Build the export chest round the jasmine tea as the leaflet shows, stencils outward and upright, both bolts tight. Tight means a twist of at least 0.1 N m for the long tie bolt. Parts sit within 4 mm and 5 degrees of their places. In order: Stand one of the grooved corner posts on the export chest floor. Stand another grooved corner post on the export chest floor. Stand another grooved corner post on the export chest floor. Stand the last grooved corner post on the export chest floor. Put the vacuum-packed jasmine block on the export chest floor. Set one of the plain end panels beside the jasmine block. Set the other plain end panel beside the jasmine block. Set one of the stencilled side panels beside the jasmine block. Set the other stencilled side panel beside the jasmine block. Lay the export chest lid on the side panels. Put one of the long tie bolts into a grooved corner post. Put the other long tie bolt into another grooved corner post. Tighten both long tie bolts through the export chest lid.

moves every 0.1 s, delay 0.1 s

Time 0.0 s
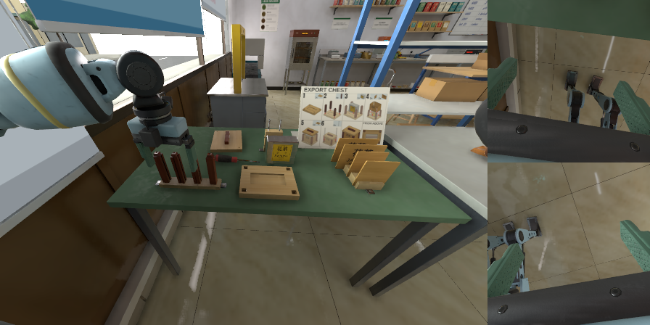C537 R632546262500600500599500483110e559509279 L453571337501600500599499483110e389527293 E510537

hold
R500497500e502502502 L500497500e500505501
R500491499e504503504 L500491500e501509504
R500484499e506500505 L500483500e502508505
R500477500501500500500e506495503 L500476500501500500500e504503505
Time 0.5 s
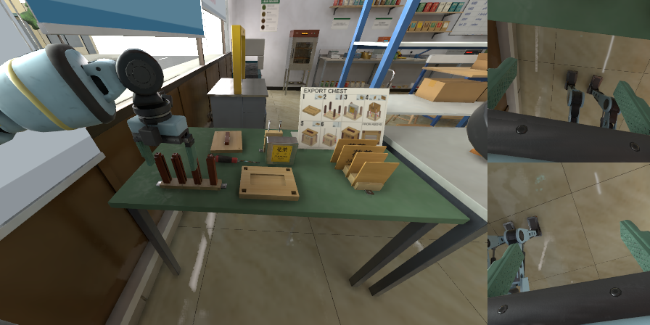C537 R632545262500600500599500483110e560512280 L453570337501600500599499483110e389531294 E510537

R500474500e507492501 L500473500e506500504
R500479499e505491501 L500478500e505498503
R500480500e503488500 L500480500e505494502
R500479500e503487500 L500480500e505492501
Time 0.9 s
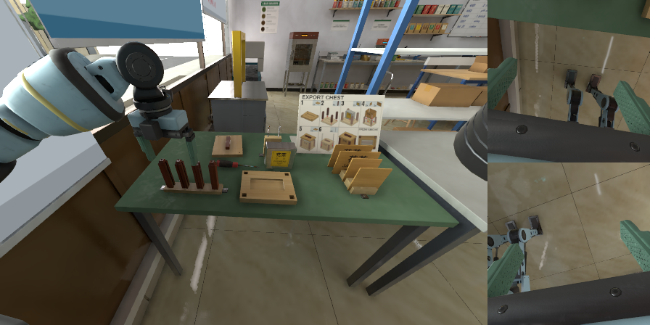C537 R632543264500600501599500483110e563517283 L453568339501600501599499483110e392540298 E510537

R500478500e503487499 L500479500e506491501
R500481500e503488499 L500481500e506492501
R500484500e503490500 L500483500e506494501
R501485501e503491500 L500486500e505494500
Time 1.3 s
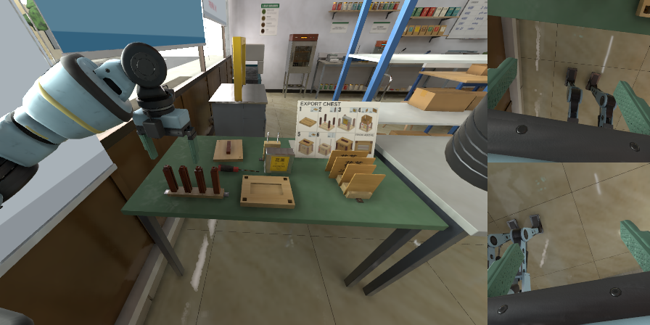C537 R633543267500600501599500483110e565521285 L454568342501600501599499483110e394545301 E510537

R501491501499500500500e503496501 L500493500499500500500e503494499
R500498501e502503502 L500500500
hold
hold
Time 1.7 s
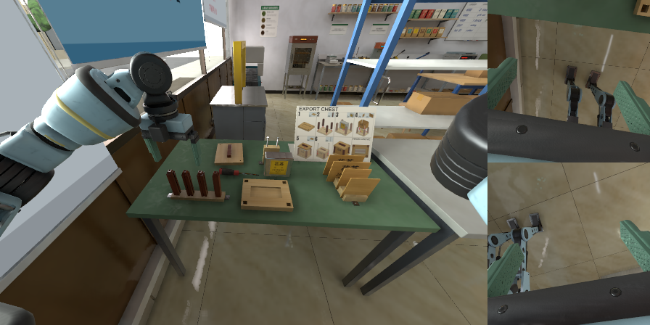C537 R633547269500600500599500483110e566525288 L454572344501600500599499483110e396550303 E510537

hold
hold
R500500500 E494504
E478514
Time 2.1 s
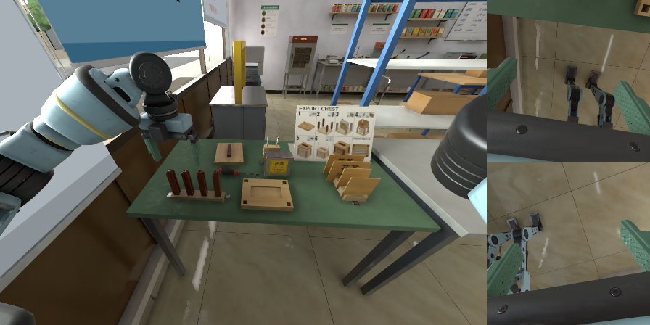C537 R633546269500600500599500483110e566525288 L454571344501600500599499483110e396549303 E510537

E459526
E454529
E466521
hold
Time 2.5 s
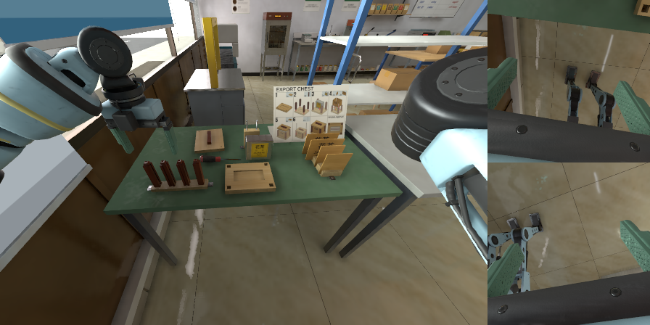C543 R626545289500600500600500498110e557523298 L438570336501600500600499498110e386547287 E501543

hold
hold
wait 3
B501500500
B508500500
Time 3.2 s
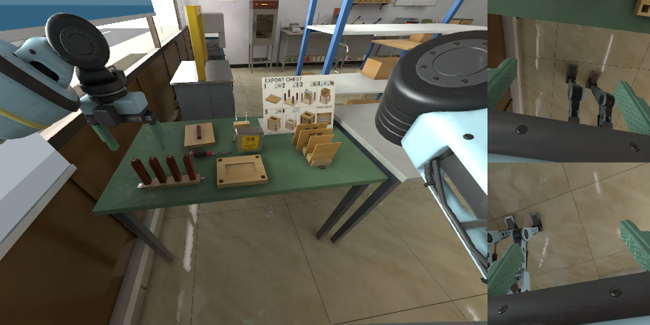C544 R624544294500600500600500502110e554523300 L434569334501600500600499502110e384547283 E499544

B519501500
B533502499
B545502499
B554502499
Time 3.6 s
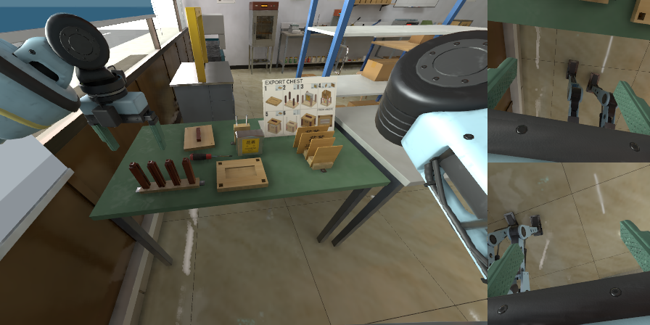C544 R624544295500600501600500502110e554523301 L434569334501600501600499502110e384547284 E499544

B560502499
B564502499
L500500501 B564503499
B561503499
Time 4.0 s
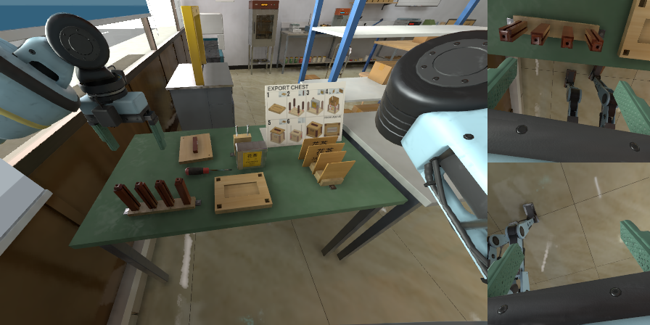C544 R624544294500600500600500502110e554523301 L433569334501600500600499502110e384547283 E499544

B556502499
B548502499
B537502499
B525501500
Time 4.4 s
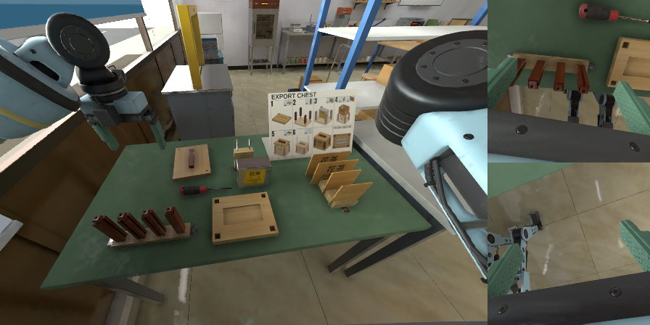C544 R624544294500600500600500502110e554523300 L434569334501600500600499502110e384547282 E499544

B512500500
hold
hold
hold
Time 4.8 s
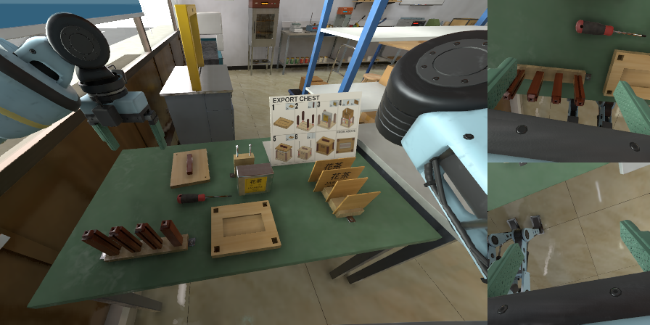C544 R624544294500600500600500502110e554523300 L434569334501600500600499502110e384547283 E499544

hold
hold
hold
hold
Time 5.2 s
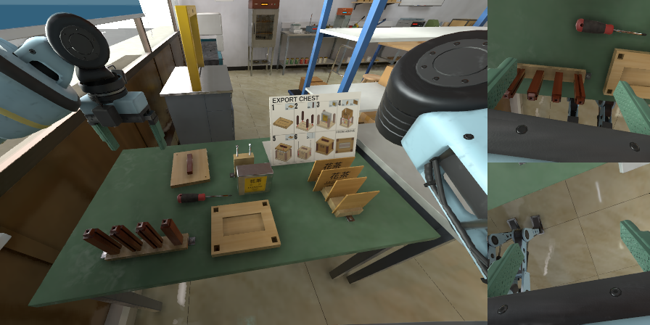C544 R624544294500600500600500502110e554523300 L434569334501600500600499502110e384547283 E499544

L502503496500505500460e496497497
L504507491500512500460e493493494
L508512482500522500460e489491490
L511517474501531500460e485487486
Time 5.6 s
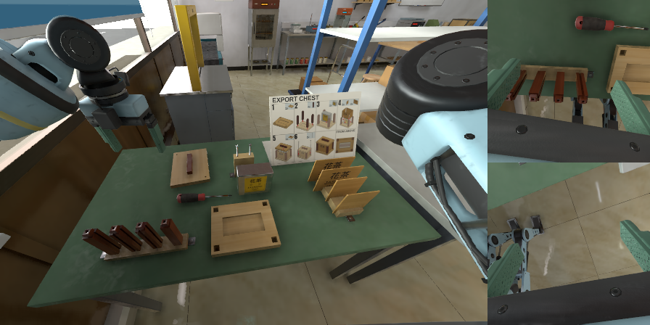C544 R624544294500600500600500502110e554523300 L435571331501600500599499490089e382545281 E499544

L514525466500540500461e484490485
L516526461500545500500e489499489
L517527460499547501500e491508492
L517527461499547501500
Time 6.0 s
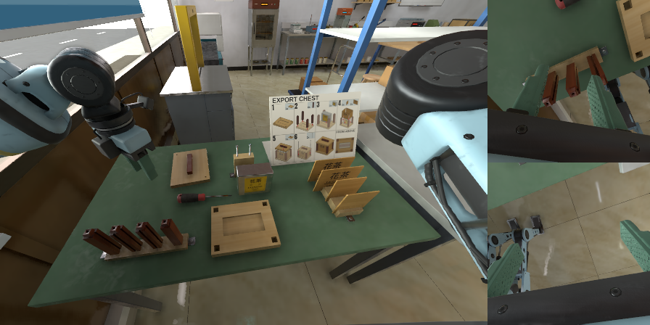C544 R624544294500600500600500502110e554523300 L440580318501600501581500442042e377542276 E499544

L515525465499543500500
L513521469499536500500
L509515478500526500500
L506509487500516500500
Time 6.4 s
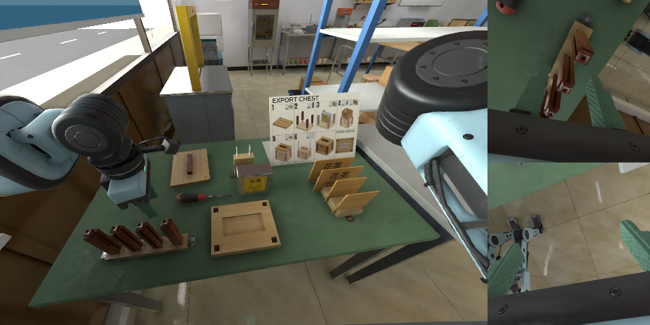C544 R624544294500600500600500502110e554523300 L447591303500600500531500405043e375548275 E499544

L503504494499507500500
hold
L500500500500500500500
hold
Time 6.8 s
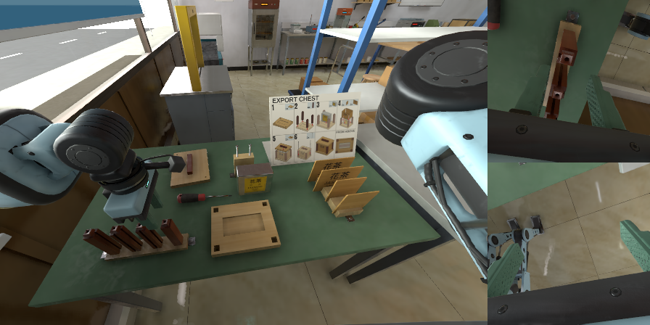C544 R624544294500600500600500502110e554523300 L448593299500600500516500401043e376550275 E499544

hold
L501506501
L502514502500501500500
L503524503
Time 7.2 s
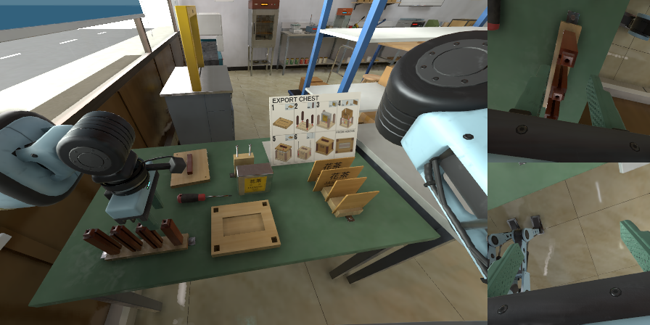C544 R624544294500600500600500502110e554523300 L449596300500600500516500401043e376551275 E499544

L503531503500502500500e502512501
L502533502
L501530501
L500524500
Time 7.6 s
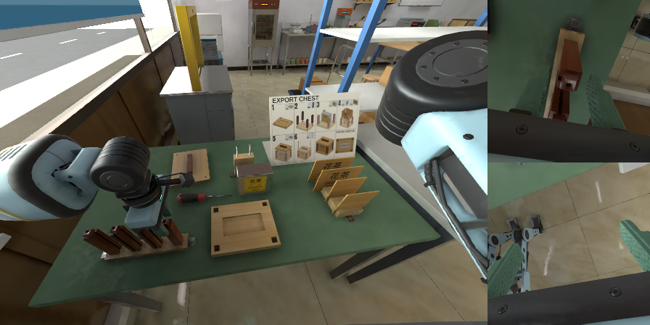C544 R624544294500600500600500502110e554523300 L450609301500600500514500401043e376557275 E499544

L500517500500500499460
L500509500500500500460
L500503500500500500462
hold
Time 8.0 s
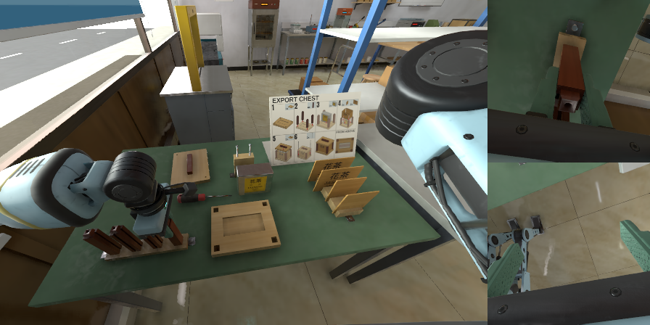C544 R624544294500600500600500502110e554523300 L450614301500600500514500401024e376559275 E499544

L500499500
L500494500
L502486500
L510475500
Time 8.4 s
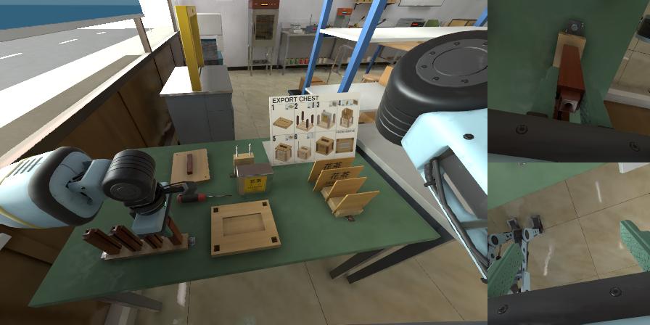C544 R624544294500600500600500502110e554523300 L450611301500600500514500401023e376558275 E499544

L522470500
L541479501500499500500e533489530
L557493502e550495538
L565501502e557501537
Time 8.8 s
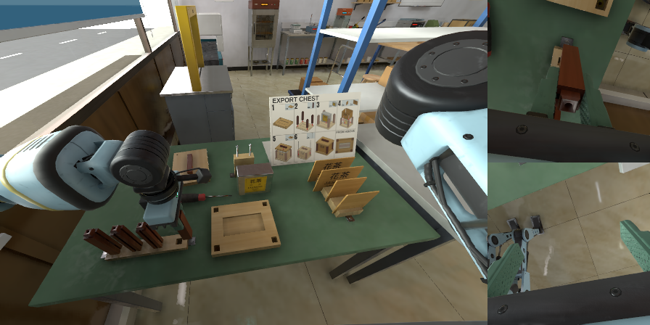C544 R624544294500600500600500502110e554523300 L466603301500600500515500401023e390554287 E499544

L567503501e561503532
L566502501
L566502501
L566502501
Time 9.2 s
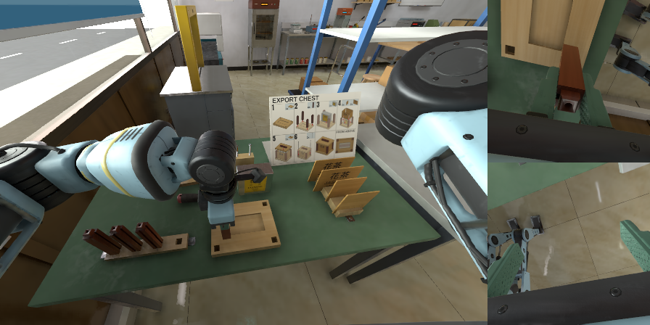C544 R624544294500600500600500502110e554523300 L491603301500600499515499401023e410555297 E499544

L565503501
L558503501501499499500
L549504501e547497500
L532506501e530499498
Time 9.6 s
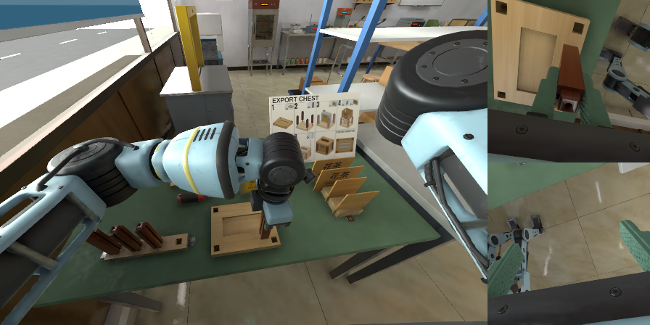C544 R624544294500600500600500502110e554523300 L517605301500600500516500401023e437556301 E499544

L516508501
L505506501
hold
hold
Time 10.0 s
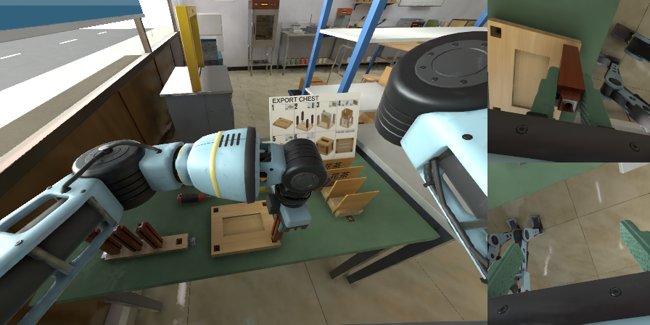C544 R624544295500600500600500502110e554523300 L524608302500600500516500401023e446556300 E499544

hold
L500500499500501501500
L499502498500502502500
L500504498500502502500
L500506499
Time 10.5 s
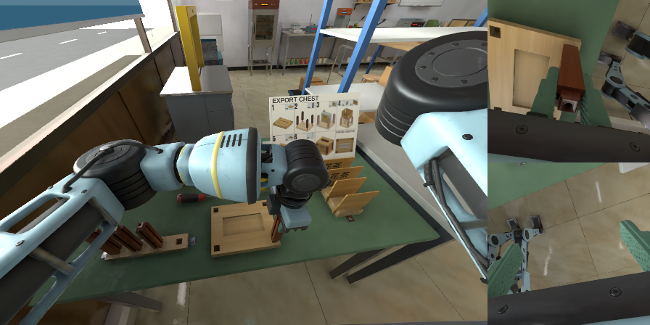C544 R624544295500600500600500502110e554523300 L523608301499600500514500401023e446556300 E499544

L500506499
L499506500
L500505500
L500506500
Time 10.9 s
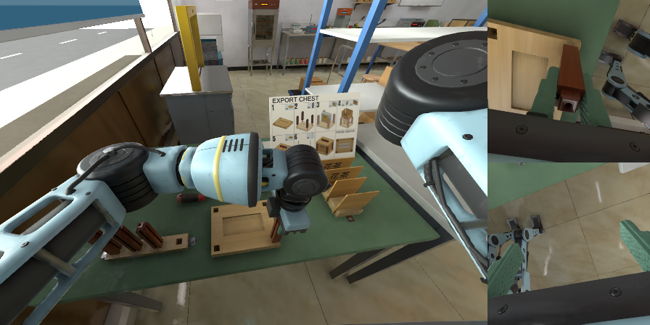C544 R624544295500600500600500502110e554523300 L523611301498600500514500401023e447558300 E499544

L500506500
L500505500
L500500500
hold
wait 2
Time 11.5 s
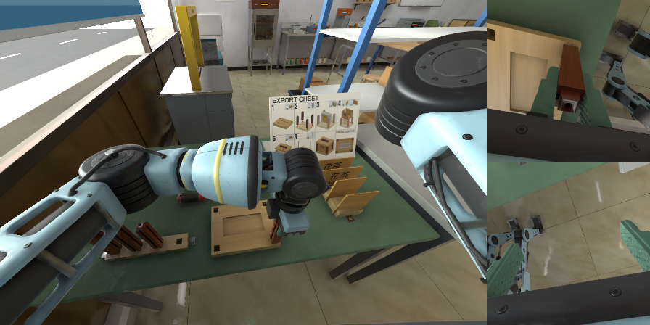C544 R624544294500600500600500502110e554523300 L523612301498600500514500401023e447559300 E499544

hold
hold
L500500500500500500519
hold
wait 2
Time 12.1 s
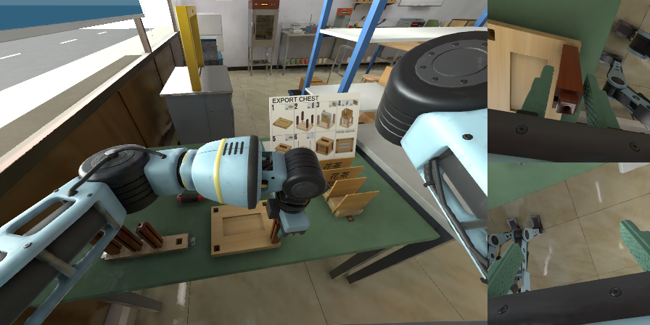C544 R624544295500600500600500502110e554523300 L523612301498600500514500401042e447559300 E499544

hold
L500495500
L500488500
L500476500
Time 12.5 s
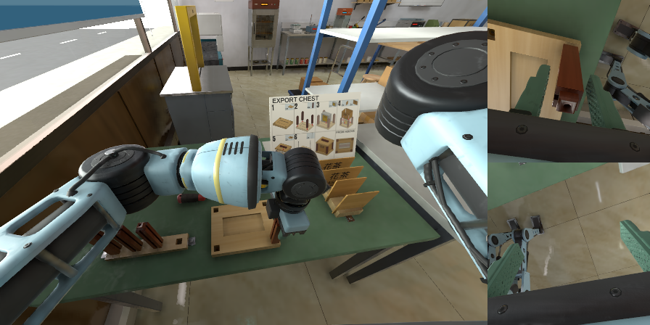C544 R624544294500600500600500502110e554523300 L523611301498600500514500401042e447558300 E499544

L499465500
L486463499
L469469499
L452482499
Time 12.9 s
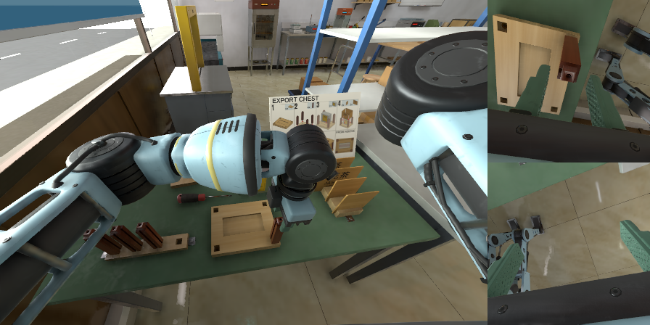C544 R624544295500600500600500502110e554523300 L521598301498600500514501401042e445552301 E499544

L442495498500499500500e443499499
L438503498499499500500e437502494
L437504498499499500500
L437503497
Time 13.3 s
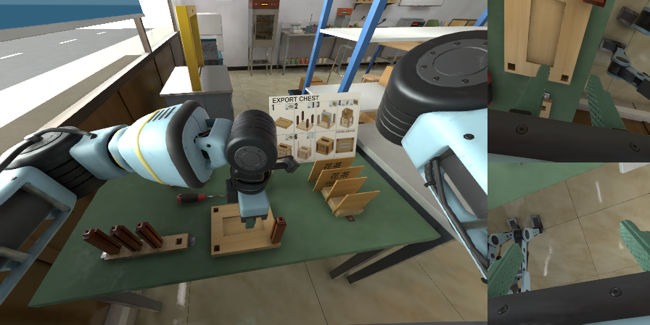C544 R624544294500600500600500502110e554523300 L498594300499600500514500401042e422551300 E499544

L437504497
L437504498
L437504498499499500500
L438503497e444499461
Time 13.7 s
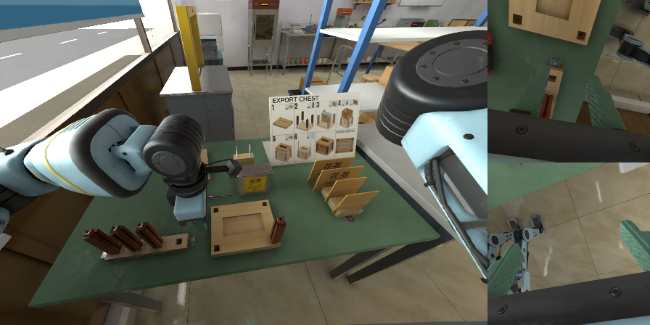C544 R624544294500600500600500502110e554523300 L468596299500600500515500401042e389554286 E499544

L439503497e448497457
L444502497e456497457
L452502498500499500500
L466502499
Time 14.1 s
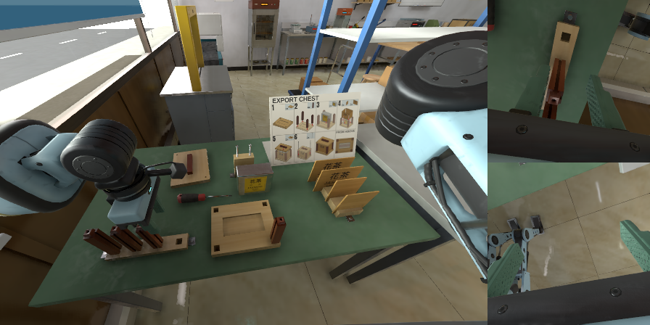C544 R624544295500600500600500502110e554523300 L443597298500600500516500401042e370553268 E499544

L479502499
L490500500
hold
hold
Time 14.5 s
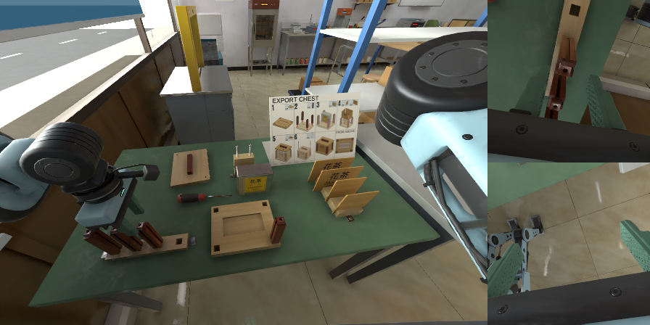C544 R624544295500600500600500502110e554523300 L435597298500600500516500401042e366553263 E499544

L499505501
L499511502500501500500
L499519502500502500500
L500524502
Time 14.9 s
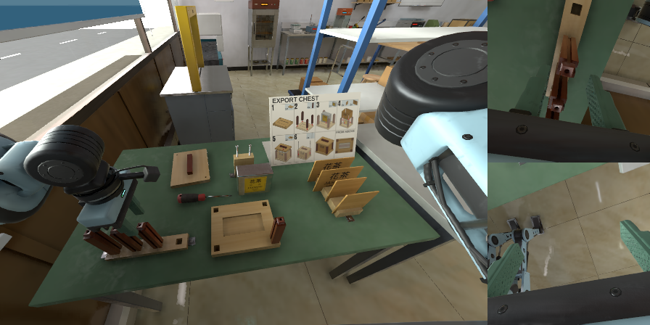C544 R624544295500600500600500502110e554523300 L435600298500600500516500401042e366554263 E499544

L500527501500501501500
L500526500
L500521499
L500514499500500499460
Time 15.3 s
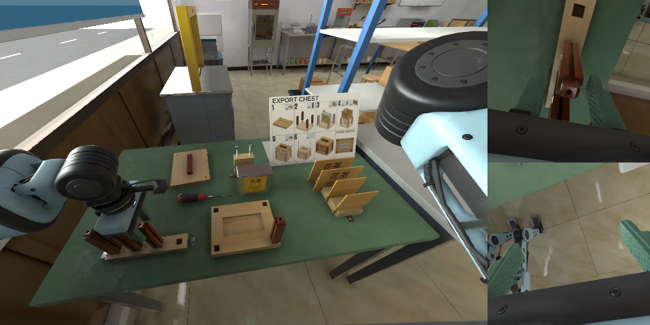C544 R624544295500600500600500502110e554523300 L435612299499600500514500401042e367559262 E499544

L500507500500500500460
L500502500500500500460
L500500500500500500472
hold
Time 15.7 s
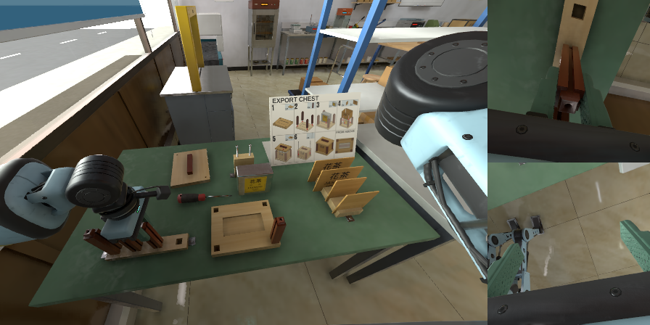C544 R624544295500600500600500502110e554523300 L435614299500600500514500401024e367560262 E499544

hold
L500499500
L500493500
L502485501
L510475504500505500500e506488512
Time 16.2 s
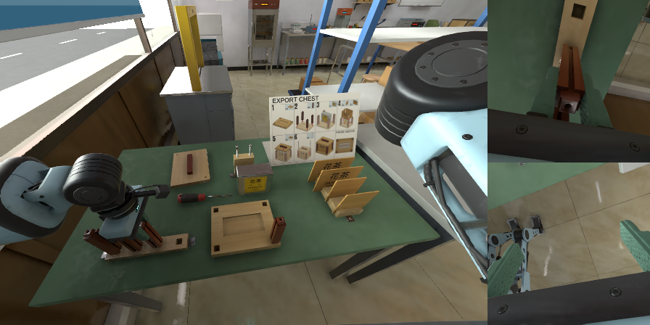C544 R624544295500600500600500502110e554523300 L435612299500600500514500401023e367560262 E499544

L522470509500512500500
L540479516500521500500
L555493522500529500500
L562501525499533500500
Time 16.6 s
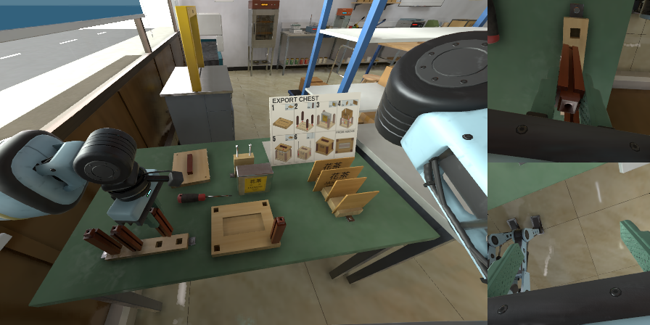C544 R624544295500600500600500502110e554523301 L447603304500600500491500400023e373556272 E499544

L563502525500534500500e556501543
L562502525501534500500e557498536
L562502525501533500500e558498530
L563502525500533499500e561498525
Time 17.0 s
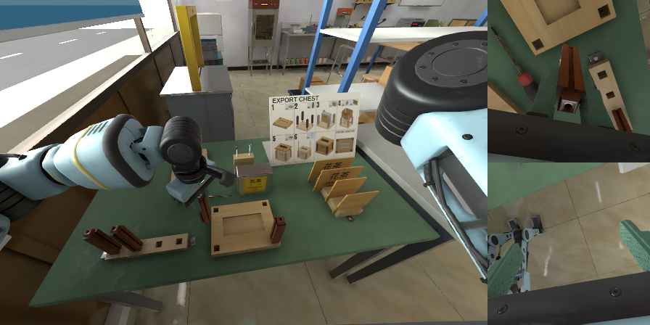C544 R624544295500600500600500502110e554523300 L474604314499600500444499417023e397557291 E499544

L563503525500534499500e562497520
L562502526500534500500
L561502525501533500500
L556502522501530499500
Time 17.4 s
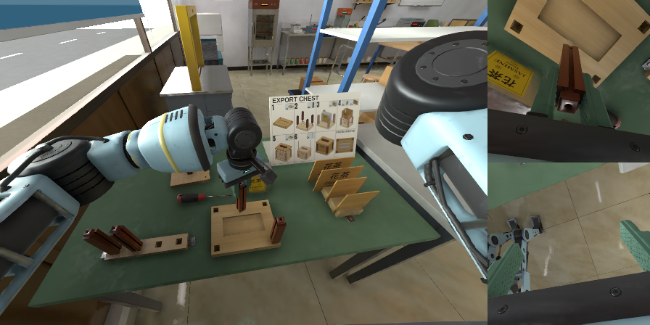C544 R624544294500600500600500502110e554523300 L501604325499600499411498454023e425555300 E499544

L547503519501525499500
L531505514501517499500
L515507508501509500500
L504506504
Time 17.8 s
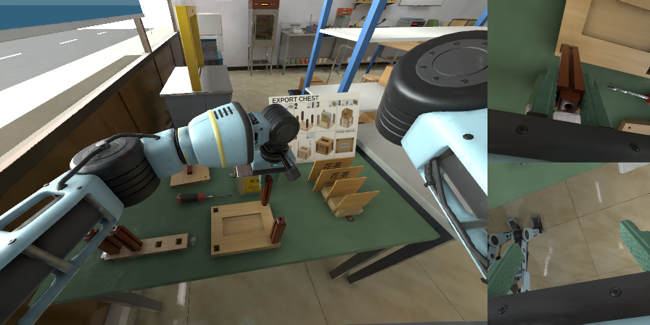C544 R624544294500600500600500502110e554523300 L518606331499600500401499485023e447554300 E499544

hold
L500501501500500499500
L500500500
hold
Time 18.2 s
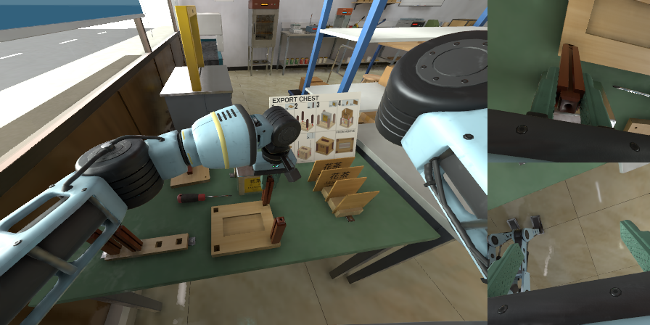C544 R624544294500600500600500502110e554523300 L519607332500600500401500486023e448555300 E499544

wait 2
L500502501
L500505501
L500506501
L500506501
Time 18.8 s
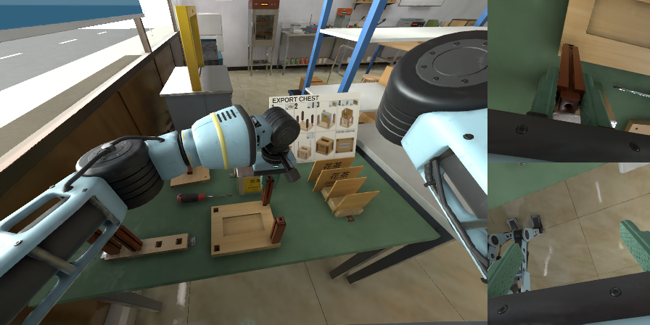C544 R624544294500600500600500502110e554523300 L519608332500600500401500486023e448556300 E499544

L500506500
L500506499
L500505500
L500505500
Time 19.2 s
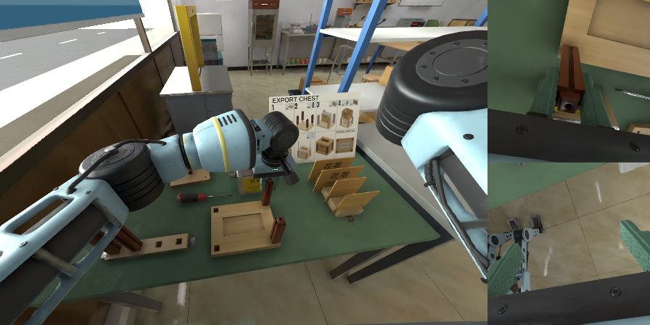C544 R624544294500600500600500502110e554523300 L519611332500600500401500486023e448557300 E499544

L500506500
L500505500
L500500500
hold
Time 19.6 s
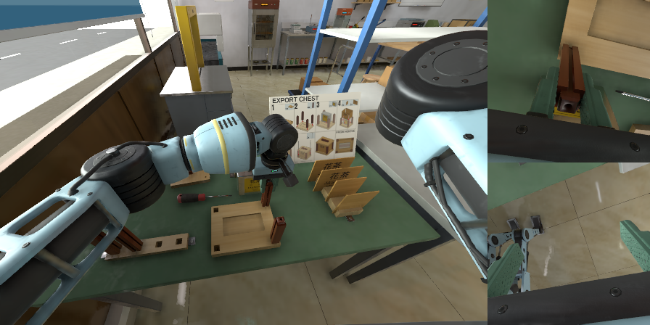C544 R624544294500600500600500502110e554523301 L519612332500600501401500486023e449558300 E499544

hold
hold
hold
hold
L500500500500500500519
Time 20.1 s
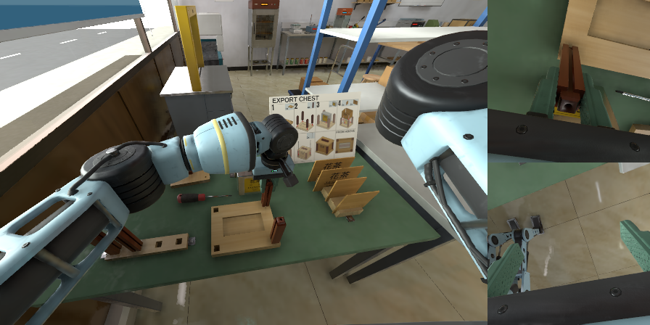C544 R624544294500600500600500502110e554523300 L519612332500600500401500486023e448558300 E499544

hold
hold
hold
L500499500
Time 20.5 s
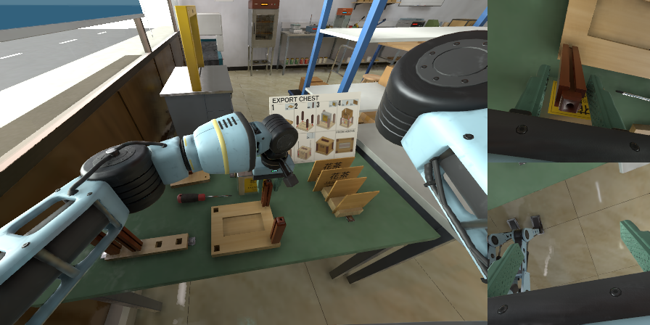C544 R624544294500600500600500502110e554523300 L519612332500600500401500486042e448558300 E499544

L500493500
L500484500
L500471500
L496462499500498501500
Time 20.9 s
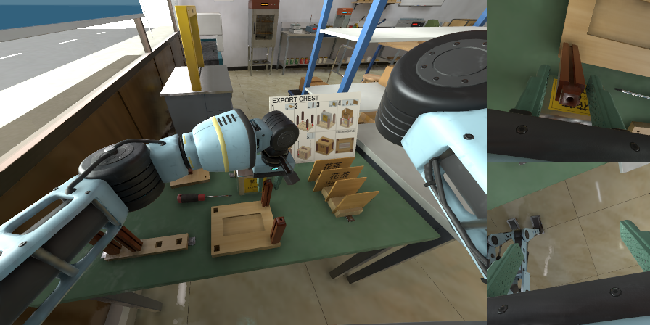C544 R624544294500600500600500502110e554523300 L519607332500600500401500486042e448555300 E499544

L481464493500491500500
L463474486500483500500
L448488482500477500500e443499501
L442498479500474500500e439502497
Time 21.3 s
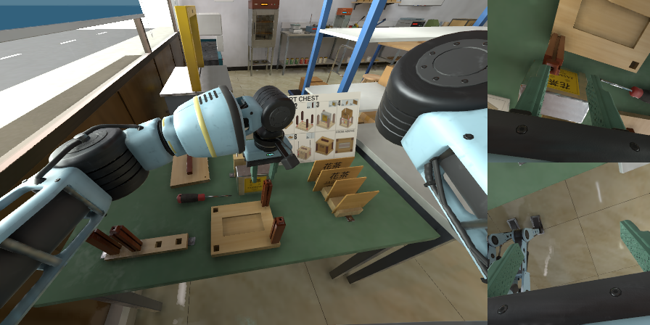C544 R624544294500600500600500502110e554523300 L508594328500600501405500469042e433551301 E499544

L440503478499472500500e436507491
L439503477499471500500e438507486
L439503477499471500500e439506481
L439503477499472500500e441505476
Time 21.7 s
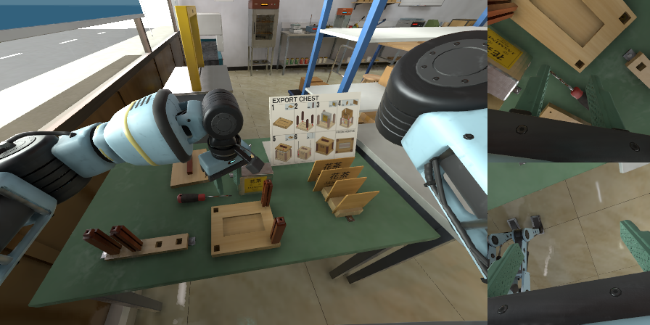C544 R624544294500600500600500502110e554523300 L483595319500600501425501434042e406553295 E499544

L439503477499472500500e442504471
L439504477499472500500
L440504477499472501500
L440503478499472501500
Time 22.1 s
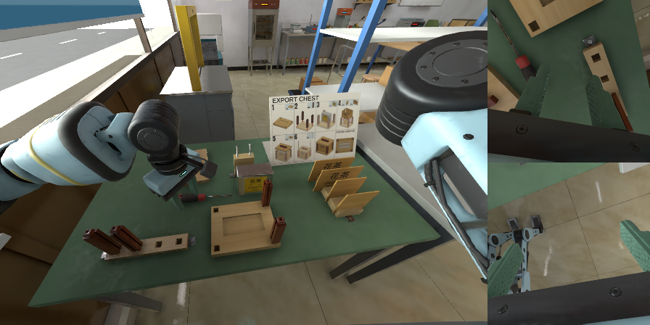C544 R624544294500600500600500502110e554523300 L460595311501600500453501412042e388554285 E499544

L439503477499472500500
L441503478500472500500
L448502480500476500500e464493448
L457502483499480500500e475492456
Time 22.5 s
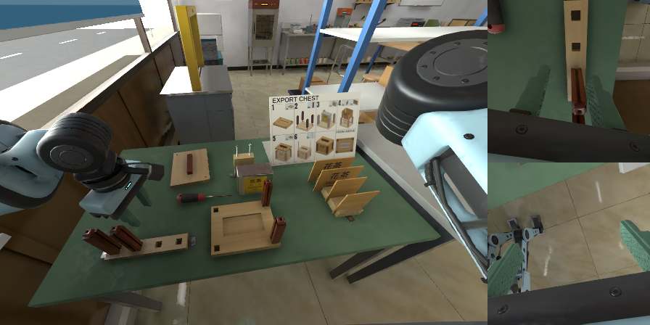C544 R624544294500600500600500502110e554523300 L432597300500600500498500400042e364553259 E499544

L471501489499486501500
L482501494499492501500
L492501498500496500500
L498500499500499500500
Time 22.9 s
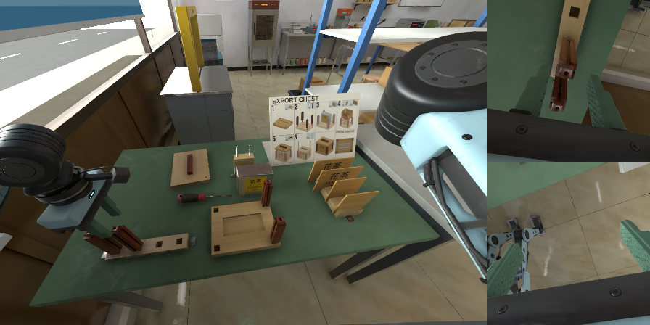C544 R624545295500600500600500502110e554523300 L420597296500600499516499401042e359552249 E499544

L500500500
hold
hold
L500501500
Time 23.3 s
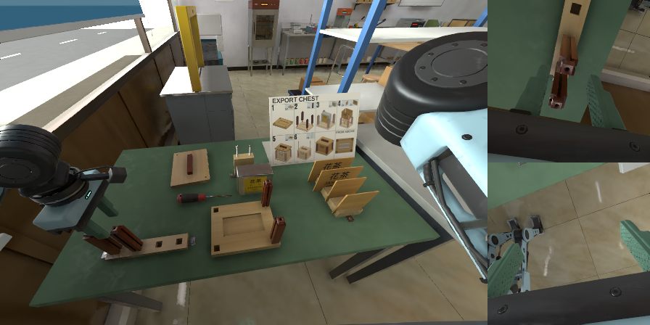C544 R624545295500600500600500502110e554523300 L420597296500600499516499401042e359552250 E499544

L500505500
L500511501500501500500
L500518501
L500524501501501500500
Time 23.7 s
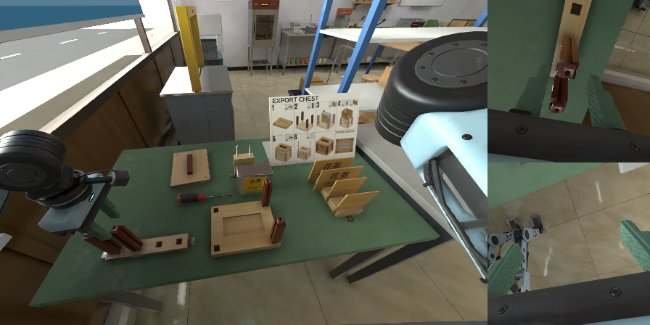C544 R624545295500600500600500502110e554523300 L420601297500600500515499401042e359553249 E499544

L500527500
L500526500500501500500
L500521500
L500514500500500500460
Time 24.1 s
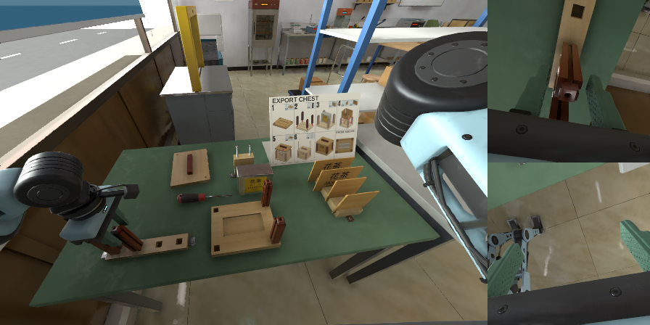C544 R624545295500600500600500502110e554523300 L420613297500600500514500401042e359557249 E499544

L500507500500500500460
L500502500500500500465
hold
L500499500
L500493500
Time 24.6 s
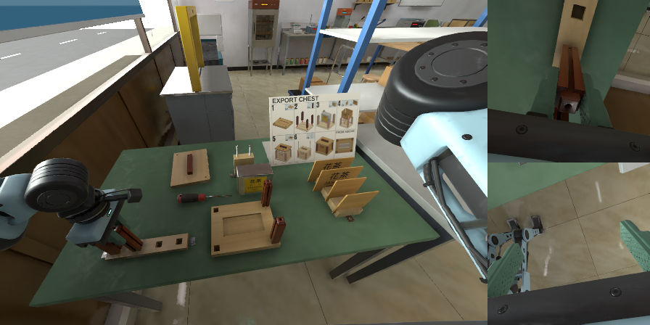C544 R624545295500600500600500502110e554523300 L420614297500600500514500401023e359558249 E499544

L502485501
L510475506
L522470512e511493527
L538480521e522497544
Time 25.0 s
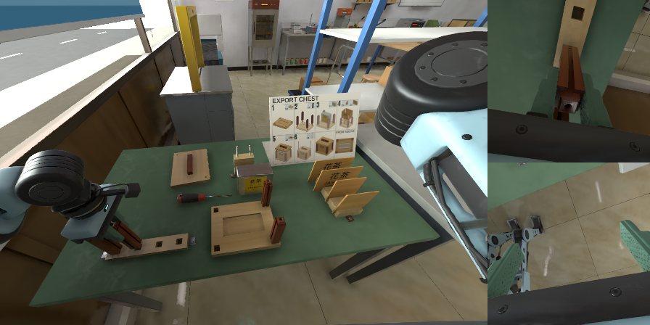C544 R624544295500600500600500502110e554523301 L423606298500600500514500401023e362556255 E499544

L552494528
L560502532
L561503533501500500500
L560503532
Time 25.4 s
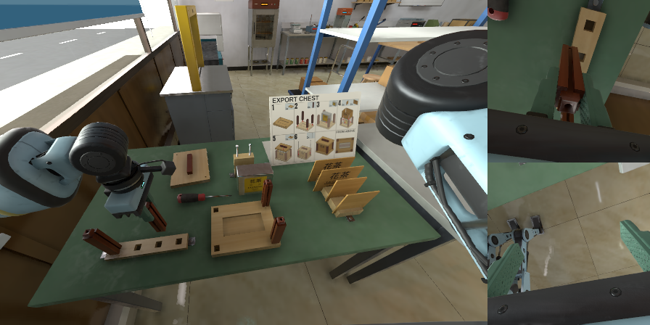C544 R624544294500600500600500502110e554523300 L445603310500600499514499401023e380558278 E499544

L558503531
L553504528501501499500e549500531
L546504525e543498523
L530506517
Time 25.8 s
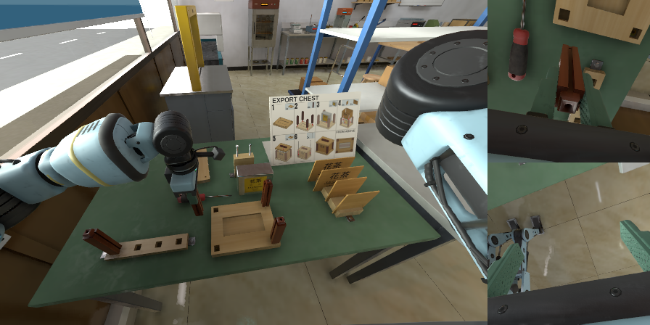C544 R624544294500600500600500502110e554523300 L467605321499600499514499401023e396559290 E499544

L515508508
L504506503
L501502501
hold
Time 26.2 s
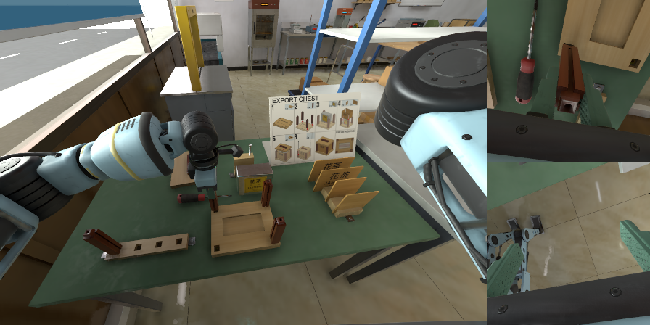C544 R624544295500600500600500502110e554523300 L476607326500600500513500401023e405560294 E499544

hold
hold
L499502501
L499503501499500500500
L500505500
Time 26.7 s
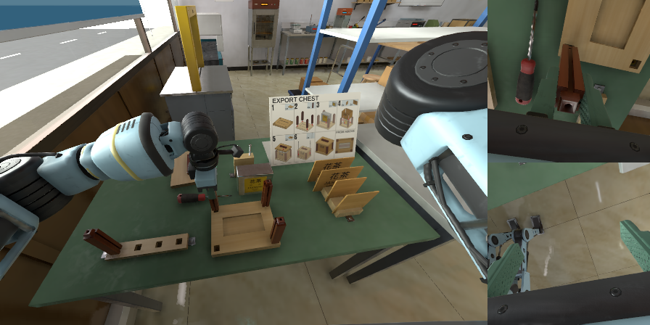C544 R624544295500600500600500502110e554523300 L475608326500600500513500401023e405561294 E499544

L500505500
L500506500
L500506500
L500506500
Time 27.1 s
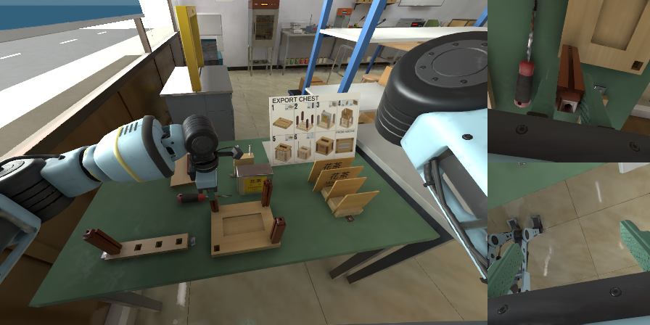C544 R624544295500600500600500502110e554523300 L475610326500600499513499401023e405561294 E499544

L500506500
L500506500
hold
L500500500
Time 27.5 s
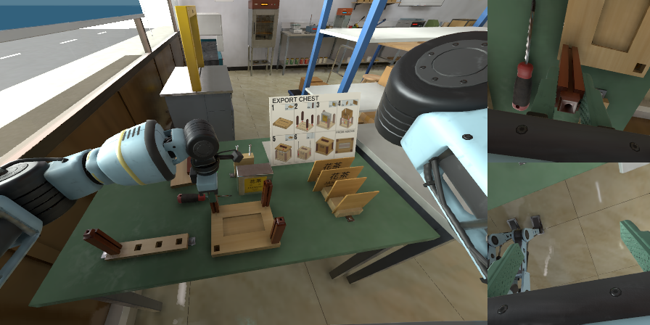C544 R624544295500600500600500502110e554523300 L476612326500600499513499401023e405563294 E499544

hold
hold
hold
hold
hold
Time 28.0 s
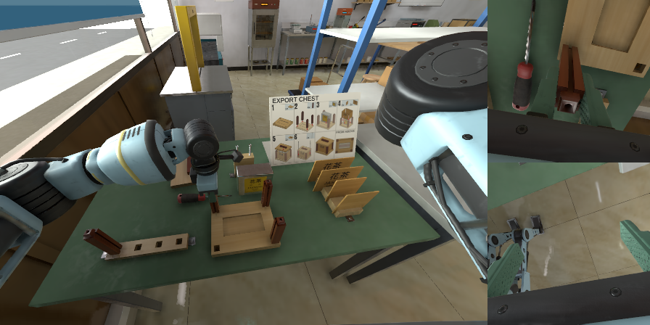C544 R624544295500600500600500502110e554523300 L476612326500600499513499401023e405563294 E499544

L500500500500500500519
hold
hold
hold
L500499500
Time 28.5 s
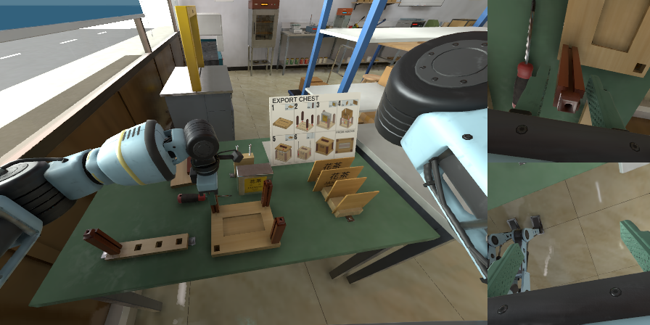C544 R624544295500600500600500502110e554523300 L476612326500600499513499401042e405563294 E499544

L500493500
L500484500
L500471500
L496463498
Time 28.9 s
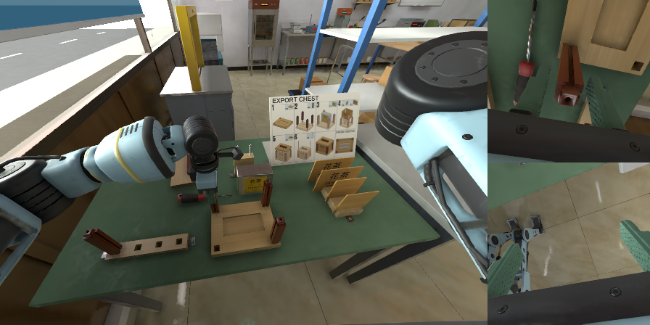C544 R624544295500600500600500502110e554523300 L476609326500600500513500401042e405561294 E499544

L481464492500499500500
L465474484e466479486
L451488478e453481476
L444498475e449491468
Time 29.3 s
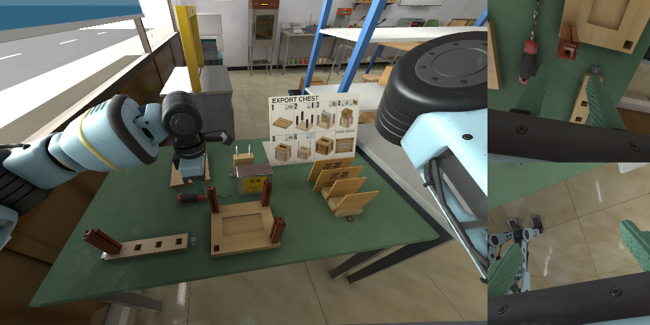C544 R624545295500600500600500502110e554523300 L468595323500600500514500401042e398554292 E499544

L442504473500499500500e449500461
L443504473e453501457
L442504473e456500452
L442504473499499501500e459499448
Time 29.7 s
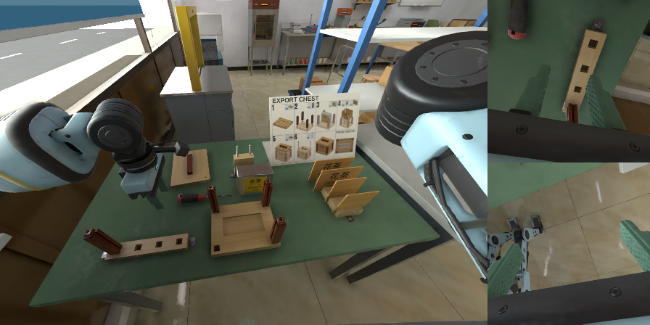C544 R624544295500600500600500502110e554523300 L444595312500600501515501401042e376552275 E499544

L442504473e463497444
L444503474
L450503477
L459502481500499500500
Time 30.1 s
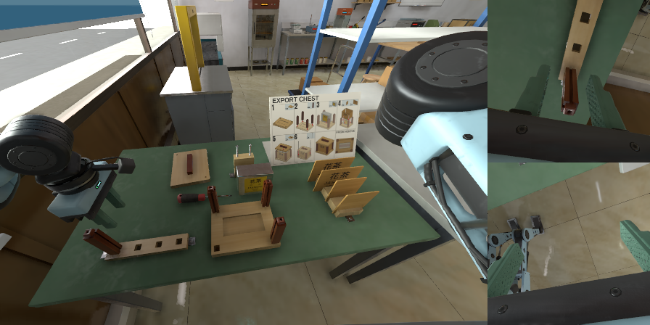C544 R624544294500600500600500502110e554523300 L416597299500600500516500401042e358550246 E499544

L500500500500500500500
hold
hold
R499499500
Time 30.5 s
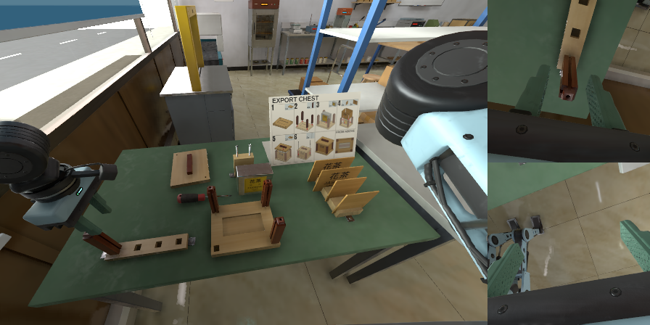C544 R624544294500600500600500502110e554523300 L415597298500600500515500401042e357550246 E499544

hold
hold
E508498
E530491
E562481
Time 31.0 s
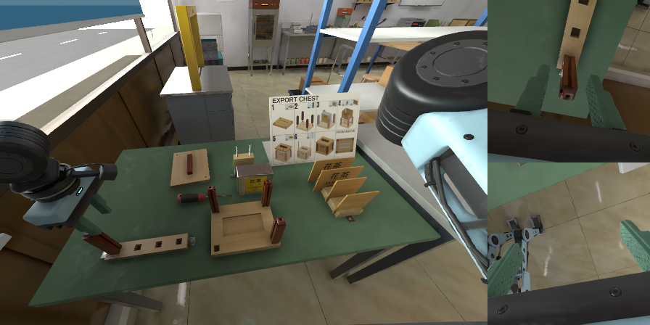C544 R624544294500600500600500501110e554523300 L415597299500600500515500401042e358550247 E499544

E596470
E624461
L499500500 E642455
E648453
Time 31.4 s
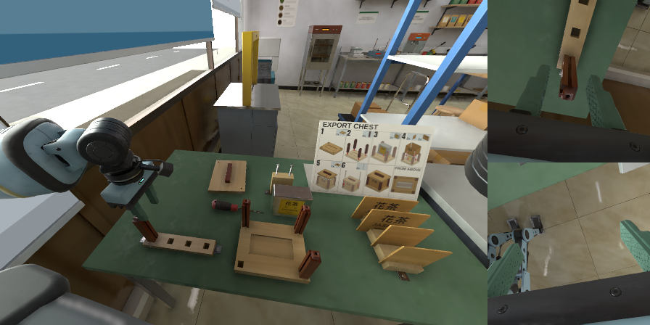C536 R638547237500600500592500461110e577525271 L449599326500600500473500404042e376552302 E523536

E643455
E625461
E597469
E560481
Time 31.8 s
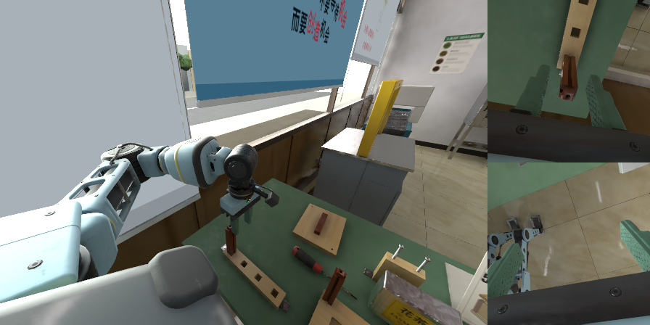C526 R617550157500600500554500416110e585529220 L511603337500600500424500435042e436556358 E557526

hold
hold
hold
hold
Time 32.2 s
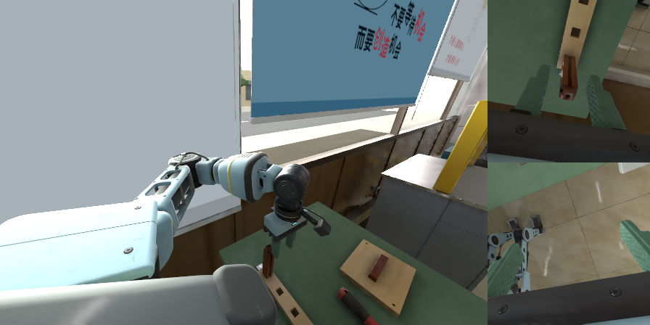C523 R605551140500600500541500409110e583530207 L526604334500600500415500447042e456557366 E566523

hold
hold
L508500488
L516500476
L520501470
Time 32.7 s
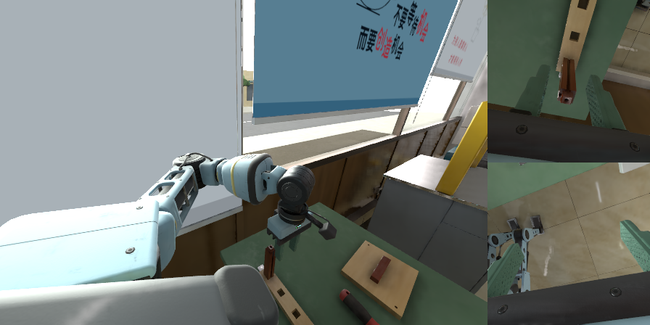C523 R605551140500600500541500409110e583530206 L530604329500600500415500448042e463558366 E566523

L519500472
L511500482
hold
L500500499
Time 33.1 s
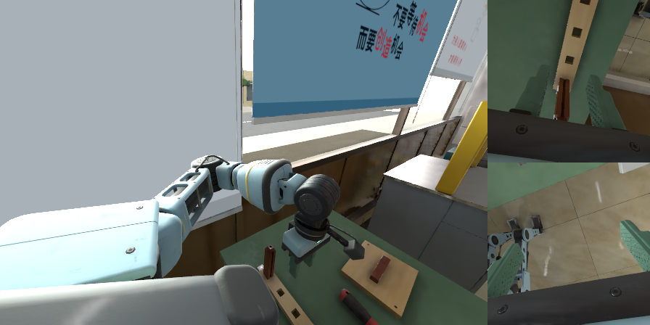C523 R605551140500600500541500409110e583530207 L535604321500600500415500447042e472559366 E566523

L500500500
hold
hold
E493502
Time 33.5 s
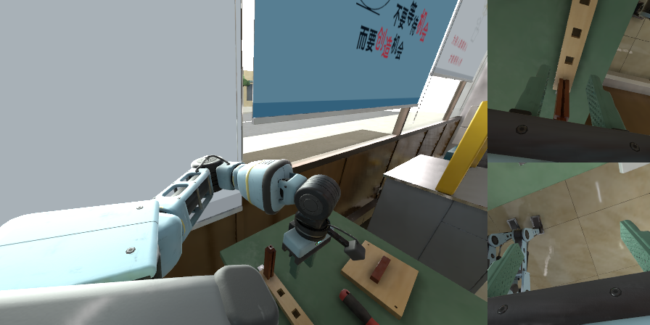C523 R605551140500600500541500409110e583530206 L535604321500600500415500448042e472559365 E566523

E473509
E442520
E408531
E379541
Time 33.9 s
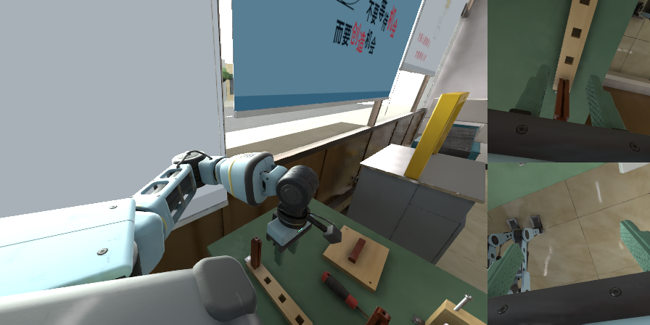C526 R616550156500600500553500415110e586529218 L522603325500600500423500436042e454558360 E558526

E360548
E352551
E357549
E374543
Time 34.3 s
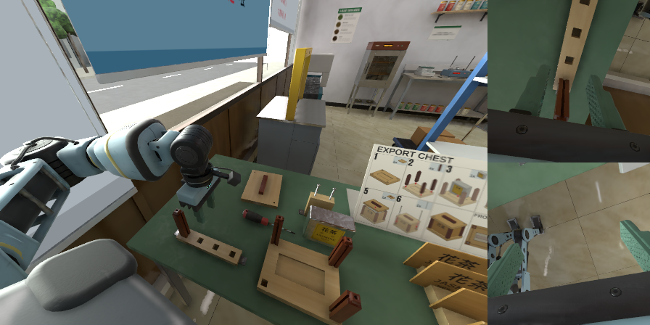C537 R638546234500600500591500459110e578525269 L466599323500600500471500404042e389554314 E524537

E401534
E436522
hold
hold
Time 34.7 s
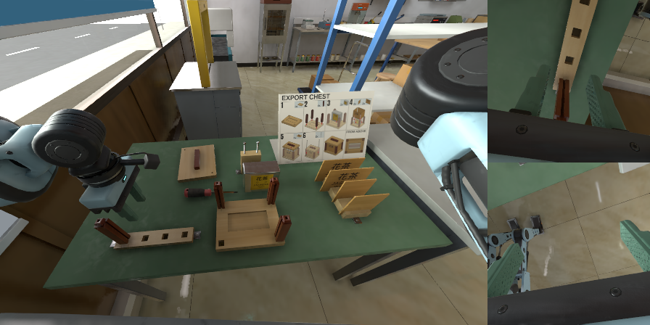C545 R626544291500600500600500499110e556522299 L432597303500600500512500401042e365552264 E500545

hold
hold
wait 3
B500497502
B500491510
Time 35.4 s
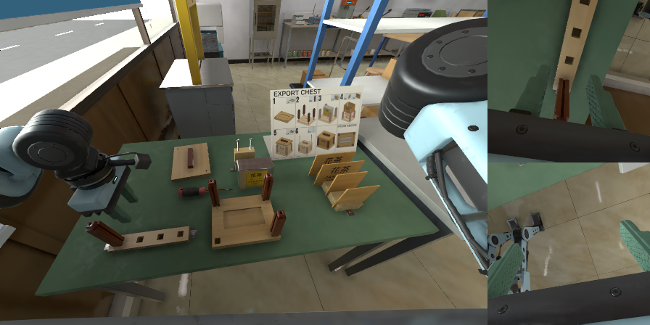C546 R624544294500600500600500501110e554522300 L430596301500600500515500401042e365552261 E499546

B500483519
B500475527
B501470532
B501469535
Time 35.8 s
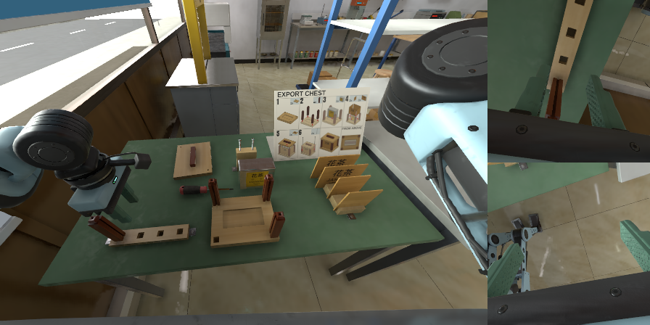C546 R624543294500600500600500501110e555522301 L430597301500600500515500401042e366552259 E499546

B501470534
B501473530
B501478524
B500485517
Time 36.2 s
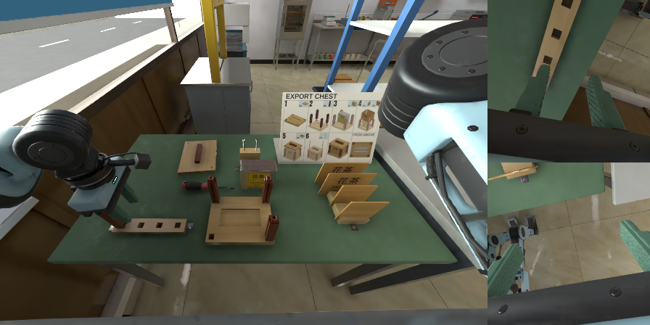C546 R624544294500600500600500501110e554522300 L430596301500600500515500401042e364552261 E499546

hold
hold
hold
hold
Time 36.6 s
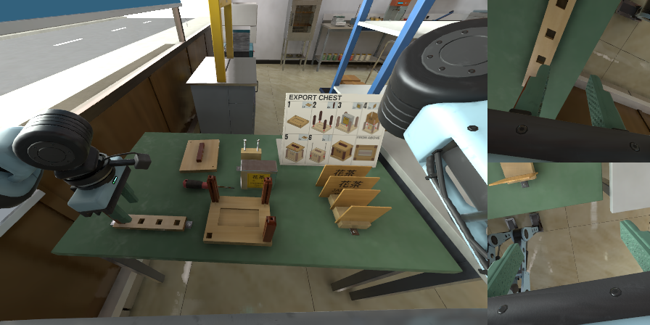C546 R624544294500600500600500502110e554522300 L430596301500600500515500401042e364552261 E499546

hold
hold
hold
hold
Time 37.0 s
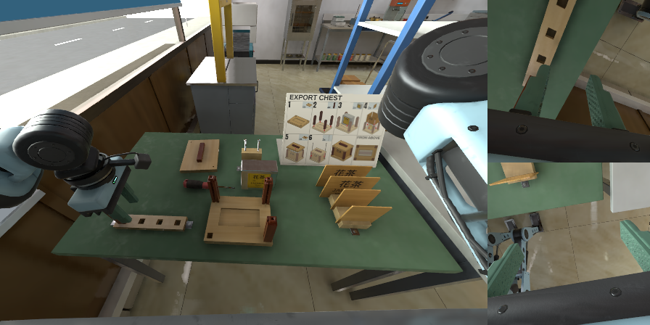C546 R624544294500600500600500501110e554522300 L430596301500600500515500401042e364552261 E499546

L495500502500501500500
L489500504500502500500
L480500507500503500500
L470500510500504500500
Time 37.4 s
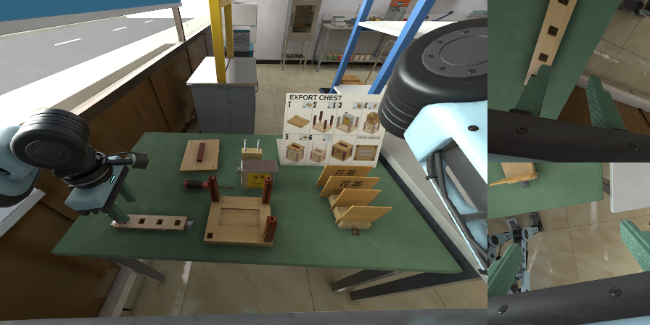C546 R624544294500600500600500501110e554522300 L427596302500600500513500401042e363551258 E499546

L460500513500506500500
L455501515500507500500
L458501515500507500500
L465500512500506500500
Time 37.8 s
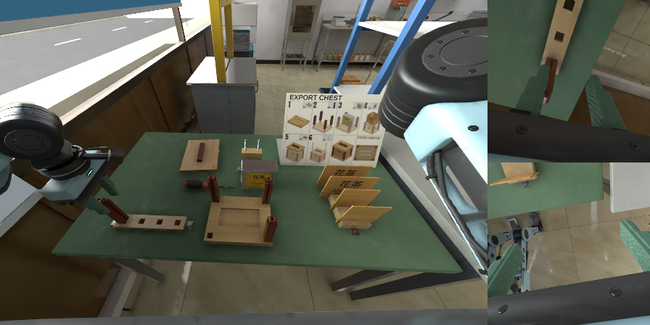C546 R624544294500600500600500501110e555522300 L412597308500600500505500400042e360551251 E499546

L476500509500504500500
L485500505500502500500
L493500502
hold
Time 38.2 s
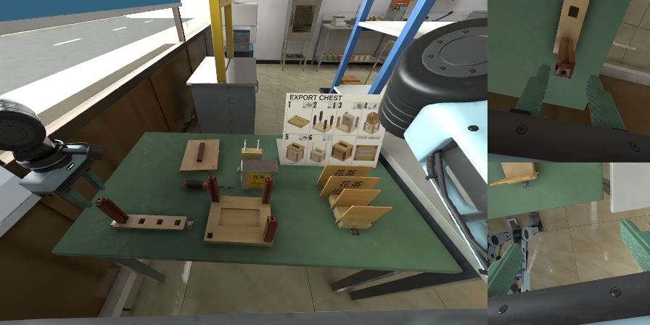C546 R624544294500600500600500501110e555522300 L401597312501600500498500400042e358551247 E499546

hold
L500505501500501501500
L500511502
L500518503500501500500
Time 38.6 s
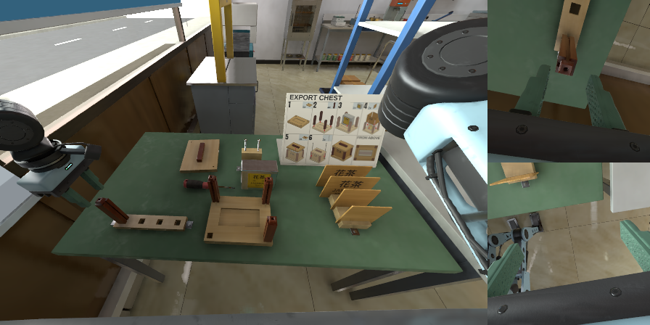C546 R624544294500600500600500501110e554522300 L400597312500600500498500400042e358551247 E499546

L500524502500502500500
L500526501
L500526500e500504499
L500521500e500501500
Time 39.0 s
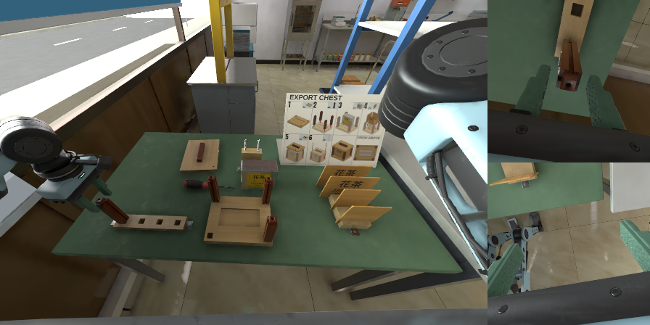C546 R624544294500600500600500501110e554522300 L400607313500600500496500400042e358554248 E499546

L500513500501500500460
L500506500501500500460
L500502500500500500460
hold
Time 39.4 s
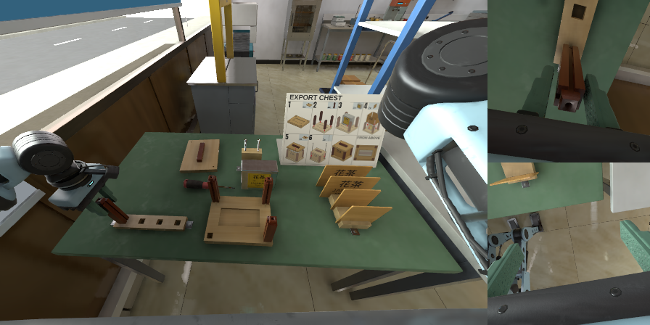C546 R624544294500600500600500501110e554522300 L400613313500600500496500400024e358554247 E499546

L500499500
L500494500
L502486500
L510475498
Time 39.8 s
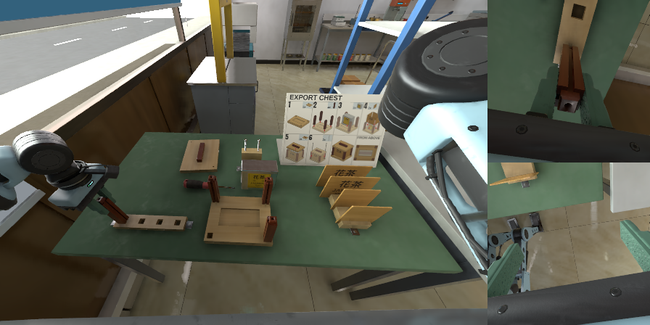C546 R624544294500600500600500501110e555522300 L400612313500600500496500400024e358554248 E499546

L522469496
L541479493
L557494490500500500500
L564501489e519505536
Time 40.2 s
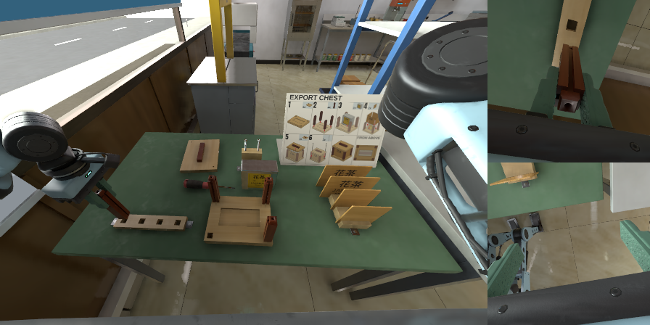C546 R624543294500600500600500501110e555522300 L410602311500600500496500400024e360552252 E499546

L565502489e524505540
L566502488e530506543
L566502488e536507544
L565502488e541507543
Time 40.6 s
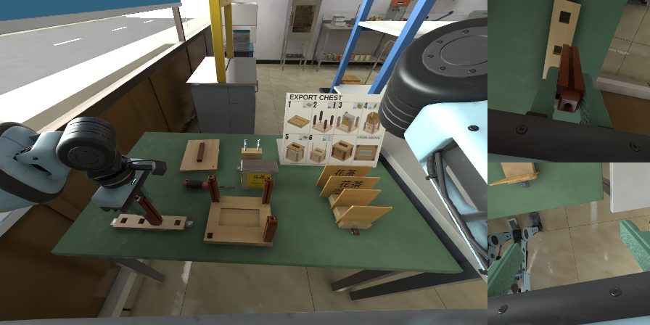C546 R624543294500600500600500501110e555522300 L438603306499600500496500400024e370555269 E499546

L564502488e546507541
L558503489e545506535
L549503492
L532505495
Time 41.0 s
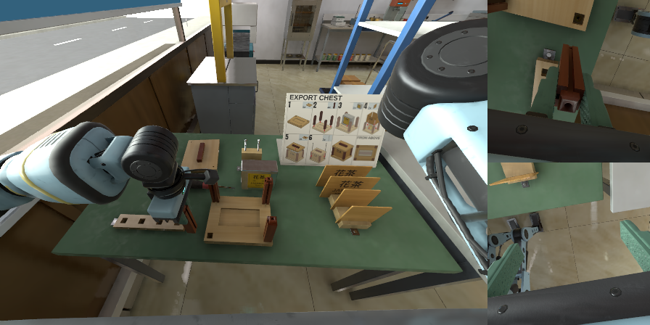C546 R624544294500600500600500501110e554522300 L465604300499600500496500400024e389558287 E499546

L516507497
L505506498
hold
L500500500
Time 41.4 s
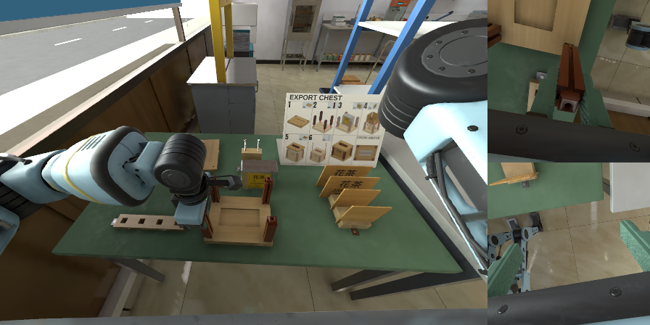C546 R624544294500600500600500501110e554522300 L474606299499600500496500400024e398560291 E499546

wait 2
L500501501501500500500
L499503501
L499505501
L500506501500501500500
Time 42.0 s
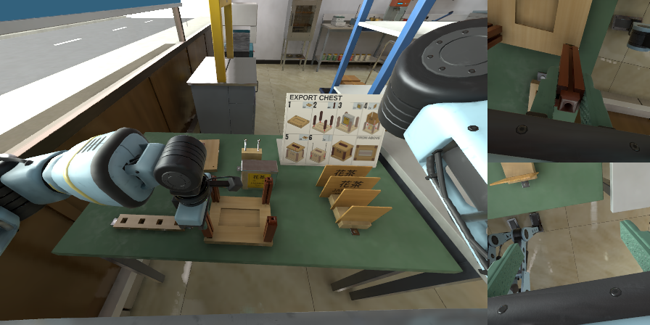C546 R624544294500600500600500501110e554522300 L474607299499600501496501400024e397561291 E499546

L500506500
L500505499
L500505500
L500506500
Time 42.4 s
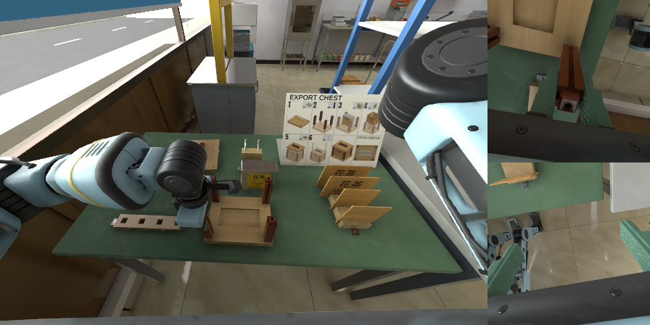C546 R624544294500600500600500501110e554522300 L474609299500600501495500400024e397562291 E499546

L500506500
L500505500
L500500500
hold
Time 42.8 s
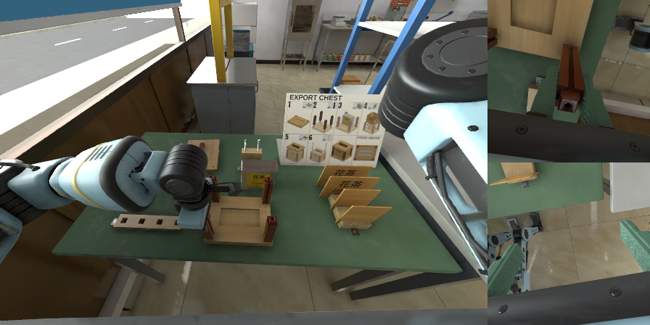C546 R624544294500600500600500501110e554522300 L474611299499600500495500400024e397563291 E499546

hold
hold
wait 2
L500500500500500500518
L500500501
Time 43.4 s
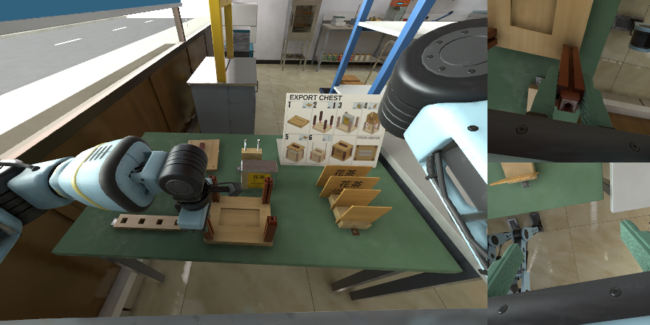C546 R624544294500600500600500501110e554522300 L474611299500600501495500400025e397563290 E499546

hold
L500500500
hold
L500496500
L500490500
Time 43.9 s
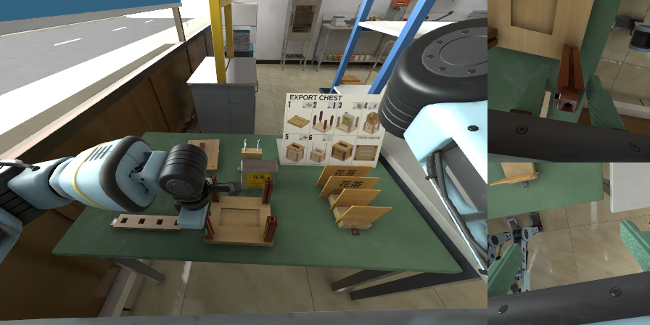C546 R624544294500600500600500501110e554522300 L474611299500600500495500400042e397562290 E499546

L500478500
L500465500
L494459501500491500500e495474501
L483460503500476499500e484465494
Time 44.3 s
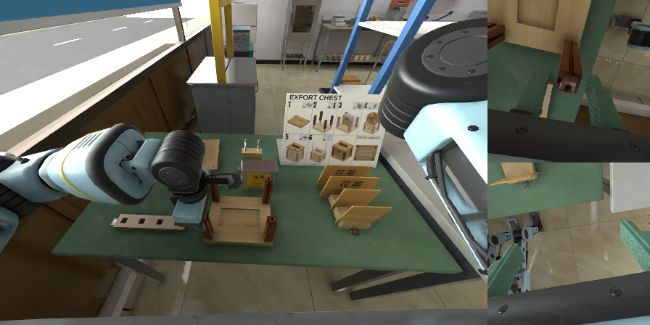C546 R624544294500600500600500501110e554522300 L474600299500600501496501400042e397555291 E499546

L474468505500464499500e477470488
L469479506500458500500e473483484
L467486506500456500500e475489482
L467487507500455500500
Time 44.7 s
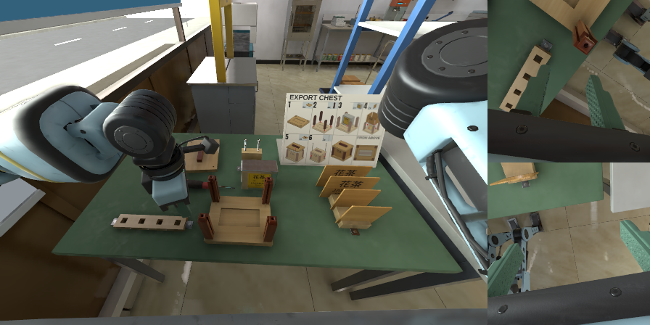C546 R624544294500600500600500501110e555522300 L462588301500600501548501412042e386546285 E499546

L467487506500454500500
L467487506501454500500
L467487506501455500500
L467487506500455500500
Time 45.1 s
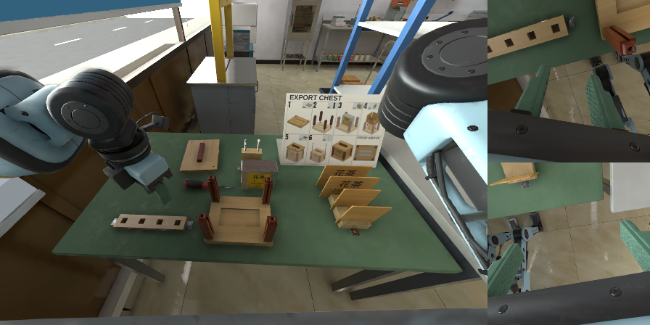C546 R624544294500600500600500501110e554522300 L450583304500600501589501455042e378544278 E499546

L467487507500454499500e481492478
L467487506500454500500e482491478
L467487506500455500500
L467487506500455500500
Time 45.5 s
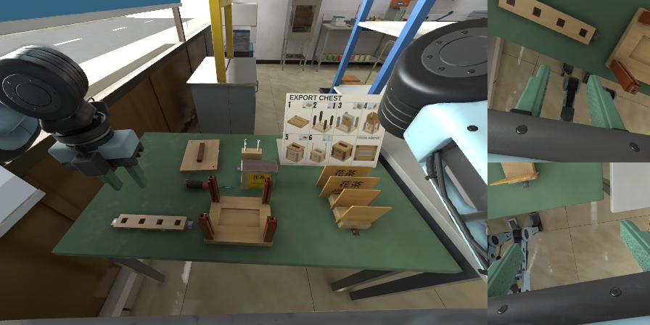C546 R624544294500600500600500501110e554522300 L435577307500600500598500521042e370541269 E499546

L469488506500458500500
L473489505500463500500
L480492504500472500500
L488495503500482500500
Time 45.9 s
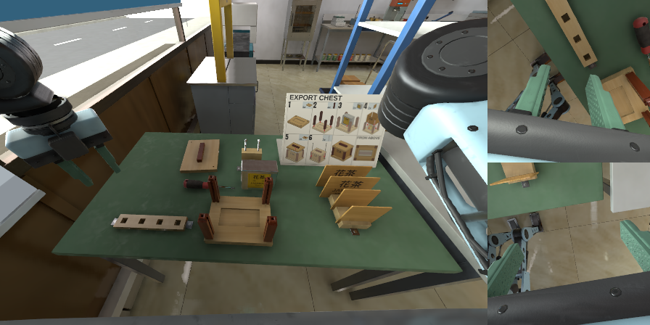C546 R624544294500600500600500501110e555522300 L422572309500600500567500574042e365540262 E499546

L494497501500491501500
L498499500
hold
hold
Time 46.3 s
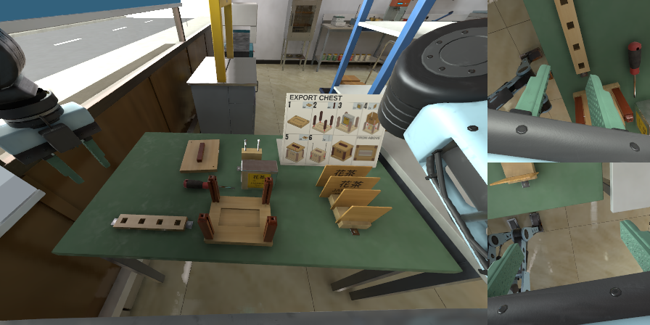C546 R624544294500600500600500501110e554522300 L419570310500600500553501585042e364539260 E499546

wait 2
R500501500
R500503500501501500500
R500505501502501499500e499507502
R500507501502501498500e498511503
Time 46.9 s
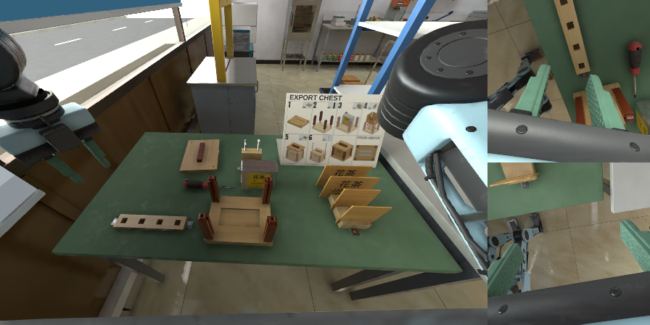C546 R624545294500600502600500501110e554524301 L419571310500600500554501584042e364539260 E499546

R499509501503502498500e498512503
R500510502504503498500e499512503
R501511502505503497500e499516504
R502511502506503496500e499518504 Le500500499
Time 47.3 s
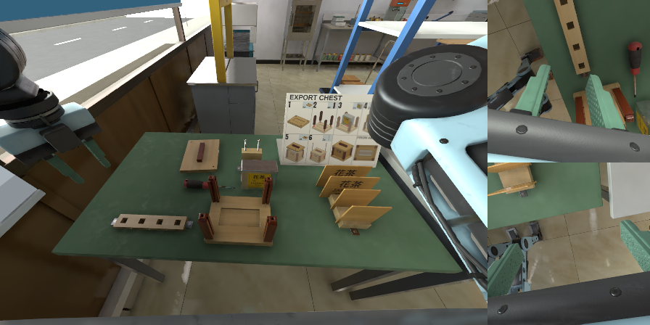C546 R624549295504600507600496497110e553530302 L419571310500600500554500584042e364539260 E499546

R504510502507503495500e501521504
R507506502508504493500e500518503
R510503502509504491500e502520503
R513497503510504489500e505521503
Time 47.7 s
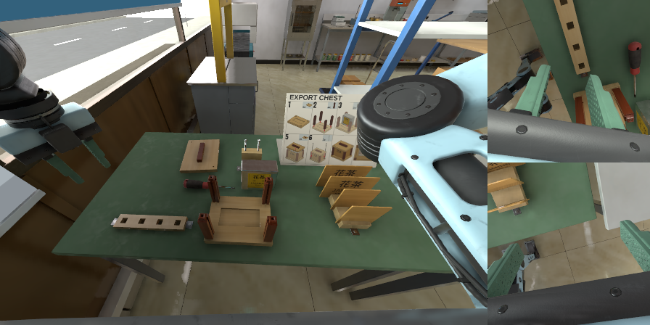C546 R626552296513598517599488491110e554536303 L419570310500600500554501584042e364539260 E499546

R516491503511504487500e510519502
R519484504512503485500e511518502
R520477504513502483500e514516501
R520470504513501482500e517516501
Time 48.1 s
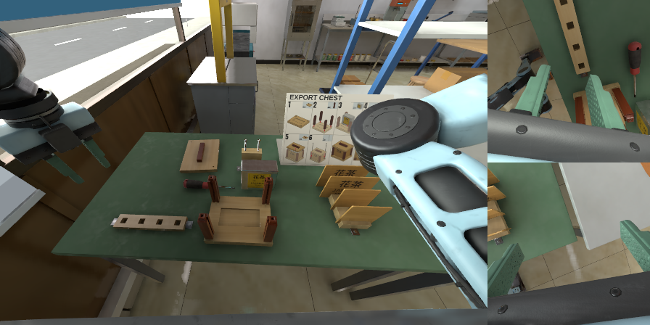C546 R635545298536587533593468482110e559546304 L419570310500600500554501584042e364539260 E499546

R518464505513500480500e519516500
R516459506513499478500e520518500
R512453506512498476500e521516499
R506449506512496475500e523515498
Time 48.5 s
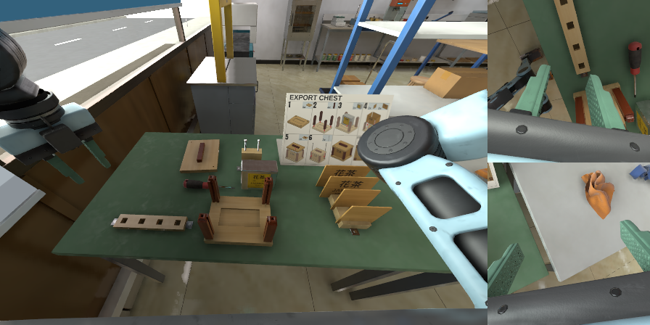C546 R641531300558567546581448475110e565551304 L419571310500600500554501584042e364539260 E499546

R499446507511495473500e526515496
R493446508510494473500e529516494
R486447510508493473500e532515492
R479450509507492473500e536515490
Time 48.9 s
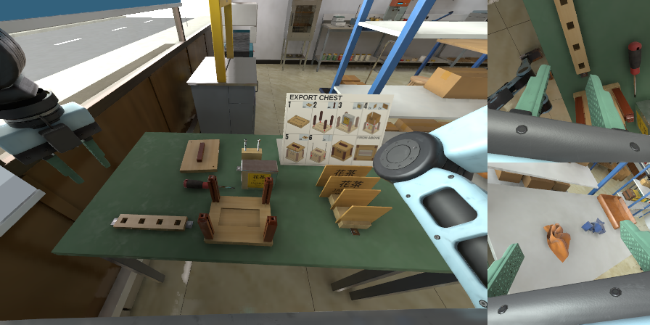C546 R639505303575528560554421470110e580558302 L419571310500600500554500584042e364539260 E499546

R474457508506493474500e541514486
R475465505506494478500e545511482
R480474502505496483500e545508479
R485482499504498487500e545504476
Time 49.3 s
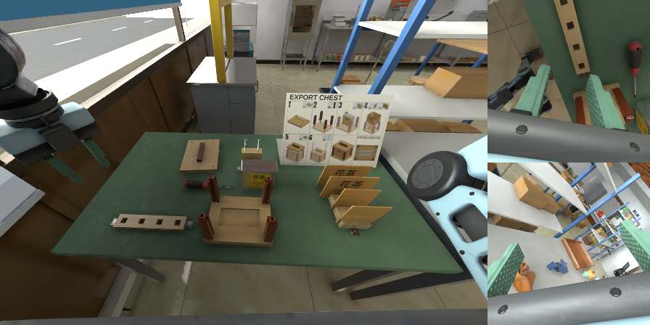C546 R630490305575501567531411467110e593562297 L419570310500600500554501584042e364539260 E499546

R488488497504499490500e544501474
R491493497504500493500e543499471
R491496500502499494500e541495469
R487501507499497494500e539492467
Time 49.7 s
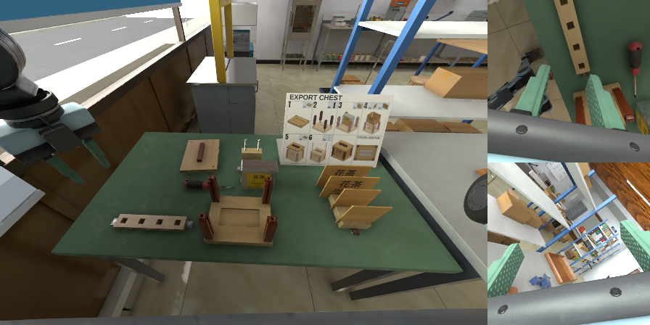C546 R624486304574487566518409462110e612563286 L419570310500600500554501584042e364539260 E499546

R479510519494493494500e535490467
R472520531487488495500e527487472
R468529538482484497500e518486480
R465536539479483499500e510489490
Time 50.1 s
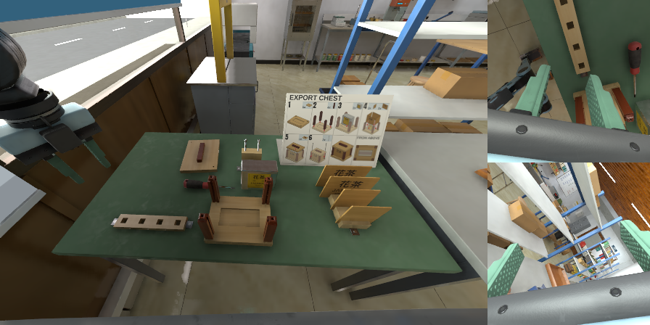C546 R614492314564491577514404477110e626559273 L419571310500600500554501584042e364539260 E499546

R464541536477483501500e505490496
R462543531476483501500e503491499
R462544525476483502500e500490501
R463545518476484502500e499490502
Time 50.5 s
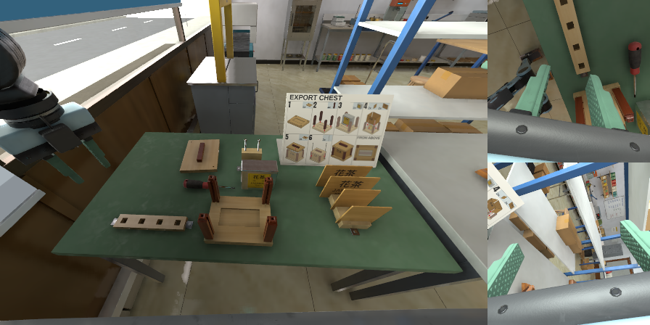C546 R599509329543519588515402514110e629554270 L419570310500600500554501584042e364539260 E499546

R465545512476486503500e498491504
R467544507476487503500e497492505
R469542501476488503500e496490505
R472540496476489503500e498490503
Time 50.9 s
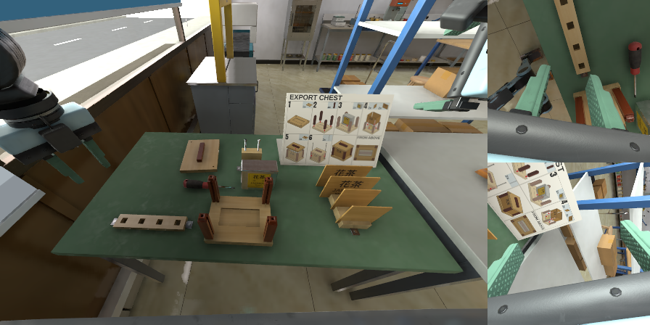C546 R584529334525551582512414550110e628550272 L419570310499600500554501584042e364539260 E499546

R476538492477491503500e498491503
R478535488478492503500e498493503
R481532486479493503500e497493503
R483528484480494503500e498492502
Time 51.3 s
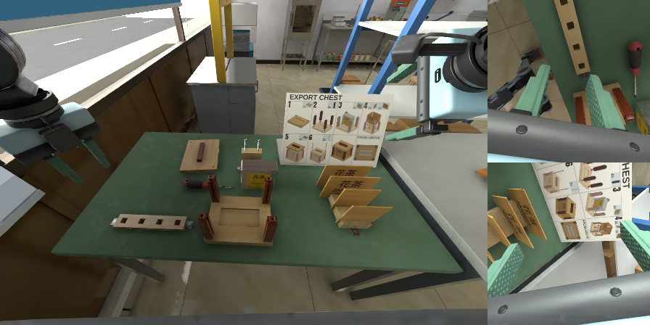C546 R574545330513577563507436576110e627547273 L419570310499600500554501584042e364539260 E499546

R485526483480495503500e498492502
R488522482481497503500e498493502
R490518481483497503500e498493501
R491516481484498502500e499494501
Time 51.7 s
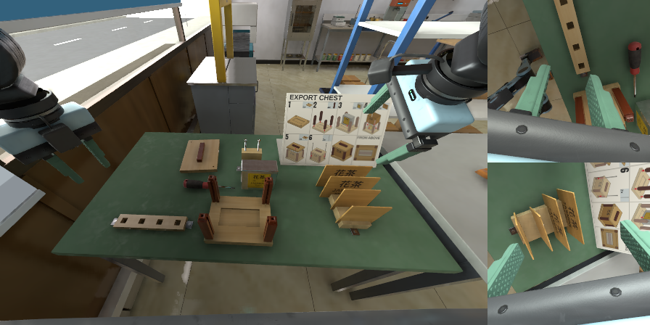C546 R568556323506592539504460592110e626543274 L419570310500600500554501584042e364539260 E499546

R492514483485499502500e498495502
R493511484486499502500e498496502
R495509485487499502500e500496500
R496508486489499502500e499496500
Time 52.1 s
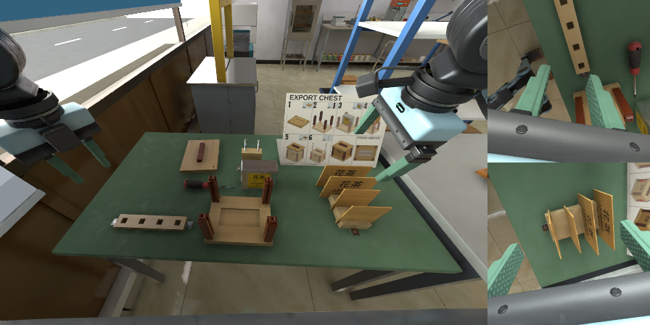C546 R565562315502599517503483599110e626541275 L419571310500600500554501584042e364539260 E499546

R496506488490500501500e500495500
R496504490492500501500
R497503492493500501500
R498502493495500501500
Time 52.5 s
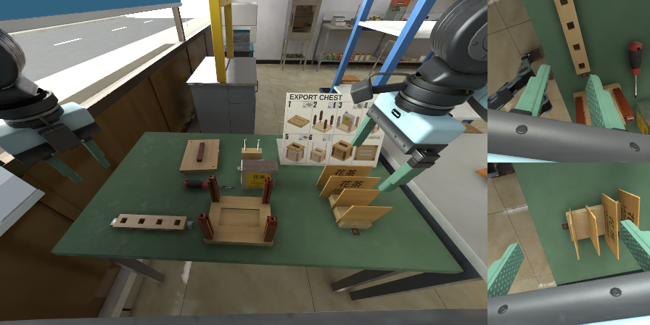C546 R563564311501600504503496600110e625539275 L419570310500600500554501584042e365539260 E499546

R499502495496500501500e500496499 L500500500
R500501497e501496498
R500500499499500500500
hold
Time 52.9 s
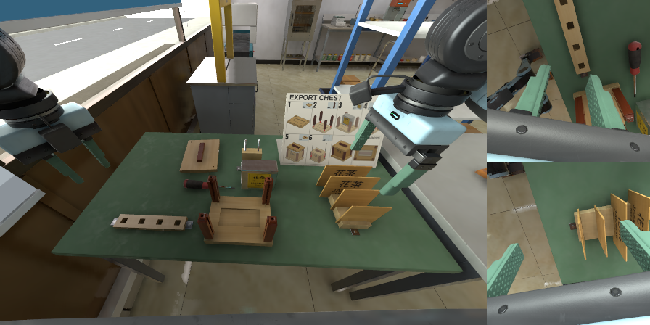C546 R563564309500600500503500600110e625539275 L419570310500600500554501584042e364539260 E499546

hold
hold
R496504503500500500475e498498502
R490509509e495493505
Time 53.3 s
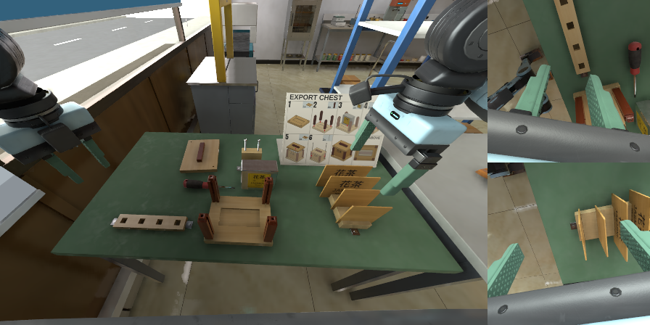C546 R562565310500600500503500600110e625539275 L419570310500600500554501584042e364539260 E499546

R481517518e488489512
R474525526e480497520
R467531533e473506527
R462536537e466512531
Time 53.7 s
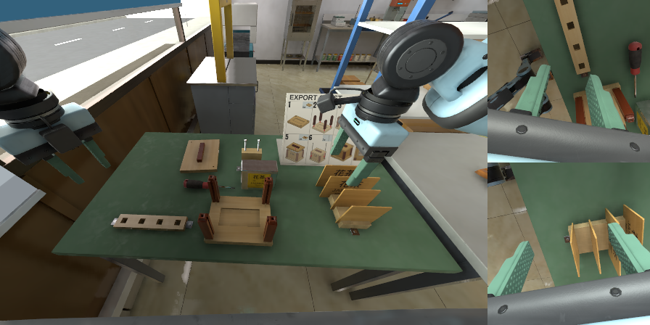C546 R554573318500600500503500600085e620537280 L419571310499600500554501584042e364539260 E499546

R460538539e460514532
R460538539e460516528
R460537539e456516526
R460537539e455516522
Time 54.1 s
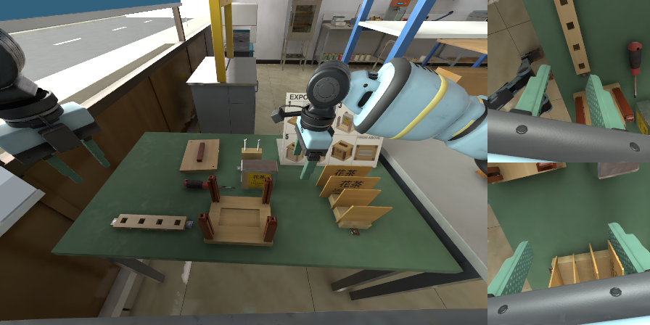C546 R537589335500600499503501600085e604542293 L419570310499600500554501584042e364539260 E499546

R463535535
R469530530
R478521521
R487512513
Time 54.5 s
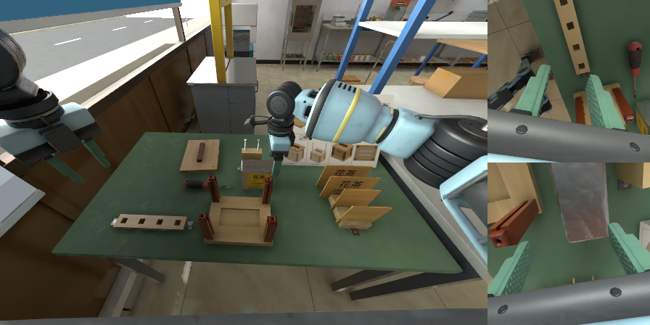C546 R523602349501600499502501600085e585549301 L419571310499600500554501584042e365539260 E499546

R494505507
hold
hold
hold
R496502501
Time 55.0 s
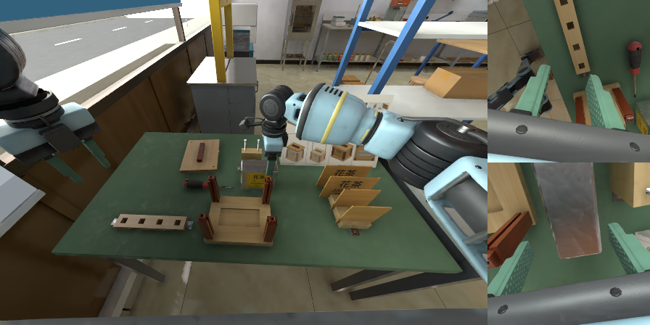C546 R520604351500600500502500600085e580550303 L419571310500600500554501584042e364539260 E499546

R492505503500501501500
R486509506
R483511508
R487511506500501500500
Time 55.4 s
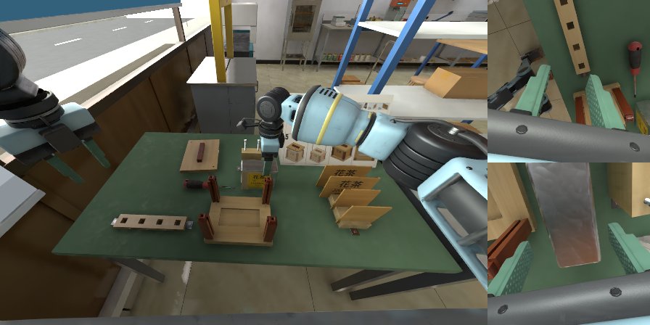C546 R517607353499600500503500600085e576552303 L419570310500600500554501584042e364539260 E499546

R494510503
R499506501
R500502500
hold
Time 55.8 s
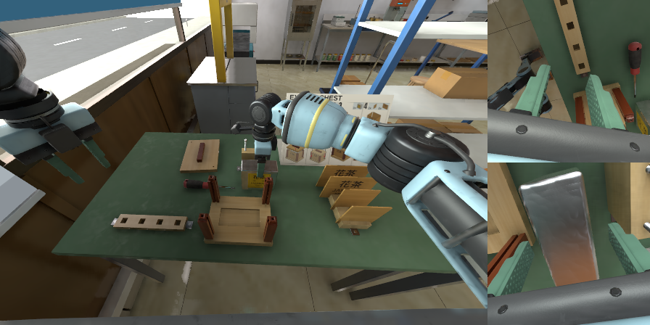C546 R513611354500600500504500600085e571554304 L419571310500600500554501584042e364539260 E499546

hold
R500506500500500500490
R500512500
R500516499
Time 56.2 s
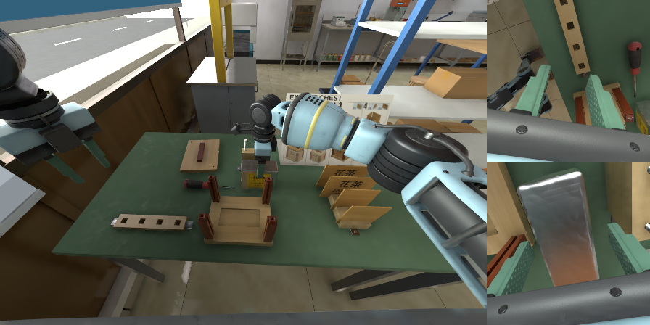C546 R513612354500600500504500600077e572554304 L419571310500600500554501584042e364539260 E499546

R499514499501499499477
R499509499
R499503500500500500500
R500502500
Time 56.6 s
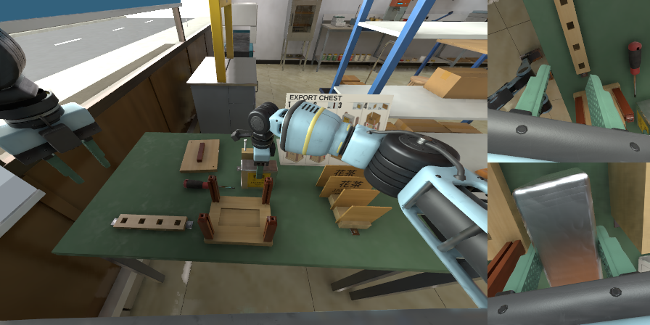C546 R513617354500600501504499600056e571557304 L419570310500600500554501584042e364539260 E499546

R500501500
R500495500499500500495e501493500
R500486500
R500467501
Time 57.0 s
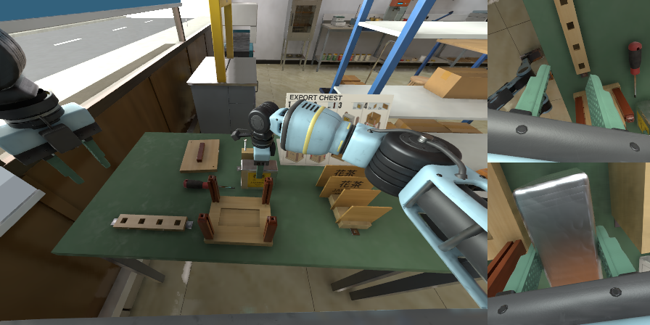C546 R513615354500600500504500600056e571556303 L419571310500600499554501584042e364539260 E499546

R500452500
R500438500
R500433500e499465499
R498432496e496463499
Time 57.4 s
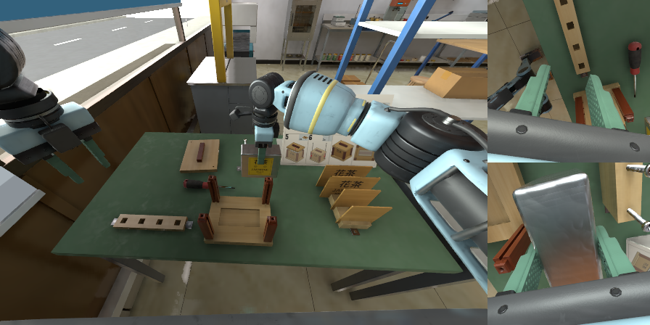C546 R513594354500600500504500600056e571547304 L419570310500600500554501584042e364539260 E499546

R494438487e499468496
R486457467e504479497
R479478449e510490497
R476493439e509496498
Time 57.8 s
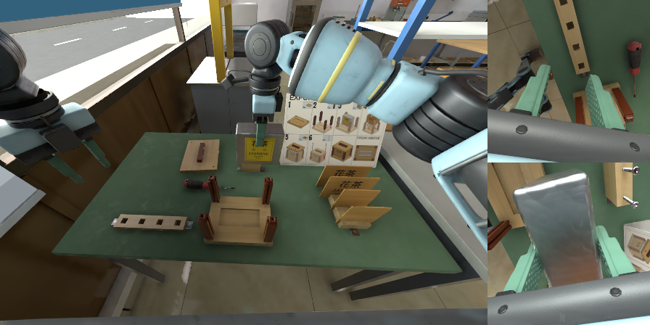C546 R509573344500600500504500600056e572534303 L419571310500600500554501584042e364539260 E499546

R476497438e503497499
R477499443e497498500
R480502452e492499501
R487507469
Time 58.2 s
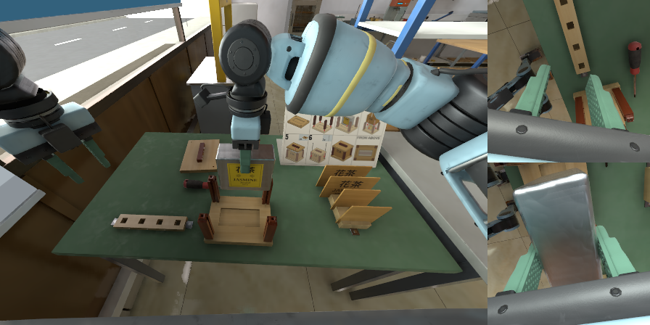C546 R498572317500600501504499600056e572533303 L419571310500600500554501584042e364539260 E499546

R494510485499501500500
R499507496
R500503499500500500500
hold
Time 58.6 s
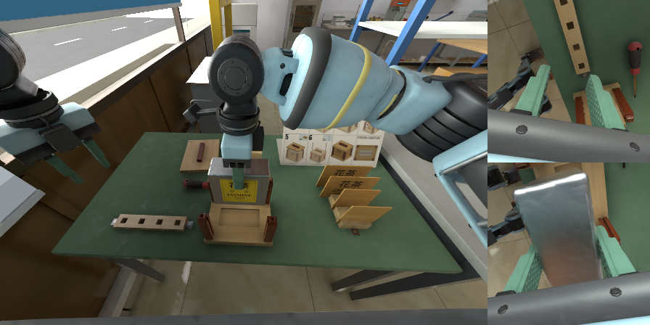C546 R497575313500600500505500600056e572534303 L419570310500600500554501584042e364539260 E499546

hold
hold
R498503503501500500500
R496510506
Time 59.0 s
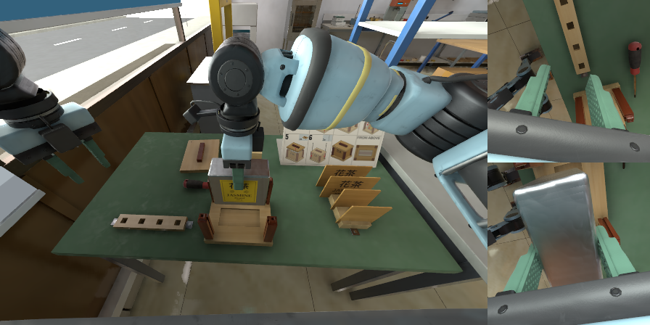C546 R496576314500600501504499600056e572535303 L419570310500600500554501584042e364539260 E499546

R496523504501500500500
R498534501501500500500
R500542500e501522502
R500544500e501521501
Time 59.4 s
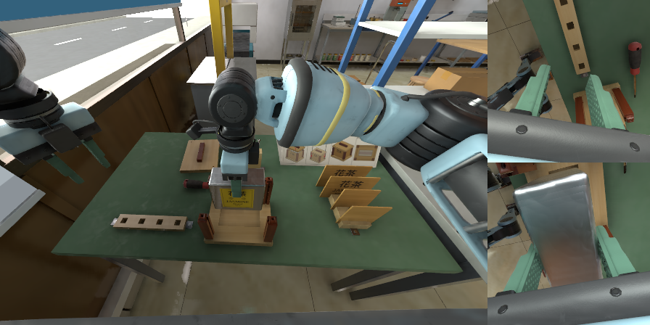C546 R495587315500600502504498600056e571540304 L419570310500600500554501584042e364539260 E499546

R500543499e502521500
R500539499e500520500
R500529499e500516500
R500517499e499509500
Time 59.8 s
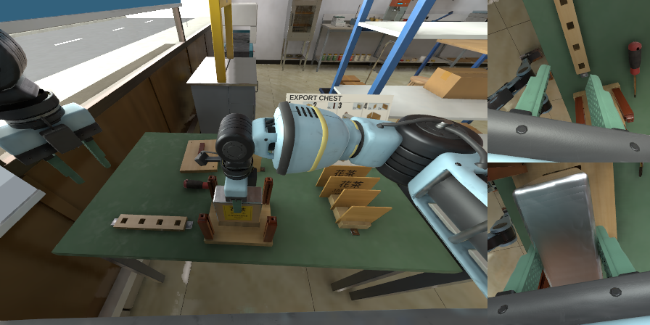C546 R495606315500600502504498600056e572549304 L419571310500600499554501584042e364539260 E499546

R500506500
hold
hold
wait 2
R500499500
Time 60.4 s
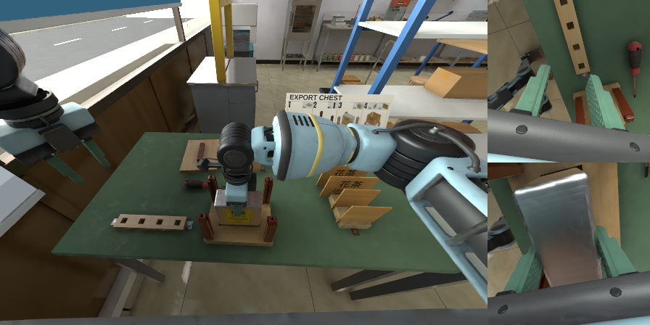C546 R495609315500600502504498600056e572552304 L419570310500600500554501584042e364539260 E499546

R501501502
R501503502
R501505501
R500505500500501500500
R500504500
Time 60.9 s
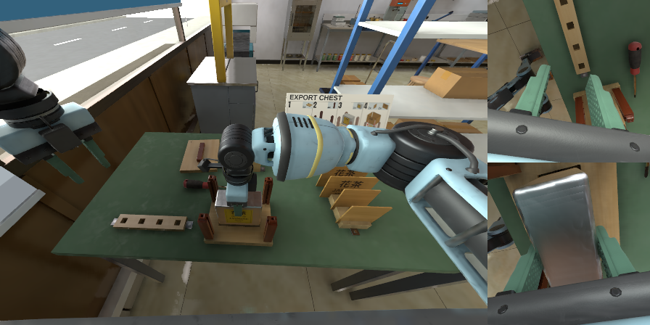C546 R496610316500600502504498600056e572553304 L419570310500600500554501584042e364539260 E499546

R500504500
R500505500
R500504500
hold
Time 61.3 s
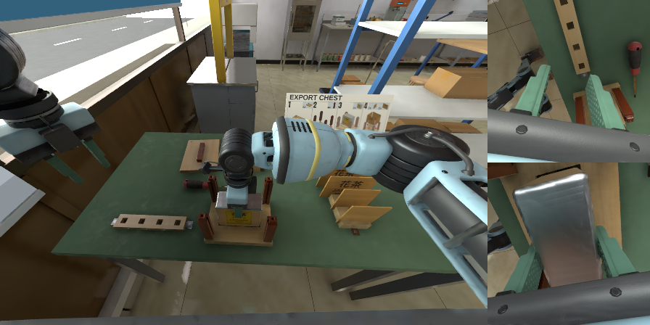C546 R496613316500600502505498600056e572554304 L419570310500600500554501584042e364539260 E499546

R500499500
hold
hold
hold
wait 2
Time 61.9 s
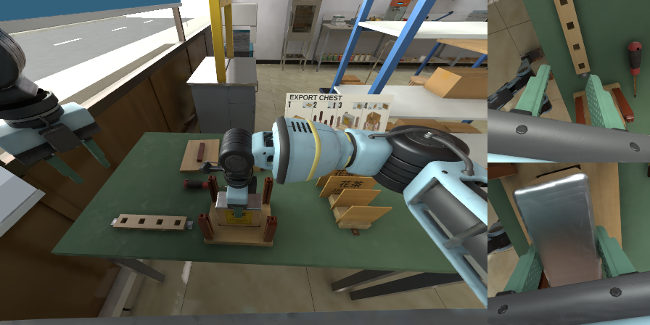C546 R496613316500600502505498600056e572554304 L419570310500600500554501584042e364539260 E499546

R500500500500500500514
hold
hold
hold
hold
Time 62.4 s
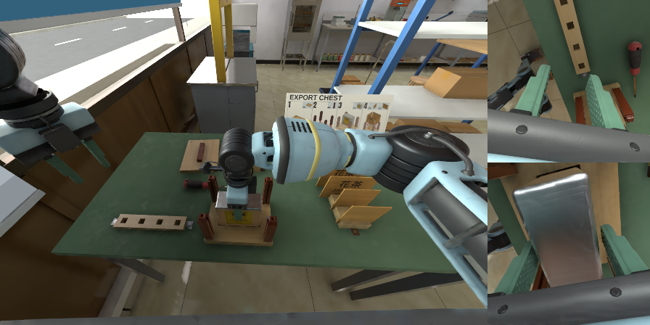C546 R496613316500600502505498600070e572554304 L419570310500600500554501584042e364539260 E499546

R500496500
R500488500
R500475500
R501462500
R515461501
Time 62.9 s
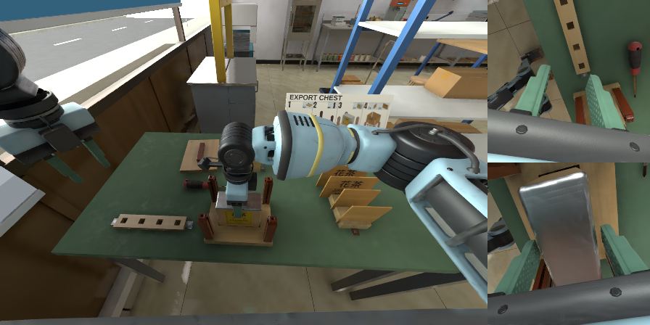C546 R496607316500600502505498600070e572551304 L419570310500600500554501584042e364539260 E499546

R536471503499499500460
R554485504499499500460e551491488
R563495505500500500460e556496483
R565501505499500500500e557500478
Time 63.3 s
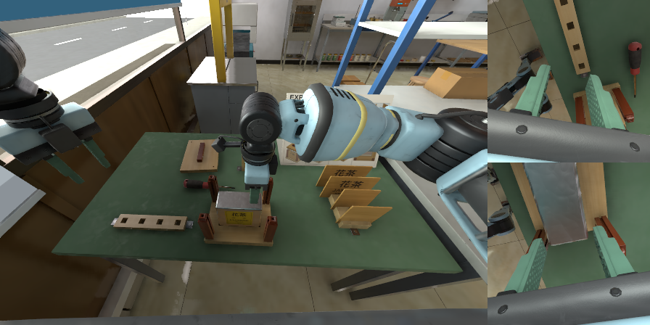C546 R509595317499600502504498600047e585545301 L419571310500600500554501584042e364539260 E499546

R565502505e556502473
R565501505e553502469
R565502504e549502466
R565502505499499500500e544502464
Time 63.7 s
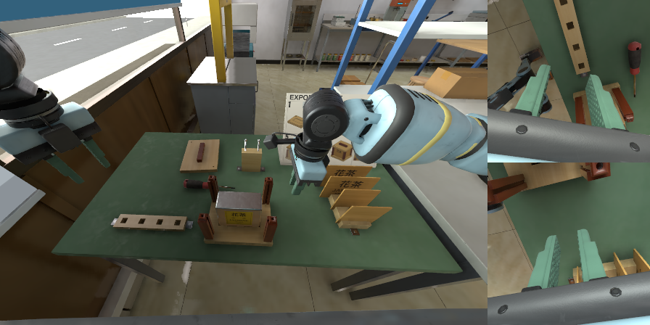C546 R537595319499600501504499600022e609546290 L419570310500600500554500584042e364539260 E499546

R565501505e539501463
R565502505e535501462
R565502505
R560502505
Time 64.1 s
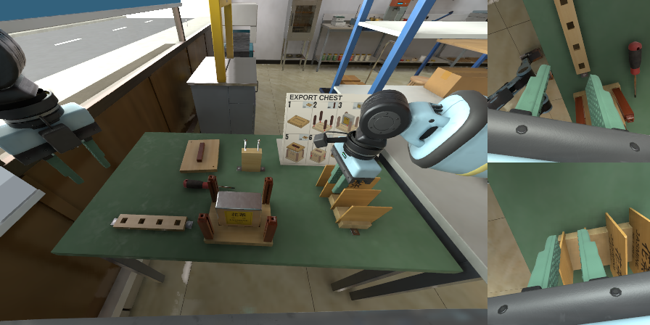C546 R565596321499600500503500600022e627546274 L419570310500600499554501584042e364539260 E499546

R552504504
R535508503
R517511501
R504509500
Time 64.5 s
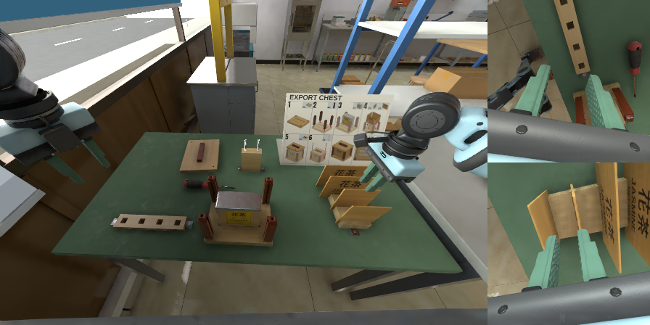C546 R587598323499600500503500600022e635548262 L419570310500600500554501584042e364539260 E499546

R500504500
hold
hold
R501506504
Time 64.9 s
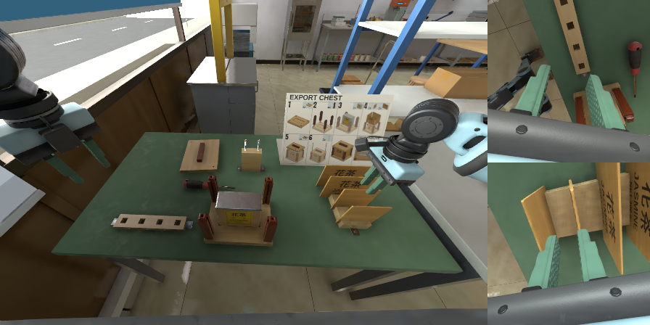C546 R588600322499600500503500600022e635548261 L419570310500600500554501584042e364539260 E499546

R502513507
R503523508
R502528508500500499500e497505505
R501526505
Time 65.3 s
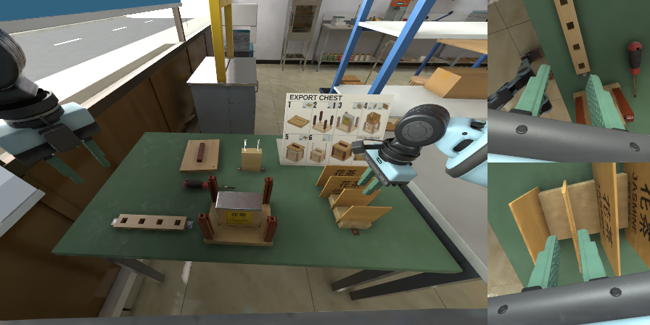C546 R589607325500600500503500600022e634551263 L419570310500600500554501584042e364539260 E499546

R500518502500501500478
R500510500
hold
hold
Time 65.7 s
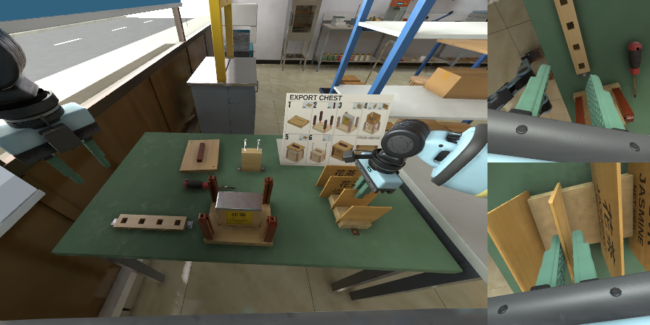C546 R589614326500600499504501600004e634552264 L419571310500600500554501584042e364539260 E499546

R500498502
R500493502
R500484502
R500469502
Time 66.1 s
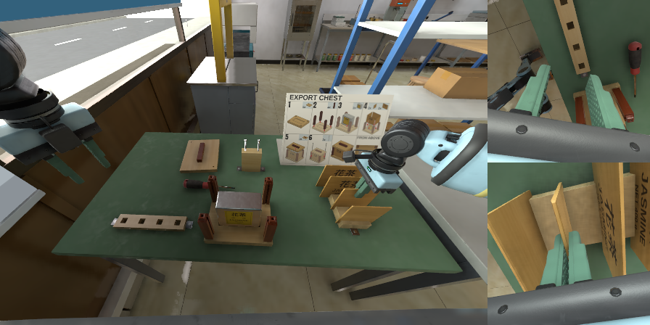C546 R589613326500600498504502600003e633552264 L419571310500600500554501584042e364539260 E499546

R500456502502499500500
R500444502
R499438500500501500500e498479503
R491437499500506500500e493477510
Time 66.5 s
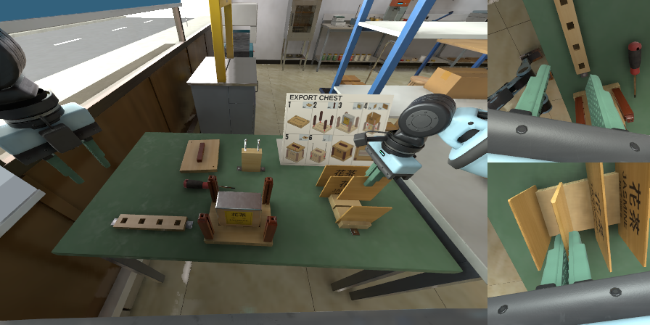C546 R589592326500600500504500600003e634545264 L419571310500600500554501584042e364539260 E499546

R480444498499512499500e490478514
R462465495499522499500e485475518 Le500500501
R447485492499532499500e480468520
R440496490499538499500e476469522
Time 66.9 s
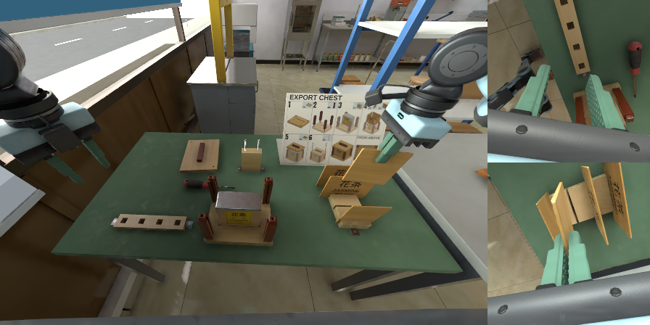C546 R581573325500600500523500597003e630537269 L419570310499600500554501584042e364539260 E499546

R438499491500539500500e472476525
R437501490500539500500
R436500490500540500500
R436500490499541500500e459485528
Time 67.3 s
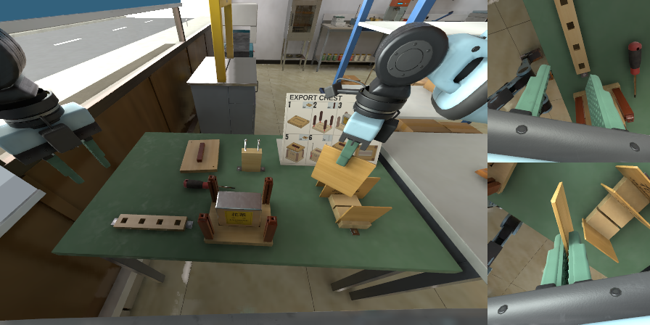C546 R551572321501600500576499565003e614525283 L419571310499600500554501584042e364539260 E499546

R435500490499541500500e455484526
R441501491500537500500e456489523
R449502493500532500500e460494519
R466505495500522500500
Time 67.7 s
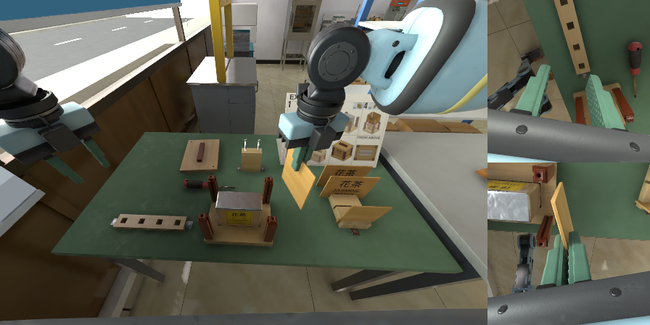C546 R527572317501600500598499520003e599520291 L419570310499600500554501584042e365539260 E499546

R482508497500512500500
R494506499
R499503500
hold
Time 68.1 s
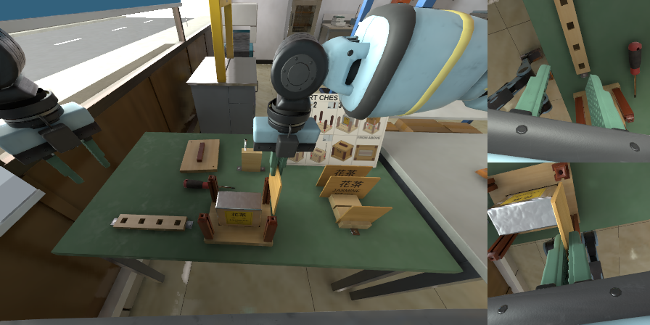C546 R517575315500600500600500498003e591520294 L419570310500600500554501584042e364539260 E499546

hold
R500500500500501500500
R500499500501502500500
R501498499502502499500
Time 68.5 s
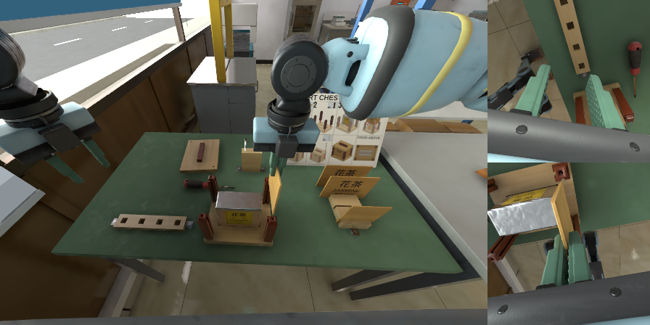C546 R517575315500600500600500497003e591520294 L419570310500600500554501584042e364539260 E499546

R501500499502502499500
R500504500
R500506500
R500506500
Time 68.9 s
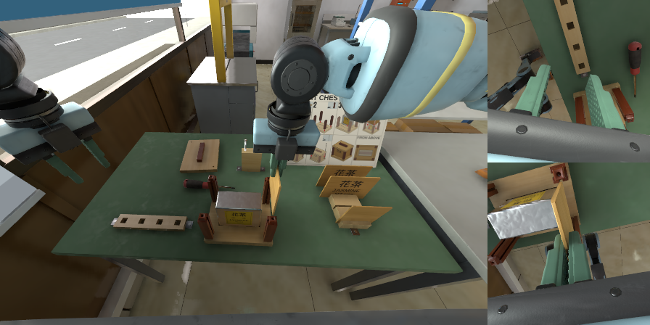C546 R518576315501600502600499495003e591519294 L419570310500600500554501584042e364539260 E499546

R500505500
R500506500
R500506500
hold
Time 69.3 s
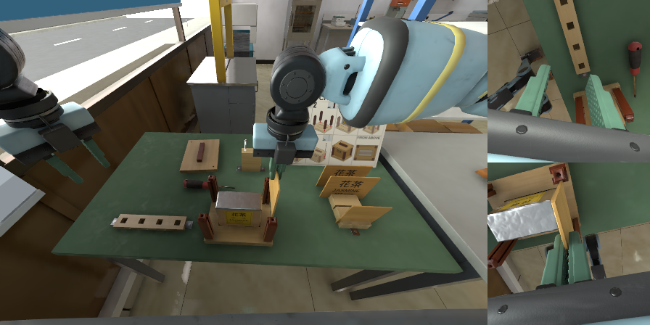C546 R518579315501600502600499495003e591521295 L419570310500600500554501584042e364539260 E499546

hold
hold
R500505500
R500512500
R500521500
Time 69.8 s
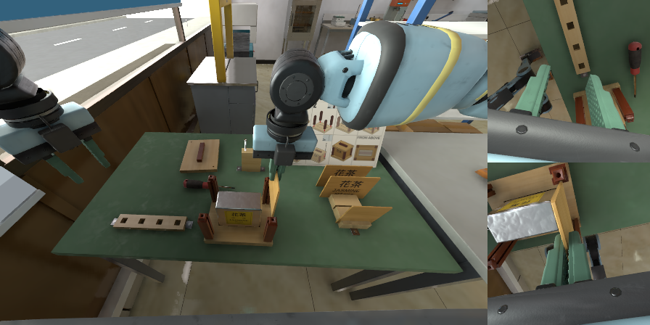C546 R518580315501600502600499495003e591522295 L419570310500600500554501584042e364539260 E499546

R500528500
R500532500e499512504
R500532500
R500531500
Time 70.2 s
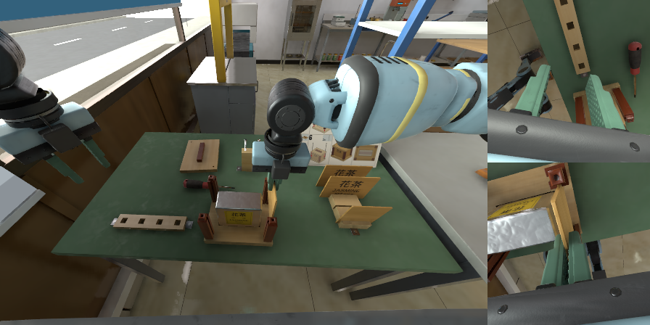C546 R518591316501600502600499495003e591527296 L419570310500600500554501584042e364539260 E499546

R500531500
R499524500
R500517500
R500511499
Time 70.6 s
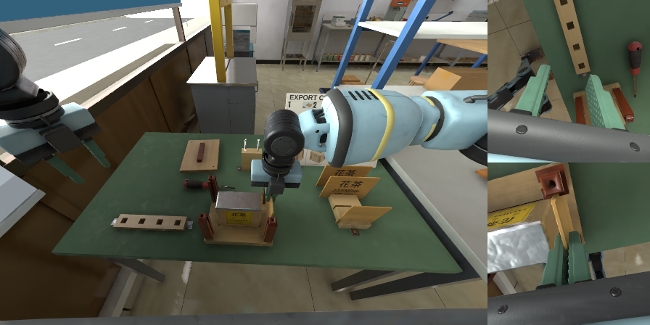C546 R517603316501600502600499495003e590533298 L419571310500600500554501584042e364539260 E499546

R500508500500499500510
R500505500
hold
hold
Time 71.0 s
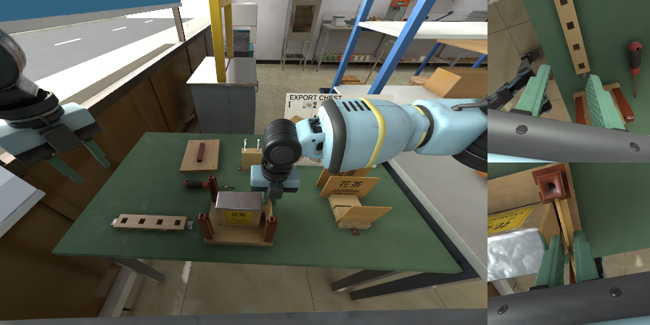C546 R517607316501600502600499496013e590535299 L419571310500600500554501584042e364539260 E499546

R500499500
R500493500
R501484500500501500500
R504469500500503500500e506483495
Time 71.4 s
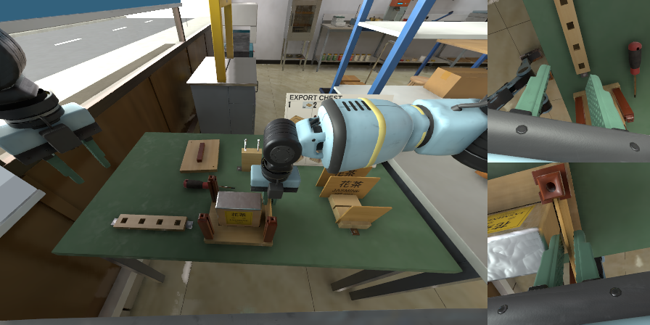C546 R517606316501600502600499496013e590535299 L419571310500600500554501584042e364539260 E499546

R511461500500507500509e513477490
R533473500500520500500e532483482
R556492499499533500500e548496474
R567501499499540500500e556504467
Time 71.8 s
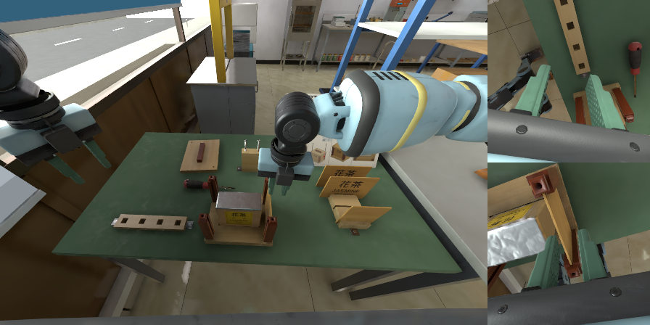C546 R524594316501600502598500481022e597528294 L419571310500600499554501584042e365539260 E499546

R568504499499541500500e555507462
R567504499499540500500e549506459
R567504498500540500500
R567504498500541499500
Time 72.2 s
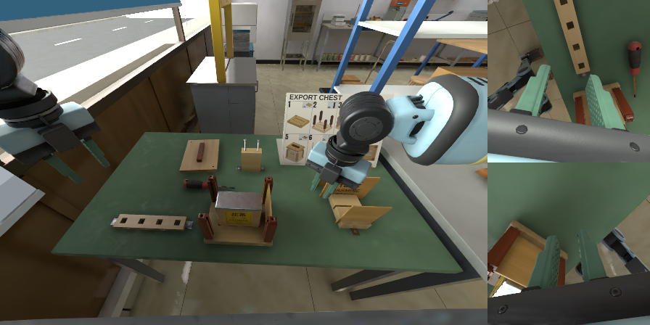C546 R553594315500600501570501429022e620530278 L419570310500600500554501584042e364539260 E499546

R567504499499540499500
R561504500499536499500
R552505500499531499500
R535506500500521499500
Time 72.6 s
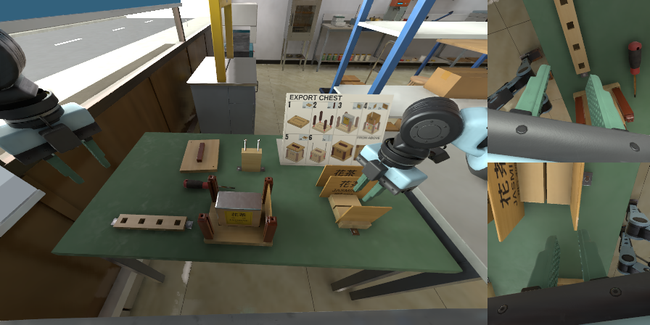C546 R581596314500600500519501402022e635536260 L419570310500600500554501584042e364539260 E499546

R519506500500511499500e505502489
R507504500500505499500
hold
hold
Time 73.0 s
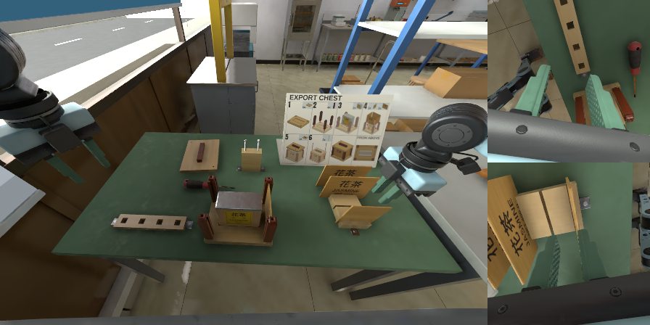C546 R592599314500600500497500400022e639538253 L419571310500600500554501584042e364539260 E499546

hold
R498506497
R497514495
R497524493500501501500
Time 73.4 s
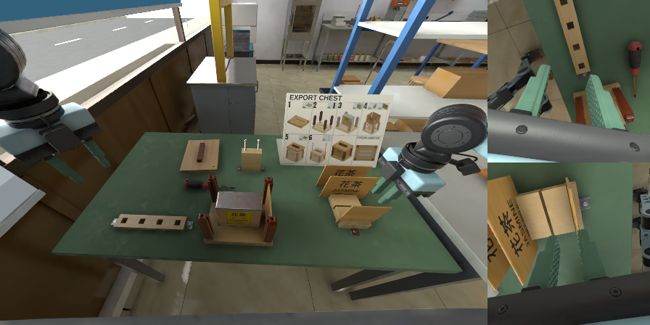C546 R591600314500600500497500400022e639539253 L419571310500600500554501584042e364539260 E499546

R497529492
R498527494
R499519498500500500478
R500510500
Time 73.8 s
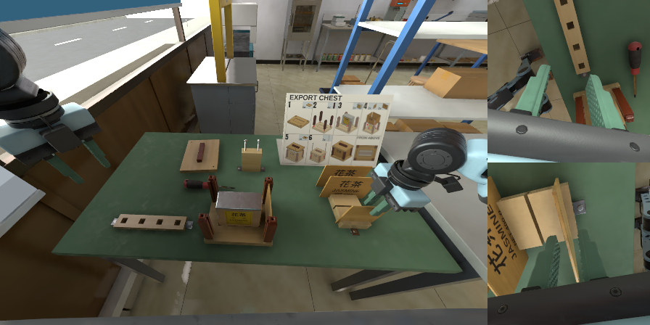C546 R590610311500600500497500400022e639542253 L419571310500600500554501584042e364539260 E499546

hold
hold
R500499498
R500493497
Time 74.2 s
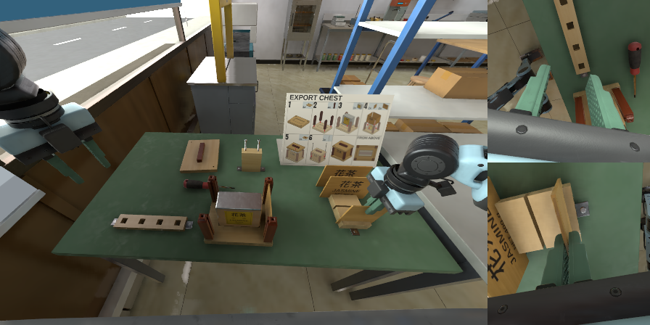C546 R590613312500600501496501400003e639543253 L419571310500600500554501584042e364539260 E499546

R500484498
R499469498e500489498 Le499500500
R499455498
R500443499
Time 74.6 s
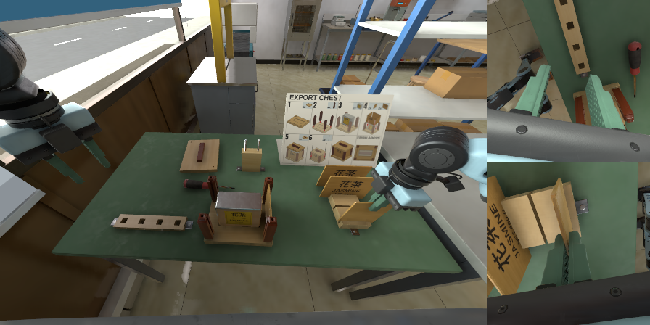C546 R590604311500600501496501400003e639539252 L419571310500600500554501584042e364539260 E499546

R499437501499499500500
R492437502499496500500e494477506
R481443502499492500500
R461463502500485499500
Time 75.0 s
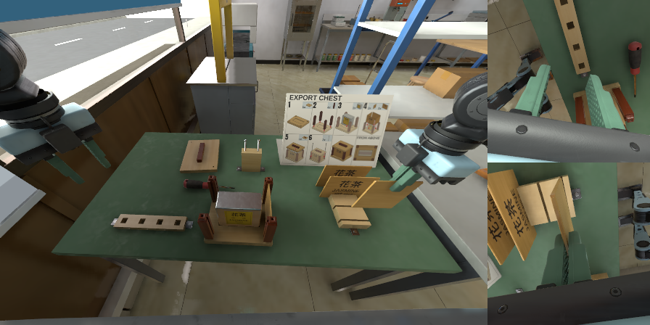C546 R588578311499600500500500400003e637530254 L419571310499600500554501584042e364539260 E499546

R443484503500479500500
R435497504500475500500
R433499504500474501500e464481541
R433500503500474501500e460483540
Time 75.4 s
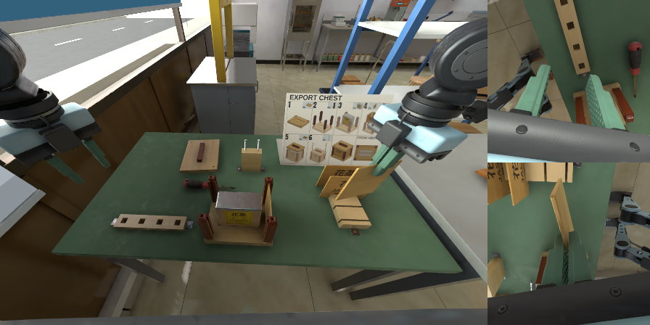C546 R564571313501600500532499405003e624522271 L419571310499600500554501584042e364539260 E499546

R434500504500475501500e456487539
R434501504500475501500e452490537
R434500504500474502500e449493534
R434500504500474502500e447495530
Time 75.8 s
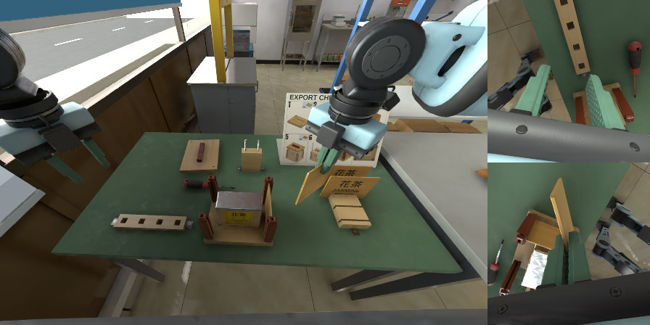C546 R539570314501600499561499421003e609518284 L419570310499600500554501584042e364539260 E499546

R434500504500474501500e442497527
R433501504501474501500e440500523
R433500504501475501500e439502518
R434500504501475501500e439504513
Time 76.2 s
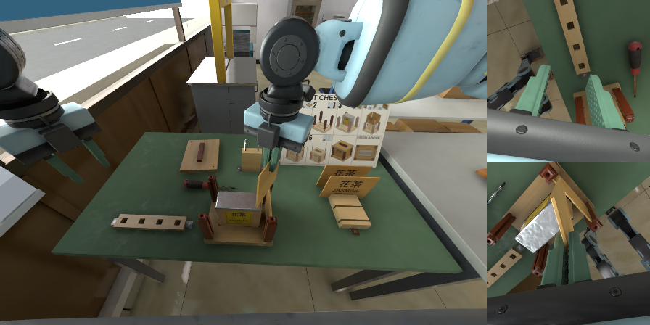C546 R507570316501600499589499454003e577516297 L419570310499600500554501584042e364539260 E499546

R435500504500475501500e439506508
R441501504500477501500e442509504
R451503504501481501500e451508500
R469507503501488501500e469507499
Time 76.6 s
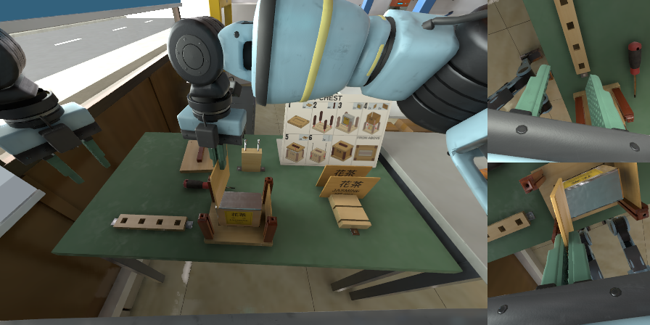C546 R480571317501600499599499488003e552520299 L419571310499600499554501584042e365539260 E499546

R485508502501494501500
R496506502
hold
R501500501500500500500
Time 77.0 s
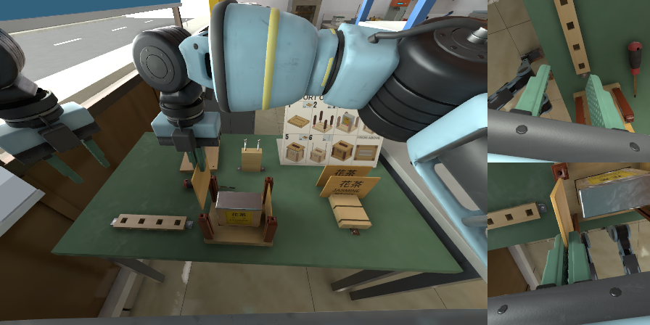C546 R474573318500600500600500496003e548521299 L419570310499600500554501584042e364539260 E499546

hold
hold
R500501499
R500503497
R500504496500501500500
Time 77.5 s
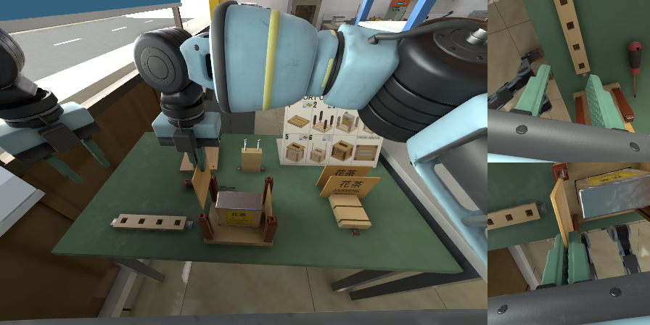C546 R474574317500600500600500496003e548521299 L419570310500600500554501584042e364539260 E499546

R500504498
R500505499
R500506500
R500506500
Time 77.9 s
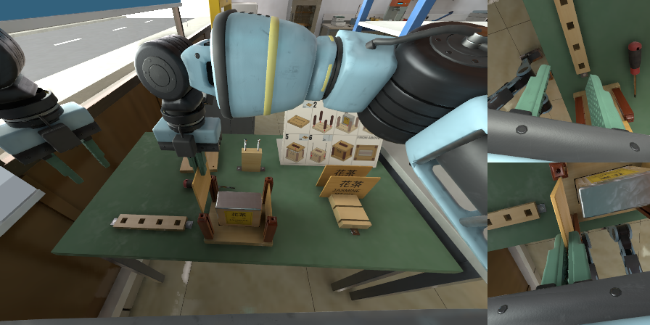C546 R474576316500600500600500495003e549522300 L419570310500600500554501584042e364539260 E499546

R500506500
R500506500
R500505500
R500503500
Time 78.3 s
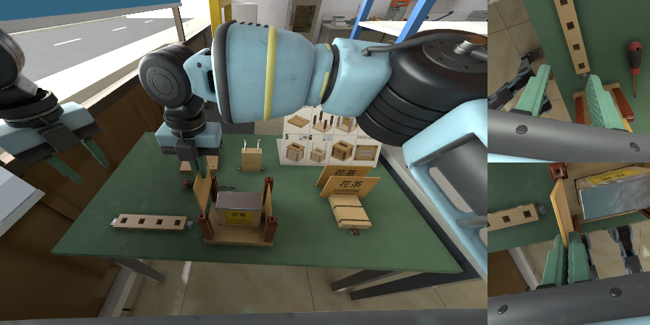C546 R474578317500600500600500495003e549524300 L419570310500600500554501584042e364539260 E499546

hold
hold
R500505500
R500512500
R500521500500500499500
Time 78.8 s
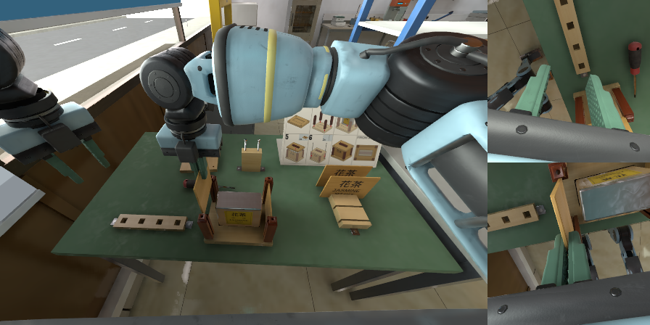C546 R474580317500600500600500495003e549524300 L419570310500600500554501584042e364539260 E499546

R500528500e499510502
R499532500
R499531500
R500531500501500500500
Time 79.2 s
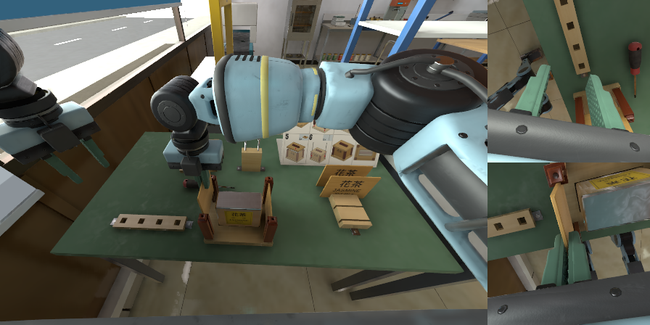C546 R474592317501600500600499495003e548531301 L419570310500600500554501584042e364539260 E499546

R500531500
R500524500
R500517500
R500512500
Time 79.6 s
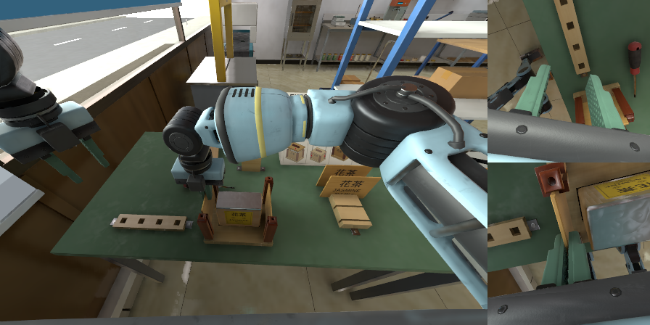C546 R474603317501600500600499495003e548536302 L419570310500600500554501584042e364539260 E499546

R500509500500500500510
R500505500
hold
hold
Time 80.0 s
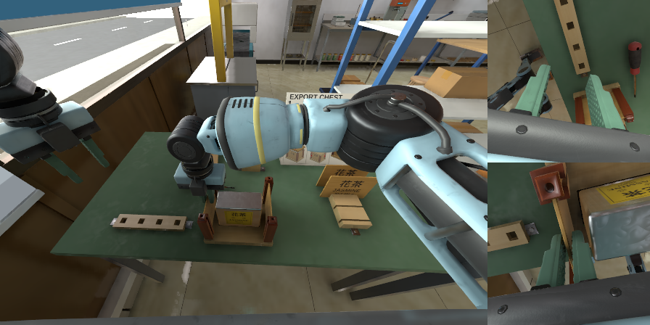C546 R474607317501600501600499496013e547538302 L419570310500600500554501584042e364539260 E499546

R500498500
R500493500
R501485500e500490499
R503471501500501500500e503481498
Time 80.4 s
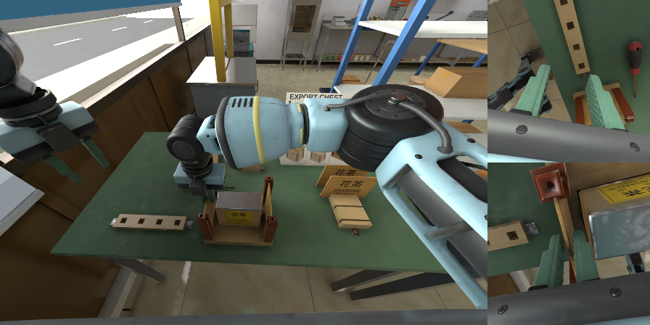C546 R474605317501600501600499496013e547537302 L419570310500600500554501584042e364539260 E499546

R508462502500503500509e510477498
R529471505500511500500e531482500
R552486509500519500500e551487501
R564497511499523500500e559492499
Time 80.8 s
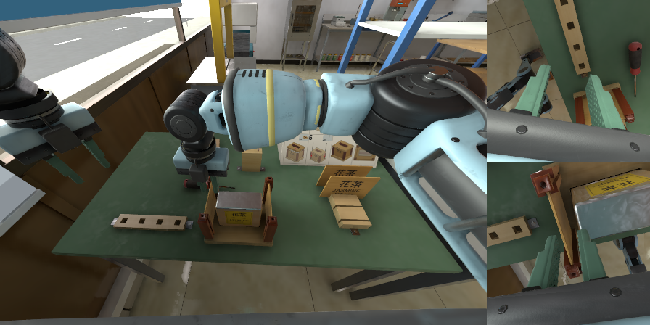C546 R479593318501600501599499488022e554530302 L419571310500600500554501584042e365539260 E499546

R565501511499524500500e558495495
R565501511500524499500
R565501511500523499500
R565501511500523499500
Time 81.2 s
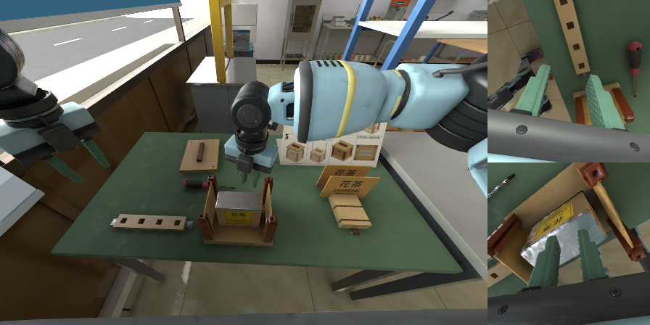C546 R510592323501600501587500451022e586527299 L419570310500600500554501584042e364539260 E499546

R565501512499524499500e550499480
R564501512499524499500e547499477
R564501511500523499500e543502476
R565502511500523499500e541504474
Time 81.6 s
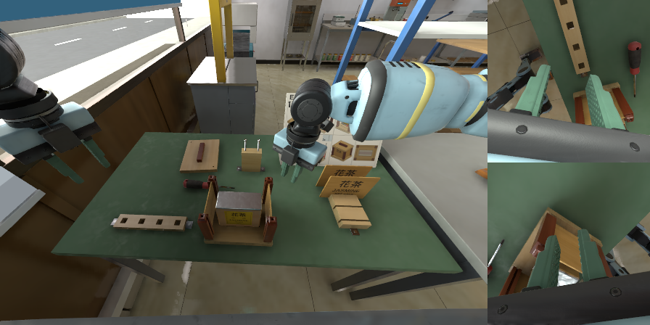C546 R535593328500600500568500427022e601527292 L419570310500600500554500584042e364539260 E499546

R565500512500524500500e537503473
R564501511500524500500
R564501511500523499500
R564502511500523499500
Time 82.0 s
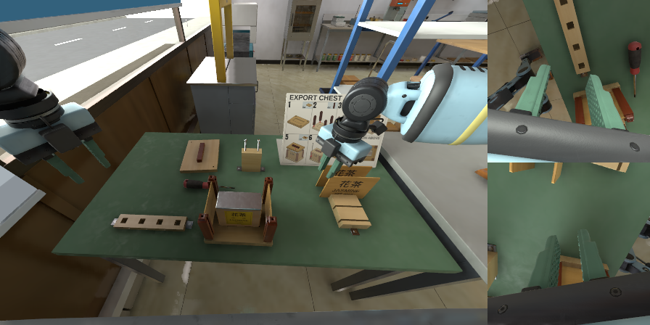C546 R563594332500600500538500407022e618530280 L419571310500600500554500584042e364539260 E499546

R563502512500523499500
R557503511500521499500e515503482
R547505508500517499500
R529509505500511500500
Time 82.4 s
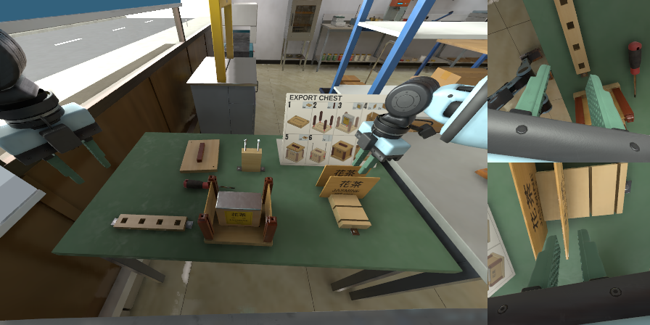C546 R589595337500600499505499400022e627533271 L419571310500600500554501584042e364539260 E499546

R512513502
R502508501
hold
R499500500
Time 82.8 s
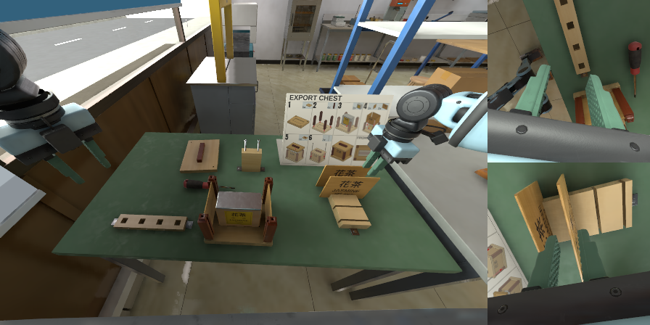C546 R597599338500600499496499400022e629535269 L419571310500600500554501584042e364539260 E499546

hold
hold
hold
R495506500
R490512500
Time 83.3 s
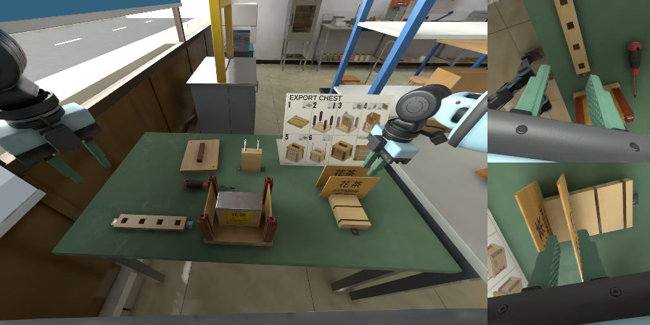C546 R597599338500600499496499400022e629535269 L419571310500600500554501584042e364539260 E499546

R487522499
R486527499501501500500
R491526499
R497519500500500500478
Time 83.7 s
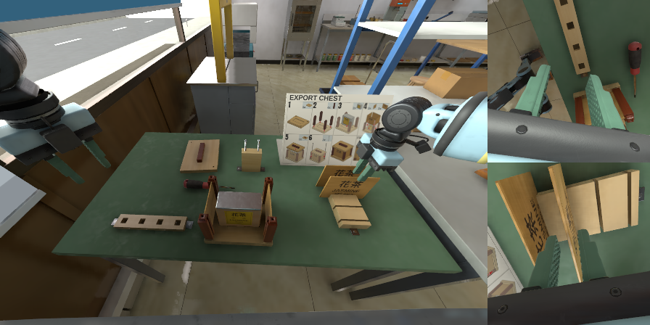C546 R592607338500600500495500400022e628538272 L419571310500600500554501584042e364539260 E499546

R500511500500500500500
hold
hold
R500500501
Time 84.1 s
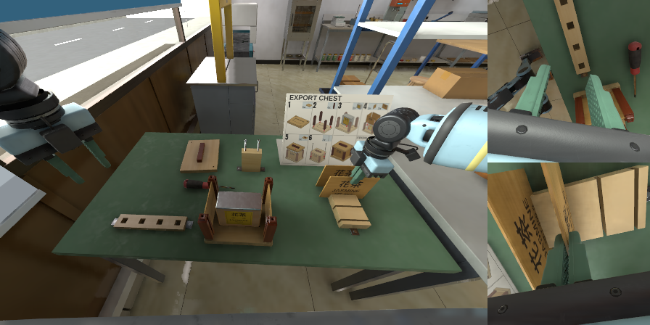C546 R591612338500600500495500400003e627540273 L419571310500600500554501584042e364539261 E499546

R500494501
R500486501e501491498
R500471501
R500458501
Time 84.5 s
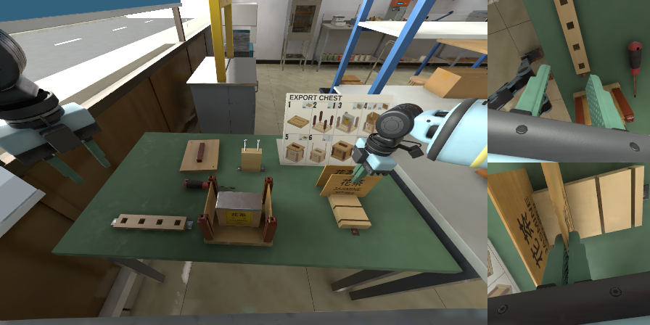C546 R591606338500600499495499400003e627537272 L419571310500600499554501584042e364539260 E499546

R500446501
R499439501500499500500e498478496
R494438501500493500500e494476500
R485443500500486500500e490477504
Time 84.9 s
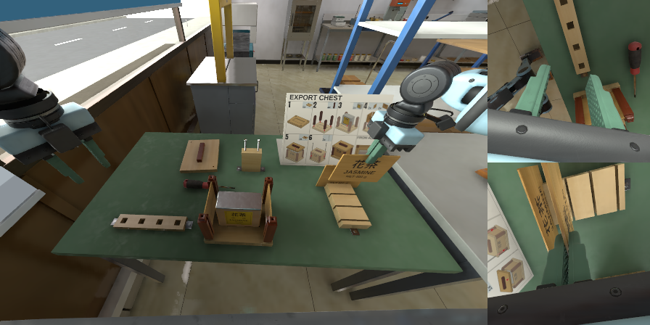C546 R590581338500600501499501400003e627528270 L419570310500600500554501584042e364539260 E499546

R471462498500473500500e486483511
R459482497500461500500e484490515
R453495497500455500500e481494519
R452500497500454501500e481498519
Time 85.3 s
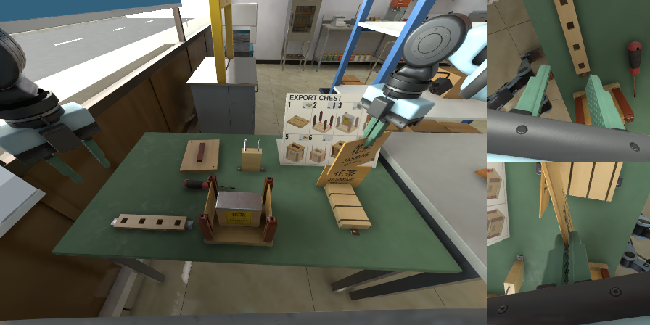C546 R577571337500600501541500409003e622524274 L419571310500600500554501584042e364539260 E499546

R452500497500454501500e479499520
R452500497500454501500e477496519
R452500497500454501500
R452500497500454501500
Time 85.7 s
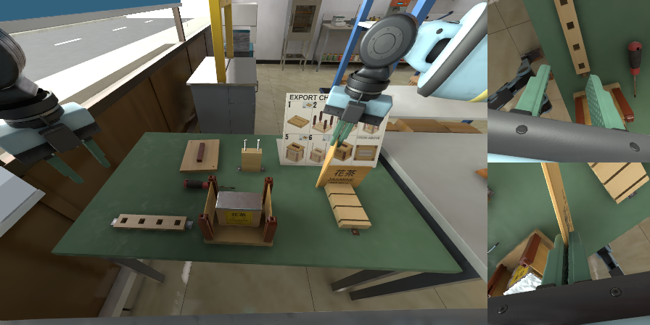C546 R556570336500600500590500456003e613522282 L419570310499600500554501584042e364539260 E499546

R452500497500454501500
R452500497500454501500e469500519
R452500497500455501500e468499517
R452500497500455502500e466502517
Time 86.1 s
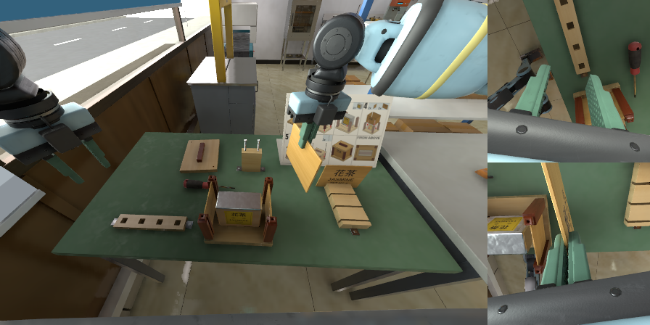C546 R536571335500600500597500523003e601522291 L419571310499600500554501584042e364539260 E499546

R452500497500454502500e465502515
R452500497501454501500e462502514
R452500497501454501500e461502512
R453500497501455501500
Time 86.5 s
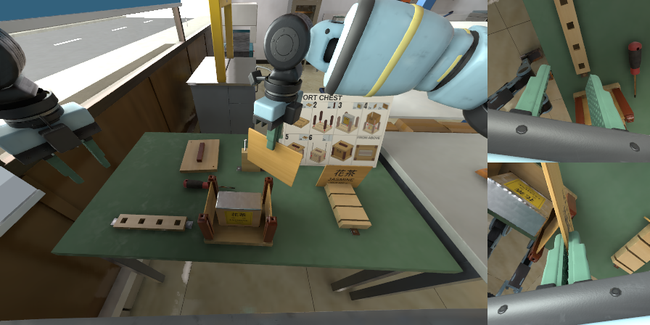C546 R512571333500600500554500584003e580523299 L419570310499600500554501584042e364539260 E499546

R458501497500459501500
R465503497500466501500
R478506498500479501500
R490509499501490501500
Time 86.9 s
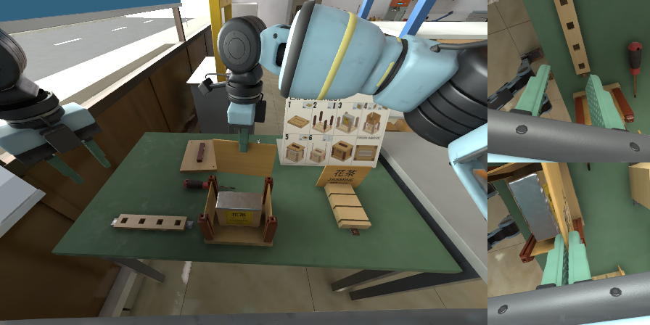C546 R498572332500600499510501599003e569526301 L419571310500600500554501584042e365539260 E499546

hold
R500503500500499500500
hold
R500500500
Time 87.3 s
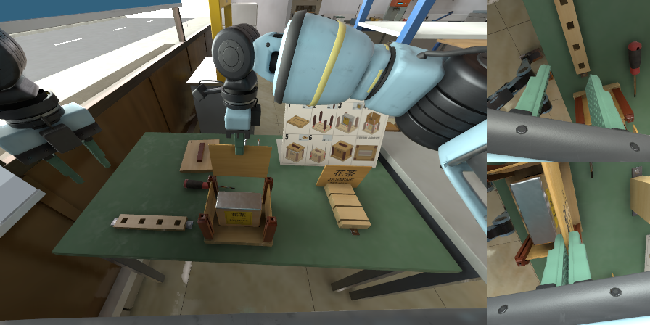C546 R496574332500600500505500600003e567527302 L419571310500600500554501584042e364539260 E499546

hold
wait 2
R500501499
R499502498502500499500
R499503497503500498500
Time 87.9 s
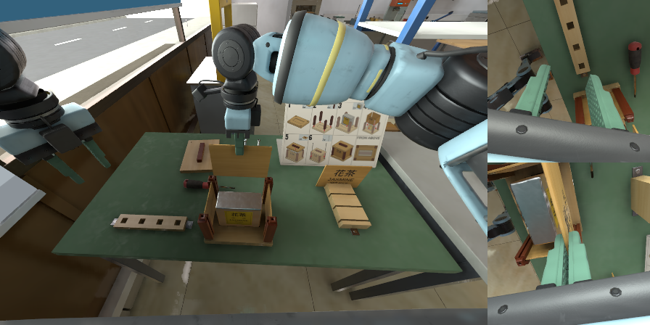C546 R497574332500600500505500600003e567527302 L419571310500600500554501584042e364539260 E499546

R499504497
R499505499
R500506500
R500506500e501501500
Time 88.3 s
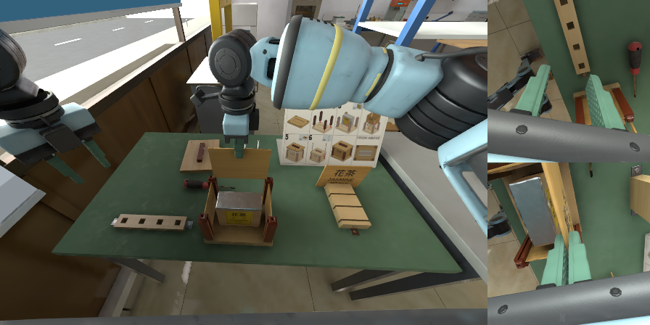C546 R496576331501600503505497600003e567527302 L419571310500600500554501584042e364539260 E499546

R500506500e500500500
R500505500e501501500
R500505500e501501500
hold
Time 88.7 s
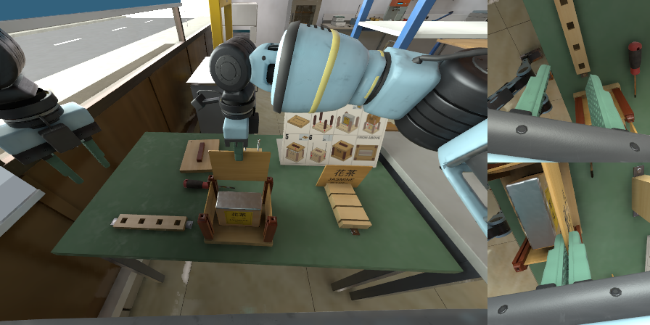C546 R496578331501600503505497600003e567528302 L419570310500600500554501584042e364539260 E499546

hold
hold
R500505500
R500512500
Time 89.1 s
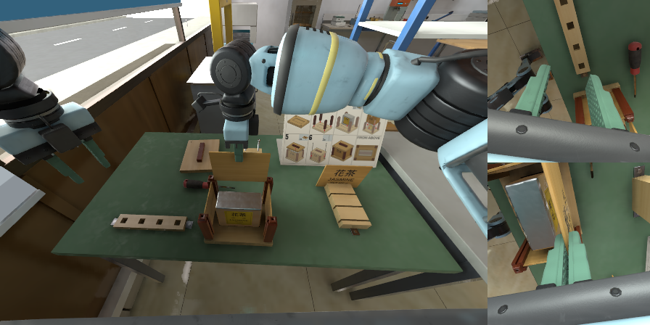C546 R496579331501600503505497600003e567528302 L419570310500600500554501584042e364539260 E499546

R501521500
R501528501
R500532501
R500532501500499500500
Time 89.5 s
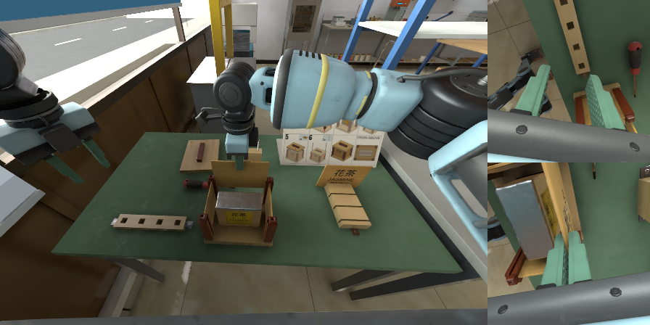C546 R496589332501600502505498600003e568532303 L419570310500600500554501584042e364539260 E499546

R500531500
R500531500e501514501
R500524500e499509501
R500517500
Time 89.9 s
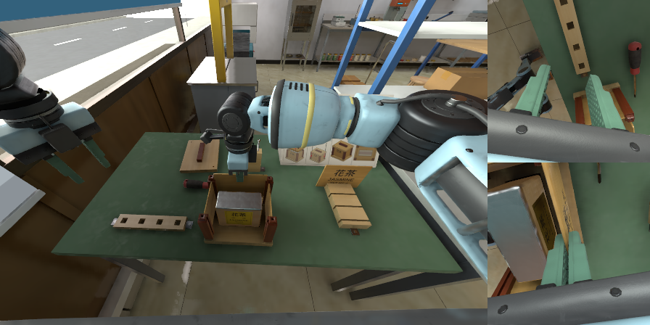C546 R496603332502600502504498600003e567540304 L419570310500600500554501584042e364539260 E499546

R500512501
R500509501500500500510
hold
R500501500
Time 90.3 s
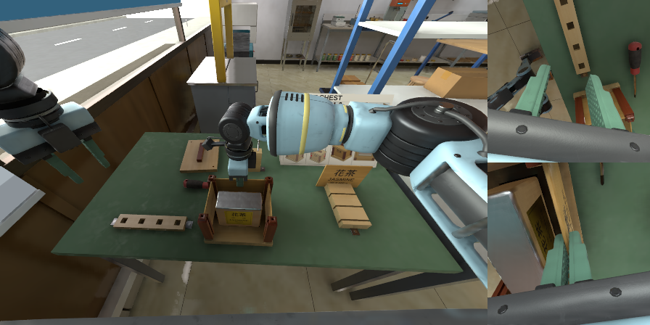C546 R496607332502600502504498600013e567543304 L419570310500600500554501584042e364539260 E499546

R500500500
R500499500
R500494500
R500486500
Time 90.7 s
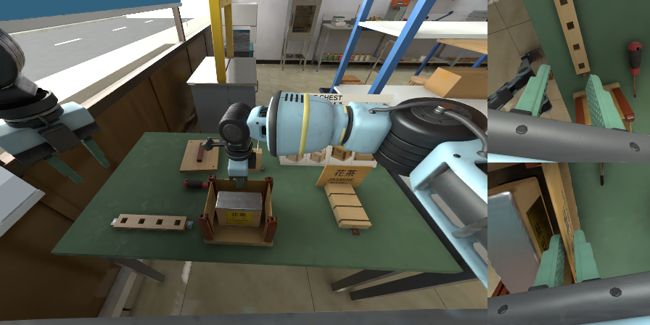C546 R496606332502600502504498600013e567543304 L419570310500600500554501584042e364539260 E499546

R502472501
R506464502500500500509
R526471506e524482495
R548486509e541491493
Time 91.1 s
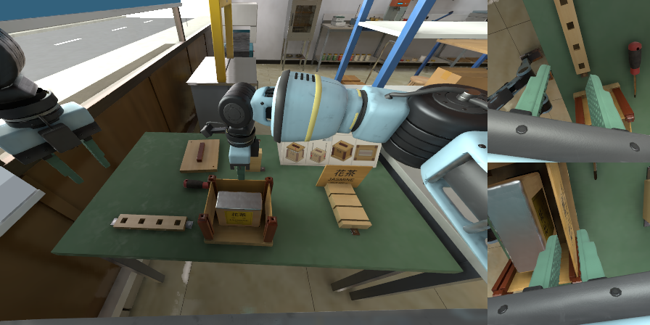C546 R501594333502600503504497600022e572536303 L419570310500600500554501584042e365539260 E499546

R560496513499500501500e550499490
R562500513e550503487
R562501513e546503485
R561502513e542501483
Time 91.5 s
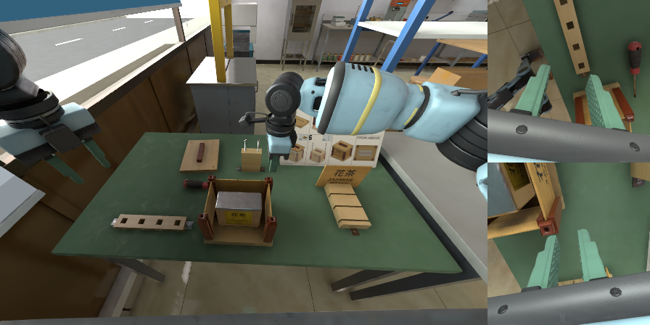C546 R524593338501600502504498600022e588536299 L419571310500600499554501584042e364539260 E499546

R562501513
R562502513
R562502513499500500500
R562502513e529502480
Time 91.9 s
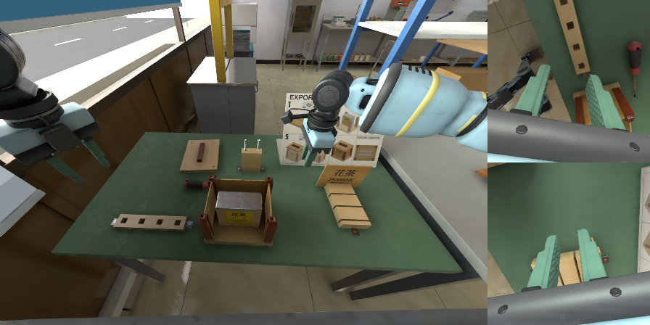C546 R551593343501600501504499600022e605537292 L419570310500600500554501584042e364539260 E499546

R562501514e525501481
R560501513500501501500e521504484
R553504511e517506486
R544508509e511504491
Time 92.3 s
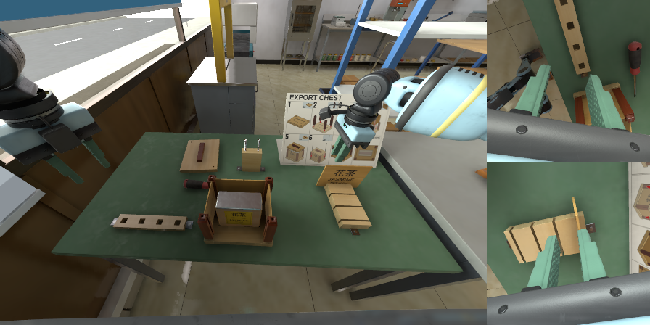C546 R579594349499600500504500600022e618540282 L419570310500600500554501584042e364539260 E499546

R526510506
R509512502
R501508501
hold
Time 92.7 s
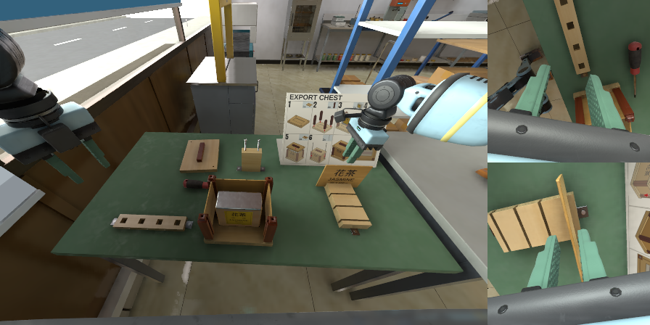C546 R586598351500600500504500600022e620541281 L419570310500600500554501584042e364539260 E499546

hold
hold
R504506500
R509513500
R512522499
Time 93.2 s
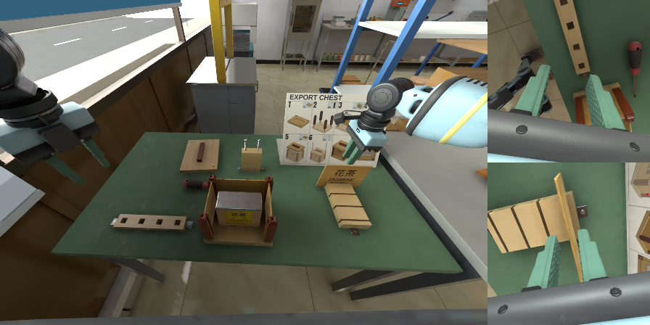C546 R588600351500600500504500600022e620541281 L419570310500600500554501584042e365539260 E499546

R511527499
R507525499
R503519500500500499478
R500510500
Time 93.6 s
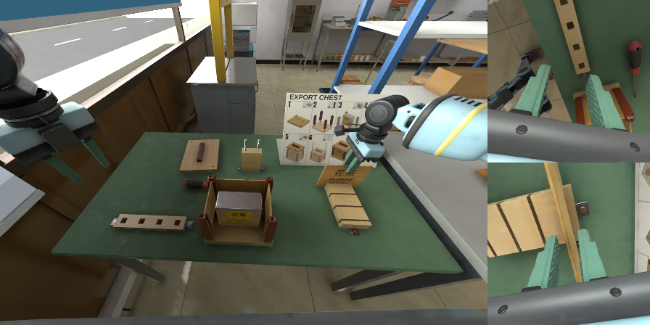C546 R591610350500600500504500600022e621546280 L419570310500600500554501584042e364539260 E499546

R499503500
hold
R500499501
R500494501
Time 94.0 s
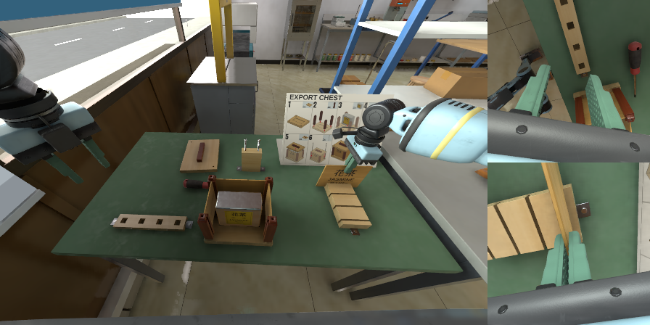C546 R591612350501600499504501600003e621547281 L419570310500600500554501584042e364539260 E499546

R500486501
R500472501e502486497
R500459501e501481498
R500447502e500477497
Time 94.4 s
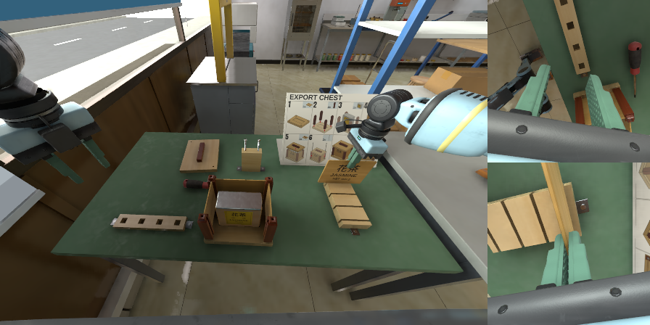C546 R591604350501600500504500600003e621544280 L419570310500600500554501584042e364539260 E499546

R499440500
R495438498500499500500
R489443494
R472460486e495481500
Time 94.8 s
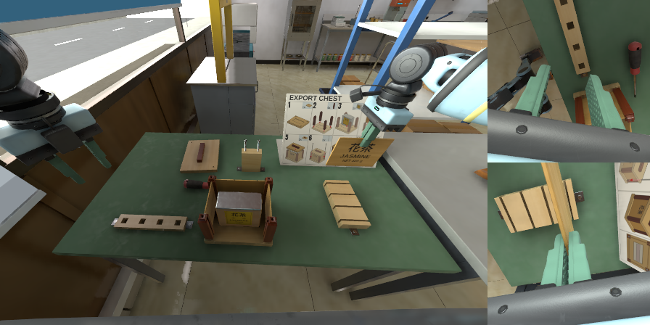C546 R589576350500600501504499600003e620533280 L419571310500600500554501584042e364539260 E499546

R455480477
R446493472
R444497471499500500500
R443500470e487494510
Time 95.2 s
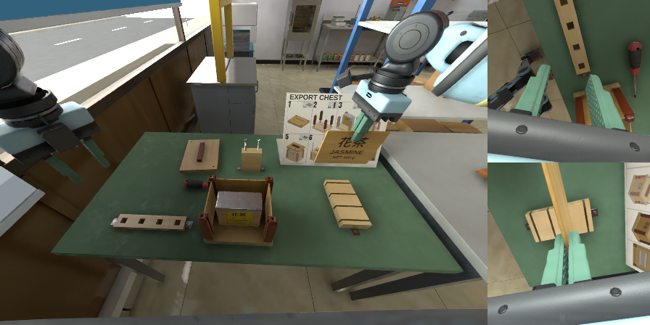C546 R571570340501600501504499600003e618529280 L419570310500600500554501584042e364539260 E499546

R443500470e483491512
R443500470e481492513
R443501470e477492515
R444500470e471491517
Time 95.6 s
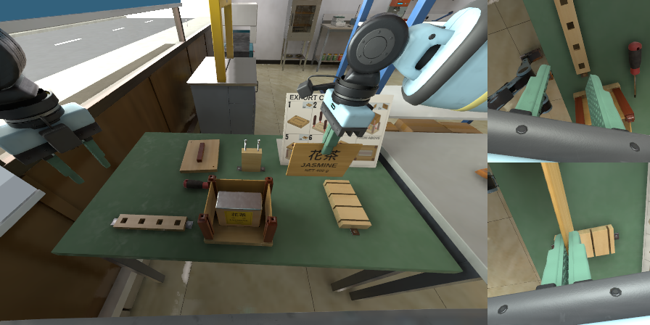C546 R544570326501600501504499600003e609525287 L419571310499600499554501584042e364539260 E499546

R444500471e466491518
R444501471499500500500e463492518
R443499471e459489516
R444499471
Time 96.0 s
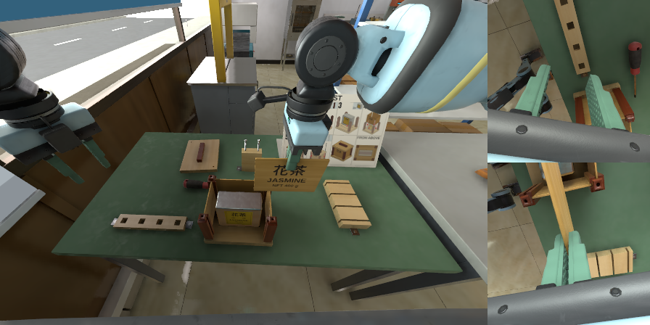C546 R519570313501600500504500600003e593521294 L419570310499600500554501584042e364539260 E499546

R446500471
R451501474
R460503479e463494506
R475507487
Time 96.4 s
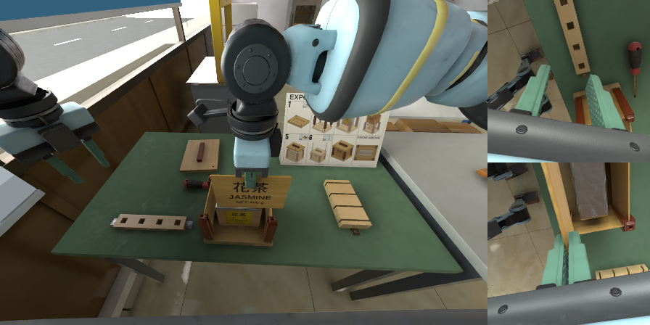C546 R500571303501600500504500600003e578519298 L419570310500600500554501584042e365539260 E499546

R490509494
R498507498
R500502500
hold
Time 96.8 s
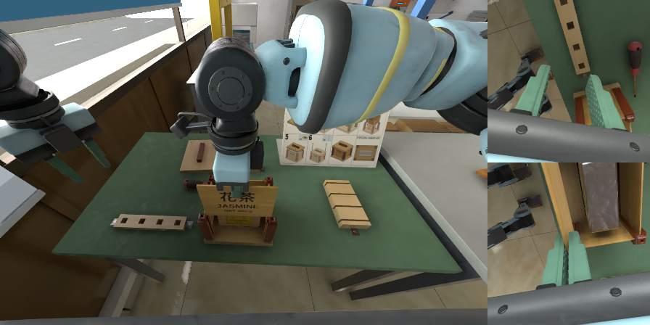C546 R495574301500600500504500600003e572519299 L419571310500600500554501584042e364539260 E499546

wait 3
R500501500
R498502499501501500500
R497503497502501500500
R498503497502501500500
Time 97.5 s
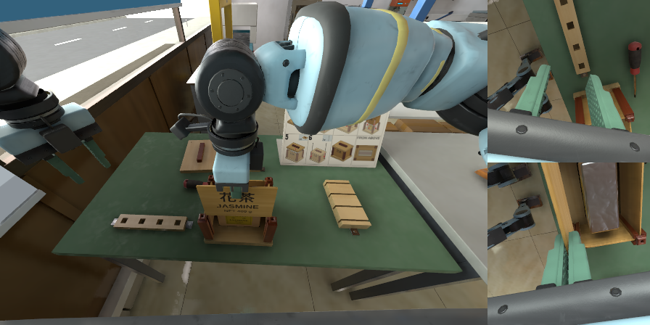C546 R495575301500600501504499600003e571519299 L419571310500600500554501584042e364539260 E499546

R499504498
R500505500
R500506500
R500506500
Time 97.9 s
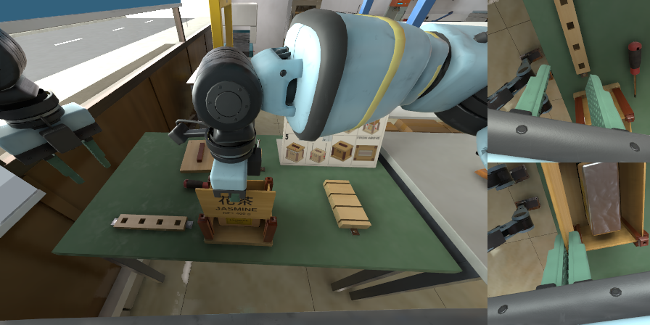C546 R494576300500600502505498600003e571520299 L419571310500600500554501584042e364539260 E499546

R500506500501500500500
R500506500
R500500500
hold
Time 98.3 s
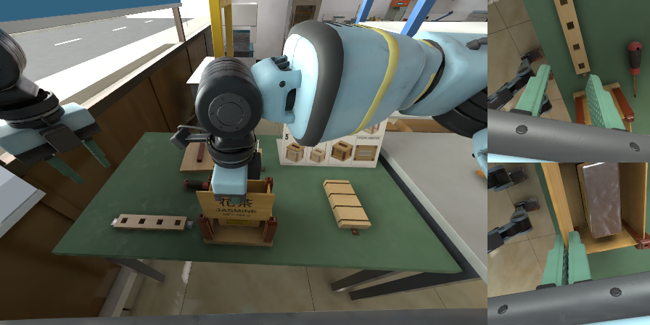C546 R494578300499600503505497600003e572521300 L419571310500600500554501584042e364539260 E499546

hold
hold
hold
hold
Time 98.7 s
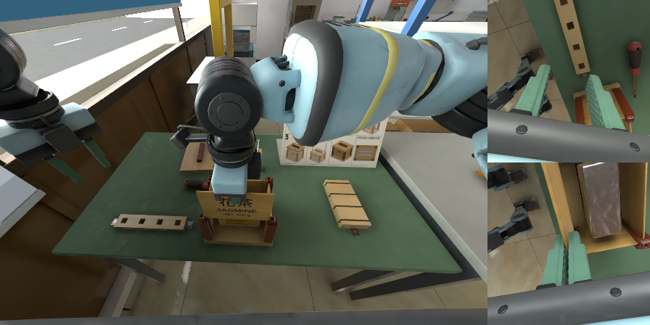C546 R494578300500600503505497600003e571520300 L419571310500600500554501584042e364539260 E499546

hold
R500497500
R500495500
R500496500
R500498500
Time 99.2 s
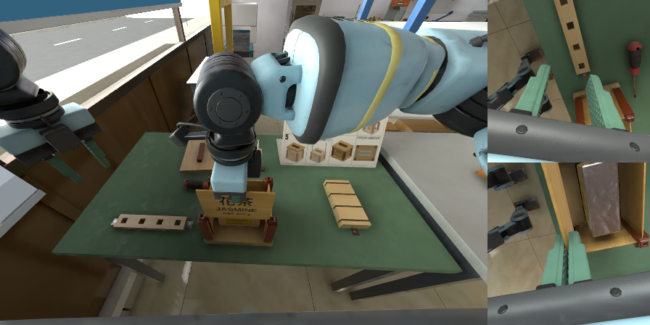C546 R494577300500600503505497600003e571520299 L419571310500600500554501584042e364539260 E499546

hold
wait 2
R500500499
R500499498
R500499498499499501500
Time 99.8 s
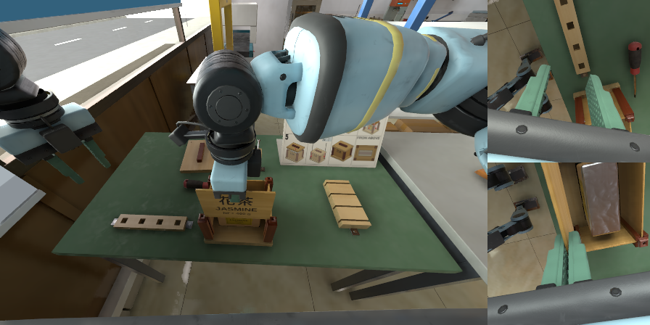C546 R494577300500600503505497600003e571520299 L419571310500600500554501584042e364539260 E499546

R500502499
R500505500500500500500
R500506500
R500506500
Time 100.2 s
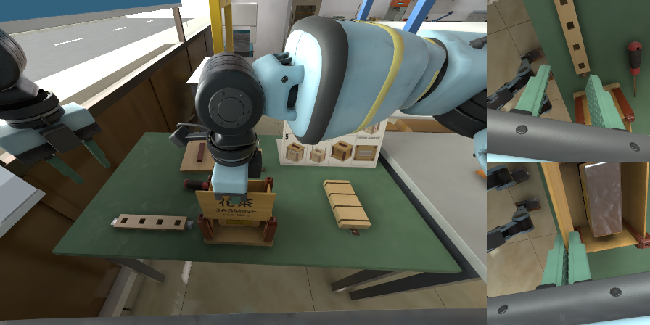C546 R494578299500600503504497600003e571521300 L419571310500600500554501584042e364539260 E499546

R500505500
hold
hold
hold
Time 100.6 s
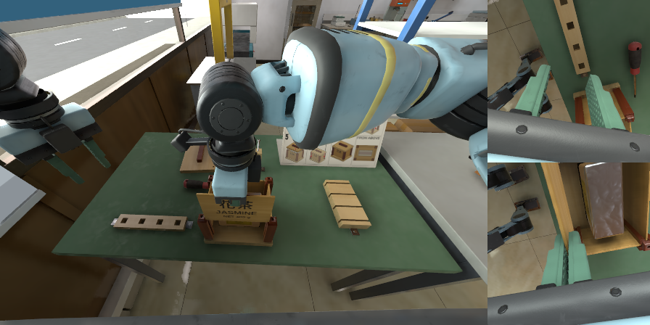C546 R494579299500600503505497600003e571521300 L419571310500600500554501584042e364539260 E499546

R500505500
R500512500
R500521501
R500528501
R500531501e498514504
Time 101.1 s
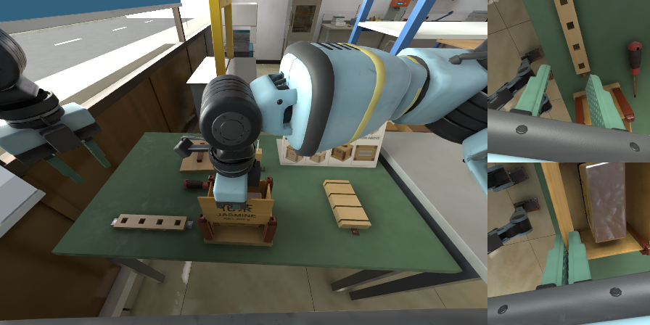C546 R494584300500600503505497600003e571524301 L419571310500600500554501584042e364539260 E499546

R500532500e498514504
R500531500e498514504
R501530501
R501524501
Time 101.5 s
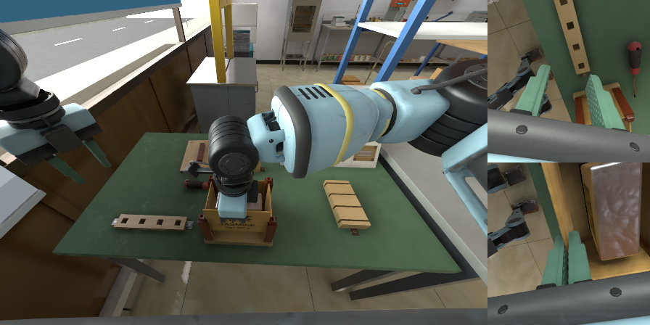C546 R494598300500600503504497600003e570531302 L419571310500600500554501584042e364539260 E499546

R500516501
R500512500
R500509500500500500510
R500505500
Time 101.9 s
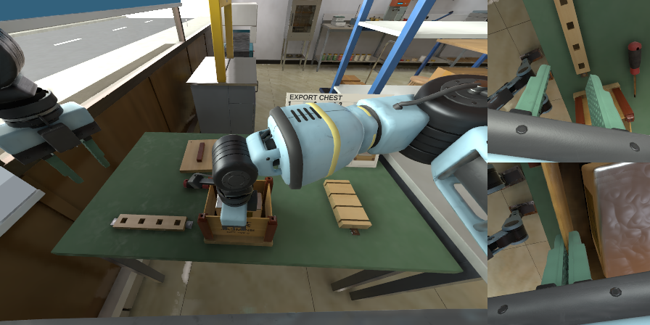C546 R494606300500600503504498600003e570535303 L419570310500600500554501584042e364539260 E499546

hold
hold
R500499500
R500494500
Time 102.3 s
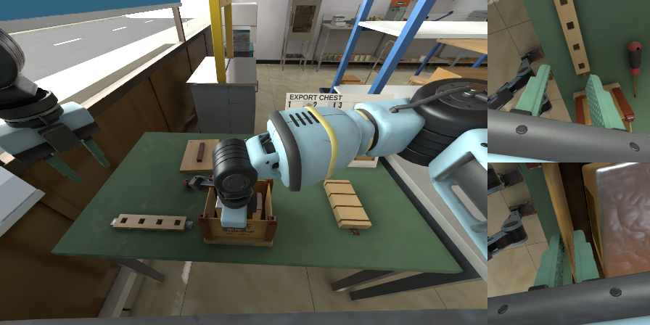C546 R494607300500600503504497600013e570536303 L419570310500600500554501584042e364539260 E499546

R500486500
R500473501
R500461501e504478496
R500456501e503474494
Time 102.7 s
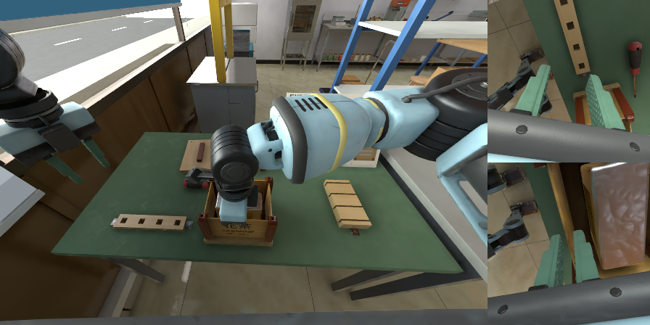C546 R495599300500600503504497600013e570533303 L419570310500600500554501584042e364539260 E499546

R500457500e502476494
R500469499e502486496
R499480500e501490497
R500492500e500494498
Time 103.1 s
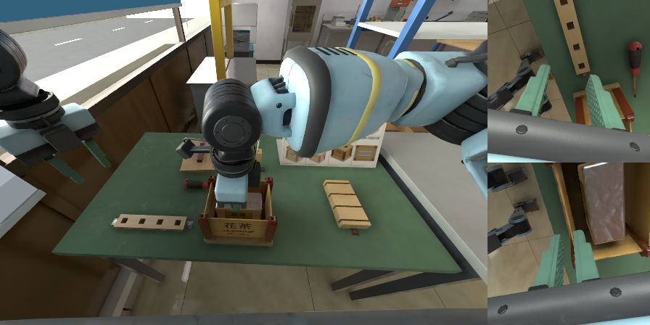C546 R494583300499600503504497600013e572524301 L419571310500600500554501584042e364539260 E499546

Re500496499
hold
hold
hold
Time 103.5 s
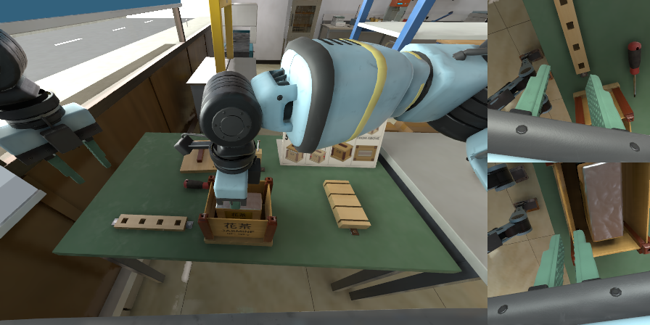C546 R495582301500600503504497600013e571523300 L419571310500600500554501584042e364539260 E499546

hold
B502501495
B506504482
B512507464
B518510448
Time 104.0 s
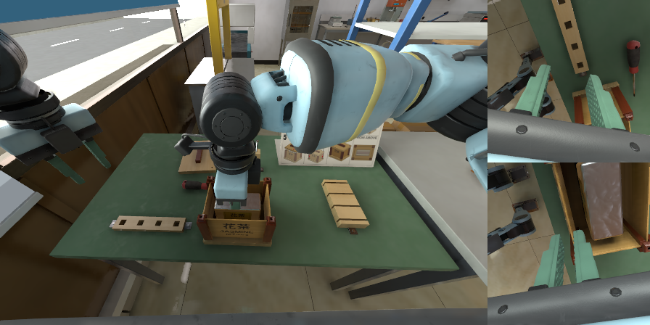C546 R494582301500600503504497600013e572523300 L419571310500600500554500584042e365540264 E499546

B521511440
B521512440
B518510448
B513507462
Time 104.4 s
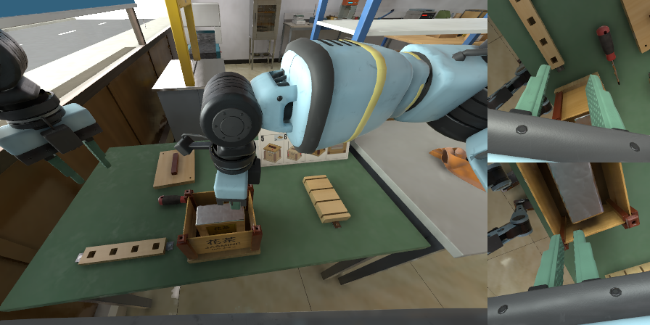C546 R495582301500600503504498600013e573522299 L419571310500600499554501584042e365539263 E499546

B506504480
hold
hold
hold
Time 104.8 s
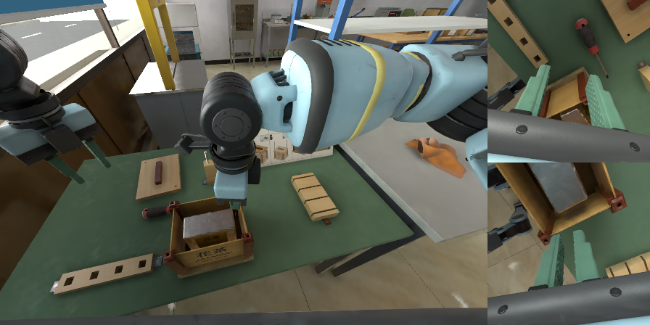C546 R494582301500600502504498600013e571523300 L419571310499600499554501584042e364539260 E499546

R500500501
hold
hold
hold
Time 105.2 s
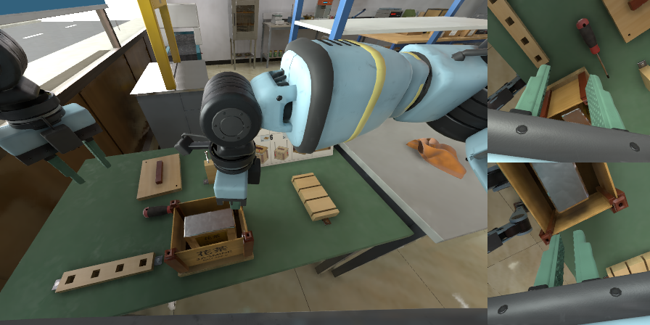C546 R494582301500600502504498600013e571522300 L419571310500600500554501584042e364539260 E499546

R504499500500505500500 L499504505500502500508
R509498502500511500500 L498509511500504500500
R518497504500520500500 L497518521500507500500
R526496505499528500500 L496526531500511500500
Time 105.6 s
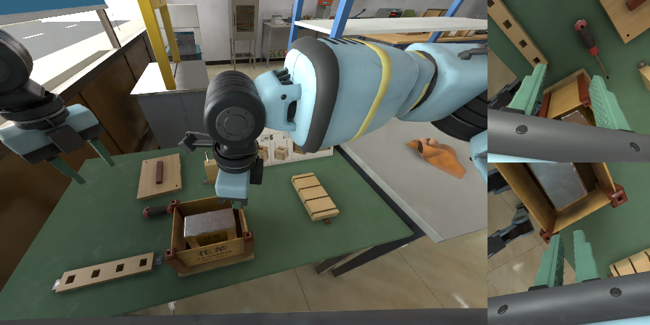C546 R496582301500600503512497599013e573522300 L418573312500600500556501583050e365540261 E499546

R533494506499537500500e532492490 L495534540500514500500
R537493506500543500500e535488486 L494538545500516500500
R539492506500545500500e536490484 L492540548500517500500
R539492507499546500500e535493483 L492541549500517500500
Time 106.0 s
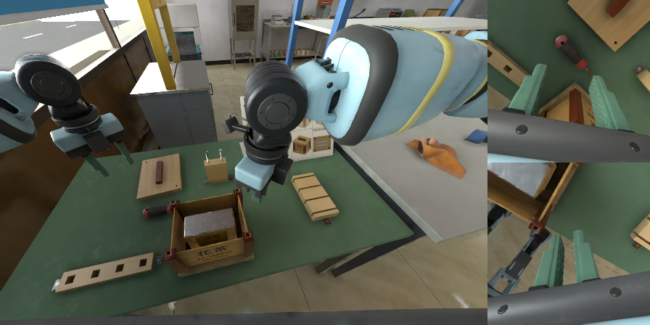C546 R512579303500600502567498575013e590518294 L416588331500600499573501568050e371547271 E499546

R540493507499546499500e535493481 L493542549501517500500
R540492507499546499500e533492479 L493541549501517500500
R539492506499545499500 L493540548501517500500
R538493506499544499500 L493540545501516500500
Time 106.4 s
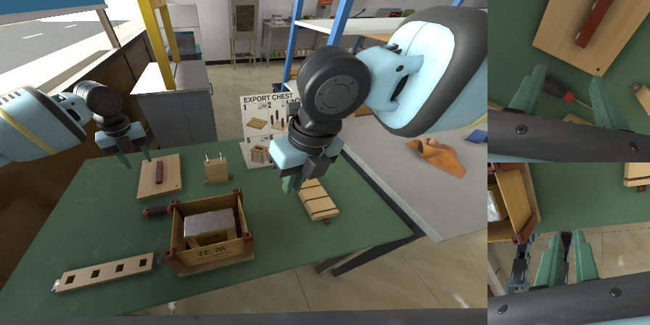C546 R529576306500600501599500516013e605515285 L413606352500600499588500548050e383553283 E499546

R538493507499544499500 L494540536501513500500
R538493507499544499500e527498477 L496538525501509500500
R535493506500540499500e523498478 L498530513501505500500
R529494505500535499500e519499481 L500520505
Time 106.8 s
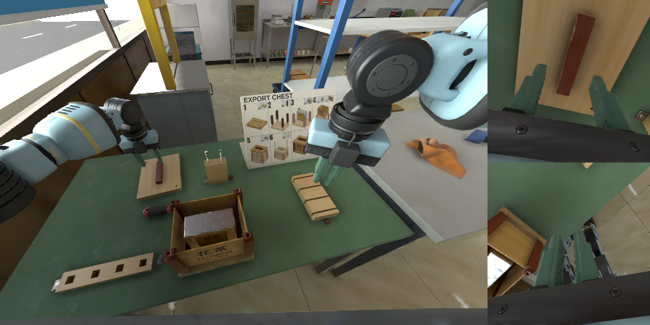C546 R543573309500600500591500459013e614515278 L411621364500600499594500533050e394559289 E499546

R521496503500525499500 L500510501
R513497502500515499500e508504494
R506498501500507500500e503505499
R502500501
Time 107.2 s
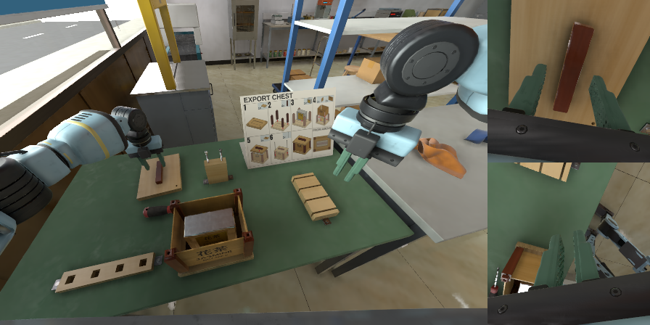C546 R553571310500600500568500427013e620516272 L411626365500600500595500532050e396561290 E499546

hold
hold
L502504498
L504508496500501501500
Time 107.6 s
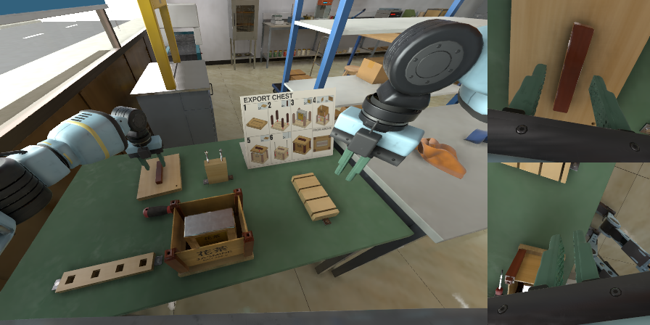C546 R554571311500600500567500426013e620517272 L411627365500600500595500532050e396561290 E499546

L503511496
L502510498500501500500
L500507499
hold
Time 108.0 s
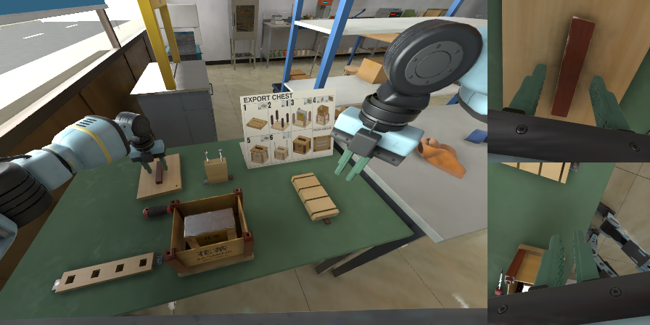C546 R554571310500600500567500426013e620517272 L412631364500600500595500530050e395563289 E499546

L500500500
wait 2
L500503500
L500506501
L500508501
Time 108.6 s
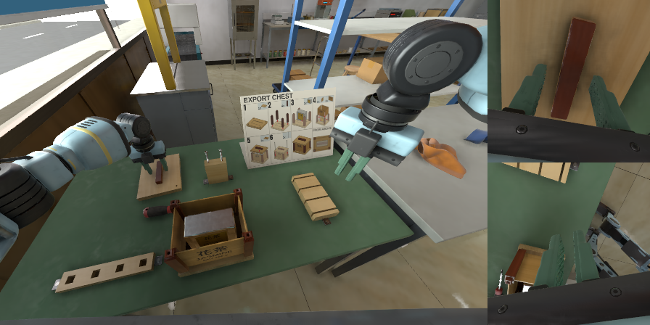C546 R554571310500600500568500426013e620516272 L412632364500600500595500531050e396564289 E499546

L501507500501500500460
L500504500501500500460
L500502500500500500460
L500500500500500500469
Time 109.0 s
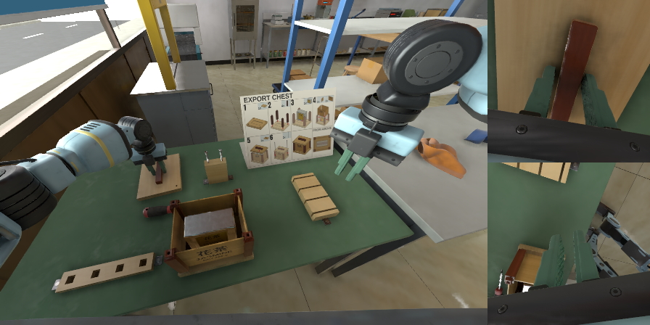C546 R554571311500600500568500426013e620516272 L412634364500600501595500531022e396565289 E499546

hold
hold
L500499500
L500493500e498492501
L500484500
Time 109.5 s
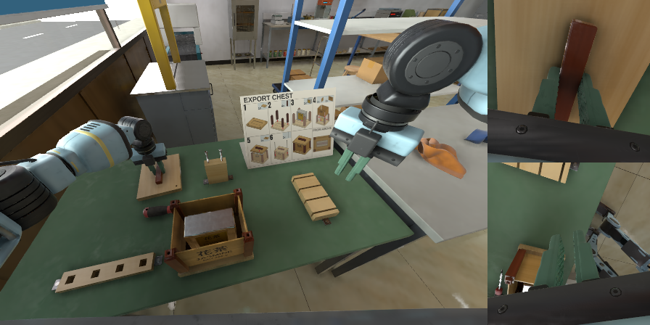C546 R554571310500600500568500426013e620516272 L412634364500600501595500531022e396565289 E499546

L500467501
L500453500
L500440500
L502435499
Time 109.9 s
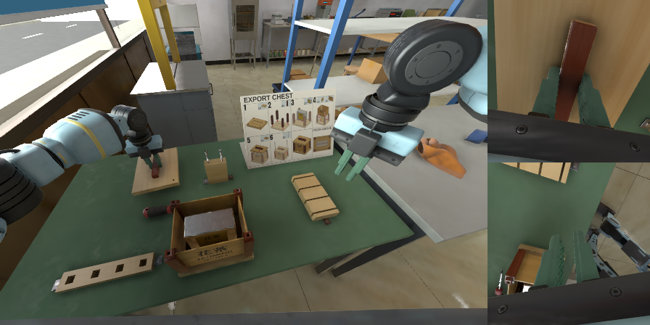C546 R554571310500600500568500426013e620516272 L412622364500600501595500531022e393559289 E499546

L506434495500504500500e495469500
L513440488500509500500e493472497
L526460474499519500500e487483491
L538482462499529500500e484494489
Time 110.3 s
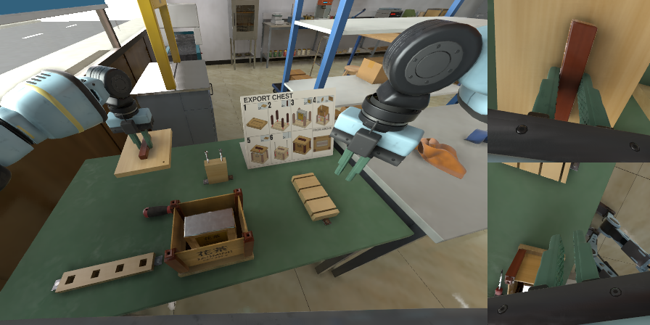C546 R554571310500600500567500426013e620517272 L415595362500600501597500524022e390547288 E499546

L546496456499534500500e485501488
R500499500 L549498454500536499500e491502493
L550500453499536499500e496502497
L549500452499536500500e501502501
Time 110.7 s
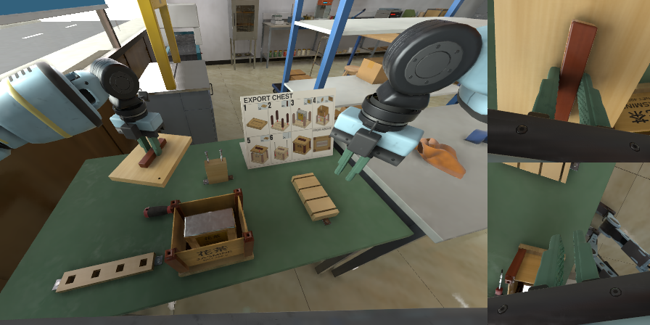C546 R554571311500600500567500426013e620517272 L433590344500600501597501478022e384546284 E499546

L549500453499537500500e506501505
L550499453499537500500e512500509
L550500453499536500500e516502512
L550499453499536499500e523500515
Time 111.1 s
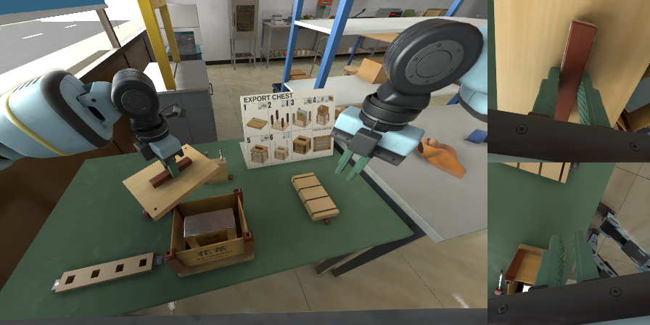C546 R554571310500600500568500426013e620516272 L456590321500600501567501426022e389546287 E499546

L546501456499533500500e525500516
L539501463500529500500e526501515
L527503474499520500500e520502511
L515504485499511499500e510502505
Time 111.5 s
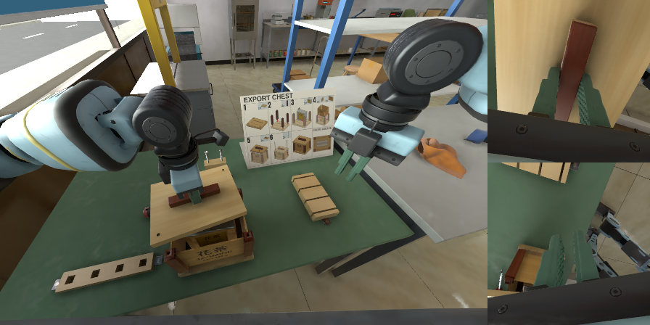C546 R554571310500600500568500426013e620516272 L474590304500600501527501404022e398546293 E499546

L506504494
L502501499500501500500
L501500500
hold
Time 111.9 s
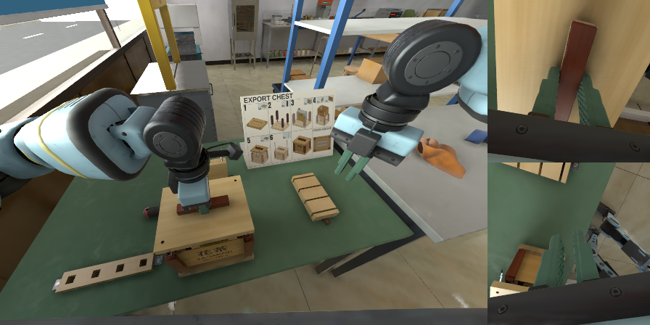C546 R554571311500600500567500426013e620517272 L476592301500600500522500402022e400547293 E499546

hold
hold
L500500499
L501501498500500499500
L502502496
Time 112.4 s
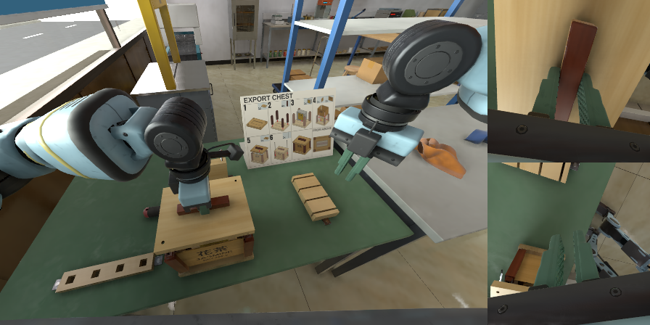C546 R554571311500600500568500426013e620517272 L476592301500600500522500402022e400547293 E499546

L503502495
L503502495
L502502496
L502502496
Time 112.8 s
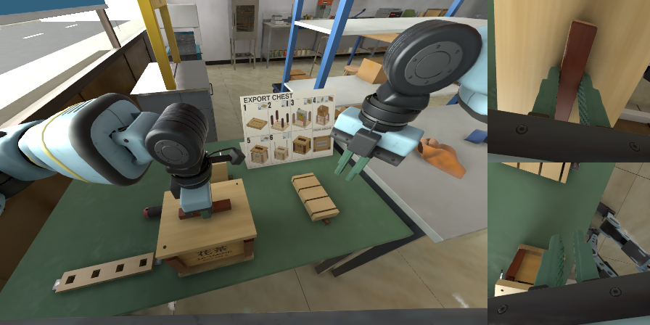C546 R554571311500600500568500426013e620517272 L477594299501600500522500402022e400548294 E499546

L501503498
L500504499
L500505500
L500505500
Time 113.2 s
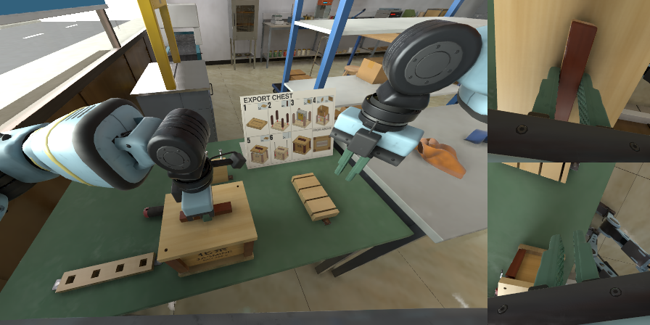C546 R554571311500600500568500426013e620517272 L478595298501600500522500402022e400549294 E499546

L500505500
L500505500
L500505500
L500504500
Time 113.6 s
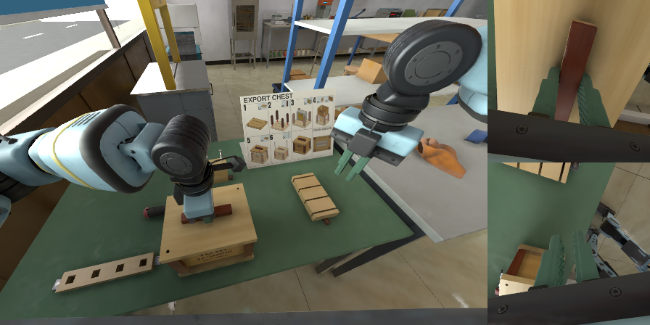C546 R554571311500600500568500426013e620517272 L478598299501600500521500402022e400550294 E499546

hold
hold
L500499500
hold
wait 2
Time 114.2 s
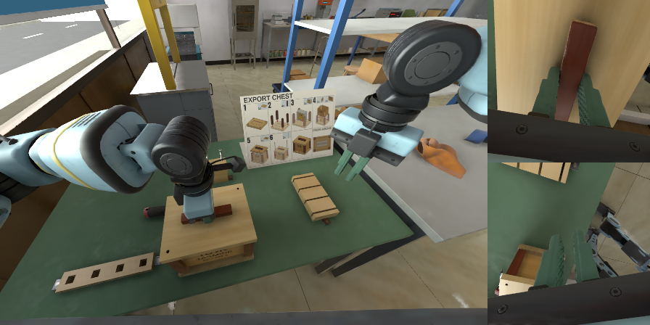C546 R554571311500600500568500426013e620517272 L478598299501600500522500402022e400550294 E499546

hold
L500500500500500500518
hold
hold
hold
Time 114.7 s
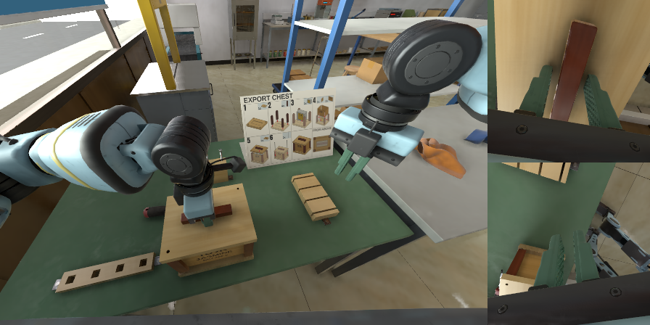C546 R554571311500600500568500426013e620517272 L478598299501600500522500402040e400551294 E499546

L500498500
L500494500
L500486500
L500475499
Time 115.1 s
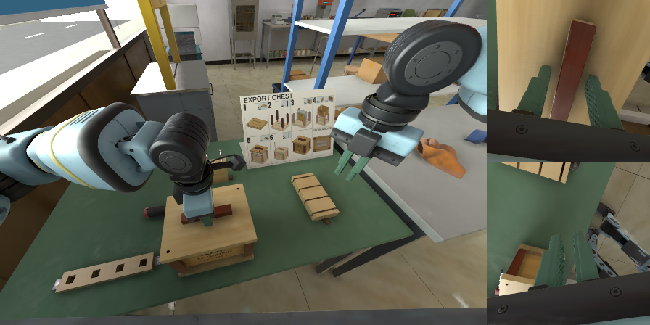C546 R554571311500600500568500426013e620517272 L478595299501600500522500402040e400549294 E499546

L500472500
L501478500
L500488500
L500495500
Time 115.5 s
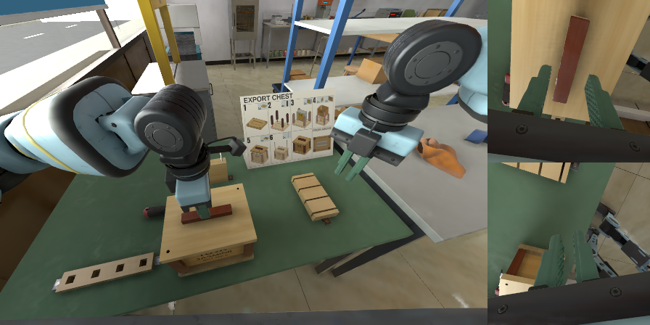C546 R554571311500600500568500426013e620517272 L478586298501600500521500402040e401545294 E499546

hold
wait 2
B500499501
B501495506
B502490513
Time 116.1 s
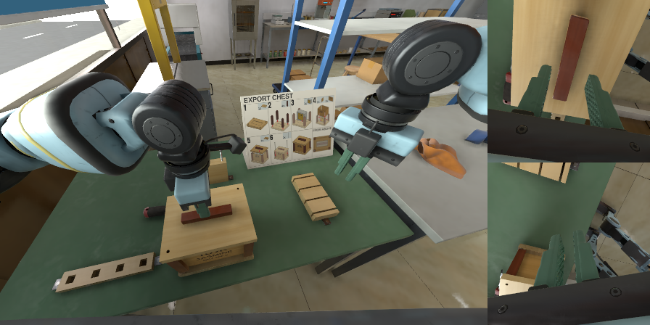C546 R554571311500600500568500426013e621517273 L478585299501600500522500402040e401544294 E499546

B503485519
B504480525
B506475530
B507471535
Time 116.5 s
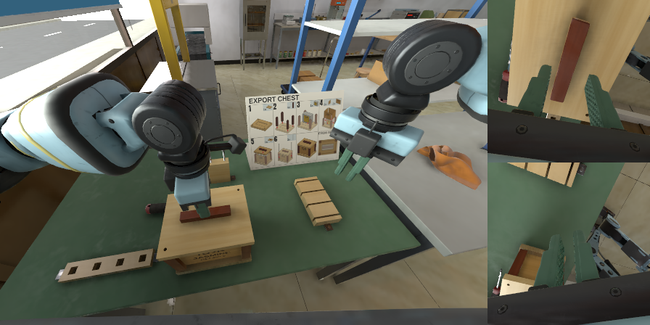C546 R554571311500600500568500426013e621517273 L478585299501600500521500402040e401544294 E499546

B507469539
B508467543
B508465545
B509463546
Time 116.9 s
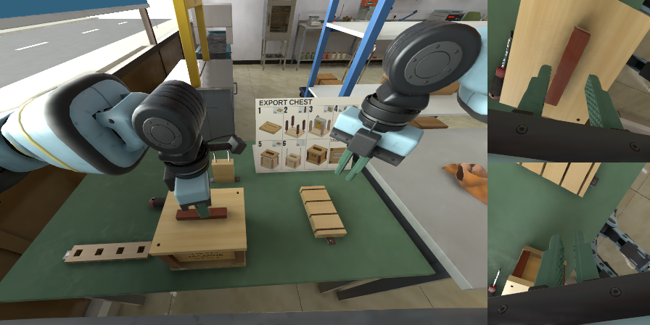C546 R554571311500600500568500426013e620517270 L478585299501600500522500402040e401544295 E499546

B509463545
B509464545
B508466543
B507468541
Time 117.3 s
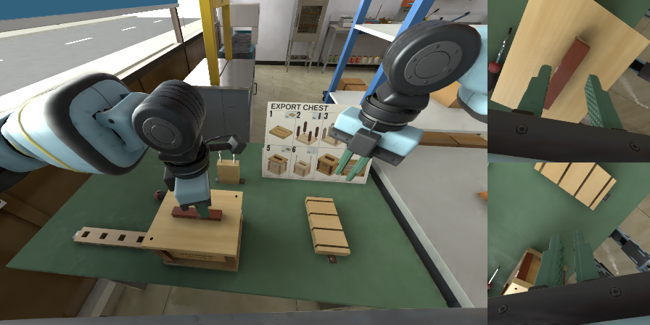C546 R553571311500600500568500426013e619517270 L478585298501600500522500402040e400544295 E499546

B507470537
B506473533
B505478528
B504483522
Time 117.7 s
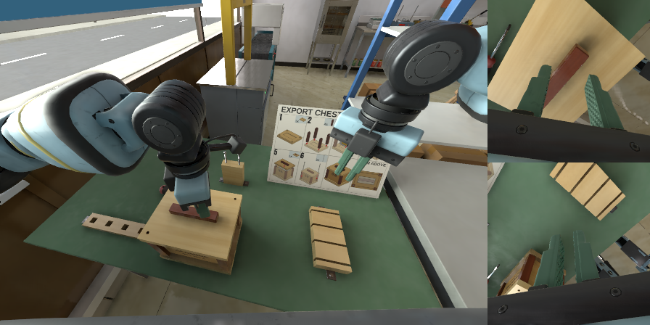C546 R553571311500600500568500426013e619516271 L478585298501600500522500402040e400544295 E499546

B503487516
B501492510
hold
hold
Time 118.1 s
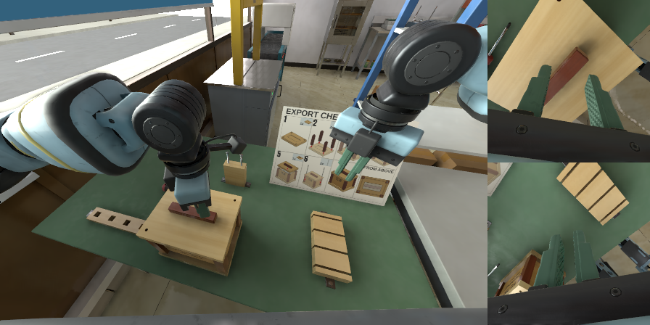C546 R553571311500600500568500426013e620516272 L478585298501600500522500402040e401544294 E499546

hold
hold
hold
hold
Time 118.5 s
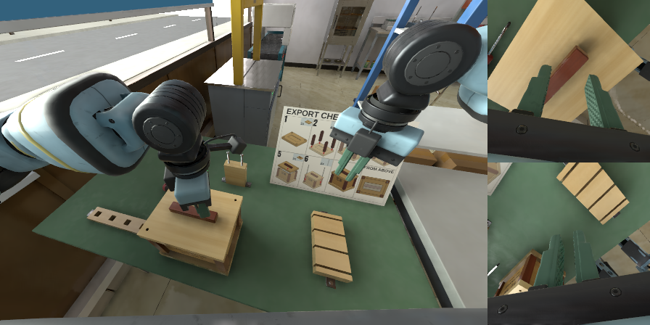C546 R554571311500600500568500426013e620517272 L478585298501600500521500402040e401544294 E499546

hold
R495502503500496500513 L494499501500496500500
R490504508500491500500 L487498502500491500500
R481507516500482500500 L475495503500482500500
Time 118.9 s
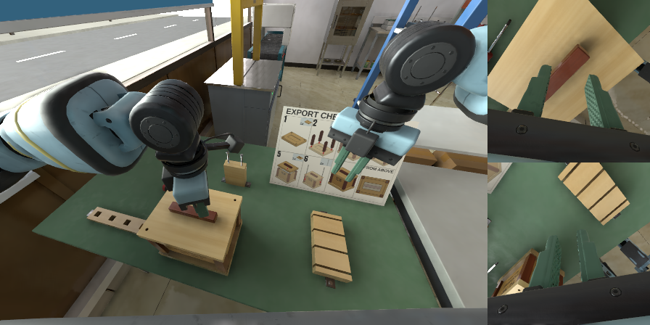C546 R551572312500600500572500431026e618517275 L475585299501600500528500404040e398544293 E499546

R472510523500474501500 L463493505500474500500
R464513529500466501500e466505531 L451491507500466500500
R458515534501460501500e460508533 L443490507500461500500
R455516536501457501500e454510533 L440489507500458500500
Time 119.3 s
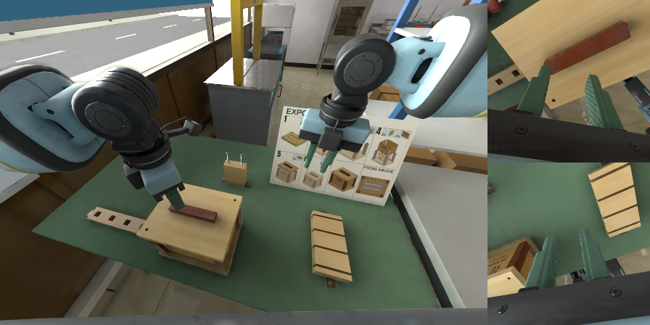C546 R537577324500600500596500472026e605519287 L456581302501600500569500427040e382543282 E499546

R454517537501456501500e451514531 L440489508499458500500
R455517537501456501500e451518527 L441489508499458500500
R455518537501457501500e449520523 L441490508500458500500
R455517537501457501500e444518519 L440489508500458501500
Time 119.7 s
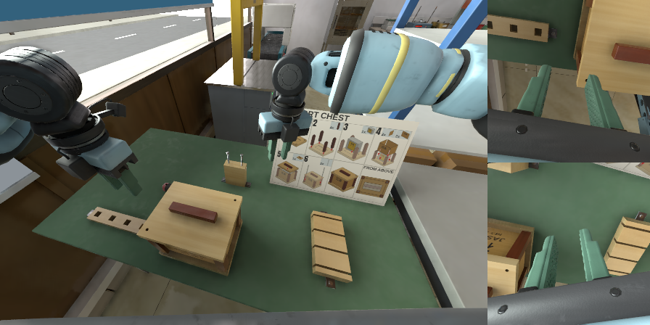C546 R518584340500600499593500536026e583526299 L430577305501600500598499482040e367542264 E499546

R456516536501458502500e444518514 L440489507500457501500
R461514532501463502500 L441490507500458501500
R468512527501469501500 L442490507500459501500
R478507519502478500500 L449490507500464500500
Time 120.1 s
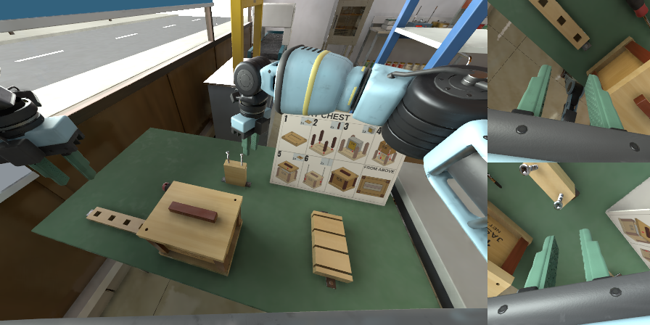C546 R501590353500600499561501579026e560534303 L405572308500600500590500544040e359541250 E499546

R487505512501487500500 L458492506500470500500e493498484
R495502506501494500500 L471494504500479501500e496497490
R499501502 L483497502500487501500e498498494
L493499501500494501500
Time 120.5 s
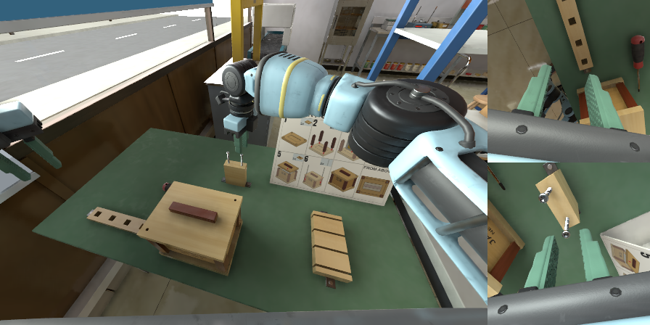C546 R498592356500600500550500586026e553536303 L392570310501600500571500570040e358541246 E499546

L498499501
hold
hold
R500506498500500501500 L500500500
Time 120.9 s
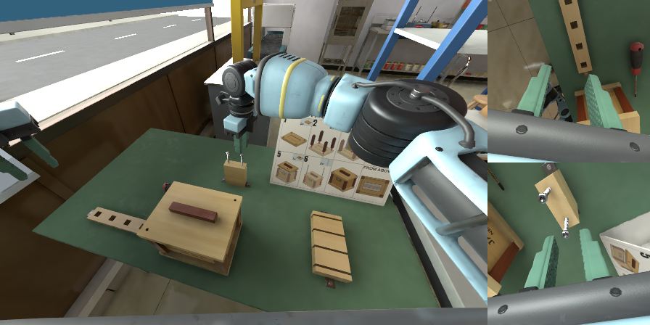C546 R498592356500600500551500586026e553536303 L390570311500600500569500572040e357541246 E499546

R500513496
R500516497
R500514498500500500474
R499510499
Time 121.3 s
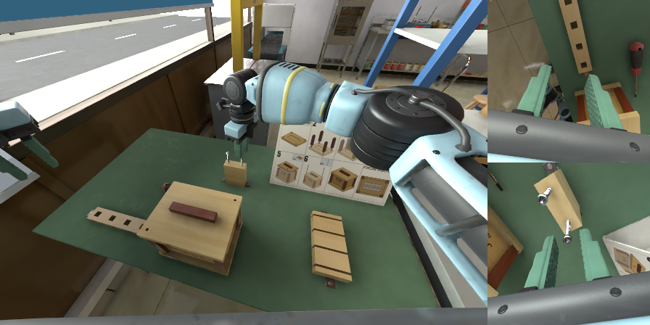C546 R497597355499600500550500586026e555539304 L390570311500600500569500572040e357541246 E499546

hold
R500500500
R500499500
R500493500
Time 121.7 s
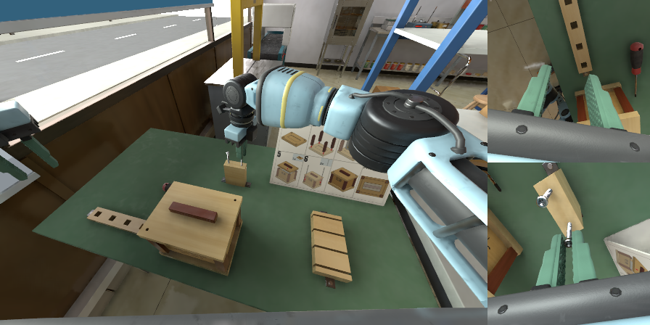C546 R497599355500600500550500586010e555540304 L390570311500600500569500572040e357541246 E499546

R500484500
R500469500
R500455501e496476496
R500443501e491469493
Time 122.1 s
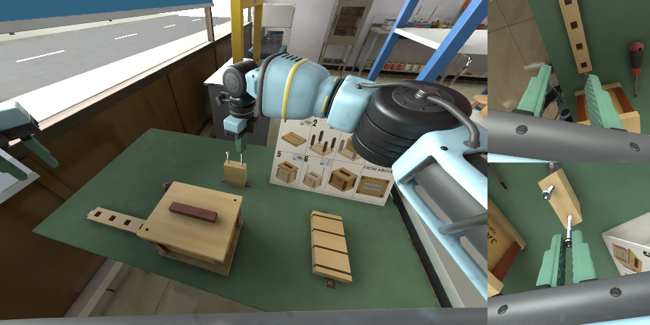C546 R497589355499600500551500586010e555537304 L390570311500600500569500572040e357541246 E499546

R500437500500499500500
R499435494500495500500
R498442485500490500500
R497461470500480500500e514476493
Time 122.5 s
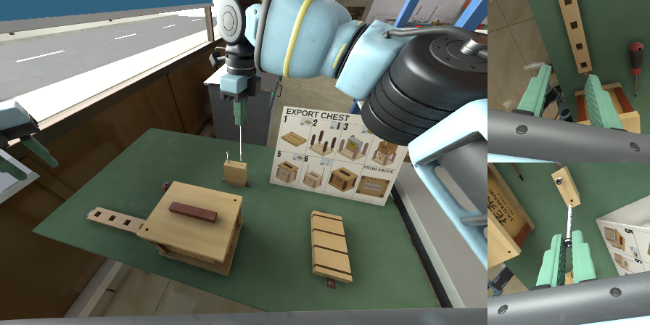C546 R497562353499600500546500589010e551524300 L390569311500600500569500572040e357541246 E499546

R497482458500471500500e526484497
R496494449499466500500e528491498
R494498441498460501500e526494498
R494500437498458501500
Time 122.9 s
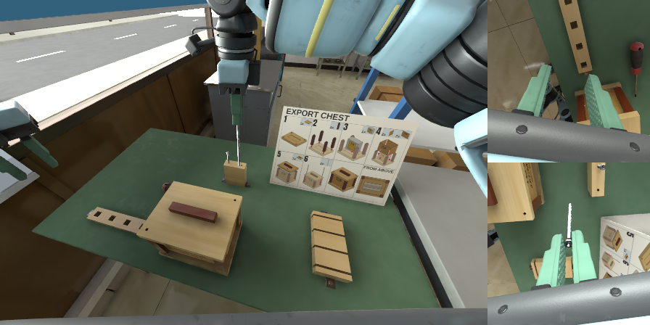C546 R495554334500600500504500600010e560516298 L390569310500600500569500572040e357541246 E499546

R494500441499461501500
R496502453499468500500
R497504470499479500500
R498506485499489500500
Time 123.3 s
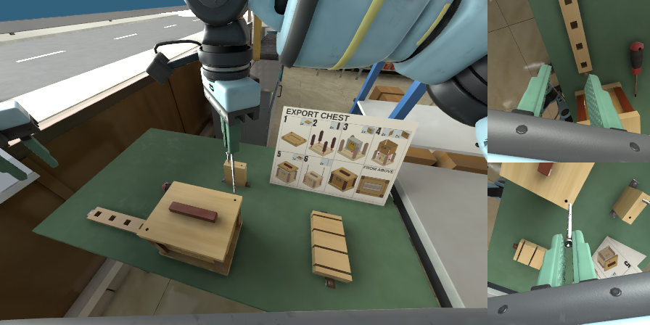C546 R493555312501600499454501589010e567516298 L390569311500600500569500572040e357541246 E499546

R499504494
hold
hold
hold
R500502502
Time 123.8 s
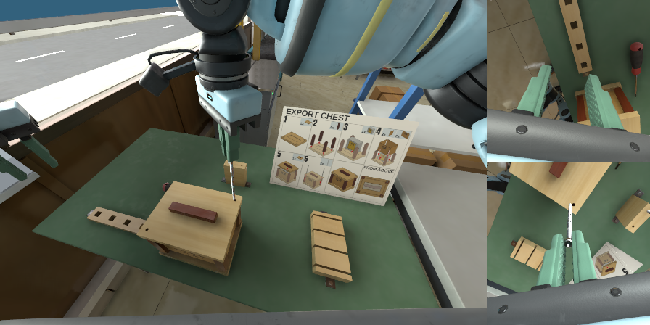C546 R493556310501600498448502586010e567517299 L390570311500600500569500572040e357541246 E499546

R501503504
R501503505499499501500
R501503505
R501504504
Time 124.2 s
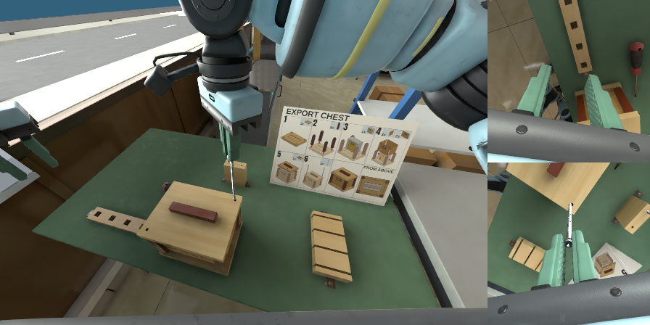C546 R493557311500600497448502585010e567518299 L390570311500600500569500572040e357541246 E499546

R501505502
R500505500e502498499
R500505499e501500500
R500505500e501503501
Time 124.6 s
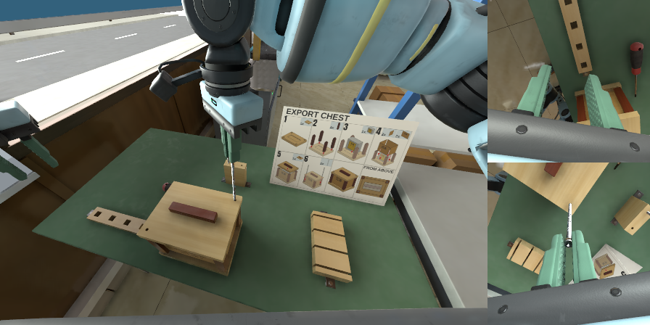C546 R493559312500600498448502585010e568518299 L390569311500600500569500572040e357541246 E499546

R500506500e501503501
R500506500
R500506500
R500506500
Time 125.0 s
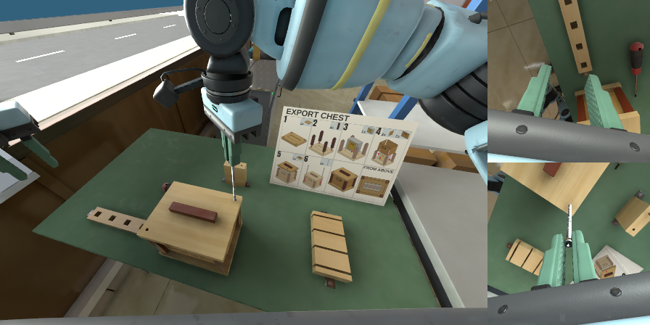C546 R493562312500600498448502585010e568520300 L390570311500600500569500572040e357541246 E499546

R500505499
hold
R500500500
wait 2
R500505500
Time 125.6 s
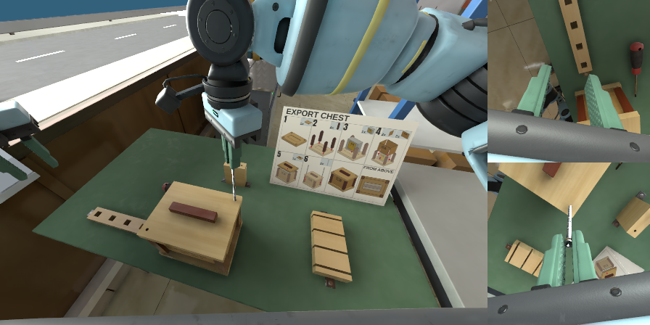C546 R493563312500600498448502585010e568520300 L390570311500600500569500572040e357541246 E499546

R500512500501501500500
R500524500
R500533500502501500500 L501500501500500500486
R500539500e502515504 L506502503
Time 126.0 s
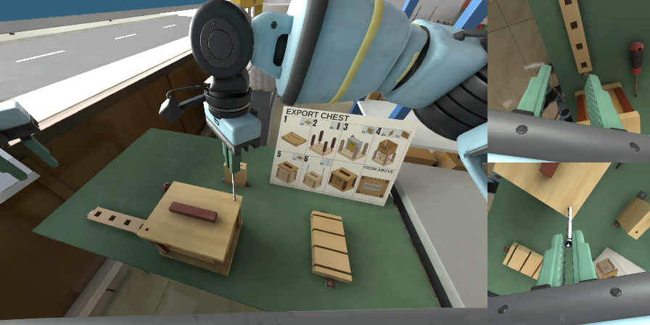C546 R493571312500600499449501586010e569525301 L390570311500600500569500572040e357541246 E499546

R500540500 L513503506500499500500
R500540500 L524506512500498500500
R501538500 L535509519500498500500
R501530500 L546512524500497500500
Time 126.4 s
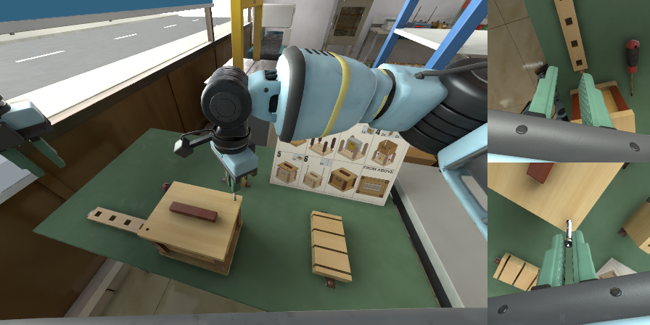C546 R493588312500600500449500586010e570534303 L398572315500600500568500574026e361541254 E499546

R500521500 L553514527501496500500
R500514500 L556514528501496500500e528498543
R500510500500504500500e499501500 L556514529500496500500e532498543
R500505501500524499500e499496500 L556513529501496500500e536499541
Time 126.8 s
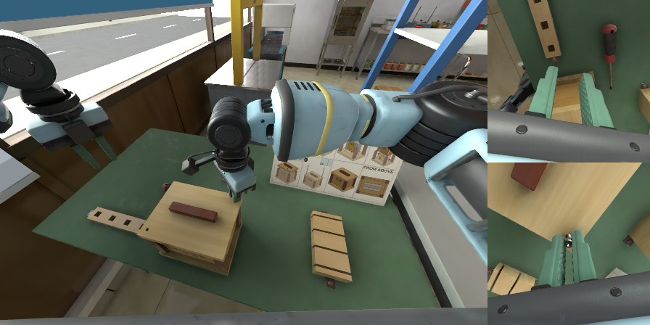C546 R493596312500600500449500586010e570537304 L418577324500600500564500577026e369541267 E499546

R500500501500546499500e500493499 L556514529501496500500
R500500500500557499500 L556515528501497499500
R500500500500558499500 L556514529500497499500
R500500500500559498500e499493499 L556514529500496500500
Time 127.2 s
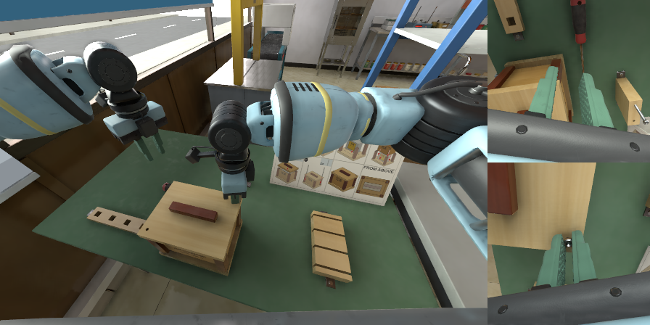C546 R493597312500600500503500600010e569535303 L442583336500600500560500580026e386541285 E499546

R501500500500559498500 L555514529501496500500
R501500500500559498500 L555514528501496500500
R500500500500558499500e499494499 L554514528501496500500
R500500500500558499500 L550512525501497500500
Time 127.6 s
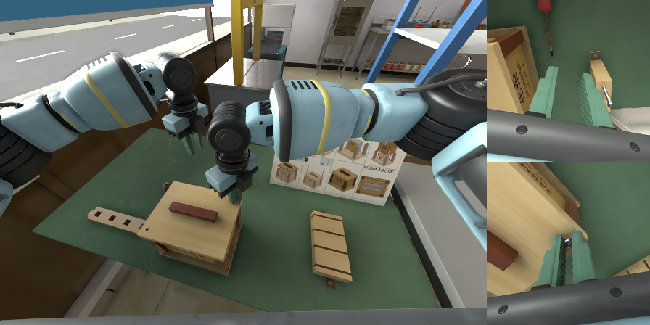C546 R493597312500600500585500553010e569532303 L469589350500600499554501584026e416544299 E499546

R500501500500559499500e498490498 L541510522501497500500
R500501500500559498500 L529507516
R500501500500559498500 L517505510
R500501500500559498500e498491498 L506502505
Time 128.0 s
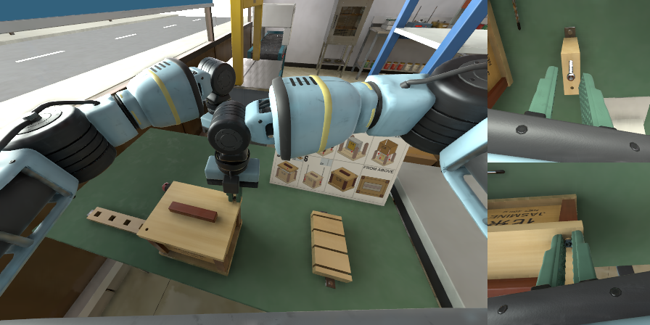C546 R493597312500600500598500480010e568529302 L484593357499600500551501586026e431545302 E499546

R500501500500559499500
R501501500500559499500e497488497
R501501500499554499500
R500501500499534499500
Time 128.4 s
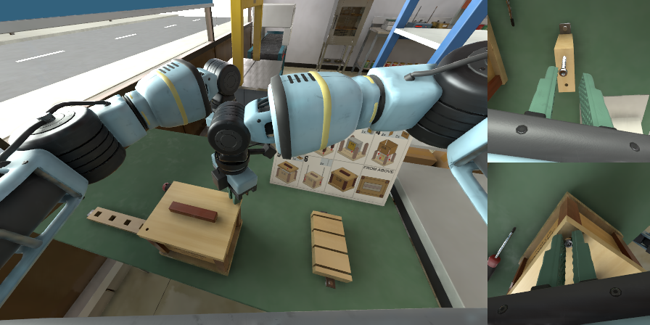C546 R493597312500600500548501412010e567525301 L486594359500600500551500586026e434545302 E499546

R500501501500513499500
hold
hold
L501507498e497500499
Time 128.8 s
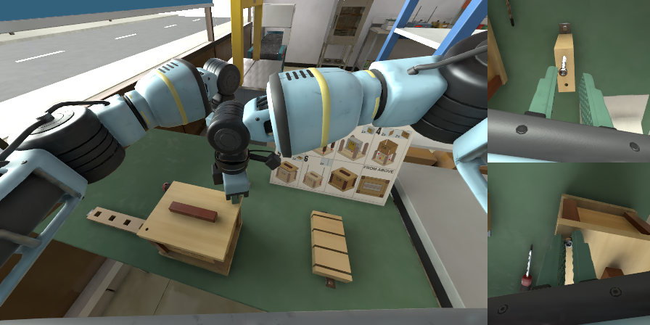C546 R493597312500600500519500402010e567523301 L486593359500600500551500586026e433545302 E499546

L501514495500499499500
L500517496
L500516498500500500474
L500510499
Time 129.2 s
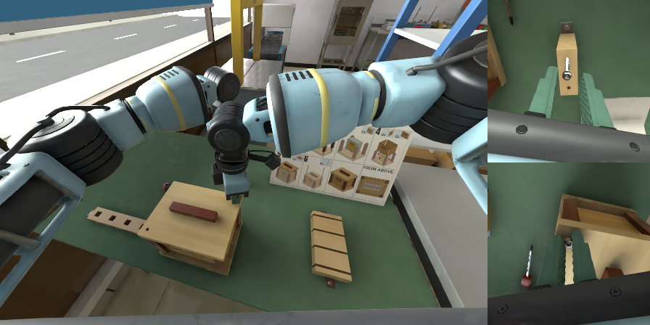C546 R493597312500600500519500402010e567524301 L486599357500600500550499586026e431548302 E499546

hold
hold
L500499500
L500493500
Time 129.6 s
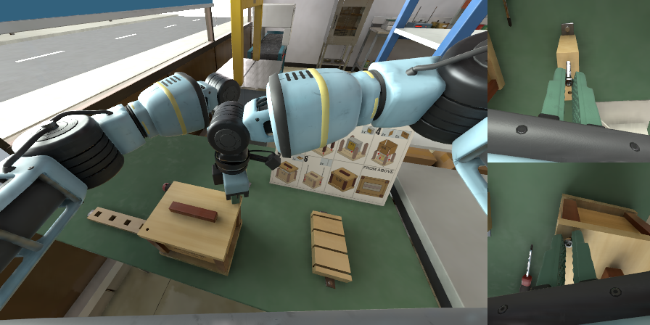C546 R493597312500600500519500402010e567524301 L486601357500600500551500586010e431548302 E499546

L500485500
L500471500
L501458500
L501445500
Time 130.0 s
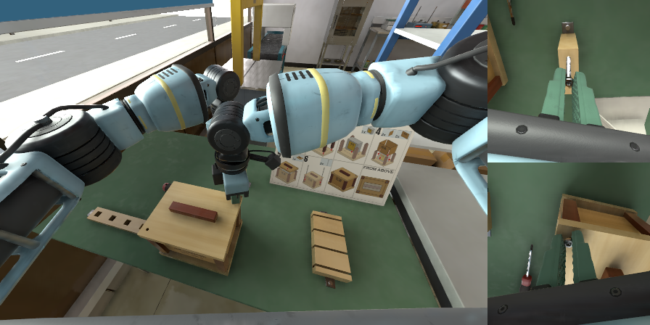C546 R493597312500600500519500402010e567524301 L486594357500600500551500586010e431545302 E499546

L500438500e511464497
L499435499e512463495
L498437496e510465492
L490451483e488472493
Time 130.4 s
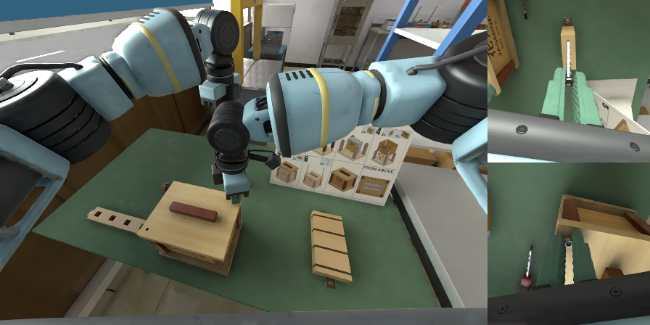C546 R493597312500600500519500402010e567523301 L486568357500600501551500586010e435531300 E499546

L480465470e462474490
L472482461e446474485
L471493456499499499500e443477481
L470501451
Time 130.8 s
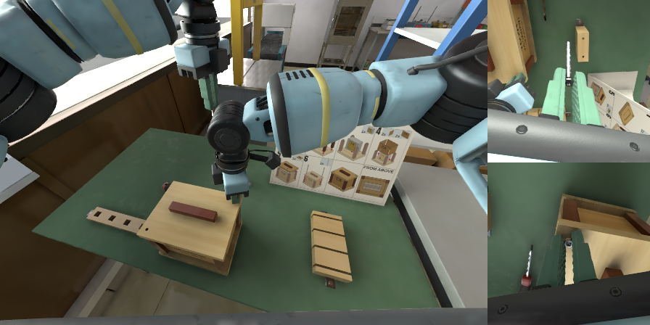C546 R493597312500600500519500402010e567523301 L479552346500600501551499586010e423519296 E499546

L467502447
L465501445
L464501445e449501472
L465502444
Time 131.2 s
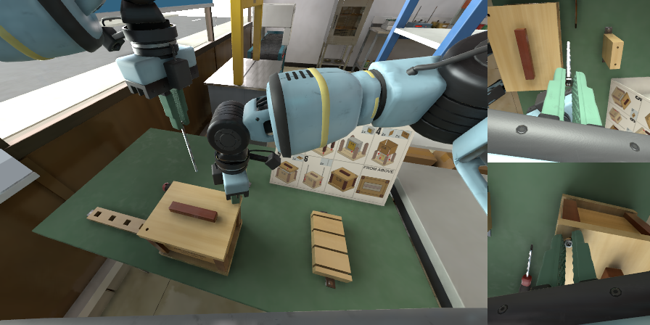C546 R493597312500600500519500402010e567523301 L465552324501600501550499586010e399517287 E499546

L465502444499499500500
L467504448
L472508455
L480513468
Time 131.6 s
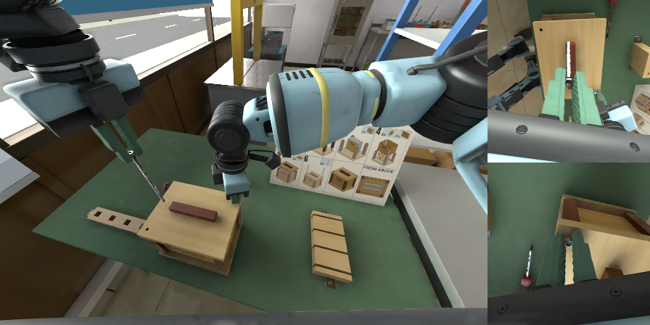C546 R493597312500600500519500402010e567523301 L449553298501600501550499587010e377520270 E499546

L490516485
L498514496
hold
L500502500
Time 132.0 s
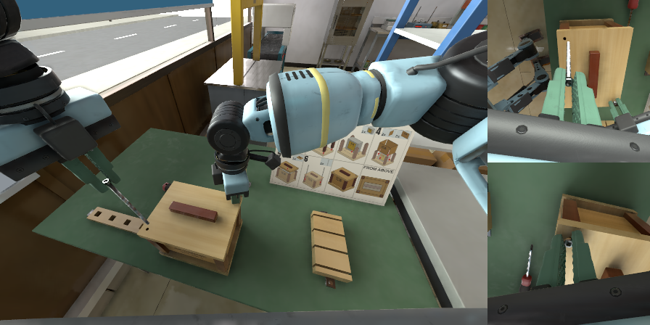C546 R493597312500600500519500402010e567523301 L445558292501600500550500587010e374522268 E499546

hold
hold
hold
L500501500
L498502498500500501500
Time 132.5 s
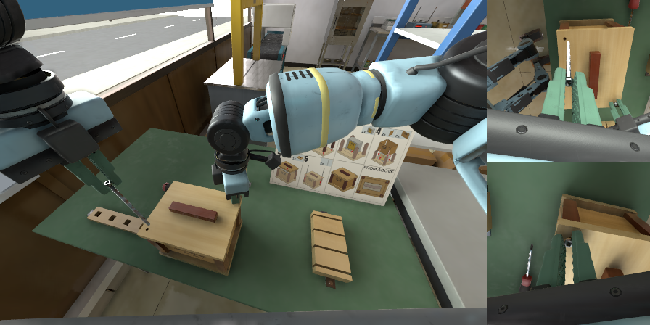C546 R493597312500600500519500402010e567523301 L445558292501600500550500587010e373523268 E499546

L497502496
L497502496500500501500
L498503498
L499505499
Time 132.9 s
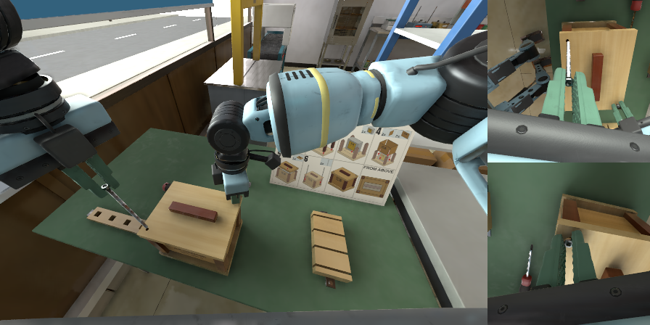C546 R493597312500600500519500402010e567523301 L444559291499600500550500587010e373523267 E499546

L500506500
L500506500e499499498
L500506500
L500505500
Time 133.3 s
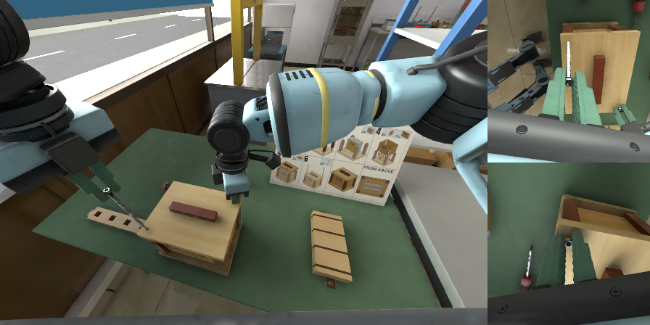C546 R493597312500600500519500402010e567523301 L444562291499600500549501587010e372523267 E499546

L500505500
L500506500
L500505500
L500503501
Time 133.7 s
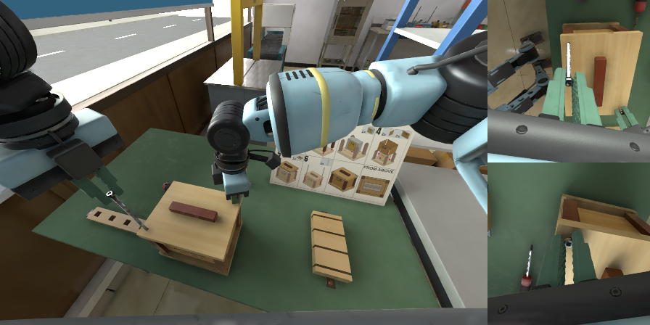C546 R493597312500600500519500402010e567523301 L444564290499600500550500587010e372524266 E499546

hold
hold
R500501500500500500510 L500505500
R500501500500497500507 L500513499
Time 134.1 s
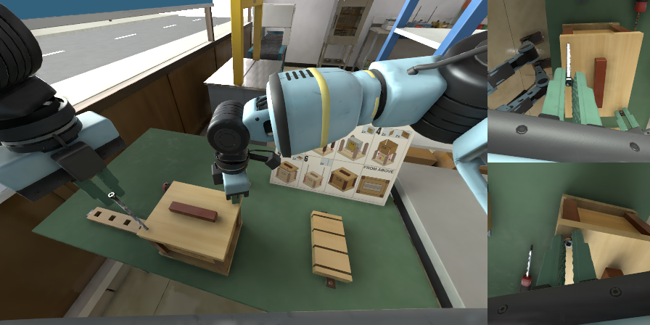C546 R493597312500600500519500402010e567523301 L444565291499600500550500587010e372525266 E499546

R500501500500476501500 L500524499
R500500500500454501500e504508502 L500533500
R500500500500443501500 L500538500
R500500500500441501500e502508502 L500540500
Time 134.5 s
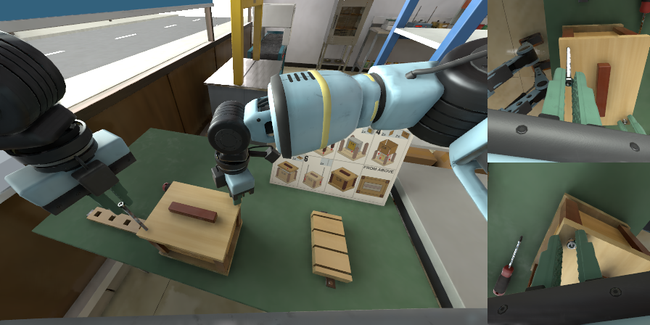C546 R493597312500600500560500420017e568527302 L444576290499600500550501587010e370531267 E499546

R500500500500441501500 L500540500501500499500
R500500500500441501500 L500538500
R500500500500441502500e502508502 L500530499
R500499500500441502500 L500521500
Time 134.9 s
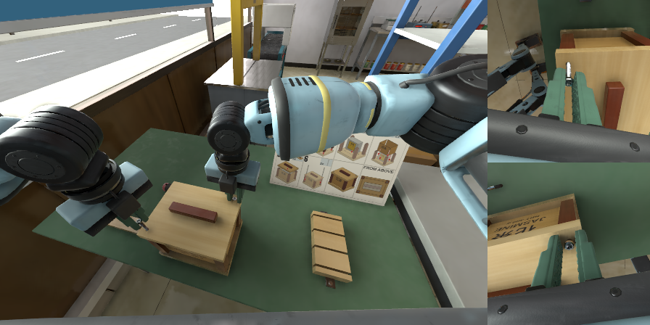C546 R493597312500600500600500495017e569531303 L443593290500600500549500587010e369539268 E499546

R500499500500441501500e500506501 L500514500
R500500500500440501500 L500509500500504500500
R500500500500440501500e500506501 L500505500499524500500e502498501
R500501500500441501500 L501502500499546500500
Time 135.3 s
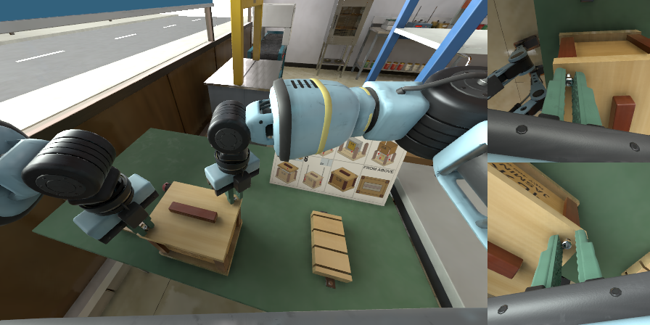C546 R493597312500600500567500574017e569534303 L443599290500600500555500584010e369540268 E499546

R500500500500441501500e500506501 L501501500500557500500
R501500500500441501500 L500501499500559500500
R501500500500441502500e502503500 L500501499500559501500
R500500500500441502500 L500501500500559501500
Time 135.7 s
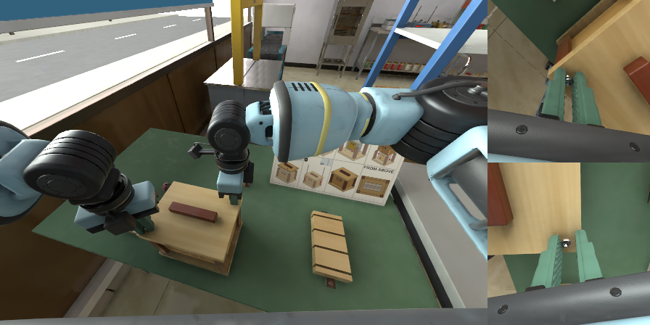C546 R493597312500600500498500600017e569536303 L444598290500600500596499527010e369541268 E499546

R500500500501441502500 L500501500499559501500
R500500500501441501500e500505501 L500501500499559500500e500501500
R500499501500441501500 L500501500500559500500
R499499500500441501500e500502500 L499501499500559501500
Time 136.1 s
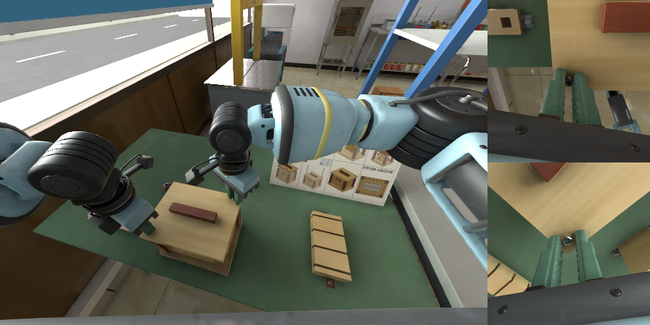C546 R493597312500600500415500553017e570538304 L444598290501600500576499435010e369541268 E499546

R500499500500441502500 L500501500500559501500
R500500500500441502500 L501502500499559500500
R500502500500441501500e499506501 L500502500499559500500
R500500501501441501500 L500502500500559500500e500501500
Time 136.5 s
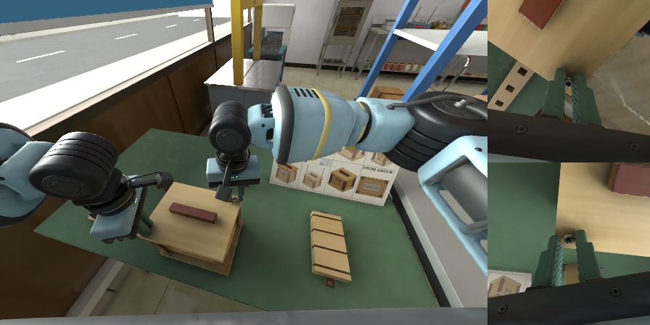C546 R493598312500600499402500480017e570541304 L444599291500600500510500400010e369542268 E499546

R500499500501441501500 L500502501500559500500
R500499500500445502500e501502500 L500502501500559501500
R500501500499465501500 L500502501500559501500
R500500501500487500500 L500502501500559500500
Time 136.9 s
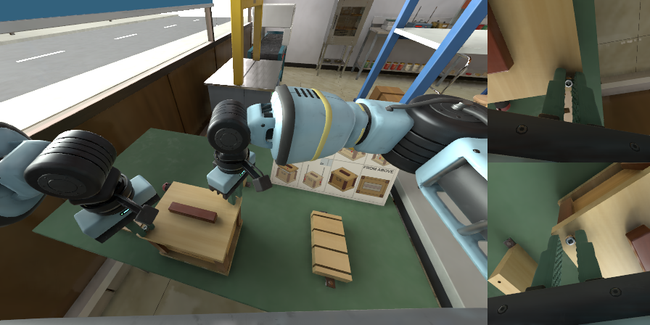C546 R493597312500600500451500413017e570541304 L444599290500600500430500429010e369542268 E499546

L500502501499559500500e500499500
R500500501 L501502501500559501500
L501502501500559501500
L501502501500559500500
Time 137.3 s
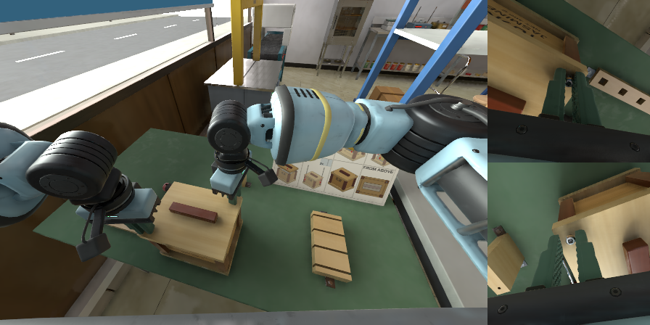C546 R493597312500600500462500408017e570541304 L443599290500600500400500508010e369543268 E499546

L501502501500560500500e502500501
L502502501500556500500
L502502501499535500500
R500500500500504500483 L502502501500509500510
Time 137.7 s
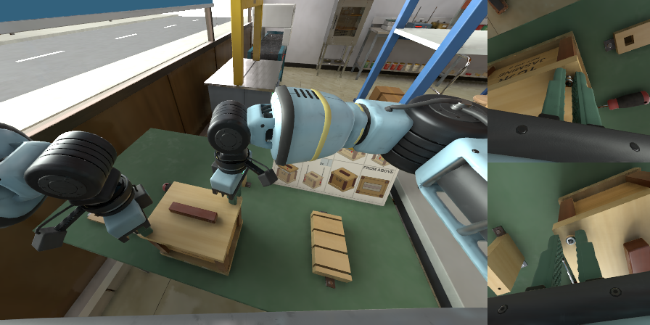C546 R493597312500600500461500408017e570541304 L443599290500600500440500580010e369543268 E499546

R500500500500525500500 L501502501500479500507
R501500501500547499500 L501502500500454500500
R501500501500557499500e500495500 L501502500501442500500e502498501
R500500501500559499500 L501502501501440500500
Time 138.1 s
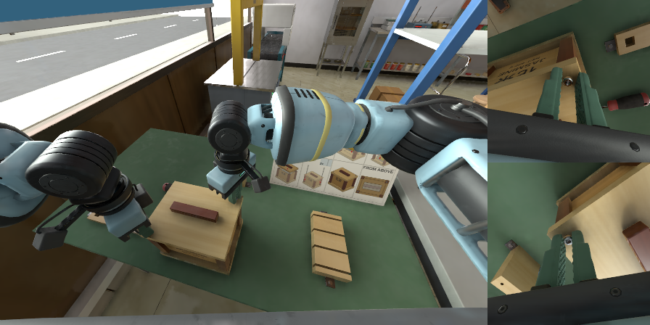C546 R493597312500600500424500435010e570541304 L443599290500600499418501557017e369543268 E499546

R500500500500559498500 L500502502501440500500
R500500500499559498500e499495500 L500502502500440500500e501497500
R499500500499559498500 L500501502500440500500
R499500500500559499500e500493499 L499501501500440501500
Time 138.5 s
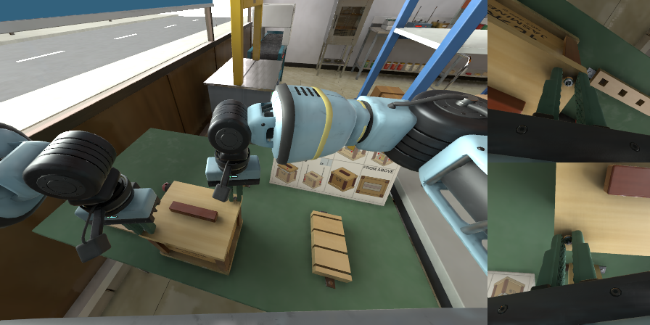C546 R493597312500600500401500516010e570539304 L444599290501600499404501473017e369542268 E499546

R499500500500559499500 L499501500500440500500
R498500500500559499500 L499501501501440500500
R498500500500559499500e498496500 L499501501501441500500
R498500500500559499500 L500501500500441500500e501497501
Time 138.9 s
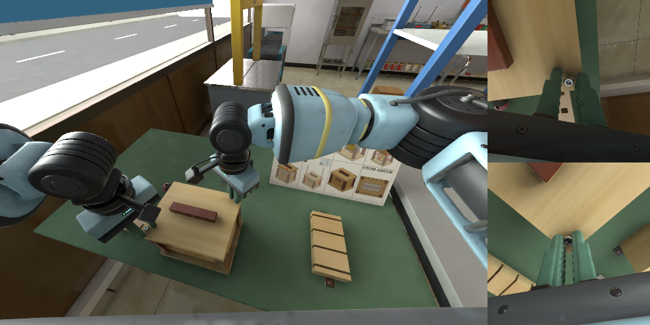C546 R493597313500600500449500586010e570537304 L443599291500600500460500408017e369543268 E499546

R498500500499559499500 L500501500500441500500
R498500500499559499500e498492499 L501501501501441500500
R499501500500559499500 L500501500501441499500
R498501501500559499500 L500501501501441499500e501499500
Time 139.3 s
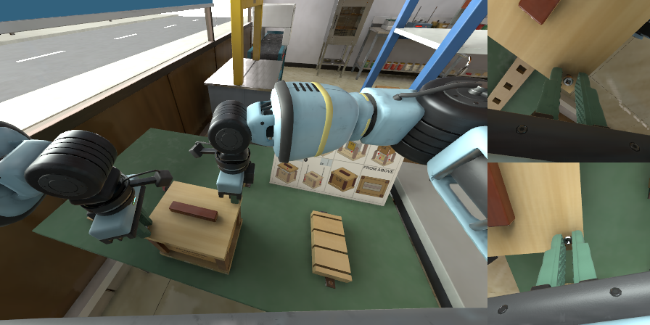C546 R493597312500600500534500594010e569534303 L443599290500600500544500410017e369542268 E499546

R499501501500559499500 L500500501500440499500
R499501501500560499500e498493499 L500500501500440500500
R499501501500560499500 L500500501500441500500
R500501501500559498500e497490498 L500500500501441500500e500497500
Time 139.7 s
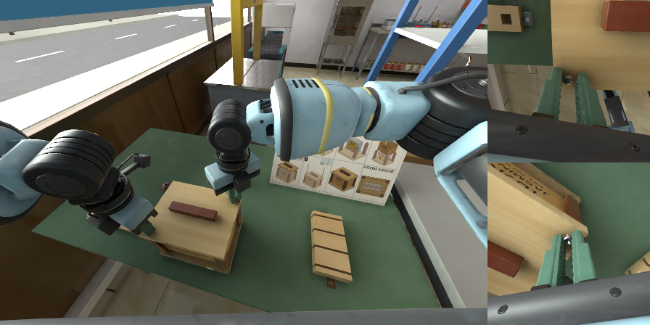C546 R493597312500600500590500544010e569532303 L443598290500600500594500467017e369541268 E499546

R500501502500559498500 L500500500501441500500
R501501502500559498500 L500500500501441499500
R501501502500559498500e498490498 L500500501500441499500e499498499
R501501501500559498500 L500500501500441500500
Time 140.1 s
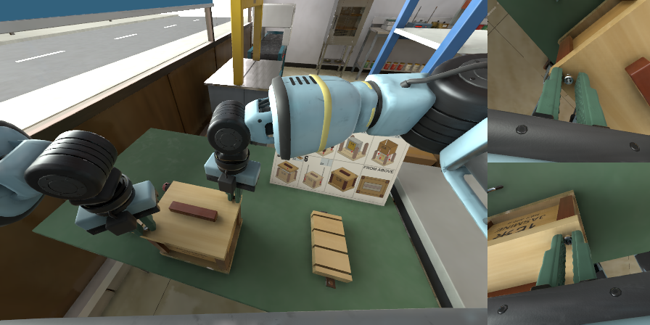C546 R493597312499600500591500459010e568529302 L444598290500600501586500551017e369541268 E499546

R502501501500559498500 L500500500500441500500
R502501501500556498500e497489497 L500500500501445500500e501498500
R502501500500535498500 L500500500501465500500
R502501500500513499500 L501500500500487500500
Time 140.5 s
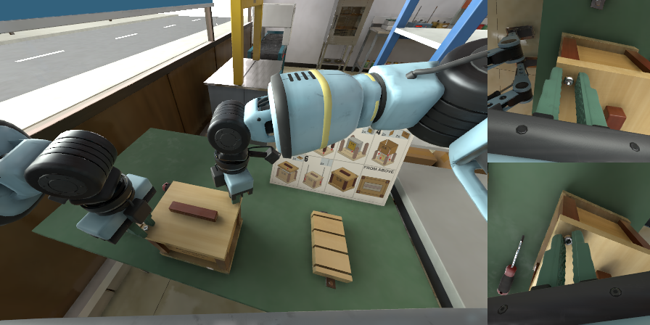C546 R493597312499600500529501404010e567524301 L443598290500600500518500598017e370540268 E499546

hold
L500500500500500500500
R500500500500500500500
hold
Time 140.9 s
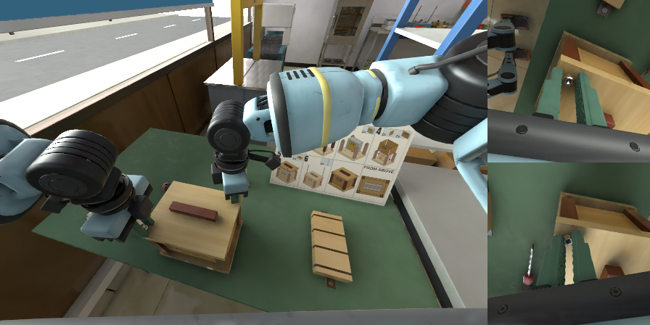C546 R493597312499600501518501402010e567523301 L444598290500600500506500600017e370539268 E499546

hold
hold
R501500500500500500510 L500499500
R502501500500496499507 L500499500500505500483
R502501500500475499500 L500500500500525500500
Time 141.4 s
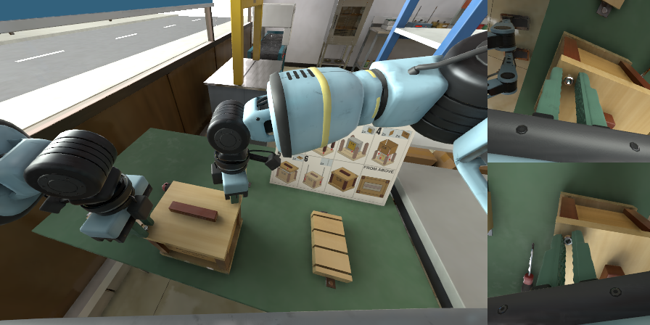C546 R493597312499600501518501402017e567523301 L443598290500600500507500600016e370539268 E499546

R501500500500453501500e503508502 L500500500500547500500
R500500500499443501500 L500500500499557500500
R500500500500440501500 L500500500499559501500e499499500
R500500500500440502500 L500500500500560501500
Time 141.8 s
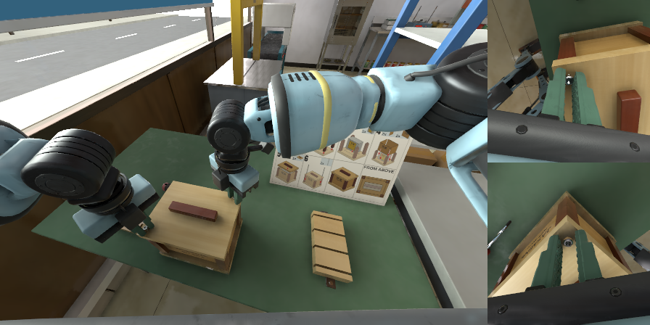C546 R493597312500600500576500434017e568526302 L443598290500600500568500573010e369540268 E499546

R500500500500440502500e502509502 L500500500500560501500
R500501499500440501500 L500500500499559500500
R500500499500440501500e501505501 L500500500499559500500e501499500
R500500500500440501500 L500501500499560501500
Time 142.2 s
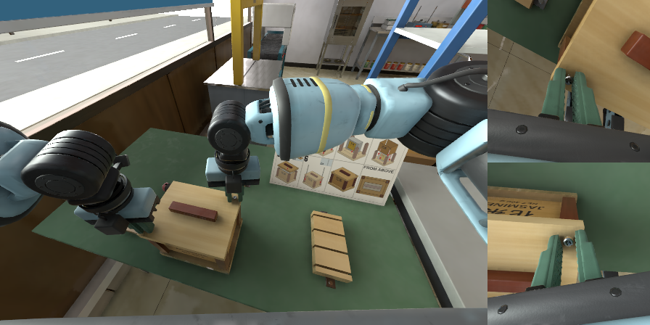C546 R493597312500600500598500518017e569531303 L443598290501600500600499494010e369541268 E499546

R500500501500441501500 L500501500500560501500
R500500500500441502500e501506501 L500501500500559501500
R500500500500440502500 L500501500499559500500
R500500500501440501500 L500501500499560500500e500500500
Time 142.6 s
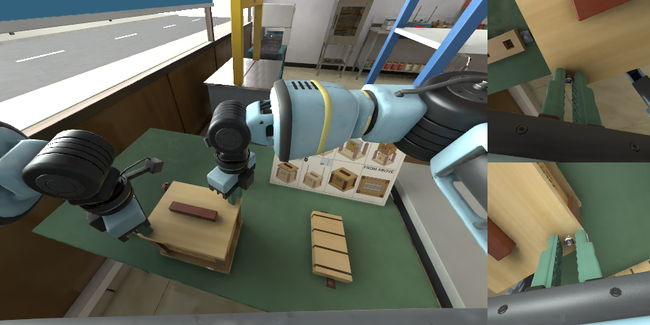C546 R493597312500600500539500592017e569534303 L444598290501600500550500413010e369542268 E499546

R500500500501440501500 L500501500500560500500
R499500500500440501500e499506501 L500501500500560501500
R500501500500441501500 L500501500500559501500
R500500500500441502500e501503500 L500501500500559500500e500500500
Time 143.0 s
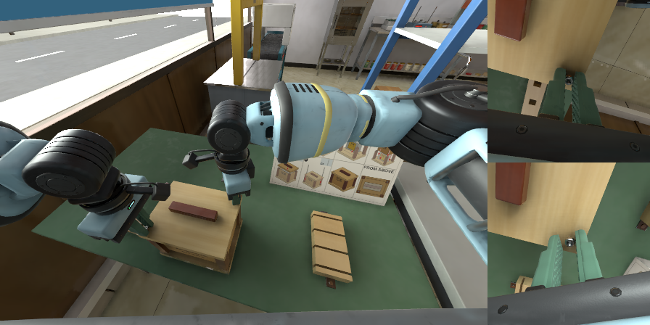C546 R493597312500600500463500593017e569536303 L444598290500600500474500403010e369542268 E499546

R500499500500440502500 L500501500499560500500
R500500501500440501500 L500501500499560501500
R500501501500440501500e500504500 L500501500499559501500e500500502
R500500500500440502500 L500501500500559500500
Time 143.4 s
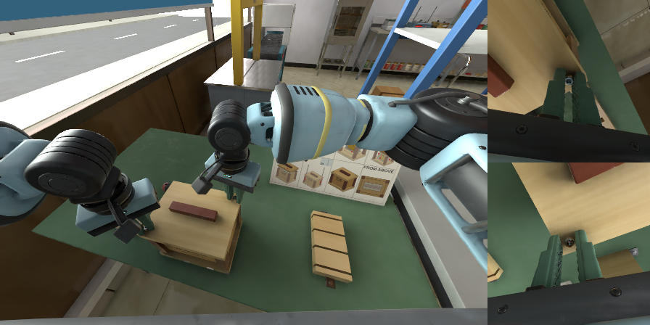C546 R493597312500600500405500530017e570539304 L444598290500600500409500458010e369543268 E499546

R500500500501441502500e501502500 L500501500500560500500
R500501500501441501500 L500501500499560500500
R500500500500440501500 L500501500499560500500
R500500500500440501500e500503500 L500501500500559500500e500500500
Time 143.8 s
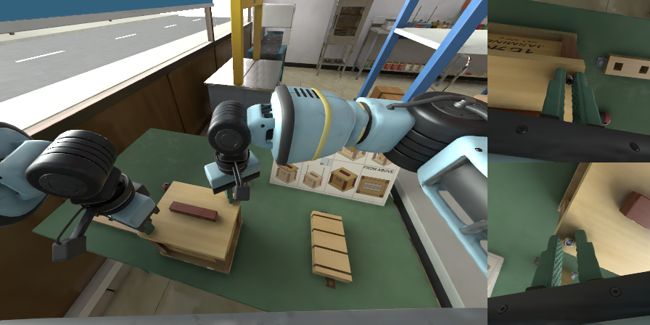C546 R493597312500600500423500436017e570541304 L444598290500600500416500554010e369544268 E499546

R500500500500444502500 L500501500500555500500
R500500500500465501500 L500501500500535500500
R500500500500492500483 L500501500500510500510
R500500500500523499500 L500501500500479500507
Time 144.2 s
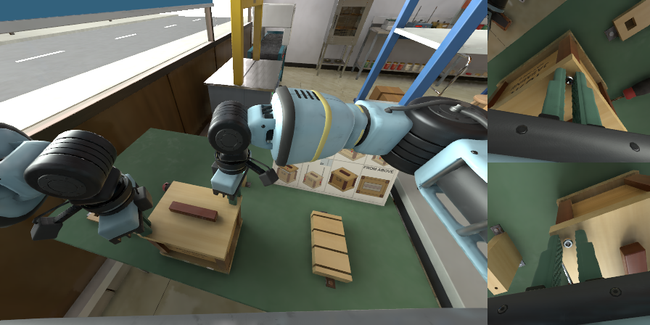C546 R493597312500600500465500406017e570542304 L443598290500600500454500589010e369544268 E499546

R500500500500546499500e500495500 L500501500500454500500e502499501
R500500500500557499500 L500500500500442500500
R500500500500559499500 L500501501501440500500e500497500
R500500500499560499500 L500500500501440500500
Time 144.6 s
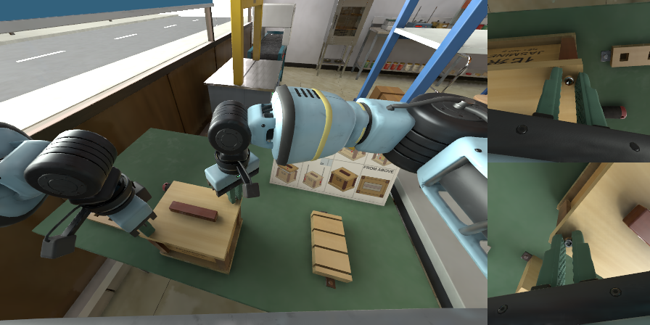C546 R493597312500600500415500448010e570541304 L443598290500600500409500542017e369543268 E499546

R500500500500560498500e498495500 L500500500500441500500
R500500500500559498500 L500501500500441500500e499500500
R500500500500559498500 L500500500501441500500
R500500500499559498500 L500500500501441500500e499497499
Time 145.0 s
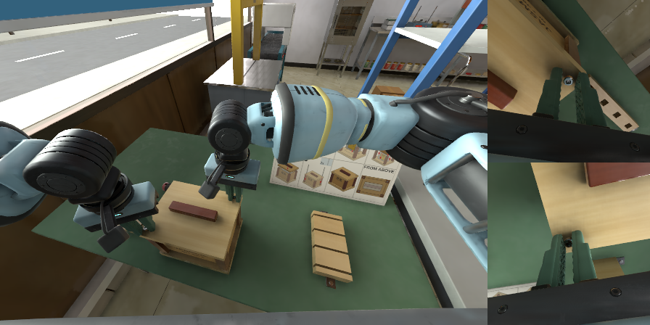C546 R493597312500600500410500543010e570539304 L444598290500600500415500447017e369543268 E499546

R500500500499559498500 L500501500500440499500
R500500500500559498500e500492499 L500500501500440500500
R501500500500559498500 L500500501500441500500
R501500500500559499500 L501500500501441500500e500496500
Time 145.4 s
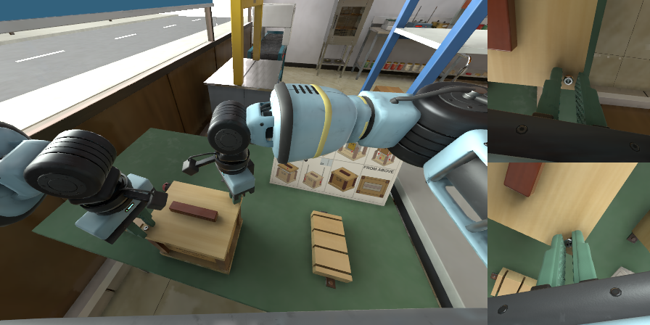C546 R493597312500600500465500594010e569537304 L444598290500600500476500403017e369543268 E499546

R501500500500559499500 L500500499501441500500
R501500500499559498500e500493499 L500500500501441500500
R500500500499559498500 L500501500500441499500
R500500500499559498500 L500500500500441499500e501499500
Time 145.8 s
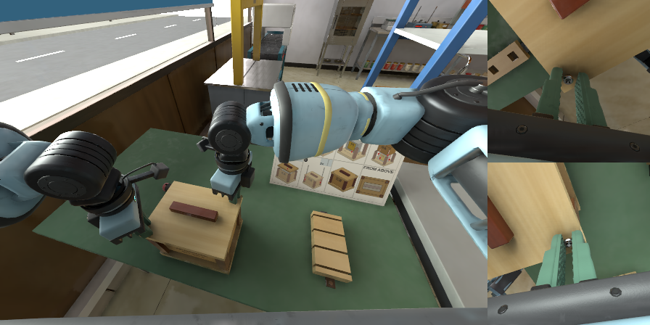C546 R493597312500600500549500587010e569535303 L444599290500600500559500419017e369542268 E499546

R500500499500559499500e499493499 L500500500500441500500
R500500499500559499500 L501500500500441500500
R500500499500559498500e498490499 L500500501501441500500e499498500
R500500500499560498500 L500500500501441500500
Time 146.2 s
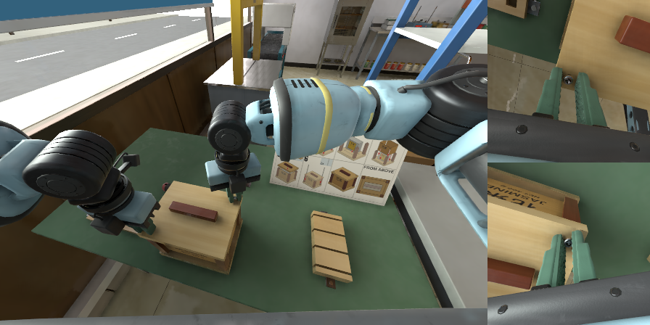C546 R493597312500600500598500518010e569532303 L444598290500600500600500494017e369541268 E499546

R500500500500559499500 L500500500501441499500e500496499
R500500500500559499500 L500501500500441499500
R500500500500559498500 L499501500500440500500
R500500500500559498500e496491498 L500501500500441500500
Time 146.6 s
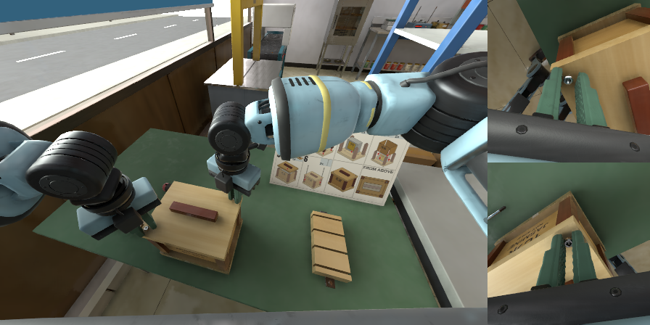C546 R493598312500600500569500428010e568528302 L443599290500600500560500580017e369541268 E499546

R500500500500555499500 L500501500501445500500e499499500
R500500500499535500500 L500502500501465500500
R500500500499513500500 L500503500500487500500
hold
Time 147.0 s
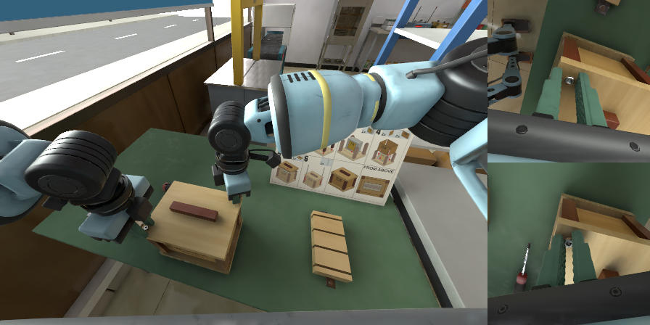C546 R493597312500600501523501403010e567525301 L443598290499600500511500599017e369540268 E499546

hold
R499500500499501500510 L501501501
R500500500499497500507 L501499501500505500483
R500501500500476500500e501504501 L500499500500525500500
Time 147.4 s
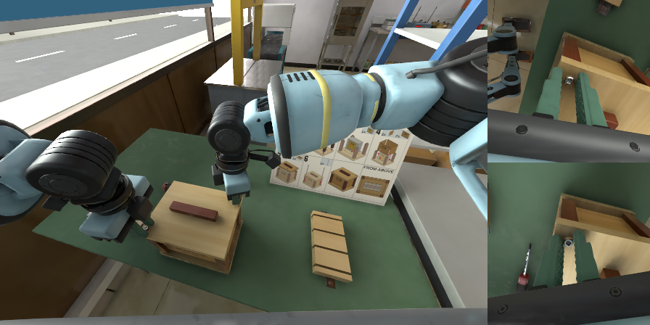C546 R493597312500600500523500403019e567525301 L444598290499600500512500599015e369540268 E499546

R500500500500454501500 L500499500500547500500
R500500500500443501500e502508502 L500499500500557500500e499499499
R500500500500441501500 L500499500500559500500
R500500500500441501500e503509502 L500499500499559500500
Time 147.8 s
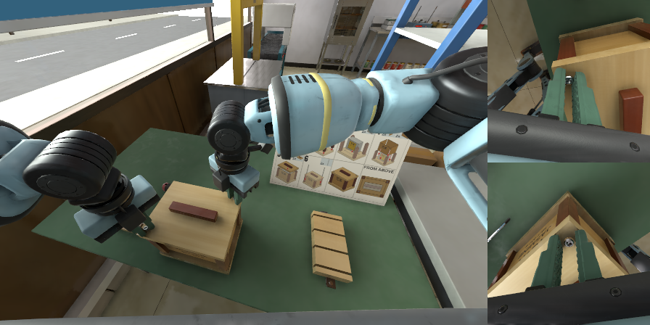C546 R493597312500600500585500447017e568528302 L444598290500600501579500562010e369540268 E499546

R500501500500441501500e502507502 L500499500499559500500
R500500500500440501500 L500499500500559500500
R500500500500440501500e502506501 L500499500500559501500
R500500500500441502500 L500499500500559501500
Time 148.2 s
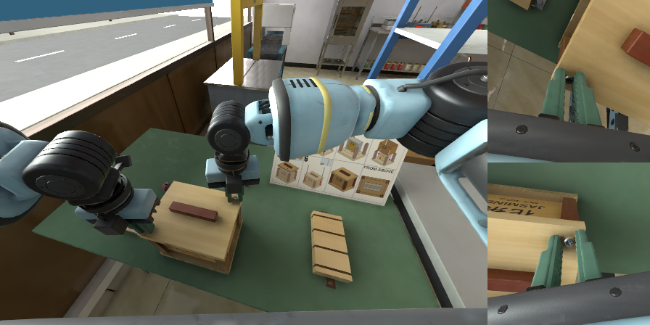C546 R493597312500600500595500532017e569532303 L444598290500600500598500479010e369541268 E499546

R500500500500441501500 L500499500500559501500e500498500
R500500500500441501500 L500499500500559501500
R500500500500441501500e500506501 L500499500499559501500
R501501500500441501500 L501499500499559500500
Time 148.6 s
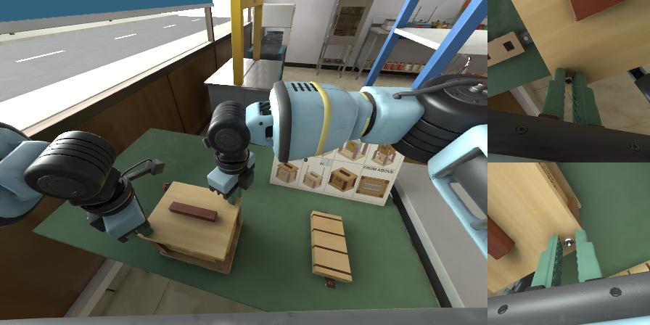C546 R493597312500600500546500589017e569535303 L443599290500600500556500417010e369542268 E499546

R500500499500441502500e501504501 L501499500500559500500e501499500
R500500499500441502500 L500499500500560500500
R500500500500441501500 L500499500500560500500
R500500500501441501500e499505501 L500499500500559500500
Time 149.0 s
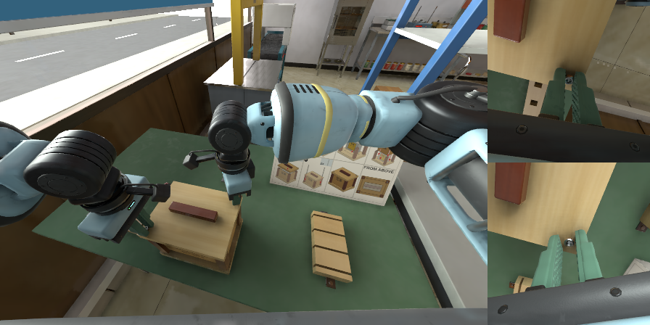C546 R493597312500600500462500592017e570537304 L443598290501600500472500404010e369542268 E499546

R500500500501440502500 L500499500500559501500e501498501
R501500500500440501500 L500499499500559501500
R500500500500441501500 L500499500499559501500
R500501500500441501500e499506501 L500499500499559500500
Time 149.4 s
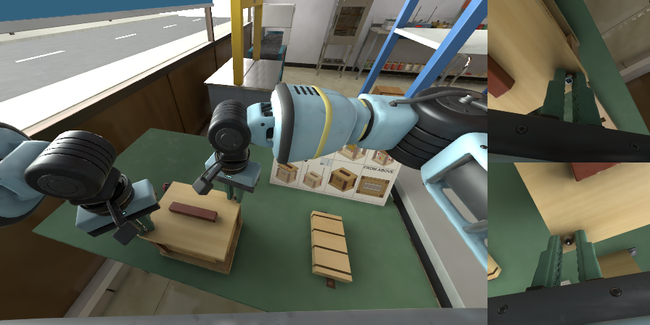C546 R493597312500600500404500529017e570539304 L443599290500600500408500460010e369543268 E499546

R500499500500441502500e501501500 L500500500499559500500e500499500
R500500500500441502500 L500500500500559501500
R500499500500441502500 L500500500500559501500
R500501500500441501500e501502500 L500500500499559500500
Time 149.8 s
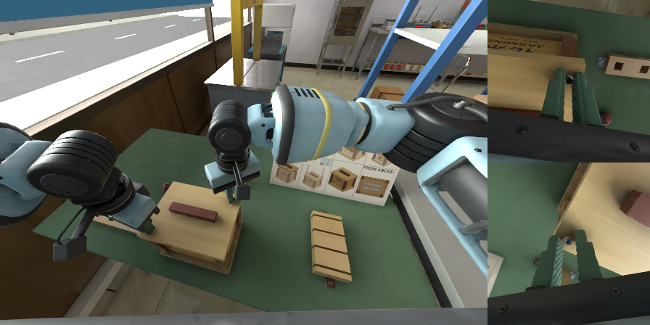C546 R493597312500600500416500445017e570541304 L444599290500600500410500544010e369543268 E499546

R500500500501445501500 L500500500499556501500
R500500500500465501500 L500500500500535501500
R500500500500491500483 L500500500500509500510
R500500501500523500500 L500500500500479500507e500496500
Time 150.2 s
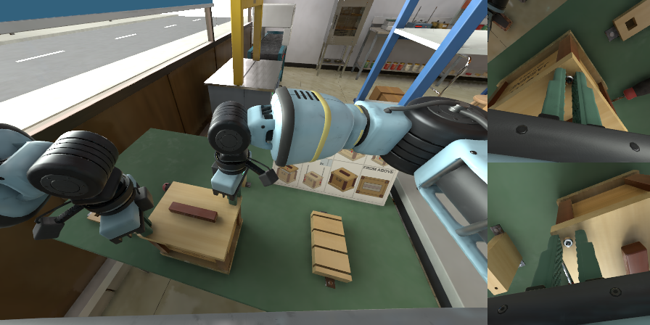C546 R493597312500600500465500406015e570542304 L444599290500600500454500589010e369545269 E499546

R500500500500547499500 L499500499500454500500
R500500500500557499500e499496500 L500500500501443500500
R500500500500559498500 L500500500501441500500
R500500500500559498500e499494500 L500500500500441500500e500496499
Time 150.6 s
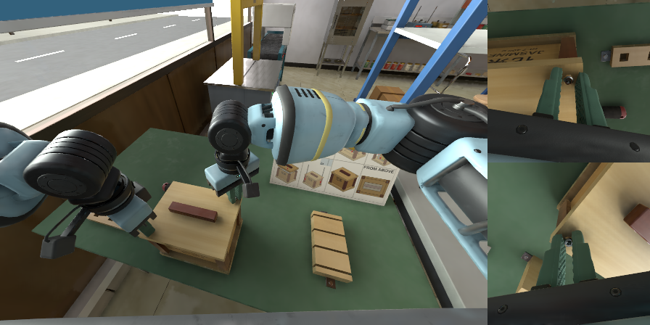C546 R493597312500600500414500448010e570541304 L444598290500600500409500542017e369543268 E499546

R500500500500559498500 L500500500500441500500
R500500500500559499500e498495500 L500499500501441500500
R500500500500559499500 L500500500501441500500
R500500500500559498500e499494499 L500500500500441500500e499498500
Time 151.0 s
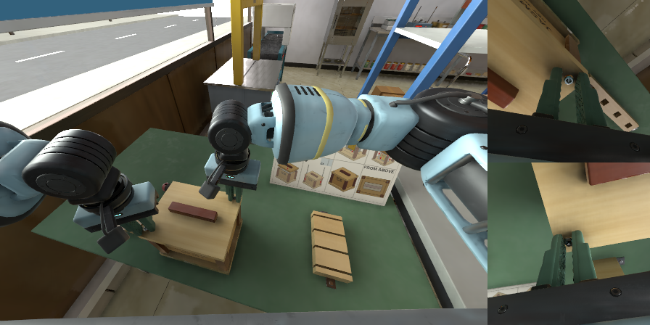C546 R493596312499600500410499543010e570538304 L443597290500600500415500447017e369542268 E499546

R500500500499559498500 L500499500500441499500
R500500500499559498500 L500500500500441499500
R500500500499560499500e499494499 L500501500500441500500e499497500
R500500500500559499500 L500500501500441500500
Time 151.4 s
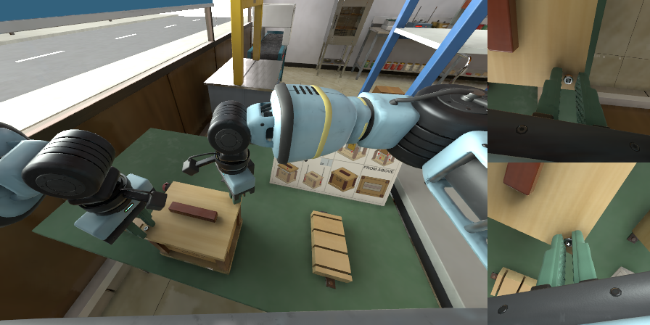C546 R493597312500600500465500594010e570538304 L443598290501600500475500403017e369543268 E499546

R500500500500559498500 L500499500501441500500
R500500500499559498500e499493499 L500500500500440500500
R500500500500559499500 L500500500500441500500
R500500500500559499500 L500500500500441500500e500496500
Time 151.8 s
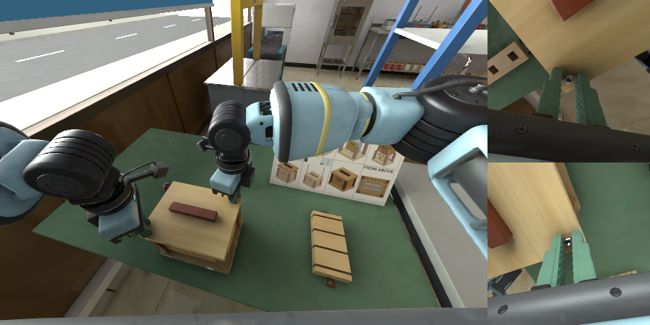C546 R493597312500600500549500587010e569535303 L444598291500600500559500419017e369542268 E499546

R500500500500559499500 L500500500501441500500
R500500500500559498500e498492499 L500500500501441500500
R500500500499559498500 L500500500501441499500
R500500500499559498500 L500499500501441499500e499498499
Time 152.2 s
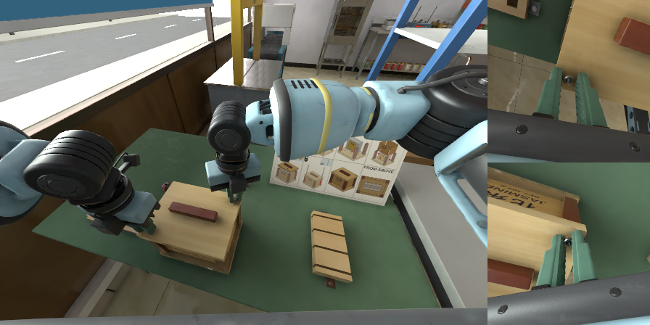C546 R493597312500600500600500507010e569531303 L443598290500600501600500505017e369541268 E499546

R500500500500559498500e497490498 L500499500500441499500
R500500500500560499500 L500500500500441500500
R500500500500560499500 L500501500500441500500
R500500500500559498500e497490498 L500501500500441500500e500499501
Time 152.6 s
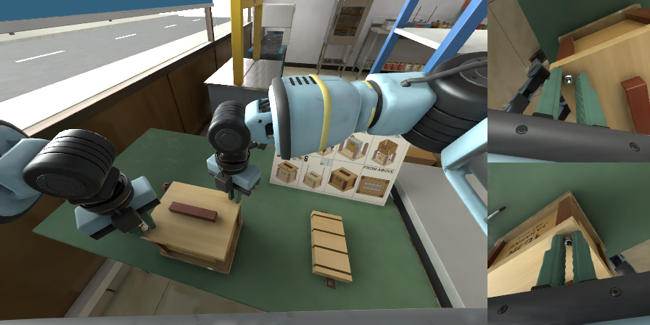C546 R493597312499600500569500427010e568528302 L443598290499600500561500580017e369541268 E499546

R500500500500555498500 L500500500501444499500
R500500500500535499500 L500499500501465500500
L500499500500487500500
L500500500
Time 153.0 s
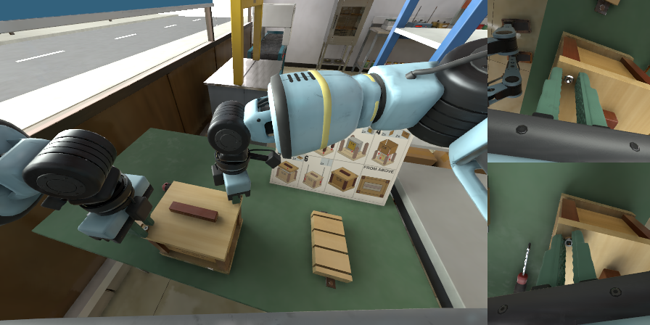C546 R493597312500600500523500403010e567525301 L444598290499600500511500599017e370540268 E499546

hold
hold
hold
R500500500500501500510 L500500500500525500483
R500500500500497500507 L500500500500549500500e501500500
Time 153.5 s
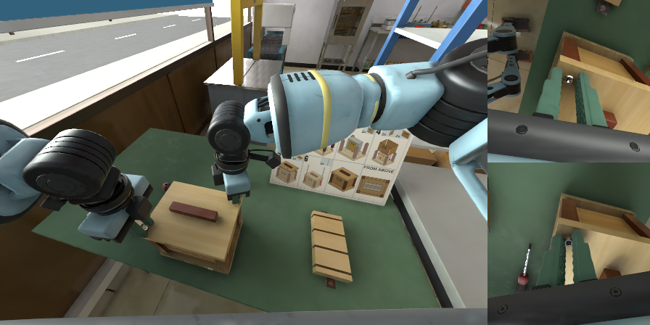C546 R493597312500600500523501403017e567525301 L443598290500600500525500597014e369540268 E499546

R500501500500476500500e501504501 L500500500500558500500
R500500500500454501500 L500500500499559500500
R500500500500443501500e502508502 L500500500499559501500
R500501500499441501500 L500500500500559501500
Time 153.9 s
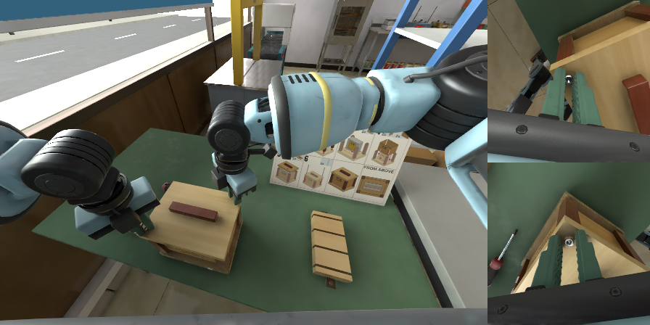C546 R493597312500600500563501422017e568527302 L444598290500600500585500553010e369540268 E499546

R500500500500440501500e501507502 L500500500500559500500e501501500
R500500500500441501500 L500500500499559500500
R500500499500441501500e500508501 L500500500499559501500e500500501
R500500500500441501500 L500500500500559501500
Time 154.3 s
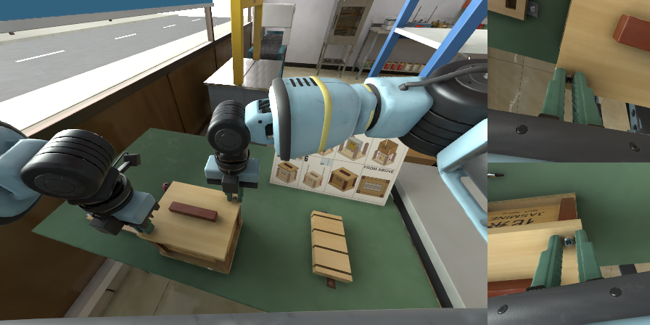C546 R493597312500600500600500499017e568530303 L444598290501600500595500469010e369541268 E499546

R500500500500441502500e501506501 L500500500500559500500
R500500500500441502500 L500500500500559500500e501501500
R500500500500440501500 L500500500500559501500
R500500500500440501500e500506501 L500500500499559501500e500500501
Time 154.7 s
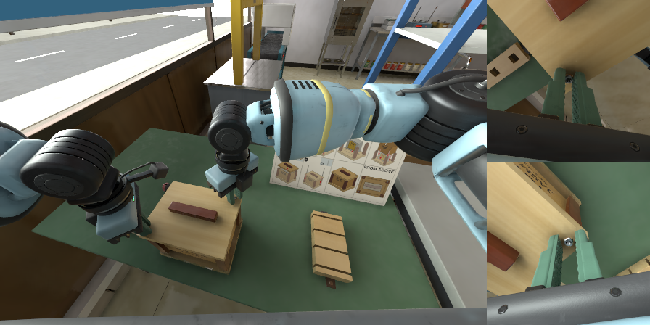C546 R493597312500600500556500583017e569534303 L444598290501600500527500404010e369542268 E499546

R500500500500441501500 L500500500499559501500
R500500500500441502500e500506501 L500501500500559500500
R500501500500441502500 L500501500500559500500e501499500
R500500500501441501500 L500501500499559500500
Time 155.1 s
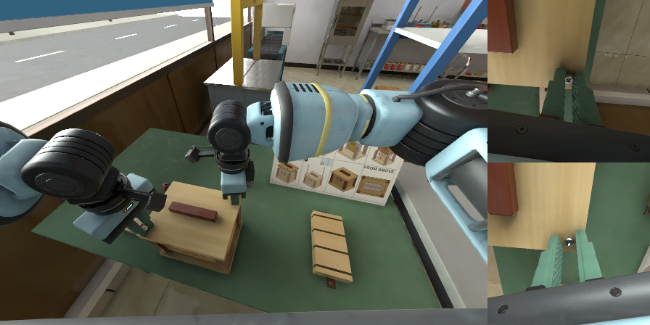C546 R493597312500600500472500596017e570537304 L444598290500600500443500418010e369542268 E499546

R500500500501441501500 L500501500499559500500
R500501500500441501500e499505501 L500501500499559500500
R500499501500441501500 L500501500500559501500e500501501
R500499500500441502500 L500501500500559501500
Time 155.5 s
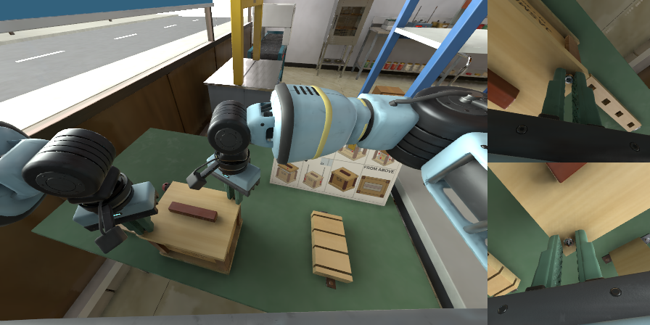C546 R493597312500600500413500550017e570538304 L443597290500600499402500480010e369543268 E499546

R500500500500440502500 L500501500500559500500
R500502500500440501500e500504500 L500501500499559500500e499500500
R500500500500441501500 L500501500499559500500
R500499500500441502500e500502500 L500501500499555500500
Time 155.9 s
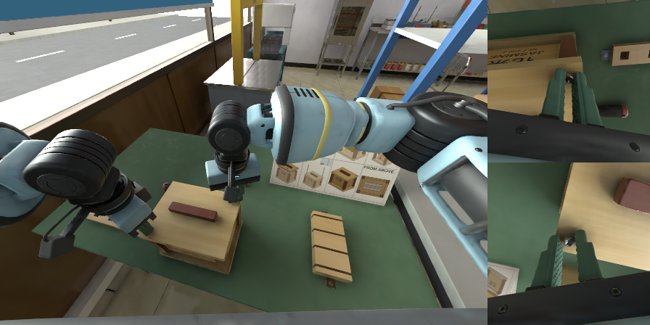C546 R493597312500600500407500464017e570540304 L443598290500600500422500562010e369543268 E499546

R500500501500441502500 L500501500500535500500
R500500501501445502500 L500501500500513500500
R500502500500465501500
R500502500500487500500
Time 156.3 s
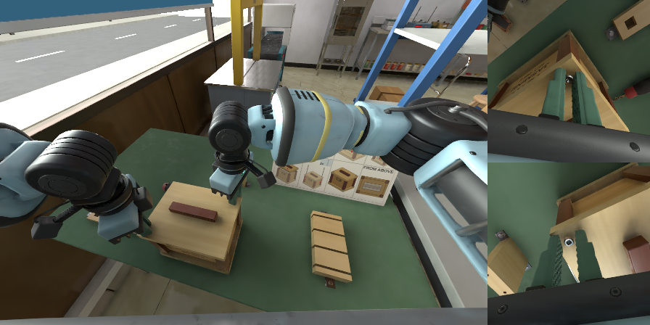C546 R493597312500600500464500407017e570543304 L443598290500600500454500589010e369544268 E499546

hold
hold
R500500500e500496500 L500501500500500500510
R500499500500505500483 L500501500500496500507
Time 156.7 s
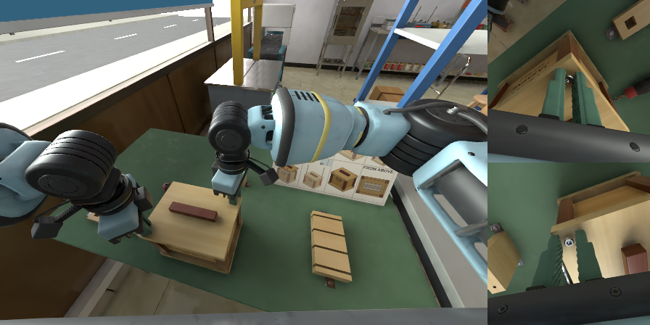C546 R493597312500600500466500406017e570542304 L443598290500600500455500589015e369544268 E499546

R500499500500525499500 L500500500500476500500
R500499500500546499500 L500500500500454500500e500497500
R500499500500557499500 L500500500500443500500
R500499500500559499500e499495500 L500500501501440500500
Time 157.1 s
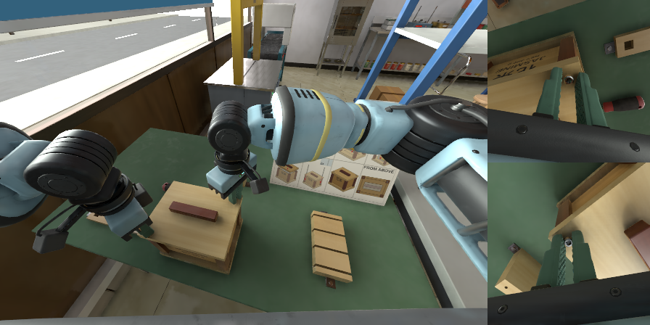C546 R493597312500600500428500430010e570542304 L444598290500600500420500561017e369543268 E499546

R500499500500559499500 L500500500501440500500e500498500
R500499500500556499500 L500500500501443500500
R500499500499543499500 L500500500500457500500
R500499500499528499500 L500500500500472500500
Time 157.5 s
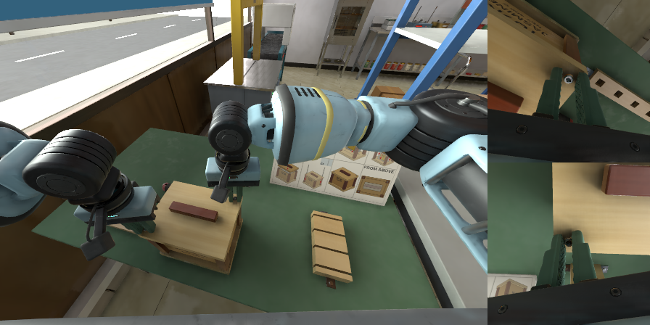C546 R493597312500600501400500506010e570539304 L444598290500600500402500481017e369543268 E499546

R500499500500521499500 L500500500500479500500
R500499500500520499500 L500500500500481500500
R500499500500519499500e499495500 L500500500500481500500e500497499
R500499500500522499500 L500500500500478500500
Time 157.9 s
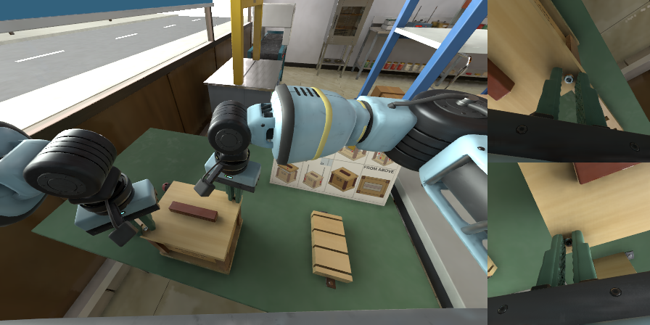C546 R493597312500600500408500538010e570540304 L443598290500600500413500451017e369543268 E499546

R500499500500535499500 L500500500500464500500
R500499500500547499500e499496500 L500500500501453499500
R500499500499541499500 L500500500501459500500e498498499
R500499500499528499500 L500500499500472500500
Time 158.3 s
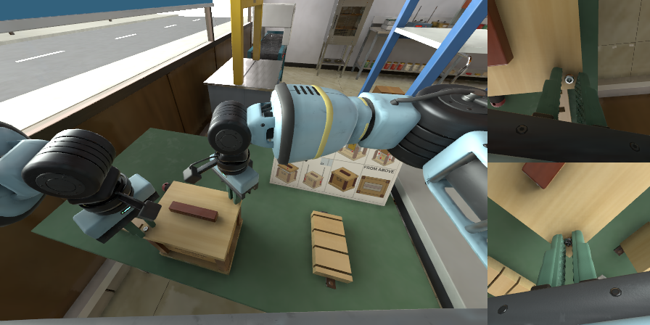C546 R493596312500600501445499583010e570537304 L443598290500600500457500410017e369542268 E499546

R500499500499521499500 L501499500500479500500
R500499500500519499500 L500500500500481500500
R500499500500519499500 L500500500500481500500
R500499500500521500500 L500500500500479500500
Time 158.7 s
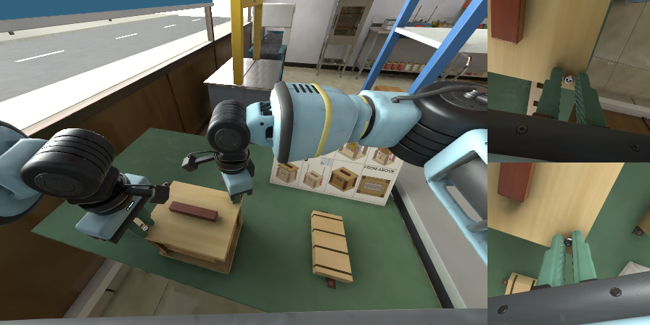C546 R493597312500600500469500595010e569537303 L444598290500600500482500402017e369542268 E499546

R500499500500534500500e500495499 L500500500500466500500e500497500
R500499500499548499500 L500500500501451500500
R500499500499556499500 L500500500501443499500
R500499500500559498500e499493499 L500501500500442499500e499499499
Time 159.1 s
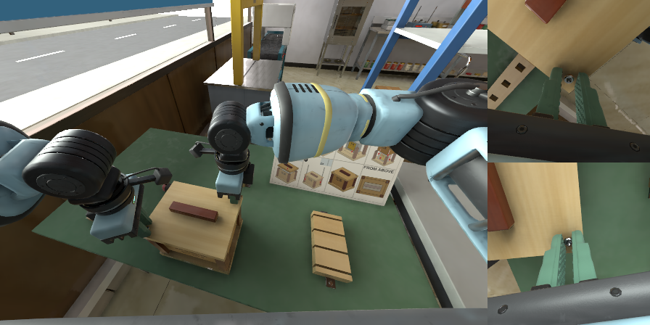C546 R493597312500600500535500594010e569536303 L444598290500600500549500413017e369542268 E499546

R500499500500559498500 L500500500500441500500
R500500500499559499500e498492499 L500499500500441500500
R500500500500559499500 L500500500501441500500e500496500
R500500500500557499500 L500500500501442500500
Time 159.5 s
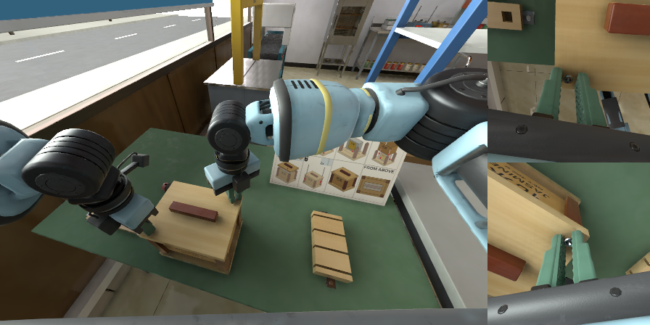C546 R493597312500600500590500543010e569533303 L444598290500600500596500470017e369541268 E499546

R500500500499544499500 L500500500501455499500
R500500500499529499500 L500500500500471499500
R500500500500521499500 L500500500500479500500
R500500500500519500500 L500500500500481500500
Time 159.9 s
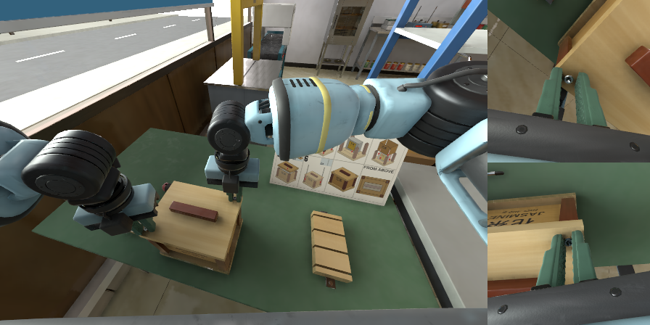C546 R493597312500600500599500486010e569531303 L444598290500600500596500529017e369541268 E499546

R500500500500519500500 L500500500500481500500
R500500500500519499500e499495499 L500500500500481500500
R500500500500519499500 L500500500500481500500
R500500500500519499500 L500500500500481500500
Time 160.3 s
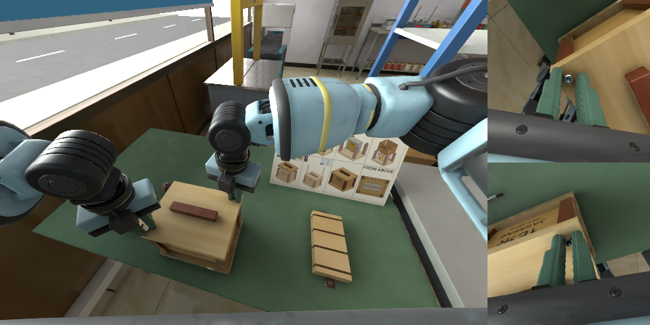C546 R493598312500600500590500456010e568530303 L444599290500600500582500558017e369541268 E499546

R500500500499519500500 L500500500500481500500
R500500500499519500500 L500500500501481500500e500497500
R500500500499519499500e497495499 L500500500501481500500
R500500500500498500500 L500500500500502500500
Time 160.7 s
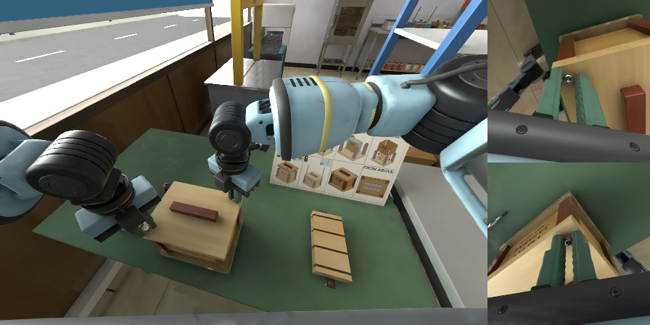C546 R493597312499600500576501435010e569529302 L444598290499600501564500576017e370540268 E499546

hold
hold
hold
hold
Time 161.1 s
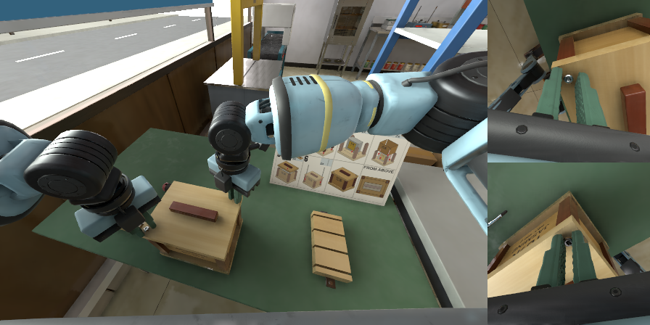C546 R493597312500600500579501439010e568529302 L444598290499600500568500573017e370540268 E499546

R500500500500501500510
R500500500500498500507 L500499500500504500483
R500500500500481501500 L500499500500524500500
R500500500500463501500 L500500500500545500500
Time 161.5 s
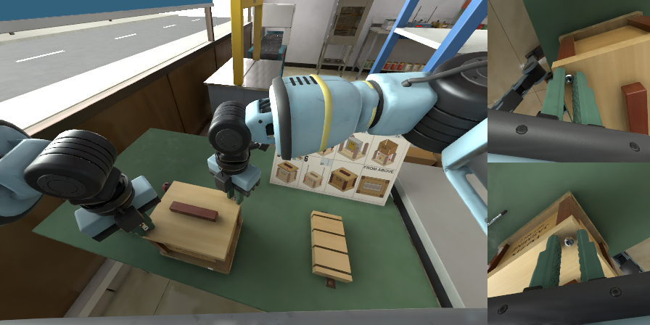C546 R493597312500600500582501442017e568529302 L444598290499600500573500568010e370540268 E499546

R500500500500454501500 L500500500499554500500
R500500500500456501500e500505501 L500500500499556500500e501501500
R500500500500473501500 L500500500500557501500
R500500500500490500500 L500500500500557501500
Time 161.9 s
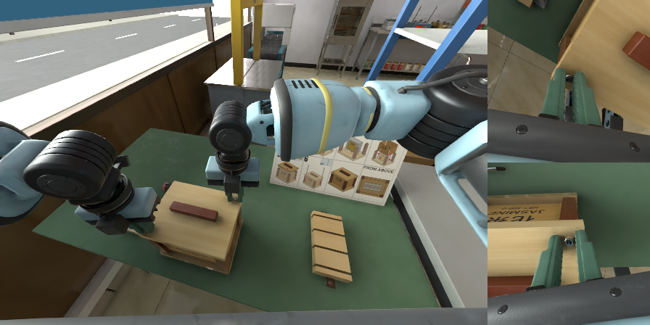C546 R493597312499600500600501500017e569532303 L444598290500600500600500496010e369542268 E499546

L500500500499557501500e499499500
R500500500 L501500500499557500500
L501500500500557500500
L501500500500557500500
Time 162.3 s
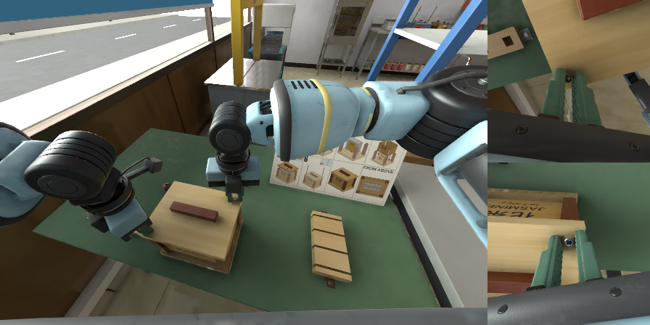C546 R493598312500600500600500504017e569532303 L444599290500600500563500422010e369542268 E499546

L501500500500557500500e501499500
L501500500499557500500
L501500500499556500500
L501500500500556500500
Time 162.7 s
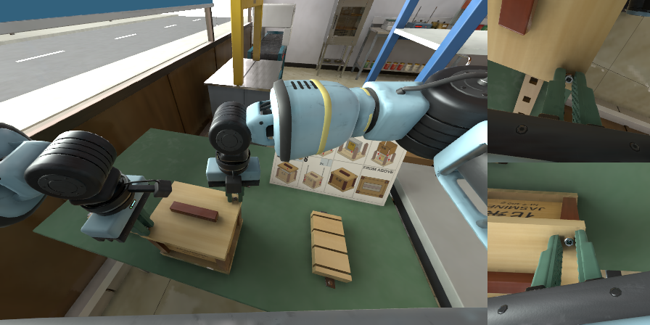C546 R493598312500600500600500504017e569532303 L444599291501600500484500401010e369543268 E499546

L501500500500557500500e501501501
L501500500500557500500
L501500500500557500500
L501500499499557501500e501499502
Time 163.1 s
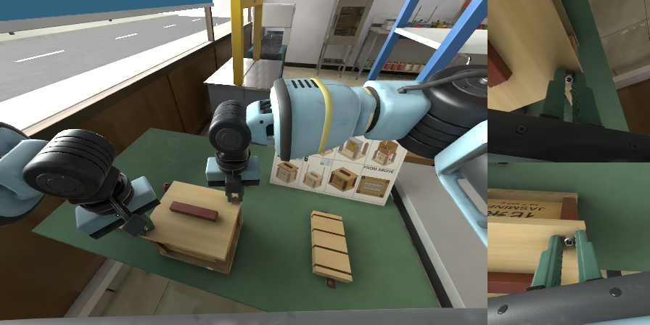C546 R493597312500600500600500504017e569532303 L444598290501600500416501446010e369543268 E499546

L501500499499557501500
L500500499499557500500
L500500500499557500500e499501500
L500500500500557500500
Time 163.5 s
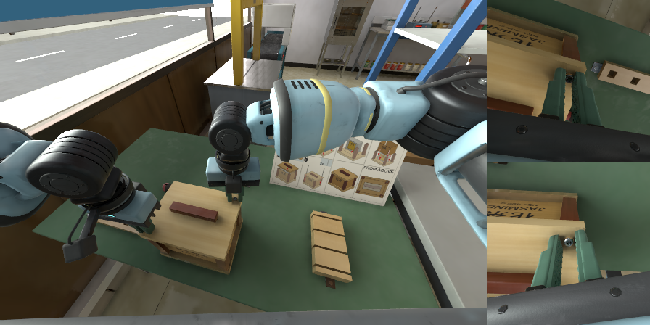C546 R493597312500600500600501504017e569532303 L444598290500600499407500537010e369544268 E499546

L500500500500557500500
L500500500500553500500e501498500
L500500500499533500500
L500500500500509500510
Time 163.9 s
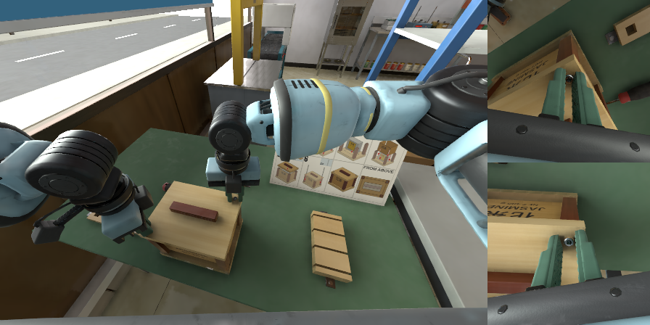C546 R493597312500600500600500504017e569532303 L444599290500600500451500587010e369544269 E499546

L500500500500478500507
L500500500500454500500
L500500500500443500500
L500500500500441500500e500498500
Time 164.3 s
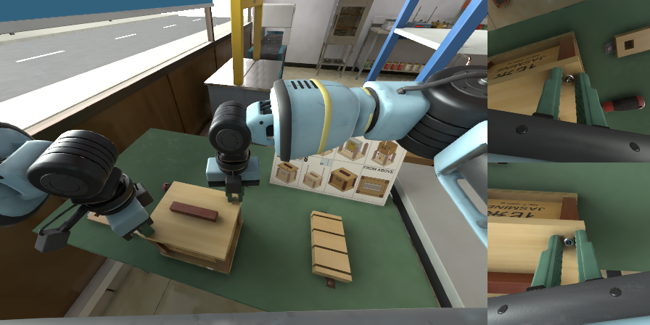C546 R493597312500600500600500504017e569532303 L444599290500600499414500552017e369544269 E499546

L500500500501441500500
L500500500501441500500
L500500500500441499500e499498498
L500500500500440499500
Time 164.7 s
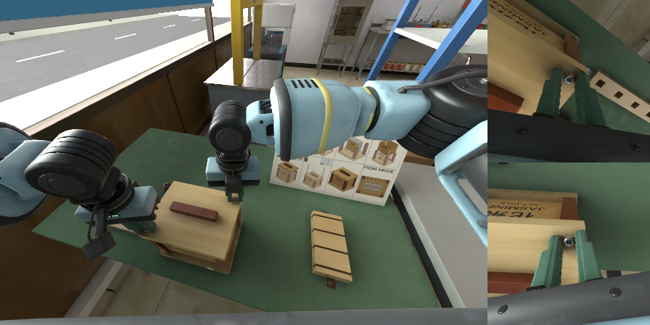C546 R493597312500600500600500504017e569532303 L444598290501600499406500467017e369543268 E499546

L500499500501440500500
L500500500500441500500e500498500
L500500500500441500500
L500500500500441500500
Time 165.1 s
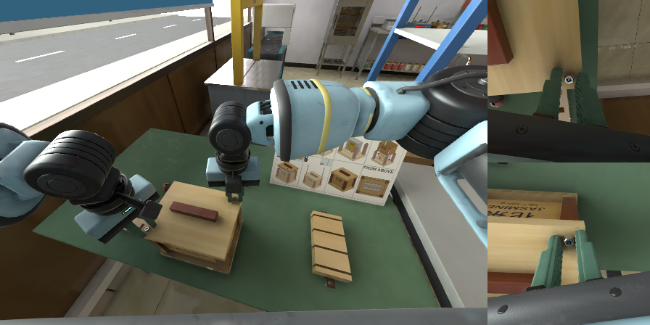C546 R493597312500600500600500504017e569532303 L444598290501600500455500411017e369543268 E499546

L500500500501441500500e500498500
L500500500501441500500
L500500500500441500500
L500500500500441499500e500499500
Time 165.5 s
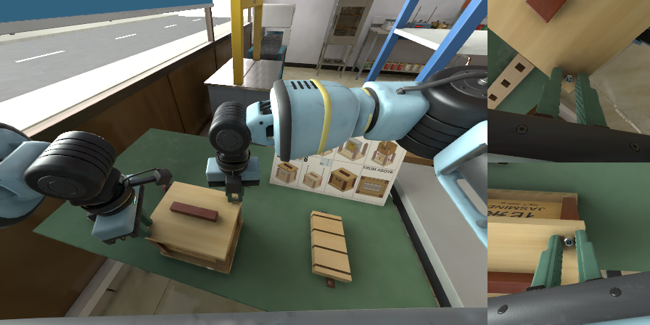C546 R493598312500600500600500504017e569532303 L444599290500600501540501408017e369543268 E499546

L500500500501441499500
L500499500500441500500e501496501
L500499500500441500500
L500500501501441500500
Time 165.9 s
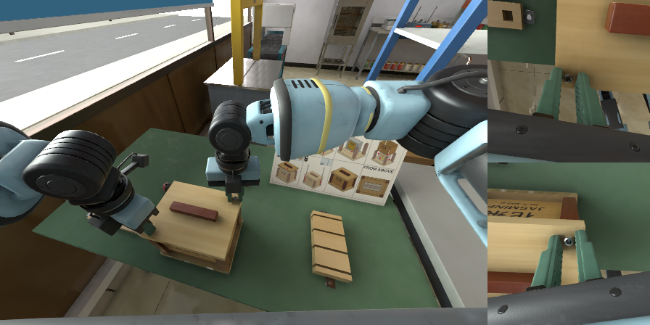C546 R493597312500600500600500504017e569532303 L444598291500600501596500472017e369542268 E499546

L500501500501441499500e501498500
L500500500500441499500
L500500500500441499500
L500500500500441500500
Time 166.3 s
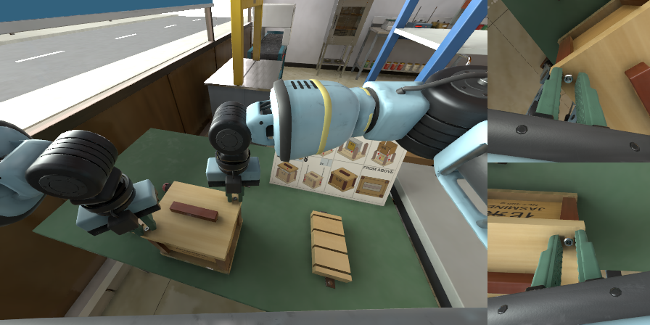C546 R493598312500600500600500504017e569532303 L444598290500600500583500556017e369541268 E499546

L500500500501441500500e499498500
L500500500501445500500
L500499499500465500500
L500499500500487500500
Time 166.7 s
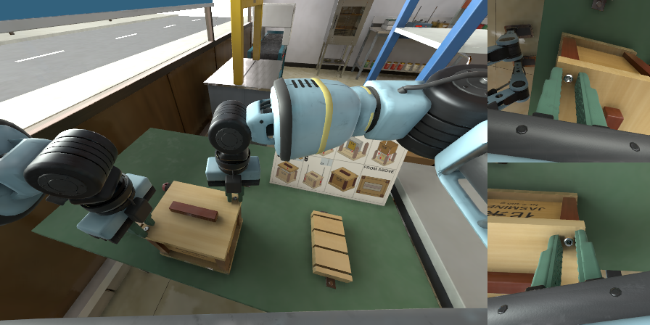C546 R493597312500600500600500504017e569532303 L444598290499600500516500599017e370540268 E499546

hold
hold
L500500500500524500483e499499499
L500500500499549500500
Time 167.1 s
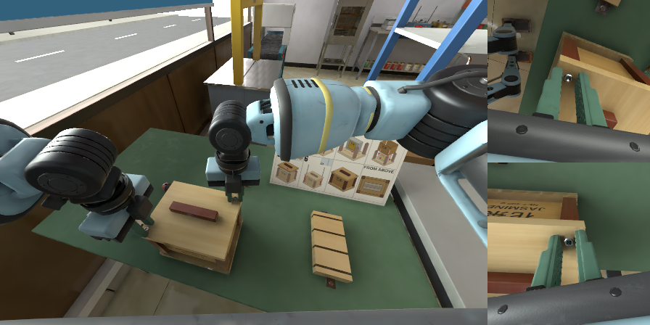C546 R493597312499600500600501504017e569532303 L444598290499600500515500599015e370541269 E499546

L500501500499559500500
L500501500499559500500e499499499
L500501500500559500500
L500501500500559500500
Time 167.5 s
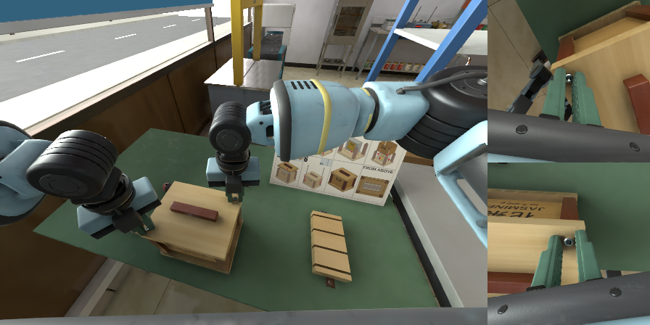C546 R493598313500600500600500504017e569532303 L444599291500600500585500553009e370542269 E499546

L500501500500559501500
L500501500499559501500e500501501
L500501500499559501500
L500501500499559500500
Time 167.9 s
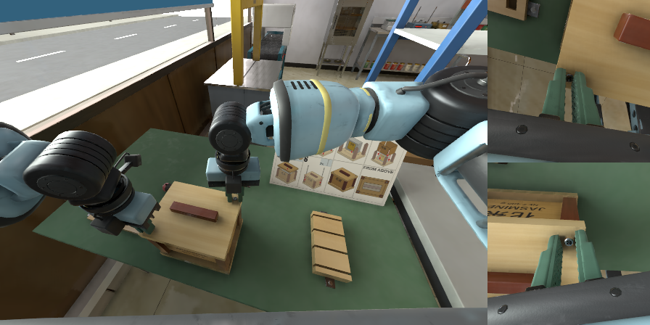C546 R493597312499600500600501504017e569532303 L444598290500600501595500469009e369542268 E499546

L500501500500559500500e500500499
L501501500500559500500
L501501500500559501500
L501501500500559501500e500501501
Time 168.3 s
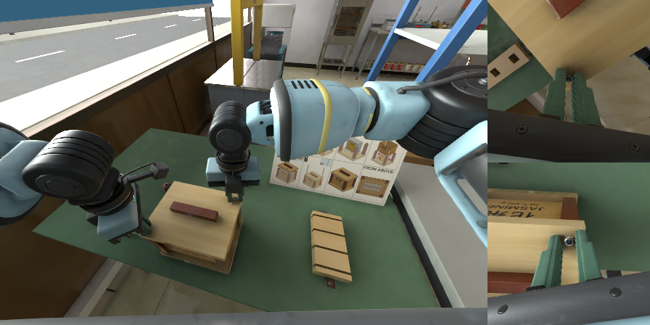C546 R493597312500600500600500504017e569532303 L444598290501600501527500404009e369543268 E499546

L501501500499559500500
L501501500499559500500
L501501500499559500500e501500501
L501501500500559500500
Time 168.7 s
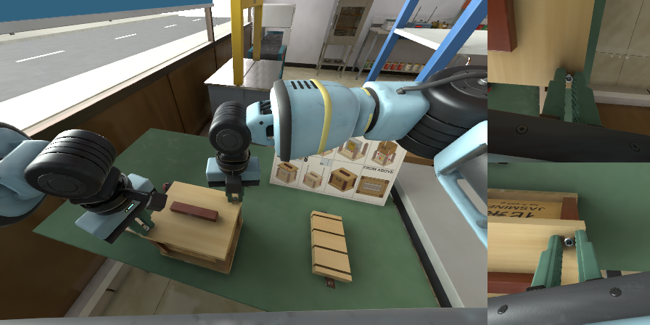C546 R493598312500600500600500504017e569532303 L444599291501600500443500418009e369543268 E499546

L500501500500559500500
L500501500500560500500
L500501500499559501500e501499502
L500501500499559501500
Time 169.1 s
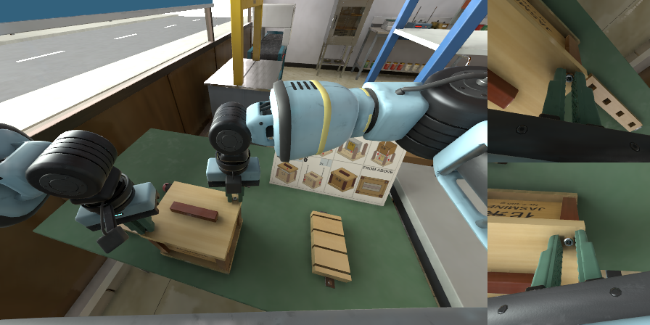C546 R493598312500600500600500504017e569532303 L444599291501600500402501480009e369544268 E499546

L500501500499559500500
L500501500500559500500
L500501500500559500500e500500500
L500501500500555500500
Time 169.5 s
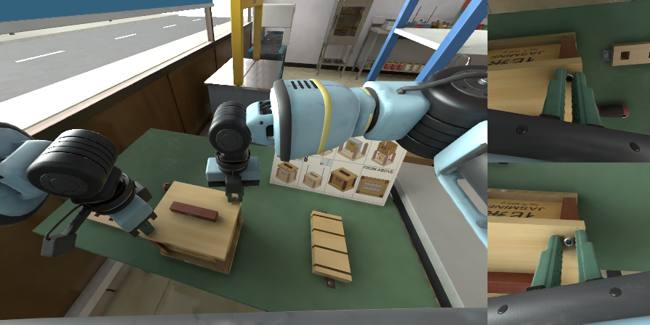C546 R493598312500600500600500504017e569532303 L444599290500600500429500571009e369544269 E499546

L500501500500535500500
L500501500500510500510
L500501500500478500508
L500501499500453500500e500498500
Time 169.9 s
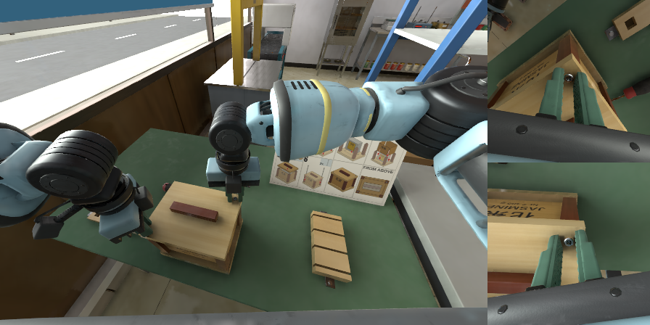C546 R493598312500600500600501504017e569532303 L444599290500600500450500586019e369544268 E499546

L500500500500442500500
L500500500500440500500
L500500500500440500500e500499500
L500499500501440500500
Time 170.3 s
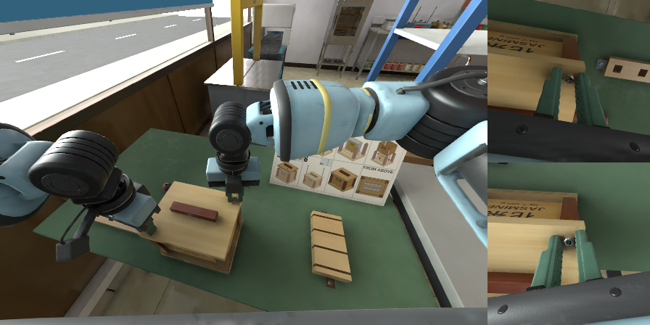C546 R493598312500600500600500504017e569532303 L444599290500600499400500509017e369544268 E499546

L500499500501440500500e499497499
L500500500501440500500
L500500500500440500500
L500500500500440499500e501496499
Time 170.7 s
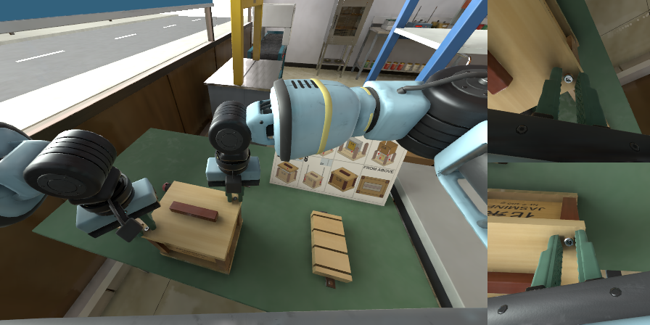C546 R493597312500600500600501504017e569532303 L444598290500600500431500428017e369543268 E499546

L500500501501440499500
L500500500501440500500
L500500500500441500500
L500500500500441500500e501497501
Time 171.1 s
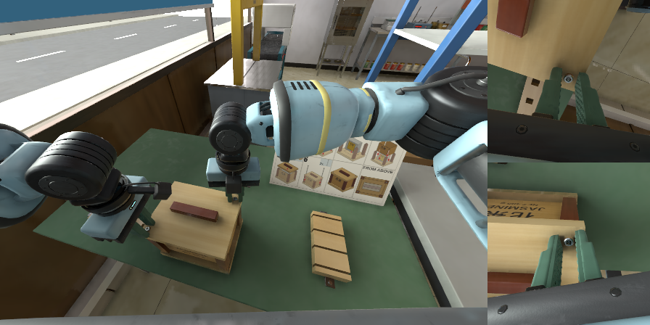C546 R493598313500600500600500504017e569532303 L444599290501600500501500400017e369543268 E499546

L500500500500440500500
L500500500501440500500
L500500500501440499500
L500500500500440499500e501496500
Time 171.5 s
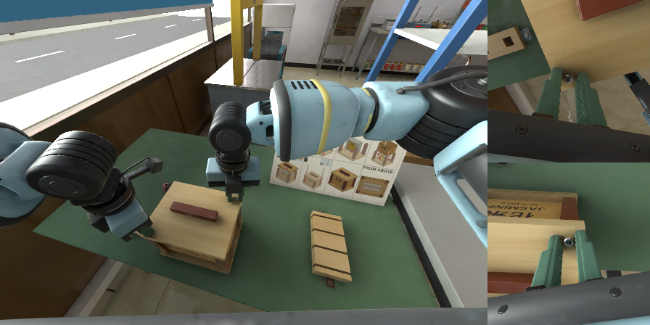C546 R493598312500600500600500504017e569532303 L444599290500600501584501446017e369543268 E499546

L500500500500440499500
L500499500501440500500
L500500500500440500500
L500500500500444500500e500499501
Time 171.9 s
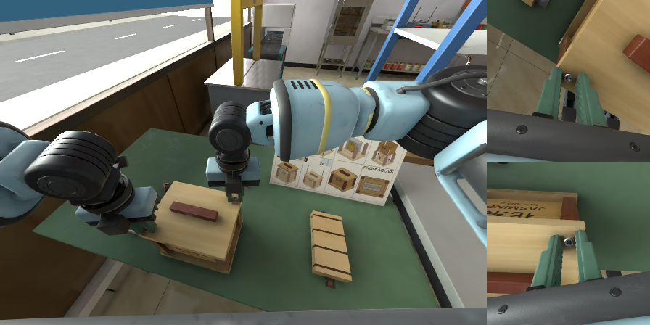C546 R493598312500600500600501504017e569532303 L444598290499600501598500521017e369542268 E499546

L500500500500465500500
L500500500500487500500
L500500500
hold
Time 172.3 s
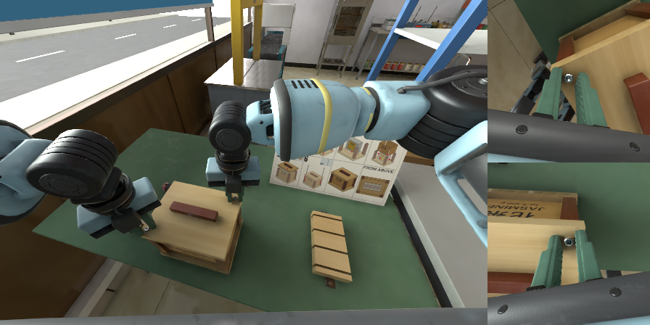C546 R493597312499600500600501504017e569532303 L444598290499600500580501560017e370541269 E499546

L500500500500505500483
L500500500500525500500
L500500500500547500500e500498499
L500500500500558500500
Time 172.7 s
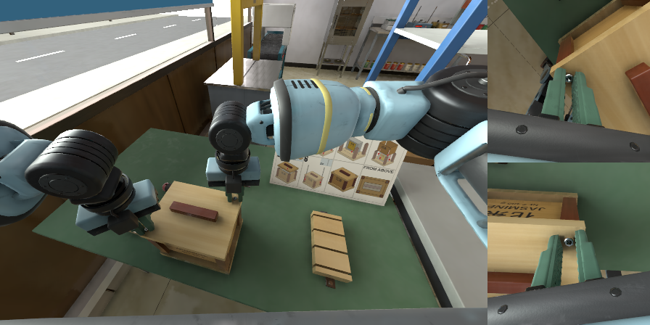C546 R493598312500600500600500504017e569532303 L444598290499600500596500528009e370541268 E499546

L500500500500559500500
L500500500499560500500
L500500500499560500500e501499500
L500500500500560501500
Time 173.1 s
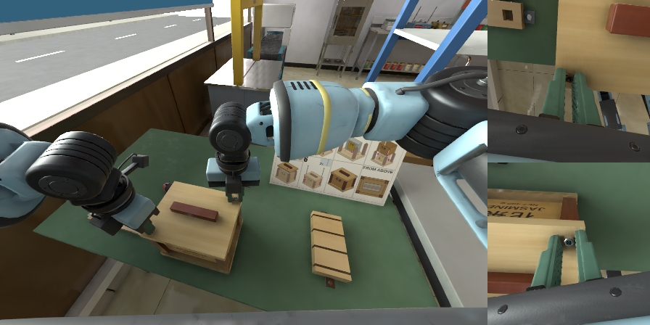C546 R493598312500600500600500504017e569532303 L444599290500600500582500443009e369542268 E499546

L500500500500560500500
L500500500499560500500
L500500500499560501500e500500501
L500500500500560501500
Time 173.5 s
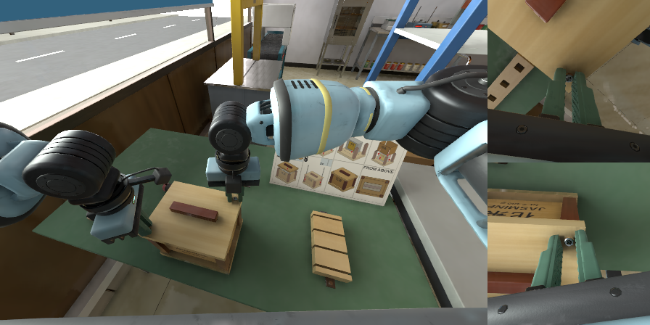C546 R493597312500600500600500504017e569532303 L444598290501600500519500402009e369543268 E499546

L500500500500559500500
L500500500500559500500e501499500
L500500500500560500500
L500500500499560500500
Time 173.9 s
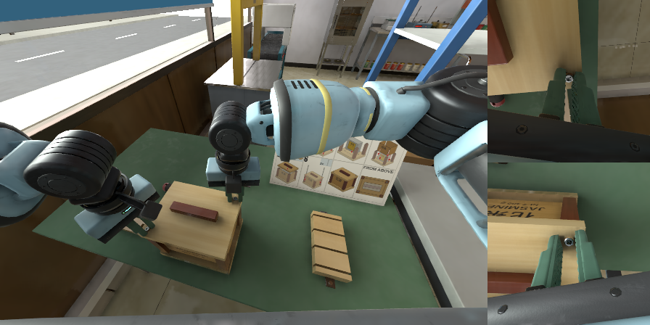C546 R493598312500600500600500504017e569532303 L444599290501600500436500423009e369543268 E499546

L500500500499560501500
L500500500500560501500e500499501
L500500500500560500500
L500500500499560500500
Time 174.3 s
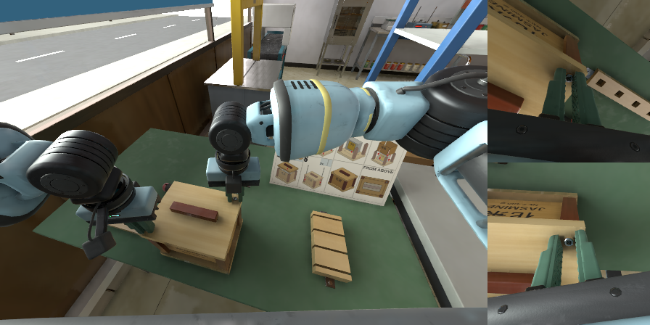C546 R493598312500600500600500504017e569532303 L444599290500600500400500501009e369544268 E499546

L500500500499560500500
L500500500500560500500e500500500
L500500500500556500500
L500500500500477500500
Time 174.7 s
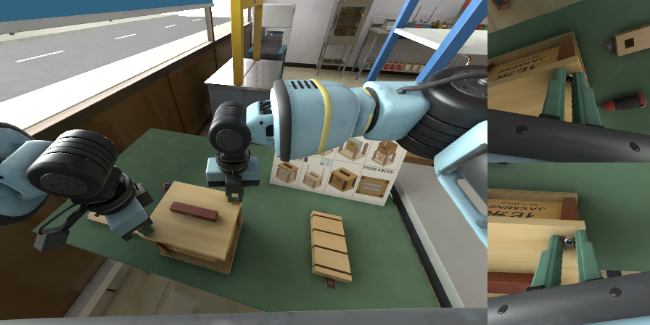C546 R493597312500600500600500504017e569532303 L444598290500600500437500577009e369544269 E499546

hold
hold
hold
hold
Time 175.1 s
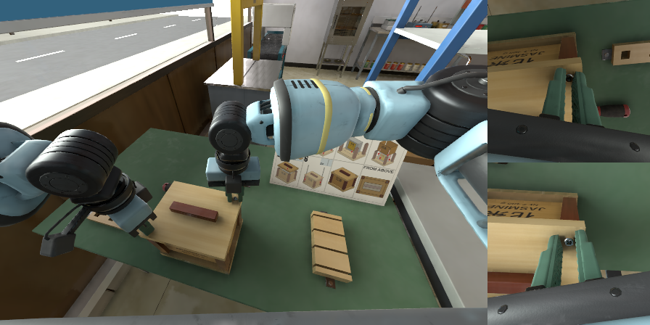C546 R493597312500600500600501504017e569532303 L444598290500600499416500555009e369544268 E499546

hold
R500500500500497500500
R500500500500481500500
R500499500500466501500
R500500500500474501500e500500500
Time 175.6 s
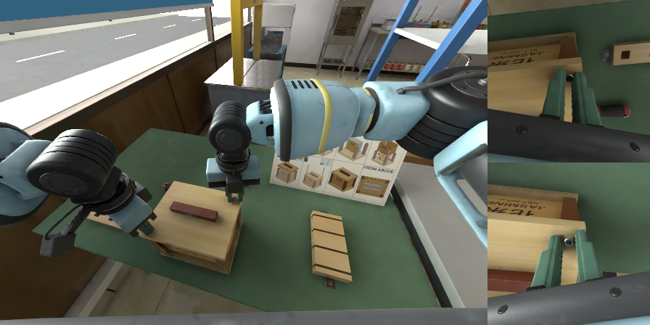C546 R493597312500600500598500522017e569533303 L444598290500600499416500555009e369544268 E499546

R500500500500492500483
R500500500500506500500
R500500500500514500500
R500500500500517500500
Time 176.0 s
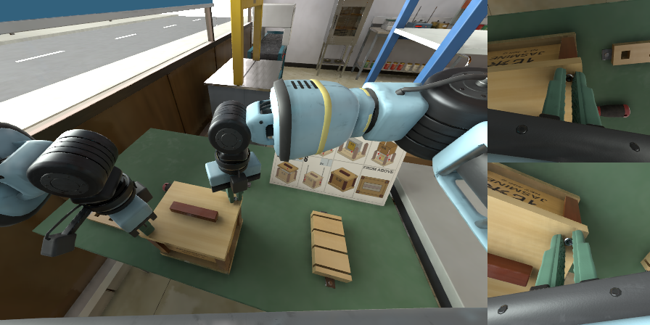C546 R493597312500600500594501533010e569533303 L444599290500600499416500555009e369544269 E499546

R500500500500517499500
R500500500500517499500
R500500500500518499500
R500500500500518500500
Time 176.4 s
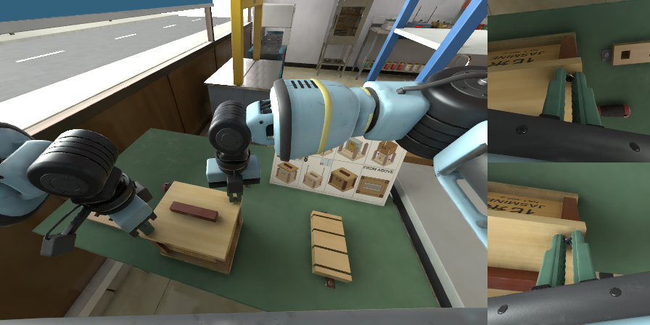C546 R493597312500600500600500506010e569532303 L444598290500600499416500555009e369544269 E499546

R500500500500517500500
R500500500500516499500
R500500500500517499500
R500500500500517500500
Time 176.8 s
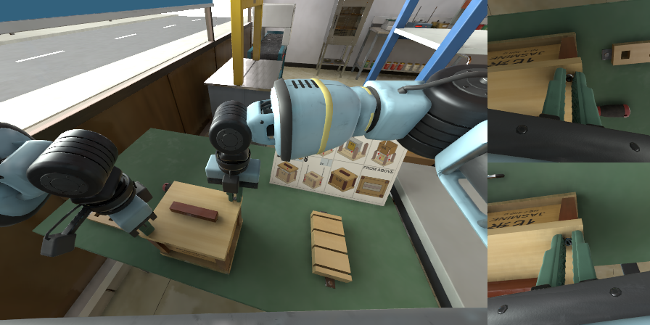C546 R493597312499600500599501483010e569532303 L444598290500600499416500555009e369544269 E499546

R500500500500517500500e500494499
R500500500500517499500
R500500500500517499500
R500500500500517500500
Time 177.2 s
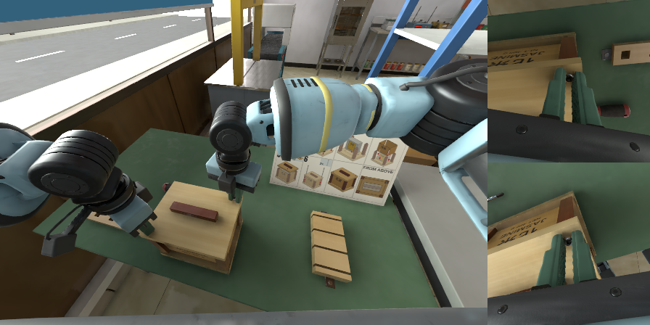C546 R493598313500600500590500456010e569530303 L444599291500600499416500555009e369545269 E499546

R500500500500517500500
R500500500500517499500
R500500500500515499500
R500500500500510500500
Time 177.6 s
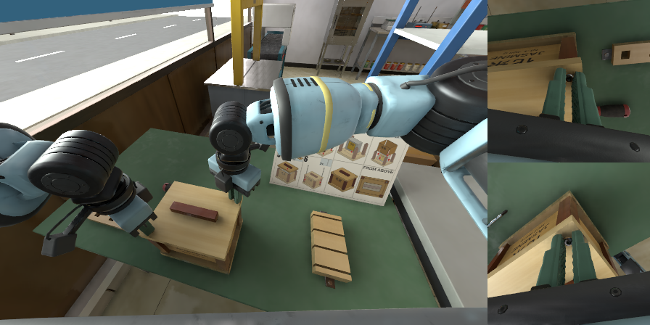C546 R493598312499600500577501437010e569530302 L444599291500600499416500555009e369544269 E499546

hold
hold
R500500500500514500500
R500500500500529499500e497495499
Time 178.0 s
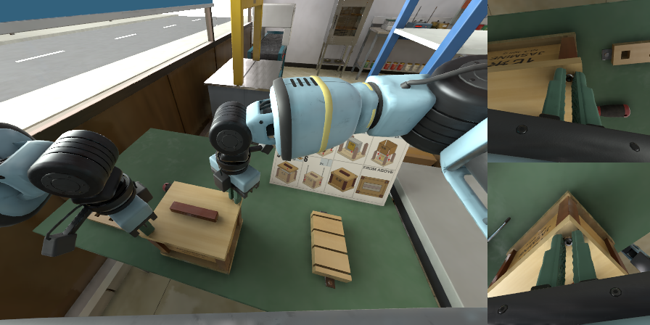C546 R493598312499600500571501430010e569529302 L444599290500600499416500555009e369544269 E499546

R500500500500536499500
R500500500500534499500
R500500500500521499500
R500500500500504500510e499496499
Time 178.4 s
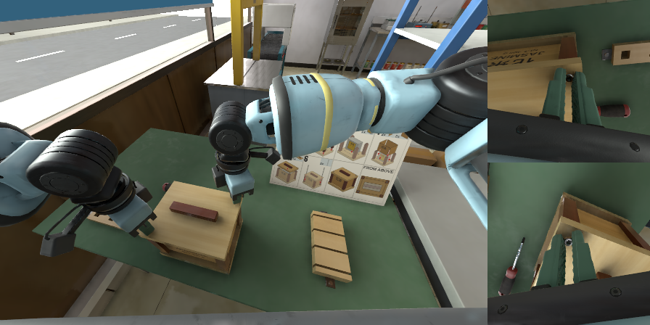C546 R493597312499600501528501404010e568527302 L444598290500600499416500555009e369544268 E499546

R500500500500477501507e501500500
R500500500500454501500
R500500500500443501500
R500500500500441501500e501509502
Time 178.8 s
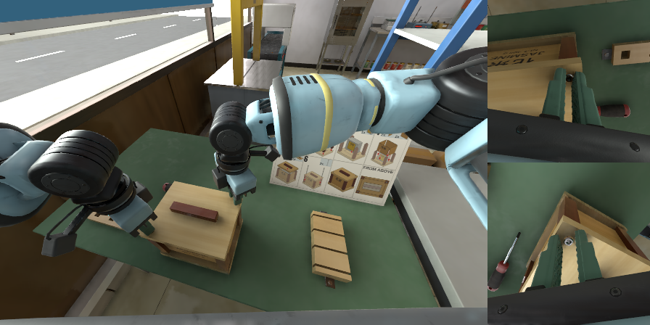C546 R493598312499600501565501424017e569530302 L444599291500600499416500555009e369545269 E499546

R500500500500441501500
R500500500500441501500e501506501
R500500500500441501500
R500499500500441501500
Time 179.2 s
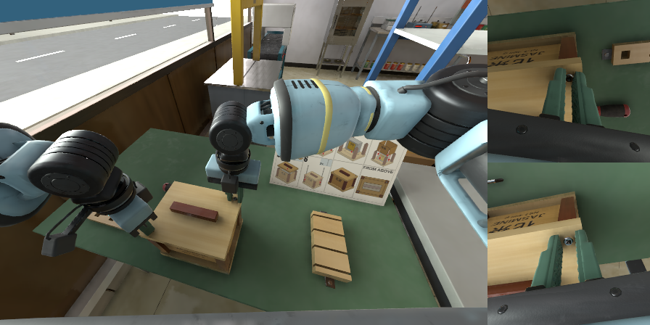C546 R493598312499600500600501491017e569532303 L444599291500600499416500555009e369545269 E499546

R500501500500441501500e501506501
R500500500500441502500
R500500500500441501500
R500500500501441501500e499506501
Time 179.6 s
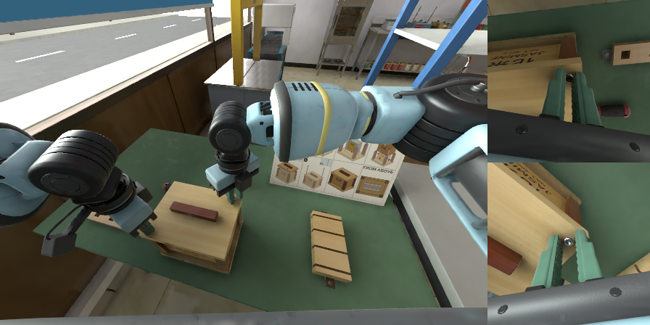C546 R493597312500600499571501571017e569535303 L444599290500600499416500555009e369544269 E499546

R500500500500441501500
R500499500500441501500e501502500
R500500500500441502500
R500500500500441502500
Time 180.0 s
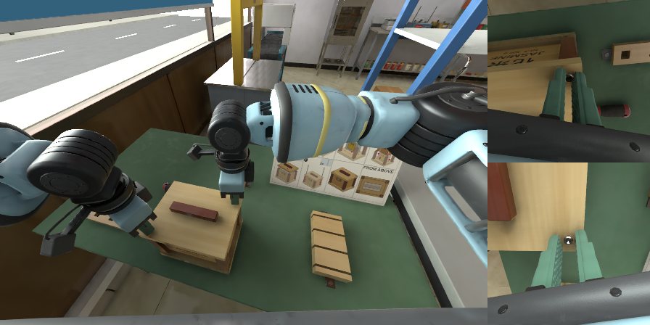C546 R493597312501600499491501600017e569537304 L444599290500600499416500555009e369544269 E499546

R500501500500441501500e499505501
R500500500501441501500
R500500500500440501500e500502500
R500499500500441502500
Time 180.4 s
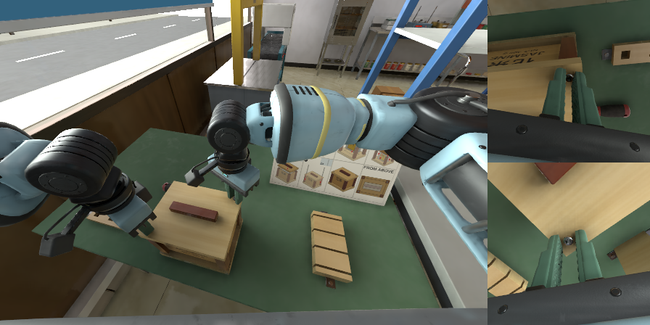C546 R493597312501600500418501557017e569539304 L444598290500600499416500555009e369544268 E499546

R500500500500441502500e501502500
R500501500500441501500
R500499501501441501500e501501500
R500500500500441502500
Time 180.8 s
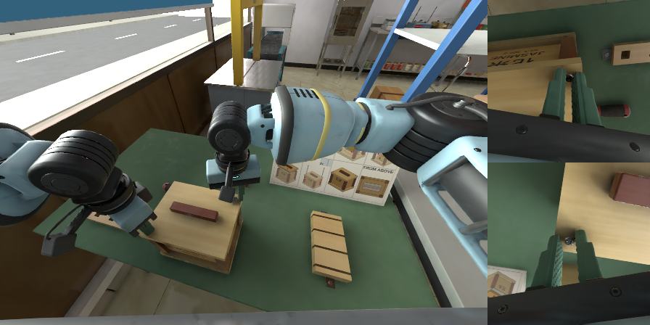C546 R493597312501600500407501463017e570541304 L444599290500600499416500555009e369544269 E499546

R500500500500441502500
R500500500500445501500e501501500
R500500500500465501500
R499500500500487500500
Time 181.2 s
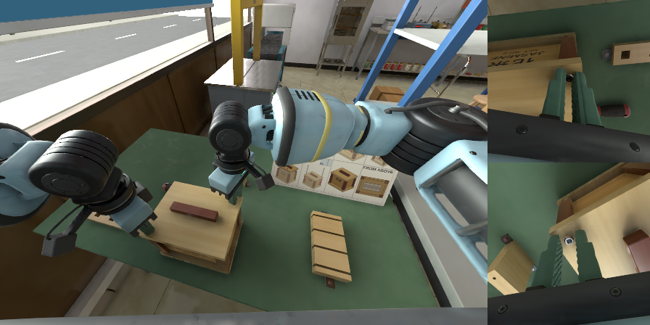C546 R493597312500600500463500407017e570542304 L444599290500600499416500555009e369544269 E499546

hold
hold
R501500500500524500483
R501500500500549499500
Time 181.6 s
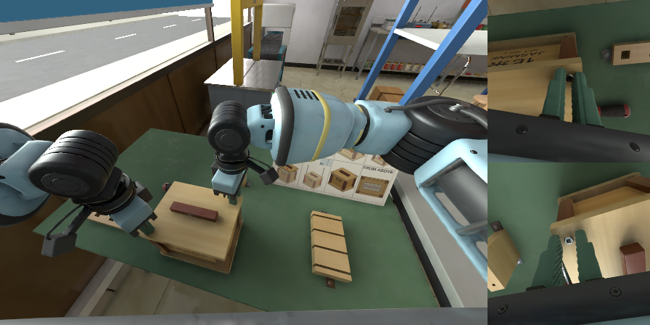C546 R493597312500600500468500405017e570542304 L444599291500600499416500555009e369544269 E499546

R500500500500559499500e499497500
R500500500500559498500
R500500500500559498500
R500500500500559498500e498496500
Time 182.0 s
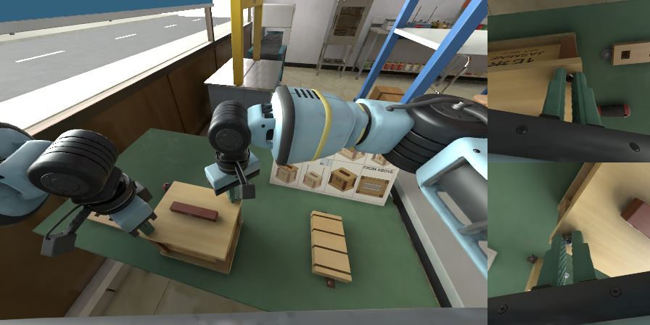C546 R493597312500600500406501466009e569541304 L444599290500600499416500555009e369544269 E499546

R500500500500559499500
R500500500500558499500e501493499
R500500500500558498500
R500500500500559498500
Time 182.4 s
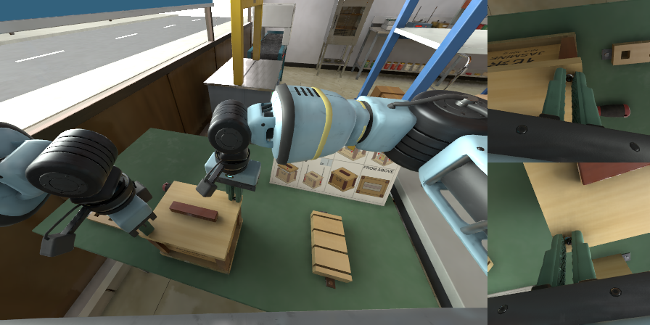C546 R493598312500600500413500549009e570539304 L444599291500600499416500555009e369545269 E499546

R500500500500559498500e499497500
R500500500499559498500
R500500500499559498500e500493499
R500500500499559499500
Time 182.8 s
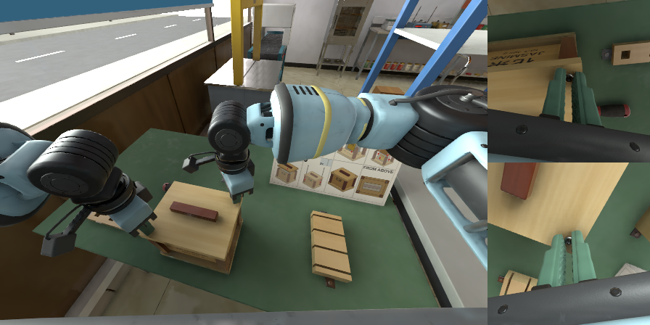C546 R493597312500600500482500598009e569537304 L444599290500600499416500555009e369544269 E499546

R500500500500559499500
R500500500500559498500e498495500
R500500500499559498500
R500500500499559499500e500494499
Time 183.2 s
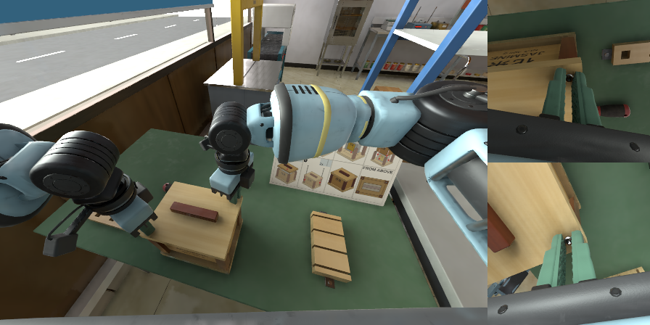C546 R493597312500600500555500583009e569535303 L444598290500600499416500555009e369544268 E499546

R500500500500559499500
R500500500500559499500e498492499
R500500500500559499500
R500500500500559498500
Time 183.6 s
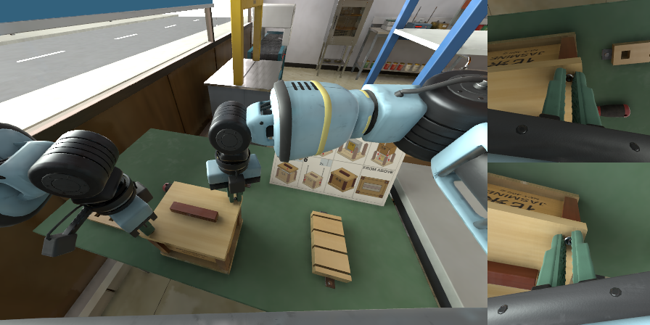C546 R493597312499600500599501511009e569532303 L444598290500600499416500555009e369544269 E499546

R500501500500559498500e498491499
R500501500500559499500
R500501500500559499500e499491498
R500501500500555499500
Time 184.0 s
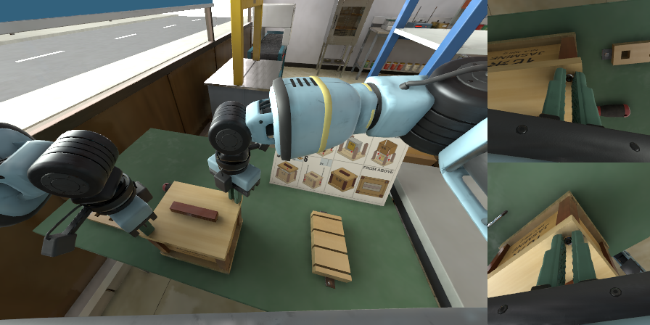C546 R493598313499600500564501423009e569529302 L444599291500600499416500555009e369545269 E499546

R500501500500535499500
R500500500500509500510
R500500500500479500507e500500500
R500500500500456501500
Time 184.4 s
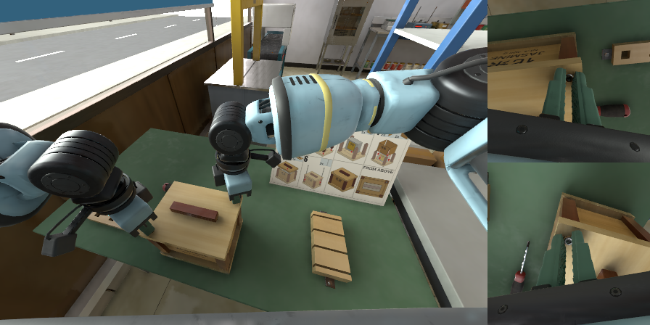C546 R493597312499600501533501405018e568528302 L444599290500600499416500555009e369544269 E499546

R499500500500445501500
R500500500500443501500e501508502
R500500500500443501500
R500500500500444501500e501506501
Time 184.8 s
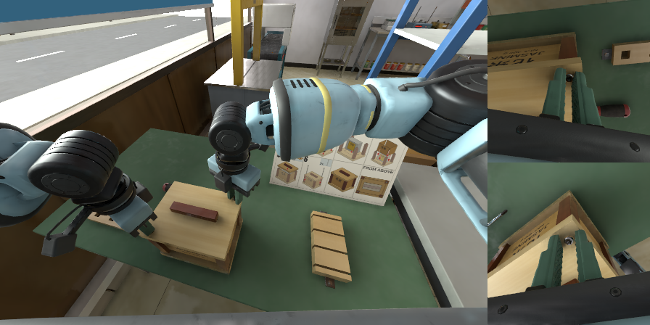C546 R493597312499600500585501448016e569530303 L444599290500600499416500555009e369544268 E499546

R500500500500444501500
R500499500500443501500
R500501500500443501500e501506501
R500500500500444502500
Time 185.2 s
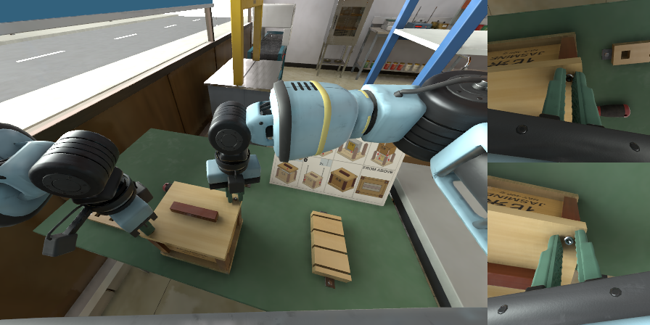C546 R493598312500600499596500529016e569534303 L444599291500600499416500555009e369545269 E499546

R500499500500444501500
R500499500500443501500e501503500
R500500500500443501500
R500500500500444502500
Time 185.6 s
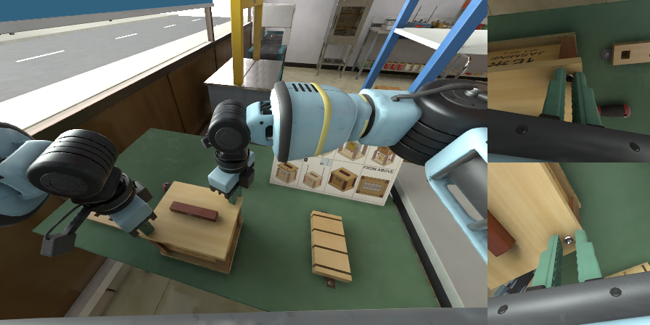C546 R493597312500600499543501590016e569536304 L444599291500600499416500555009e369545269 E499546

R500502500500444501500e500505501
R500500500501444501500
R500499499501443501500
R500499500500443502500e501503500
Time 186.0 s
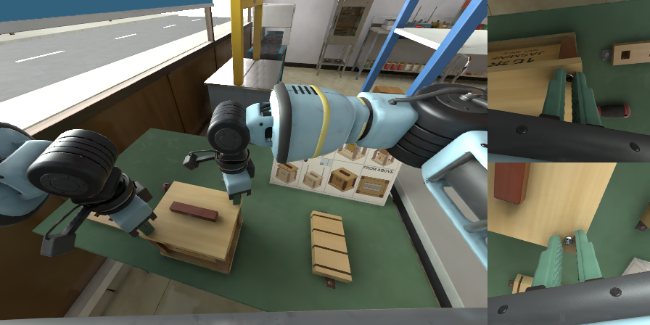C546 R493597312501600500452500588016e569539304 L444598290500600499416500555009e369544269 E499546

R500501500500444501500
R500500501500444501500
R500500500500443501500e501502500
R500500500500444502500
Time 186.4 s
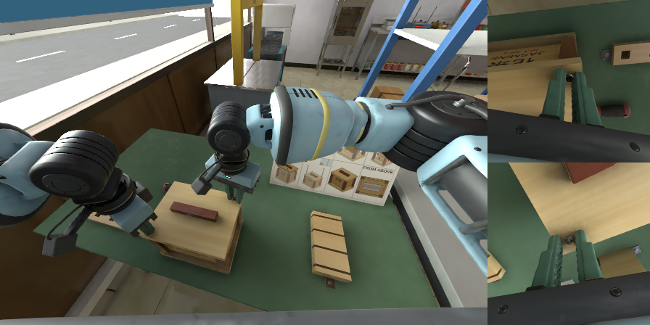C546 R493598313501600500403501523016e569541304 L444599291500600499416500555009e369545269 E499546

R500500500500444502500
R500500500500447501500e501502500
R500500500501467500500
R500500500500488500500
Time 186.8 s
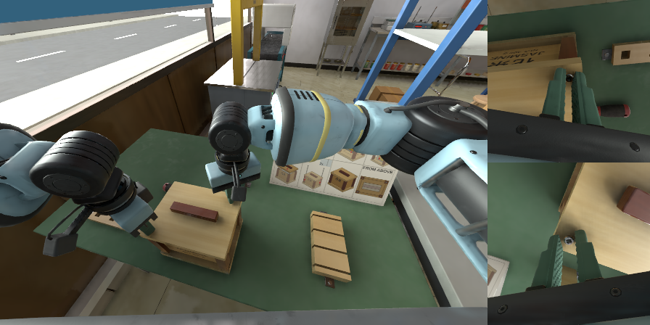C546 R493598313500600500411500454016e570542304 L444599291500600499416500555009e369545269 E499546

hold
hold
hold
R500500500500504500484
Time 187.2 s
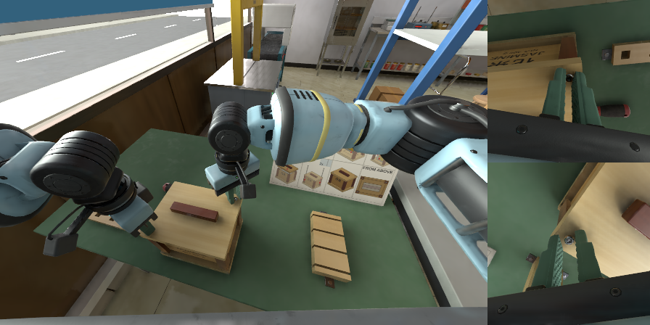C546 R493598313500600500417500444016e570542304 L444599291500600499416500555009e369545269 E499546

R500500500500524500500
R500500500500545499500
R500500500500554498500e499496500
R500500500500556498500
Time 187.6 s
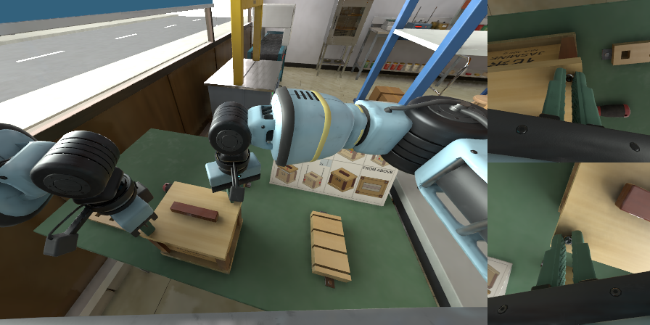C546 R493598313500600500403500475009e570542304 L444599291500600499416500555009e369545269 E499546

R500500500500557498500
R500500500500556499500e499496500
R500500500500556499500
R500501500500557498500e500493499
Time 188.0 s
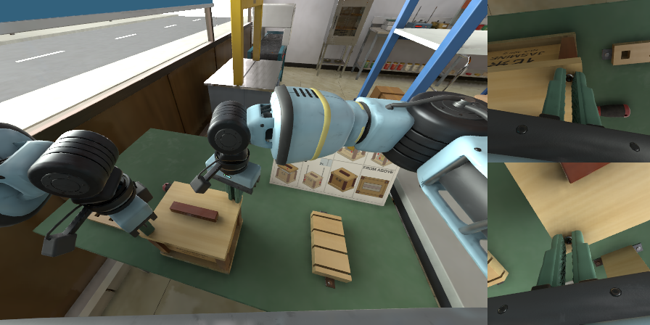C546 R493597312500600500423500563009e570539304 L444598290500600499416500555009e369544268 E499546

R500501500499557498500
R500501500499556498500
R500501500500556499500e499497500
R500501500500556499500
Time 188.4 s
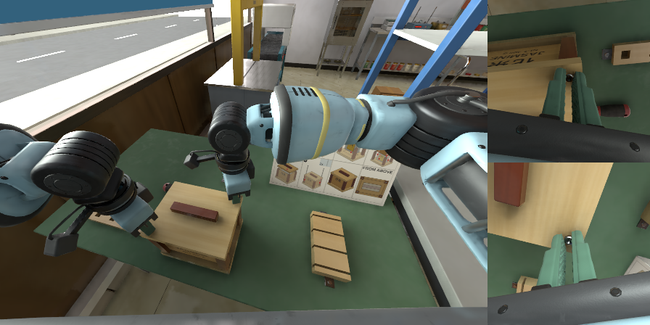C546 R493598313500600500485500599009e569538304 L444599291500600499416500555009e369545269 E499546

R500501500499557499500e501493499
R500501500499554498500
R500501500500541499500
R500501500500528499500
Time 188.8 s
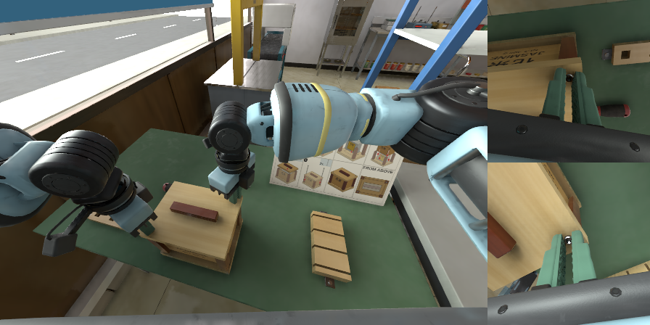C546 R493598313500600499568500573009e569535304 L444599291500600499416500555009e369545269 E499546

R500501500500521500500
R500501500500519500500
R500500500500499500500
hold
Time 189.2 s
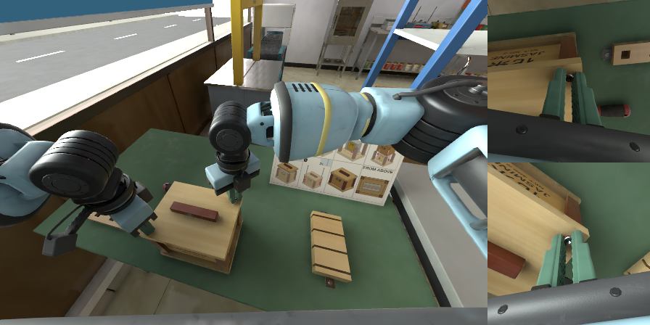C546 R493598313499600500586501552009e569535303 L444599291500600499416500555009e369545269 E499546

hold
hold
hold
R500500500500507500500
R500500500500514500500
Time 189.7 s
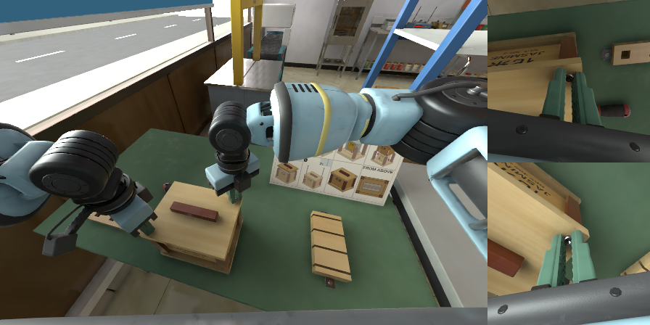C546 R493598313500600500582500557009e569535304 L444599291500600499416500555009e369545269 E499546

R500500500500517500500
R500500500500517499500
R500500500500513499500e500494499
R500500500500509500500
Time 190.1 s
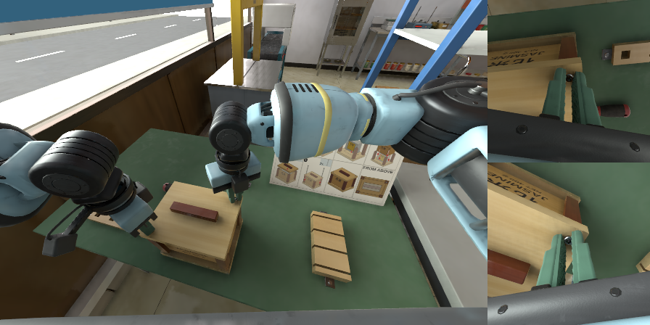C546 R493598312500600500592500538009e569535303 L444599291500600499416500555009e369545269 E499546

R500500500500506500500
R500500500500506500500
R500500500500506500500
R500500501500507500500
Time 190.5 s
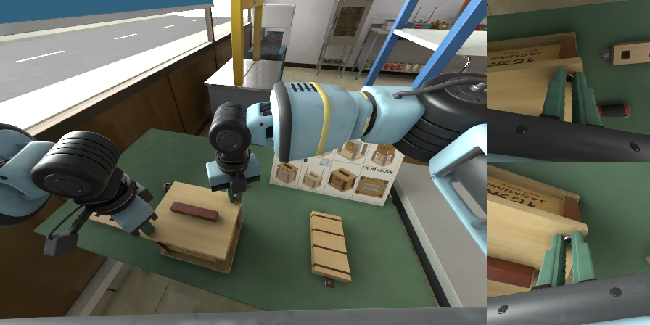C546 R493598313500600500596500527009e569534303 L444599291500600499416500555009e369545269 E499546

R500500501500511500500
R500500501500515499500
R500500500500517499500
R500500500500517500500
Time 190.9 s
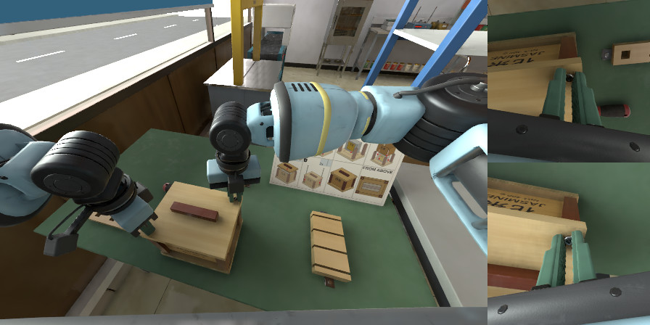C546 R493598313500600499599500510010e569534303 L444599291500600499416500555009e369545269 E499546

R500500500500517500500
R500500500500517499500
R500500500500513499500
R500500500500508500500
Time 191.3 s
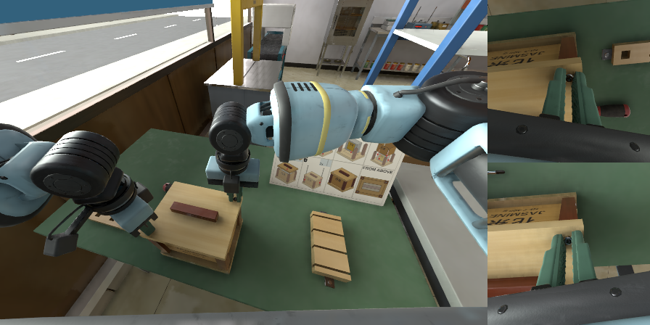C546 R493598313500600500599500488009e569534303 L444599291500600499416500555009e369545269 E499546

R500500500500506500500
R500500500500506500500
R500500500500506500500
R500500500500506500500e500495499
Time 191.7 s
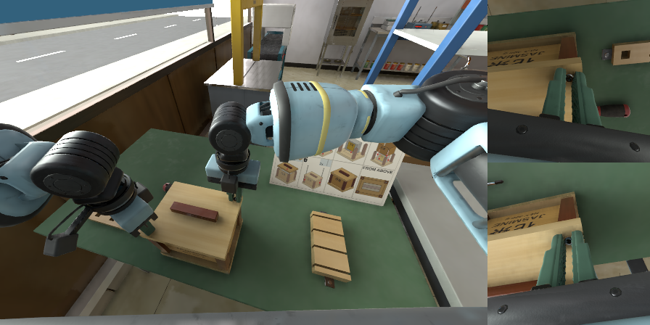C546 R493598313500600500597500476009e569534303 L444599291500600499416500555009e369545269 E499546

R500500500500510500500
R500500500500515500500
R500500500500517499500
R500500500500516499500
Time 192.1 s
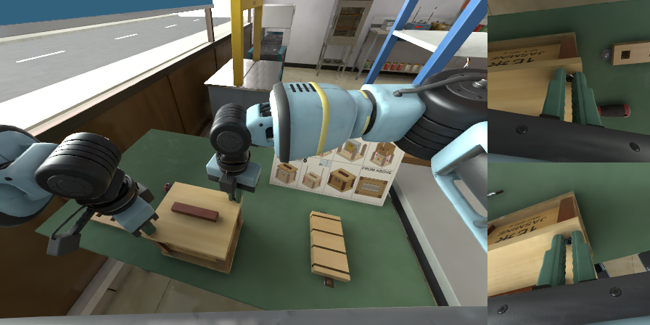C546 R493599313499600500593501463009e569533303 L444600291500600499416500555009e369545269 E499546

R499500500500510500500
R499500500500504500500
hold
hold
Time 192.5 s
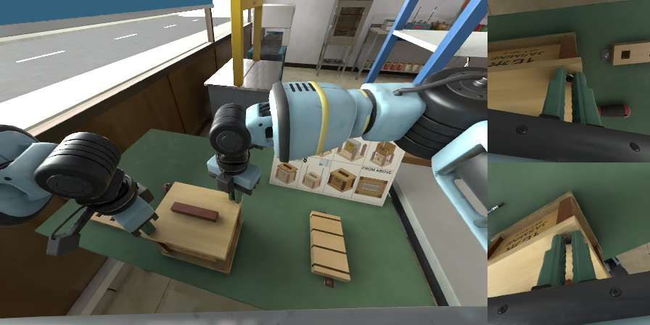C546 R493599313500600500586500450009e569533303 L444600291500600499416500555009e369545269 E499546

R499500500500501500510
R499500500500498501508
R499500500500484501500
R500501500500468501500
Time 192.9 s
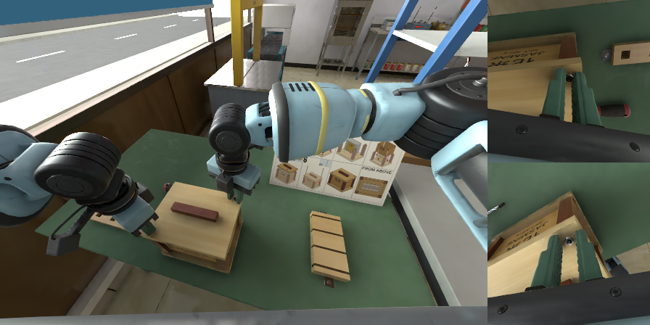C546 R493599313500600500587500450017e569533303 L444600291500600499416500555009e369545269 E499546

R500501500500460501500e499505501
R501500500500459501500
R501500500500459501500
R500500500501462501500e500501500
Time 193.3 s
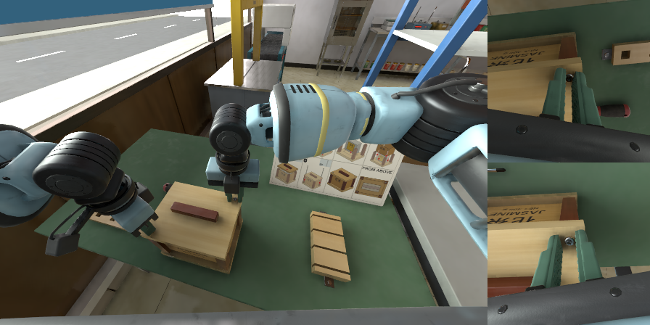C546 R493599313499600499600501501017e569535304 L444600291500600499416500555009e369545269 E499546

R500501500500477500500
R500500500500493500483
R500501499500506500500
R500500499500514500500
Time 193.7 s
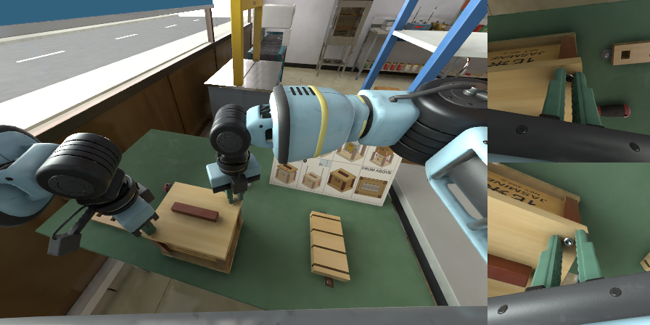C546 R493599313499600500594501535010e569536304 L444600291500600499416500555009e369545269 E499546

R500500500500517499500
R500500500500518499500
R500500500500518500500
R500501500500518500500
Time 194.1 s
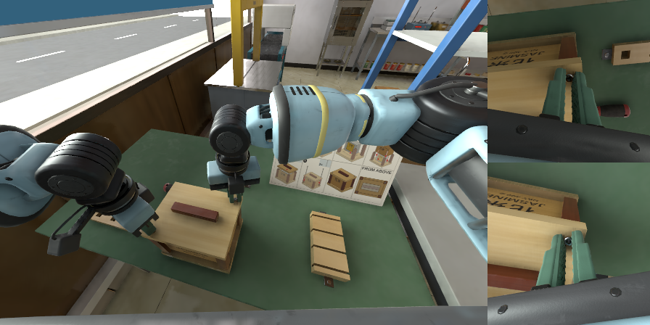C546 R493599313500600500599500514009e569535304 L444600291500600499416500555009e369545269 E499546

R500501500500517499500
R500501500500517499500
R500501500500517500500
R500501500500518500500e501495499
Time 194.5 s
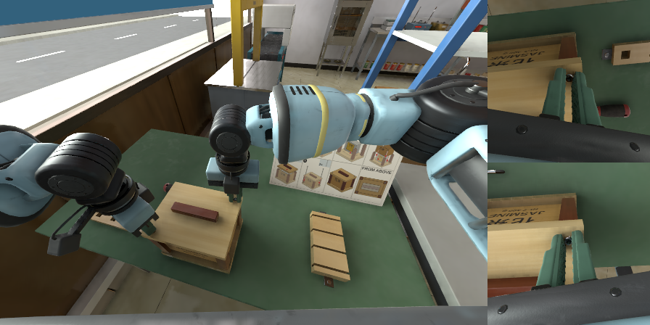C546 R493599313500600500599500489009e569535304 L444600291500600499416500555009e369545269 E499546

R500501500499518500500
R500501500499517499500
R500501500500517499500
R500501500501517500500
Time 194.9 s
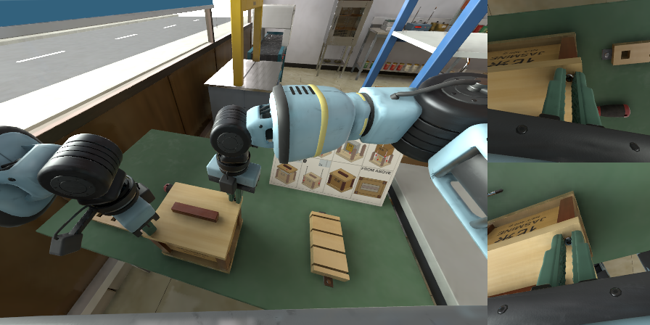C546 R493600313500600499593500464009e569534304 L444601291500600499416500555009e369545269 E499546

R500501500500517500500
R500501500500517500500
R500501500500518499500
R500501500500517499500
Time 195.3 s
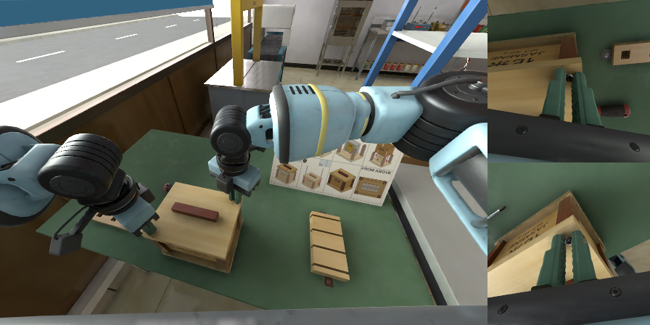C546 R493600313499600500581501442009e569534304 L444601291500600499416500555009e369545269 E499546

R500501500500510500500
hold
R500501501500501500500
hold
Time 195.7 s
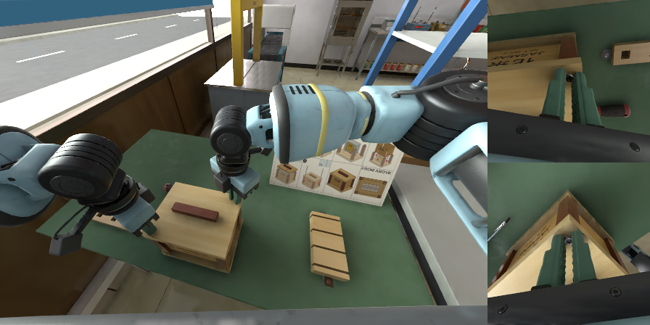C546 R493600313499600500571501430009e569534304 L444601291500600499416500555009e369545269 E499546

L500500500500500500510
L500500500500500500507
L500500500500497500500
L500500500500478500500
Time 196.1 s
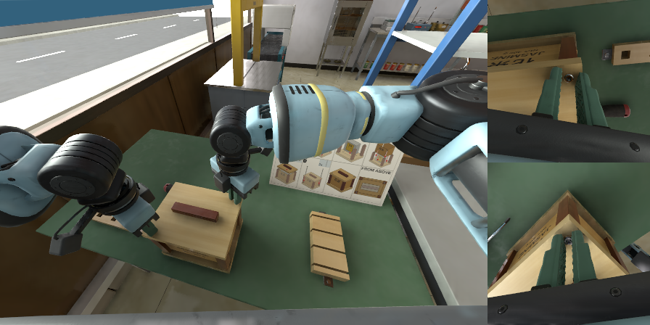C546 R493600313499600500571500429009e569534304 L444601291500600499416500555018e369545269 E499546

L500500500500458500500
L500500501501449500500
L500500501501447500500
L500500500500446500500e499499500
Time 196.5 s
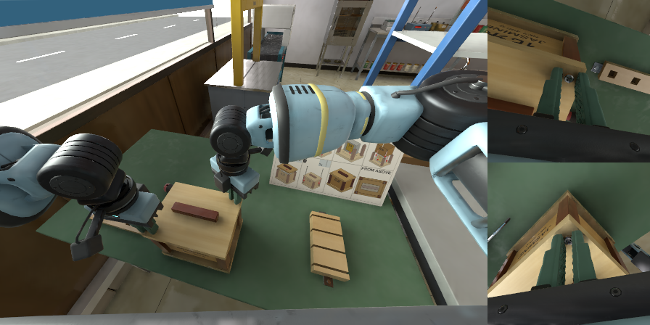C546 R493600313499600500571500429009e569534304 L444601291500600499400500507016e369546269 E499546

Re498498500 L500500500500450500500
L500500500500469500500
L500500501500490500484
L500501500500505500500
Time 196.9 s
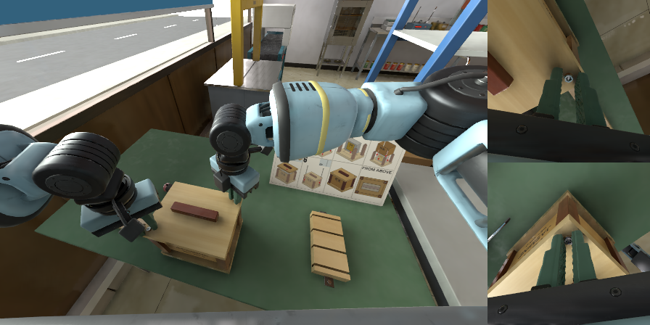C546 R493599313499600500571500429009e569532303 L444600291500600500417500444016e369545269 E499546

L500500500500514500500
L500500500500517500500
L500500501500517500500
L500500501500513500500
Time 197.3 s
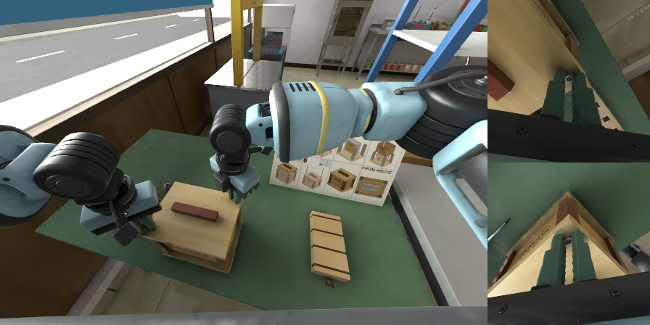C546 R493599313499600500571500429009e569532303 L444600291500600500408500460009e369545269 E499546

L500500500500509500500
L500500500500506500500
L500500500500506500500
L500500500500506500500
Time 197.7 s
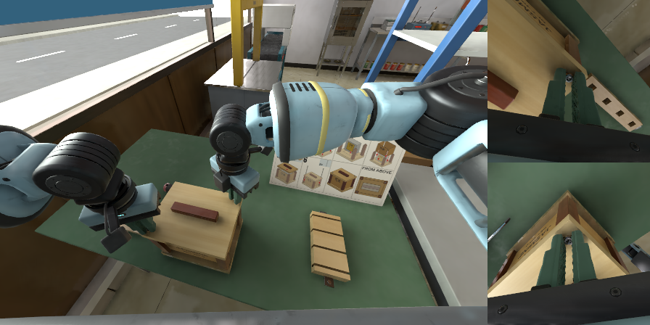C546 R493599313499600500571500429009e569532303 L444600291500600500404500471009e369546269 E499546

L500500500500507500500
L500500500500510500500e500498500
L500500501500514500500
L500500501499517500500
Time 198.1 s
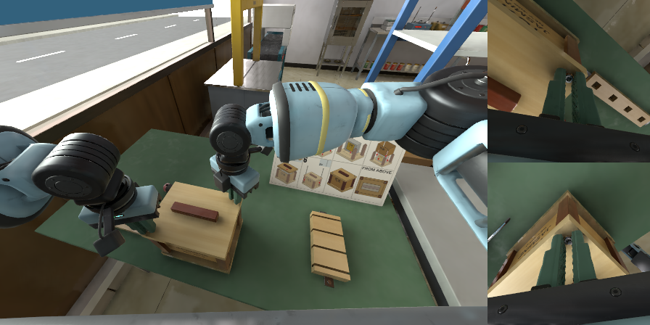C546 R493599313499600500571500429009e569532303 L444600291500600500402500482009e369545269 E499546

L500500501499518500500
L500500500500518500500
R500500500 L500500500500493500500
hold
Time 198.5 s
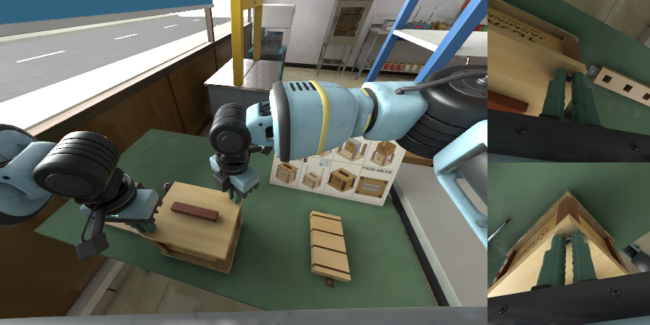C546 R493599313499600500571500429009e569532303 L444600291500600499400500507009e369545269 E499546

hold
hold
hold
L500500500500515500500
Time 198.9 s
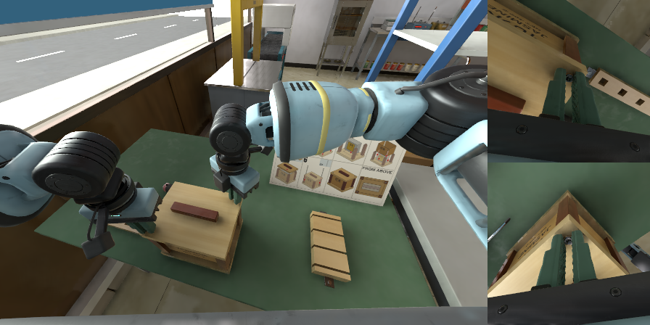C546 R493599313499600500571500429009e569532303 L444600291500600499400500495009e369546269 E499546

L500500500500530500500
L500500500500536500500e500497500
L500500500500536500500
L500500500500536500500
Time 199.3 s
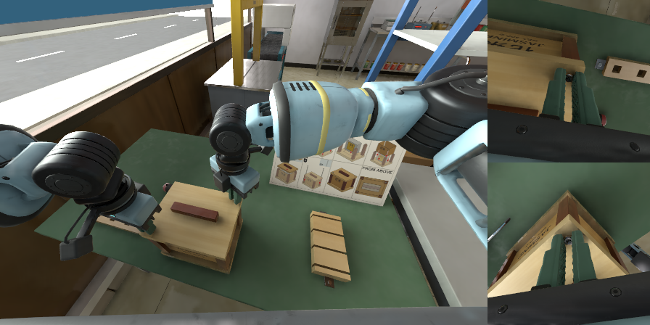C546 R493599313499600500571500429009e569532303 L444600291500600499406500535009e369545269 E499546

L500500500500534501500
L500500500500521501500
L500500500500508500500
hold
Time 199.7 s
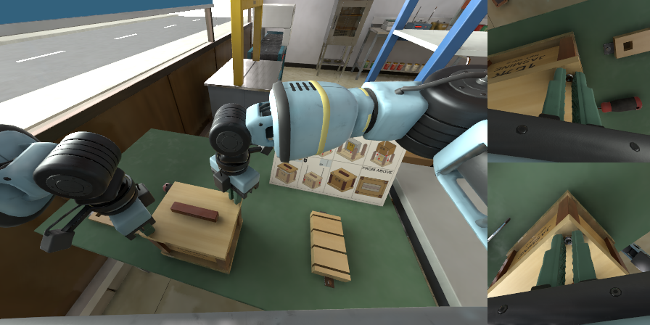C546 R493599313499600500571500429009e569532303 L444600291499600499427500568009e370546269 E499546

hold
R500500500500500500515 L500500500500500500515
hold
hold
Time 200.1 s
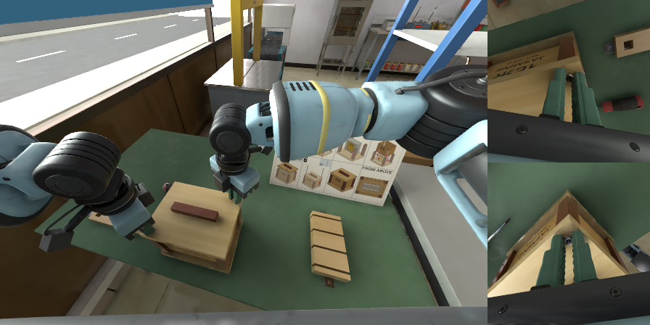C546 R493599313500600500571500429018e569532303 L444600291500600500427500568016e370546269 E499546

hold
R500499500 L500499500
R500493500 L500493500
R501484500 L498484500
R509470499 L491470502
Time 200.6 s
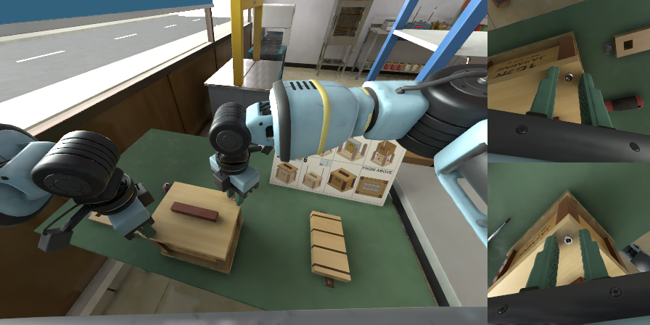C546 R493597313500600500571500429024e569530303 L444598291500600499427500568024e369544269 E499546

R518460496 L482460505
R527457493 L474457507e488483480
R530462492e530479488 L470462507499500500500e487486478
R525472494e524483489 L476472506
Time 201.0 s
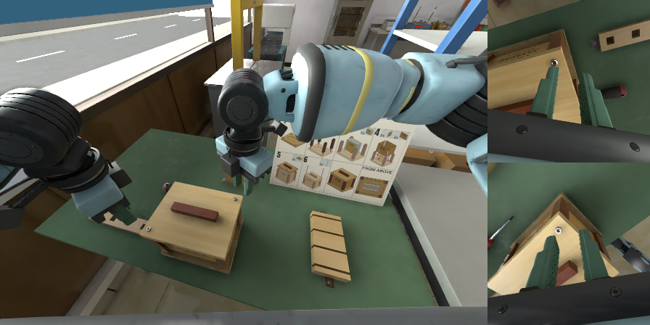C546 R500582311499600500571501429024e577524300 L437583293500600500427500568024e366539263 E499546

R516482496 L484483504
R507493498 L492493502
hold
hold
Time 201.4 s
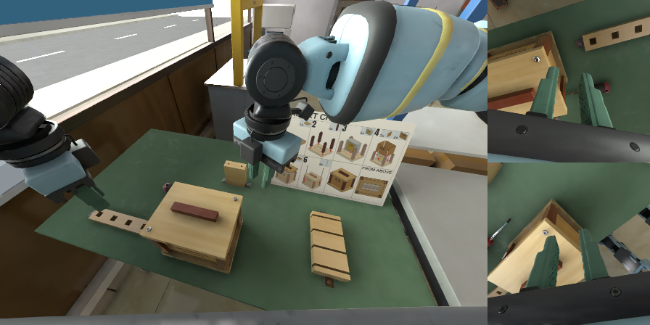C546 R508574309499600500571501429024e584519297 L429575295500600499427501568024e363537258 E499546

hold
hold
hold
hold
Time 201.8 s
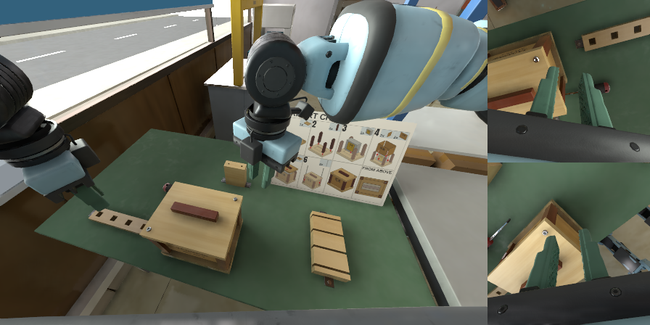C546 R508574309499600500571500429024e584519297 L429575295500600499427500568024e363537258 E499546

hold
hold
hold
hold
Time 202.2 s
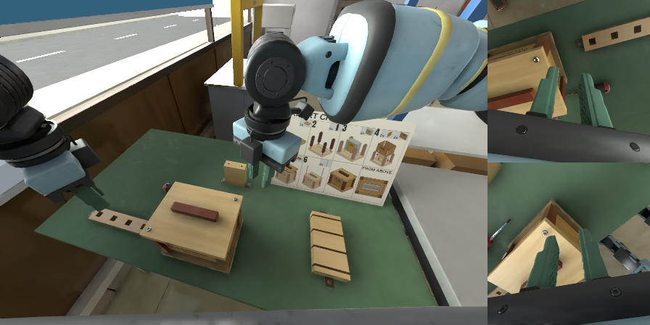C546 R508574309499600500571500429024e584519297 L429575295500600499427500568024e363537258 E499546

done
